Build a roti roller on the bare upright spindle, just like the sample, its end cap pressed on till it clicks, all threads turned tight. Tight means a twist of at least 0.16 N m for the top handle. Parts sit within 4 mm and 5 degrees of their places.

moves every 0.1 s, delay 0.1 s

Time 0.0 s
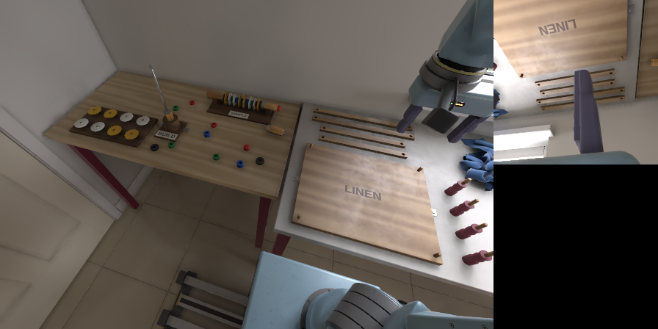C553 R571572323500600499405500530072e569518241

hold
B500502500
B500509500
B500518500
B500526500
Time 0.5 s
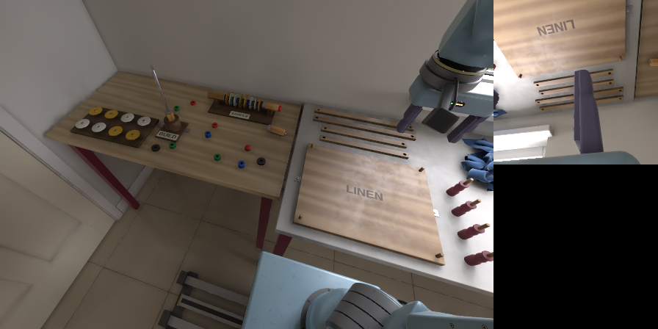C553 R571572323500600499405500530072e569518241

B500534500
B500542500
B501549500
B501554500
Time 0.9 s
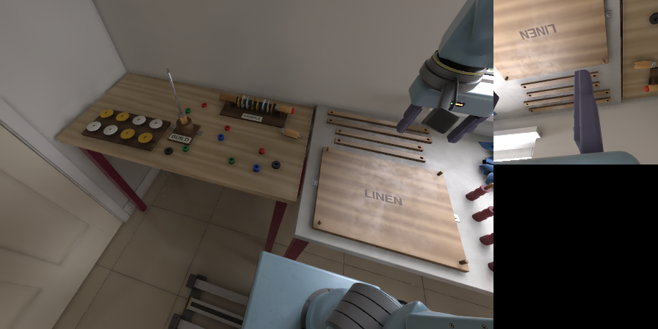C553 R571572323500600499405500530072e569518241

B500557500
B500562500
B500565500
B500566500
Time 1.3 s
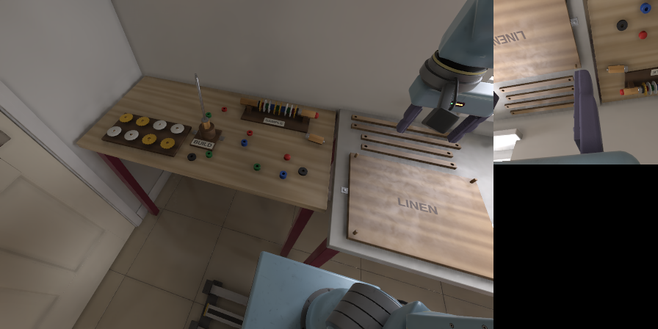C554 R571572323500600499405500530072e569518241

B500567500
B501566500
B501563500
B500559500
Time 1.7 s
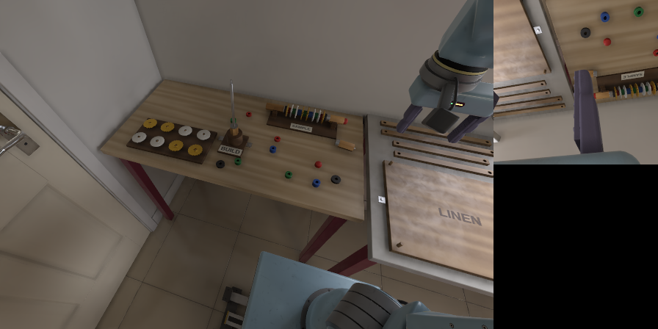C554 R571572323500600499405500530072e569518241

B500555501
B500550501
B500544500
B500537499
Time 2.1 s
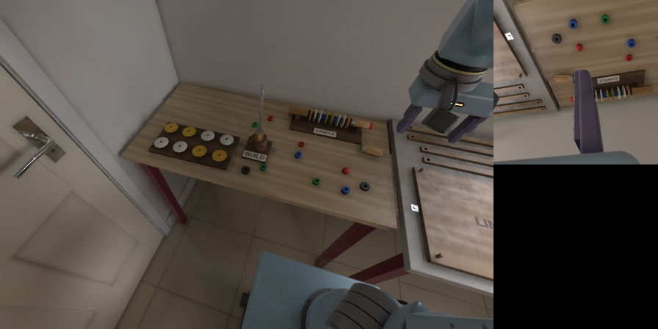C553 R571572323500600499405500530072e571518240

B500529500
B500519500
hold
hold
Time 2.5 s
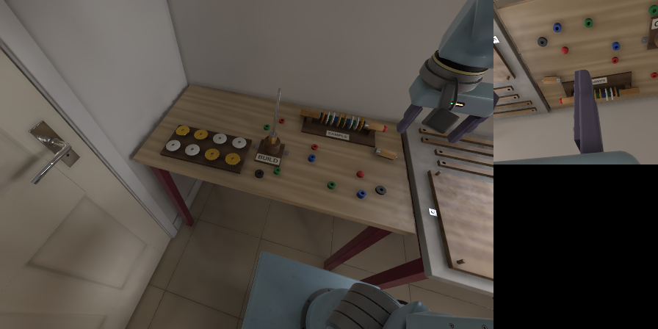C554 R571572323500600499405501530072e570518241

hold
hold
hold
hold
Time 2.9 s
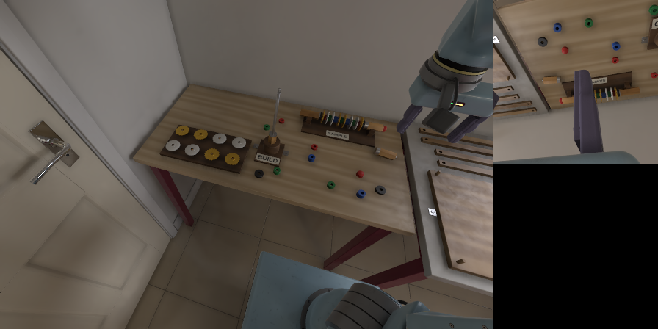C553 R571572323500600499405500530072e569518241

R505510503499502501488
R511521507499505503500
R518533512497510507500
R522541514496514510500
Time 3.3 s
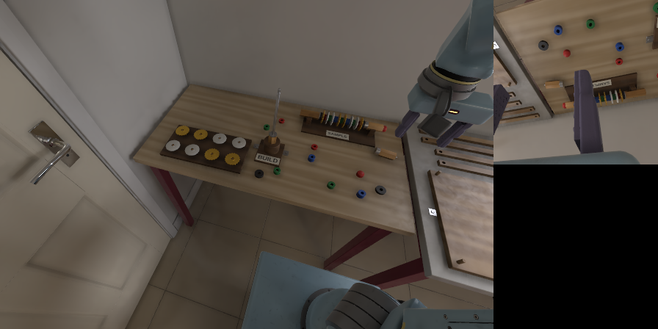C553 R575580326494600497407496538060e564517248

R522541514496516511500
R520537512496517510500
R519535512495518510500
R520538514495521512500
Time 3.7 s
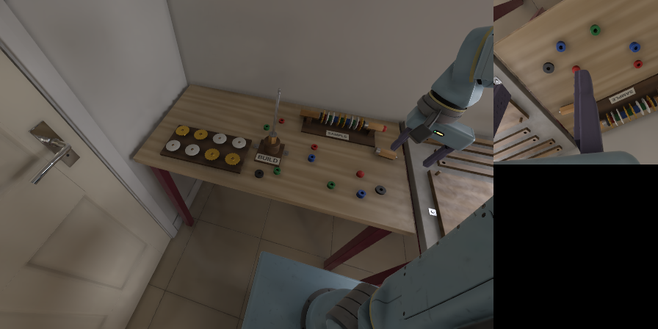C553 R584598331477597494422485561060e550519274

R521539515495523513500
R522539514494524513500
R521539515494525513500
R521538515494525512500
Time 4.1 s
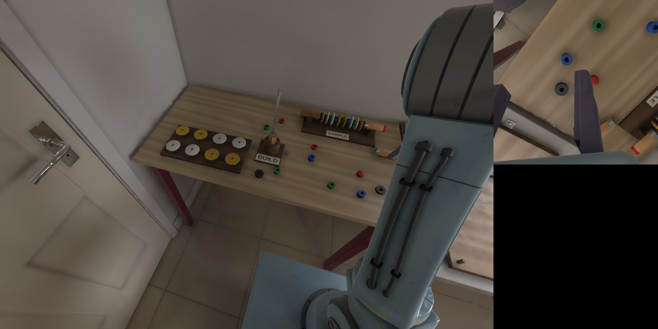C554 R593615338456590498453479586060e554531302

R521538514493525512500e526535548
R521538515493525512500e528538544
R521538516493525511500
R522539516493525511500
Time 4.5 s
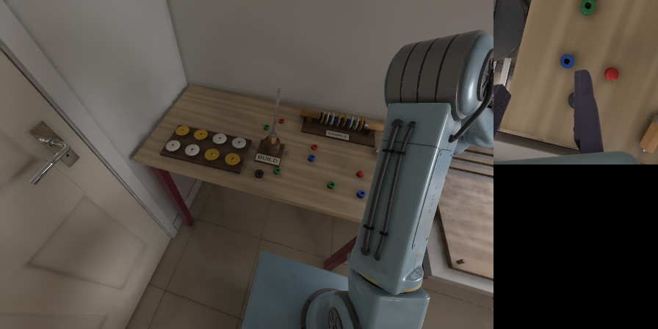C554 R602630344443582507487483598060e563543318

R524543517493526511500
R526544518493525511500
R525543517494522509500e529548524
R520535514495515506500
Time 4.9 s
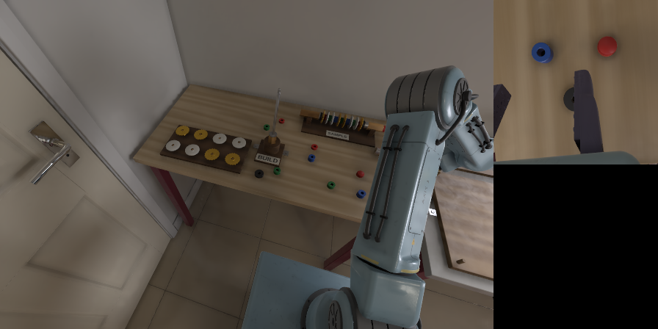C553 R614652352435572523530497595060e581568333

R513523509497508503500
R506511504499504502500
hold
hold
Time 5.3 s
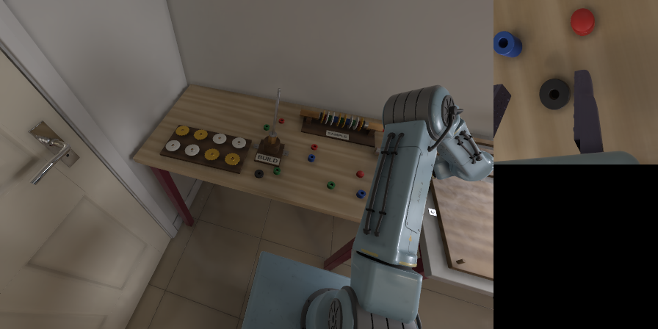C553 R617658355434570527538501593060e585574336

R500499500
hold
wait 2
R501499500
hold
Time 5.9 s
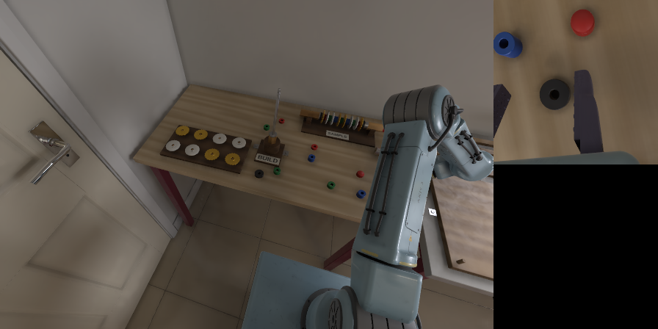C553 R618657355434570527538500593060e585574336

R500500500
hold
R500500500500500500484
R500506497
R499516492
R499521491
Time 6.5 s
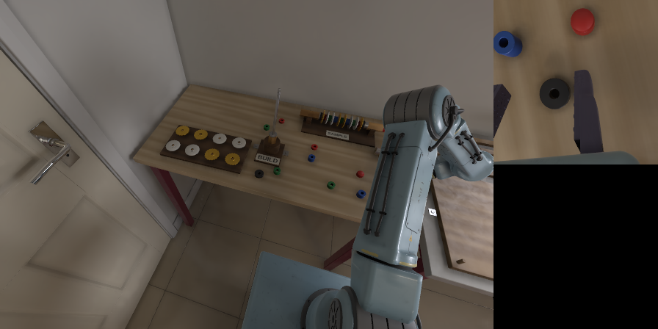C553 R618658354434570527538500593060e586575336

R499522493
R499516497
R499508498
R500502498
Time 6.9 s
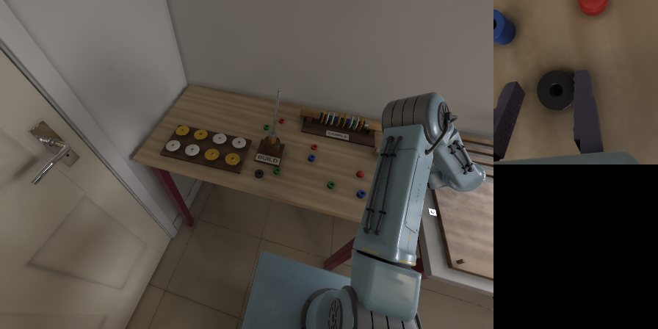C554 R617667351434570527538500593044e588580337

R500500499
hold
R500500500500500500480
R500500500
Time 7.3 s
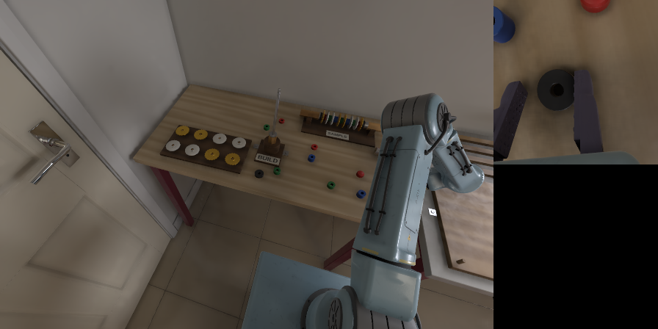C553 R617668351434570527538500593044e588580337

hold
hold
hold
hold
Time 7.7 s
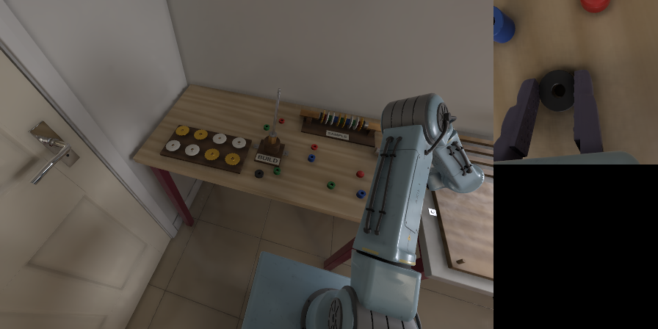C553 R617668351434570527538500593030e588580337

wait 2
R500489500500500500490
R498479501e492485496
R491473504e484481497
R483470509
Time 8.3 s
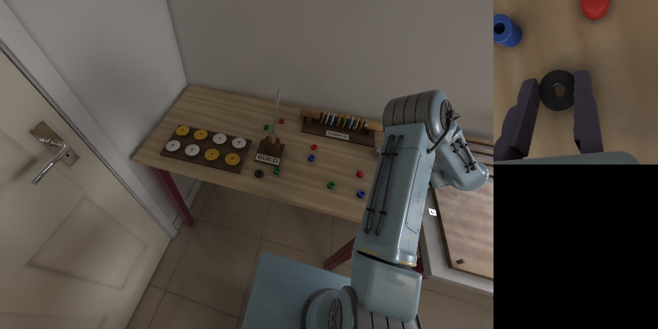C553 R616661351434571527538500593030e584574336

R472468514
R462468518500500500500
R457468521
R457467521e454479493
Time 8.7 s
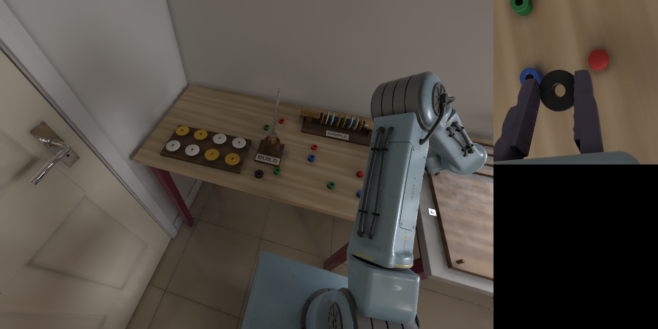C554 R605649357434571527538500593030e573566335

R457467522
R455466523500501500500
R455465522
R457467521e460486486
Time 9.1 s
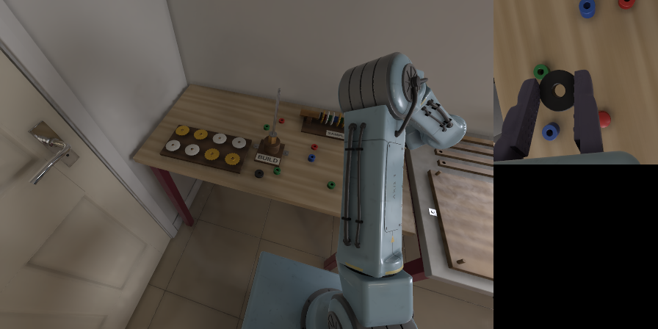C553 R583632368435571527539500592030e548554329

R457466522e462489486
R456466522e464490485
R456467522e467492484
R456467522e469495485
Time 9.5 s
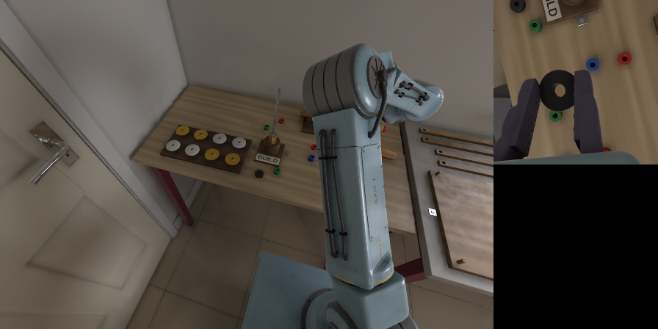C553 R564617377435571527539500592030e532550322

R457467522501501501500e471497487
R457466521e473499488
R458467521
R461470520
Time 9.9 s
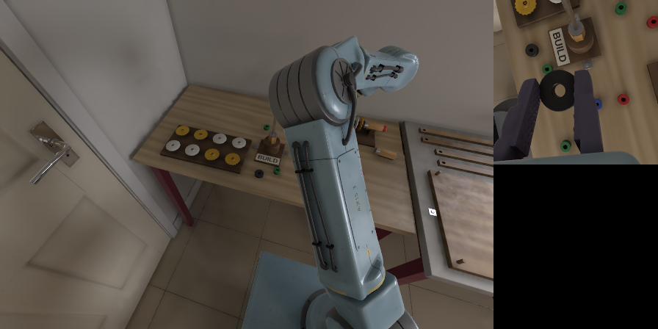C553 R544602387435571528539500592030e520549317

R469477516
R479485510
R490491505
R497497501
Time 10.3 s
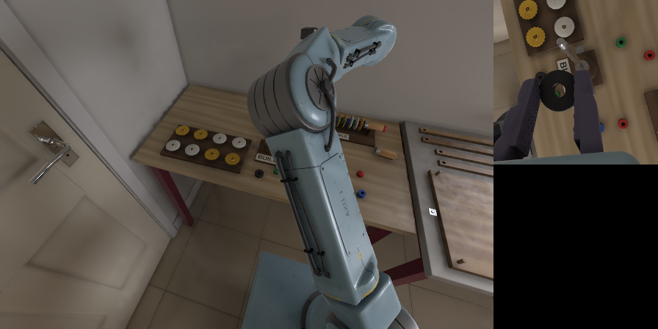C553 R533594392435571528539500592030e516550315

R500500500
hold
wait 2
R500501500
R501501500
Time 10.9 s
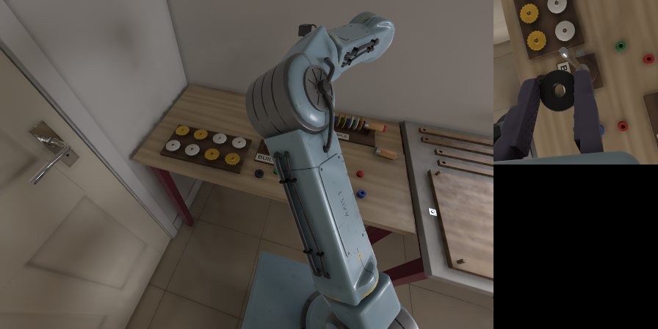C553 R532593393435571528539500592030e515550315

hold
hold
hold
R492500504
R485500508
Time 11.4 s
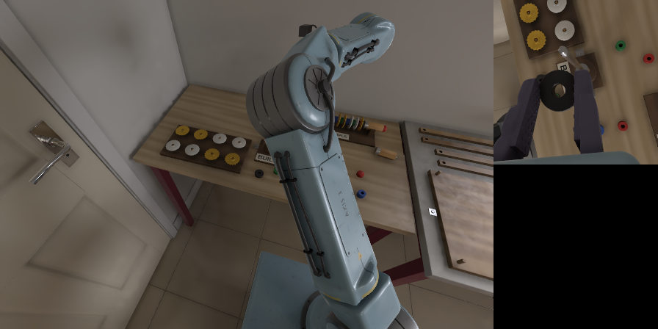C553 R532593393435571528539500592030e515550315

R482502510e488511504
R484503509
R488505507
R494507503
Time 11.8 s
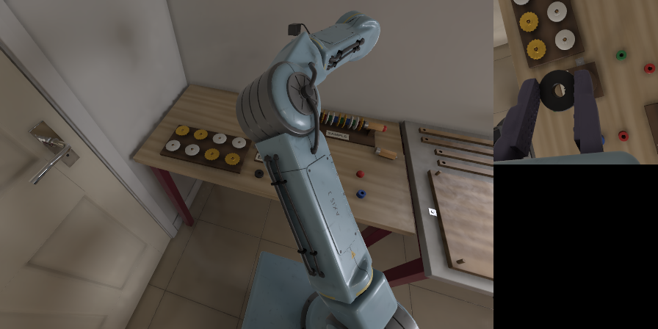C554 R525594397435571528539500592030e511554316

R498510501
R499511500
R500511500
R500512500
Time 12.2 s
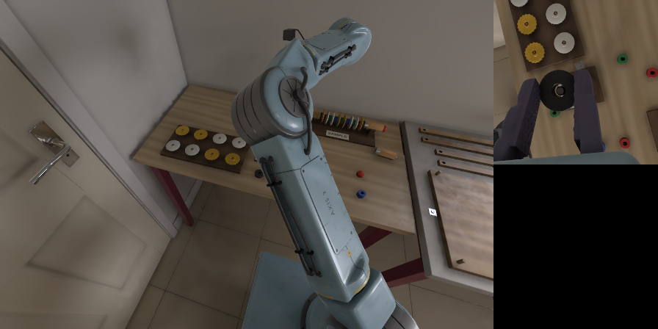C553 R523598397435571528539500592030e510556317

R500519500
R500528500
R500539501e492519511
R500547500e490525513
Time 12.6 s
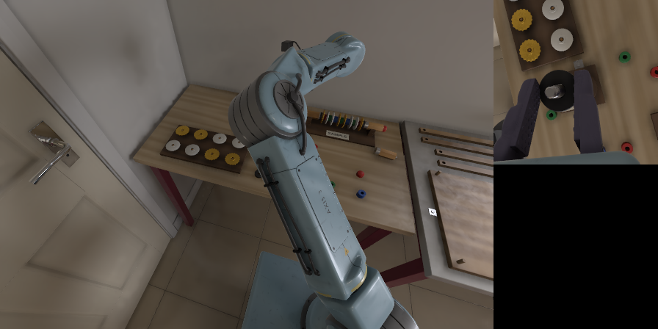C553 R523608397435570528539500592030e507561321

R500550500e491526513
R500551500e493527514
R500550500e494527514
R500546500e495526512
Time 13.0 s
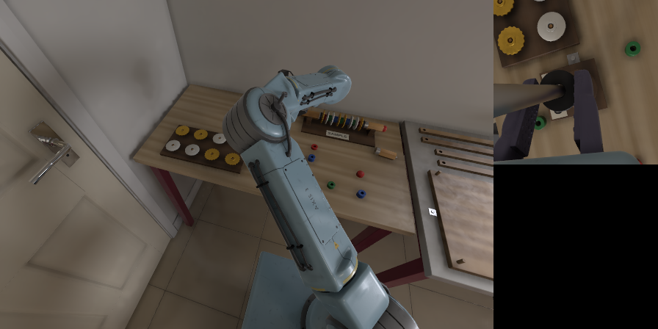C554 R523631398435570528539500592030e504573327

R500535500e497521509
R500524500e498515506
R500512500
R500504500
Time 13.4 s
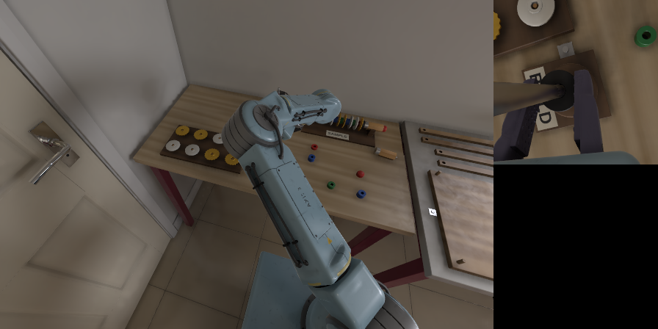C553 R523645397435570528539500592030e503580330

hold
hold
R500500500500500500500
hold
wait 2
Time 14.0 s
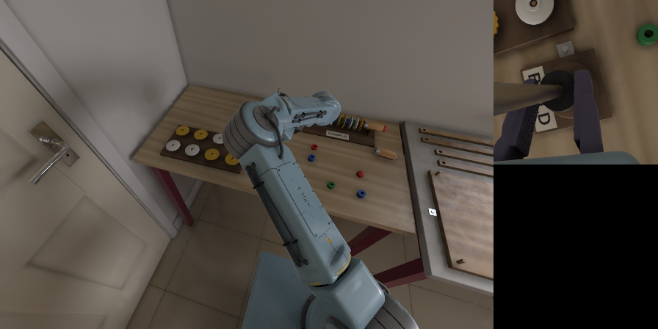C553 R524645397434570528539500592030e503580330

R500500500500500500513
hold
hold
hold
R501500500
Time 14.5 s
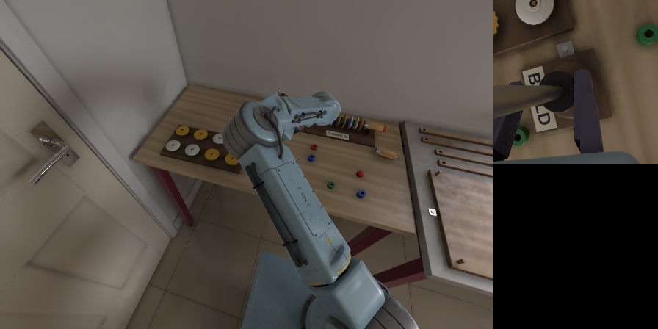C553 R524645397434570528539500592043e503580330

R509500498500500499500
R519499494
R520499487
R513500481500501500529
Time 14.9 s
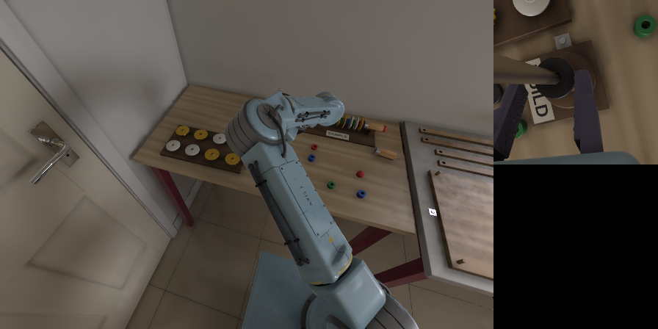C553 R528645396435571528539500592043e506579331

R500503471500502500500e490490489
R490506461499503500500e480490482
R483506463499503500500e477492480
R480507468500503500500
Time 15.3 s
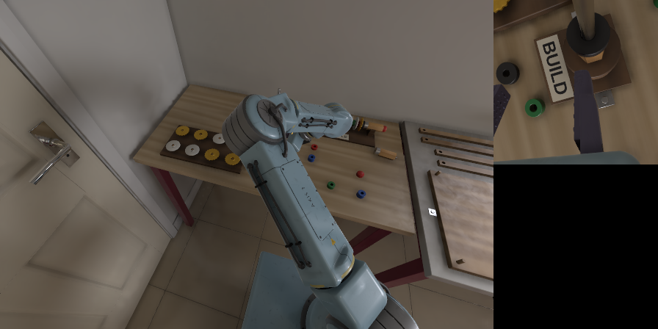C553 R529646384436571530542500591067e503574326

R475507479500503500500
R471507488500503500500
R464508498499503500500
R458508507499504500500e464524478
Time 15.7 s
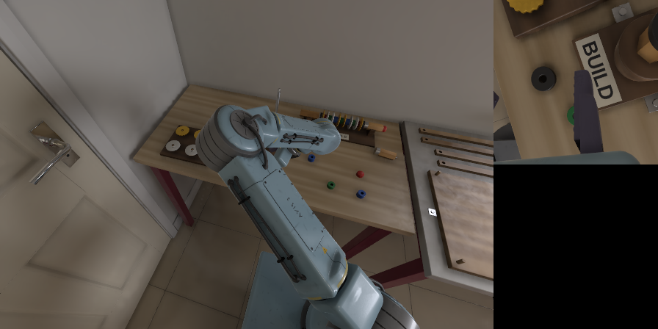C553 R518649374437570533546500589072e491574317

R453508516500504500500e463532478
R452508521501504500500e467533479
R458506520501503500500e476526483
R468505515500502500500e485519489
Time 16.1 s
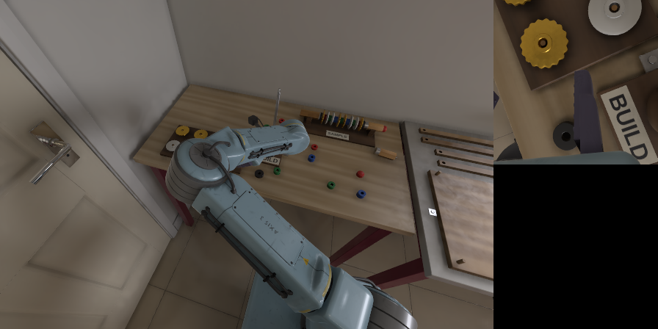C553 R496653381440571537552500585072e474589307

R483502509e492513495
R494501504e497505498
hold
hold
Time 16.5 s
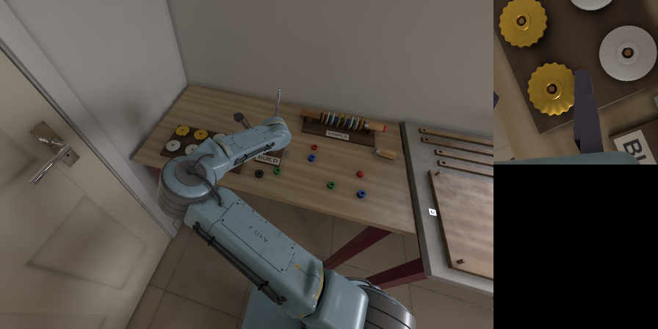C553 R489654384440571537553500585072e472592305

R500510500500500500494
R499520500
R499522500
R499519499
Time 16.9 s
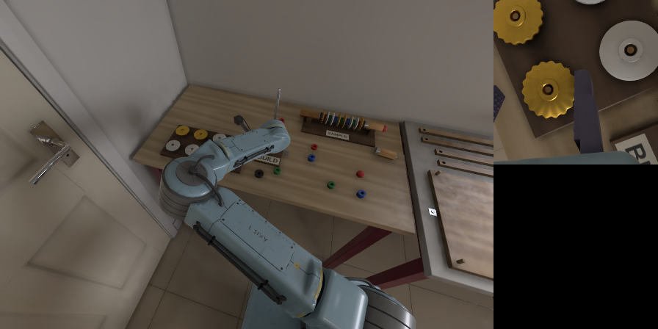C554 R489658384440571537553500585066e472594306

R498511498
R499505498
hold
R500500500
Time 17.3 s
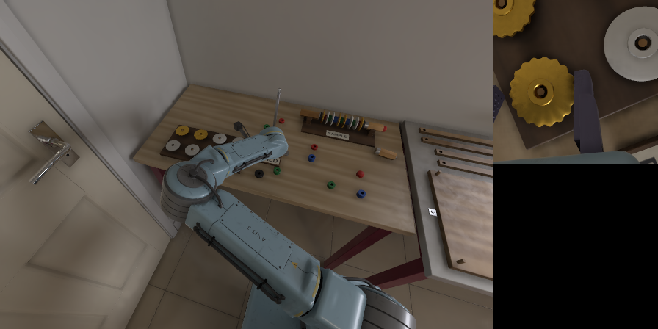C553 R489664383440571537553500585066e471598306

R500500500500500500480
Re498505499
R500500500
hold
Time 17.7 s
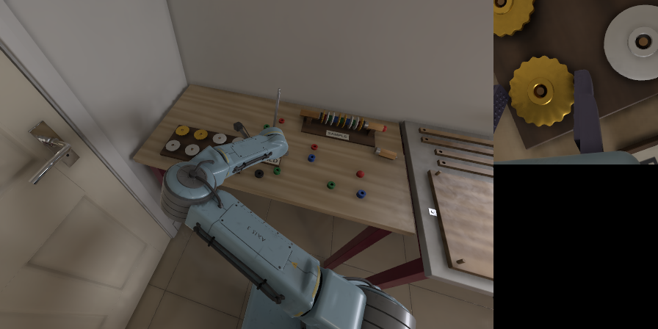C553 R489664383440571537553500585054e470599306

hold
hold
hold
R500499500500500500490
hold
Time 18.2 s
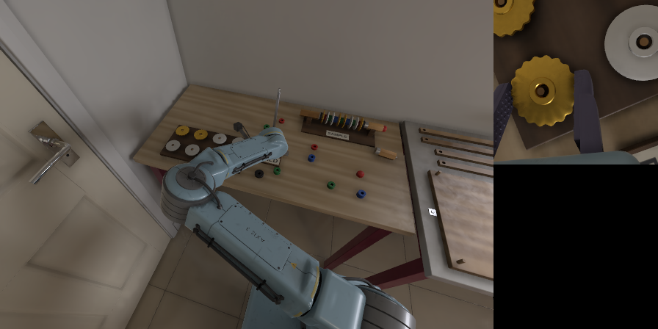C553 R489664383440571537553500585054e470599306

hold
R500500500
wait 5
R499499500
hold
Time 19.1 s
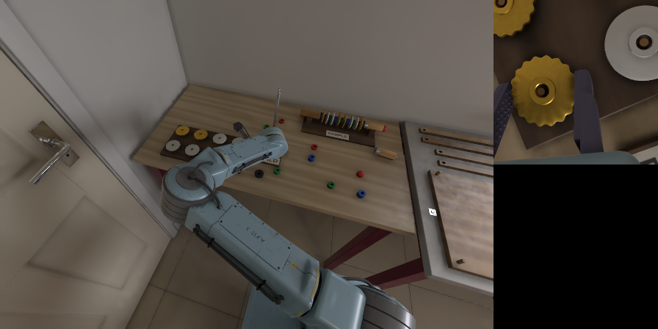C553 R489664383440571537553500585053e470599306

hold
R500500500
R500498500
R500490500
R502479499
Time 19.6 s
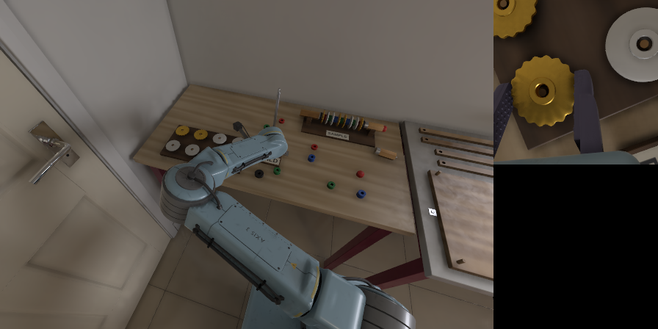C554 R488663383440571537553500585053e470599306

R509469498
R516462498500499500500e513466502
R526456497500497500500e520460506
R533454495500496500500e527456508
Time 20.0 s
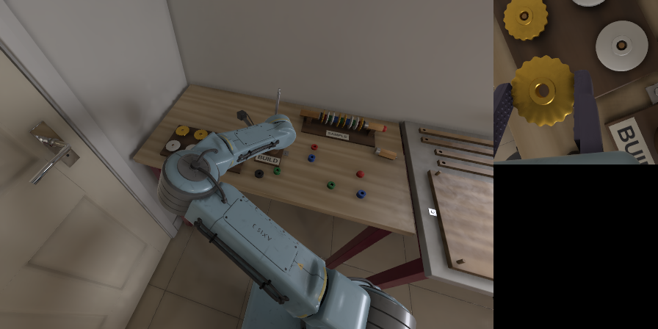C553 R494648382440571537552500585053e473588305

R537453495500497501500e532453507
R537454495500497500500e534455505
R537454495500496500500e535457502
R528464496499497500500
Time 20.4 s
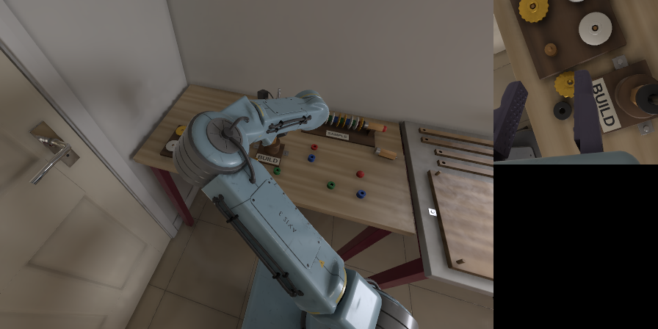C553 R510627380438571534547499588044e486567308

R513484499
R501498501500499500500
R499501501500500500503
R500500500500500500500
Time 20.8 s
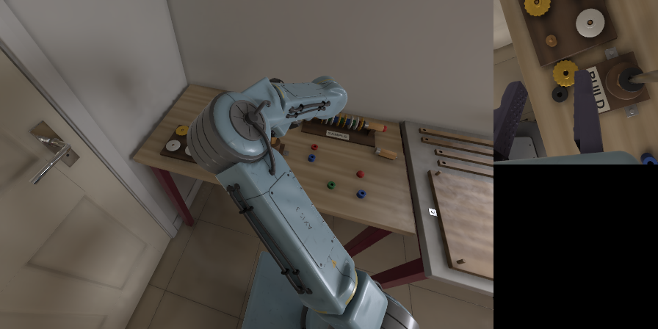C554 R515621380437571532545500589044e494559308

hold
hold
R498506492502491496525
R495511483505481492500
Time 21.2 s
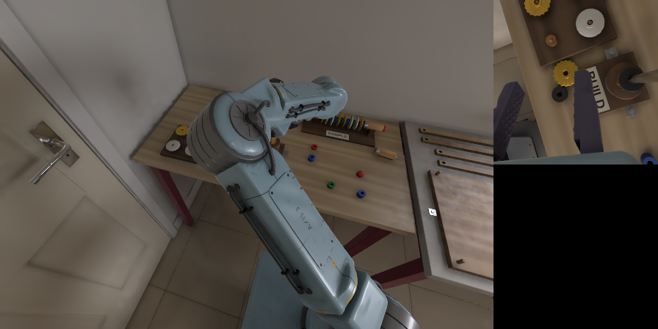C554 R515622378437572529540498591053e494558308

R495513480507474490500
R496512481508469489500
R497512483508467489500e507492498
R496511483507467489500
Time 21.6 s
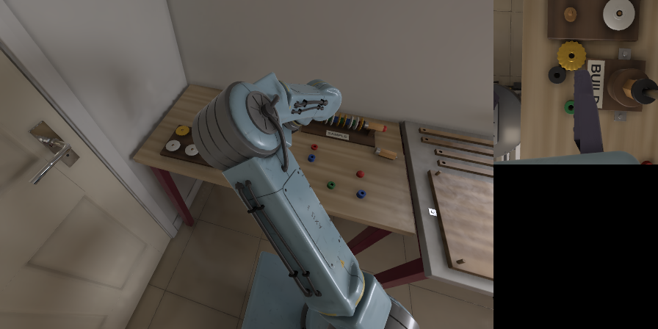C553 R513627371439578513502485599072e497554306

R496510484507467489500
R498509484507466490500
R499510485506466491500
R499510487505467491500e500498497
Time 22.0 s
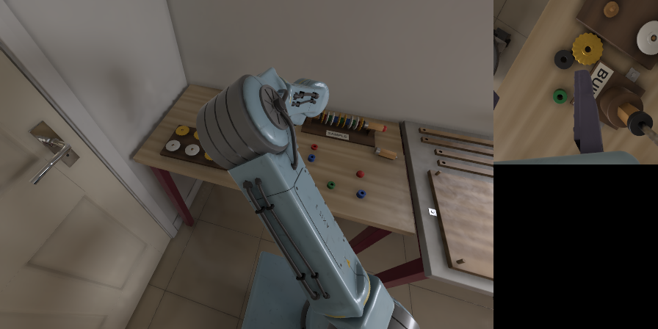C553 R512631364451587493450478584072e500551305

R499509487505467492500e497500496
R498510487504465492500e496499496
R498510488504465493500e496499496
R498510489503466493500
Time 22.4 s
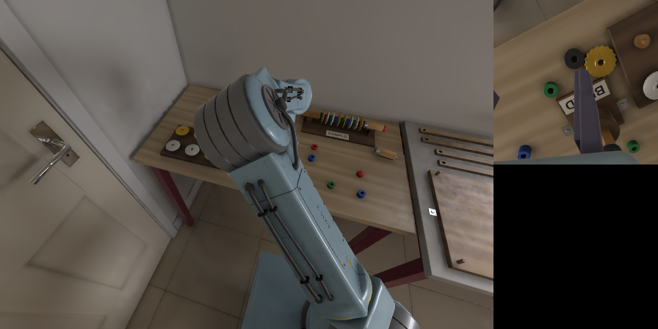C553 R511636357472593477410482539072e499550303

R498511490502466493500
R498511492502465493500
R497512493501465493500e489505494
R497512494500466493500e487507494
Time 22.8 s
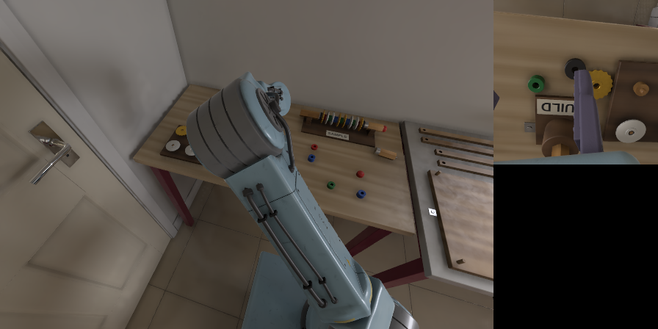C553 R510640354492595471401490493072e497550301

R497513496499465492500e487508495
R496513499499465492500e487509496
R495514502498466492500e486511497
R496514504497467492500e485512497
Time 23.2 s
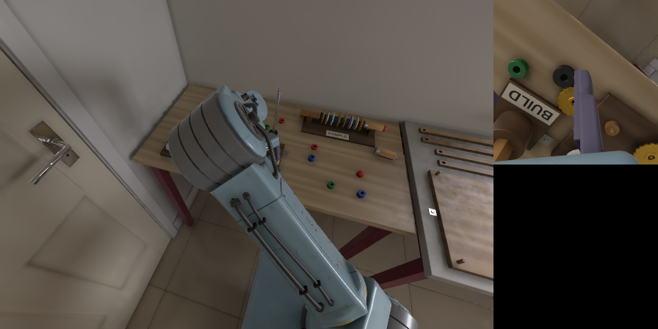C553 R509647353522594473421501438072e490555299

R496514507496466492500e485514498
R495513509496466491500e485515498
R494513512495466490500e484517498
R494512515495468490500e484519499
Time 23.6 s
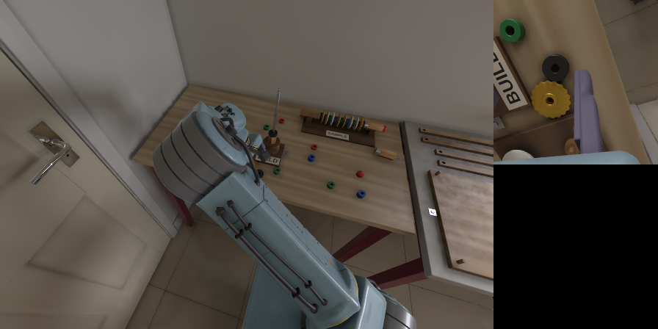C553 R507653357546587485464503407072e483561298

R494513518496472491500
R494512517497478492500
R496507511498487495500
R499502503
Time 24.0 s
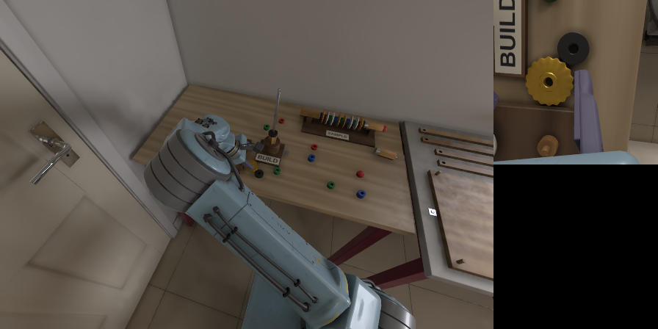C554 R504658363558581497496500400072e479568298

hold
hold
R502510501500501500494
R504520503
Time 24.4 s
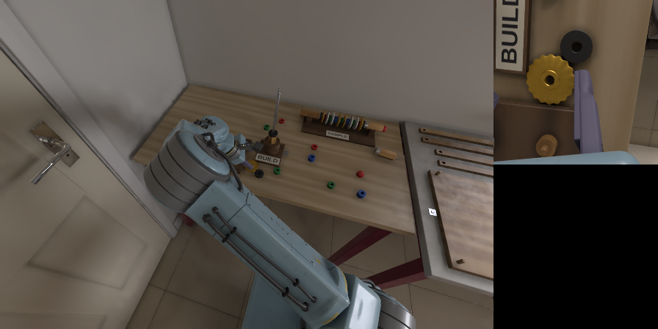C553 R505659364559581498496500400071e478569299

R503524503500500500500
R501520501
R501512502
R501505503
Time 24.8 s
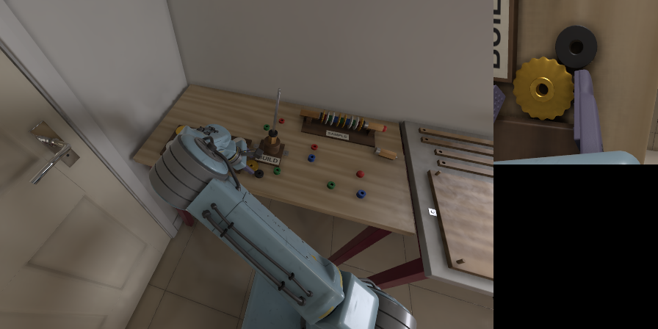C554 R506668365559581498496500400066e478575303

hold
hold
R500499500500500500480
hold
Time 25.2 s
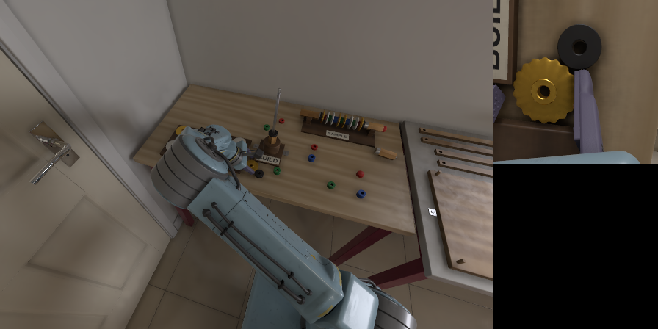C553 R506668365559581498496500400066e478575303

hold
hold
hold
hold
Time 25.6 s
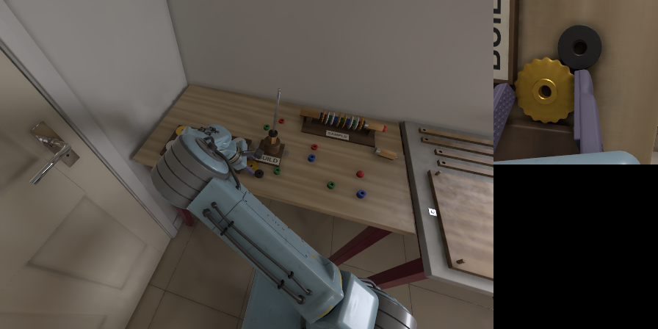C553 R506668365559581498496500400055e478575303

hold
hold
R500488500
R500474500500498500500e503484491
R501458501500493500500e507473484
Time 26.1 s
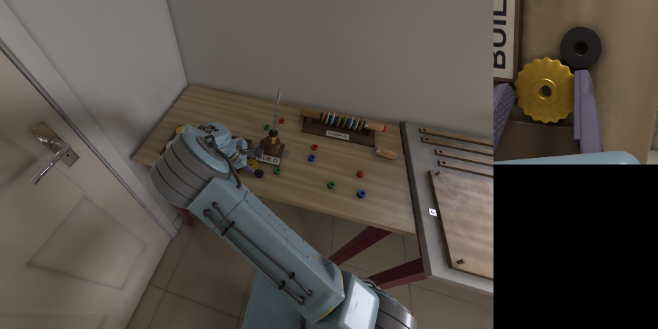C553 R506662365559581498497500400055e478571301

R502446504500488500500e513463480
R505439506500485500500e518459479
R507441508500483499500e521461480
R509444510500482499500e523464482
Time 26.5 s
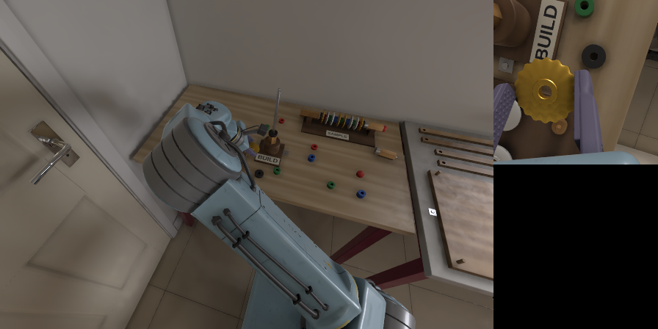C553 R507640367558581509516500401055e483559294

R510445512500482500500e526466484
R513445515500481500500e529467486
R516446517500482500500
R518448519501484500500
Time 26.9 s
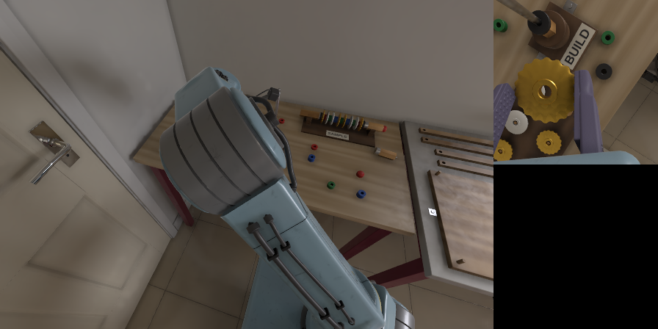C553 R512616373553581525543500410055e495543287

R520449520501485500500
R517459517500489500500
R513472513500495499500
R506487507
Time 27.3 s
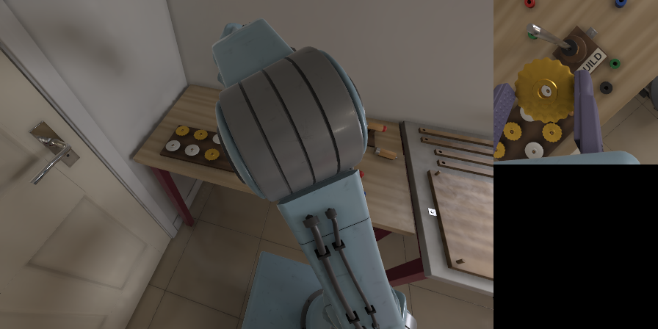C553 R520597381547581535559500420055e508534285

R502496502
hold
hold
R507500505
R515500511
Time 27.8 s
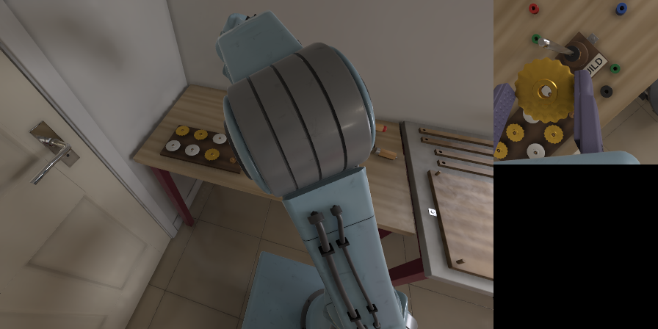C553 R521594382548581535560500420055e510533287

R518501513
R517501512e503503509
R512502509e501503506
R507504505e501502504
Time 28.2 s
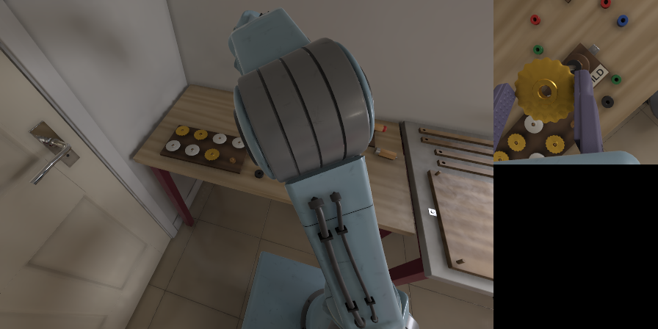C553 R528595387548581535559500420055e512534290

R502507502e499502502
R500510500e498502501
R500511500e497502501
R500512500
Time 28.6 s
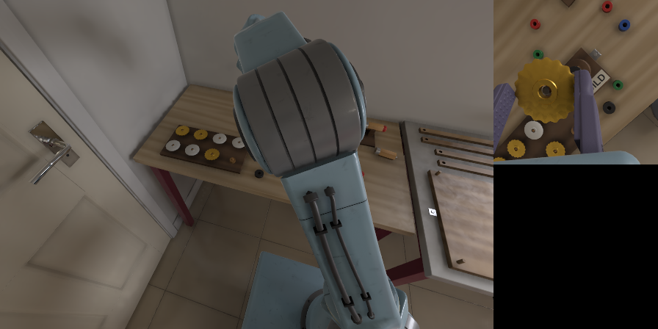C553 R530598388547581535560500420055e511535292

R500518500
R499527499
R499543500
R500545500500499500500
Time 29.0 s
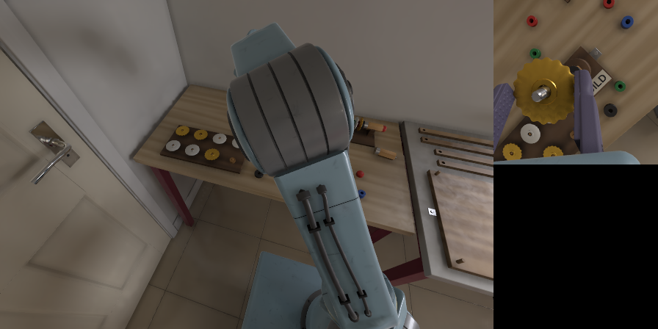C553 R530606388547581535560500420055e509537294

R500546500e486516513
R500548500e484520515
R500546500e485521515
R500542500
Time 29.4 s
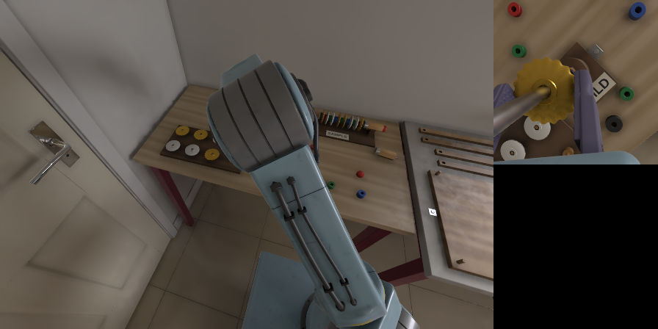C554 R530627388547581535560499420055e504545300

R499533500
R499523499
R500511499
hold
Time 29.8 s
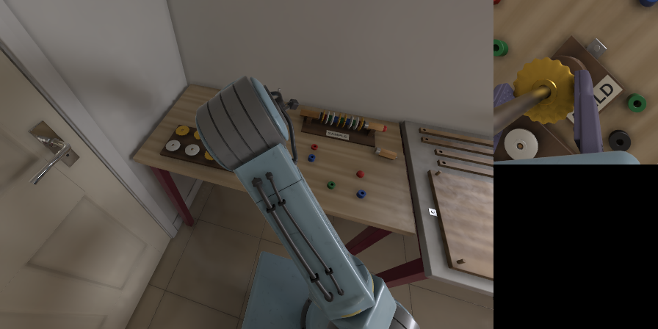C553 R530642388547581535560500420055e499552305

hold
hold
R500500500500500500510
hold
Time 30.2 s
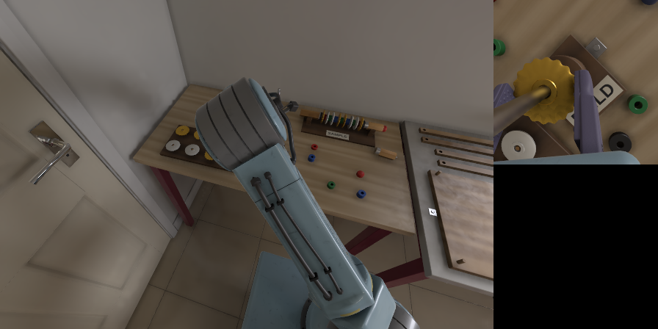C553 R530642388547581535560500420058e499552305

hold
hold
R496499495
R488498487
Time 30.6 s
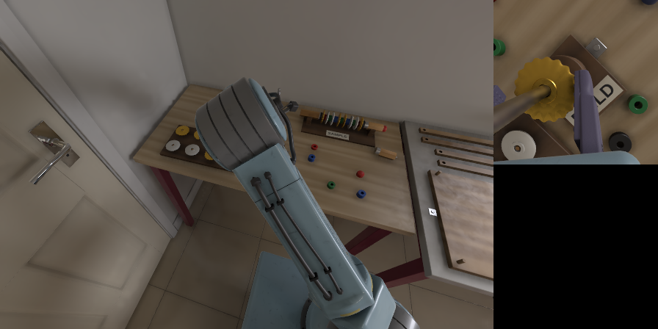C554 R529642387547581535560500420065e498552304

R486498478500500500487
R490499472501499500500
R498501466501498499500
R507503462501498498500
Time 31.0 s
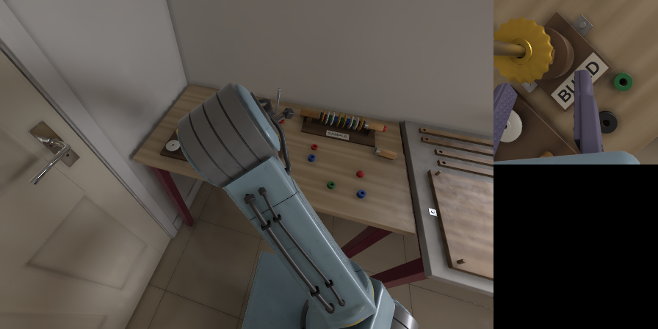C553 R525642376547580537561500421052e494548295

R514504466501498498500
R519503475501498499500
R524504489501498499500
R529504501501498498500
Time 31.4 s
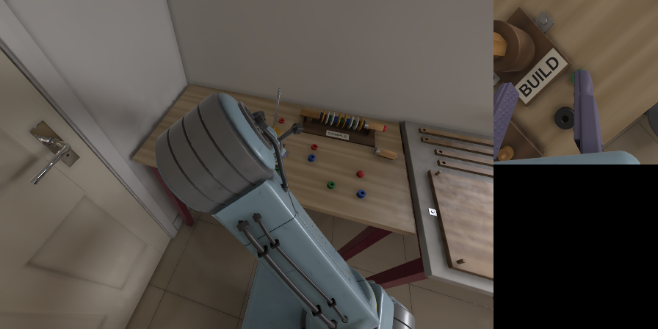C553 R532643365547579540564501423052e493546289

R536504513501497498500
R541504523502496498500
R544504531503496497500
R545504536503495497500
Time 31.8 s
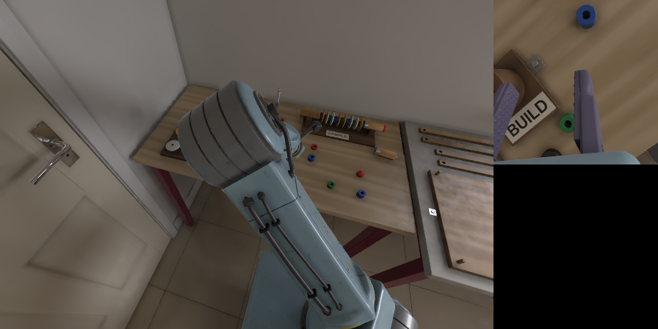C553 R551645374548575545568500427052e498549301

R545504537503495497500
R544504536503496498500
R535508529502497498500
R526514520501497498500
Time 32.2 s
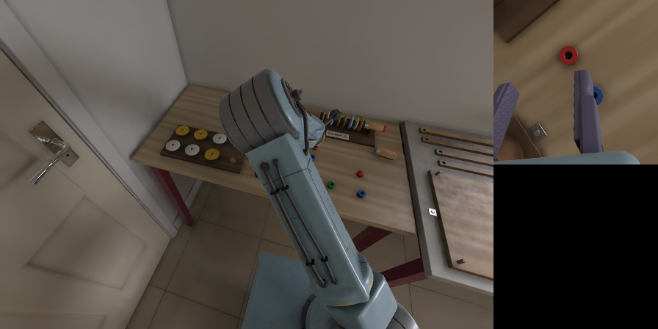C553 R569648389548572550572500431052e508556316

R514520512501498499500
R506523506501499499500
R502519503501499499500e494519511
R499509501e498507504
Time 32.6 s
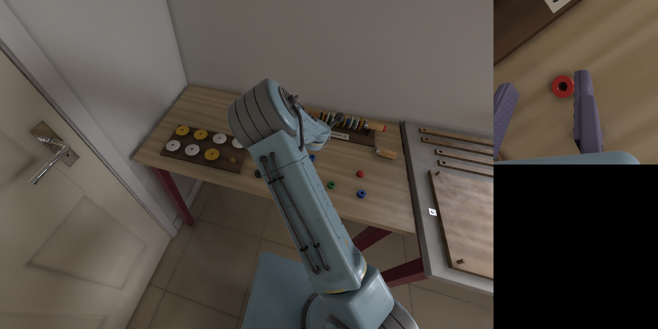C554 R574657392548571552574500433052e507565323

R500502499e500501501
hold
hold
R498510502500500500484
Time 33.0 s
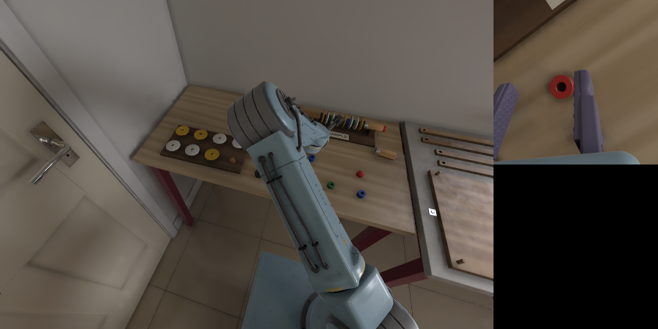C553 R573658392548571552574500433052e507566324

R497520505
R497523505
R498520502
R498512502
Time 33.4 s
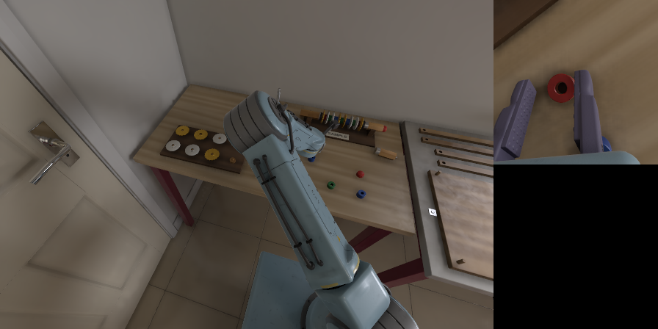C553 R572666394548571552574500433036e504574328

R498505502
hold
hold
R500500500500500501480
hold
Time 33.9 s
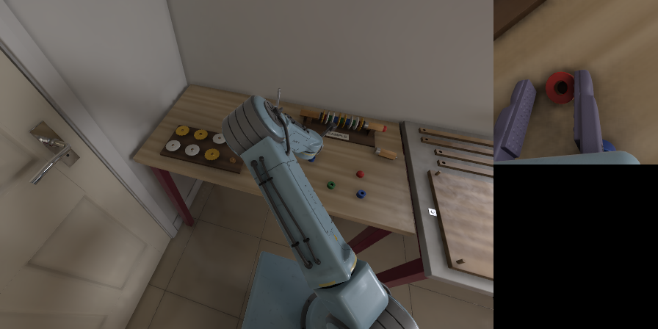C553 R572668394548571552574500433036e504575328

R501500500500500500500
R500500500
hold
hold
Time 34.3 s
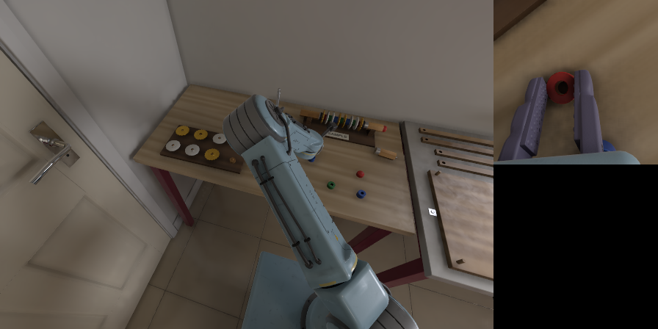C553 R572668394547571552574500433024e504575328

hold
hold
R500488499
R498475498
R490465491500501500500
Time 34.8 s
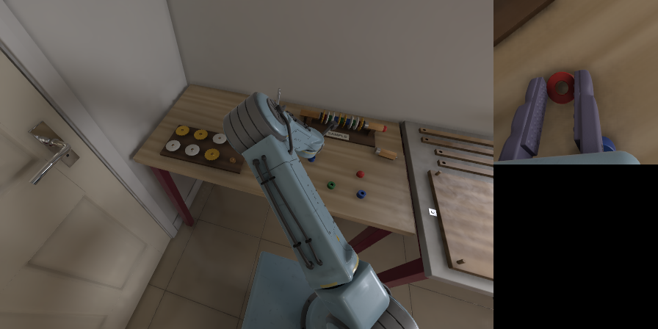C554 R572664394547571552574500433024e505573327

R482461484500502500500
R474456476500503500500
R469454472500504500500
R466454469499504500500
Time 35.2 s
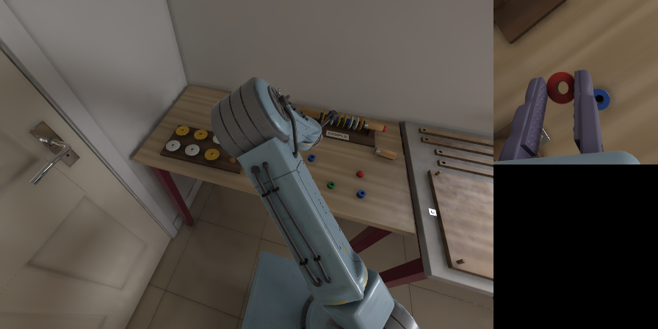C554 R561643385549571551571501430024e501553308

R465454469499505499500
R467455470500505499500
R466455471500505500500
R470459476499504500500
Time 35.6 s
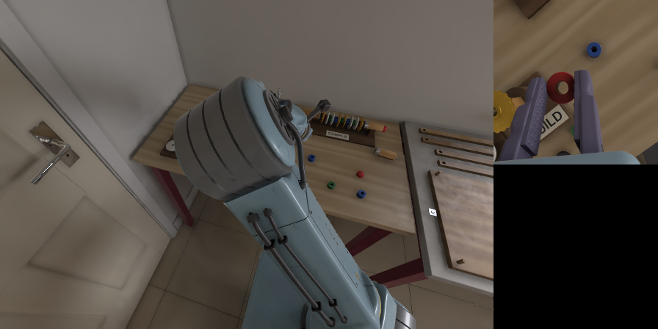C553 R546623371552571547567501425024e498539284

R473464484499504500500
R476467493
R478469501500503499500
R480472511
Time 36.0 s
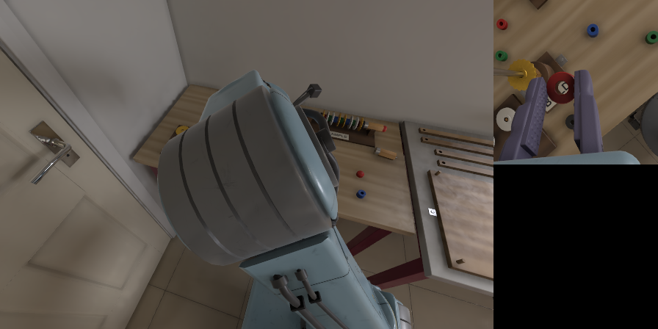C553 R535608367555571544563500422024e501533273

R480474519500502500500
R483477528500502500500e495508516
R485479534500502500500
R488484533
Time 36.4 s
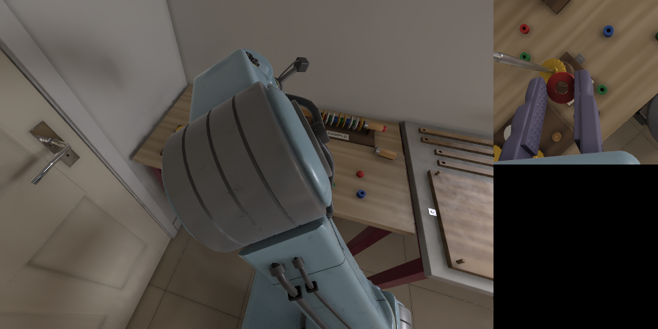C553 R527597378556571542561500420024e500536279

R493489526501501500500
R496493515
hold
R500499500
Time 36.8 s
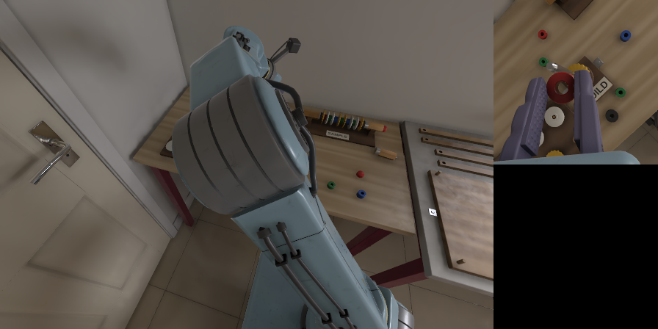C553 R525594385557571542560500420024e500539285

hold
R500500501
R504500507
R507501513
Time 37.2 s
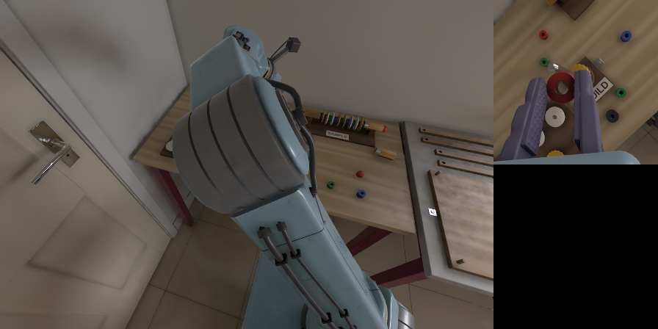C553 R525594386556571543560500420024e500539285

R506503514
R504505510
R502508506
R501510502
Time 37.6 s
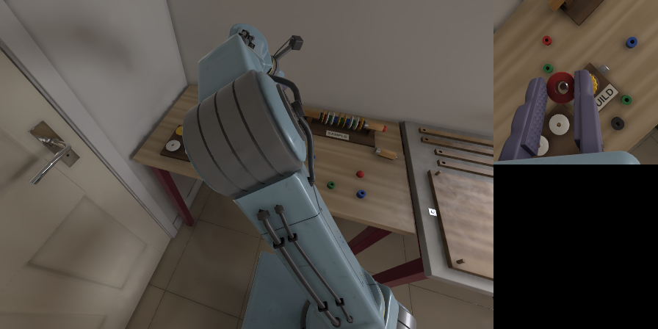C554 R527596391557571542560500420024e500541290

R500511500
R500513499
R500518499e492508503
R500524500
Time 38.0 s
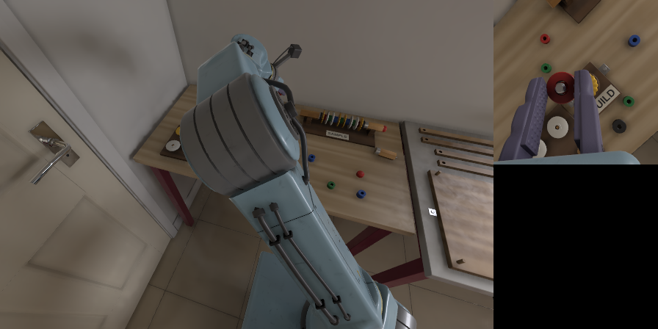C553 R527603391556571542560500420024e498543292

R499534501
R500543500
R500546500
R500547500
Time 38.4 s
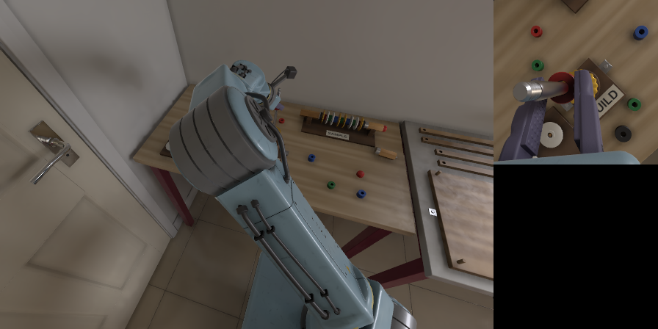C553 R527617391557571542560500420024e494548294

R499544500e484523512
R500542499e485524511
R499533500e489519509
R500522500
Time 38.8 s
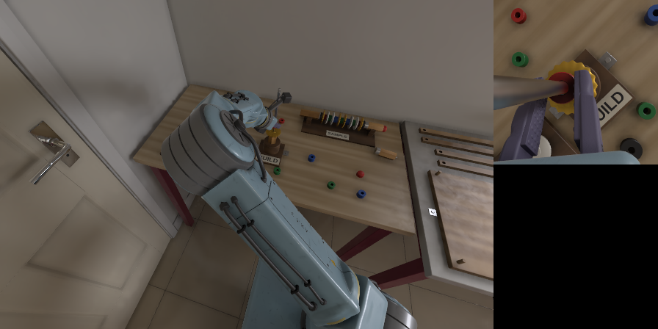C554 R527637391557571542560500420024e488558300

R500510500
R500503500
hold
hold
R500500500499500500511
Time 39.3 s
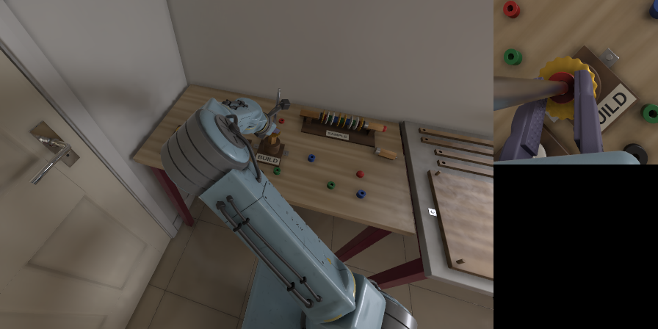C553 R527641391557571543560500420024e486561302

hold
R500500500500500500500
hold
R497499496
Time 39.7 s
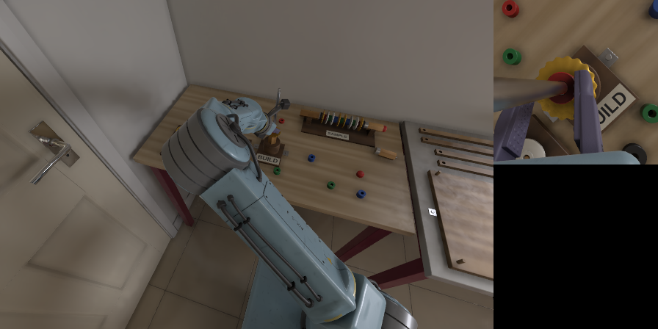C553 R527641391557571542560500420035e486561302

R491498490
R483500487
R478503488
R474508493500500500537
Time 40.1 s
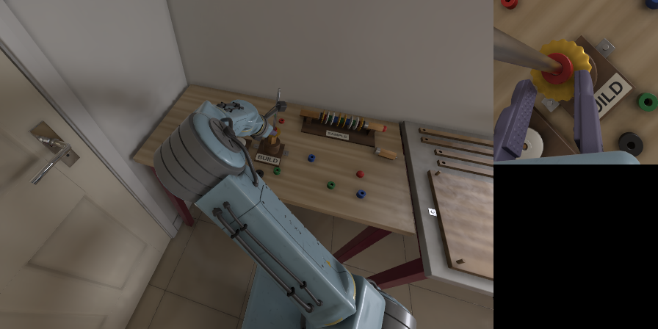C553 R522641387557571542560500420035e483561297

R470514501500499500500
R466520507
R463523510500499500500e484528505
R467521509
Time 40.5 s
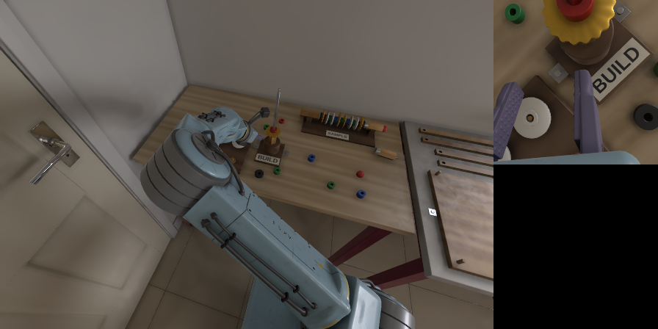C553 R510646387556571543561500420054e479567297

R475516507
R486509505
R493504502
hold
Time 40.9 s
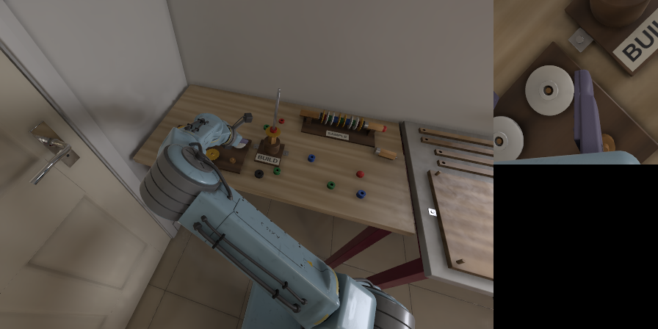C554 R498654391556571543561500421072e474576299

hold
hold
R501510502500500500493
R500521503
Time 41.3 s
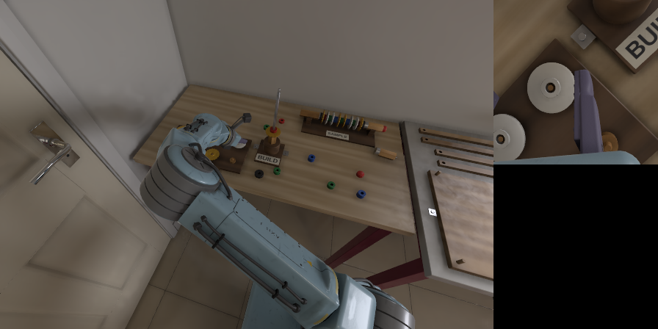C553 R498655391556571543561500421072e474577299

R500524503
R499519502
R499511502
R499505502
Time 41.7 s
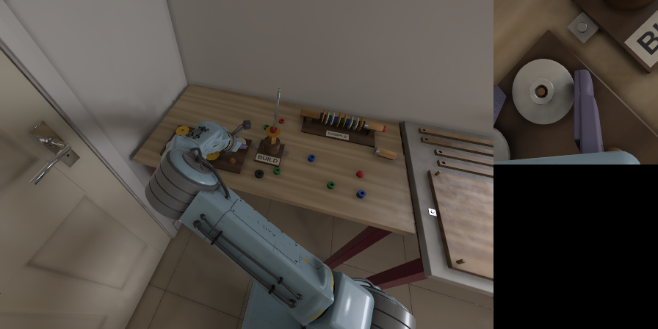C553 R498663392556571543561500421065e473582301

R499501501
hold
hold
R500500500500500500480
hold
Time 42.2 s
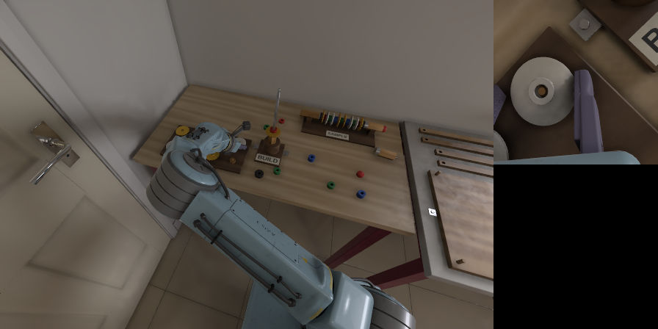C553 R498664392556571543561500421065e473583302

hold
hold
hold
hold
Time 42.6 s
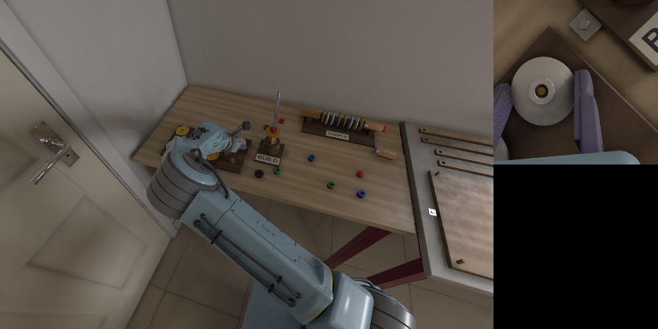C553 R498664392556571543561500421055e473583302

hold
hold
R500489500
R501477500
R505462499e507475491
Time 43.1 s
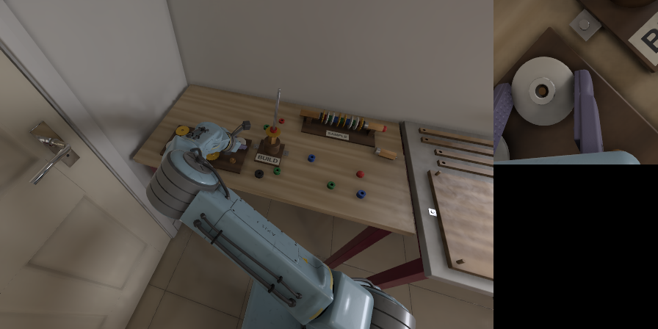C554 R498662392556571543561500421054e473582302

R509452498e510468488
R512445496e514463488
R514443497e517463488
R515442497
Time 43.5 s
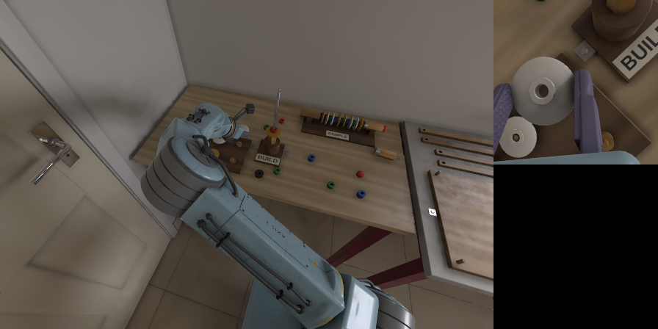C553 R502639391556571543561500421054e480565296

R516442496500501500500
R517443496
R518444496500501499500e520472488
R520447495e519476488
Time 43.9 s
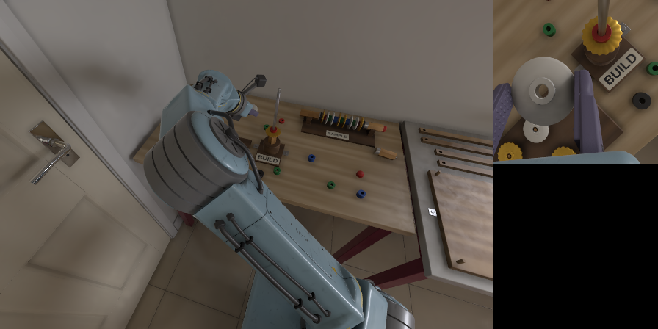C553 R509614390556571543561500420054e489550290

R522455495e520478489
R523467495e517482492
R519481496
R510492498
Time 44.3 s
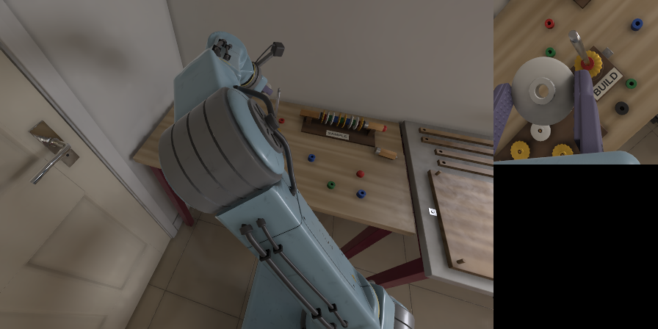C553 R519596387556571543560500420054e497541286

R503498500
R500500500
hold
R501500500
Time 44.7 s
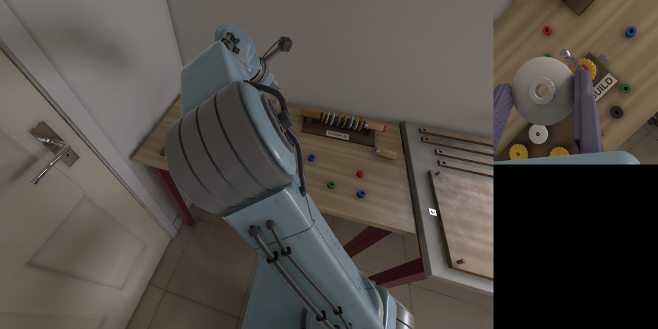C553 R520595387557571543560500420054e497541286

R508500501
R515500502
R518501502
R517503502
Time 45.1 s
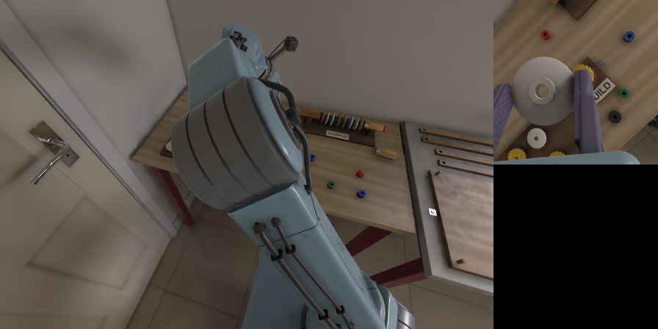C553 R525595388557571543560500420054e499540286

R513506502
R507508501
R502510500
R501511500
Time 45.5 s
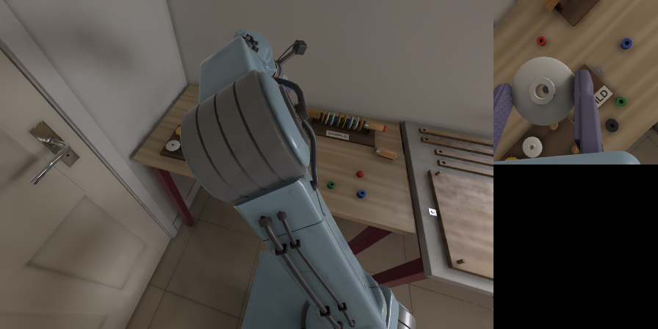C553 R529598388557571543560500420054e500540288

R500511500
R500512500
R500517500
R500523500
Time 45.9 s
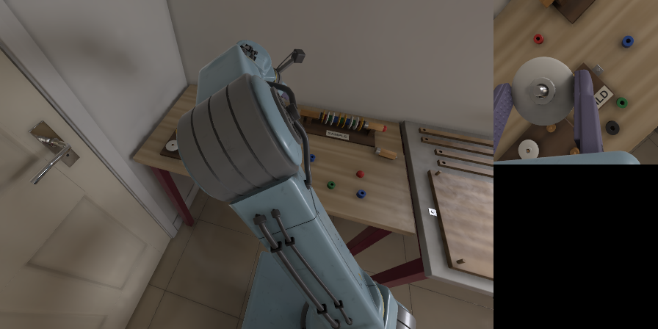C553 R530604388557570543560500420054e499542289

R500532500e488513508
R499540500e484518510
R499543500e485520512
R500544500500500501500e486521513
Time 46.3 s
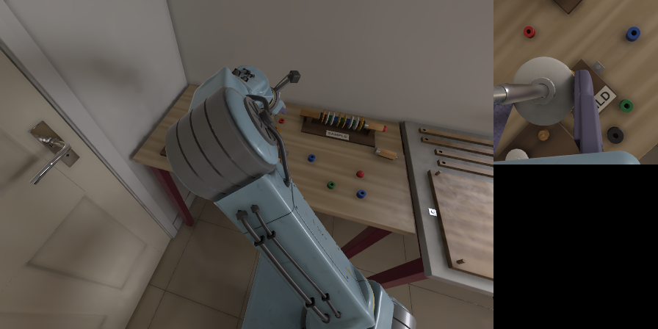C553 R529621388557570542560500420054e493549294

R500542500
R500539500
R500529500
R500520499
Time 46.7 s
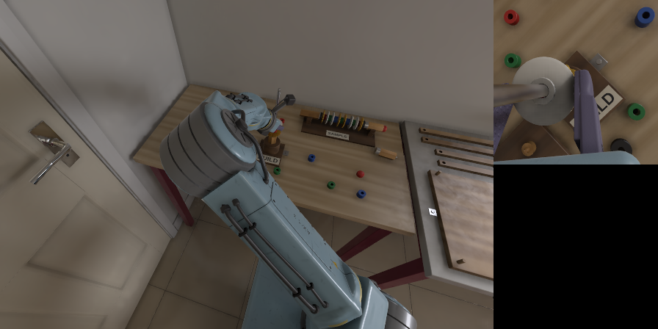C553 R530636388557571542560500420054e488556298

R499510499
hold
R500500500
hold
R500500500500500500510
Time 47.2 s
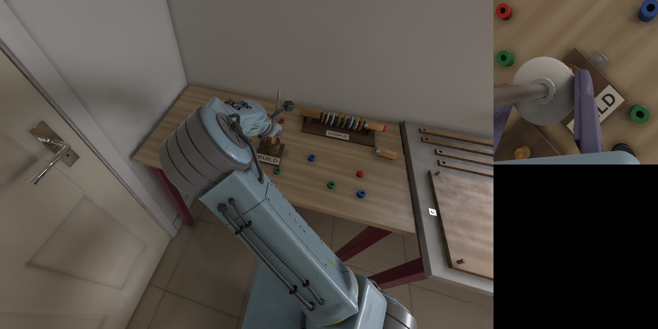C553 R530640388556571543560500420054e487559300

hold
hold
hold
R499500499
R492499491
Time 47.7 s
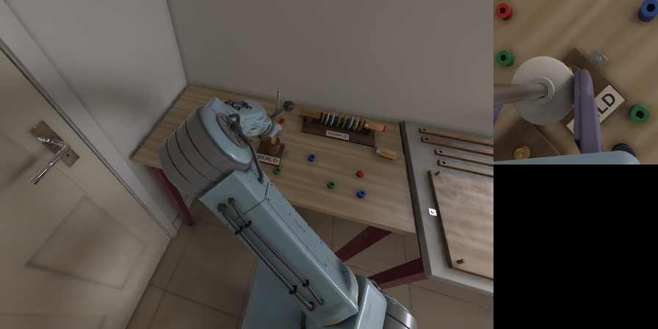C553 R530640388556571543560500420065e487559300

R484498482500501500487
R480500471500502500500
R483504465500504500500
R496507466500505500500
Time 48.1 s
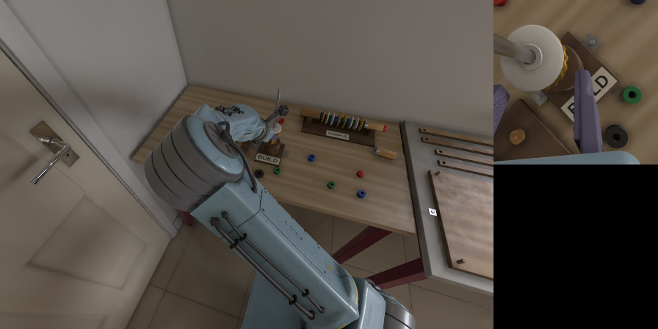C553 R523640378557571541558500419052e481557289

R510510471499506500500e491502486
R528513473499507500500
R542515472500509499500
R552515473500511500500
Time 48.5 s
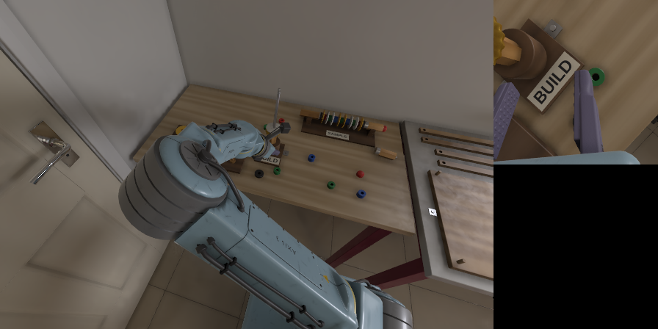C553 R528644367560571536552500414052e479558286

R556516475500512500500
R557516476500512500500
R556515476500511500500
R555514477500510500500
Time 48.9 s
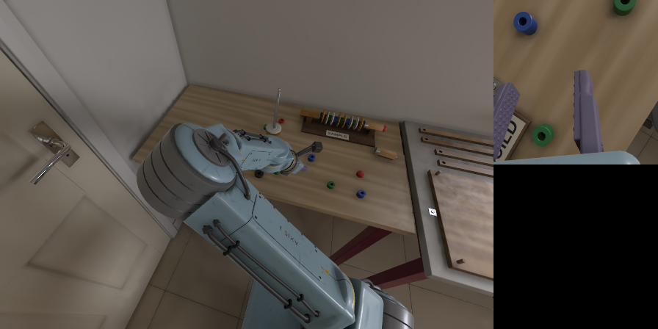C553 R552651355566571526536500407052e482560294

R551514478499509500500
R542512482499506500500
R529507488500503500500
R514503494
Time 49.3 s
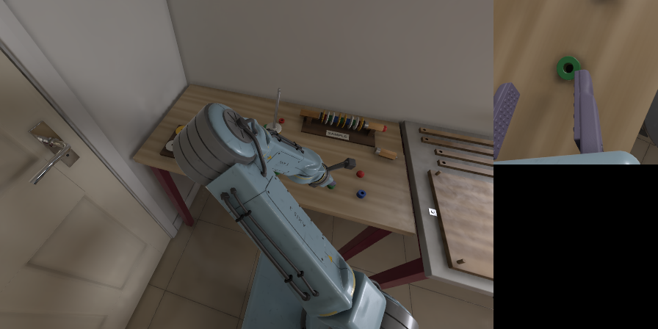C553 R575657346569571516523500403052e491563309

R505501498
hold
hold
R499510504500500500484
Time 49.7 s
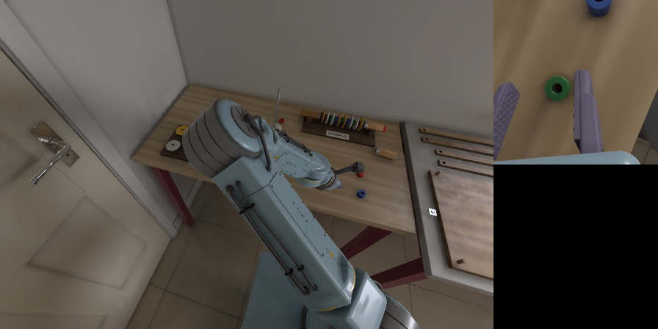C553 R578657345569571516522500403052e491564310

R499519508
R499522508
R499519504
R499513503
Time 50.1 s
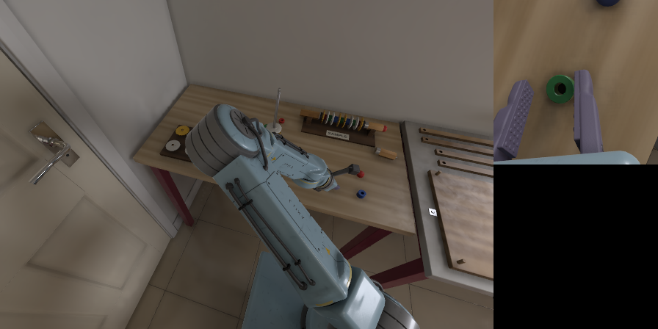C553 R577665347569571516522500403036e490572315

R500505502
hold
R500500500500500500480
hold
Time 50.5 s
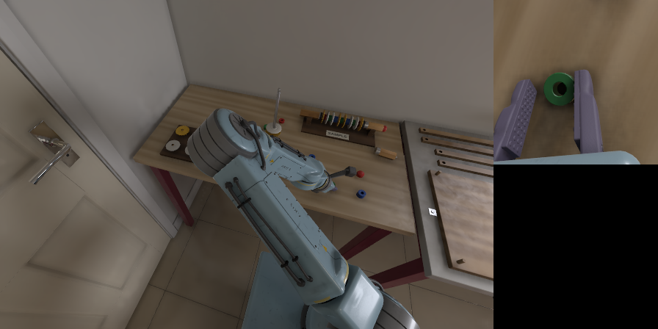C553 R577667348569571516522500403036e490573316

hold
hold
hold
hold
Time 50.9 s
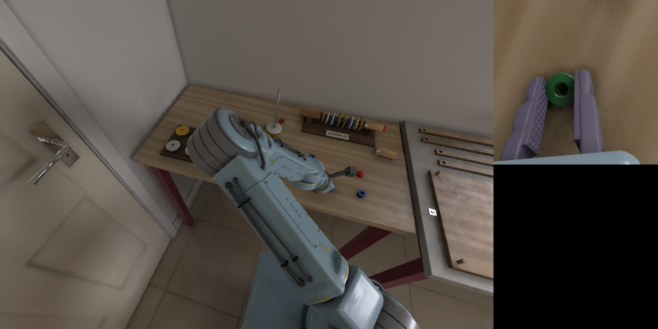C553 R577667348569571516522500403023e490573316

R500500500500500500490
hold
hold
hold
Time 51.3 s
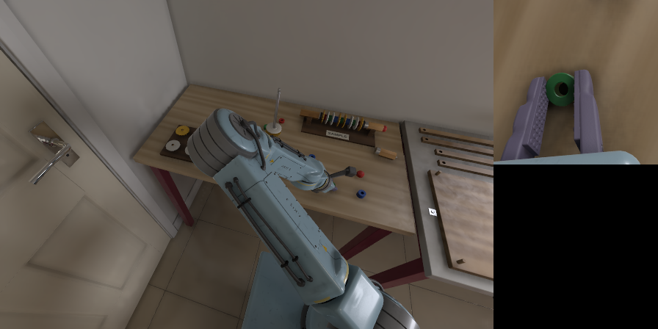C553 R577667348569571516522500403023e490573316

hold
R499489500
R498478501
R492469505500498500500
R483464510500496500500
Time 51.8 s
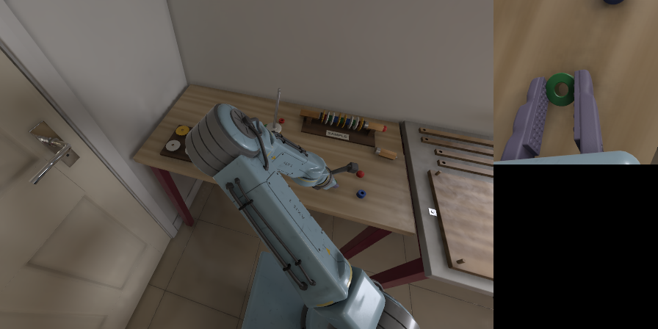C554 R576659349568571517524500403023e491565311

R473459515500495500500e495470465
R467458519500493500500e494473463
R464457521500492499500e498474464
R464457521500492499500e503475467
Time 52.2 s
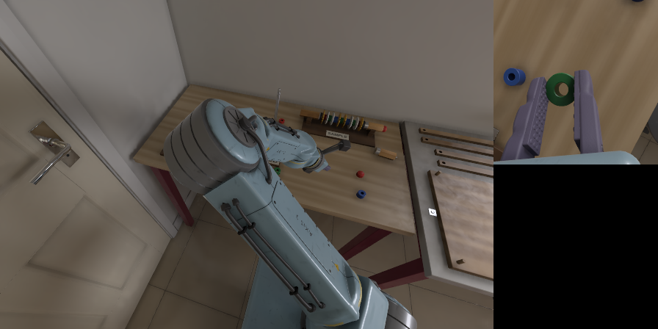C553 R564643355567571523532500405023e490555299

R463457522500491500500e506477470
R463456522500490500500e507480473
R464456522500491500500
R464458521500491500500
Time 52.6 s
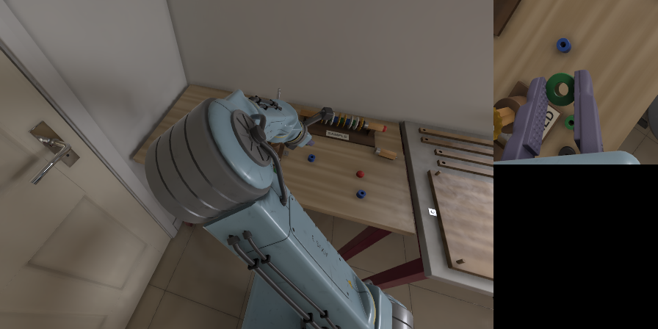C553 R547623365563571532545500411023e492545285

R464458522500491500500
R465458523500492499500
R468460526500493500500
R472465527500495500500e503501507
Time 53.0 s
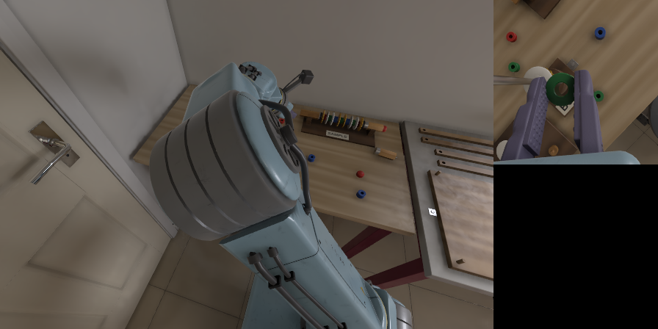C553 R530602376558571540557500418023e498538279

R482474526500497500500e500505512
R490485521500498500500
R497492512
hold
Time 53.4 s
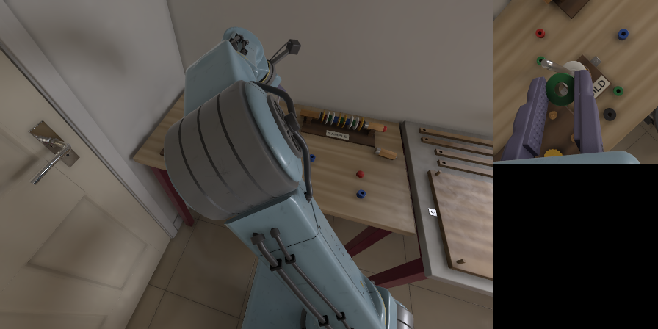C554 R524594385557571542560500420023e498539284

hold
hold
R503500506
R506500511
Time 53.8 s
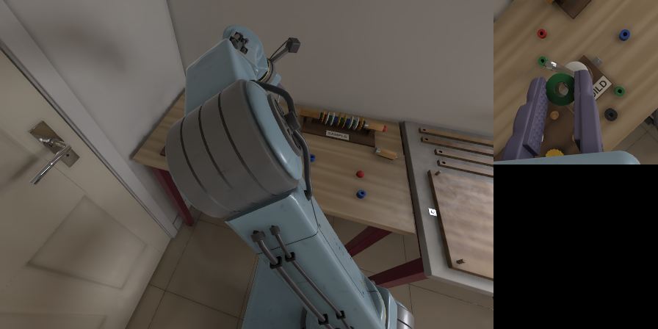C553 R525594386557571542560500420023e498540285

R507501513
R505501512
R504502509
R503503505
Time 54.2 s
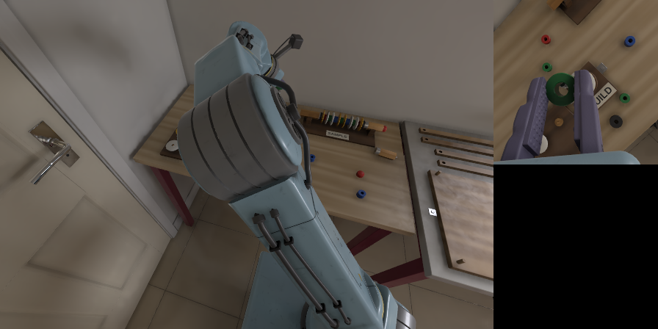C554 R527595391557571542560500420023e499541290

R501506502
R500510500
R500512500
R500513500
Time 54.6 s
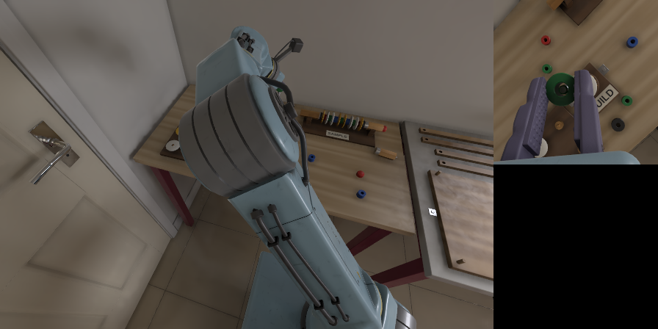C553 R527599391557571542560500420023e499543291

R500520500
R500529500e488511504
R499540500
R499549500
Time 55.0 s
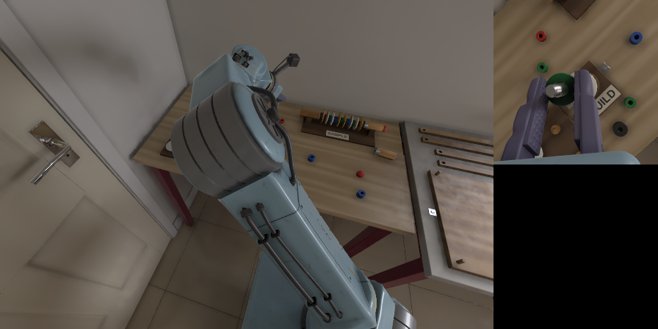C553 R527612392557571542560500420023e494548294

R500551500
R500549500
R500540499
R500528499
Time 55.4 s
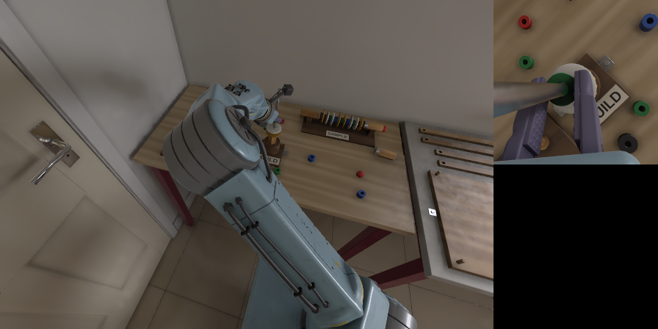C554 R528632391557571542560500420023e489557299

R500513500
R500504500
hold
hold
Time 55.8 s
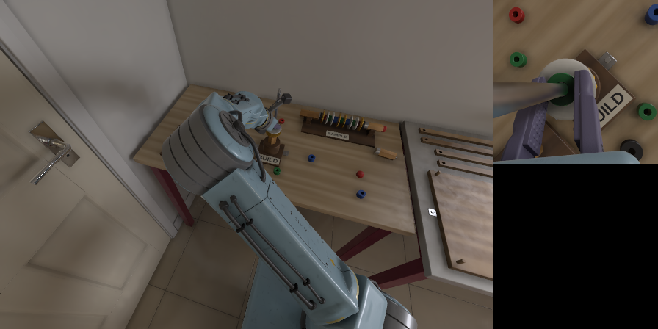C553 R528636391557571542560500420023e488559300

hold
R500499500500500500512
hold
R500500500
hold
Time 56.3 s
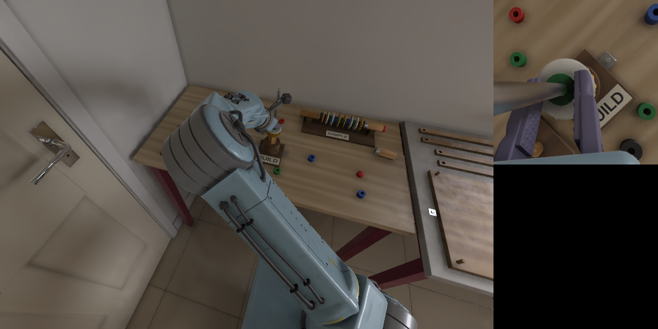C553 R528636391557571542560500420035e488559300

R499500499
R492499492e492502490
R484499486500500500537e488501484
R476501487
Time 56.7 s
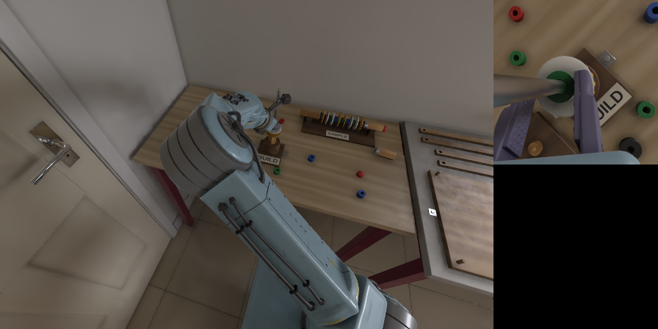C553 R525635389556571542560500420035e485559297

R472505494
R465513504500499500500
R457518513
R452522516
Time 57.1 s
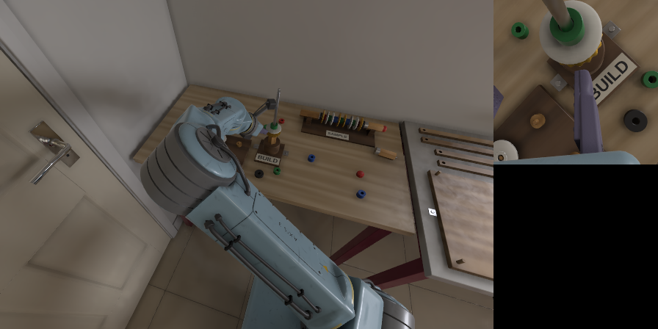C553 R511639388556571543560500420072e479565296

R450523515e483536509
R448523513500499500500
R451522510
R462517507
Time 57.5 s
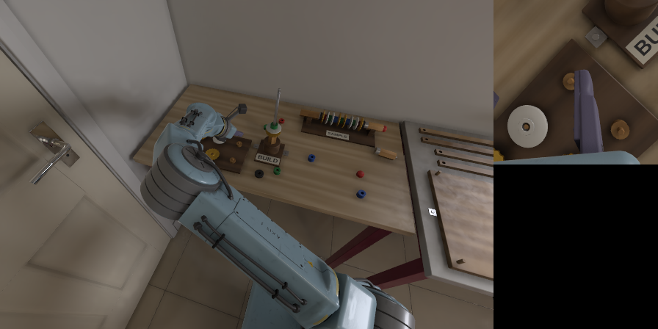C553 R489649394556571543561500421072e473581300

R474512504
R486506502
hold
hold
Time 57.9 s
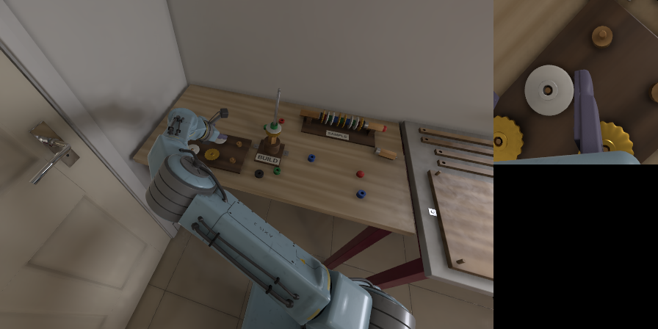C553 R479654396556571543561500421072e472586302

hold
R499510502500499500493
R499520504
R499524504
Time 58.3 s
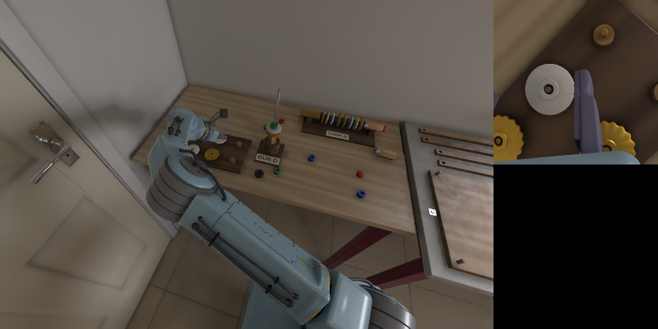C553 R479655396556571543561500421071e471587302

R499519503
R498512502
R499506502
hold
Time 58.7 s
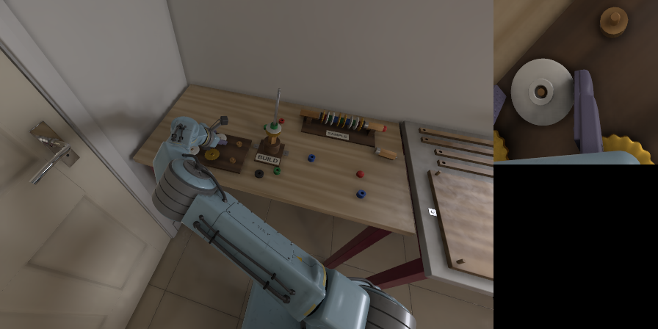C554 R478664398556571543562500421065e471593305

hold
R499500500500500500480
hold
hold
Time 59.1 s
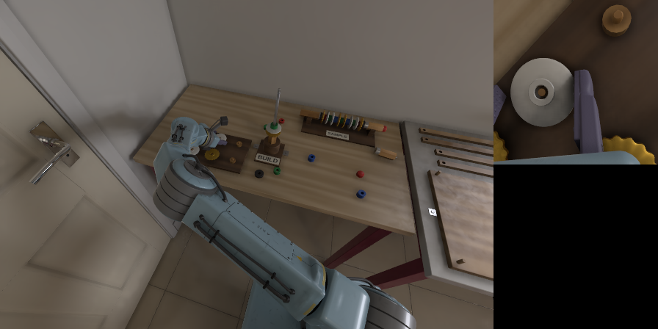C553 R478664398556571543562500421061e471593305

hold
hold
hold
hold
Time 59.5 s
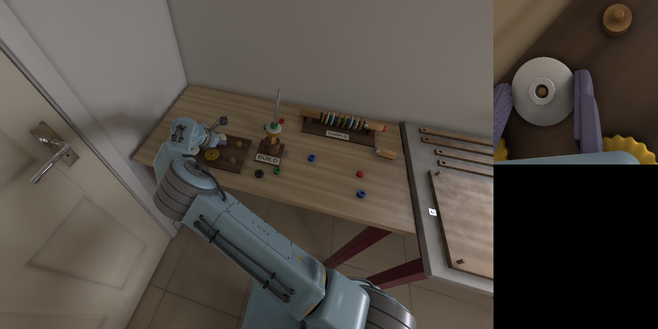C553 R478664398556571543562500421054e471593305

hold
R500490500
R502478499e500488495
R507467498
R513461496500501500500
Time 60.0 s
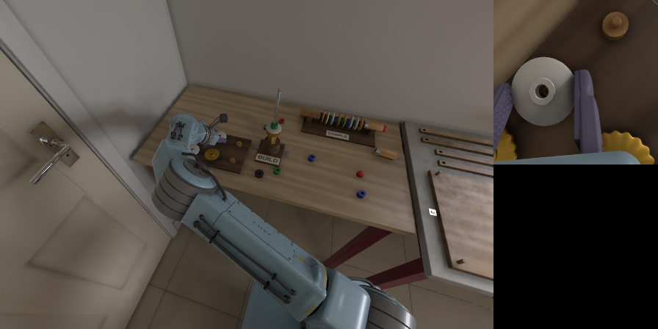C553 R479658398556571543562500421054e472588303

R522455495
R527452493
R529452492
R530451492e514463486
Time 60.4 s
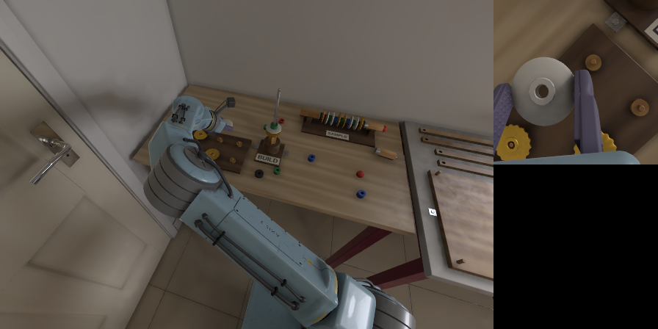C553 R487640396556571543561500421054e475575299

R530451492
R530452492500501500500
R531452493
R532452492500501499500
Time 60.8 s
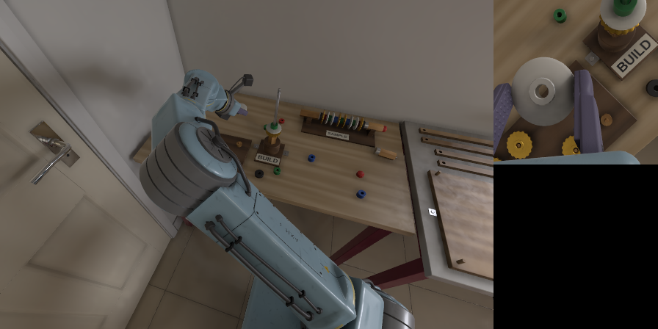C553 R500619392556571543561500421054e483558293

R532456491
R532463492e519477488
R527474494
R521484495
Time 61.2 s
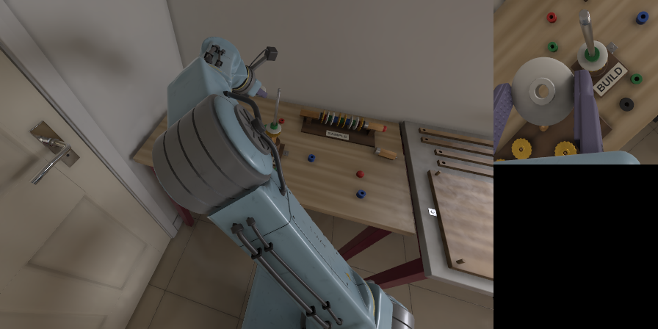C553 R516598388556571542560500420054e495543287

R511493497
R504498499
hold
hold
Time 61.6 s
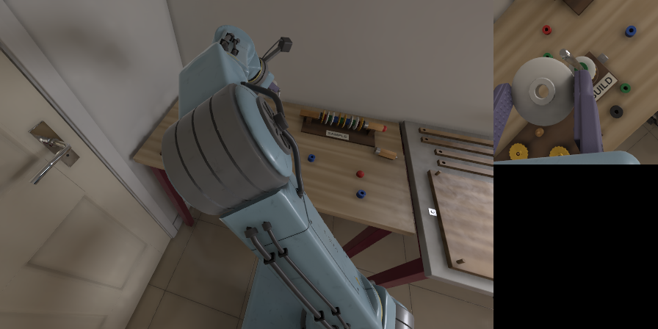C553 R520595387557571542560500420054e496542286

R508500501
R516500502
R519501503
R517503502
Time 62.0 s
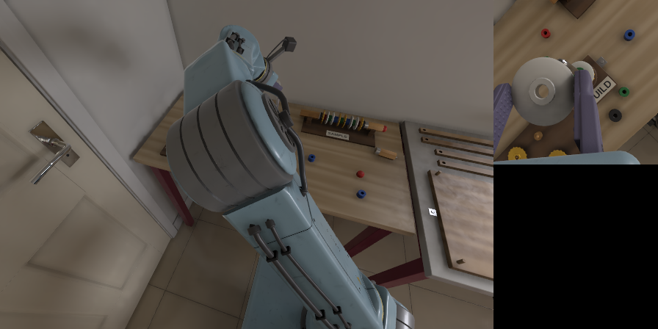C553 R525595388557571542560500420054e499540287

R512505501
R507507501
R502510501
R500511500
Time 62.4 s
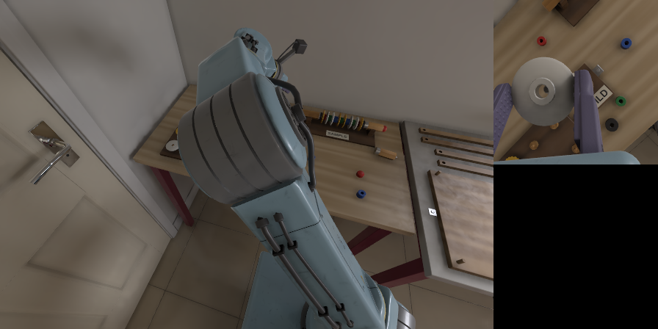C553 R530598388557571542560500420054e499540288

R500511500
R500512500
R500519500e491508504
R500527500e488512506
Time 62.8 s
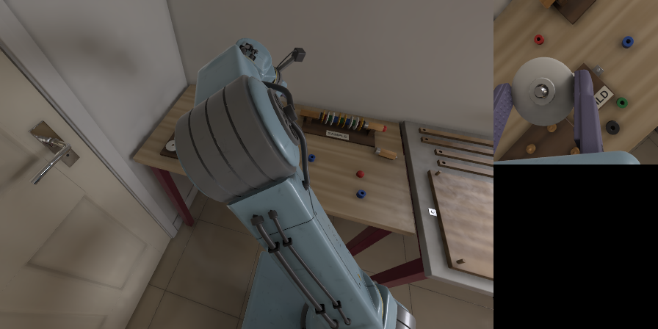C553 R530602388557571542560500420054e498542289

R499538500
R500545500
R500547500
R500544500
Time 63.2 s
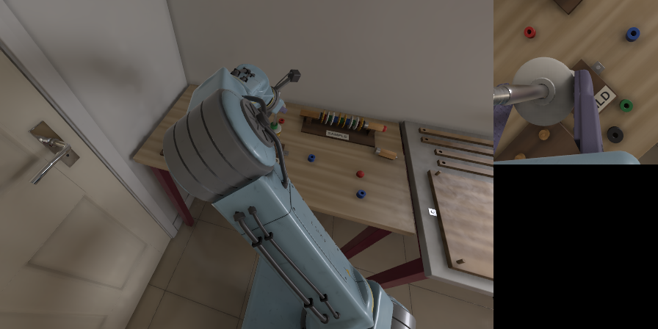C553 R530621388557571542560499420054e491551295

R499535500
R500524500
R500512499
hold
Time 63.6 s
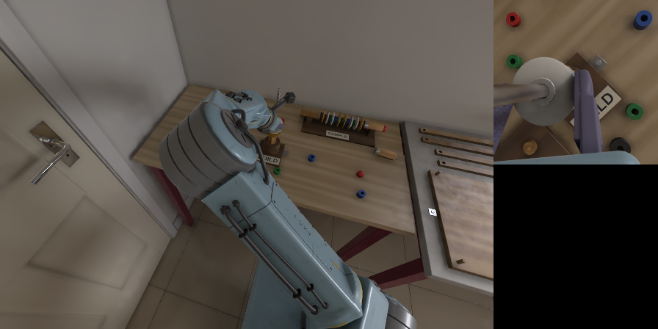C553 R530634388557571542560500420054e488556298

R500500500
hold
R500500500
hold
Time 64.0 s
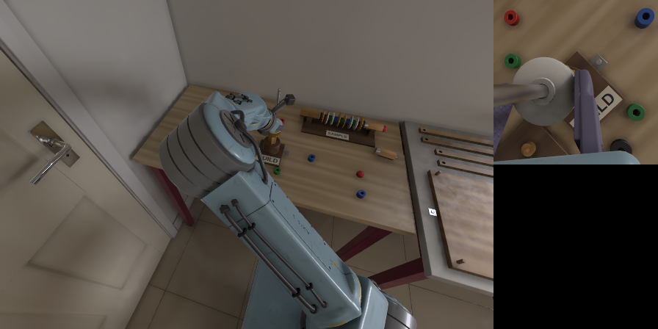C553 R530634388557571542560500420054e488556298

R500500500500500500510
hold
hold
hold
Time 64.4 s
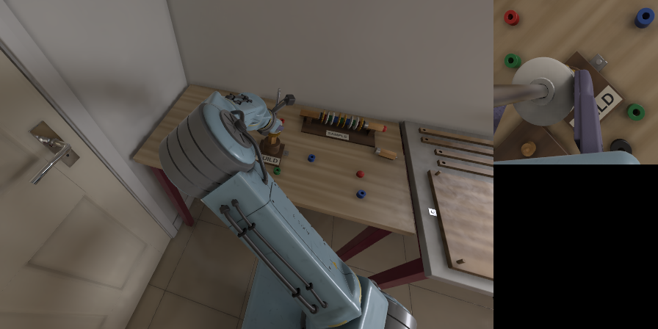C553 R530634388557571542560500420065e488556298

hold
R494500493e494501493
R487499485500500500487e489499484
R486500476e489497478
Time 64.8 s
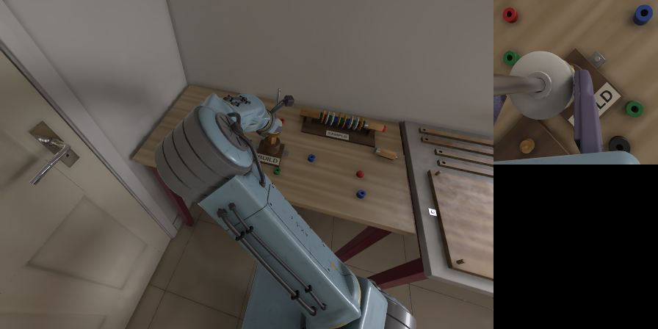C553 R527634385557571542560500420063e486556295

R492504470
R501509465
R510513463
R516515468
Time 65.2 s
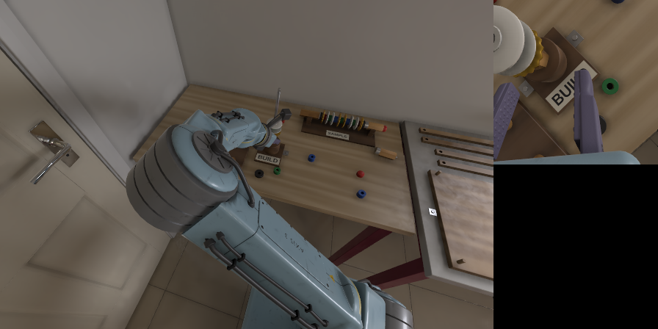C553 R527637371557571543560500420052e482554285

R520516476
R527517486
R532517496
R539519506500499500500
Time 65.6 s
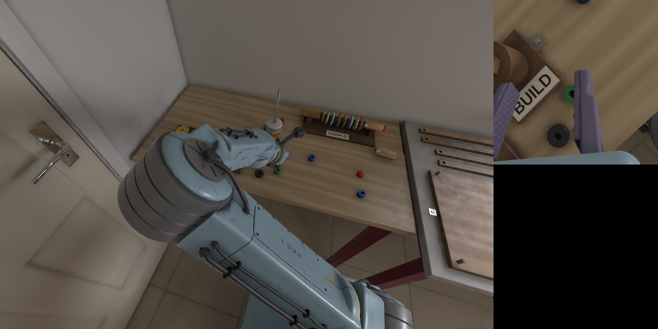C553 R536644364557570543560500420052e481555284

R544520515
R548520521
R550520523
R542516521500499501500
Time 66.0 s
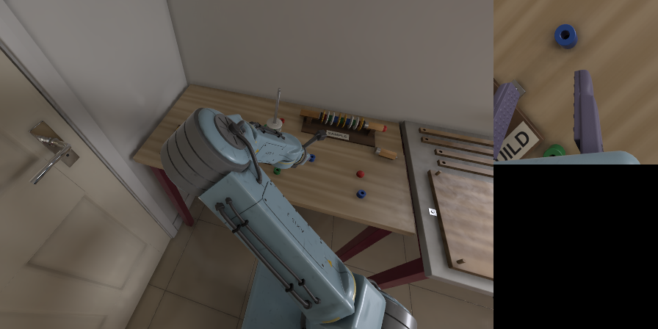C554 R556653371557570543561500421052e487560301

R531512516
R518506509
R506502503
hold
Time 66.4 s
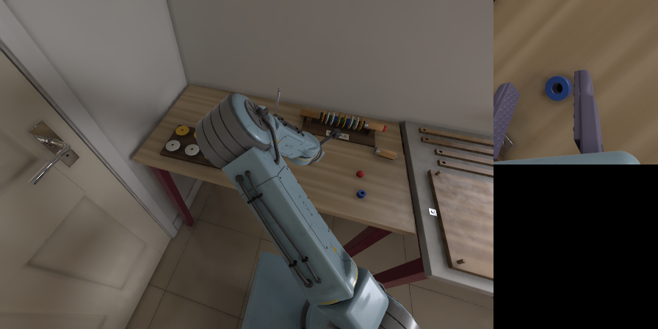C554 R568657377555571543561500421052e496565315

hold
R497510503500500500484
R496519506
R496522506
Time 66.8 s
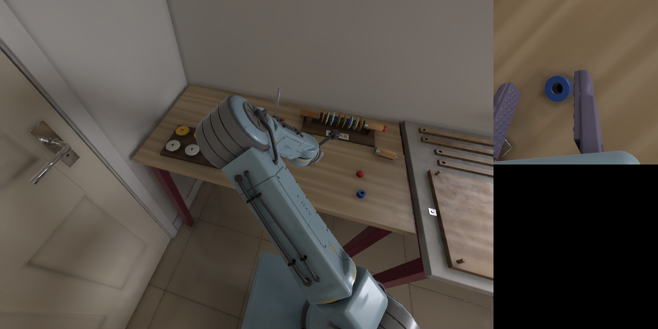C554 R567661378556571543561500421042e495569317

R497520504
R498513502
R498504502
hold
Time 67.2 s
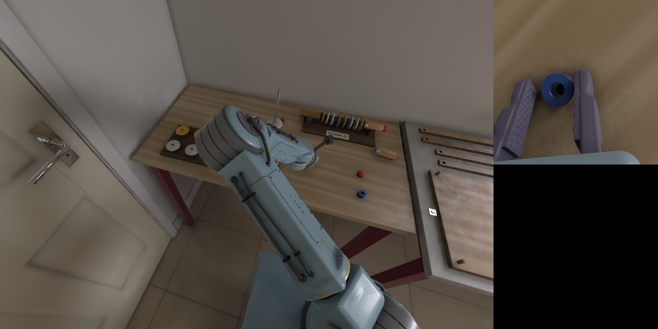C554 R566667379556571543561500421036e493574319

R499500500
R500500500500500500480
hold
hold
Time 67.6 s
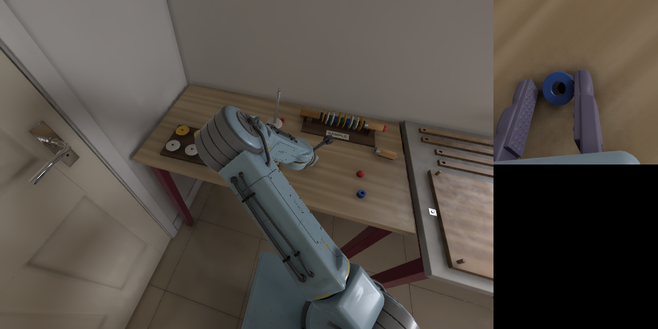C553 R566667379556571543561500421025e493574319

hold
hold
hold
hold
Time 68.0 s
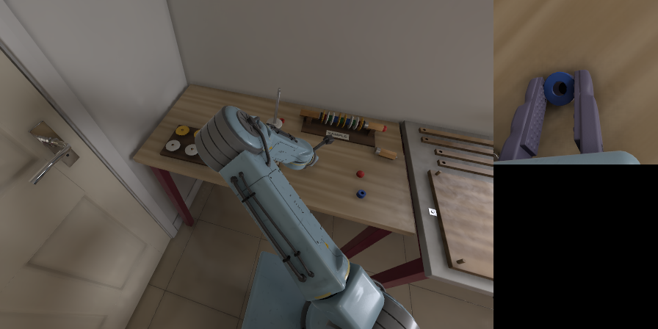C553 R566667379556571543561500421025e493574319

hold
R500489500
R499476499
R497462498
R493453498
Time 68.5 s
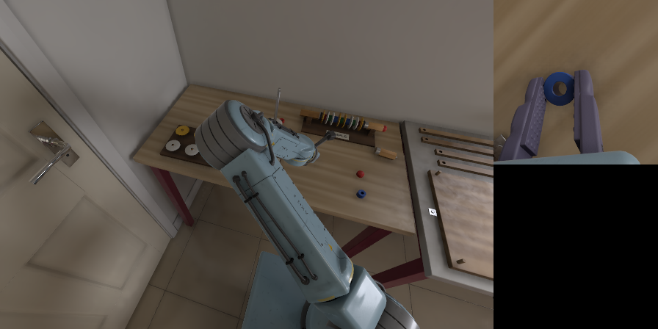C554 R565657379555571544562500421024e495565314

R488451497
R482451496500501499500e503465465
R475453494e499470462
R469455493e498473461
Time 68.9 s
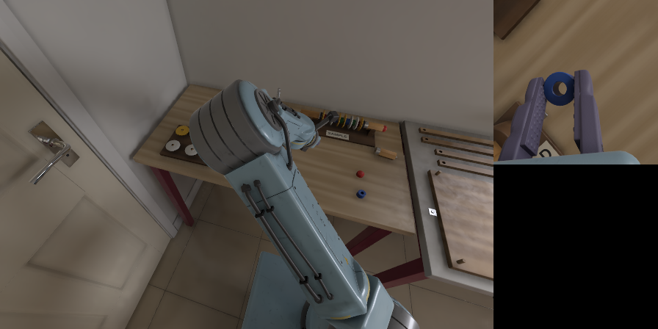C553 R557636377556571543561500421024e497549299

R465454492e499476459
R462454491500501500500e500479460
R462455493e501483466
R464458497e502487473
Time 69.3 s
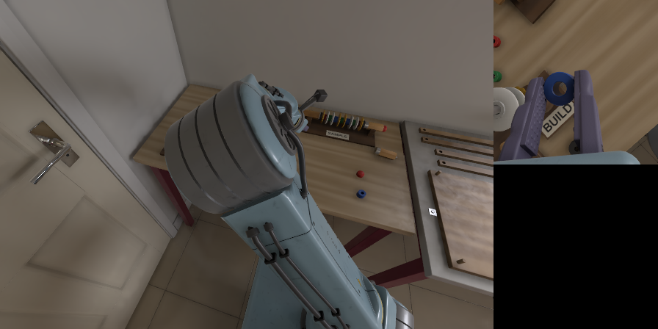C553 R541615373556571543561500420024e497539282

R469463502e502492483
R473467508e502497493
R478472515500501500500e500501503
R481476520
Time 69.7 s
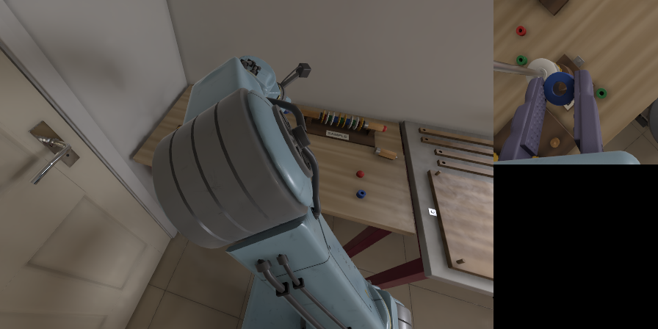C553 R528600376556571543560500420024e498537278

R487482522
R492487521
R497494513
R499498505
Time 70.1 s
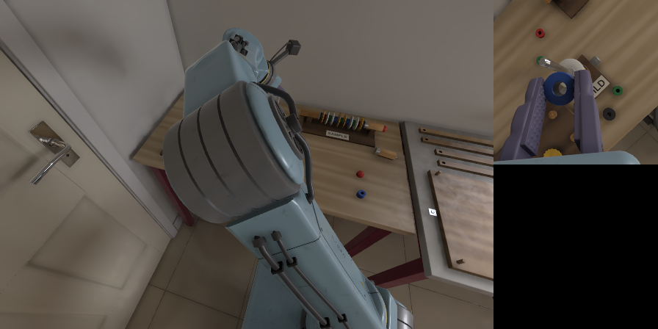C554 R524594384557571542560500420024e498539284

hold
hold
R503500506
R505500512
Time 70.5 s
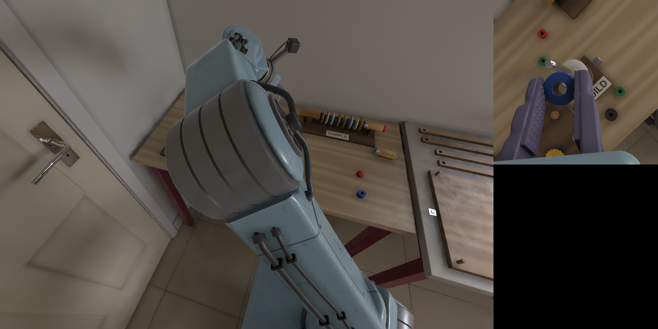C553 R524594385557571542560500420025e498539284

R507501514
R506501512
R505502509
R502504505
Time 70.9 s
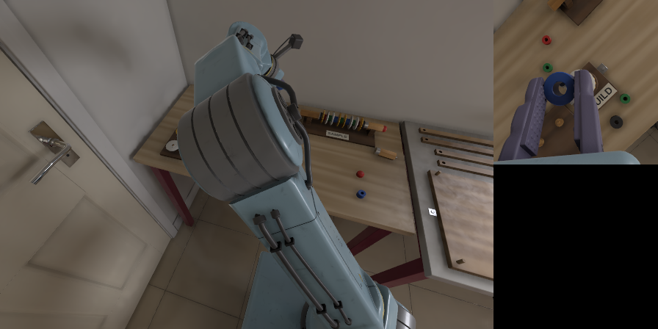C554 R527595391557571542560500420024e499541290

R500508502
R500511500
R500511500
R500512500
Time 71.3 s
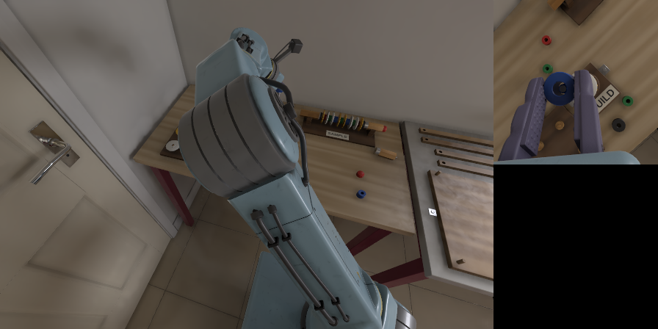C553 R527599391557571542560500420024e498542291

R500518500e492508503
R500525500
R499534500
R500543500
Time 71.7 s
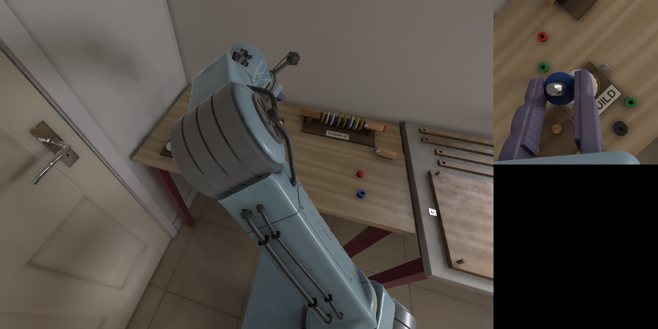C553 R527610391557571542560500420024e495547293

R500545500
R500543500
R500532500e488517509
R500522500
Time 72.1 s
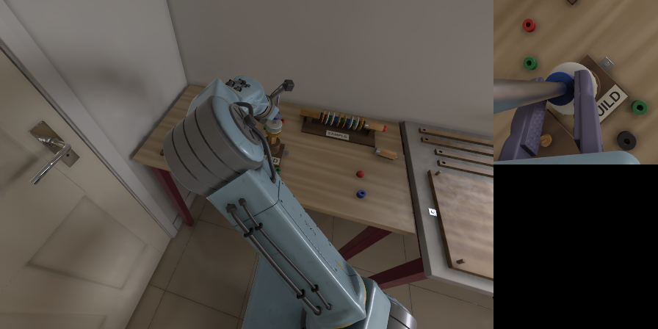C554 R527628391557571542560500420024e489555298

R499511500
hold
hold
hold
R500501500499500500510
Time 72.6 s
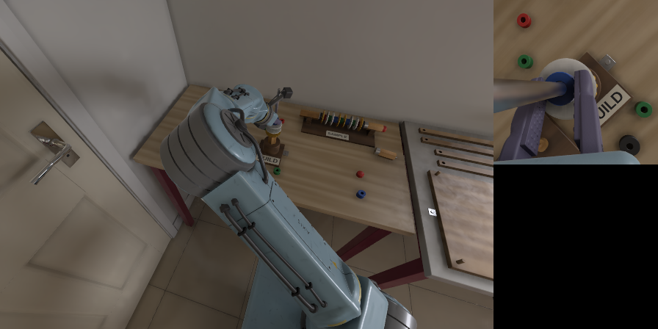C553 R527630392557571543560500420024e488556299

hold
hold
hold
R495499495
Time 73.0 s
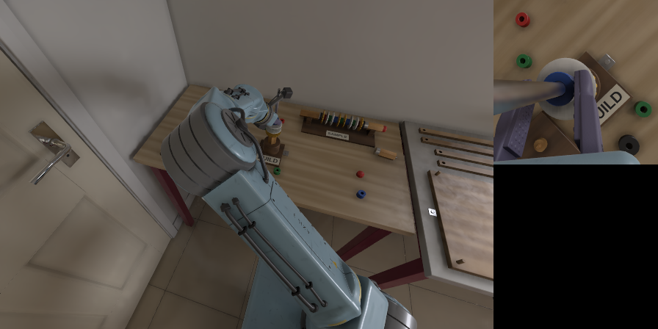C553 R527631391557571542560500420035e488556299

R487498487
R477500482500500500537
R468507483
R459515487
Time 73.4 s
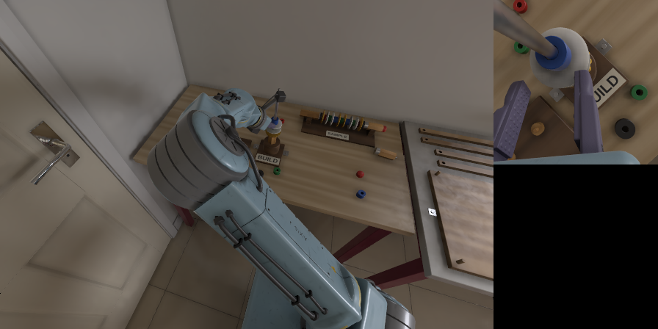C553 R520631386556571542560500420047e486556294

R451522490500499500500e475523488
R446527491
R444528490500499500500
R446528489
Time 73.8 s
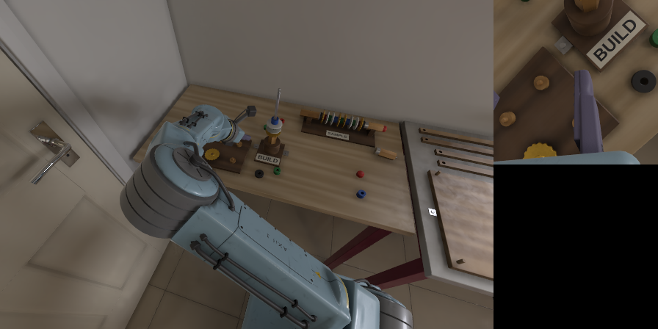C553 R498641381556571543561500420072e476564288

R447528488
R456523490
R466517492500499500500e487522493
R480510495
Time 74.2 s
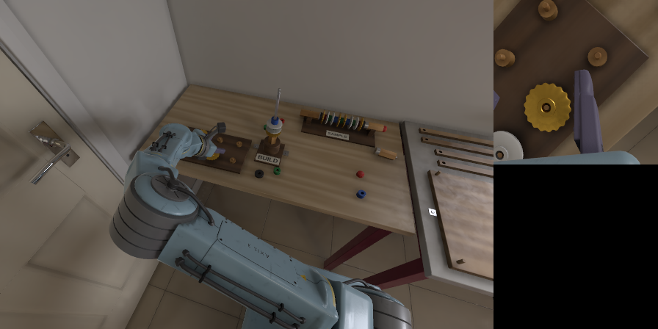C553 R477652376556571543561500421072e467576285

R491505498
hold
hold
hold
R500510502500500500494
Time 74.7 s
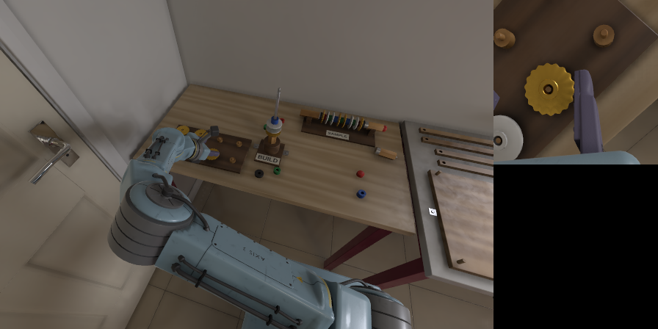C553 R473654375556571543561500421072e465580284

R499520503
R498523503
R498519502
R499512502
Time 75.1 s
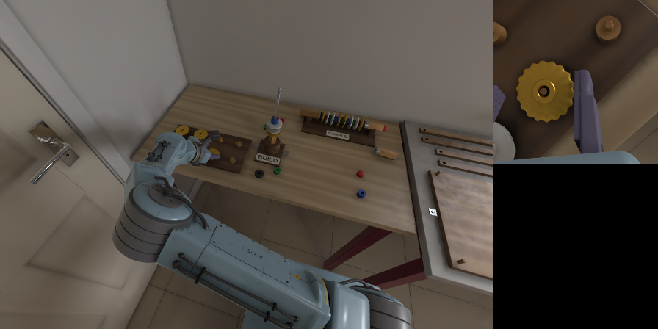C553 R473661377556571543562500421066e464586287

R499505502
hold
hold
R500500500500500500480
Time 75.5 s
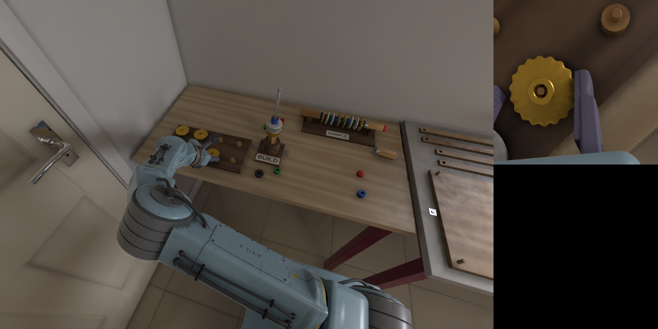C553 R473664377556571543561500421066e464587287

hold
hold
hold
hold
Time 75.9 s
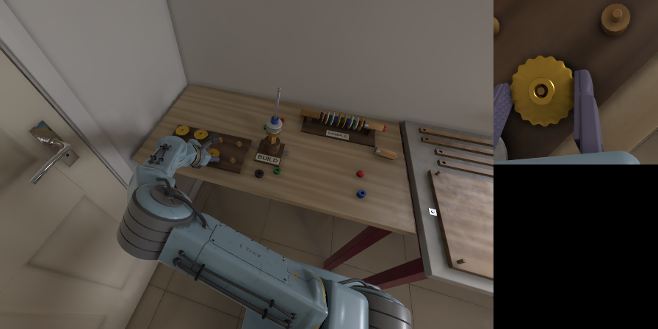C553 R472664377556571543562500421055e464587287

hold
hold
hold
R501489500
R502478500
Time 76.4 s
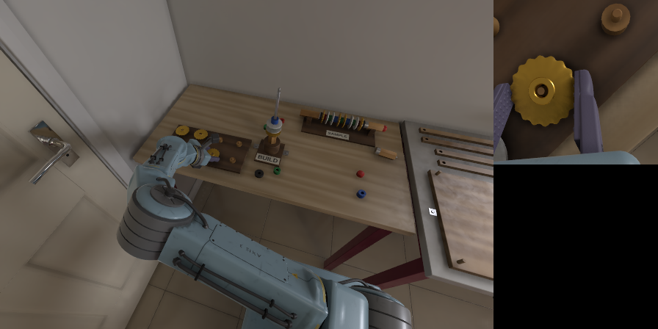C554 R473663377556571543562500421055e464586287

R508468501
R515461504e510473496
R525454506e514468497
R531453506500501500500e517465498
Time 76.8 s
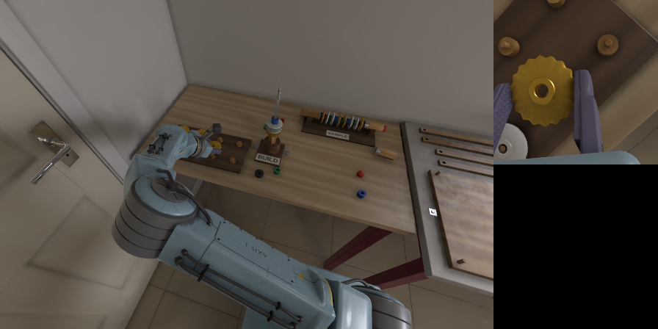C553 R477648378556571543562500421055e468574285

R535451507e520464499
R535451507
R535452507
R535451507500501500500
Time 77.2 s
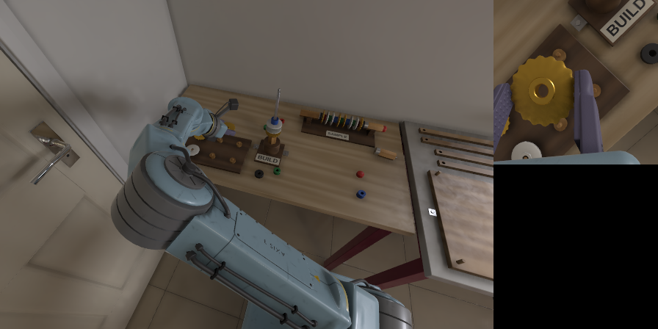C553 R490630381556571543561500421055e476562285

R534452507
R536452507e524475499
R537456507
R536461508
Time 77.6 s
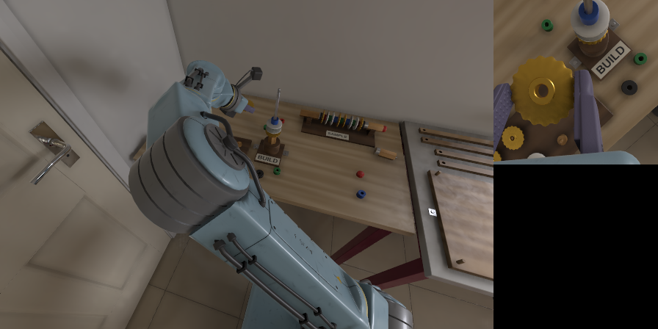C553 R506608384556571542560500420055e487549285

R531472507
R522483505
R511492502
R504497501
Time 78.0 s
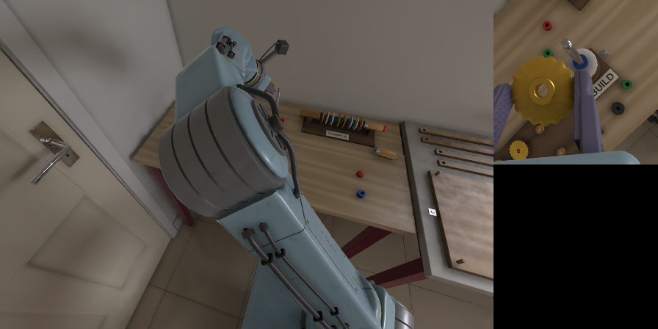C553 R520595387556571542560500420055e497541286

hold
hold
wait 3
R499500500
hold
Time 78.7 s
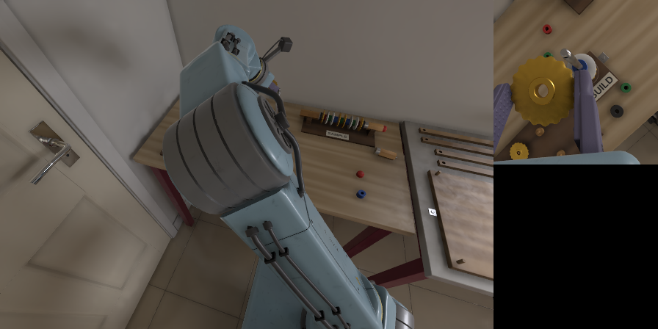C553 R520595387556571542560500420055e497541286

hold
hold
R508500501
R516500502
R520501502
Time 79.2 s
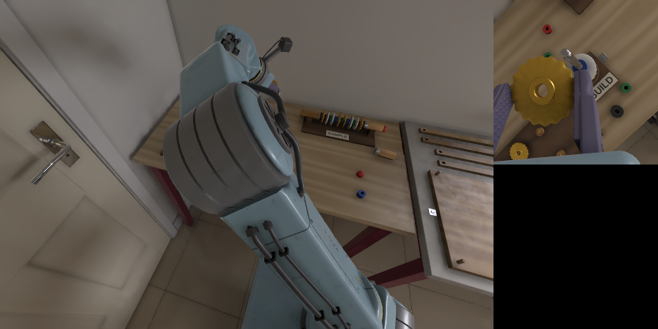C553 R522595387556571542560500420055e498541287

R517503502
R512505502
R507507501
R502510500
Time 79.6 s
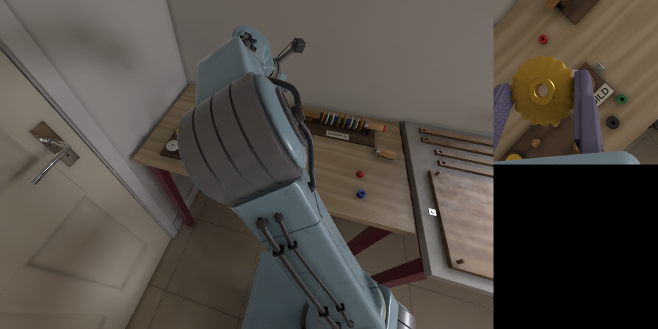C554 R529597388556571542560500420055e500540288

R500511500e492506502
R500511500e492507502
R500511500e495505502
R500516500e495505503
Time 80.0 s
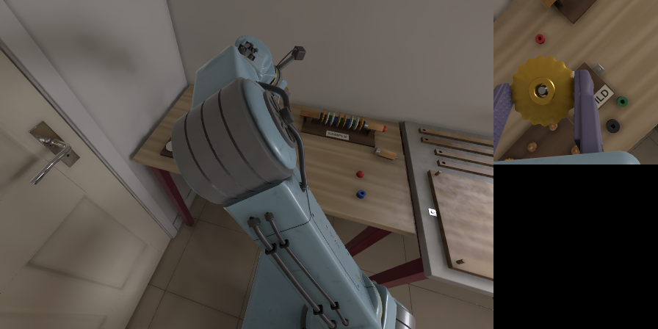C553 R529602388556571542560500420055e497542289

R499521500e494507505
R499530500
R500537500
R500538500
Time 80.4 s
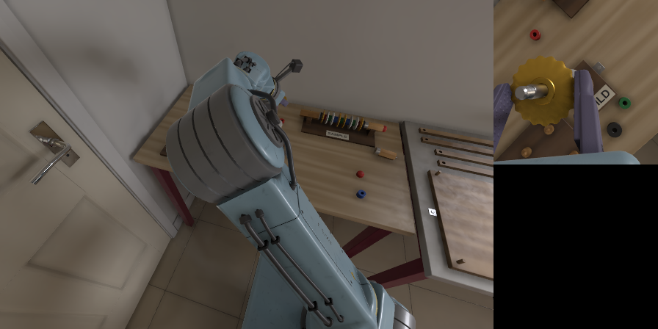C553 R529613389556571542560500420055e493547292

R500535499
R500527499
R499518500
R500509500
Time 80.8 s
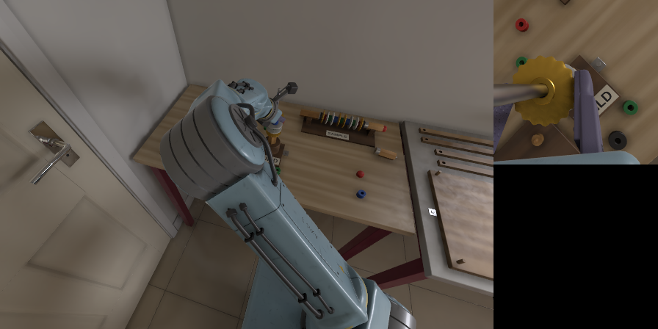C554 R529626388556571542560500420055e491552295

hold
R500501500500500500500
hold
hold
R500500500
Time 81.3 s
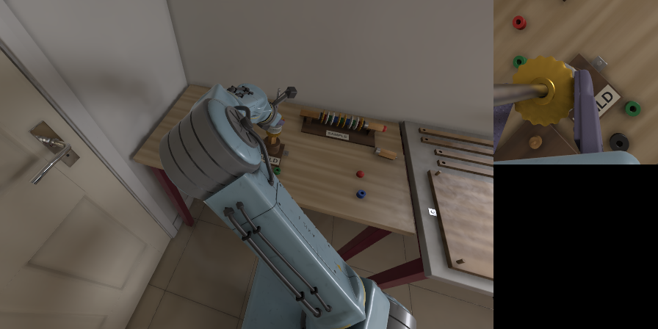C553 R529628388556571543560500420055e490553296

hold
hold
hold
R500500500500500500510
hold
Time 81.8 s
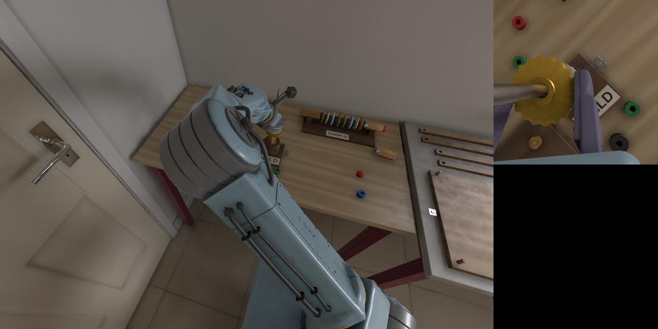C553 R529628388556571542560500420055e490553296

hold
hold
R499500499
R492499493
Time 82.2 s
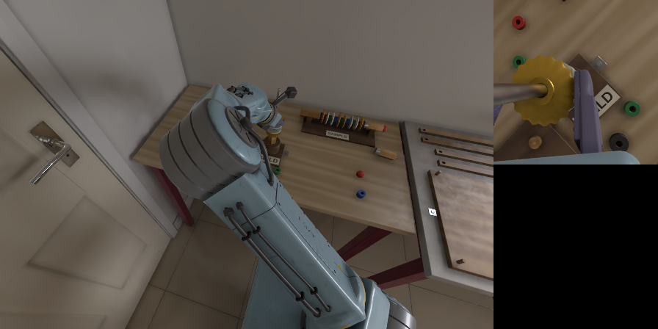C553 R529628388556571542560500420065e490553296

R486499485
R487504481500498500500
R492511480500495500487
R501521481500490500500
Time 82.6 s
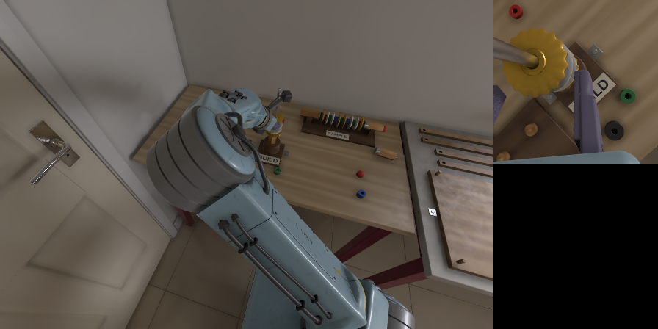C553 R525629382555571544562500422065e487551289

R509529480500487500500
R513533481500485500500
R512534481500484500500
R513535480500483500500
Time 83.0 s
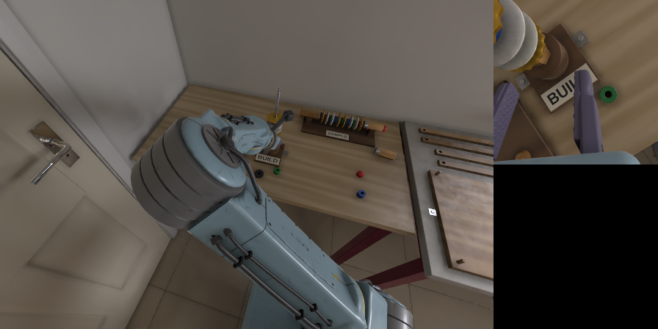C553 R528642373545571554577500436052e483554287

R513535480500484500500
R511529483500488500500
R509522487500493500500e492517509
R505512493500497500500e498507507
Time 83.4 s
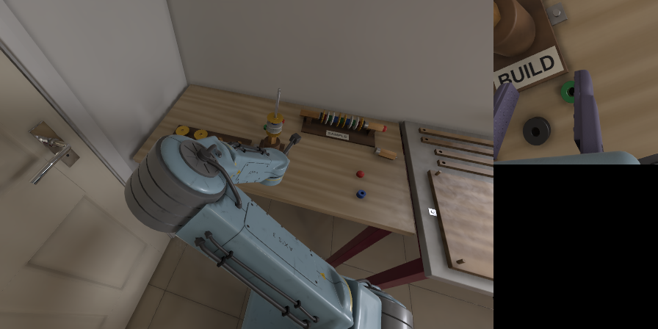C553 R534656365534570563588500453052e477564290

Re500502503
hold
hold
hold
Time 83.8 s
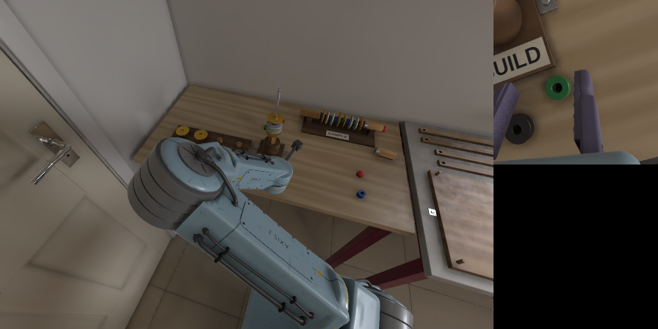C553 R535658364533571563589500454052e477564291

hold
R496510503500500500484
R493520505
R494523504
R496519502
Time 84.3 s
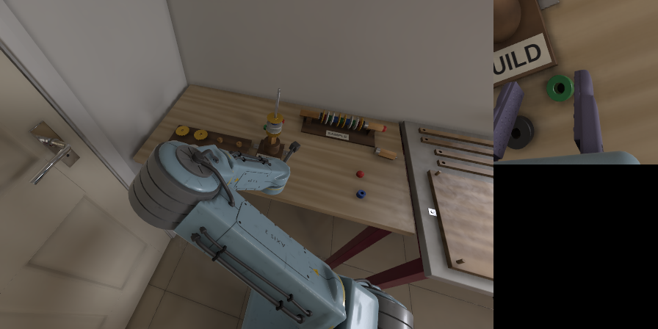C554 R533662365533571563589500454042e475569293

R497512501
R498505501
R499501501
hold
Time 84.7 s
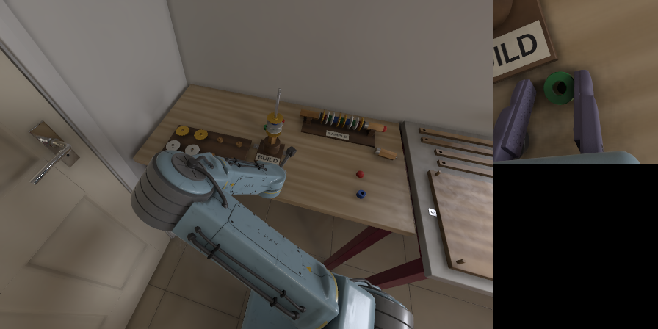C553 R532668366533570563589500454036e472575294

hold
R500500500500500500480
hold
hold
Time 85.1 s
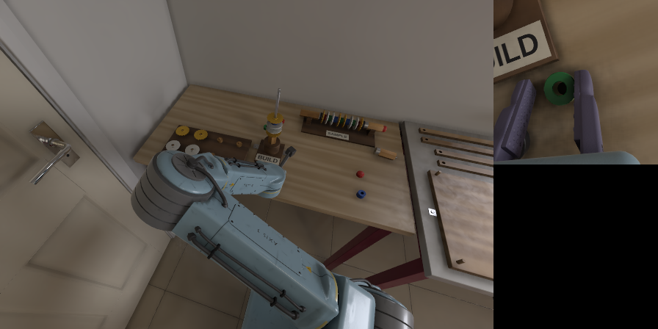C553 R532668366533571563589500454030e472575294

hold
hold
hold
R500500500500500500490
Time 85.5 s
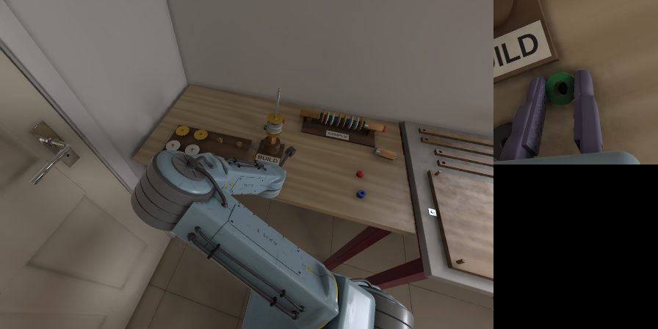C553 R532668366533571563589500454024e472575294

hold
hold
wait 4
R501499500
hold
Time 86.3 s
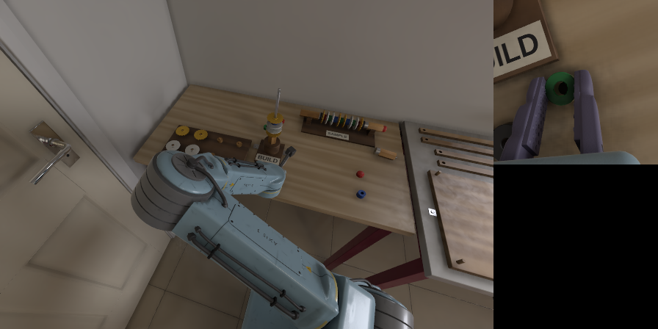C553 R532668366533571563589500454023e473575294

hold
hold
R500489500
R499475500500501500500
R497459503500504501500
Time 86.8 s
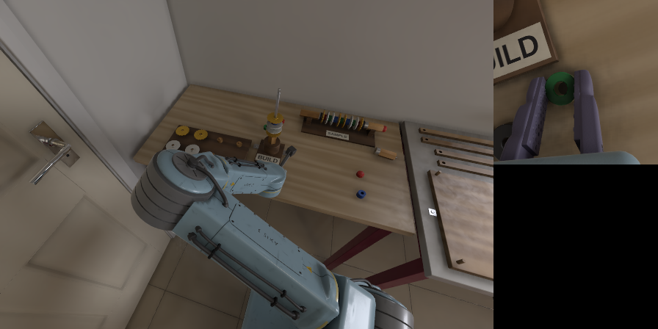C554 R532664366533570563589500454023e475569292

R496449507500507500500
R494441510500511500500
R493440512500512500500
R492439513500513500500
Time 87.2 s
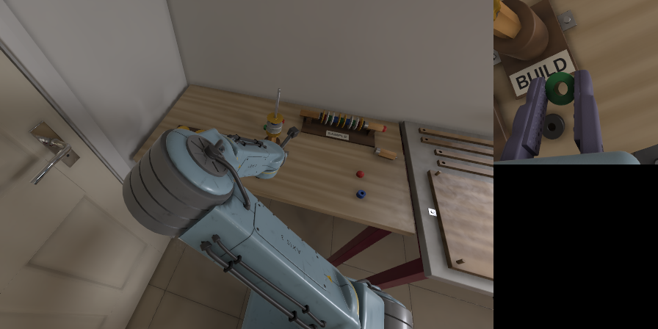C553 R530644369538571559584500445023e483553285

R493440512500514499500
R492439513499514499500e517482490
R493440514499514500500
R494446516500512500500
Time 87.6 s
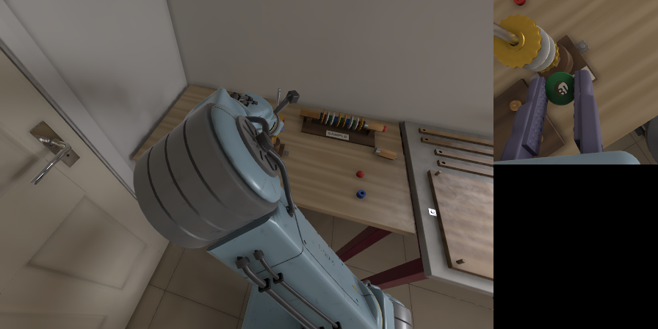C553 R526614375551571549569500428023e495539278

R496454519500509499500
R498467520500506500500
R500481519500503500500
R501491512
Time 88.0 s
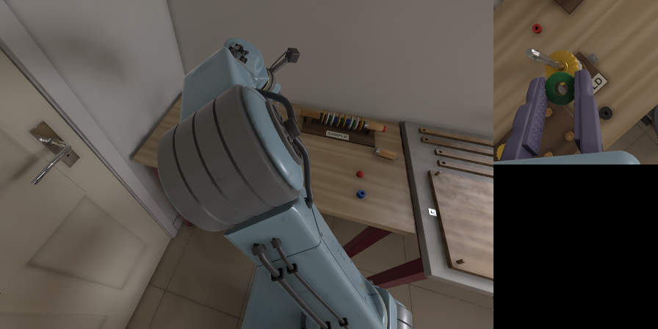C553 R524596383556571543560500420023e498539284

hold
hold
hold
R502500506
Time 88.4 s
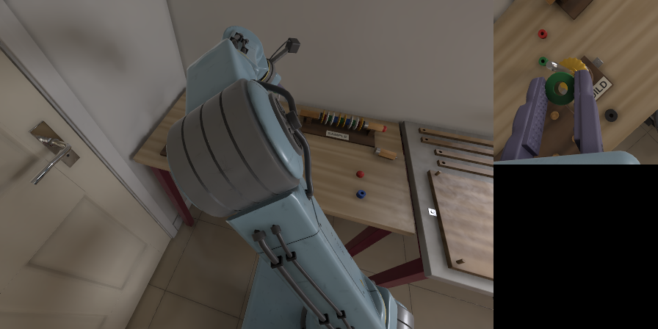C553 R524594385556571542560500420023e498539284

R505500511e499506510
R507502513
R505502512
R504503509
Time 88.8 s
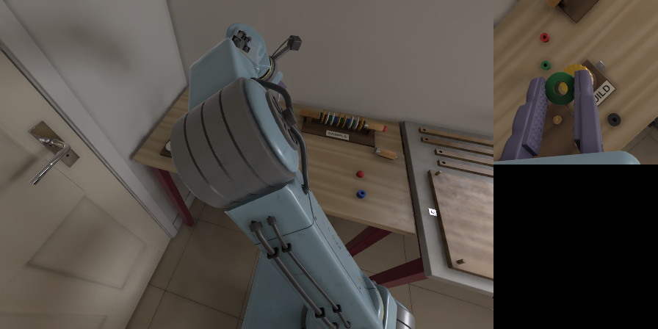C553 R526595390557571542560500420023e499542289

R502505505
R501507501
R500510500
R499511500
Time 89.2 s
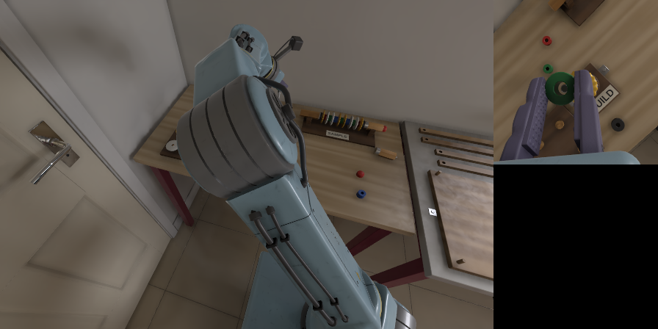C553 R527597392557571542560500420023e498543291

R500512500
R500520500
R500529500
R499539500
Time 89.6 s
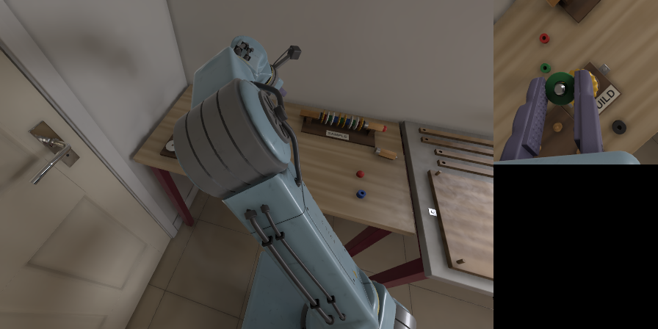C553 R527605392556571542560500420023e496546293

R500545500e484520510
R500539500
R500528500
R500513500
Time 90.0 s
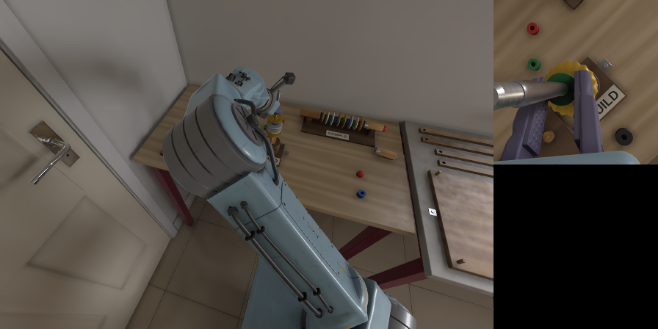C554 R527622392557571542560500420023e490553296

hold
hold
R500500500500500500512
hold
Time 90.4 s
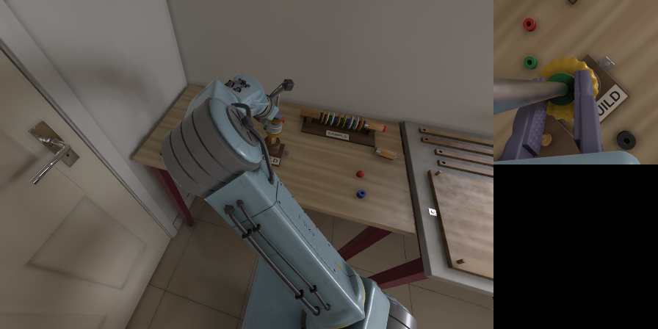C553 R527624392557571542560500420024e490553297

hold
hold
R499499499
R493498492
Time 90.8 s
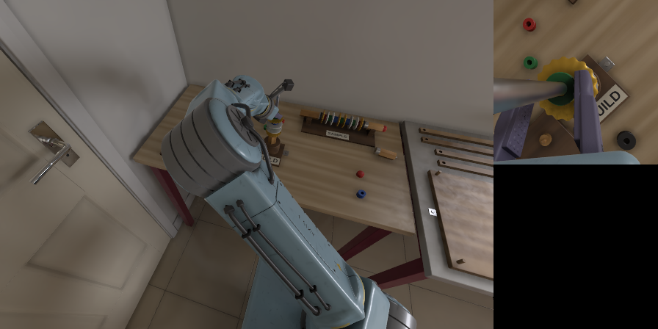C553 R527624391557571542560500420035e490553297

R485499486500500500537
R478501487
R474505493
R468512503500499500500
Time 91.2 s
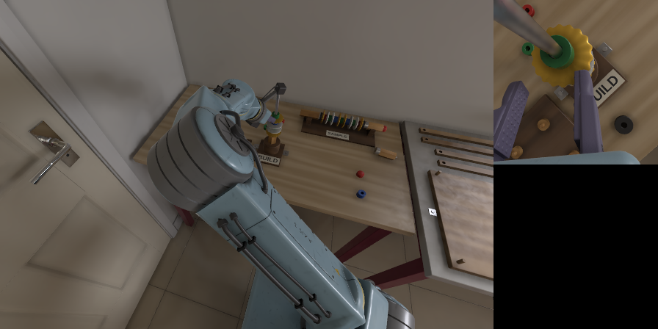C553 R519625387557571542560500420055e486554292

R461518511500498500500e483523506
R456522515500498500500e481530510
R452524516500497500500e482532511
R449526516500497500500e484534512
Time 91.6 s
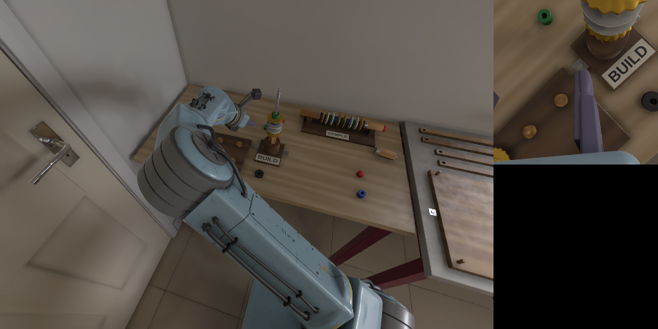C553 R502632391555571544562500422072e480562294

R450526514500497500500e486534512
R449525513500497500500e487537512
R449525513500497501500
R451524512500497501500
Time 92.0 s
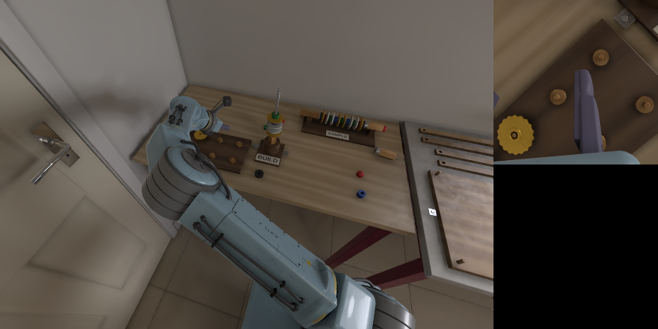C553 R477645398553571546566500425072e473582301

R456522510500498500500
R466517508
R475513506500499500500
R487506503
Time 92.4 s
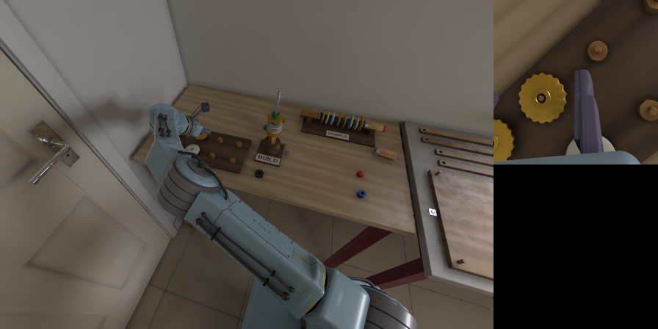C553 R461653402552571547567499426072e472597308

hold
hold
hold
R499510502500500500494
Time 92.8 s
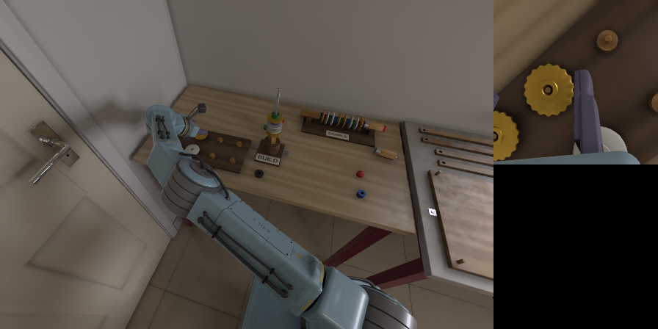C553 R460654402552571548568500426072e472598309

R498520504
R498524504
R499519502
R498512502
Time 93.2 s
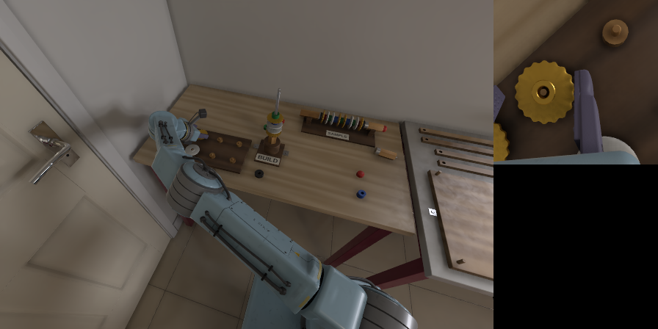C553 R459663403552571548568499426066e473605311

R499505502
R499501501
hold
hold
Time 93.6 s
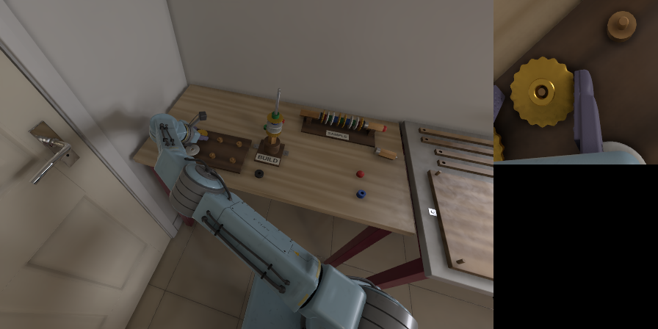C553 R459664404552571548568500426066e473607312

R500500500500500500480
hold
hold
hold
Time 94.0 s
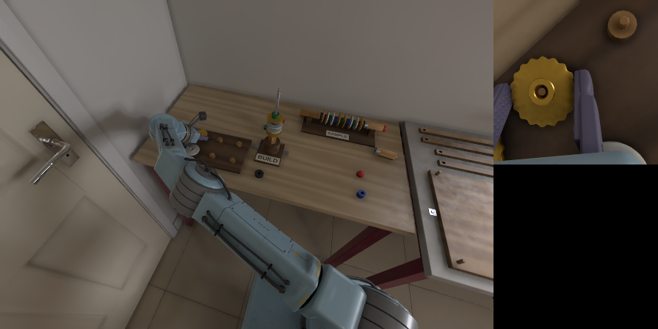C553 R459664404552571548568500426056e473607312

hold
hold
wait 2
R501490500
R502479499
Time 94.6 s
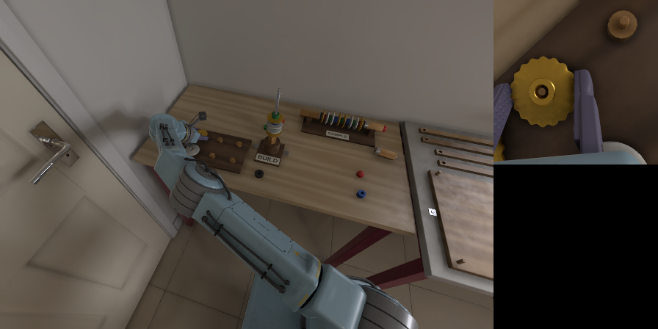C554 R459664404552571547568499426055e473606312

R507469497
R515466496e497467485
R526462493501501500500
R534459490501502500500
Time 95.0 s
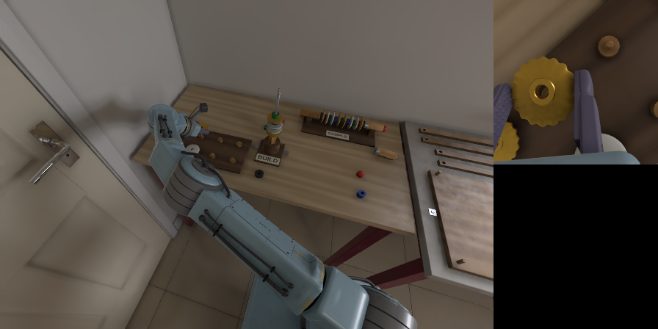C554 R464650402552571548568500426055e473592306

R538458489500503500500
R540457489
R541458489500502500500
R540458489500503500500e514462484
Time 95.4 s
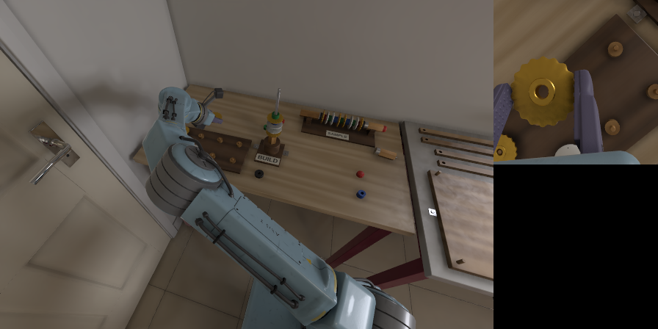C554 R479634398553571546566500425055e475576300

R539458489500503500500
R539458489500503500500
R541457489
R541459489500502499500
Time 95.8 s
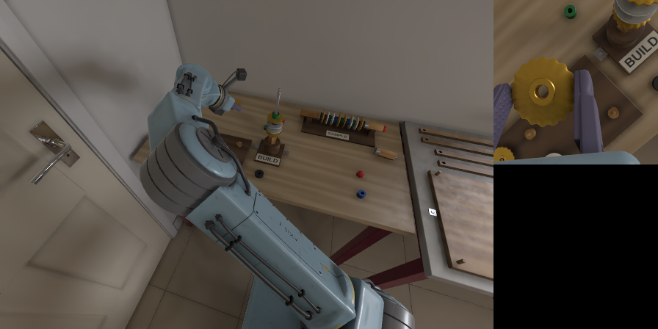C553 R498613393555571544562501422055e486554292

R540463489500502499500e520473487
R538467490500502500500e519477488
R530477491
R522486494
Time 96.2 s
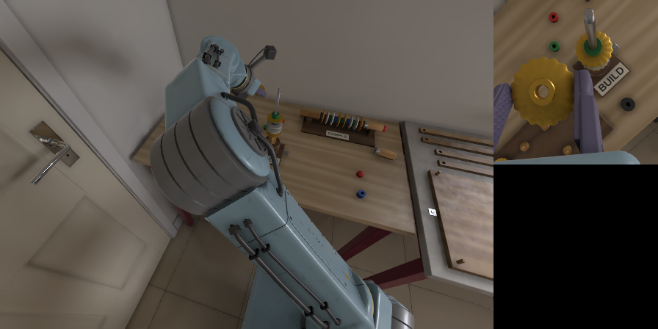C553 R514599389556571543561500420055e493545288

R512493497
hold
hold
hold
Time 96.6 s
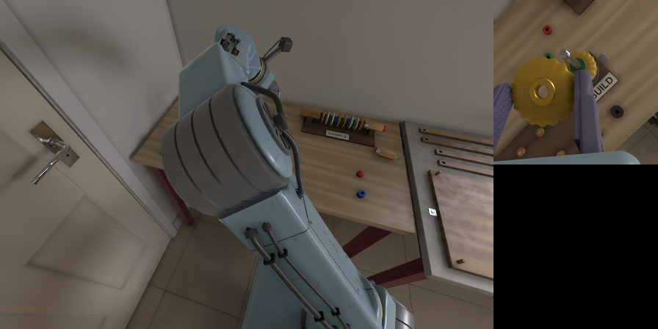C553 R520595387556571543560500420055e496542286

hold
hold
R508500502
R516500503
R520501503
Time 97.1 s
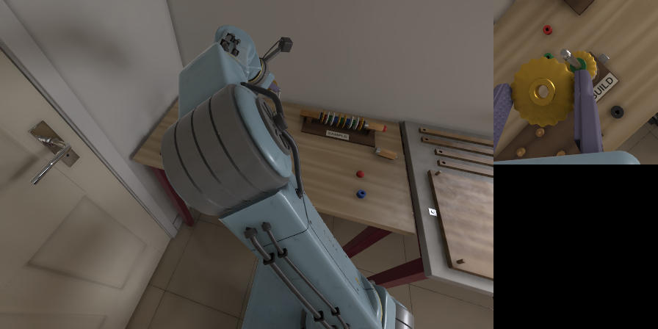C553 R523595388556571543560500420055e498541287

R517502502
R512504501
R508507501
R503509500
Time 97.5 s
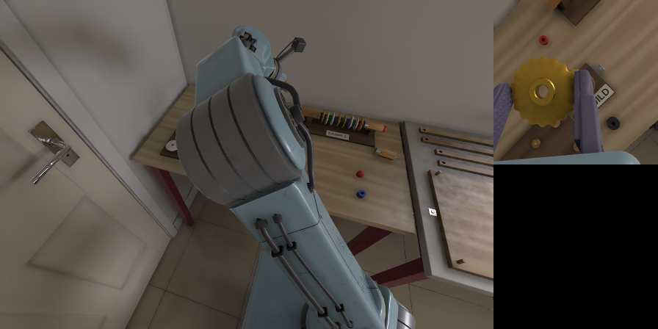C553 R529596388556571543560500420055e500540287

R500511500
R500511500
R500512500
R500518500e491508504
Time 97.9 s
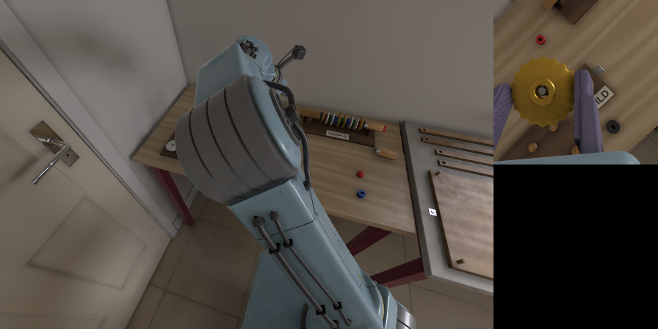C553 R530601388556571543560500420055e499541289

R499525500
R499534500
R500538500
R500533500
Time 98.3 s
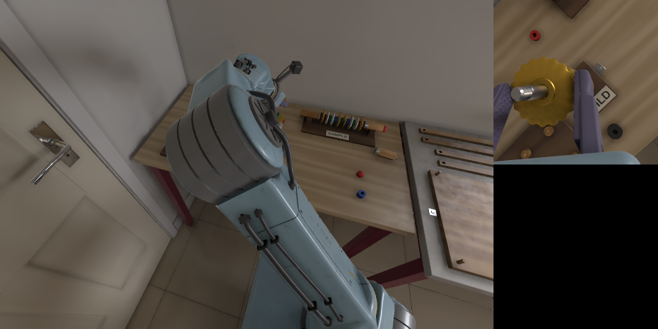C553 R529614388556571543560500420055e493548293

R500522500
R500511499
hold
hold
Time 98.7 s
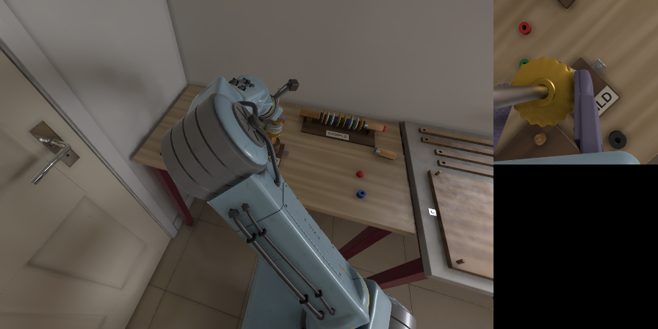C553 R530622388556571543560500420055e492550294

hold
R500500500500501500510
hold
hold
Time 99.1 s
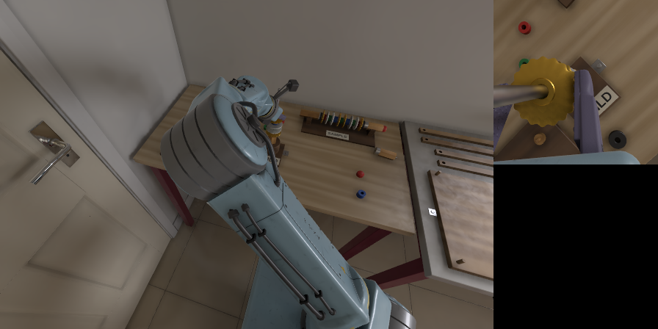C553 R530622388557571542560500420064e491550294

hold
R498500499
R491499492
R484499482500500500487
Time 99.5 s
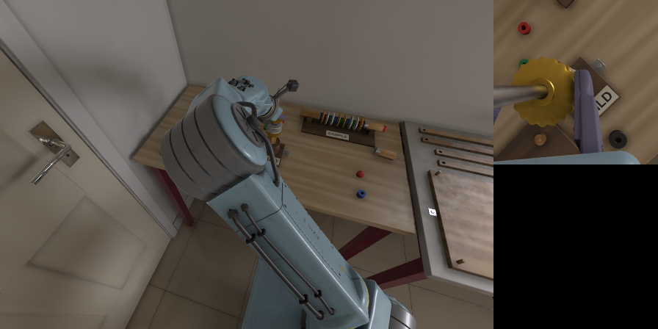C554 R529622388557571542559500420065e491550293

R481502471500502500500e486499475
R484507465499505500500e483502473
R494511466499506500500
R509513472500506500500
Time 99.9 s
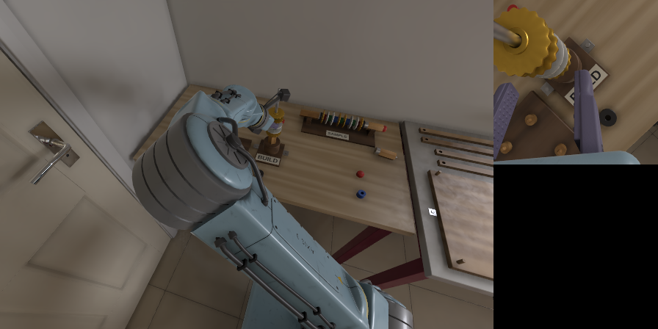C553 R522624375558571539556500417052e485550282

R526517474500508500500
R539520472500510500500
R549522474500512500500
R553522476500513500500e501507517
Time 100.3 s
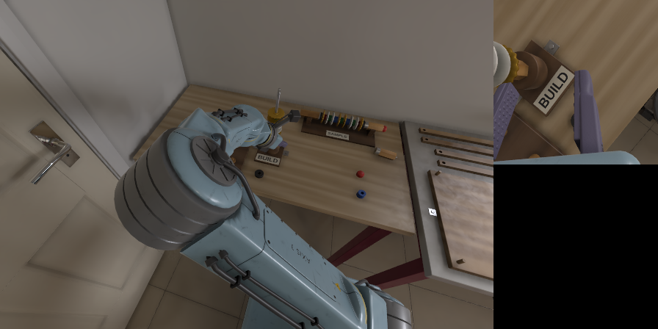C553 R535632363563571532545500411052e484550283

R555522476499514500500e503509523
R555521476499514500500
R556521476500514500500
R555522476500514500500
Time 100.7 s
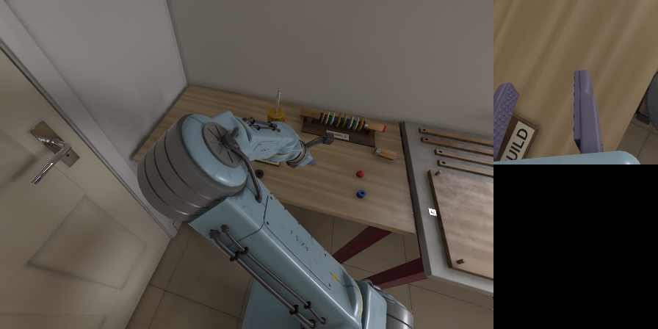C553 R560641352568571517524500403052e487554295

R554521477500513500500
R555521477500512500500
R553521477500511500500
R550519479500509500500
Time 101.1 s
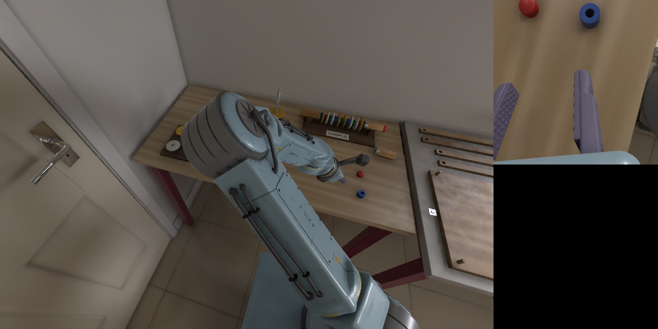C553 R584651342570571503505500400052e498560313

R539515484500506500500
R528511488500504500500
R513505495
R504501498
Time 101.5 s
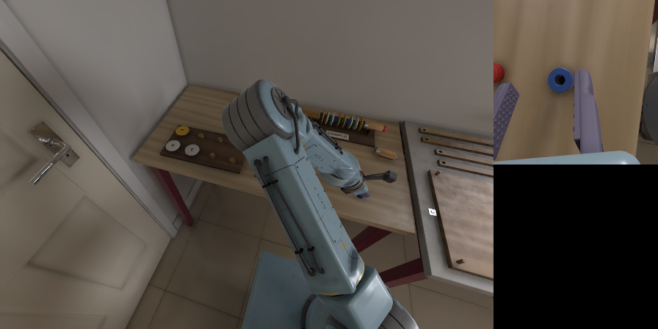C553 R598657336571571497497500400052e506563322

hold
hold
R500510504500500500484
R501519507
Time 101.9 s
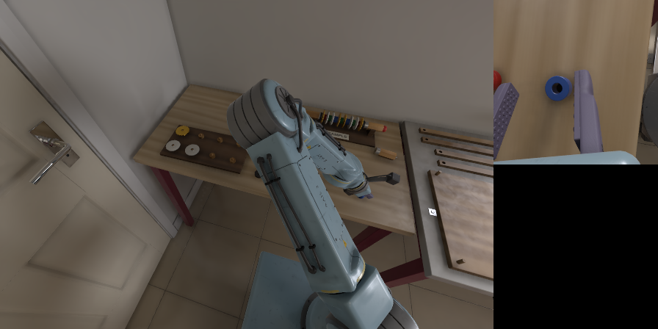C553 R600658335570571498497500400052e507565324

R501522507
R500519504
R500512503
R500505503
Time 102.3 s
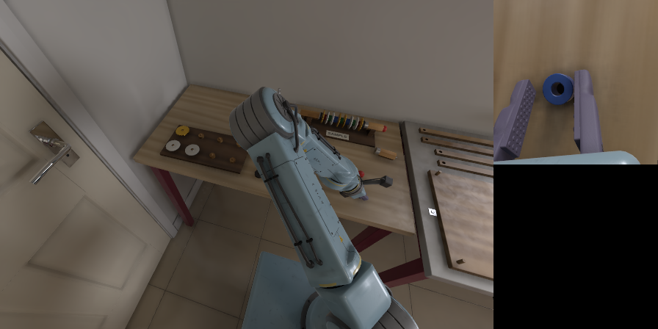C554 R600666338571571497496500400036e508572329

hold
hold
R500500500500500500480
hold
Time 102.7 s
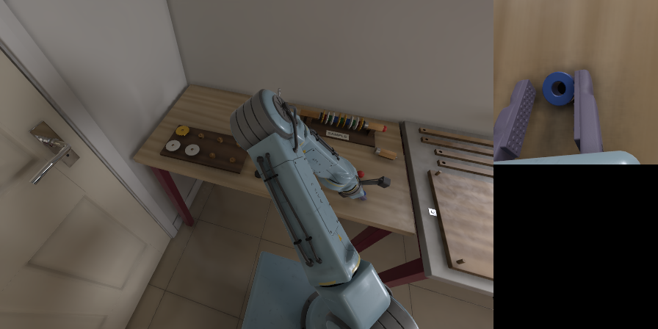C553 R600667338571571497497500400036e508573329

hold
hold
hold
hold
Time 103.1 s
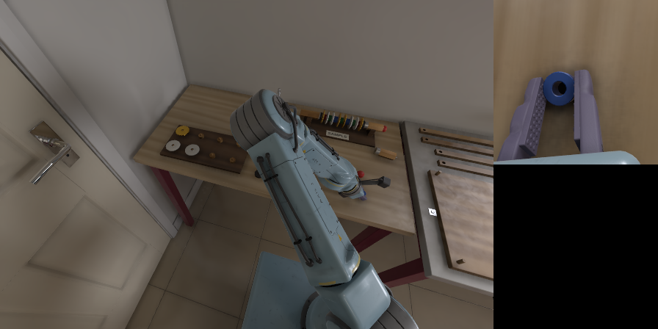C553 R600667338571571497497500400025e508573329

hold
hold
R499489500
R497477501
R490469505500498500500
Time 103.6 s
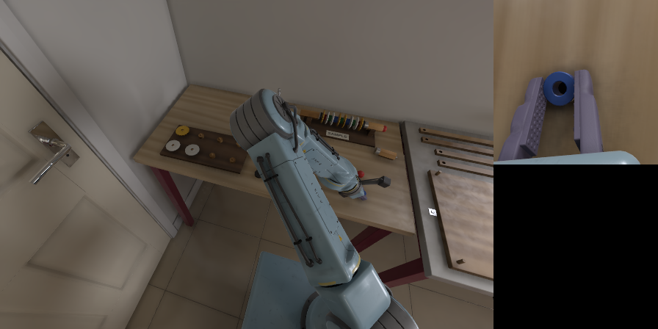C554 R600665338571571497497500400025e508571328

R481467511500495500500
R468465517500492500500e477476463
R459464521500491500500e473477458
R454463523500489499500e477477456
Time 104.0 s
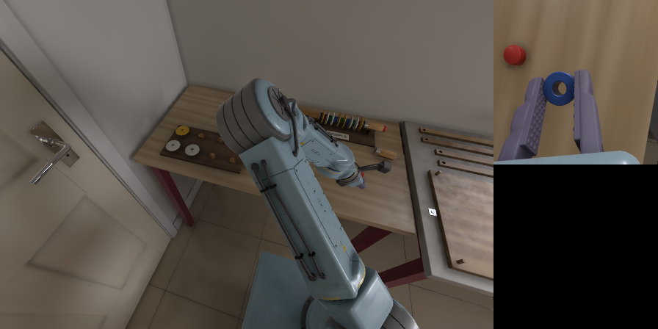C553 R591651343570571503504500400025e502559315

R456464524500488499500e484478458
R456464524500488500500e490480460
R455463524500488500500e494481462
R454462525500487500500e497482466
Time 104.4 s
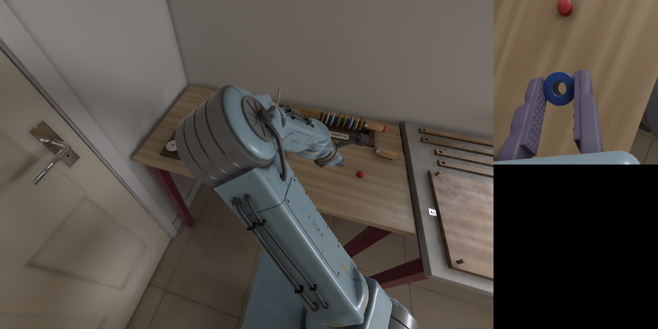C554 R571635353569571515521500402025e494549296

R454463525500486500500
R454463525500487500500
R454463524500488500500
R455463525500488500500e504492485
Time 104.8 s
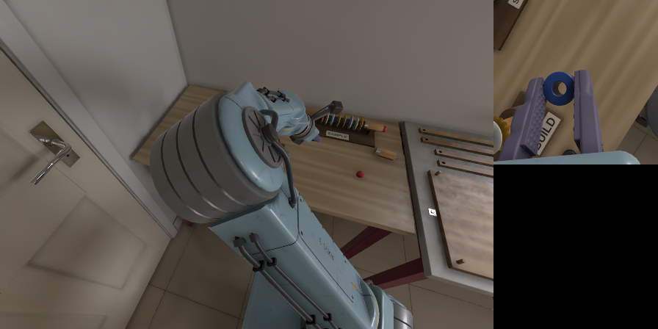C553 R551618364564571529541500409025e494542283

R456463526500489500500
R460466527500490500500
R466469528500492500500
R476476527500495500500
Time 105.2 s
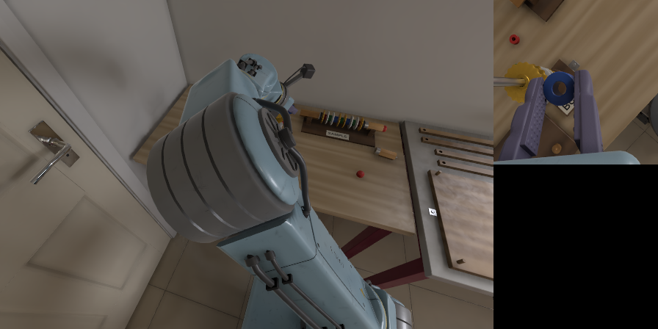C553 R531602375559571539555500417025e497538279

R488485522500497500500
R495493513
R499498504
hold
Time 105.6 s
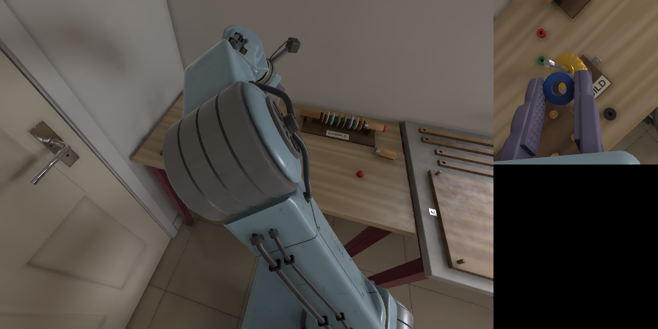C553 R524594385556571542560500420025e498540284

hold
R503501506
R506500512
R507501514
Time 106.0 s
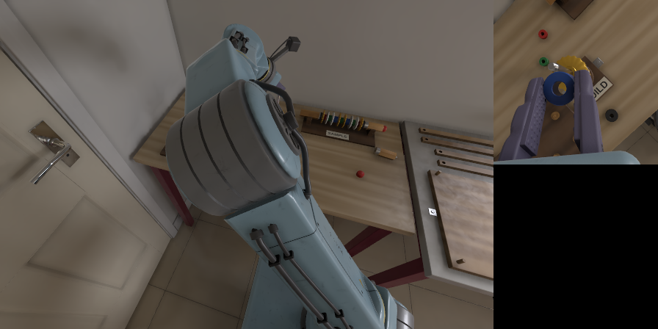C554 R525594387556571542560500420025e498540286

R506501512501500500500
R504503509
R502504505
R501507502e495505503
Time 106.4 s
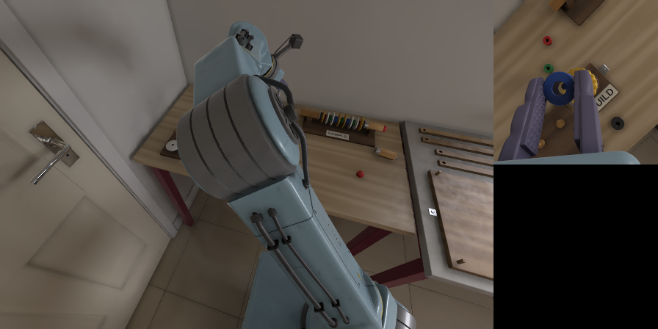C553 R527595391556571542560500420025e499542290

R501510500
R500511500
R500512500
R500518500
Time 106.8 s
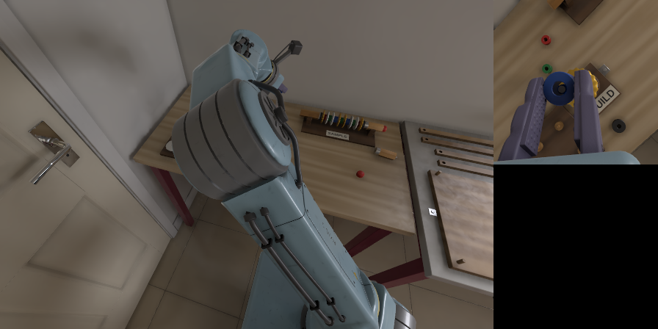C553 R527600392556571543560500420025e497544291

R500524500
R500530500
R500534500
R499530500
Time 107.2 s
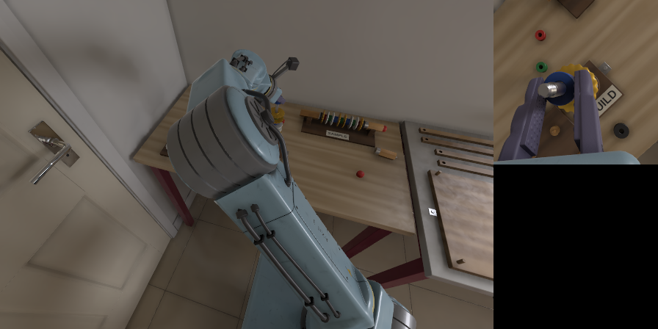C553 R527611392557571542560500420025e494547293

R499521500
R500510500
R500503500
hold
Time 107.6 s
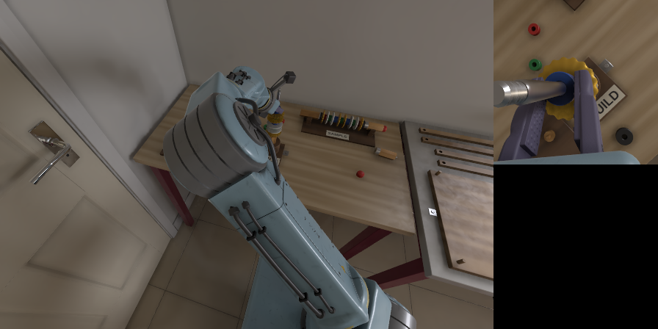C553 R527618392557571542560500420025e492550295

hold
R500500500500500500510
hold
hold
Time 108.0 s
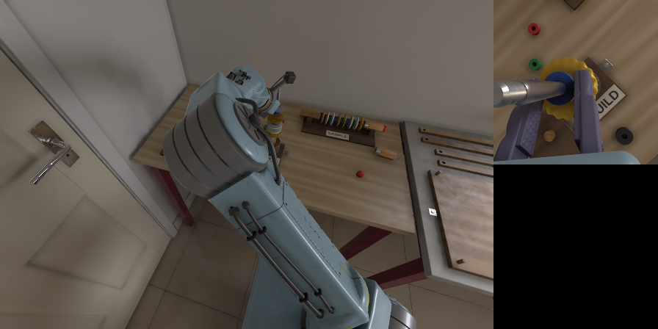C553 R527618391557571542560500420032e492550295

hold
R499500499e496502499
R492499492
R484499485500500500537
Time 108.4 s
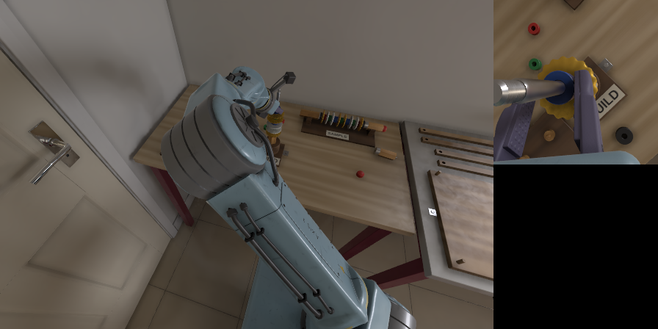C554 R526619390556571542560500420035e490551293

R476503484
R468509487
R459517491
R453524495e476524495
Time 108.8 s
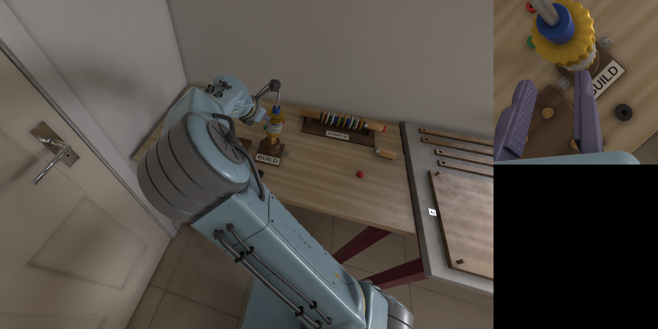C553 R514621385556571543560500420035e486552289

R450528498500499500500e475529498
R447528498e476530499
R448528497e478531500
R447529497e480533501
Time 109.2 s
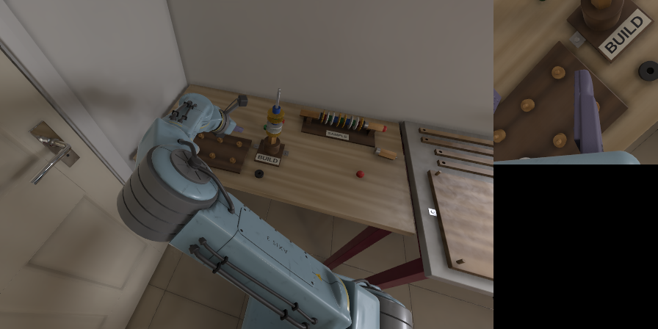C553 R489635383556571543561500420072e473567287

R448528498e482534503
R449528498500499500500e484534504
R450528497e486536505
R453525498e489536507
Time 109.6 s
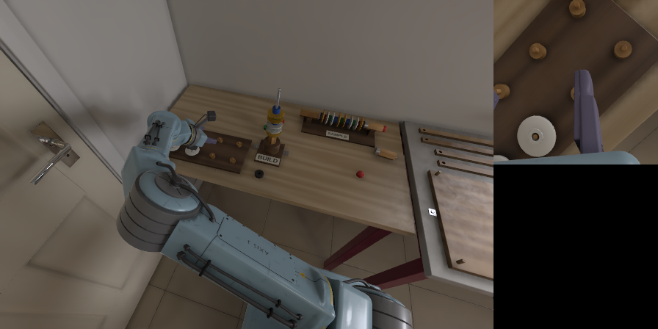C553 R469646382556571543561500421072e467578288

R462520498e492530508
R474515499e496522506
R488507500
R497502500
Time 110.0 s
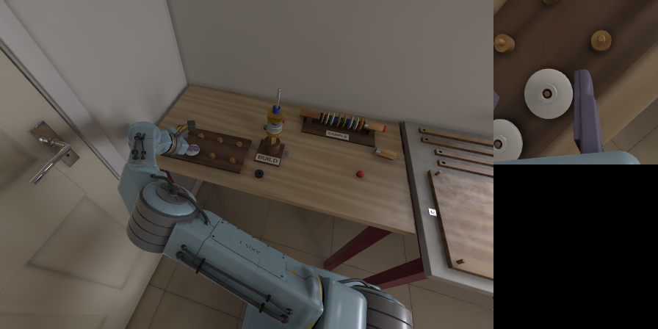C554 R454654381556570543561500421072e464593291

R500499500
hold
R499502500500500500494
R499510502
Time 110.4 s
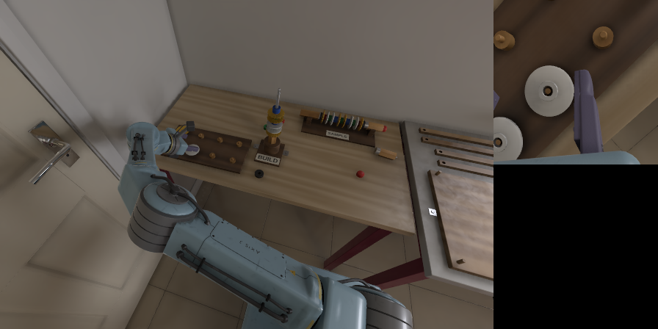C553 R454654381556571543561500421072e464593291

R498519504
R498522504
R498520502
R498513502
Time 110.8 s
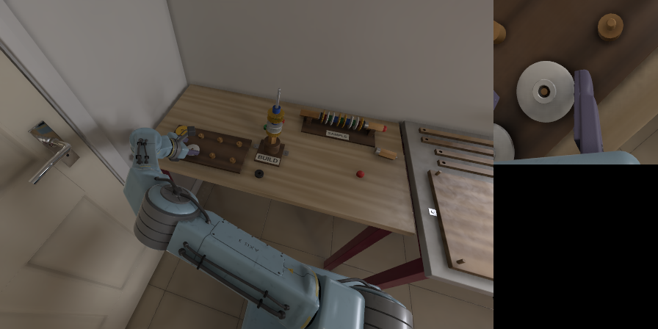C553 R453662382556570543561500421071e463598294

R498505502
hold
hold
R500500500500500500480
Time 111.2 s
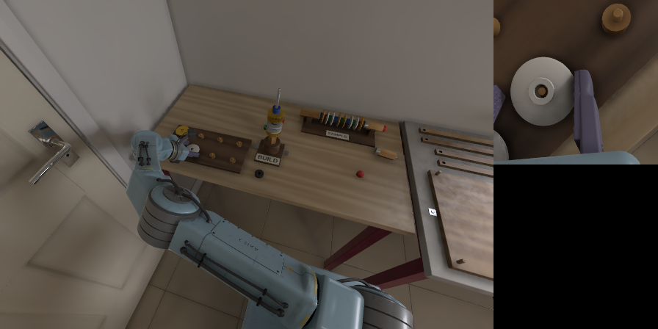C553 R453664383556571543561500421066e463600295

hold
hold
hold
hold
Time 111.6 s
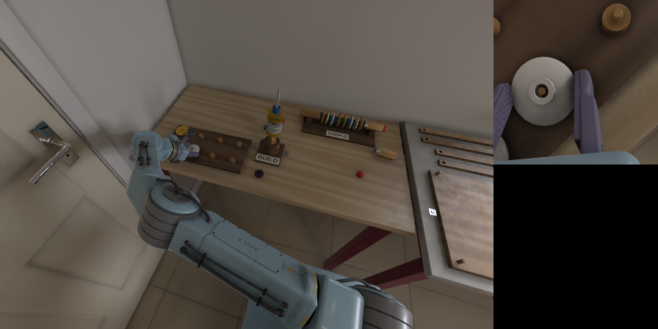C553 R453664383556571543561500421055e463600295

hold
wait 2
R500489500
R502478500
R509469500
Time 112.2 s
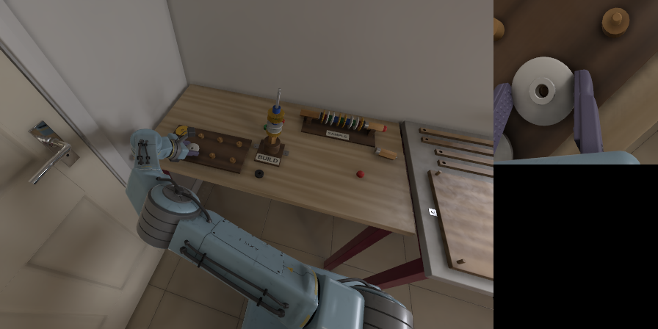C554 R453661383556571543561500421054e464599295

R517467501e504472492
R529463502e506465490
R539461503e510460490
R543459503e514458492
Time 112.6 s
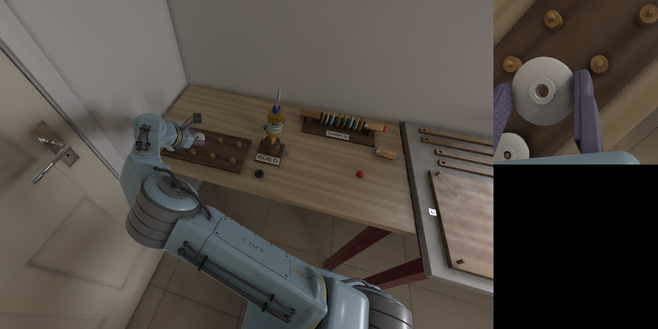C553 R465644384556571544561500421054e467582290

R544458502e517459493
R544457502500501500500e519461494
R544458503e520464495
R545458503e521466496
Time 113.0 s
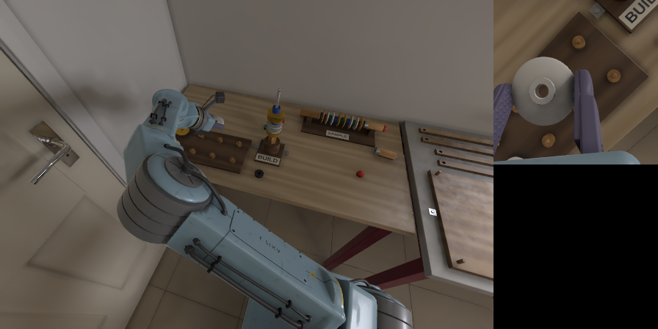C553 R484625385556571543561500421054e475565288

R545459502
R544459503
R545459503
R544462503500501500500
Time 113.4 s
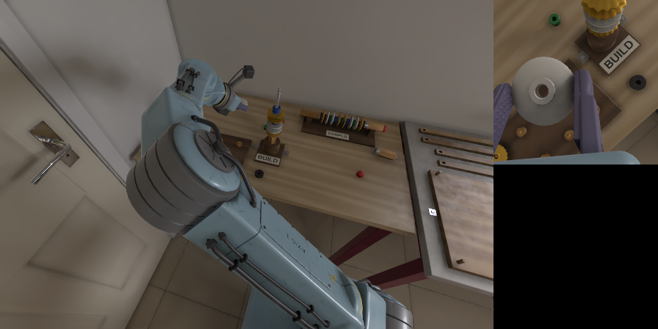C553 R501609386556571543561500421054e483554286

R543466503
R535475502e517485499
R525484501
R512493501500500499500
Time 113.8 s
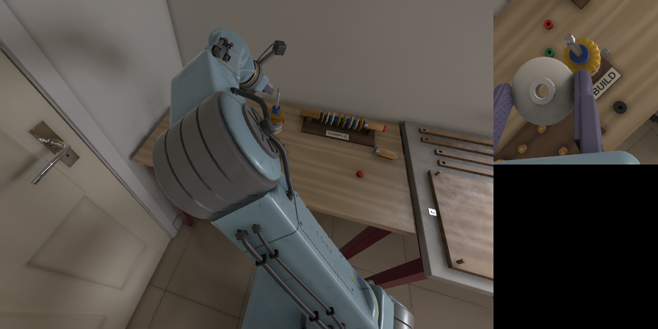C553 R519595387556571542560500420054e495543286

hold
hold
hold
R508500501
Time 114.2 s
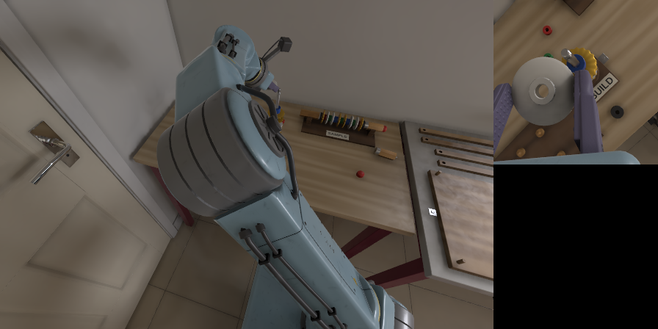C553 R520595387557571542560500420054e495543286

R516500502
R520501502
R517503502
R512506502
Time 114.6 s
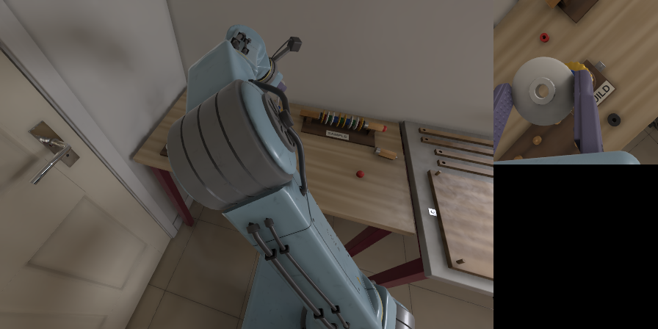C553 R527595388557571542560500420054e497541287

R507508501
R503510500
R501510500
R500511500
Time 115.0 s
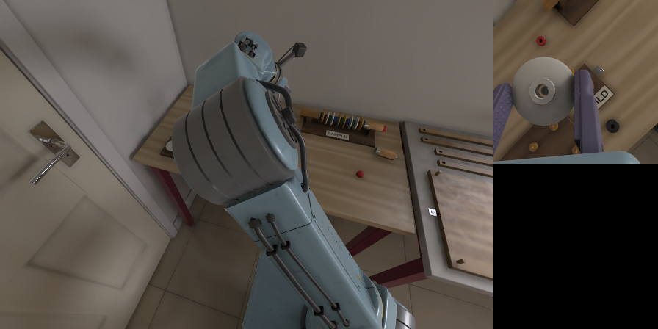C553 R530599388557571542560500420054e498542288

R500512500
R499515500
R499519500
R500523500
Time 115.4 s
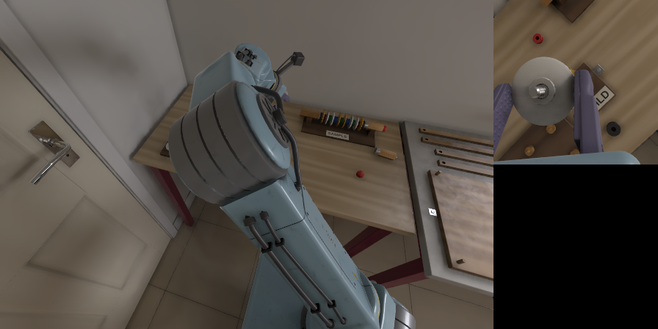C553 R529605388557571542560500420054e497543289

R500525500e490511506
R500522500e491510505
R500515499e494507503
R500507500
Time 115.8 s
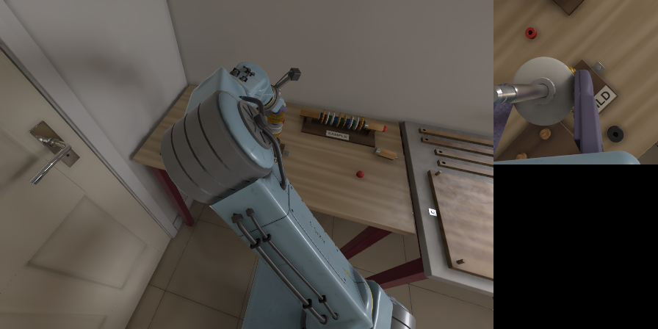C553 R530615388557571542560500420054e492548292

hold
hold
hold
R500500500500500500510
hold
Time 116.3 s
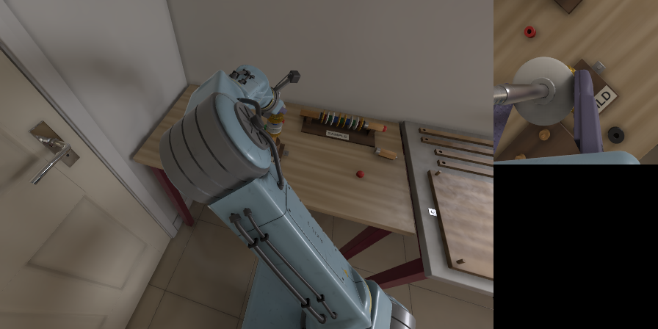C553 R529616388557571542560500420054e492548292

hold
hold
hold
R494500494
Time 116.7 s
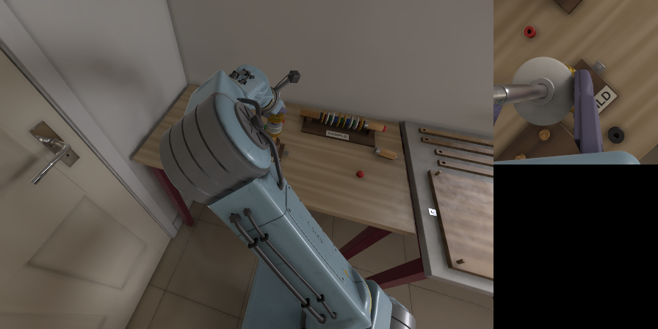C553 R529616388557571542560500420065e492548292

R486499486500500500487
R478500483500501500500
R474503486501502499500
R474509496501503497500
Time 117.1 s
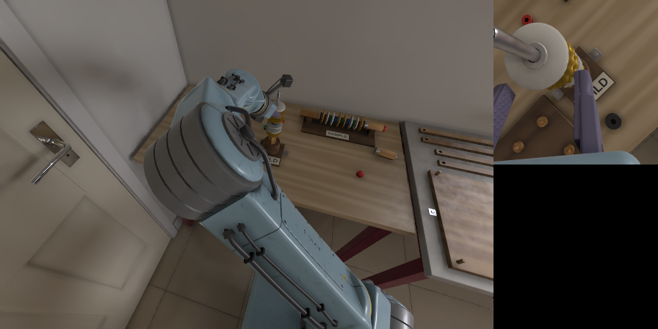C554 R521616382558570542559500419052e488549286

R476515508501504497500
R479523522502506496500
R479528530503507495500e477549529
R482529531502507495500
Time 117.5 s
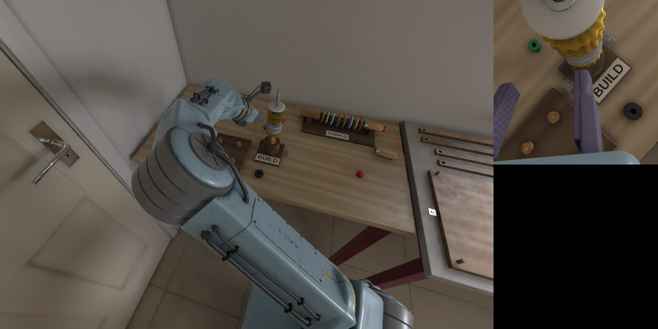C553 R511625390565565539552499414052e479564294

R488528530502507495500
R497527528503506496500
R503528526503506496500
R510528526502506495500
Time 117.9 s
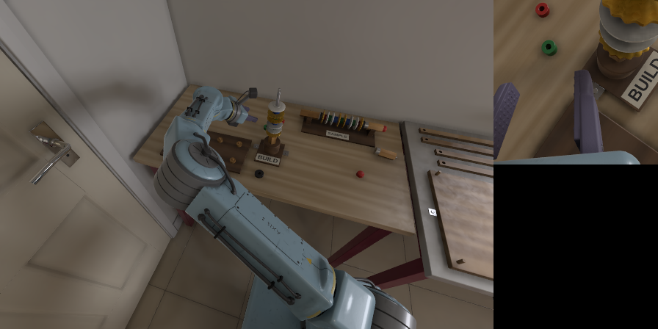C553 R508638403574559534542499409052e477584308

R517528526502506495500
R525529525503506496500
R530530524503506496500
R528525519502505497500
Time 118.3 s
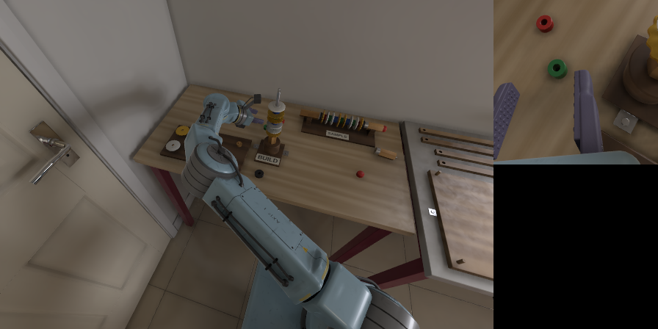C553 R518651413580552528533500406052e483600321

R523520515501503498500e513526517
R513511509e507516510
R505505503500500499500e503505503
hold
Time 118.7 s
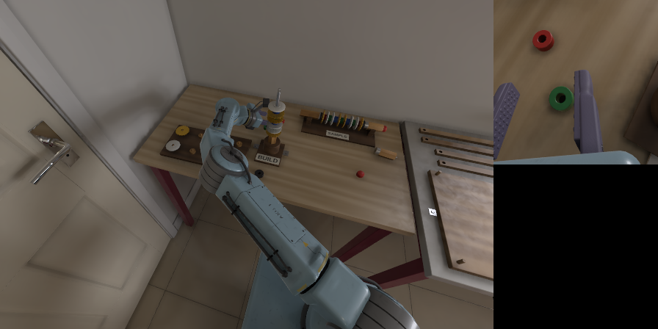C554 R525657418582550526531500405052e487608326

hold
R498510504500500500484
R497520506
R499524506
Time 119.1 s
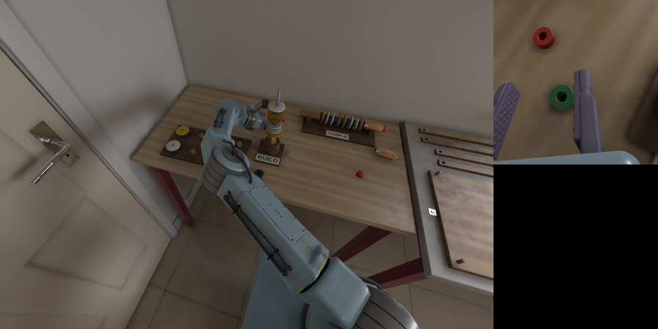C554 R524661419583550526531500405043e488611328

R499519504
R499512503
R499505502
hold
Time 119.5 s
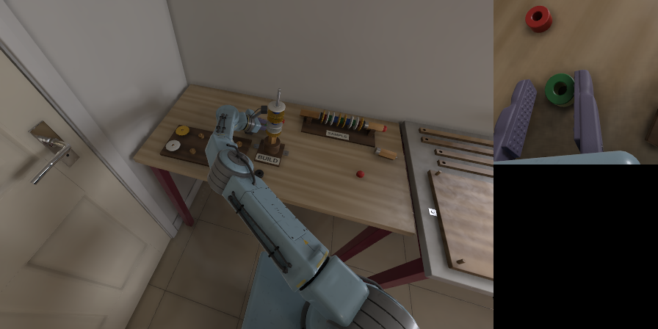C553 R524667420583550526531500405036e490616330

hold
R500500500500500500480
hold
hold
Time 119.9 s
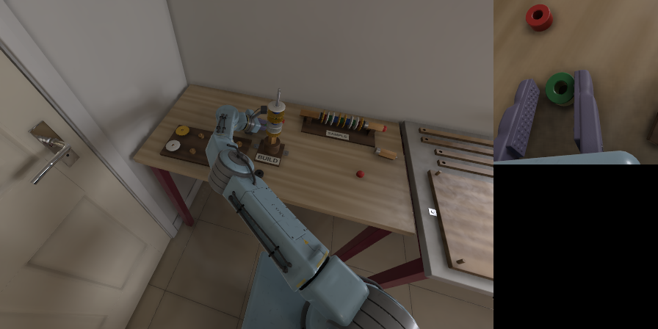C553 R524667420583550526531500405028e491616330

hold
hold
hold
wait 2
R500488500
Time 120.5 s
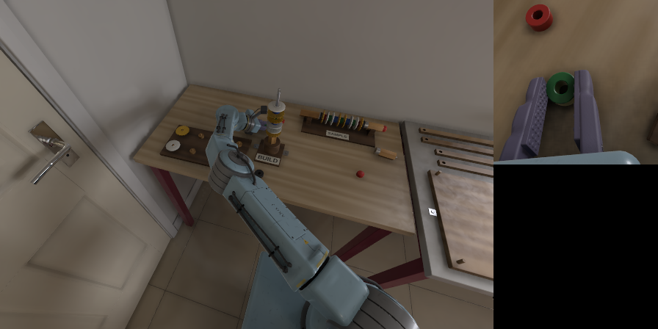C553 R524667420583550526531500405024e491616330

R499475498500499500500
R494460492500497500500
R490450486500495500500e479458476
R486445481500493500500e477454468
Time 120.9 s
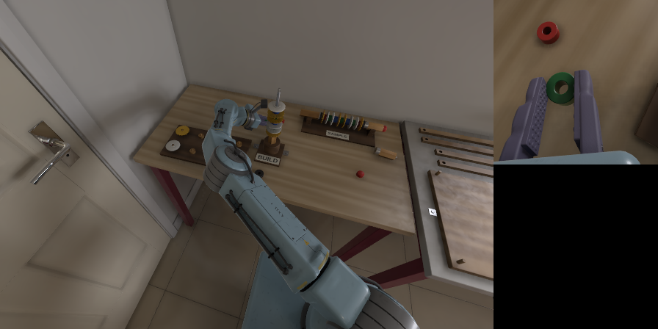C554 R522653418582550529534500406024e485603324

R484444479500493500500e481453466
R483443478500492500500
R483443478500491500500
R485444477500491500500
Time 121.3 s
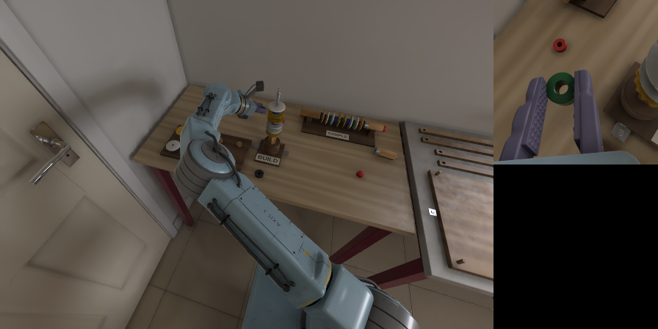C553 R515628409577550539545500411024e478581308

R488447478500492500500
R494452479500493500500e500465468
R500458480500495499500e502470470
R508467480500496499500e506471474
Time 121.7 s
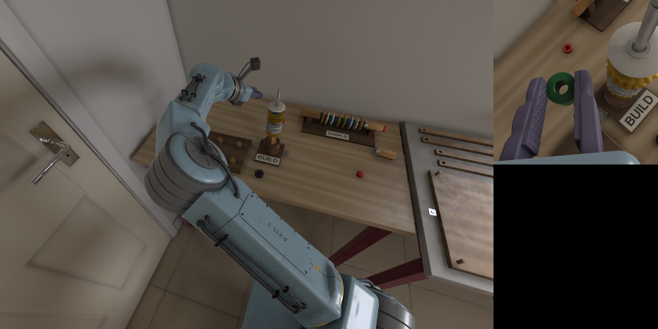C553 R511608401572550547555500416024e478567297

R515472481500496500500e509472476
R519479484500497500500
R518486487
R511493492
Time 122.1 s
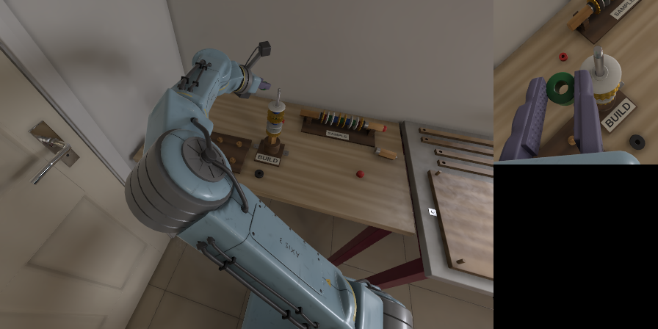C553 R517595392570550552560500420024e481555286

R504498498500500500500
hold
hold
R506500501
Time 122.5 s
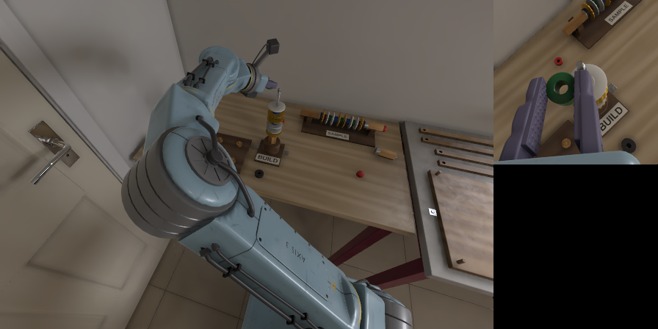C553 R520594390569550552560500420024e483553284

R513500502
R516501502
R514501502
R510503501
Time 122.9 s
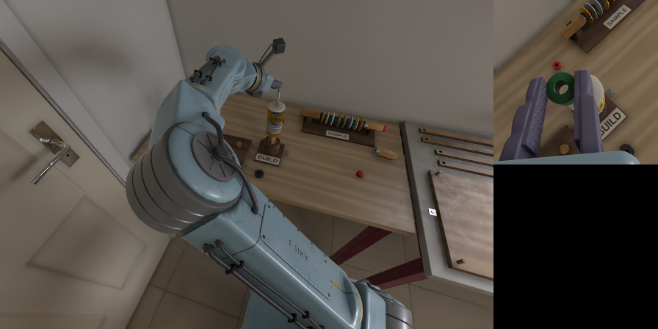C553 R525594391569550552560500420024e485551286

R506504501
R503507500
R501510500
R500511500
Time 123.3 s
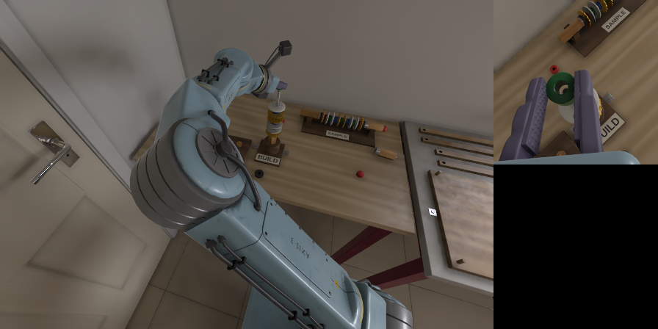C553 R527596391569550552560500420024e484552286

R499513500
R500520500
R500526500
R500527500e489516505
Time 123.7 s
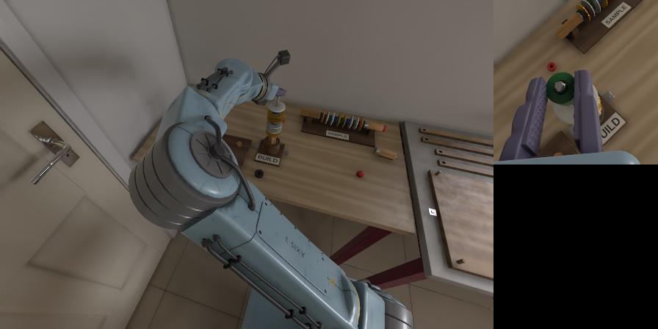C553 R527604391569550552560500420024e482556288

R500522500
R500513500
hold
hold
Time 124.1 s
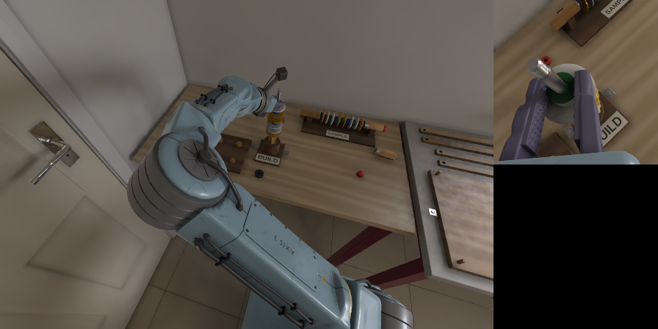C553 R527611391570550552560500420024e479560289

R500501500500500500511
hold
hold
hold
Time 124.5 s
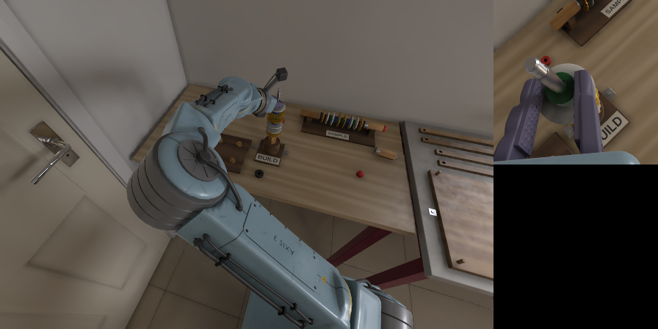C553 R527611391569550552560500420035e479560289

R495499496
R487498488
R478500484499499500537
R470506486499498501500
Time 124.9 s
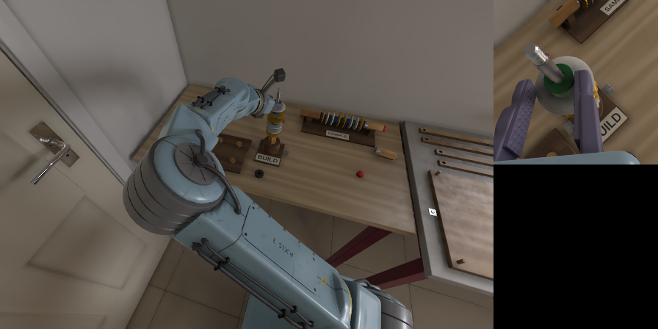C553 R523611388569550552560500420035e477559284

R461514492498497502500
R453521498497495502500
R447527503497494503500e488517499
R445528504496493504500e488518502
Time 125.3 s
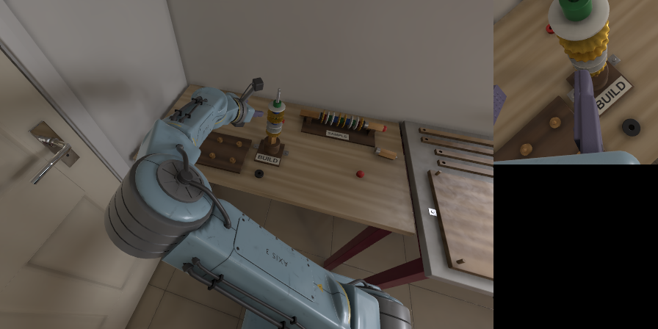C553 R505618385565554554565499424072e473564281

R444529503496492504500
R445528503496492504500
R444529503496492504500
R444529504496492504500
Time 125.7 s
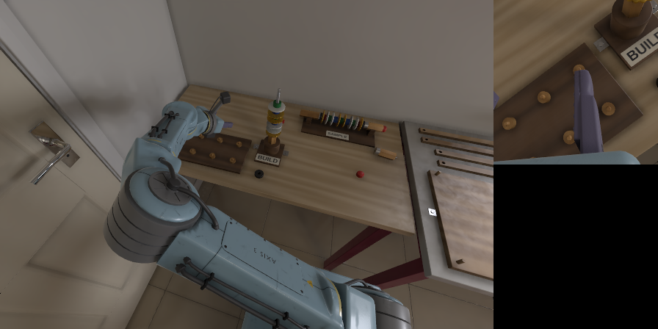C553 R483630387556560557572499431072e470570283

R443528504496492504500
R443528503496492504500e492528512
R445528503496493504500e493531513
R445528503497493504500e494534516
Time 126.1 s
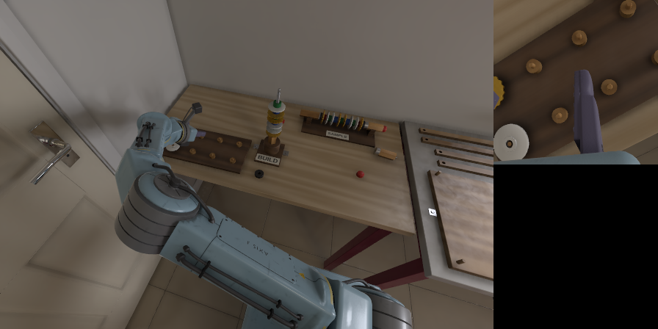C553 R455644388544567560581499441072e465584290

R454524503497495503500e497533517
R466517502498497502500
R479510502500498501500
R491505501
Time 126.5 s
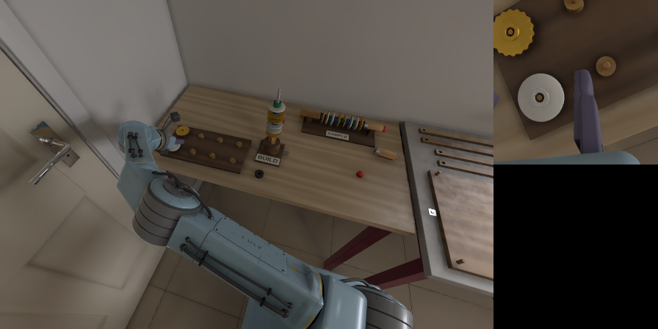C553 R438653389538571559584500446072e465595295

hold
hold
hold
R499510502500500500493
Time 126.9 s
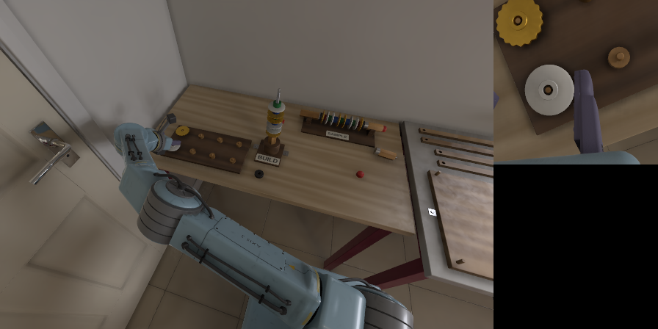C553 R436654389538571560585500447072e465597296

R497520503
R497524504
R498519502
R498512501
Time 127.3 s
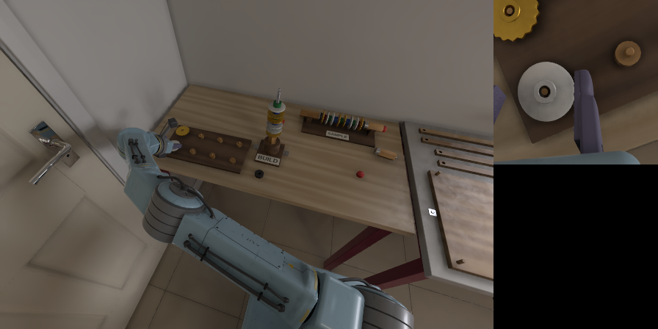C553 R435662390538571560585500447065e465604299

R498505501
hold
R500500501
R500500500500500500480
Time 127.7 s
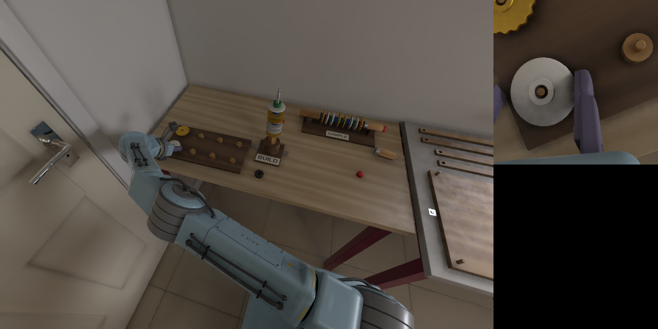C553 R434664390538571560585500447065e465606299

R500500500
hold
hold
hold
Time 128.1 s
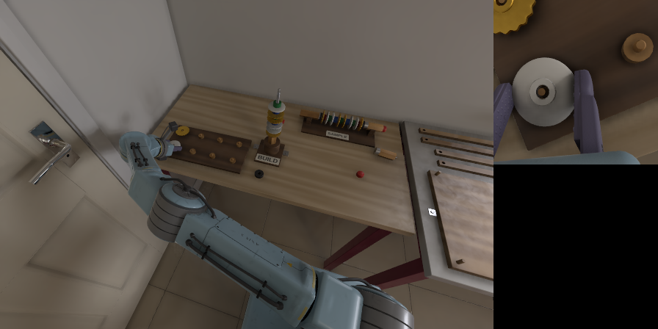C553 R434664391538571560585500447054e465606299

hold
hold
hold
R500489500
R502478500
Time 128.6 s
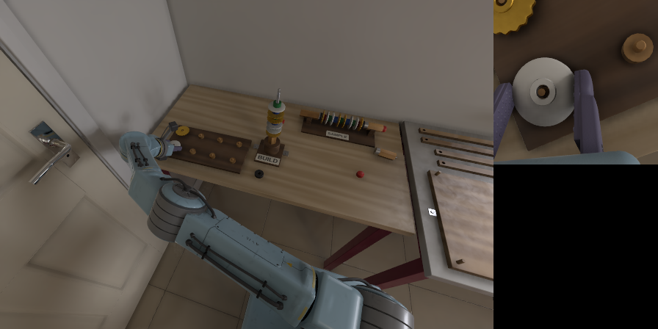C554 R434663391538570560585500447053e465605299

R509472499500501500500
R518472499500503500500
R532468499500504500500
R543466498500505500500e506457485
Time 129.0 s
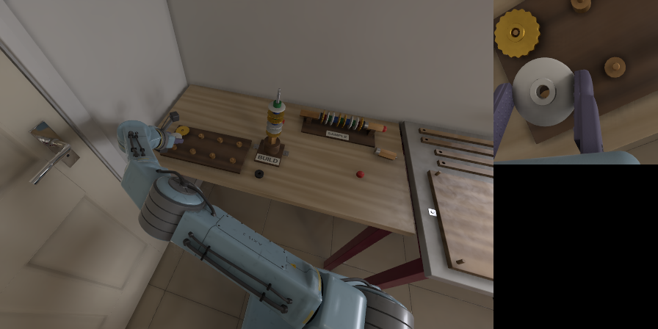C554 R443650390540571559583500444053e466591295

R548466498500506500500e509459486
R550466498499507500500e512461489
R550465497499507500500
R551465497500507500500
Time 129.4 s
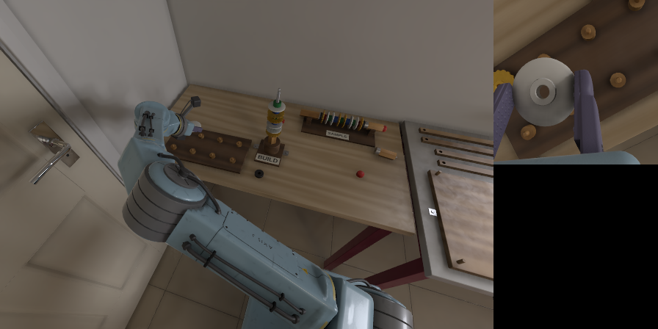C553 R462636390544571555578500437053e469577291

R550465498500507499500
R551465498500508499500
R550465498500508500500e519472496
R550465498500507500500e519474496
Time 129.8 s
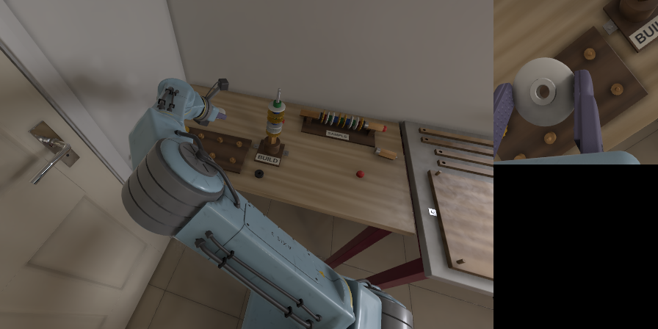C553 R487618388551571549569500428053e480558288

R550465498500507500500e521474497
R550465498500506500500e522475498
R549466498500505499500
R546468498500505499500
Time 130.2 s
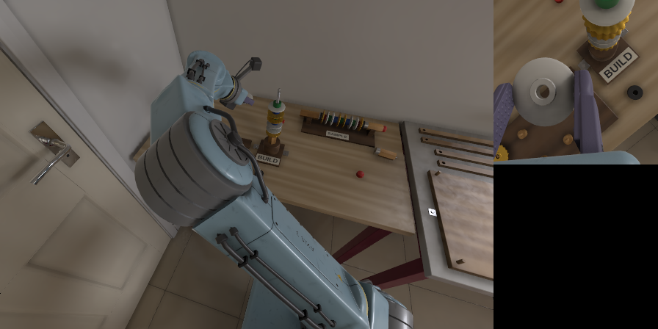C553 R509603388555571544563500422053e490547286

R534476499
R524483499500502500500
R513491499
hold
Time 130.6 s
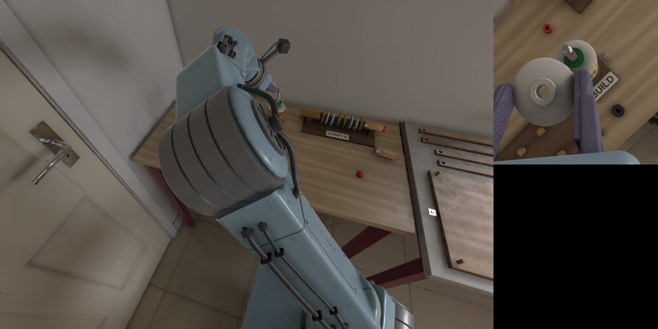C553 R520595387557571542560500420053e495542286

hold
hold
hold
R507500502
R516500503
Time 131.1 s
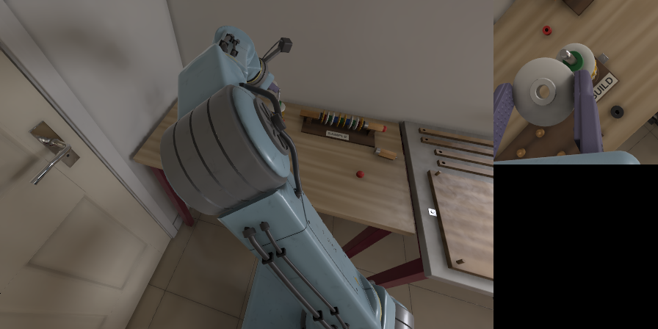C553 R520595387557571542560500420053e496542286

R520501503
R517503502
R512505501
R507507501
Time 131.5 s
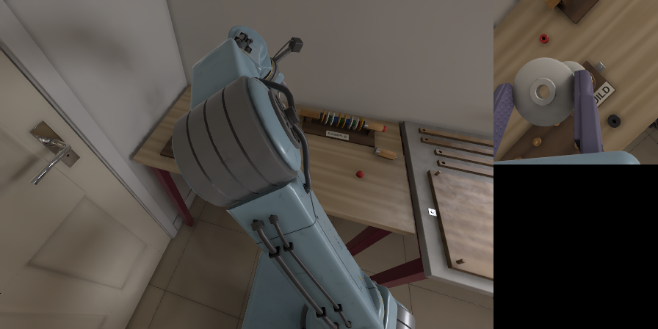C553 R528596388557571542560500420053e499540288

R503510500e496505502
R501511500e494506502
R499511500
R500512500
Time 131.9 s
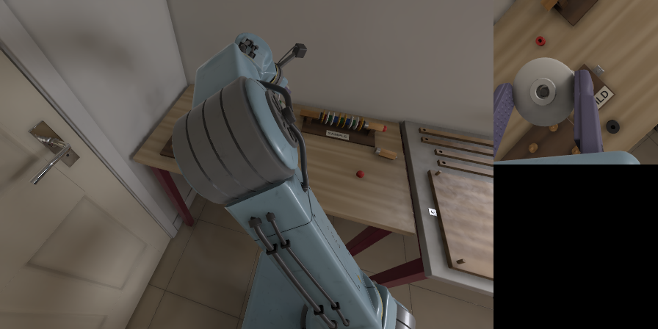C553 R530600389557571542560500420053e497542289

R500516500
R500519500
R500518500
R500515500
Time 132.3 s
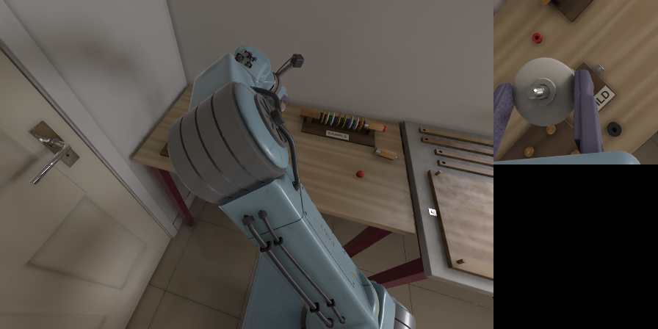C553 R530607389557571542560500420053e495545290

R500509500
R500503500
hold
hold
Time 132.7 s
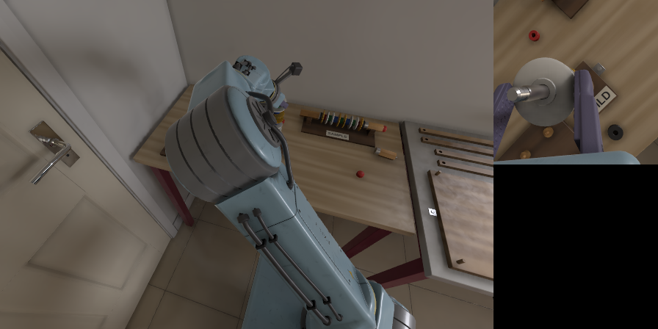C553 R529610389557571543560500420053e495545291

R500500500500500500511
hold
hold
hold
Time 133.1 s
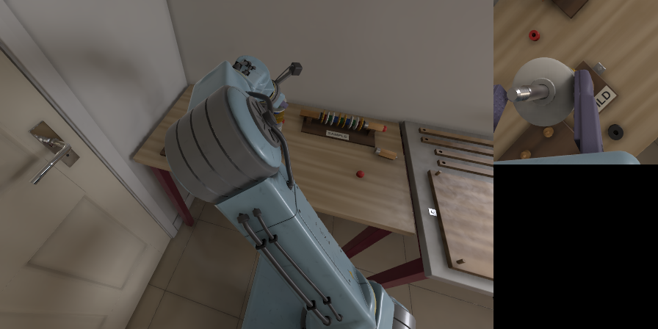C553 R529610389557571543560500420064e495545291

R496500496
R489498489
R488496486500502502500
R496494491501506505500
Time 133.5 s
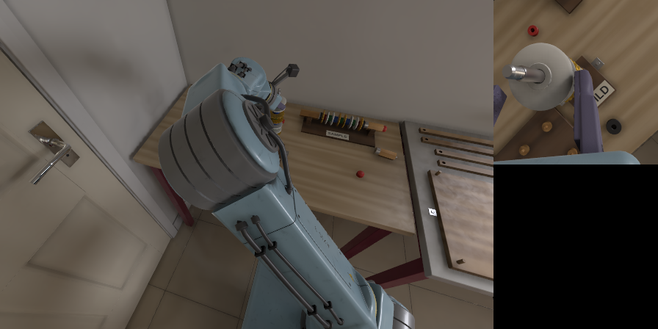C553 R526610386557571542560501420064e494545289

R508492501503512510500
R518490509505520516500e515496516
R523491514506525520500e518499523
R523493517506527520500
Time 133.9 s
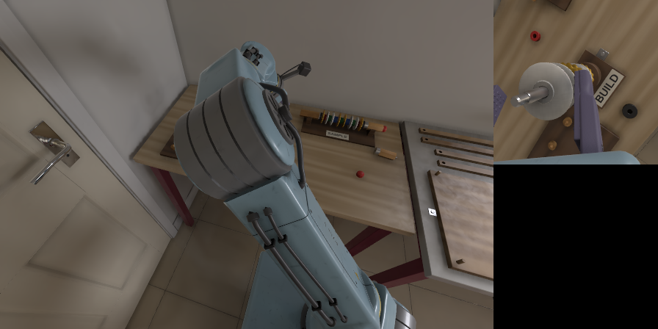C553 R531606387551579534538515409064e498543290

R521495518506529520488
R517497518506529519500
R514499518506529518500
R513500520506530518500
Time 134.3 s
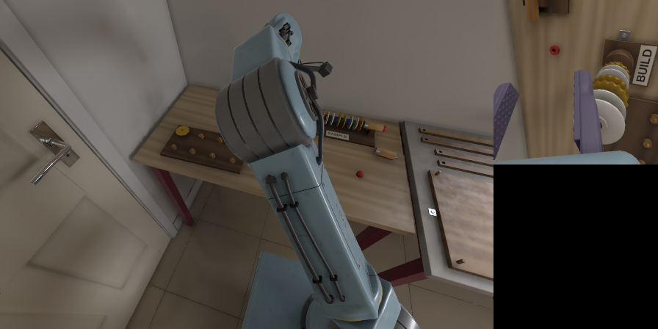C553 R540604396536591521483529406052e508546306

R510502520505530518500e515516530
R508503520504531518500e515518530
R507504521504532517500e516518529
R507505520503531516500e517518526
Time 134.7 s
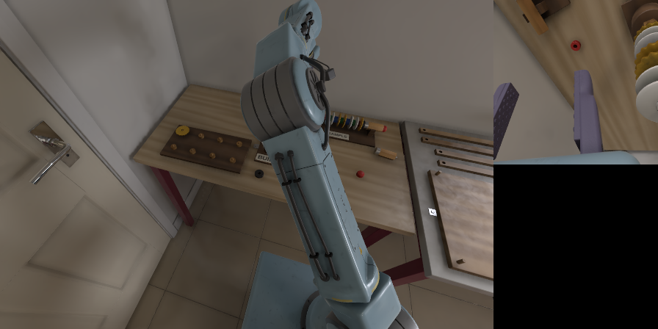C553 R544606405519597514435523428052e515553318

R504507519502531515500
R503508519502532515500
R503509517502532515500
R503511517501532515500
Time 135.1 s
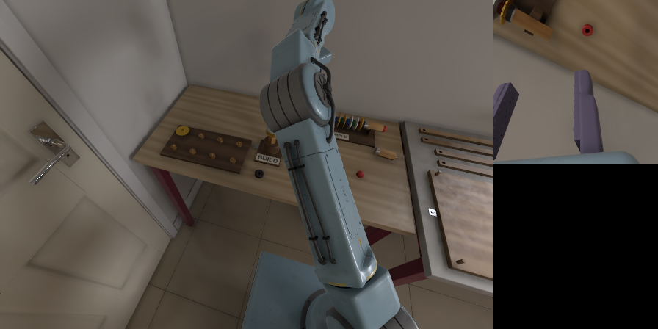C553 R545609413503599511405506469052e523561328

R502513517500532515500
R501515516500532515500e512519516
R500515514499532515500e508518513
R499516513498533515500e507517512
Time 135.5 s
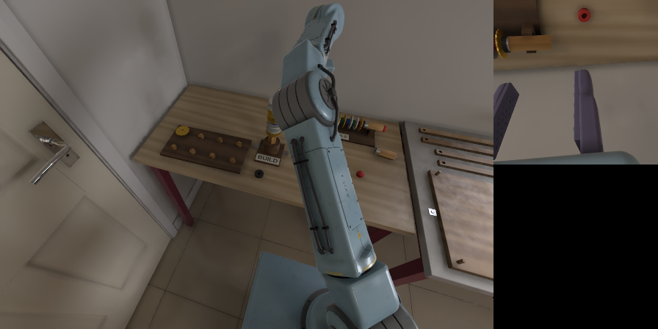C553 R546614419488598513402487511052e528567334

R500516513498533515500e506515510
R499516513498532515500e504514508
R498517512497531515500e502514507
R498518511496532515500e500514507
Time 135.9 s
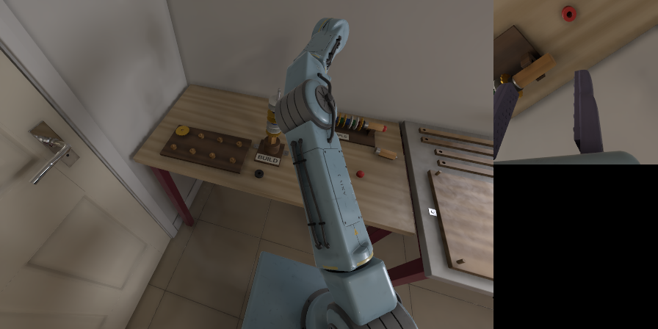C553 R545621425474595519424468557052e530574339

R499519510496532515500e497513506
R498519510496531516500e496513505
R498520511495531517500e497515505
R498520511494531516500
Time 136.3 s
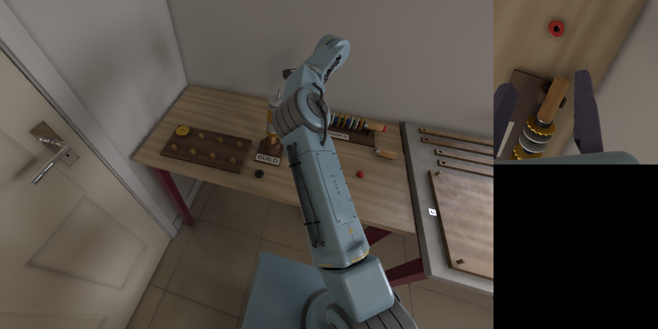C553 R544631430462588529475460588052e529582342

R498520510494531516500
R498521510494531517500
R498522511494530518500
R498524512494530518500e493520504
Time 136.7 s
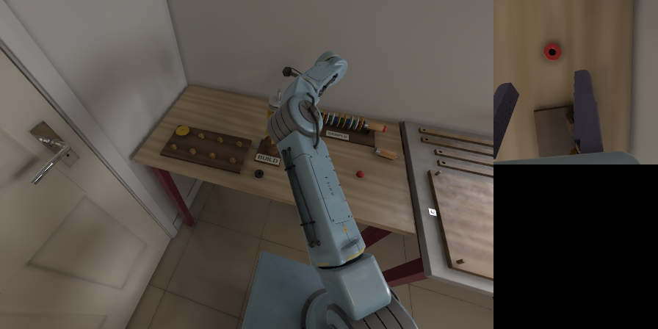C553 R543641435457581540529470591052e527589344

R498524510494529518500e491520503
R499527508494529519500e492519503
R500528506494526517500
R500529504495522514500
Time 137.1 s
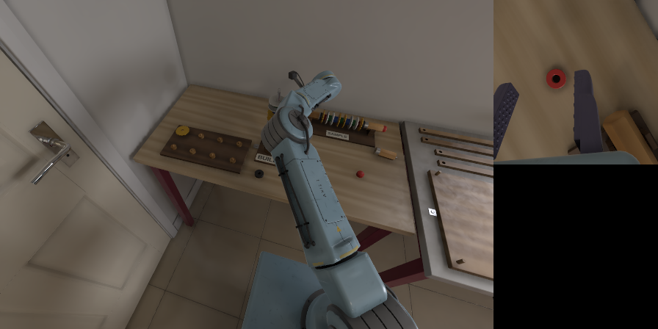C553 R543651438456574551566489574052e524595345

R500520502497514509500
R500510500499506504500
hold
R500499500500500500500
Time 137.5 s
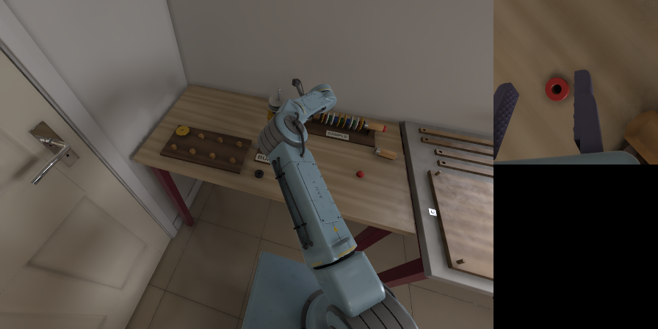C553 R543658439457571556579500561052e522600345

hold
hold
R496510497500500500484
R492520495
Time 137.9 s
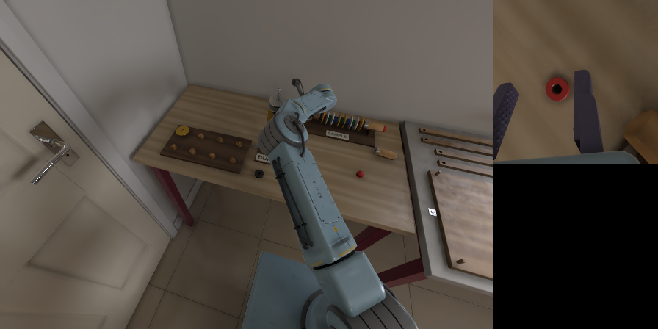C553 R542659439457571556579500561051e522600345

R493523496e492513499
R496520497e495512500
R497513498e498508501
R498505498
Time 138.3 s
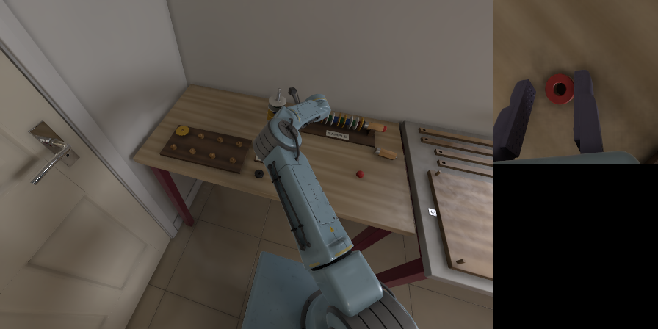C554 R540667437457571556579500561036e520604345

R499501499
hold
R500500500500500500480
hold
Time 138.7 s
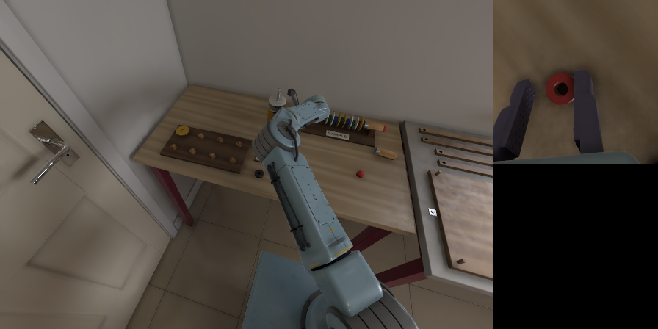C553 R540668437457571556579500561036e519605345

R500500500
hold
hold
hold
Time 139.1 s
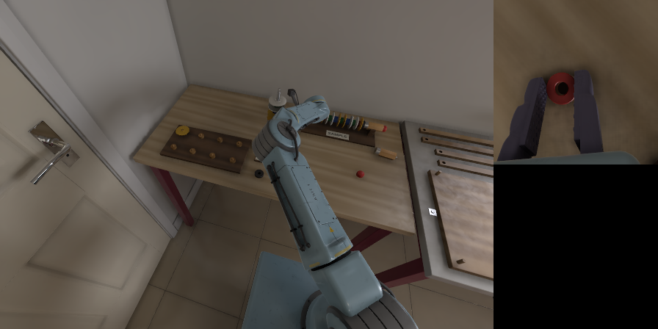C553 R540668437457571556579500561025e519605345

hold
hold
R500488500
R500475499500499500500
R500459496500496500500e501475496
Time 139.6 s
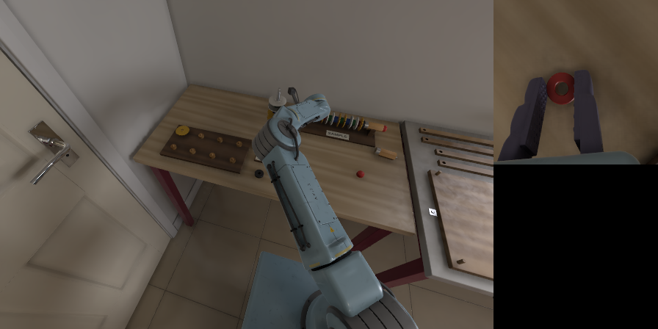C553 R540662437456571556579500562025e519601344

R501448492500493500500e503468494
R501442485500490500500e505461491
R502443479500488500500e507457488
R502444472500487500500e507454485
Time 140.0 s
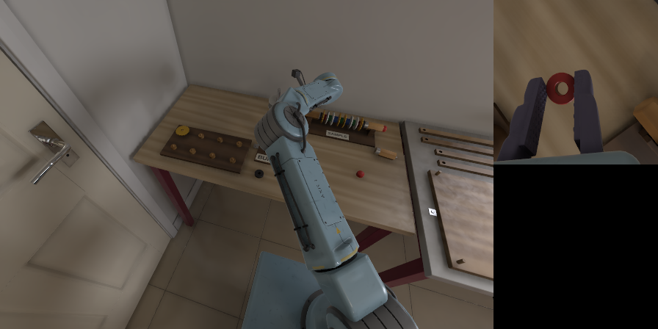C554 R540638431449571549569499572026e521585340

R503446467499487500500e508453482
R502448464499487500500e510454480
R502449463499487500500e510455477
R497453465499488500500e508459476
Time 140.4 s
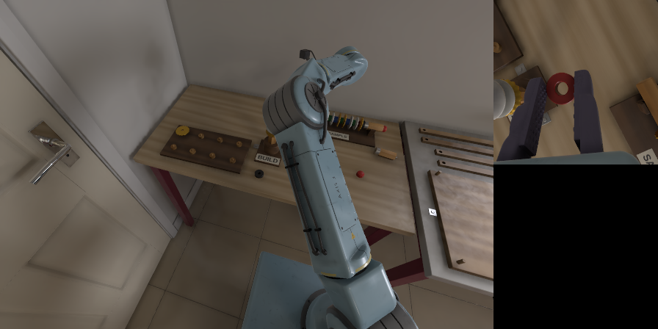C553 R541615415441571539554500584025e524564331

R492457467500489500500e505463474
R485464469500490500500e499469473
R480470471499492500500
R478479477499495500500
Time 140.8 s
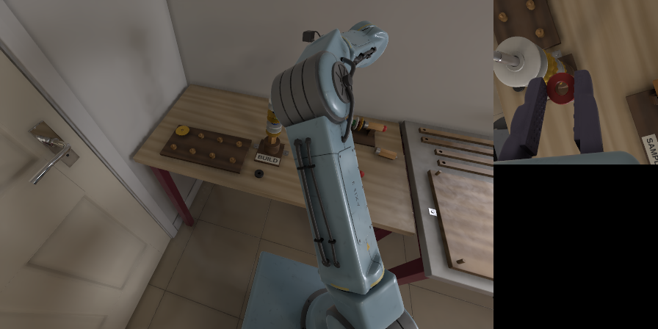C553 R536598402436571530542500591025e524550319

R480486484500497500500
R488493492
hold
hold
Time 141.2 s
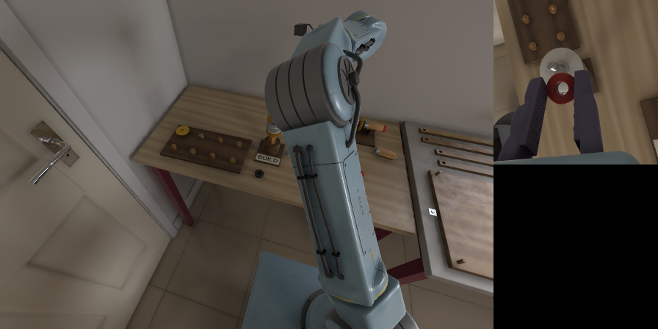C553 R530594397435571528540500592025e521546314

hold
hold
hold
R492500499
R484501499
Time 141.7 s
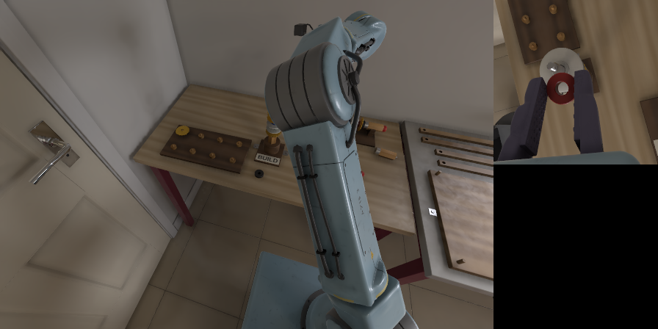C554 R530594397435571528540500592025e521546314

R484502499
R489505500
R494507500
R498510500
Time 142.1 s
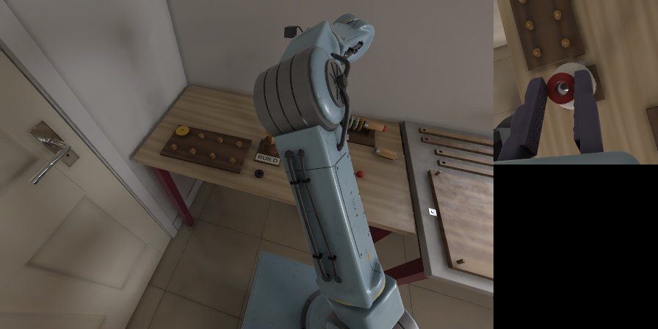C553 R524596397435571528540500592025e517546313

R500511500
R500511500e496506504
R500513500e495507505
R500516500
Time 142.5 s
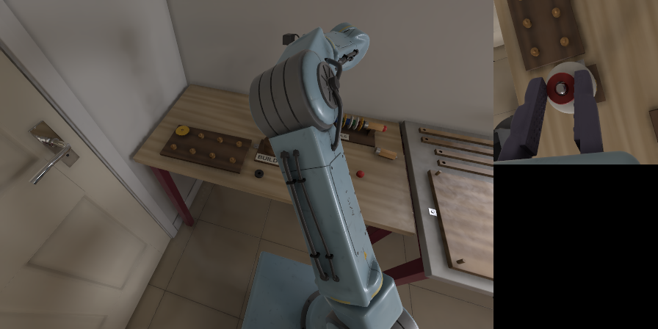C553 R524602397435571528539500592025e516549314

R500514500
R500511500
R500507500
hold
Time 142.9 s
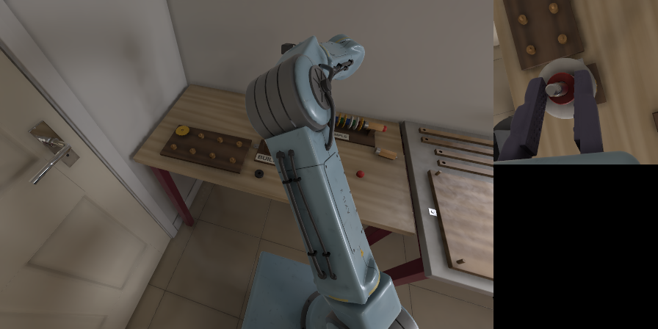C553 R524606397435571528539500592025e515550316

hold
hold
R500500500500500500510
hold
hold
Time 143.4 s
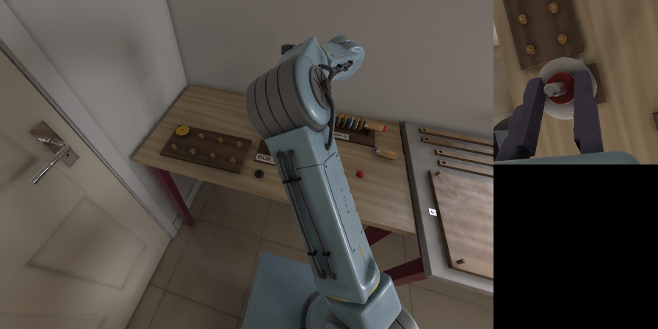C553 R524606397435571528539500592030e515550316

hold
R506500498
R518499494
R525499489500500500537
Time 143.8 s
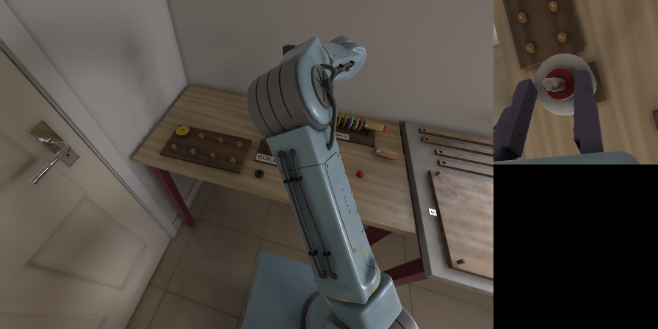C553 R527606395435571528540500592035e517549316

R524499485
R512503479
R497507474e491490484
R480511467
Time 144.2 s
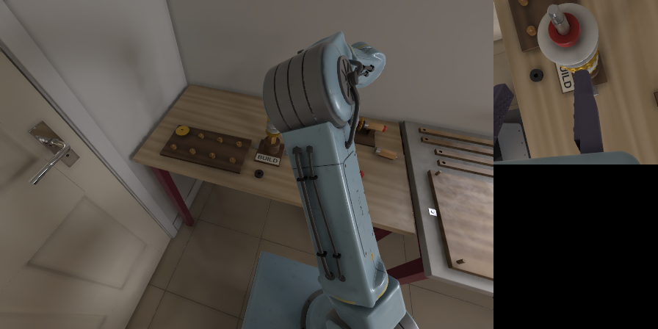C553 R532608387435570528540500592071e519544311

R468514461500501500500
R465514462
R466514468e474496472
R469514478
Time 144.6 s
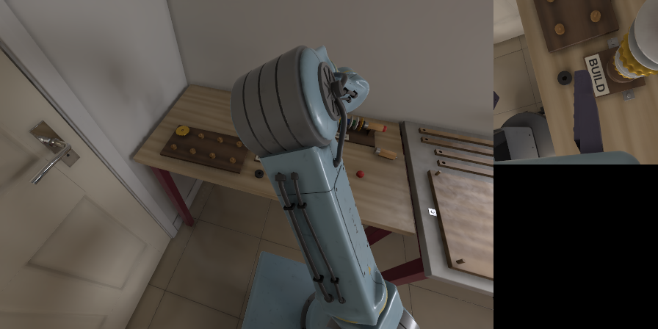C553 R518614371435570529541499591072e508540298

R467513485499500500500
R466513494499501500500
R466513502
R465513510
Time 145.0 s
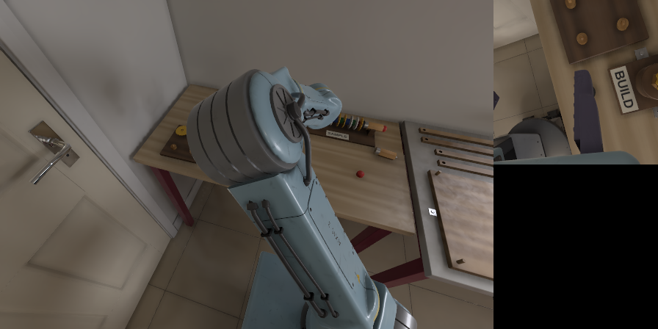C553 R503620367436571529542500591072e498544293

R464513519e474524505
R461514528500501500500e472531510
R457515535e473536513
R455516539501501500500
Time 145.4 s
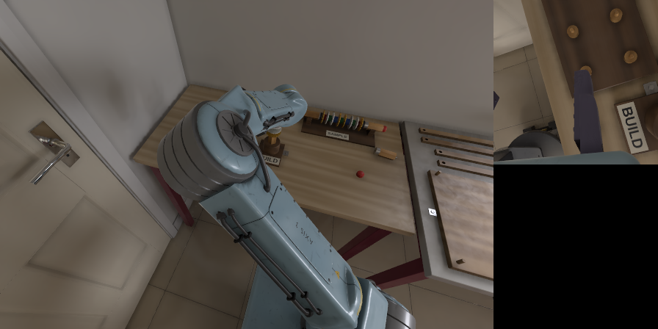C553 R486626379436571529542500591072e486557297

R454517542501501500500
R454516541
R454516542500502500500e487543520
R453516542e491545522
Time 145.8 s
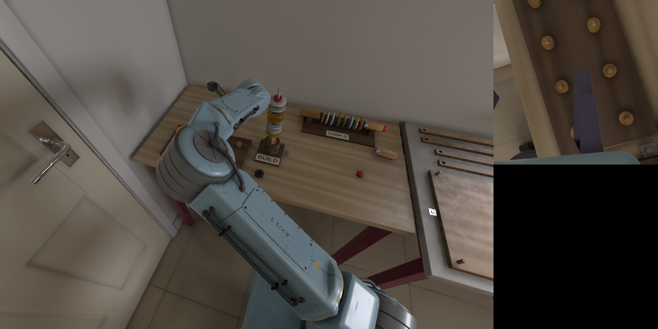C553 R465633397437571530544500590072e479575305

R455516541501501501500e498542524
R459514538e504539526
R465512533e509534525
R469510529501501500500e512531525
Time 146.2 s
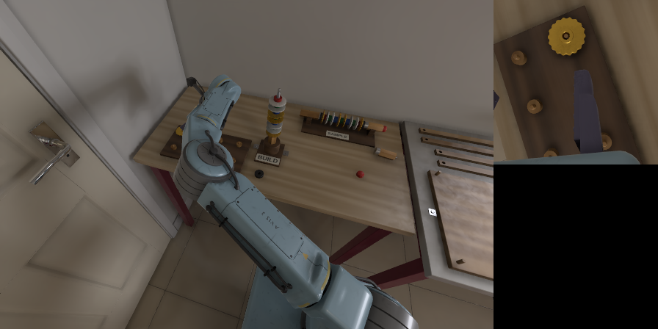C554 R449640411437571531544501590072e479589314

R472513526e515531525
R477519522
R486523516
R494526508501501501500
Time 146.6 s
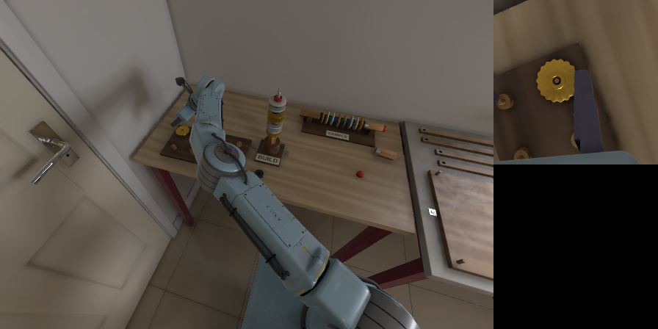C554 R437647421437571531545500589072e486603325

R498520503
R500508501
hold
hold
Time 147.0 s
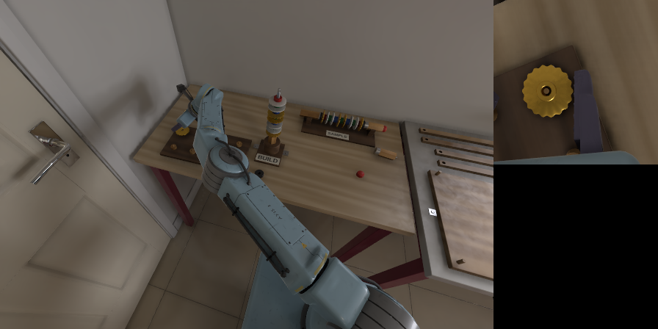C553 R436654422437571532546500589072e488609327

R500501500500500500494
R499510498
R497519495
R496522495
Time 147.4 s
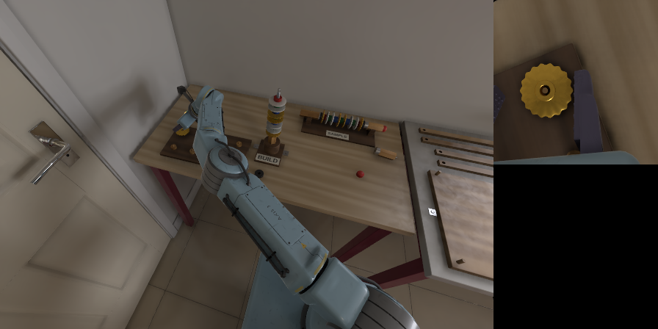C554 R436658421437571532546500589066e486610326

R497520497
R499513498
R500505498
Re498502499
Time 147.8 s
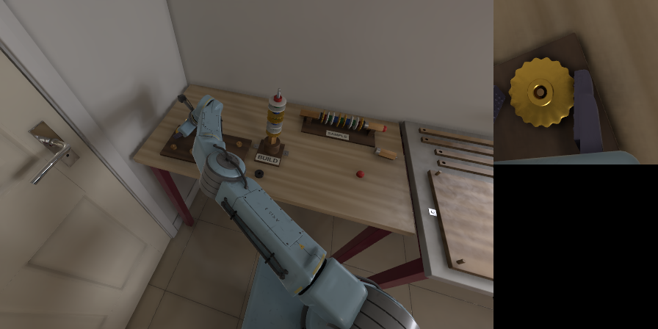C553 R435664420437571533546500589066e485613326

hold
hold
R499499500500500500480
hold
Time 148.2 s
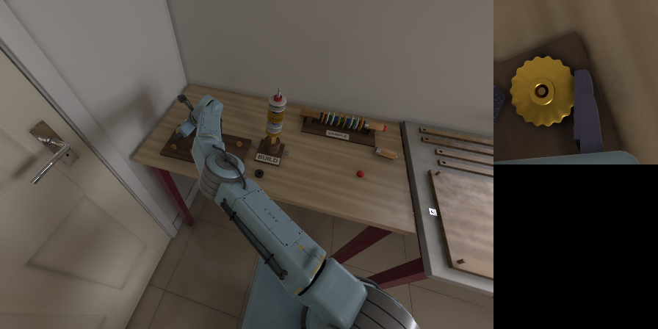C553 R435664420437571532546500589063e485613325

hold
hold
hold
hold
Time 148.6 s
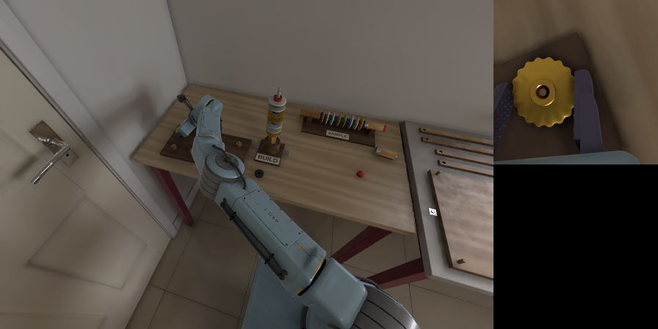C553 R435664420437571532546500589054e485613326

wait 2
R501489500
R501476499
R502462498
R504456497500499500500e497478495
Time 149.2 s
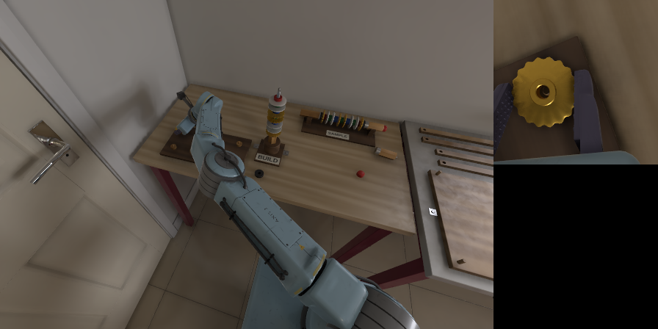C553 R435657420437571532546500589054e485607324

R507455496e498474494
R509458494e498472492
R514462492e497471490
R517465489e496471488
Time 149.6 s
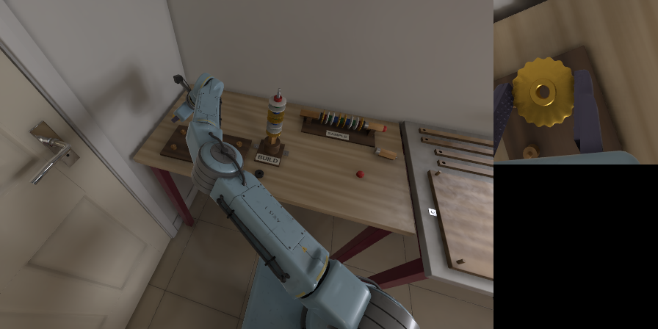C553 R438640418437571532545500589054e484599322

R520469487499499500500e497473486
R525472486
R528476485
R530478482
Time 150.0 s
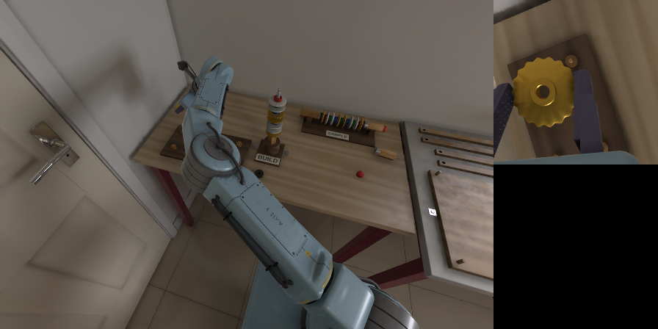C554 R447626413436571531544500590054e482586316

R533483480500499500500
R537486479e503473485
R544488475499499499500e506471484
R549491471499499499500e511467484
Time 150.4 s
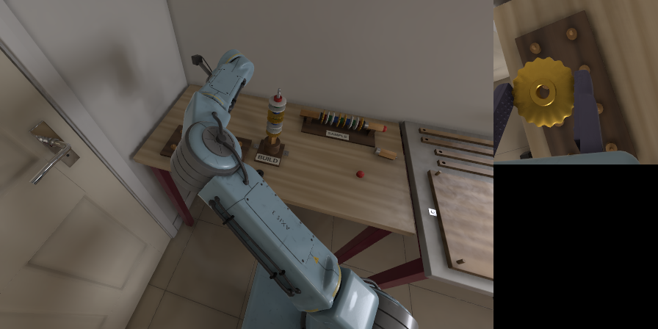C554 R462618404436570531544500590054e483573309

R553492469e516465486
R555492468500499500500e520465487
R556492467e524465489
R557492468499498499500e528467491
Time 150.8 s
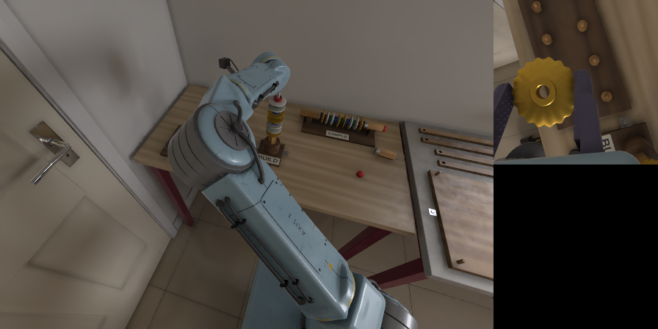C553 R487613390436570531542499591054e492554301

R555492468e531469492
R555492469e532470492
R548491475e530476495
R542491483500499500500e528481498
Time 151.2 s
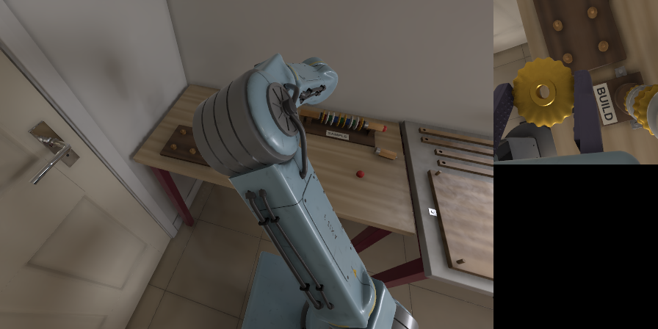C553 R508609377435571529541500591054e502544298

R535491492
R531489500
R524487511
R519485520
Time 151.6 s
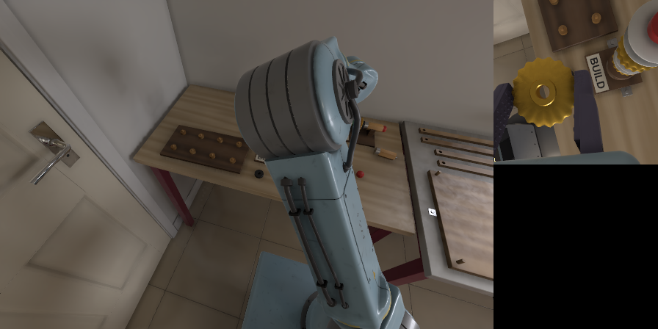C553 R526604374435570529540500592054e515537299

R513484529500499500500
R509483536
R505485535
R501489527500500500500e503513519
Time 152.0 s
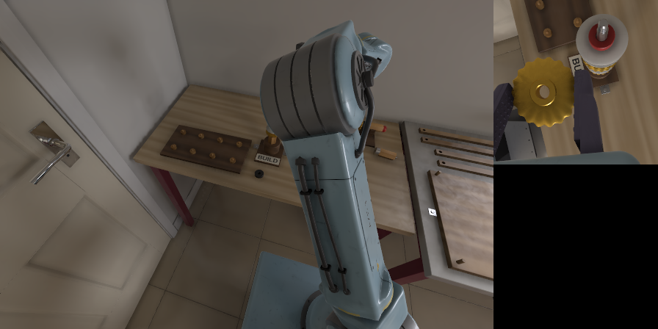C554 R531597387435571528539500592054e521542308

R500494514
hold
R500499500
hold
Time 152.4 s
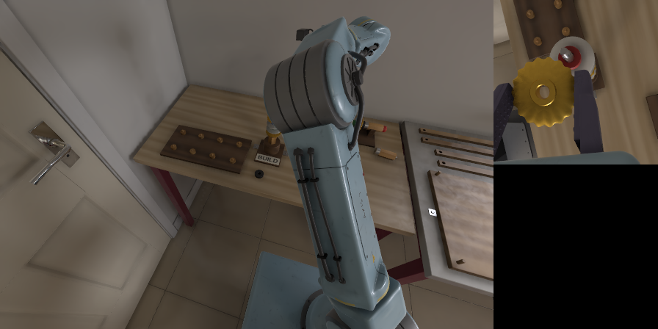C554 R531595393435571528539500592054e521544311

R499500501
R495500506
R490500512
R488501515
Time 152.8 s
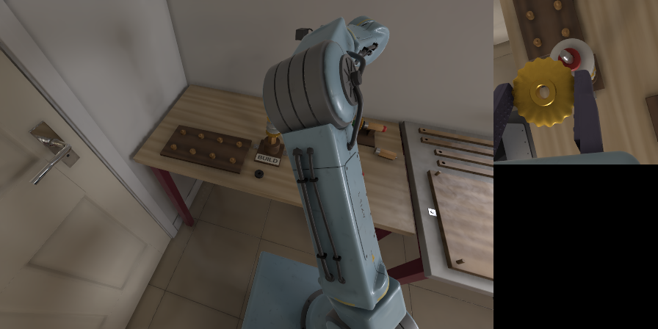C553 R530595394435571528539500592054e520544312

R489502514
R492504510
R495506506
R498509502
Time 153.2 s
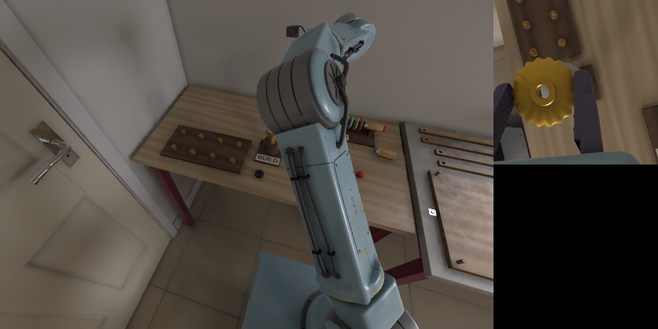C554 R525596399435571528539500592054e519548315

R500511500
R500511500
R500511500
R501513500
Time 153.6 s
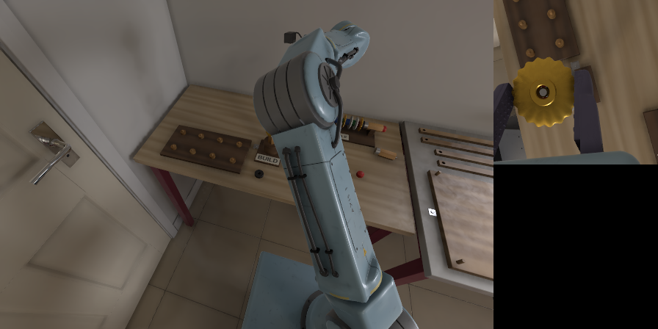C553 R525601400435571528539500592054e518550317

R501514500
R500509500
hold
hold
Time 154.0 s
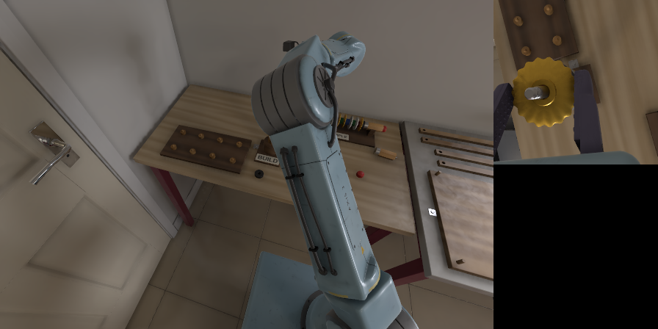C553 R525606400435571528539500592054e517552318

hold
R500500500500500500511
hold
hold
hold
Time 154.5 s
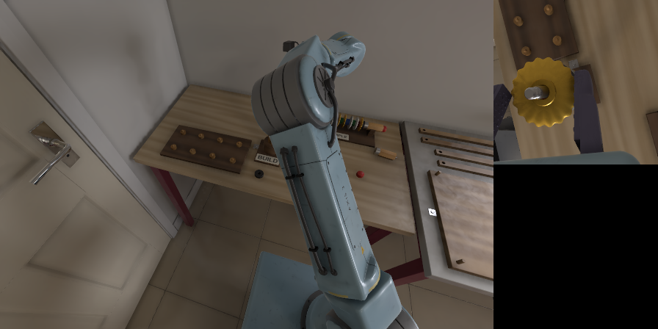C553 R525606400435571528539500592065e517552318

R506500498
R516499495e507498501
R522501491e509497500
R519508486
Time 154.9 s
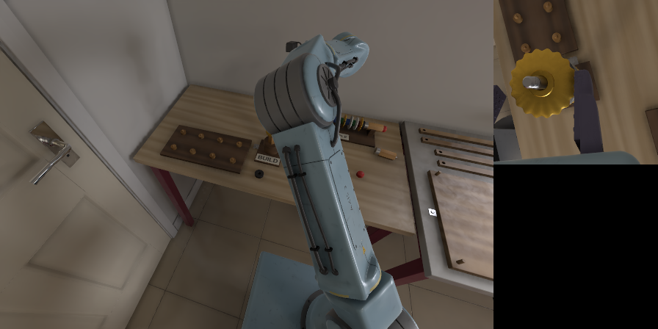C553 R530606399435571528540500592065e520551318

R512519479500500500495
R504530472
R499537467
R497541465499499499500e489501496
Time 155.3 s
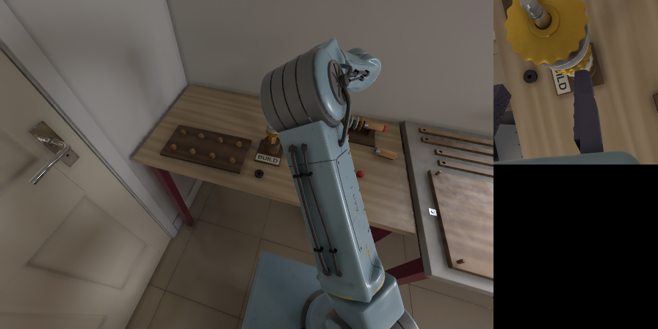C553 R534615388435570528539500592060e519548315

R494542468e488506500
R489541473500499500500e487509503
R485539479e486513505
R481539484e483517506
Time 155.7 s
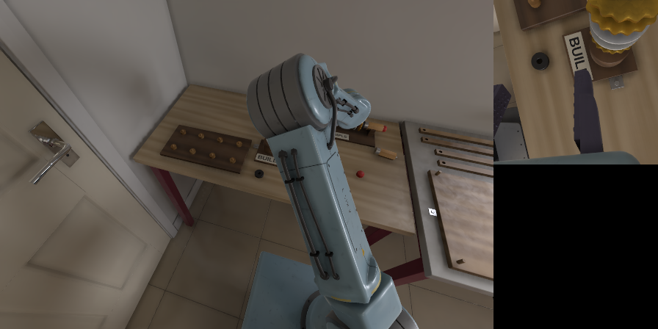C553 R530634375435570528539499592060e513552316

R475540489499499500500e479522507
R470540493
R470537497
R476529499
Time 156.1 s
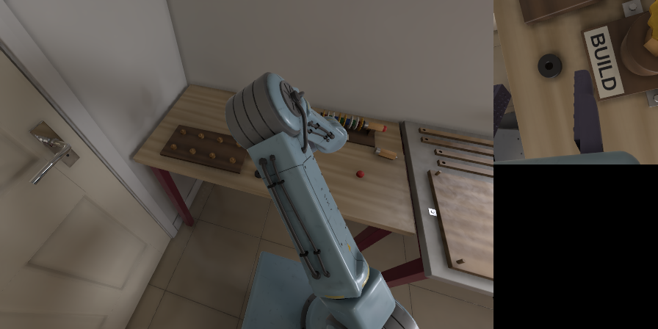C553 R519651371434571527538500593060e503563319

R486517500
R494507500
hold
hold
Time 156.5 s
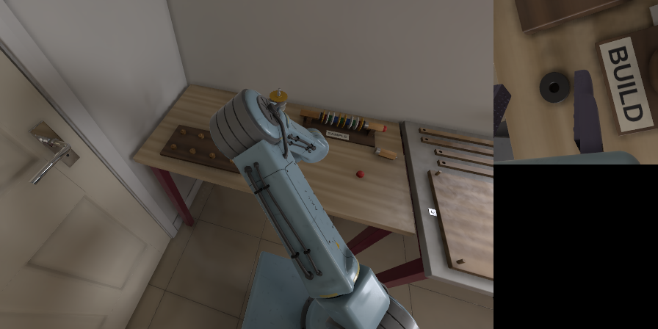C553 R513658371434571527538500593060e500566320

hold
R497510496500500500484
R495519493
R496522494e492517506
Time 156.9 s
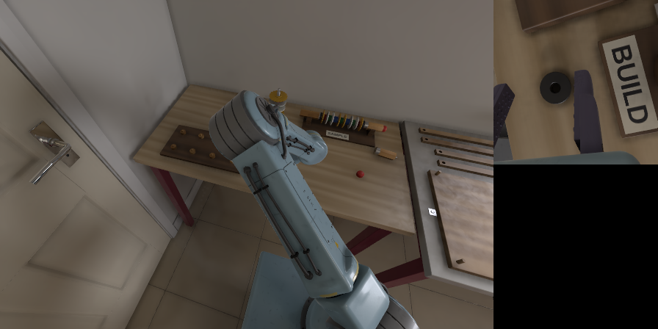C553 R512662369434571527538500593045e499569321

R498519496
R498513497
R499505498
hold
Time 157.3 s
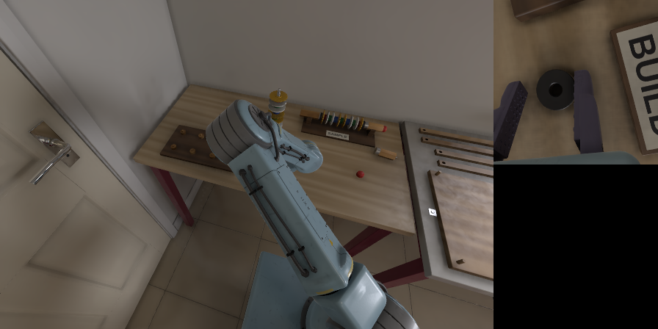C553 R511667368434571527538500593044e497574322

hold
R500500500500500500480
hold
hold
hold
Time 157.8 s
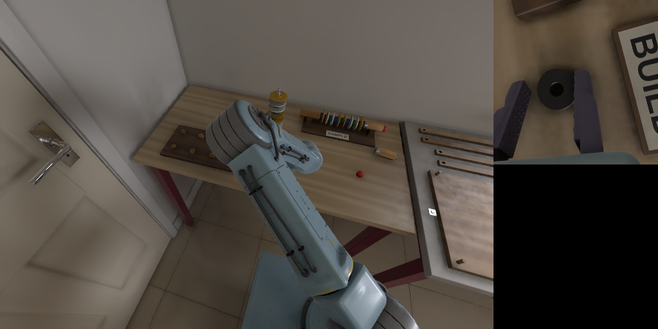C553 R511668368434571527538500593035e497574322

hold
hold
hold
hold
R500489500
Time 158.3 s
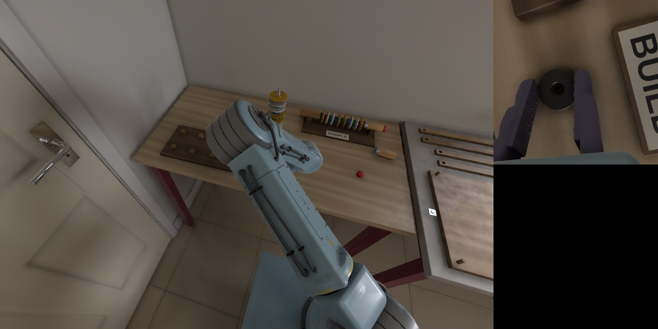C553 R511668368434571527538500593032e497574322

R501476500
R506461502
R512451506e512465482
R516445508e516464481
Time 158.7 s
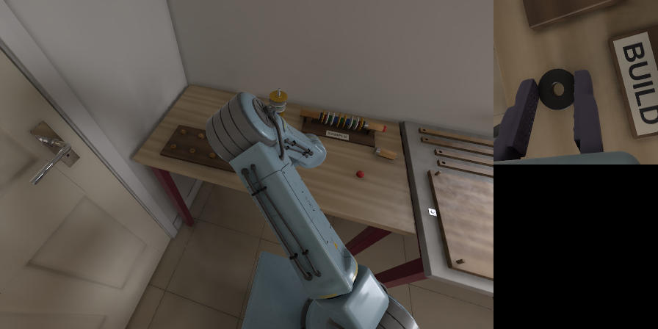C554 R513655369434571527538500593032e501561316

R518442509e519464481
R520441510500501500500
R520443510
R518445511
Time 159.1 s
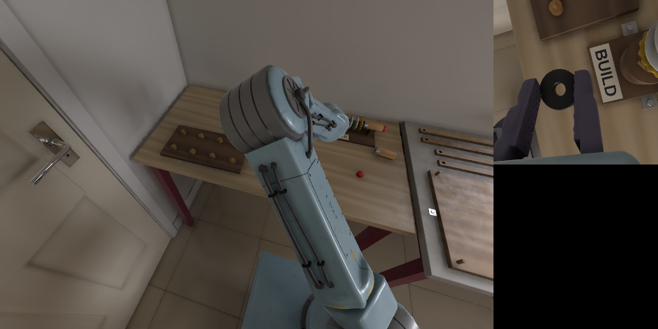C553 R521629373435571527539500592030e510546308

R517446513500501500490e518480486
R514452516e514488493
R509459519e512493499
R505466523e509499505
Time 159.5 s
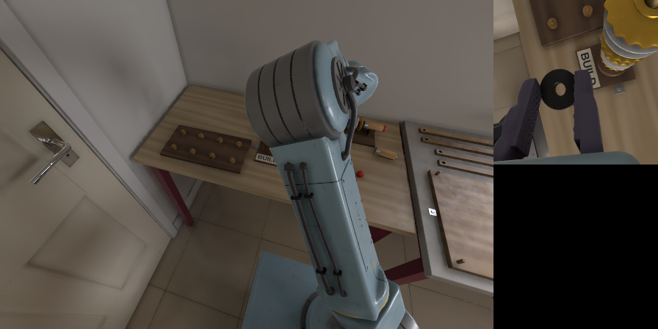C553 R528606379435571527539500592030e517540304

R502472526
R499480527
R497487524
R497495513
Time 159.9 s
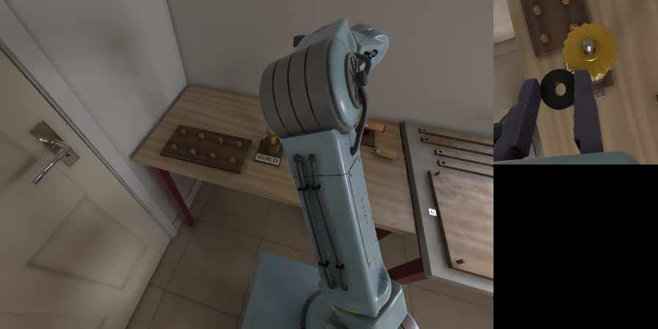C553 R529595390435571527539501592030e520543309

R499498504
hold
hold
R496500504
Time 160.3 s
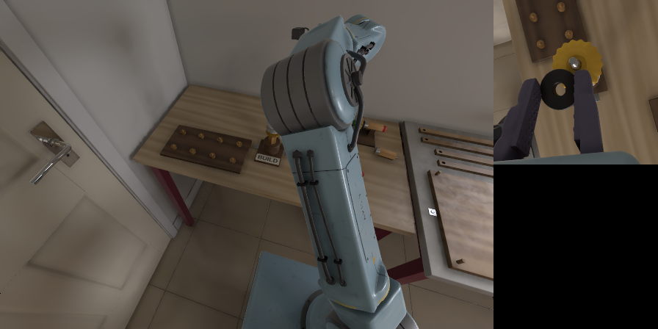C553 R528594392435571527539500592030e520543310

R492500509
R491501511
R492501510
R494501507
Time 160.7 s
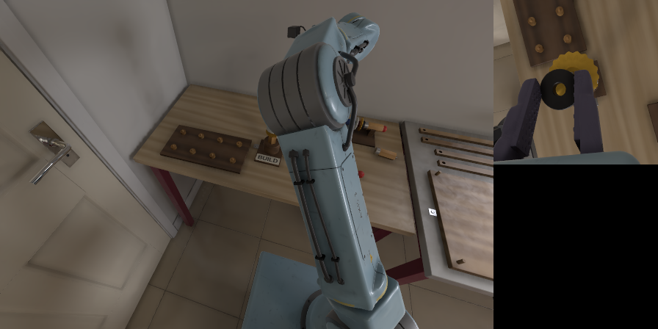C553 R525595396435571527539500592030e519546312

R497503504
R499507501
R500510500
R500511500
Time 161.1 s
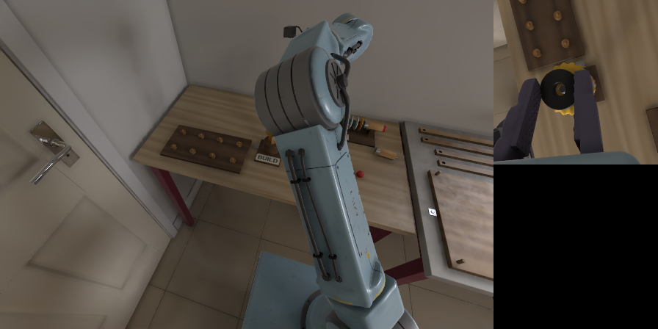C553 R524596397435571527539500592030e518547313

R500511500
R500509500
R500507500
R500504500
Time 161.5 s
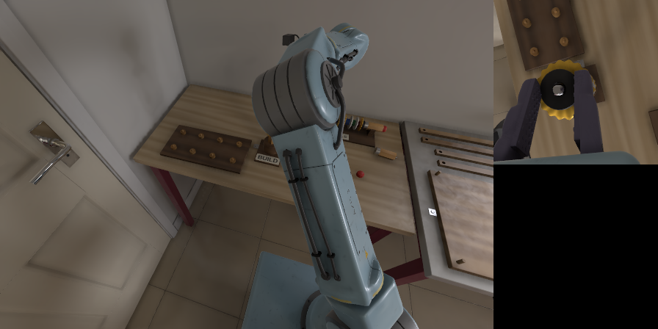C553 R524601397435571527539500592030e517548314

hold
hold
R500500500500500500513
hold
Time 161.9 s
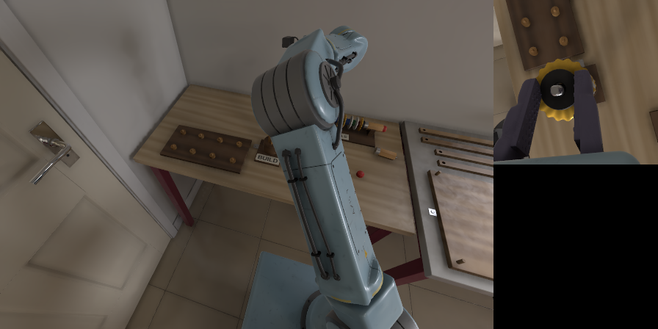C553 R524602397435571527539500592030e517548314

hold
hold
R502500500
R512499497e504499501
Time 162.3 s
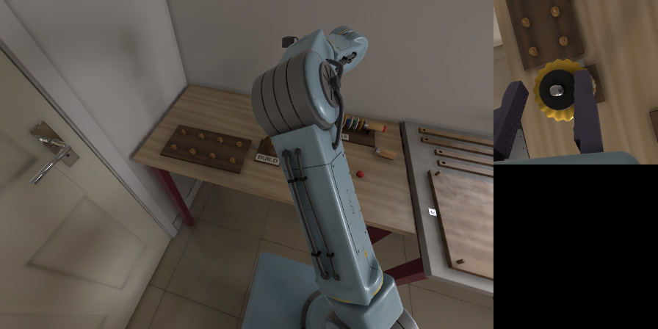C553 R524602397435571527539500592043e517548314

R524499494502499499515e511496502
R537506492508492495500e520494503
R545514491514484490500e526493505
R548519491518479487500e528495506
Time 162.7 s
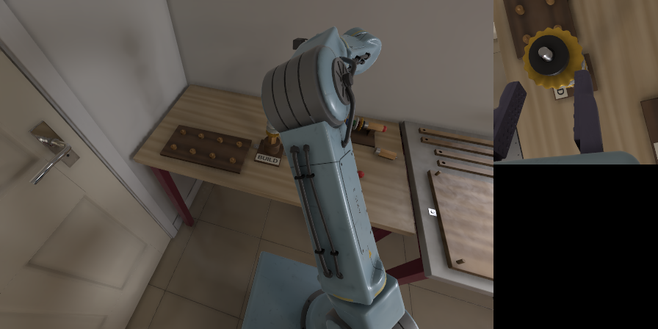C553 R536604395437572528531490595055e525546316

R546522492519477485500
R542523493519475484500
R541521493519474485500
R538519493517475485500
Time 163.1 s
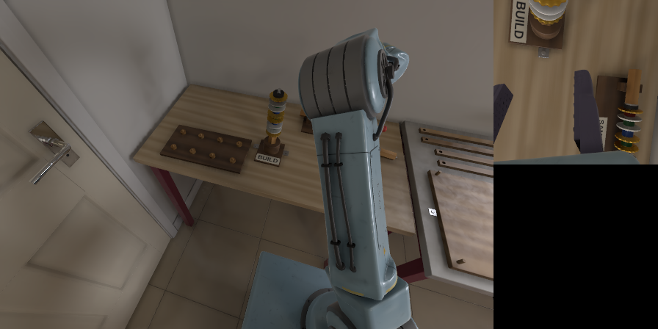C554 R554612392442576528497463593058e535545318

R536519494517475485500
R535519494516474485500
R536519493516473485500e522504507
R535519493515472486500
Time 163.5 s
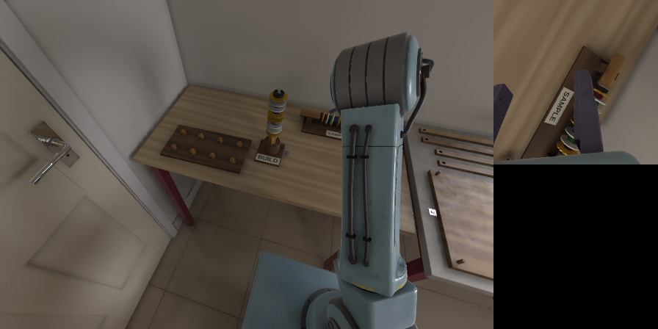C553 R572622388449582527448446566058e548546321

R534518494514472486500
R536518494514471486500
R534518494513471487500
R534519494512470487500
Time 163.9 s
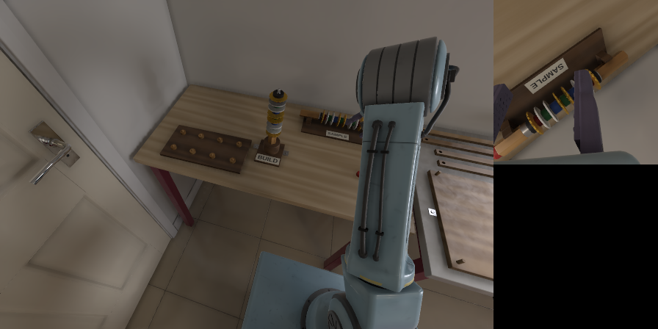C553 R588630386455586525417449524058e560548323

R535518494512470487500e524509505
R536518493512469488500e525510504
R536519493511470489500
R539520493511469489500
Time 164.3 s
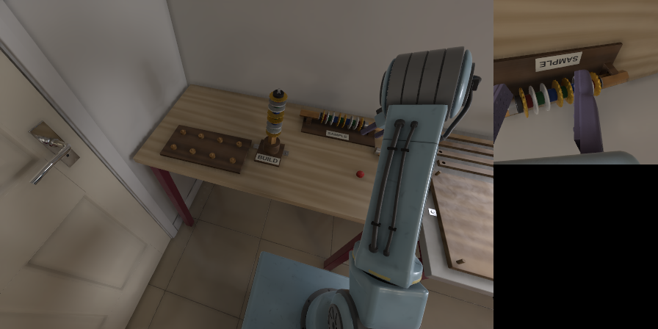C553 R603638383460589521410466474058e573552325

R539520493510468489500
R540522492509468490500
R542522492509469491500e533519502
R546524491508469491500
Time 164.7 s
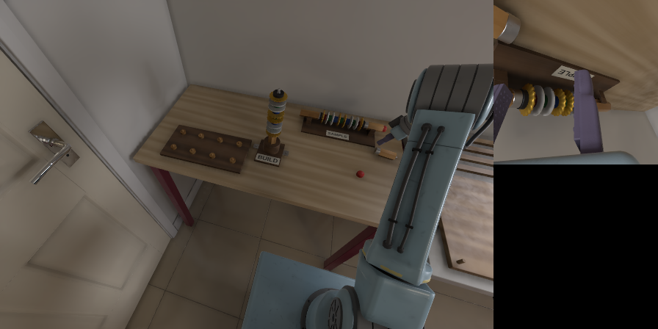C553 R621648379465592517429485431058e587559325

R546525491507470492500
R539520493506478495500
R527513495504488497500
R513507498501494498500
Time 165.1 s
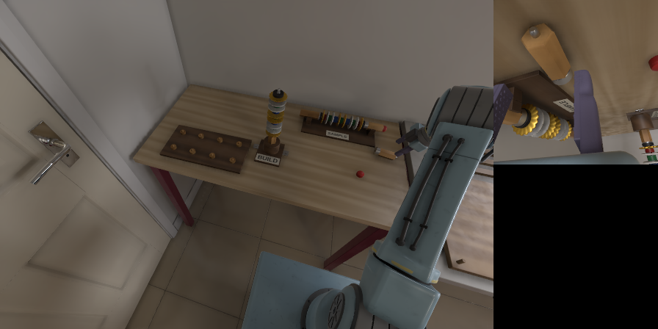C553 R639657376468594513460499408058e601569324

hold
R500500500
hold
hold
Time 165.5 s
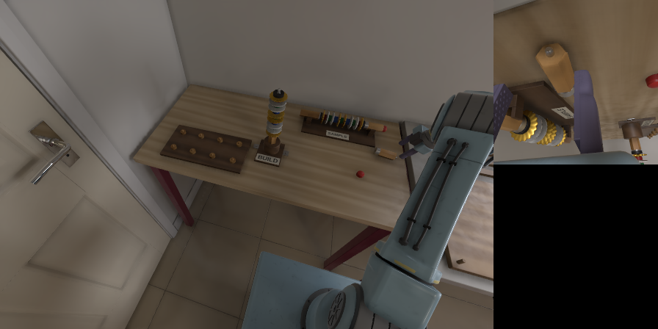C553 R641658376469594512463500407058e602570325

hold
R489503506501502500484
R479506512501504500500
R478509513500504500500e485502511
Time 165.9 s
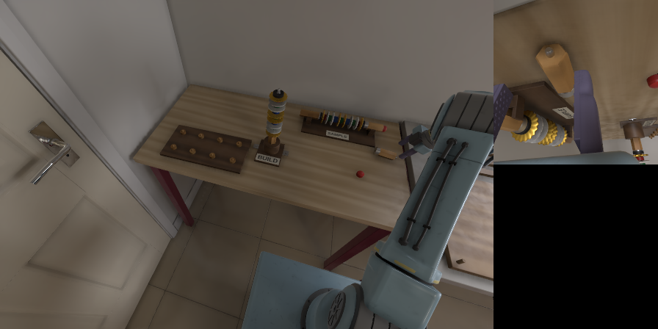C553 R639659377469594513462500408056e601569325

R483513510500503500500
R490518507500502500500
R496519503
R500513502
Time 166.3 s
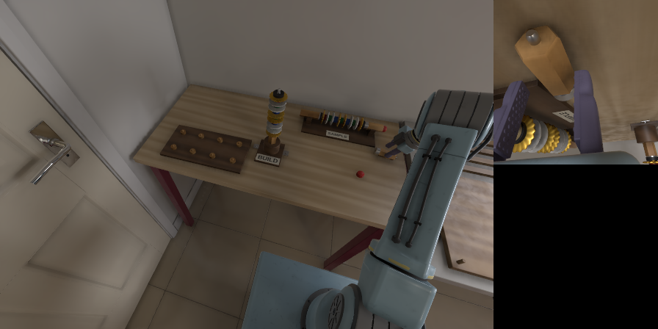C553 R632664381469594515457500409042e597571329

R501505502
hold
hold
R500500500500500500480
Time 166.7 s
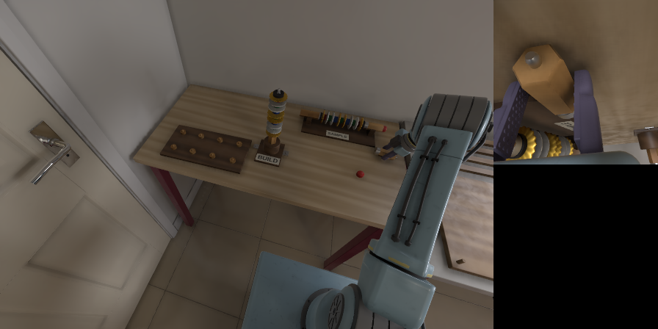C553 R632668382469594515457500410042e597574330

hold
hold
hold
hold
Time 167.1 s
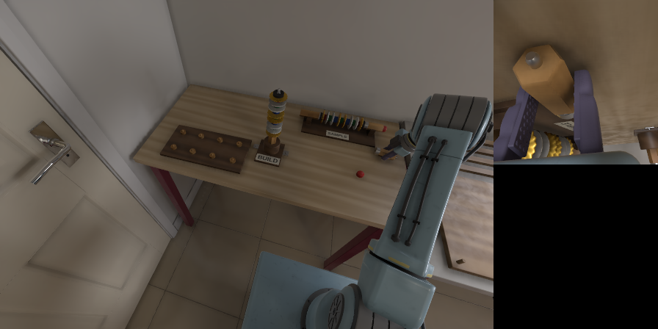C553 R632668382469594515457500410031e597574330

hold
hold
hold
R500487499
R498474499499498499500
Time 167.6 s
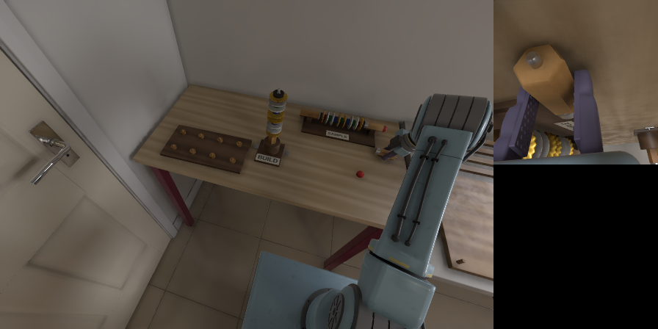C554 R632668382469594515457500410031e597574330

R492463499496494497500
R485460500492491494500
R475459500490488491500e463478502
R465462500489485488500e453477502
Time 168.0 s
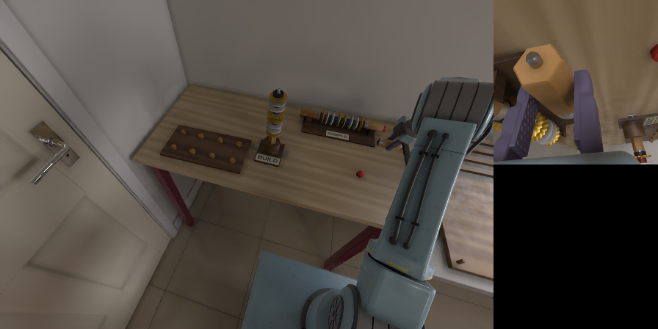C553 R626649381476597502469494405032e586563328

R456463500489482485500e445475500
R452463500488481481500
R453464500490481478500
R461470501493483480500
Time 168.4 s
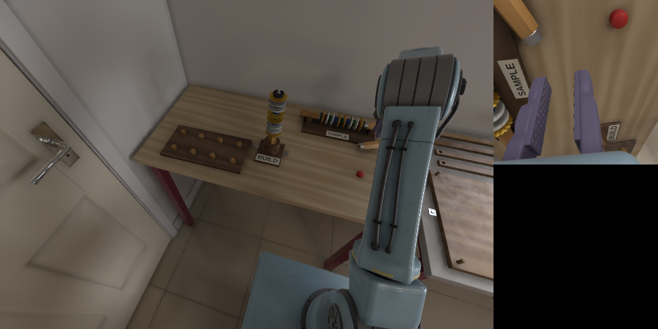C554 R606633381506598484493484402022e561552327

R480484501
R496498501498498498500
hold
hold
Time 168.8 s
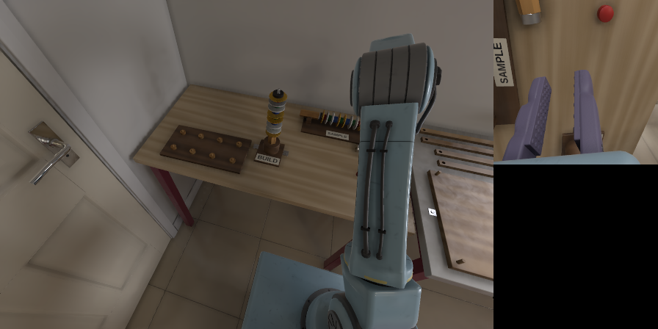C553 R601629382516597481499481402022e555550326

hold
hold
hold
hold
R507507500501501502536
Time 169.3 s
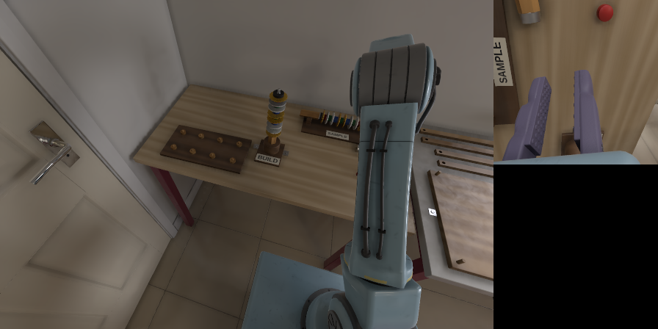C553 R601629382516597481499481402022e555550326

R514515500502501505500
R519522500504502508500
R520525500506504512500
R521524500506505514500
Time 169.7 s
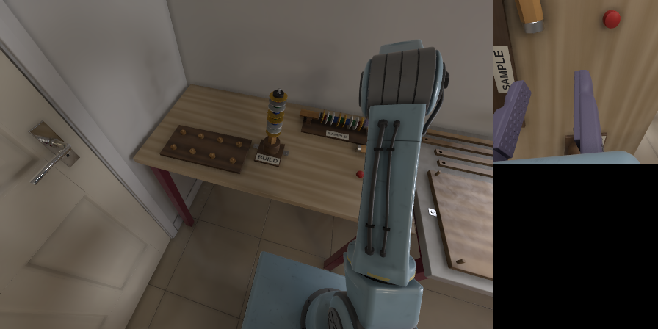C553 R607637382506599485498485401055e565553327

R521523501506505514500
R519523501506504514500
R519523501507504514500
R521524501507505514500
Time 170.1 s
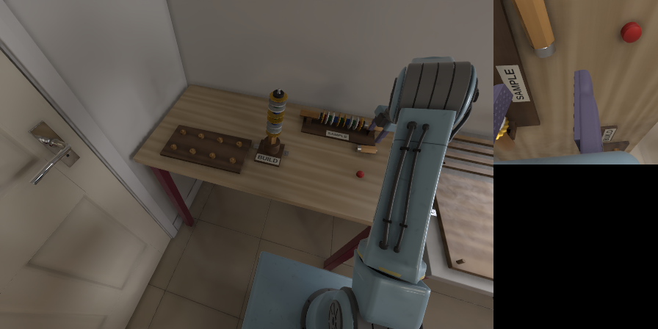C553 R616647382484599494493493400058e582560328

R522525500506505513500e536523501
R520521501504503510500
R515517501503502506500
R509509500
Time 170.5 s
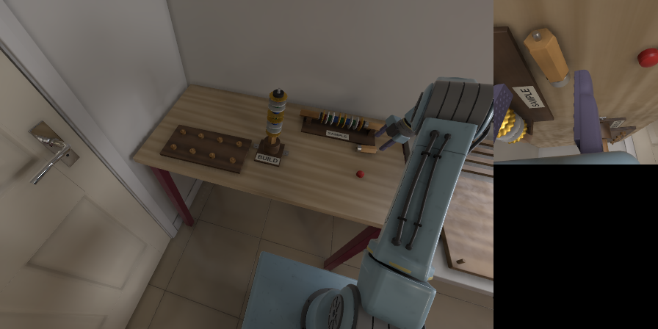C554 R625657383467594503488499401058e595569328

R503503499
hold
hold
R492502503500500500479
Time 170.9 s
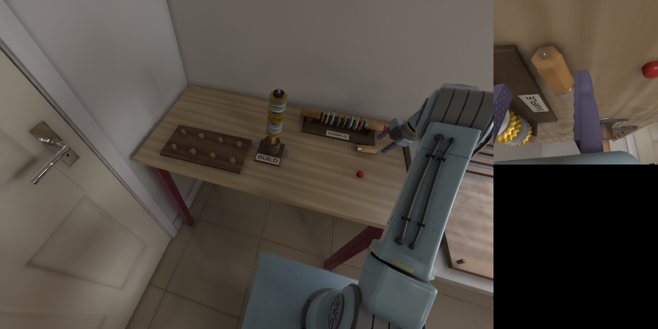C553 R626658382466594504487500401058e596569328

R484504506
R480505508500501500500
R482505507
R485509506
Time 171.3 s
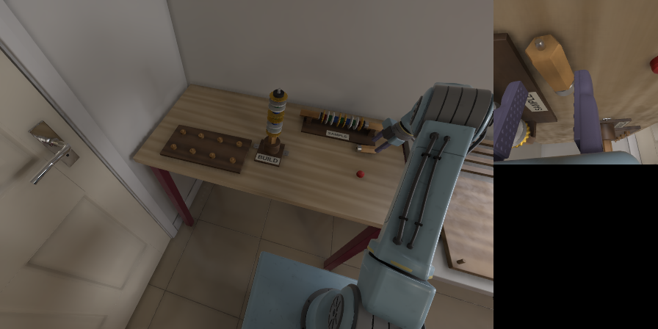C553 R621660385466594505487500401037e593569329

R489513504
R496516502
R499516501
R500511501
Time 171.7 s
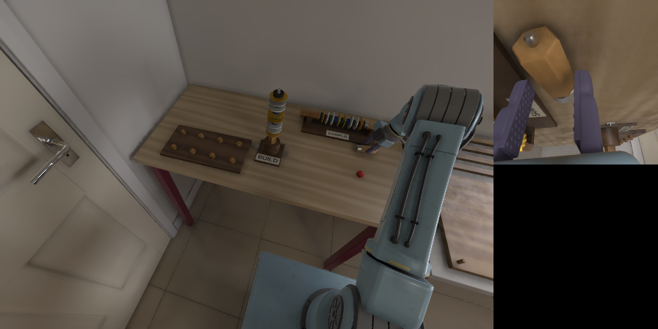C553 R616665386466594505487500401037e591571331

R500504500
hold
hold
R501500500500500500485
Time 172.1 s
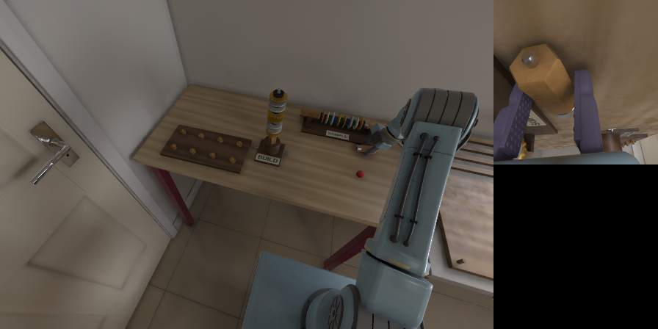C553 R616668386466594505486500401037e591572332

hold
R500500500
hold
hold
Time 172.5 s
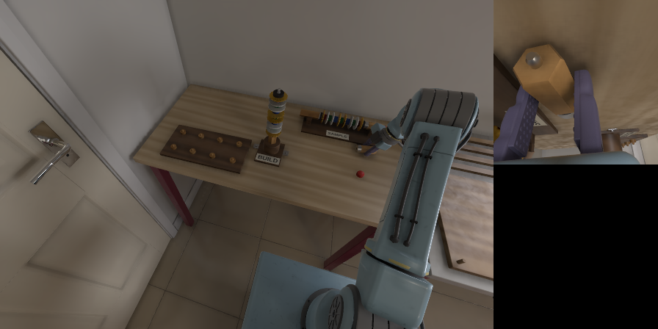C553 R616668387466594505486500401031e592572332

hold
hold
hold
R500489500
R499476500499499499500
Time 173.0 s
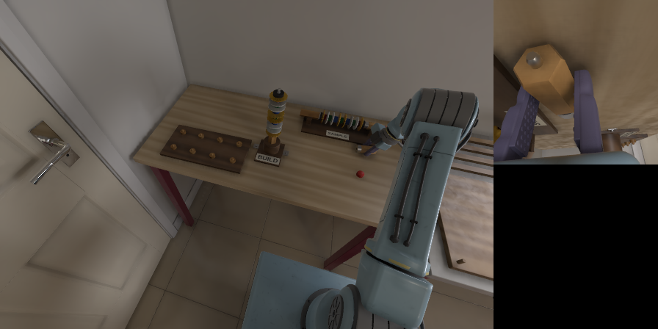C554 R616668386466594505486500401031e591572332

R494465499497496496500
R488459498493492492500
R480458498491490489500
R472460498490488486500
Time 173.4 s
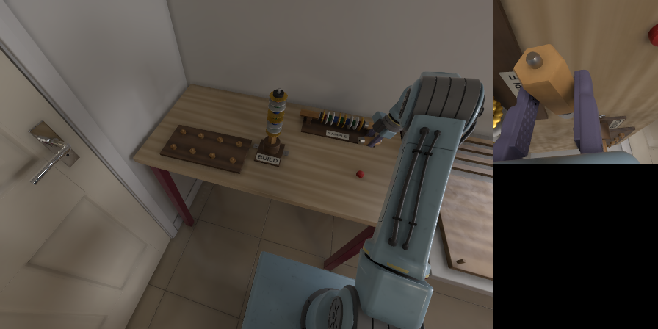C553 R611650386477597494496492400031e582562330

R464461498490486482500
R460461498491484478500e439476495
R461462498494484476500e437478490
R463463499497485475500e441480485
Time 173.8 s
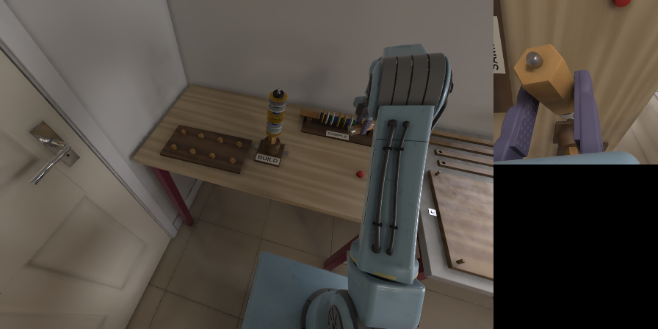C553 R596633385510597480513479403031e558552327

R464463500500485474500e443481480
R465464502502484474500e446482476
R466465502505484476500e451484473
R465465503509484477500
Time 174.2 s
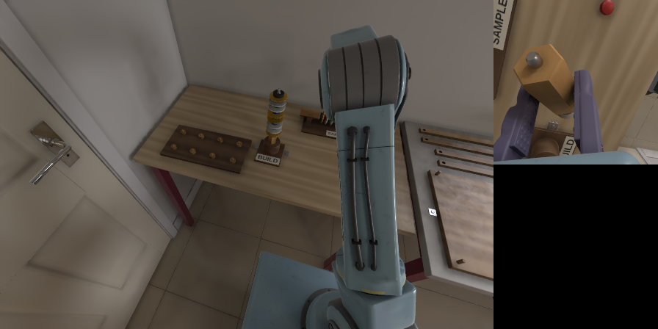C554 R580617385550586490527474407031e534544317

R464464503512484477500
R463464504514484479500
R462464505516484481500
R461465505517484483500
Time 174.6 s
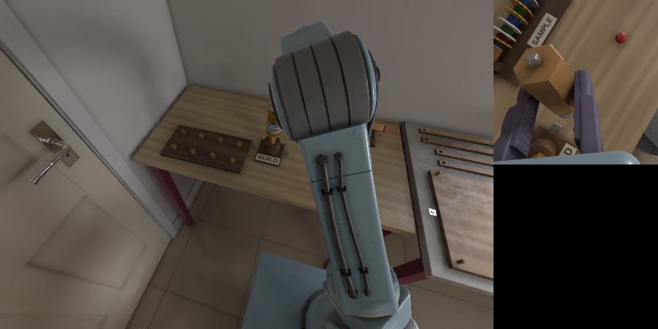C553 R566603387571568517540482410031e521539305

R457467506518484485500
R455472507517484488500e468501469
R455479509516486491500
R457486510513488493500
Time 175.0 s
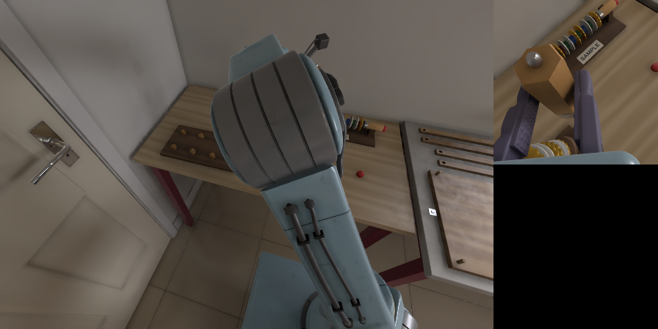C553 R547589390574544551558494419031e507536290

R464494510509492496500
R473500508504496498500
R485501505
hold
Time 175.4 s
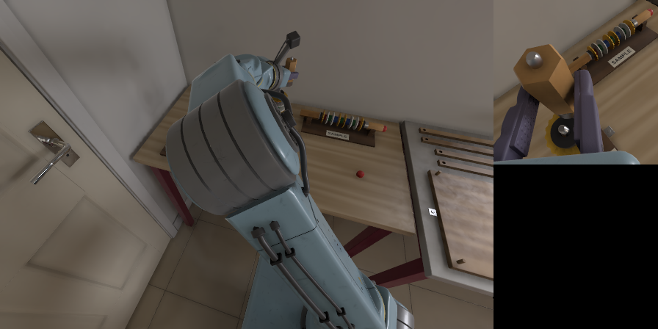C554 R533587393571533562566499425031e497541285

R501500500
hold
R500500500501500500500
hold
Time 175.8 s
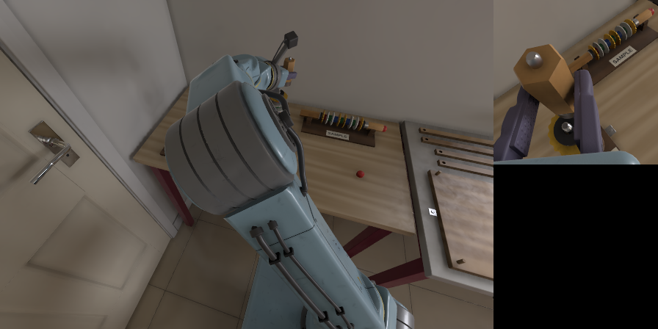C553 R533587393571533562566500425031e497541286

hold
hold
R498500499
R496501499
R495501499
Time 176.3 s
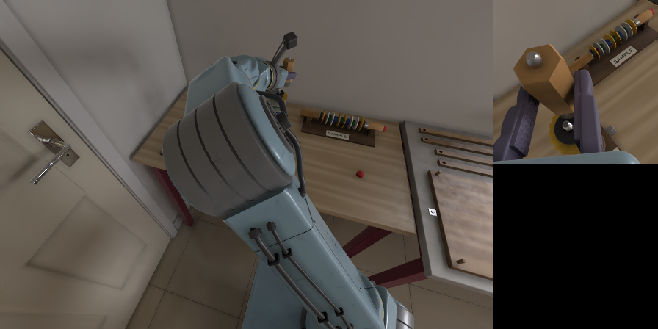C553 R532587393571533563566500425031e497541285

R495501498
R495501498
R495501498
R495501499
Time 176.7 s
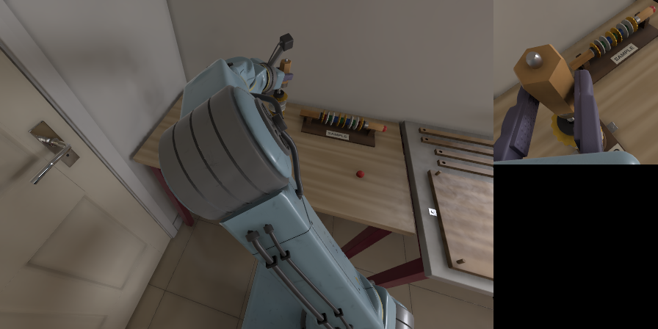C554 R530588392571533563566500425031e496541285

R495502498
R496503499
R498504499
R499505500
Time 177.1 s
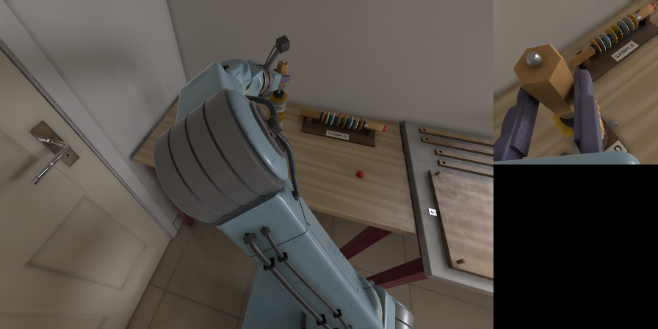C553 R528589392571533563566500425031e495542284

R500505500
R500505500
R500500500
hold
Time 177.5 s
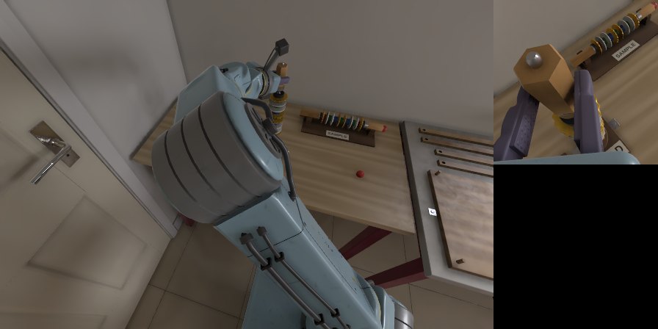C553 R528590392571532563566501425031e494543285

hold
hold
hold
hold
R500497500
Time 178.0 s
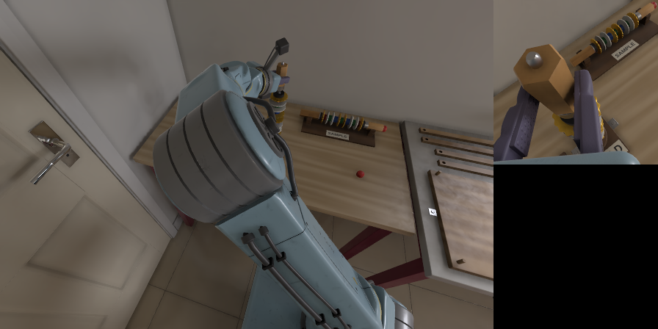C553 R528590392571533563566500425031e495542285

R502494501
R509494503
R516495505
R512497504
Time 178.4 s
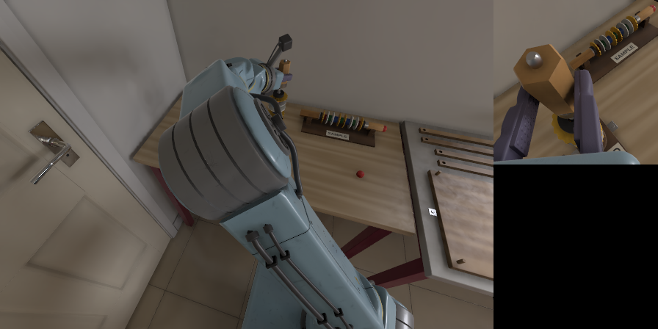C553 R531588393571533563566500425031e496541285

R504498501
hold
hold
hold
R499500500
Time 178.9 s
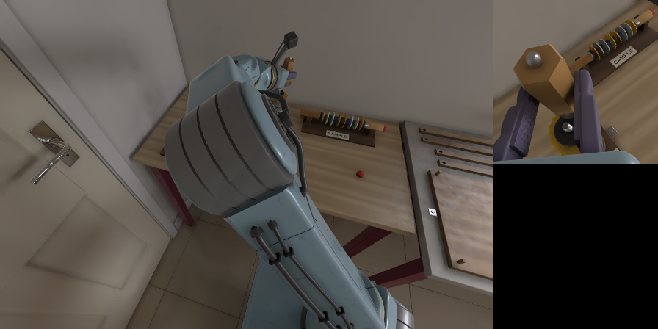C553 R533587394571533563566500425031e497541286

R497501499
R495501498
R495501498
R496501498
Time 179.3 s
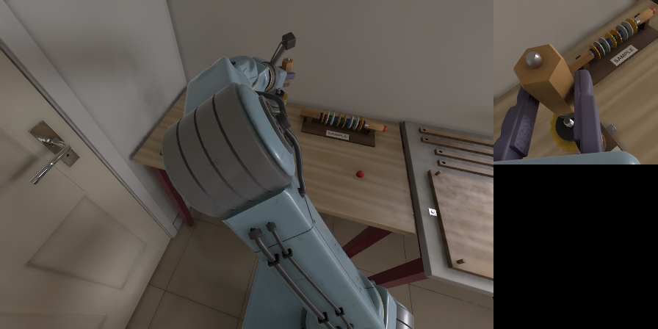C553 R531588393571533563566500425031e497541285

R495501499
R495501498
R495502498
R496502499
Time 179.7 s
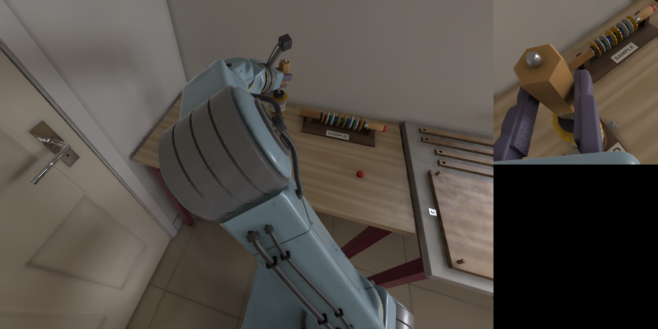C553 R529588392571533563566500425031e496541284

R497503499
R498504499
R499505500
R500506501
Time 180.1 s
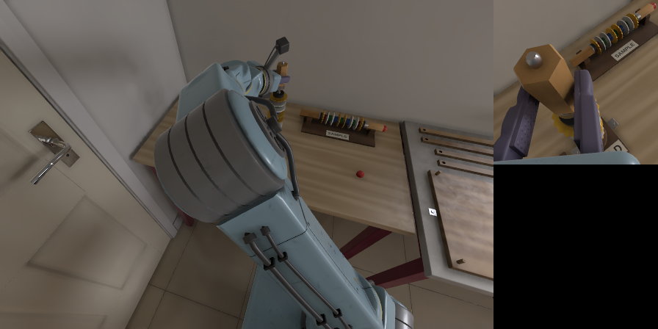C553 R528590392571533563566500425031e495542285

R500500500
hold
hold
hold
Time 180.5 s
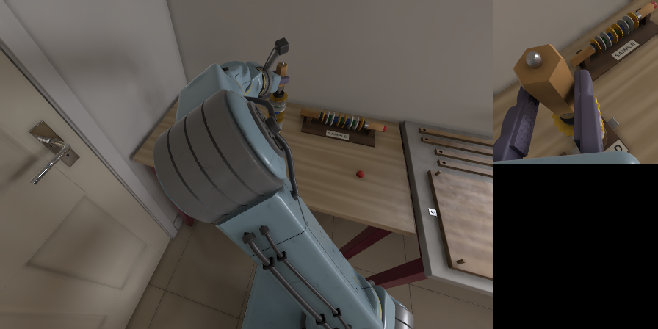C553 R528590392571533563566500425031e495542285

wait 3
R501497500
R502494500
R509493503
R516495506
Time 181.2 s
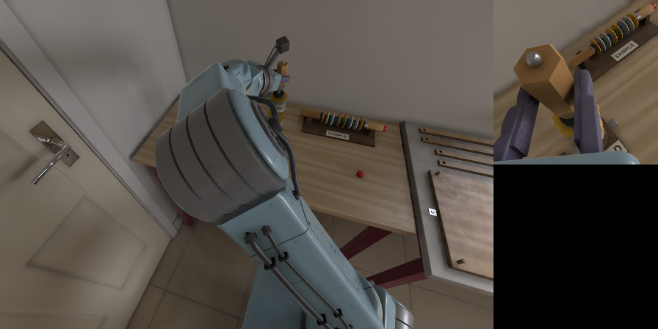C553 R529588392571533563566500425031e496541285

R512497505
R504498501
hold
hold
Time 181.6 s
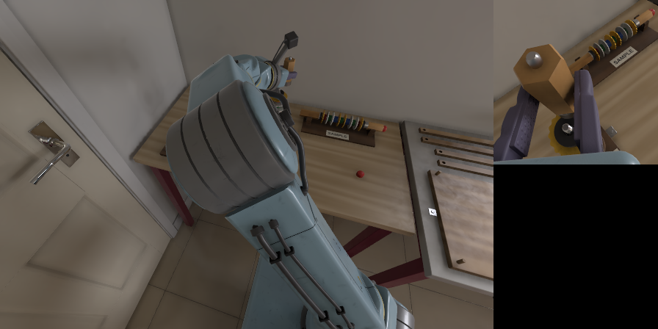C553 R533587394571533563566500425031e498541286

hold
R499501499
R497501499
R495501499
R494501499
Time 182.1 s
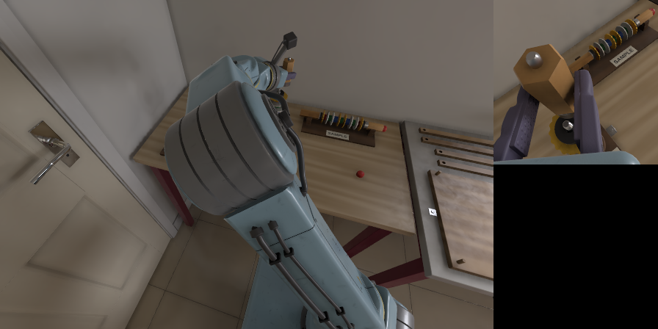C553 R532587393571533563566500425031e497541285

R495501498
R495501498
R495501498
R495501499
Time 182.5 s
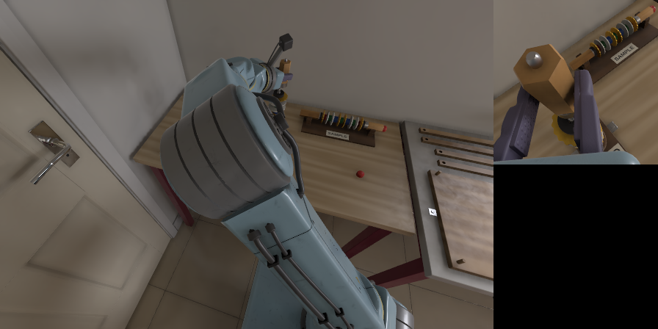C554 R529588392571533563566500425031e496541285

R496502499
R497504499
R498504499
R499505500
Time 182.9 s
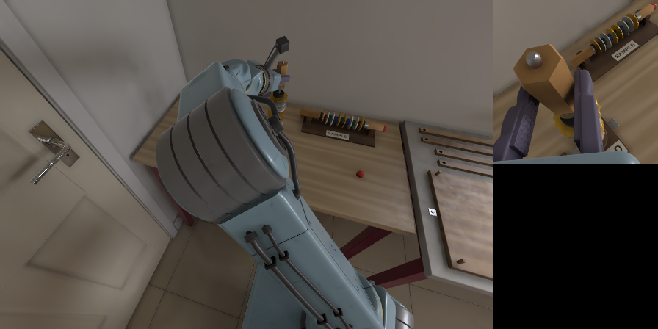C553 R528589392571533563566500425031e495542285

R500505500
R500500500
hold
hold
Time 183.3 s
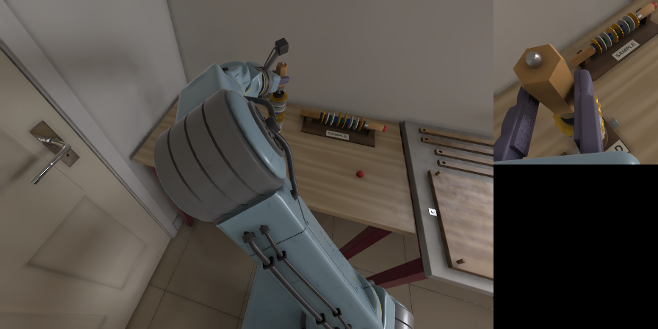C553 R528590392571533563566500425031e495542285

hold
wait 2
R500497500
R502494500
R510493503
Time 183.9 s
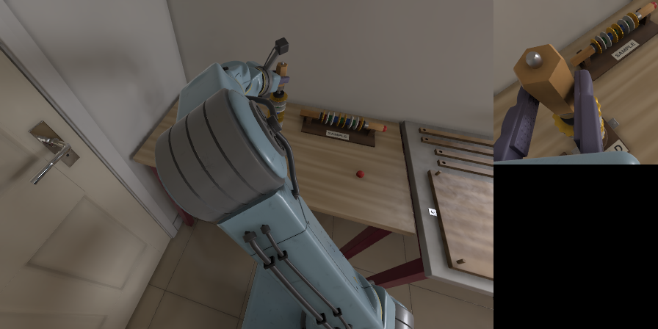C554 R528589392571533563566500425031e496541284

R516494505
R512497504
hold
R500500500
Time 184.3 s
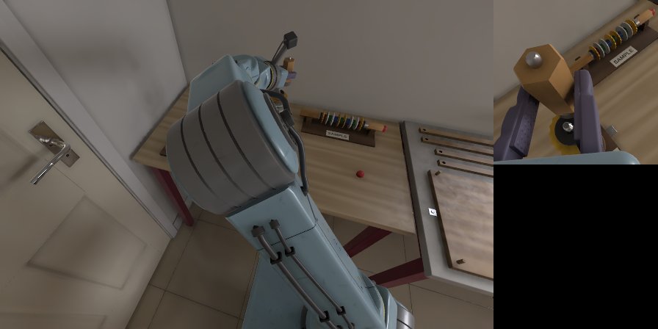C553 R533587394571533563566500425031e498541286

hold
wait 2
R499500499
R497500498
R495501498
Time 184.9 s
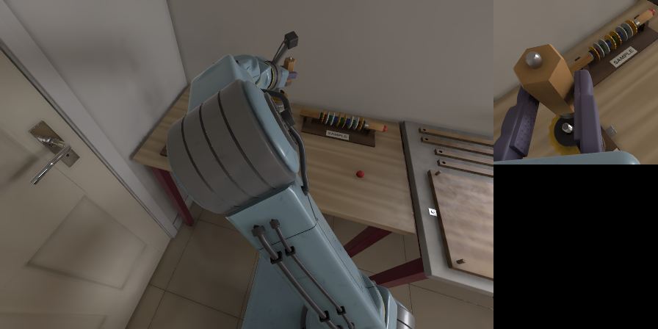C554 R533587393571533563566500425031e498540286

R495501498
R495501498
R495501498
R495502498
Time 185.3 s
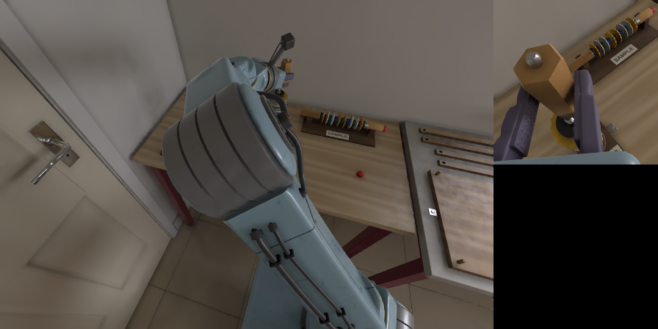C553 R531588393571533563566500425031e497541285

R496502498
R497502499
R497503499
R498504499
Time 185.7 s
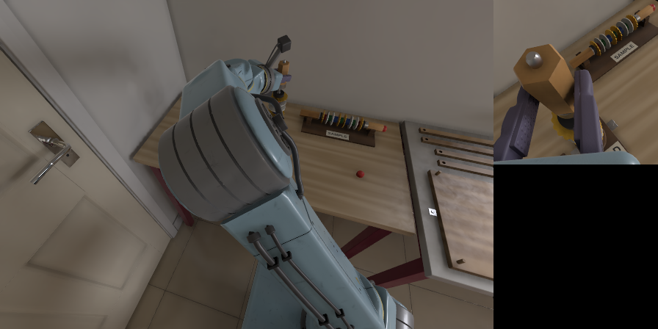C553 R529589392571533563566500425031e496541284

R499505499
R500505500
R500505500
R500504500
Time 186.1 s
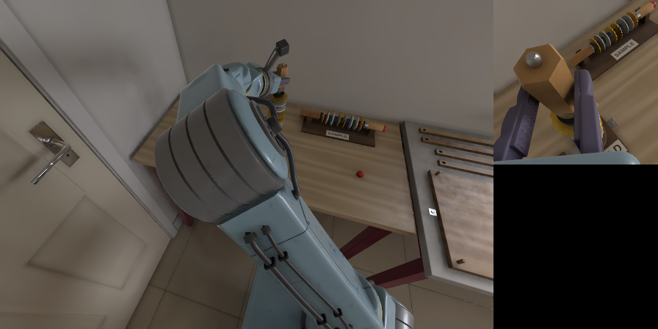C553 R528591392571533563566500425031e495542285

R500503500
R500500500
hold
hold
hold
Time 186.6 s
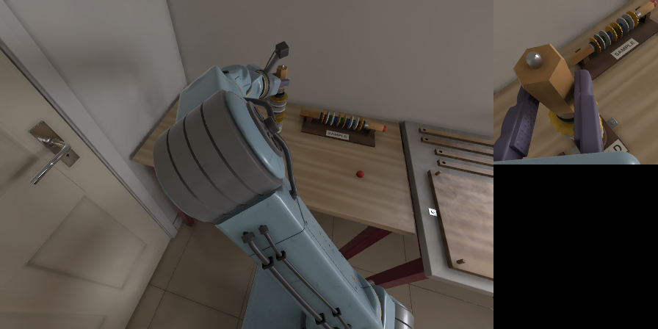C553 R528592392571533563566500425031e495542285

hold
hold
R500500500500500500519
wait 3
R500500500498501501500
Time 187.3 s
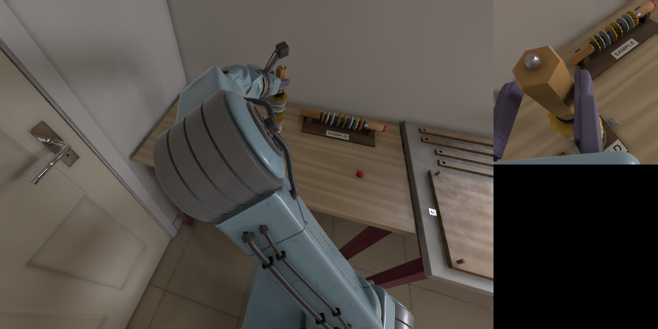C553 R528592392571533563566500425050e495542285

R501499498494504506500
R502499496491506512500
R503499495489508516500
R501499495487510518500
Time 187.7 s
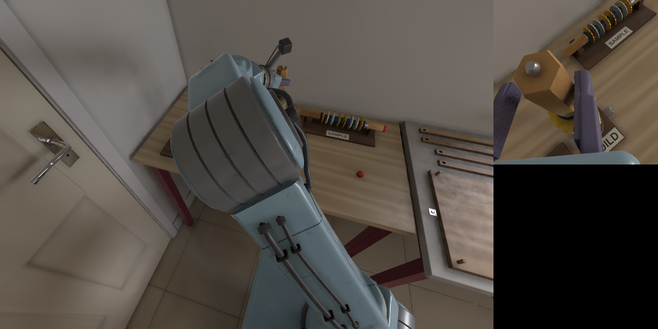C553 R529591390570547554561500421050e503538288

R499498496486510521500
R499498496486511522500
R498498497487511523500
R497499498488511525500
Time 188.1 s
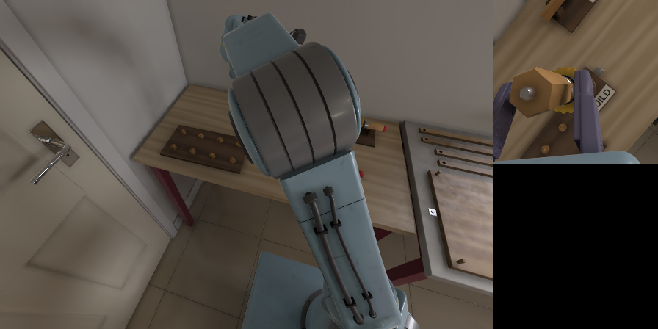C553 R528591388557577530547500412050e514535295

R497499497489512525500
R497499498490512524500
R497499499492510523500
R498498499493510522500
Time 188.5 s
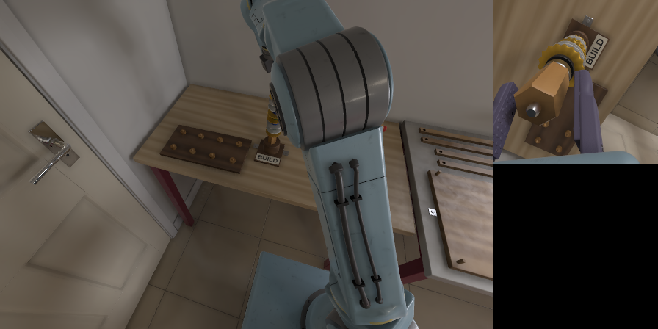C553 R527590387531594511533500406050e521536301

R498498498494509520500
R497500499496507516500
R499500500498504509500
R500500500
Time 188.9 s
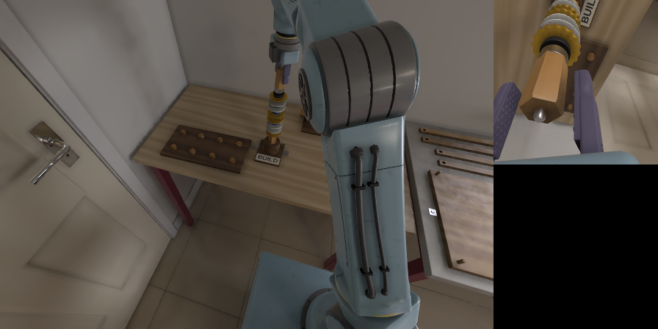C553 R526590387503600500521500402050e529536305

hold
hold
R499501505500500500487
R498502509500499500467
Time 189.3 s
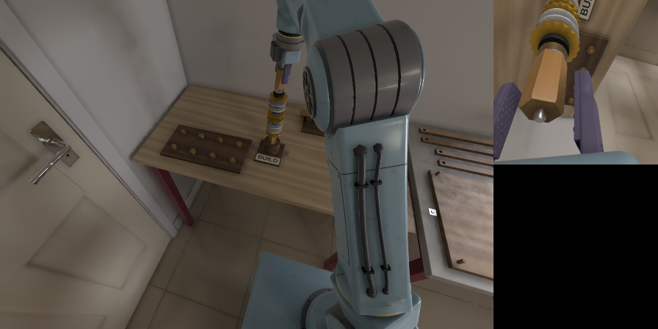C553 R525589387500600500520500402050e530537306

R498502507
hold
hold
hold
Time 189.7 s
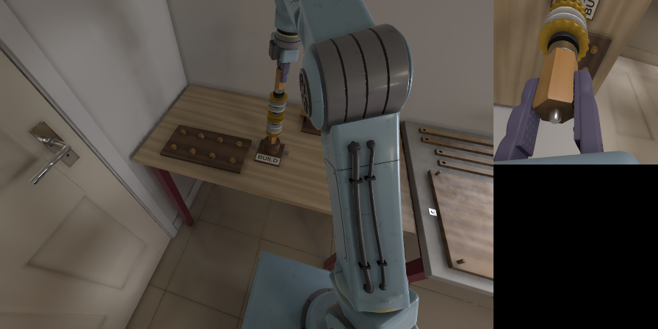C553 R525590389500600500521500402027e530538308

hold
R500499500500502500500
R499499501500512500500
R497499501500525500500e489503500
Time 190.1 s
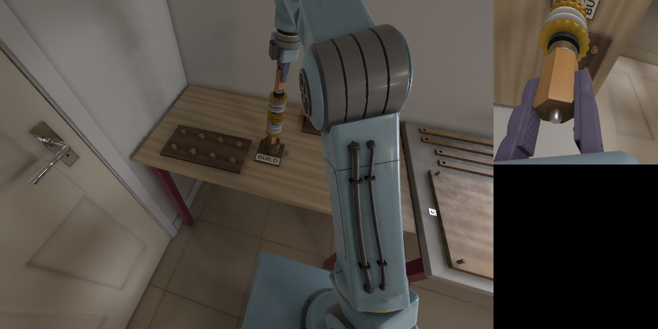C554 R525590390500600500517500401027e529538308

R495500501500539500500
R494500501501549500500
R495500502501552500500
R495500503500552500500e484510503
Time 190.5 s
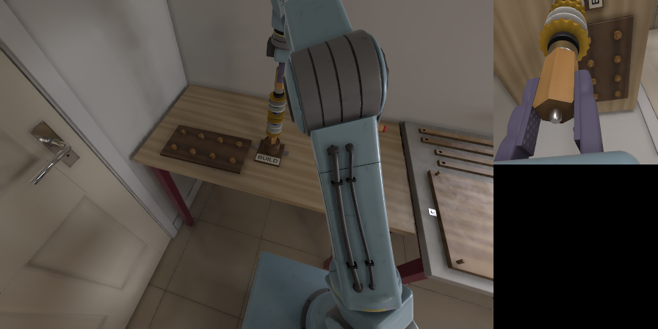C553 R523590390500600500456500410027e523541309

R496500505500552500500e483512505
R497500505500553500500e484513506
R498500506501553500500e485514507
R499500506501552500500e487514508
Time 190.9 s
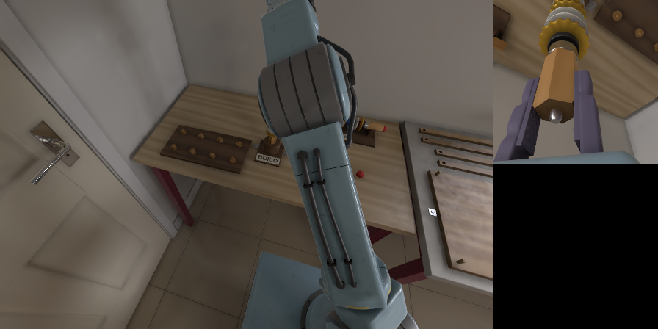C554 R521590392500600499408500461027e517545311

R501500506500553500500e487514509
R502500506501553500500e488514509
R503500506501552500500e490515509
R504500505500552500500e491516510
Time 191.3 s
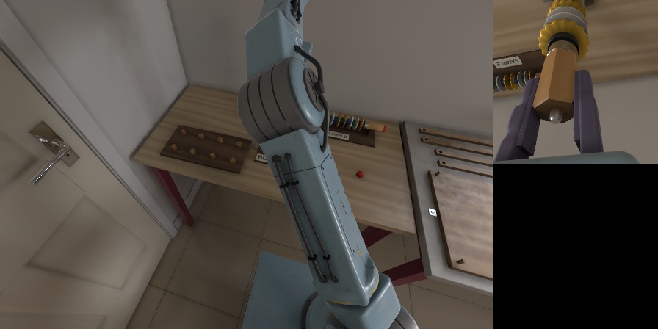C553 R521590394500600499412500547027e511553315

R505500504500553500500e491516509
R506500503501552500500e491516509
R506500502500552500500e492516509
R507500501500552500500e492516509
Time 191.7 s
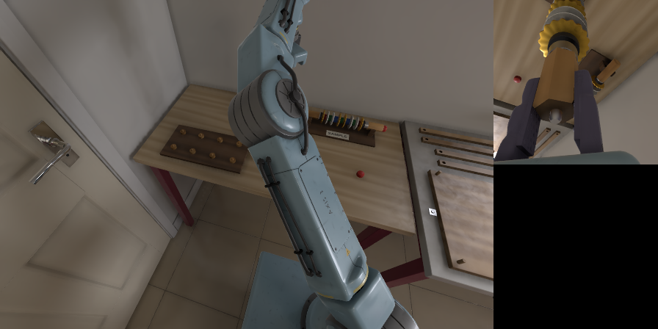C554 R523590396500600500473500596027e507560320

R507500499500553500500e492517508
R506500498500552500500e492517507
R506500497500552499500e492517507
R505500496500552499500
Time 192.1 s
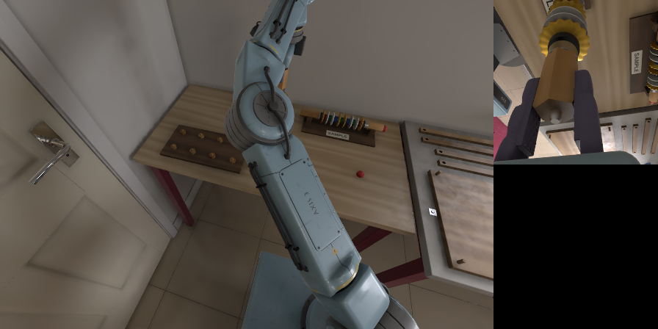C554 R525590396499600500542501591027e505565322

R504499496500543500500e495509503
R503499497500531500515e498502499
R501499498500518499500
hold
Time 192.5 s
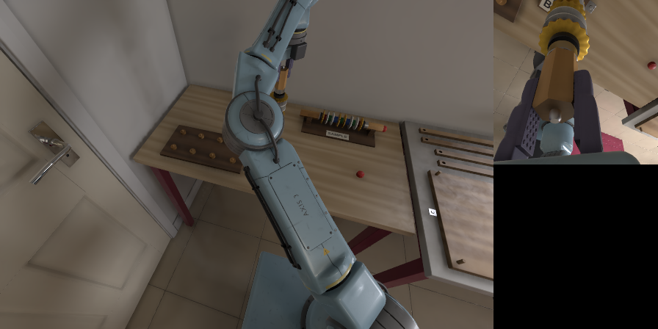C553 R527590394499600500589501546030e503570324

R500501500500500500500
R500501500
hold
hold
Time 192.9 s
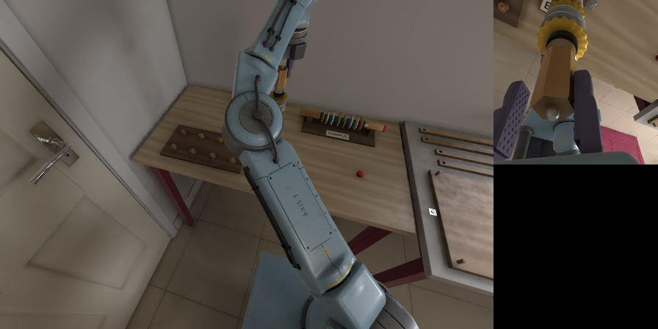C553 R527590394500600500591500542042e502570324

hold
R502500504500486500500
R503500507500471500500
R500500508500458500500
R495499507500449500500
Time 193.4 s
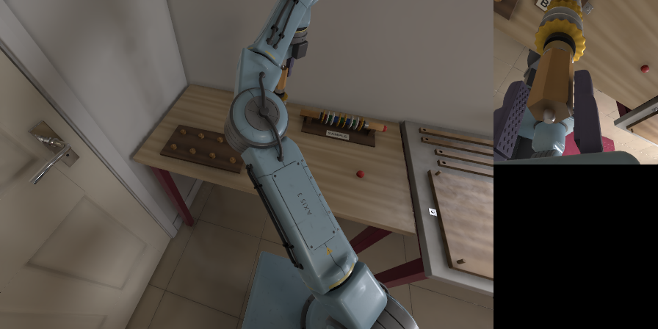C553 R528590396500600500575500567042e506566323

R491499505500444500500
R490499503500444500500
R490500501500443500500e506487493
R491500499500445499500e504488492
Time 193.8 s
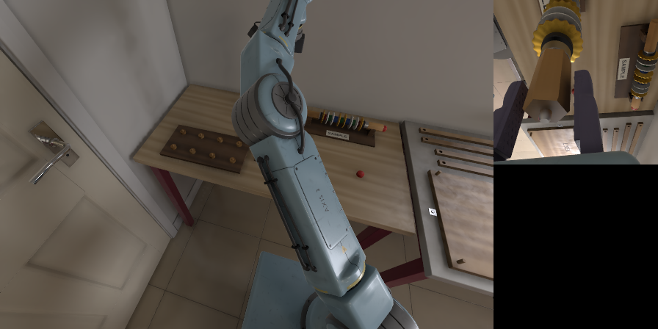C553 R524590398500600500499500600042e510559321

R490500496500444499500e505485490
R491499494500445500500e506484489
R493500493500443500500e506484488
R494500492500443500500
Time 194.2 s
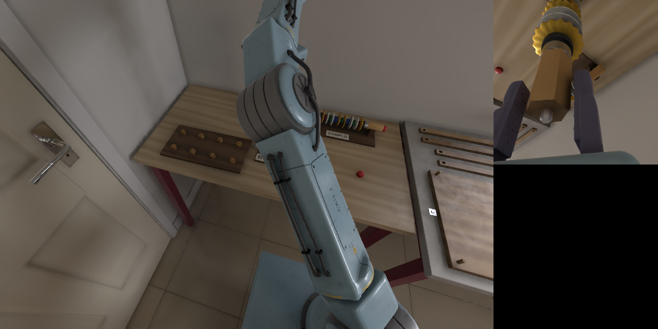C553 R520590397500600500432500573042e512554317

R497500491500445500500
R499500490500444500500
R500500490500445499500e511484487
R502499490501444499500e511485488
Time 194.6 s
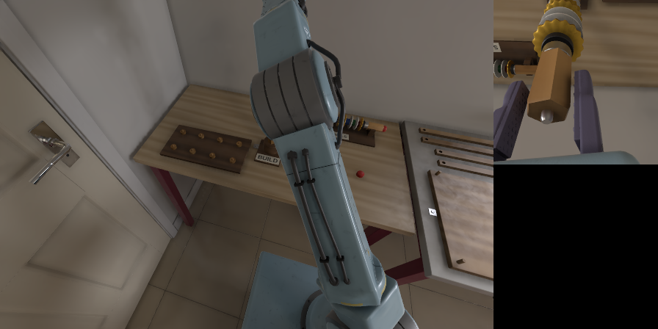C553 R519590392500600500401500484042e518544310

R505500491500444500500e514486490
R507500492500444500500e517487492
R508500495500445499500e517489494
R508499496500447499500e517491496
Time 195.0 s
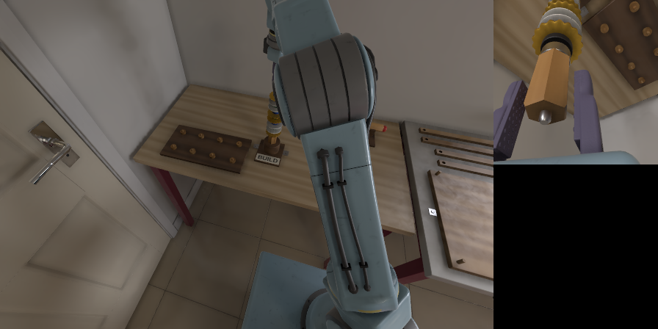C553 R521590388500600500448500415042e525539307

R509500498500447500500e517493498
R510500500500449500500e515495500
R509500502500450500500e514497502
R508500503500448500500e515499503
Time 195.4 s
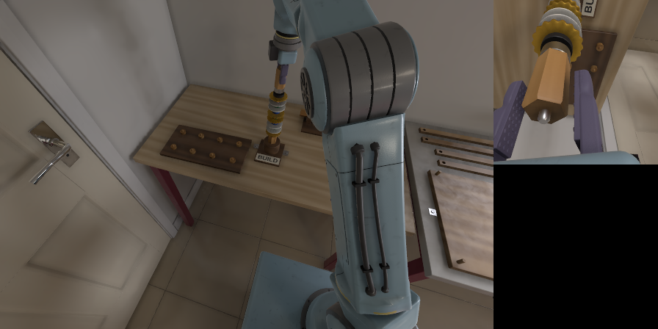C553 R525590388500600500525500403042e532536307

R506500505500454500494e512501505
R502500508500460500500e510503508
R499500507500473500500e508504507
R499500503500489500500e505502503
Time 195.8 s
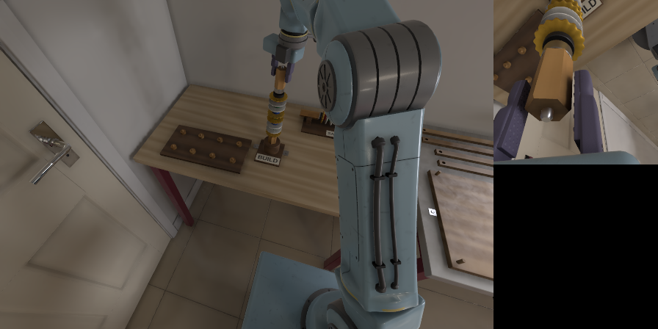C553 R527590391500600500579500438036e536537309

hold
hold
hold
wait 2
R500500501500495500500
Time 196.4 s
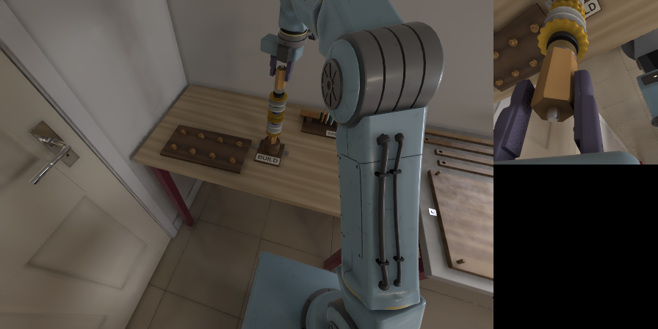C553 R527590391500600500582500442036e537537310

R500500502500490500481e510500503
R500500502500492500500
hold
hold
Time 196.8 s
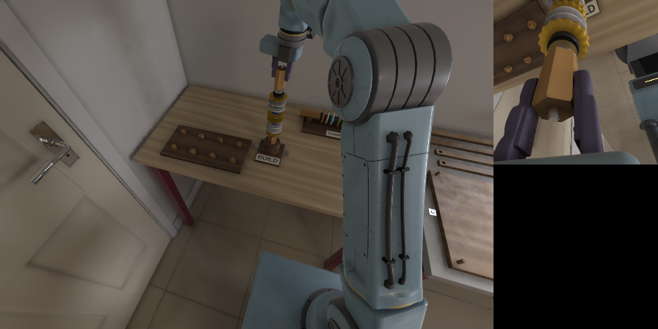C553 R527590391500600500587500451028e539538310

hold
hold
R500500499500503500500
R499500498500514500500
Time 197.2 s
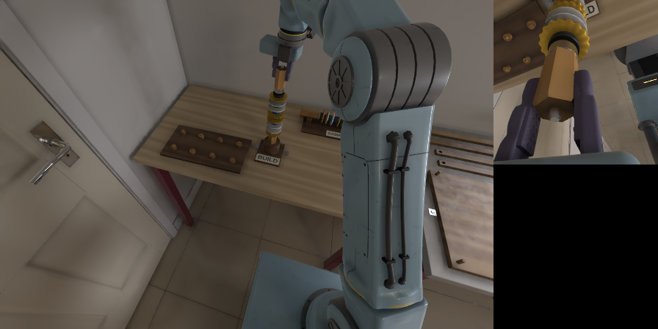C553 R527590391500600500587500450027e539537310

R498500498500527500500
R496500497500540500500
R495500497500548501500
R494500498500552501500
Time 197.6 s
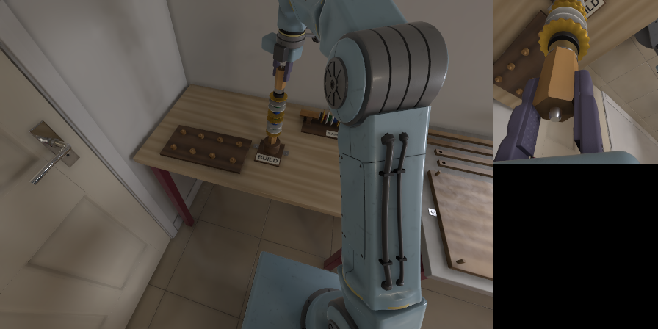C553 R526590390500600500554500416027e536537309

R494500499500553501500
R494500500501552501500
R494500501501553501500e484504499
R494500503501553501500
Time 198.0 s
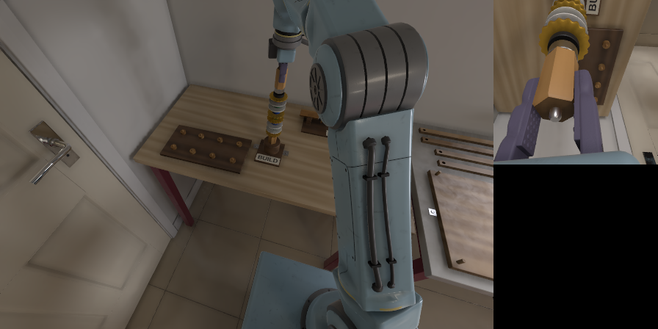C553 R523590390501600500477500403027e530538309

R494500504501553501500
R496500505501554501500
R497500506501556501500
R498500507501557500500e484510505
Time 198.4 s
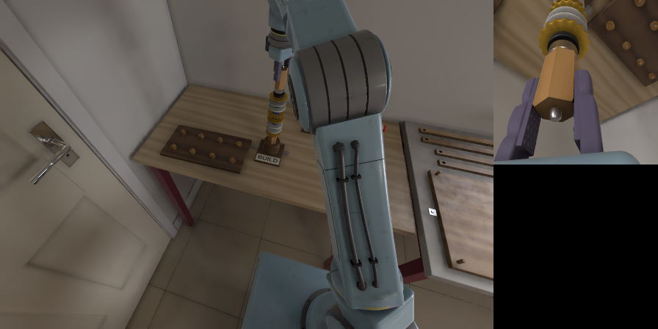C553 R521590391500600499419500441027e526541310

R499500507501557500500e483512506
R500500507501558500500e485512506
R503500507501558500500e487512507
R504500506501558500500e488512507
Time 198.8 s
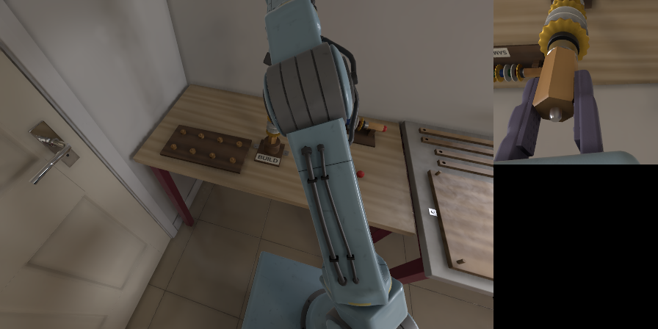C553 R521590394500600499403500525027e519546313

R505500505501557500500e489512506
R506500504501557500500e488513506
R506500503501557500500
R507500502500557500500
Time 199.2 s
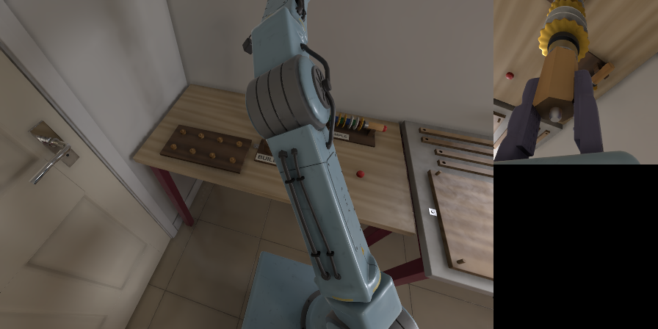C554 R523590396499600499468500595027e513553317

R507501500500557500500
R507500498500557499500
R506500497500556499500e485516504
R505500496500553500500e484517505
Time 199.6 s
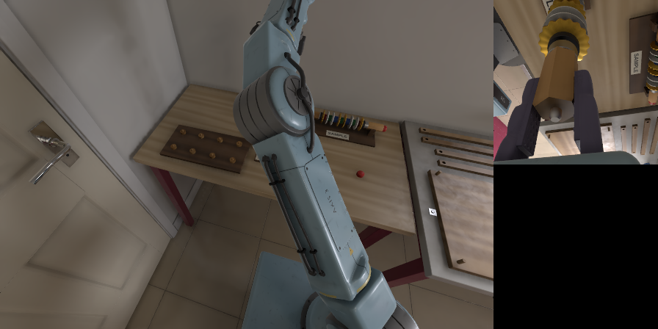C554 R526590396499600500552501586027e508558319

R504500496500544500500e487515504
R503500497500530500515e493510502
R501500499500515499500
hold
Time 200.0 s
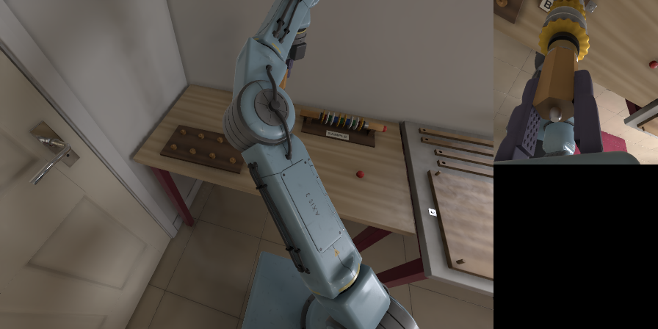C553 R527590395500600500590500543031e505563321

hold
hold
hold
R502500503500486500500
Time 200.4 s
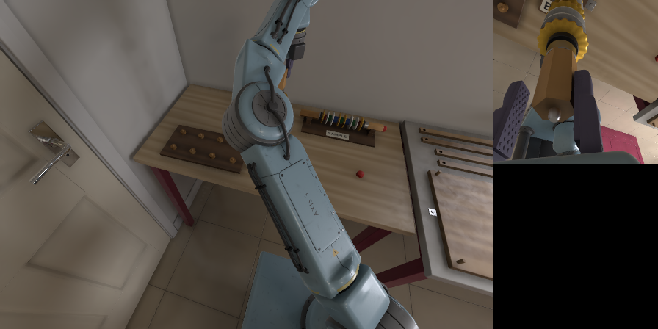C553 R527590395500600500591500542042e504563321

R503500507500471500500
R500500508500458500500
R495500507500448500500
R491500505500444500500
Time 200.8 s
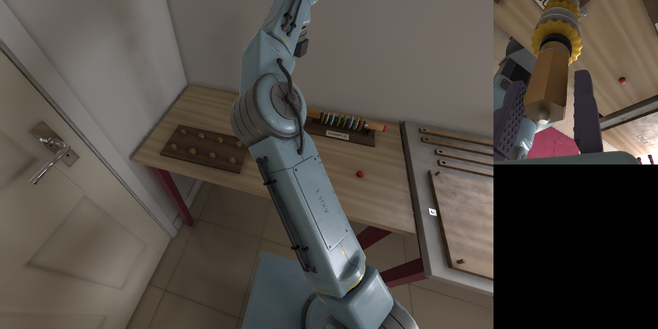C553 R527590398500600500550500586042e511558320

R491500503500444500500e510490497
R490500501500444500500
R490499498500445500500
R491499496500444499500
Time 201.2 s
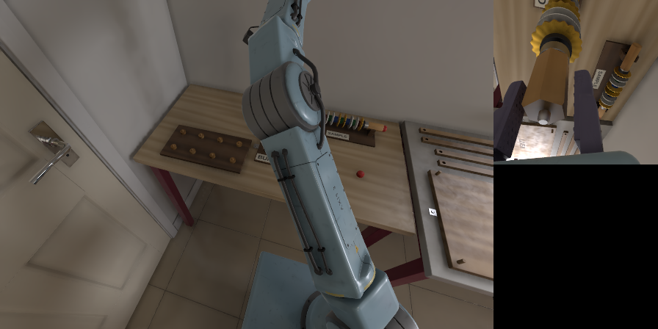C554 R522590398500600500467500594042e515553318

R491500495500444499500
R492500493500444500500e506487490
R495500491500444500500e506486489
R497500490500444499500e509486489
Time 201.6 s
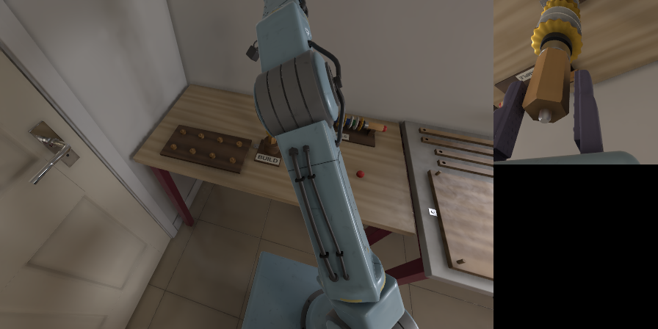C553 R519590395500600500407500537042e518547314

R499500490500444499500e512485489
R501500490500444500500e513486490
R502499491500444500500e514486490
R504500492500445500500e515488492
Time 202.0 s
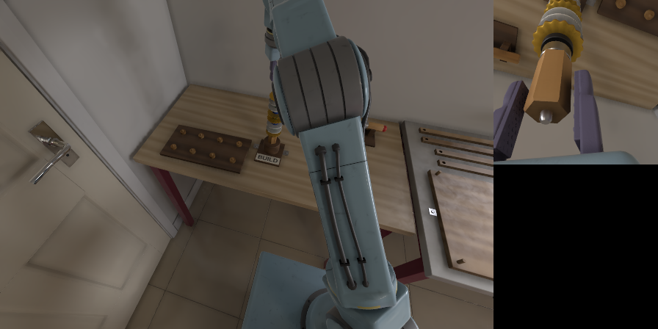C553 R519590391500600500407500463042e522542310

R506500492500445499500e515489493
R508500494500446499500e515491494
R509499496500447500500e516492496
R509500498500448500500e516494498
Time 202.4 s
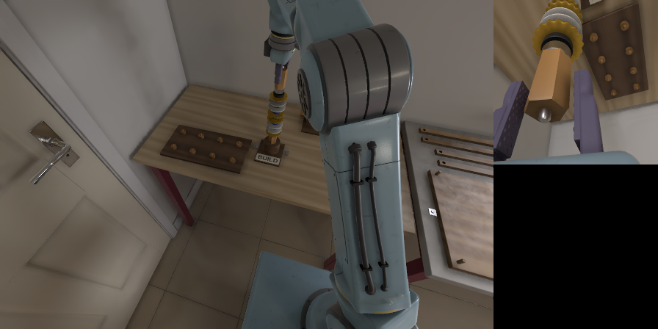C553 R523591388500600500475500403042e531537307

R509500500500449500500e515496500
R509500502500448500500e514498502
R509500503500448500500e513500503
R506500505500452500494
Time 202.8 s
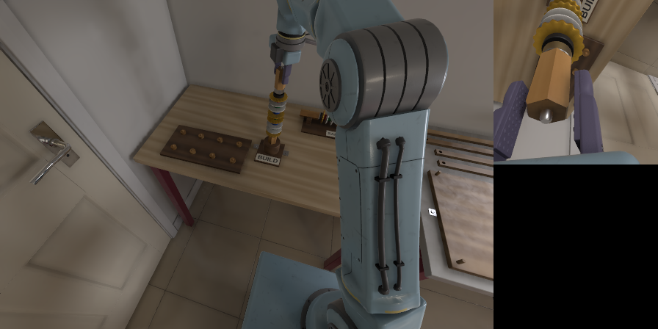C553 R527590389500600500551500414042e537536307

R502500507500461499500
R499500507500472500500
R498500503500487500500
R500500501
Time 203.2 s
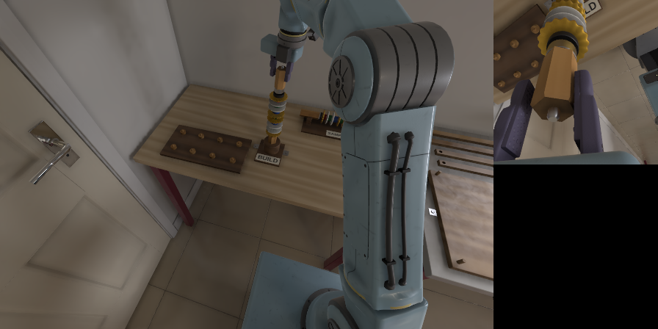C554 R527590391500600500582500442036e539537310

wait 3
R500500500
hold
hold
R500500500500500500481
hold
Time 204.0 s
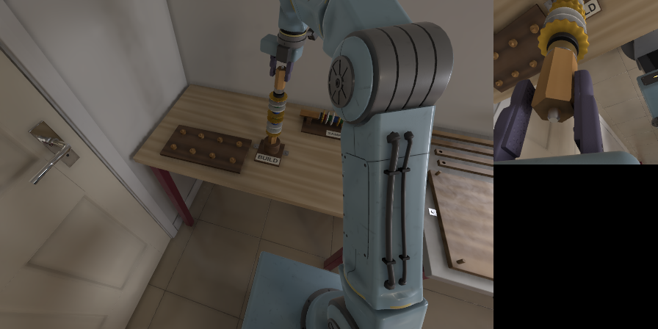C553 R527590391500600500582500442034e539537310

hold
hold
hold
hold
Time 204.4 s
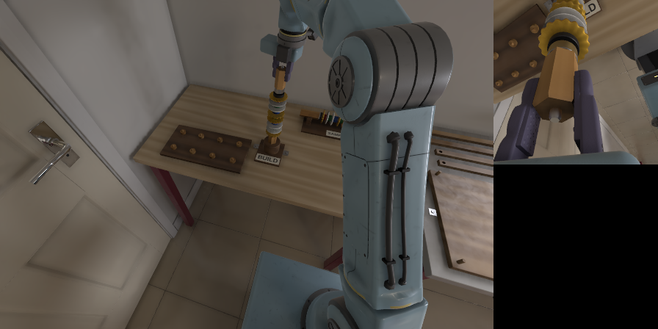C553 R527590391500600500582500442027e539537310

R499500500500505500500
R498500499500515500500
R497500498500528500500
R496500498500541501500
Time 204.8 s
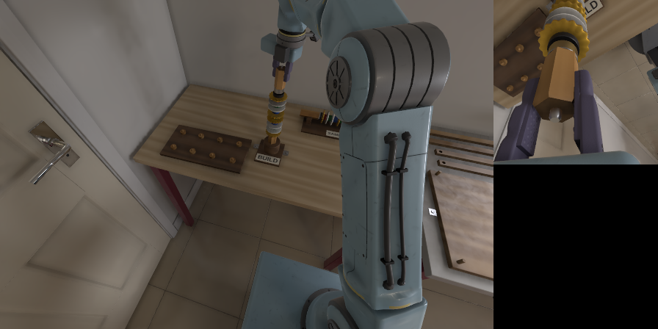C553 R526590391500600500566500425027e538537310

R495500498501549501500
R494500498501552501500
R494500499500552501500e484502498
R494500501500553501500
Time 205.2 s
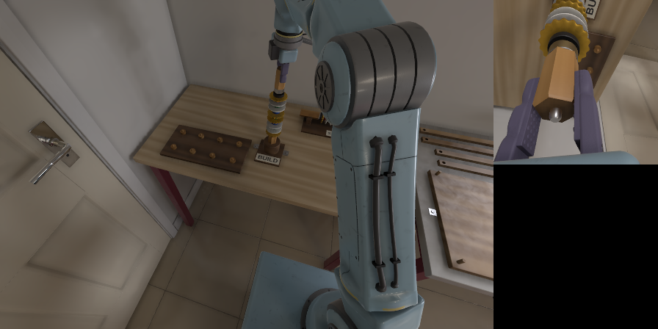C553 R524590390500600500495500400027e532538309

R493500502501554500500
R494500503501554501500
R495500505501554501500
R496500506501555501500
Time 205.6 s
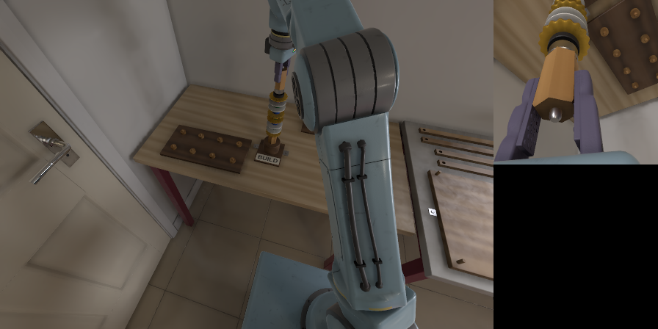C553 R521591391501600499423500436027e526540310

R497500507501555501500e484511505
R499500507501556501500e484512506
R500500507501557501500e486511506
R502500507501557501500e487511507
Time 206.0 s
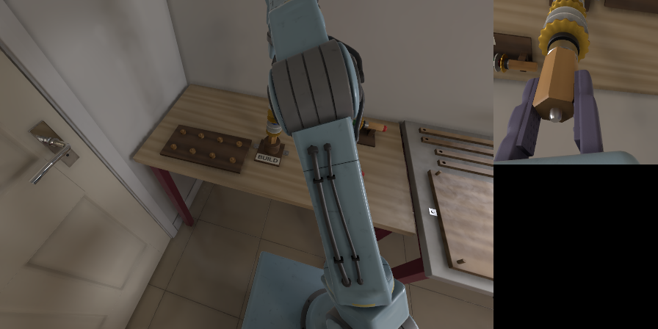C554 R521590393500600499400500506027e521544312

R503500507501557500500
R504500506501556500500
R505500505501557500500
R506500503501558500500
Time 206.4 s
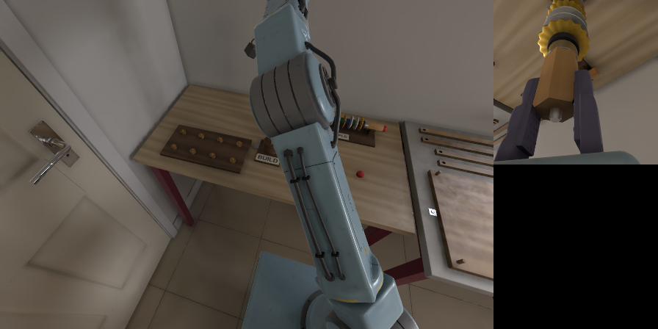C553 R522591396500600499449501586027e515551316

R507500502501557500500e487514505
R507500501501557500500e486515506
R507500500500557500500e488514505
R507500498501557500500e486514504
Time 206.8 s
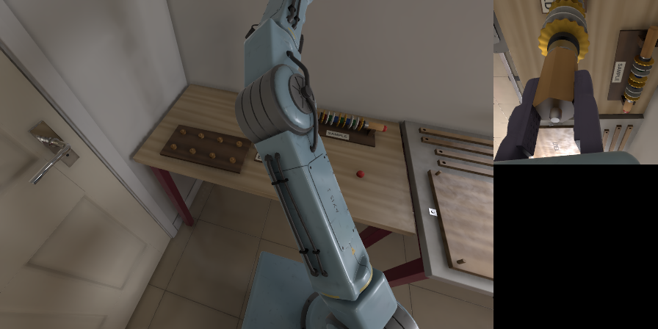C553 R525591396500600499534501594027e510557319

R506500496501555500500e485515503
R504500496501548500500
R503500497500538500515
R501500498500522500500
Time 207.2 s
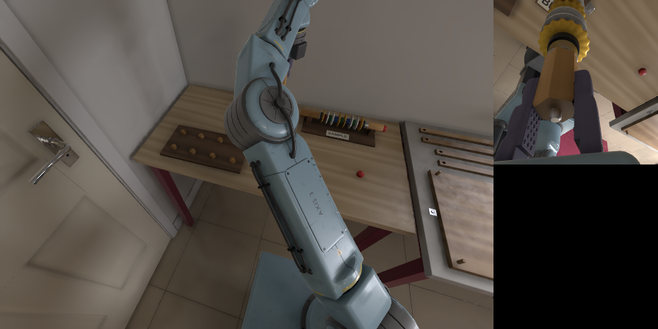C553 R527591395500600499585501553027e506561320

hold
R500501500501501500500
hold
hold
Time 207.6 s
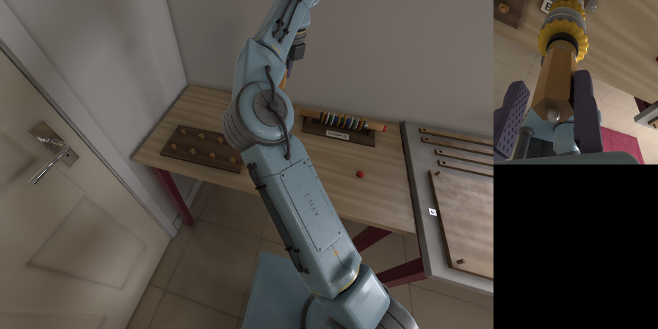C553 R527591395500600500591500542042e504563320

hold
R502500504500486500500
R503500507500471499500
R500500508500458499500
R494499506500448500500
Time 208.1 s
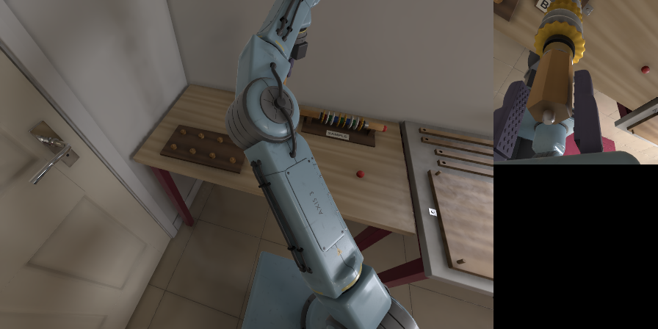C554 R528591396500600500580500560042e507561320

R491499505500444500500e512489498
R491500503500444500500e510491498
R490501501500444499500e509489496
R490499498500445499500e508488494
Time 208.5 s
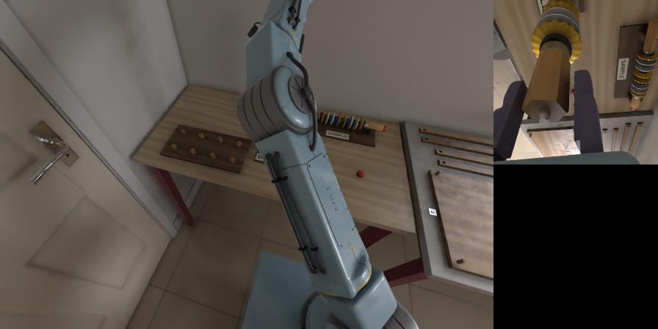C554 R524591398500600500499500600042e514555319

R490499496500445500500e508487493
R492500495500444500500e508486492
R493500493500443499500e508486490
R494500491500444499500e508486490
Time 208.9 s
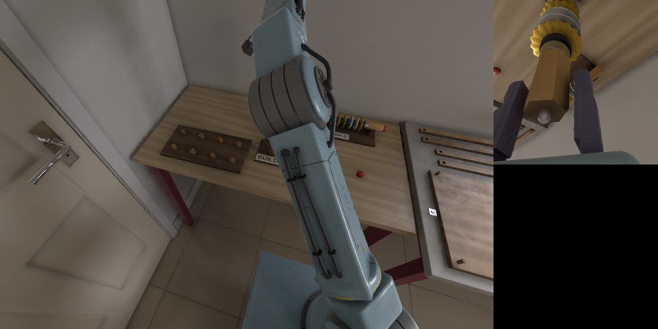C553 R520591397500600500423500564042e517549315

R496500491500444500500
R499500490500445500500
R501500490500444499500
R503499491500445499500
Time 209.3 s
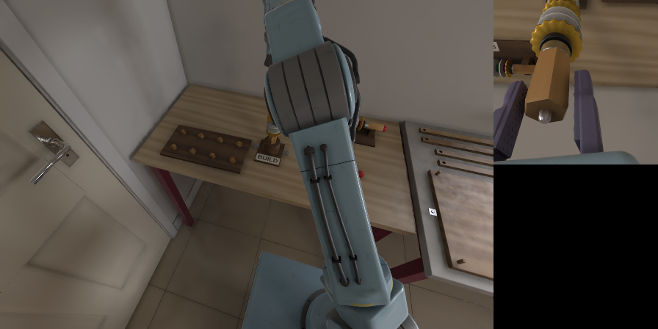C553 R519591392500600500401500483042e523542310

R505499492500446500500
R506500492500447500500e512490492
R507500494500447499500
R508500496500447499500
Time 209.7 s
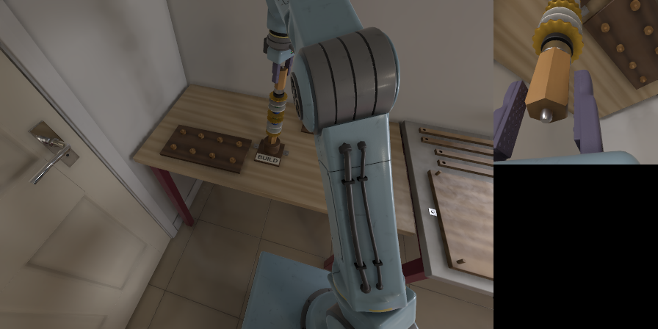C553 R521591389500600500446500416042e529538307

R510500498500448500500
R509499500500448500500
R509500502500448500500
R509501503500449500500
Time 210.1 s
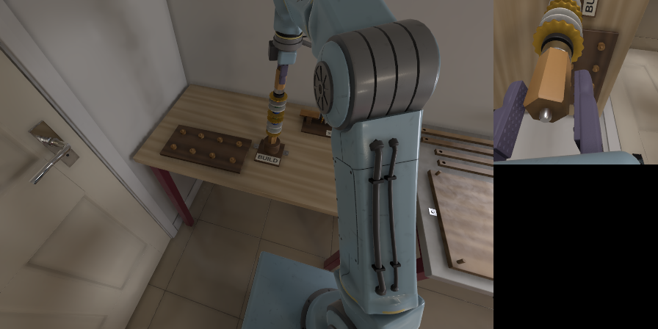C553 R525590388500600500513500401042e534536307

R506500505500453500494e508501504
R501499507500460500500
R499500507500472500500
R500501504500487500500
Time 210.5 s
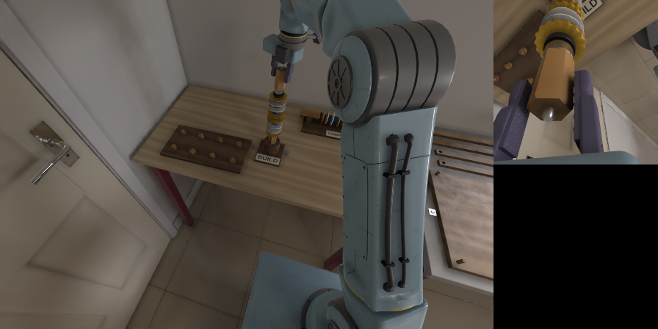C554 R527591391500600500578500437036e539537310

R500500501
hold
hold
hold
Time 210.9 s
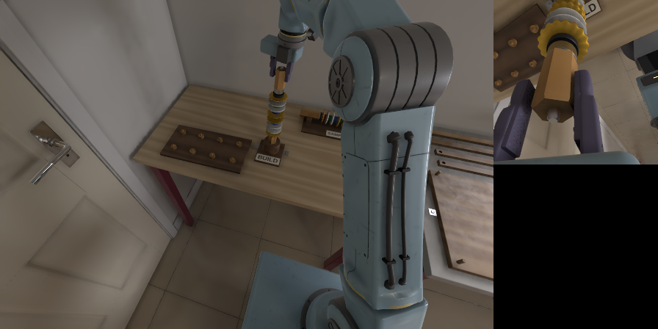C553 R527591391500600500582500443036e539537310

hold
R500500501500495500500
R500500502500491500481
R500500501500493500500
hold
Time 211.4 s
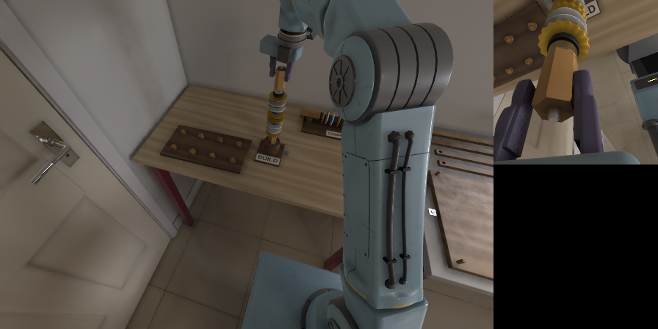C553 R527591391500600500587500450028e540538311

hold
hold
hold
R500500500500502500500
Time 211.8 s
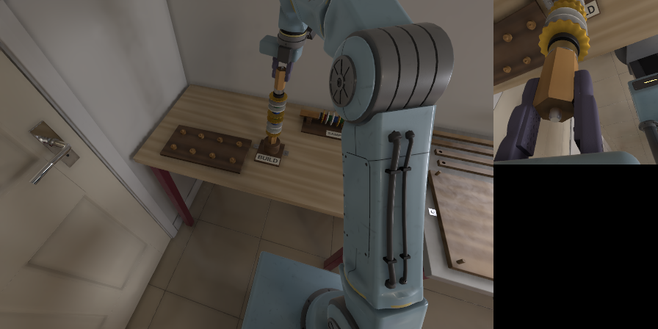C553 R527591391500600500587500450027e540538311

R499500499500514500500
R497500498500528500500
R496500497500540500500
R495500497500548501500
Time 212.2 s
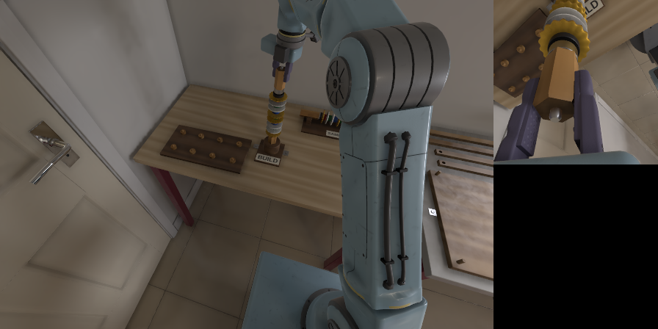C553 R526591391500600500561500421027e538537310

R495500498501551501500
R494500499501552501500e485502497
R494500500501551501500e484503498
R493500502501552501500e485503500
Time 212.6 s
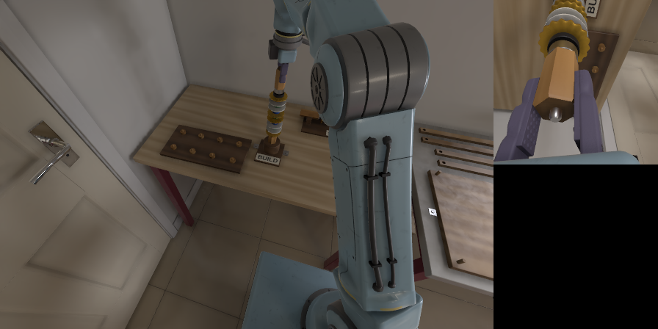C553 R524590390501600500497500400027e533537309

R494500503501553501500
R494500504501554501500
R495501505501554501500
R497501506501556501500
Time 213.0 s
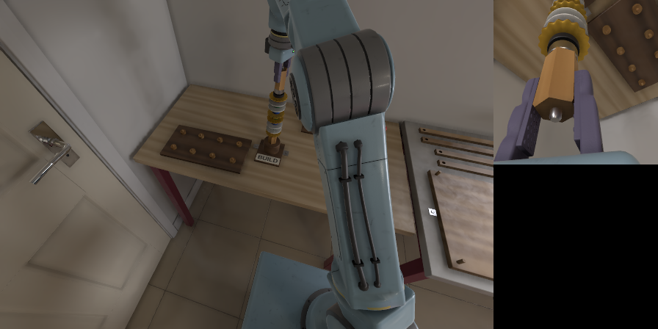C553 R522591391501600499425500434027e527540309

R498501507501557501500e484511505
R499501508501557500500
R500501508501558500500
R503501507501558500500
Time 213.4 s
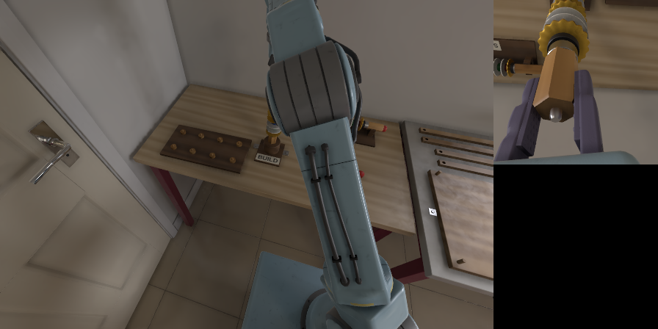C553 R521591394500600499403500524027e520546313

R504501507501558500500
R505501506501557500500e486513507
R506500505501558500500e485514507
R506501503501557500500e487513506
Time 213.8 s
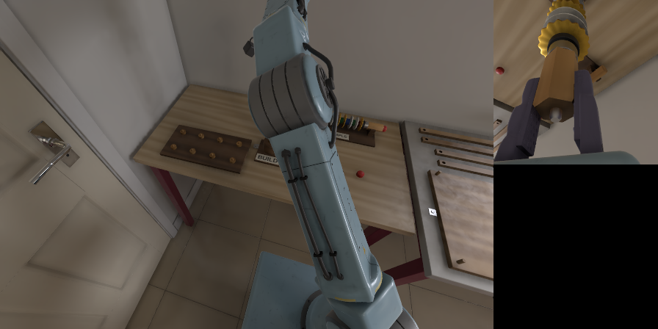C553 R522591396500600499457501590027e514552316

R508501502501558500500e488513505
R507501500501558500500e487513505
R507501499500558500500e487514505
R507501497500557500500e487515505
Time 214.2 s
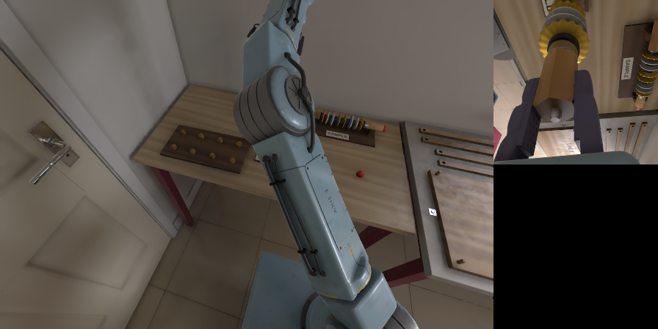C553 R525591396499600499542501591027e509557319

R505501496500554500500e487516504
R504501496500545500500
R502501498500530500515
R501500499500515500500
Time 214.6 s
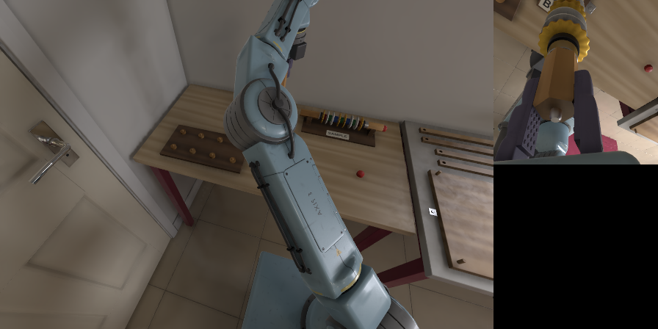C553 R527591395499600500589501545028e505563320

hold
hold
hold
hold
R502501503500486500500
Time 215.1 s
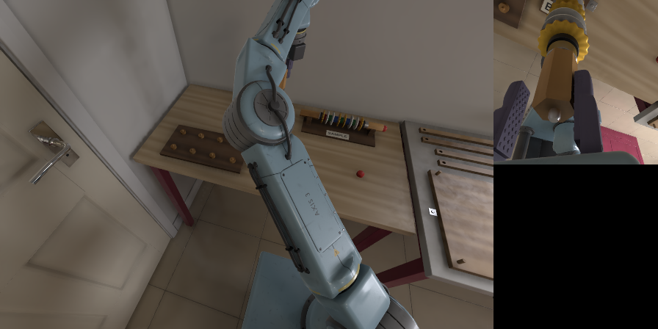C553 R527591395499600500591501542042e505563320

R503501507500471499500
R500500508500458499500
R495499507500449500500
R492499505500445500500e511488497
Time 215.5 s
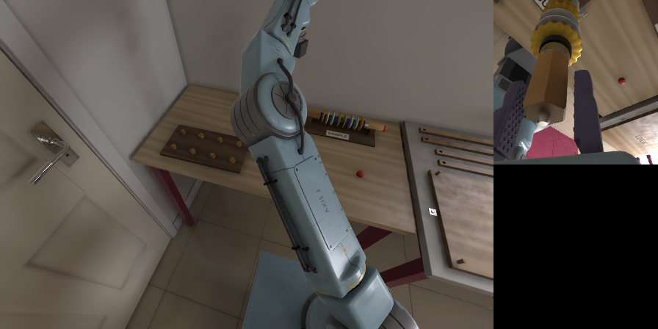C553 R527591398500600500551500586042e511558320

R491500503500443500500e509489497
R489500500500443500500e509489495
R490499499500445500500e508489494
R490499497500444500500e508487493
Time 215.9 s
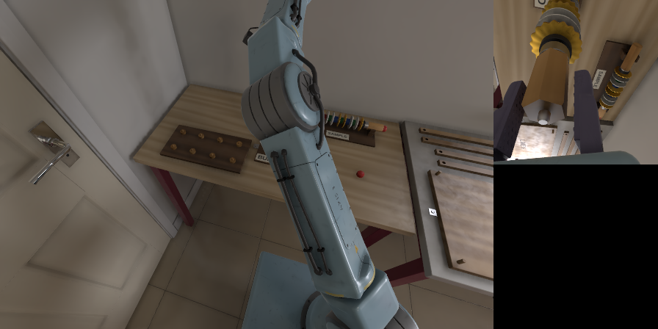C553 R522591398500600500467500594042e515554318

R491500495500444500500e508486491
R493500492500444499500e508486489
R495500491500444499500e508486489
R497500491500443500500e510485489
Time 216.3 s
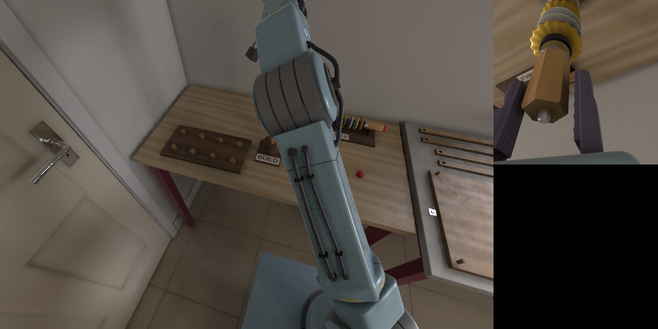C553 R519591395500600500407500536042e518547314

R499500491500445500500e511485489
R501500490500444499500e513485488
R502500490500443499500e514486489
R505500491500445500500e515488491
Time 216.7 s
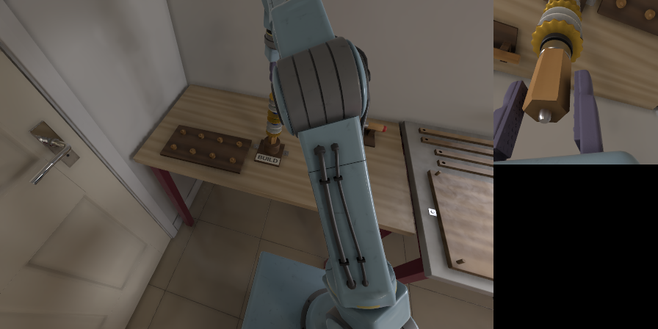C553 R519591391500600500412500453042e524541309

R506500493500447500500e515490492
R507499494500447500500e516491494
R509499496500447500500e516492496
R509500498500448499500e515495498
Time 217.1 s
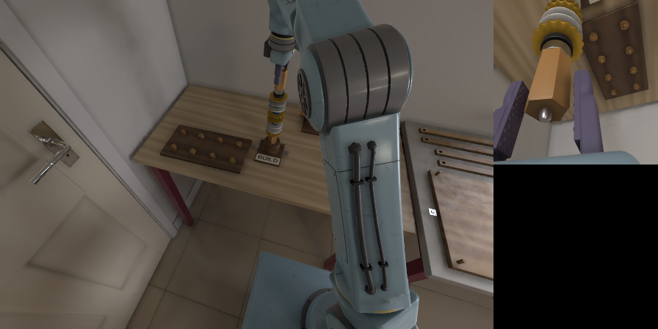C553 R523591388500600500473500404042e531537307

R509500500501447499500e515496500
R509500501500448500500e515498501
R509500503500450500500e514500504
R506500506500453500494e511502506
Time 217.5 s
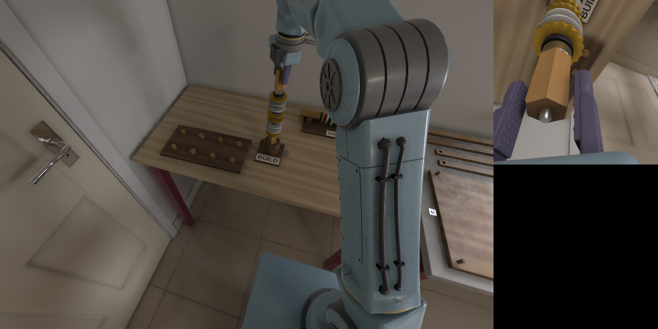C553 R526591389500600500550500413042e537536307

R502500507500459500500
R499500507500472500500
R499500504500487500500
hold
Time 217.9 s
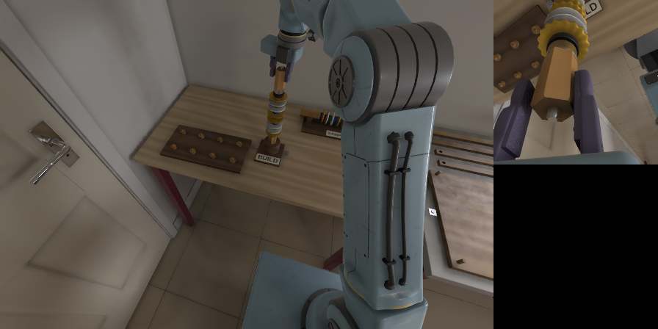C553 R527591391500600500582500443036e540537310

hold
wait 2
R500500500500497500500
R500500501500494500481
R500500501500496500500
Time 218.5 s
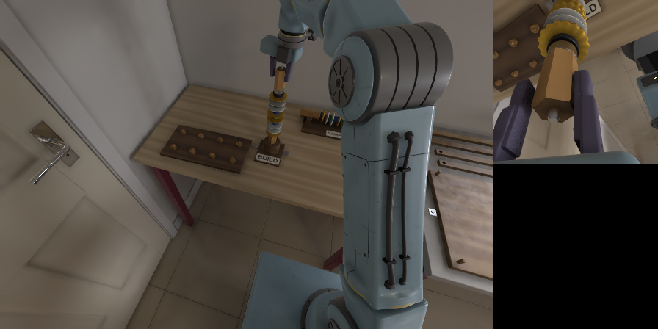C553 R527591391500600500584500445036e540537310

hold
hold
hold
hold
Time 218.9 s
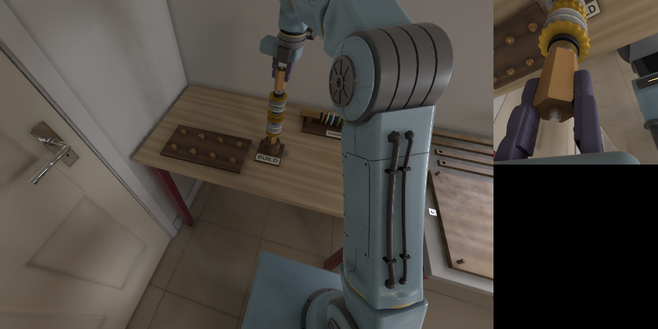C553 R527591392500600500585500447027e540538311

R500500500500502500500
R499500499500513500500
R497500498500528500500
R496500497500540500500
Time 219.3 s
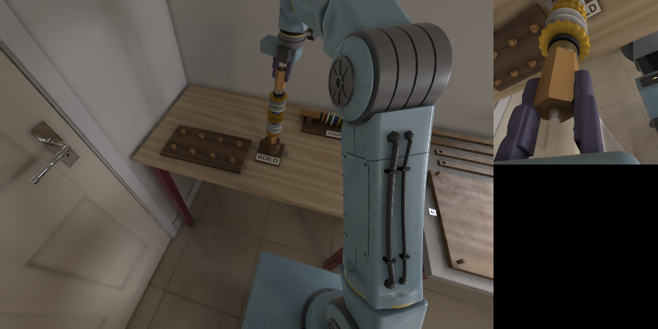C553 R527591391500600500576500436027e538537310

R495500497500548501500
R494500498500550501500
R493500499501552501500e484502497
R493500500501554501500e483503498
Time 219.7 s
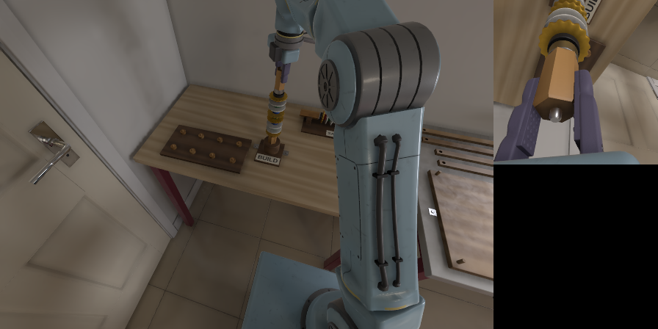C553 R525591390501600500525499403027e535537309

R493500502501553501500e486503500
R494500504501554501500e487504502
R495500505501555501500e486506502
R496501505501555501500e485508503
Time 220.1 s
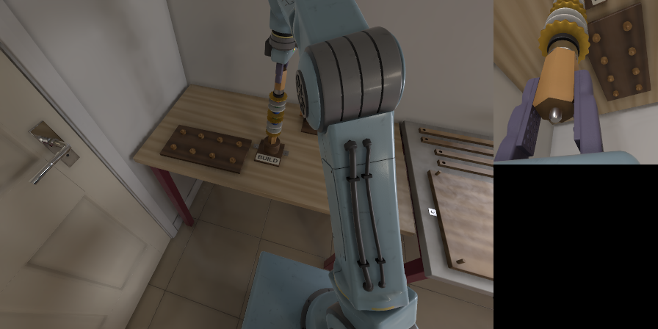C553 R522591390501600499446500416027e528539309

R497501506501555501500
R498501507501556500500
R499501508501558500500
R501501508501558500500
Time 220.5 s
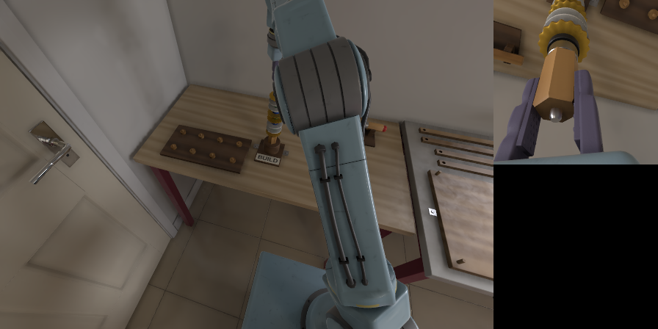C553 R521591393500600499400500497027e521545312

R503501507501557500500e486512507
R504501506501557500500e485513506
R505501506501557500500e487513506
R506500505501553500500e489512506
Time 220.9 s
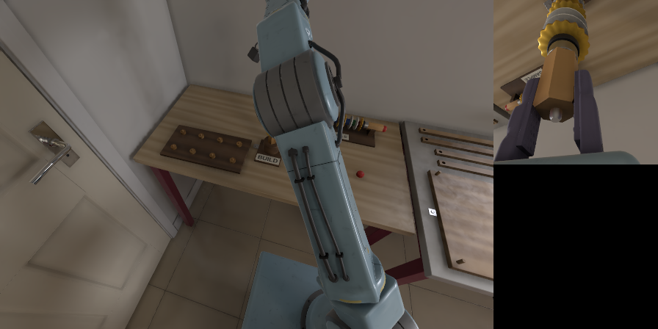C553 R521591395500600499425501567027e517549315

R505500503501543500500e491510504
R504500502501533500500
R503500501501523500500
R503500501501517500500
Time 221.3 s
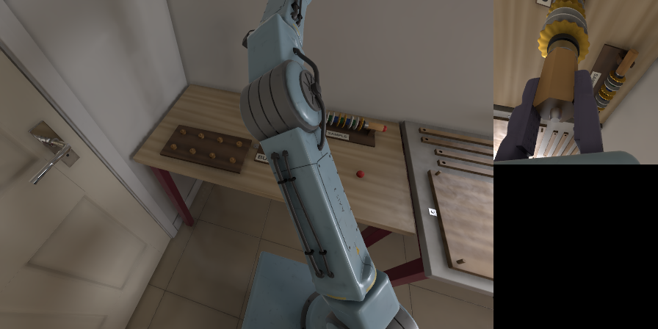C553 R523591396500600499487501599027e513554317

R502500501501515500500
R502500501501515500500
R502500500501515500500
R502500500501515500500
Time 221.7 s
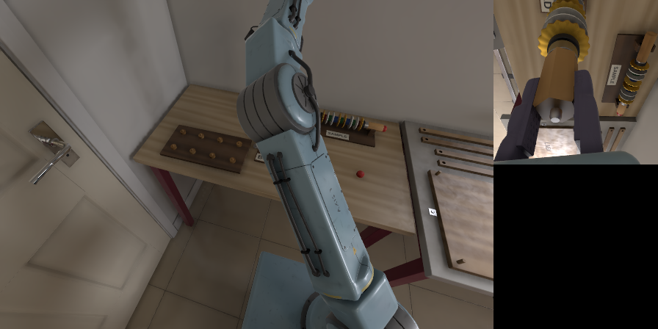C553 R524591397500600499508501600027e512555318

R502500500501515500500
R502500500501516500500
R502500500501516500500
R502500500500515500500
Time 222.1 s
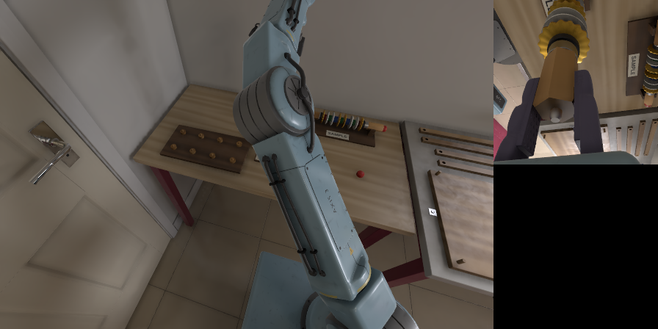C553 R525591396499600500535501594027e510556318

R502500500500515500500
R502500500501515499500
R502500499501516499500e492507501
R502500499501516500500
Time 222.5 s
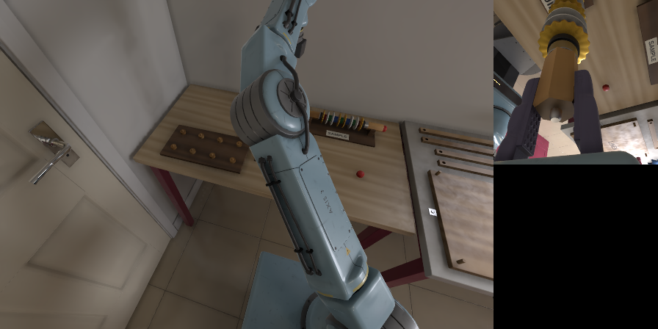C553 R526591396500600500556501583027e508559319

R502500499500516500500
R502500499500514500500
R501500500500510500500
R500500500500497500500
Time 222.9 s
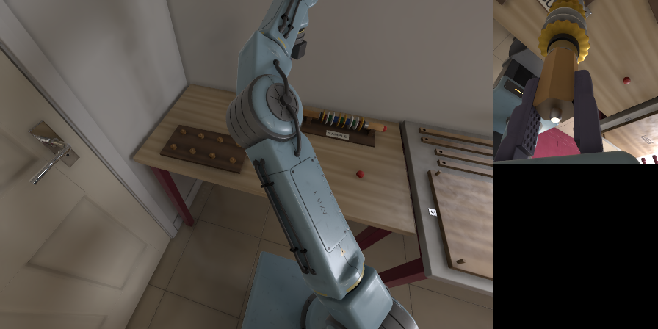C553 R526591396499600500572501570027e507560320

hold
hold
hold
hold
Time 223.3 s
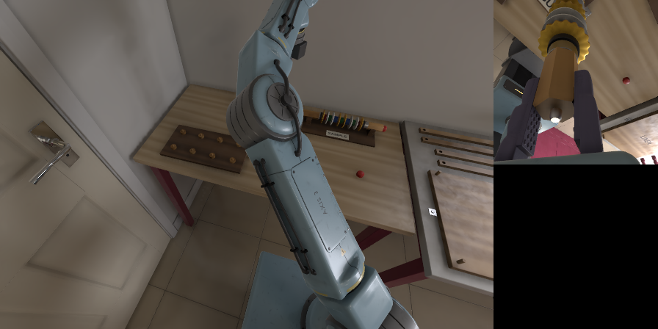C553 R526591396499600500569501573027e507560319

R500500500500500500519
hold
hold
hold
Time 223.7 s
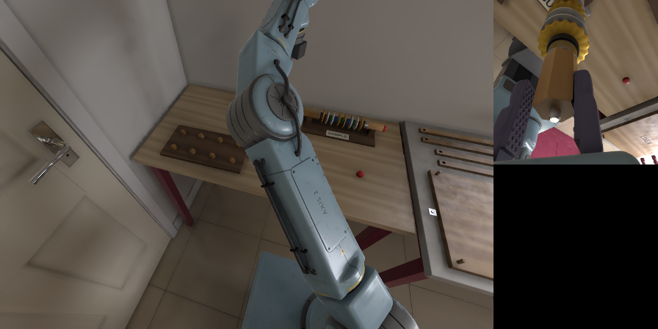C553 R526591396499600500569501573046e507560319

hold
hold
R503498498
R512493492
R522490487501500501506
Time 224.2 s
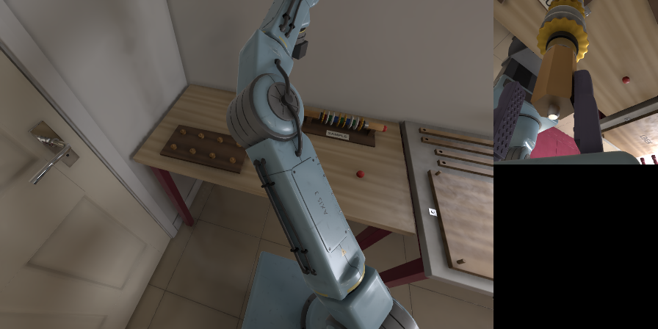C554 R528590394499600500569501573046e508558318

R528493485502500502500
R529504486503499503500
R532520488505500505500e498496494
R536532489506500507500e499501500
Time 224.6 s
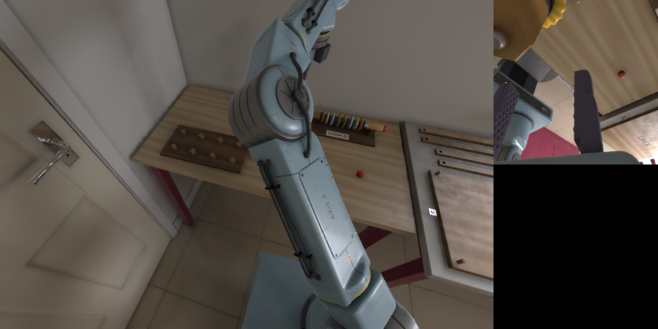C553 R542592388494600505568501573052e508553314

R540540489507500508500
R543543488509500510500
R543543488510500511500
R544544487511500511500e525500515
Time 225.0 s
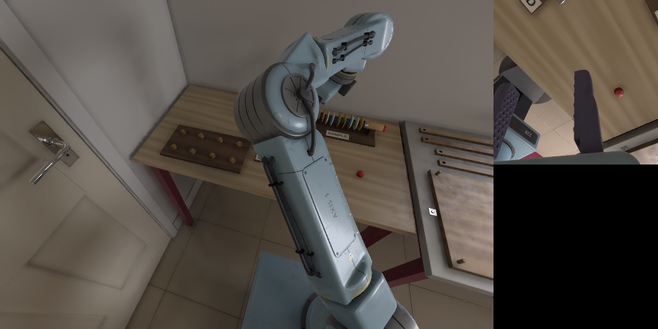C553 R557608384481597516568501573052e511553316

R544543487511500511500e532502519
R543543487510499511500
R544543487510499511500
R543542487510500510500
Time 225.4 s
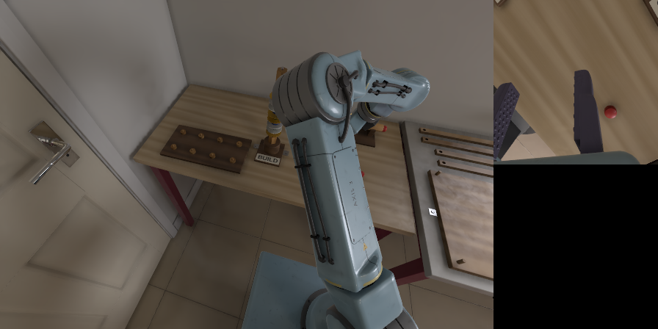C553 R579630377463587533567501574052e532554326

R543542487510500510500e558516523
R543542487509499510500e562521522
R543541487508499508500e563524517
R539537487507500507500e558525512
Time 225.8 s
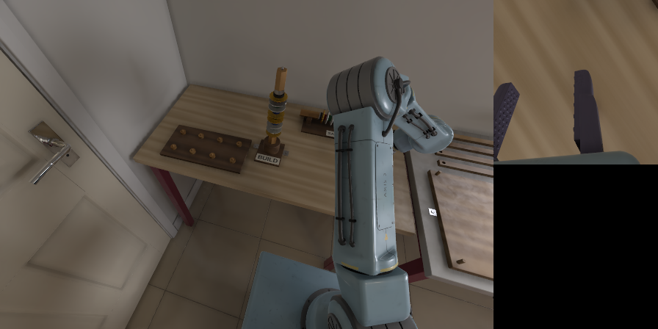C553 R599649372451575544567500574052e559563335

R529528490504500505500
R520519494502500502500
R509509497
R502502499500500500500
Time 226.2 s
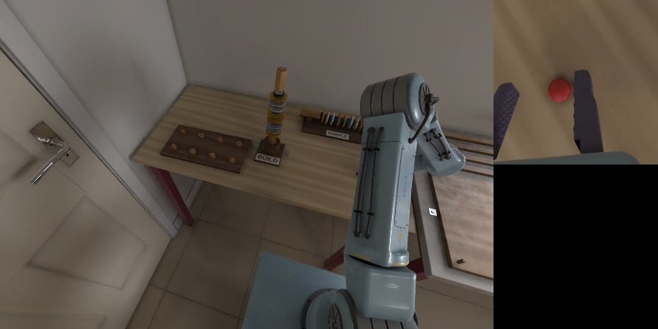C554 R608657369448571548567500574052e572569337

hold
hold
R497509498500500500484
R494519496
R495522496
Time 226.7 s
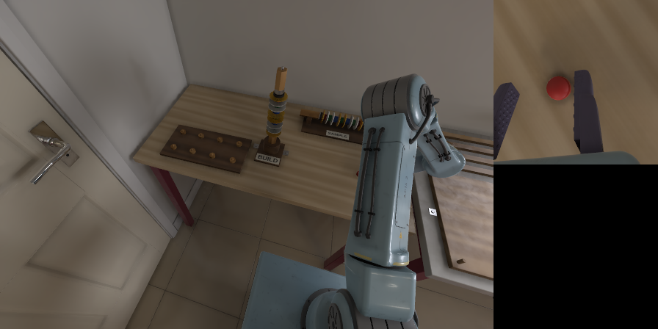C553 R607660368448571548567500574048e572572338

R496519496
R498512497
R498505499
hold
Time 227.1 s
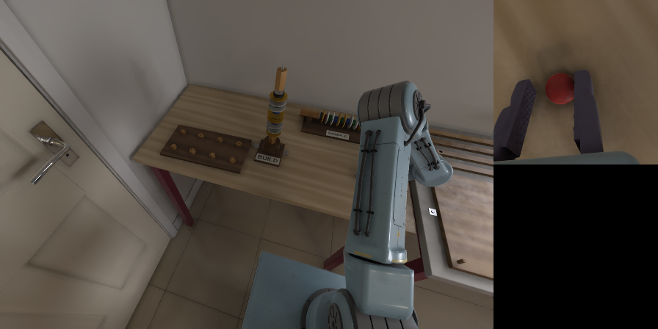C554 R606667367448571548567500574036e573575340

hold
R500500500500500500480
hold
hold
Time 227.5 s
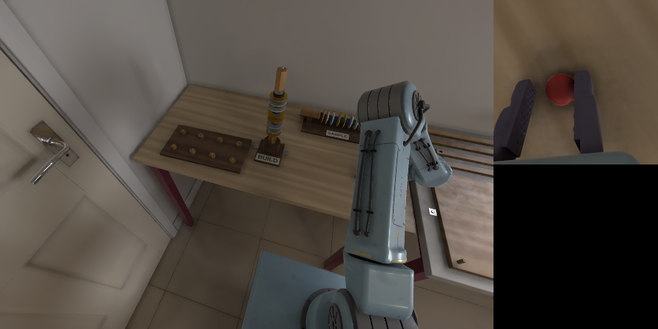C553 R605667366448571548567500574028e573575340

hold
hold
hold
hold
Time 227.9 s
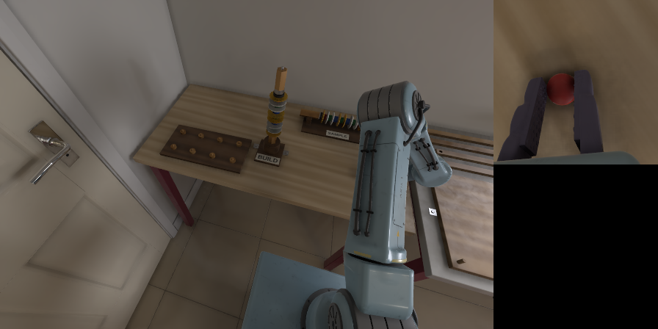C553 R605667366448571548567500574025e573575340

hold
R499488500
R497475501e491483493
R489465504500498500500e482476491
R479460508500497500500
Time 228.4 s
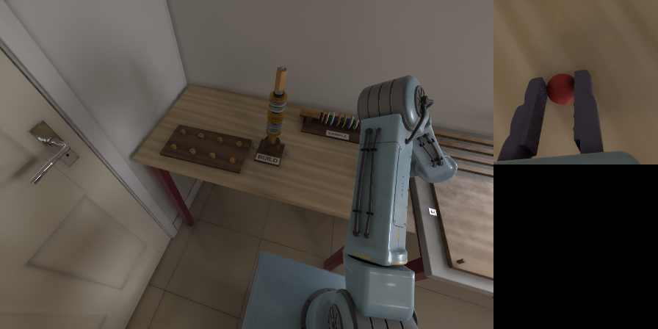C554 R603658367447571547566500575025e569568337

R468456511500496500500
R461454514500495500500
R459454515500495500500
R458452516500494500500e463473477
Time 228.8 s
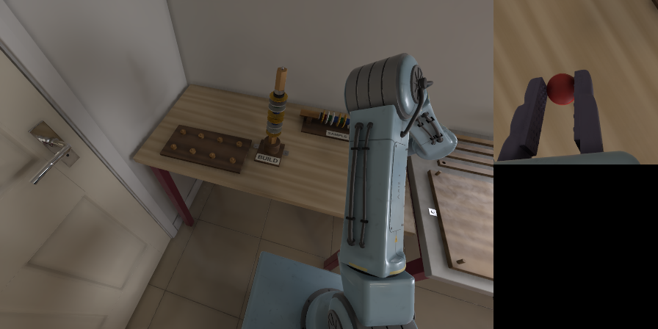C553 R587638373444571543561500579025e554554329

R458452516500494500500e466476477
R457453516500494501500e470477476
R459454514501494501500e475480477
R459454515501493500500
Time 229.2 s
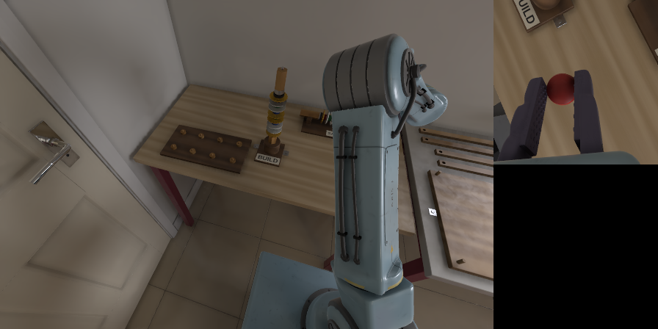C553 R569617380440571538554500584025e540544318

R458453516500493500500
R459454515500494500500
R459454515500495500500
R457453515500495501500
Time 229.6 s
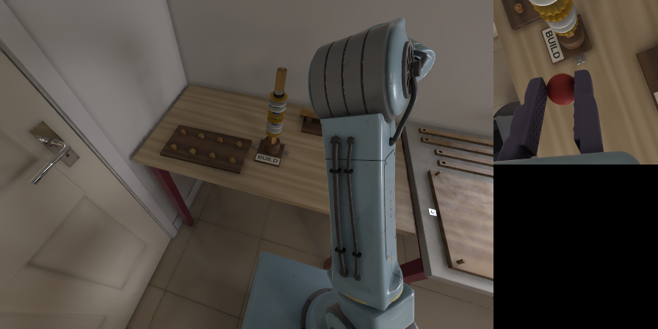C553 R550596386437571532545500589025e532538309

R458457516501495501500e486499492
R460462516501496500500
R466473513500497500500
R475483509
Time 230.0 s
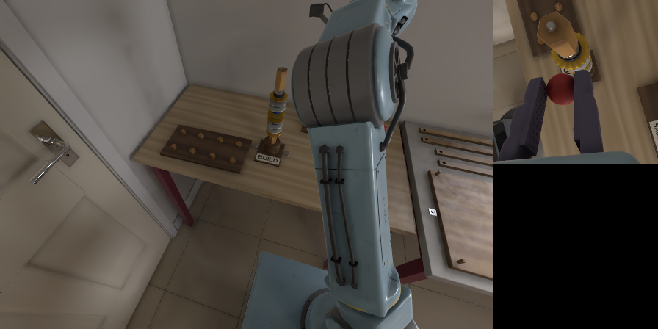C553 R533579393436571528540500592025e527538307

R487492506
R496498502
hold
hold
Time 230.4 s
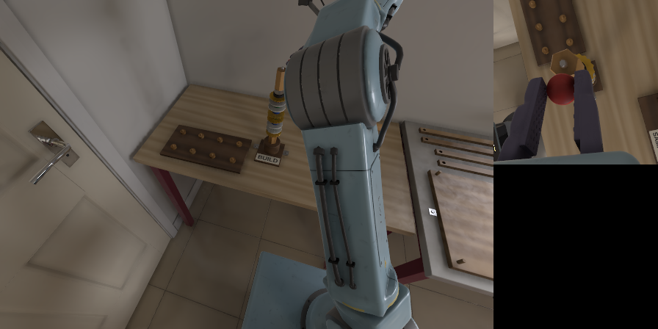C553 R529577394435571528539500592025e526539307

hold
R495500502
R489500504
R487501505
R489502505
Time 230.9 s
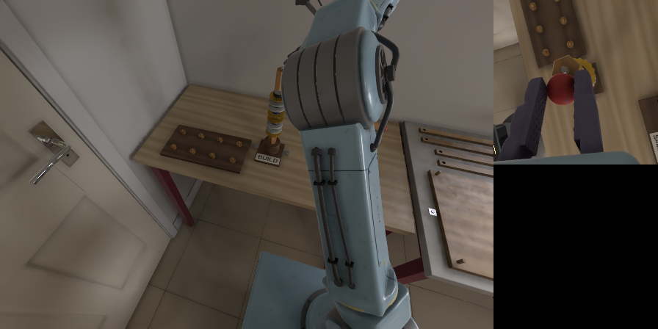C553 R526577395435571528539500592025e524539308

R494503503
R497504502
R499504501
R499505500
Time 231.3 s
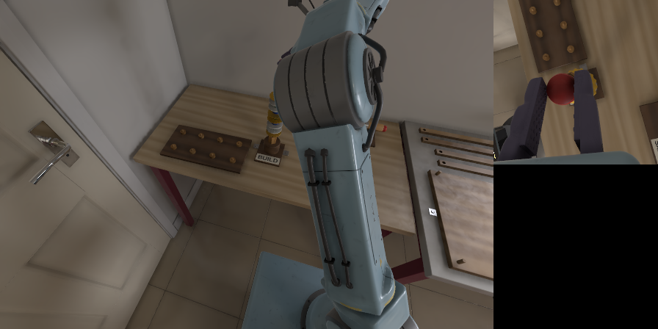C553 R524579397435571528539500592025e523540308

R500505499
R500504500
R500504500
R500504500
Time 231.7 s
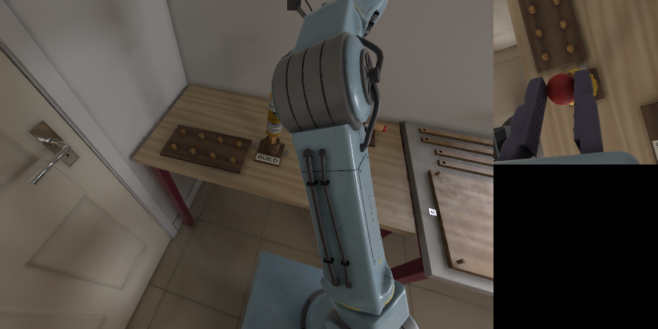C553 R523581397435571528539500592025e523541308

R500504500
R500505501
R500506500
hold
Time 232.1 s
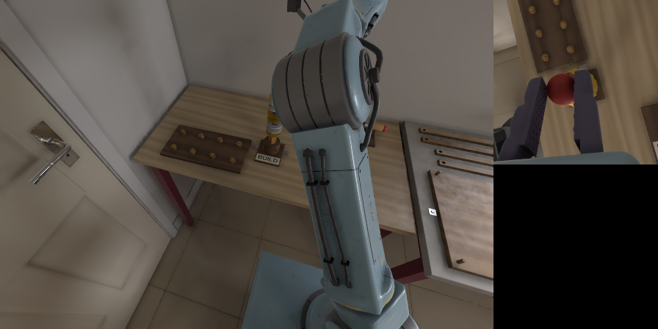C553 R524581397435570528539500592025e523541309

R499507501
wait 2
R500504501
R500502501500500499511
hold
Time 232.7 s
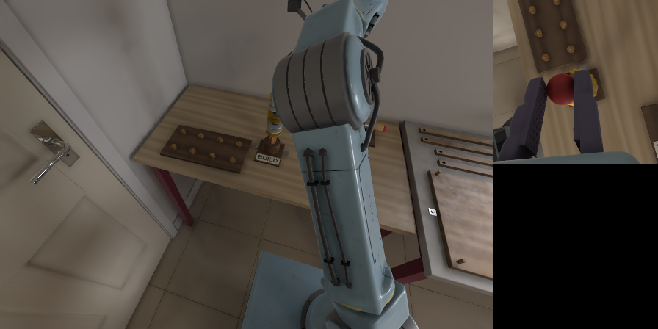C553 R524581396435570528539500592025e523541309

R499501501
hold
R500498500
R501491501
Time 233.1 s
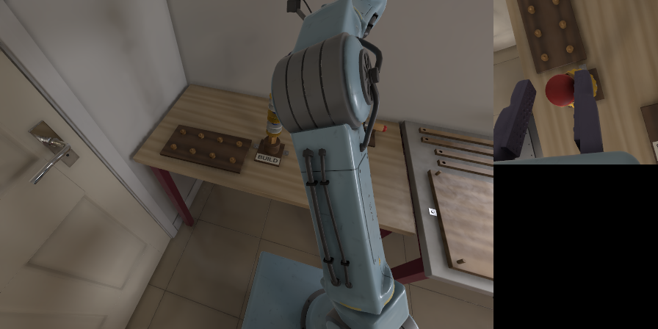C553 R523581397435571528539500592036e523541309

R501484501499499498464
R503486498495496488500e501503504
R503492494491492476500e497507508
R500498493490489469500e494510510
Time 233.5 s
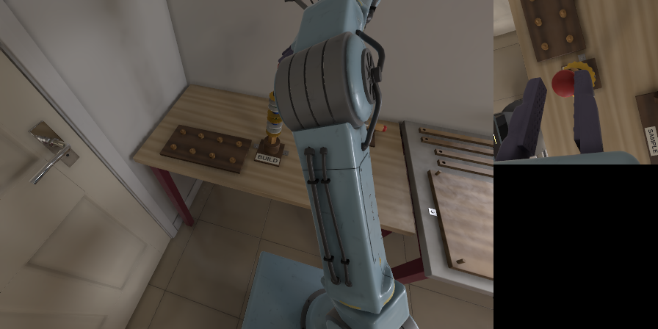C554 R524576396448583519533500594013e523542310

R499501493490488465500
R498504494491489465500
R498506495493490468500
R499506497496494481500
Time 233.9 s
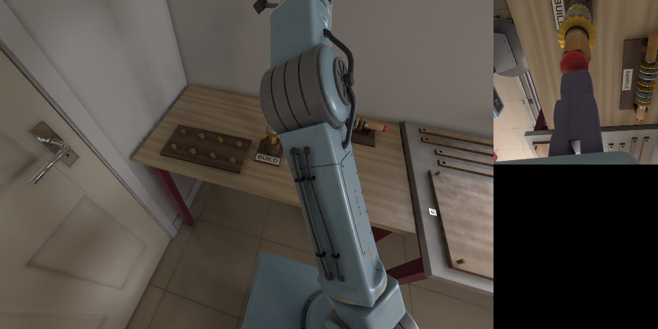C553 R524577393494600501516500599000e518547314

R500506499
R501506500
R500505500500500500500
R499505500
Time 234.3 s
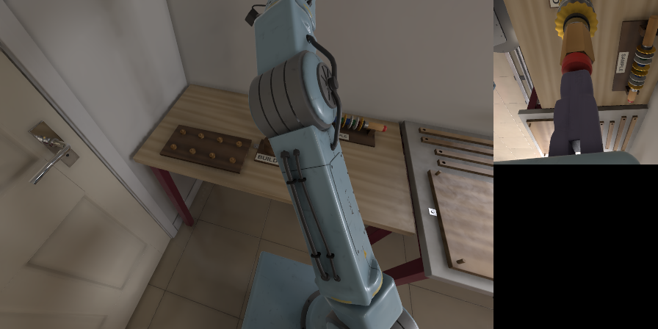C553 R524579393500600500515500599000e516548314

R500505500
R500506500
R500508501
R499510501
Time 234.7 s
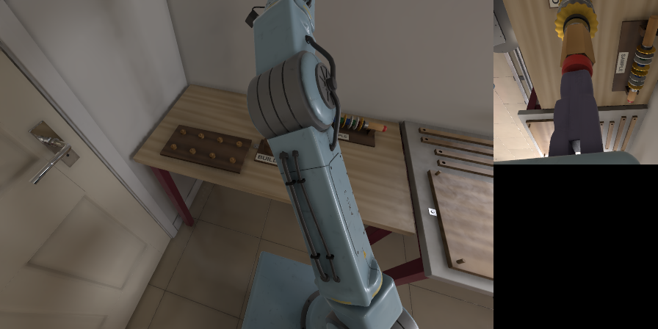C553 R524580392500600501515499599000e516548314

R499512501
R499513501
R499513502
hold
hold
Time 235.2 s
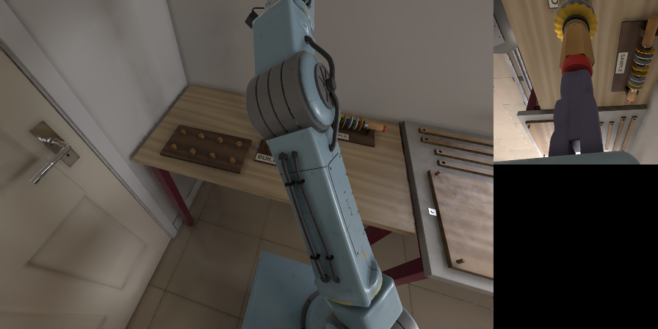C553 R524580393500600501515499599000e515548314

R499502501
R499491501499500500540
R496482499499500500540
R491478495500500500540
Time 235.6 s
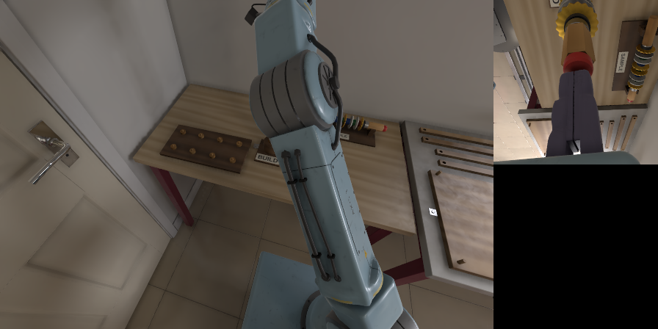C553 R523576392500600500515500599009e517548314

R481487492500500500540
R471494488500500500540
R462498484500500500536
R459500482e475499482
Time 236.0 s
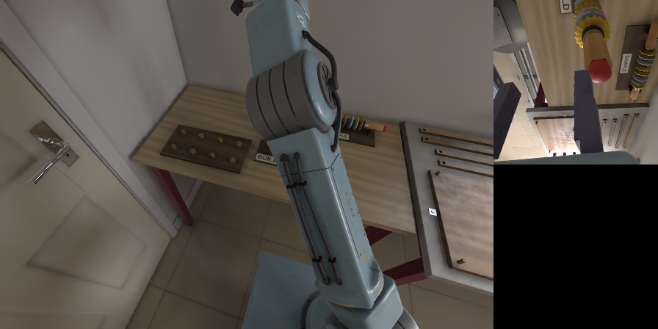C553 R514572388500600500515500599058e515547312

R464500484
R474500489
R487500494
hold
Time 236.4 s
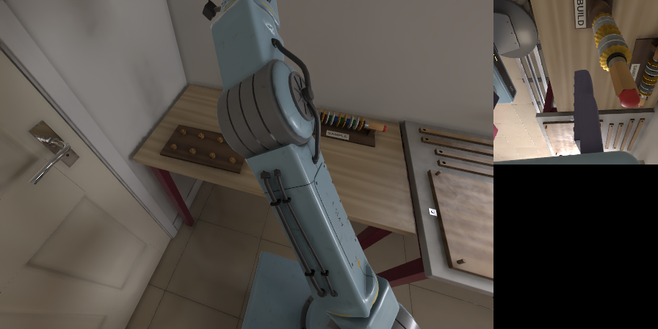C553 R500572382500600500515500599072e506546305

hold
hold
hold
hold
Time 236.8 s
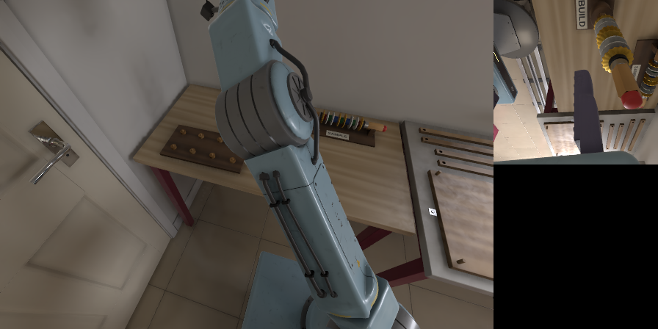C553 R500572382500600500515500599072e506546305

hold
hold
hold
hold
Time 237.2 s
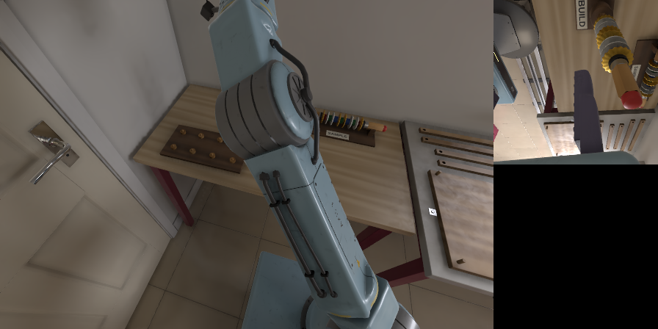C553 R500572382500600500515500599072e506546305

hold
hold
hold
hold
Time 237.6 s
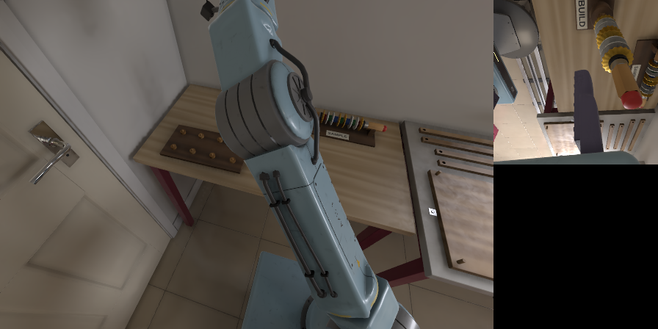C553 R500572382500600500515500599072e506546305

done
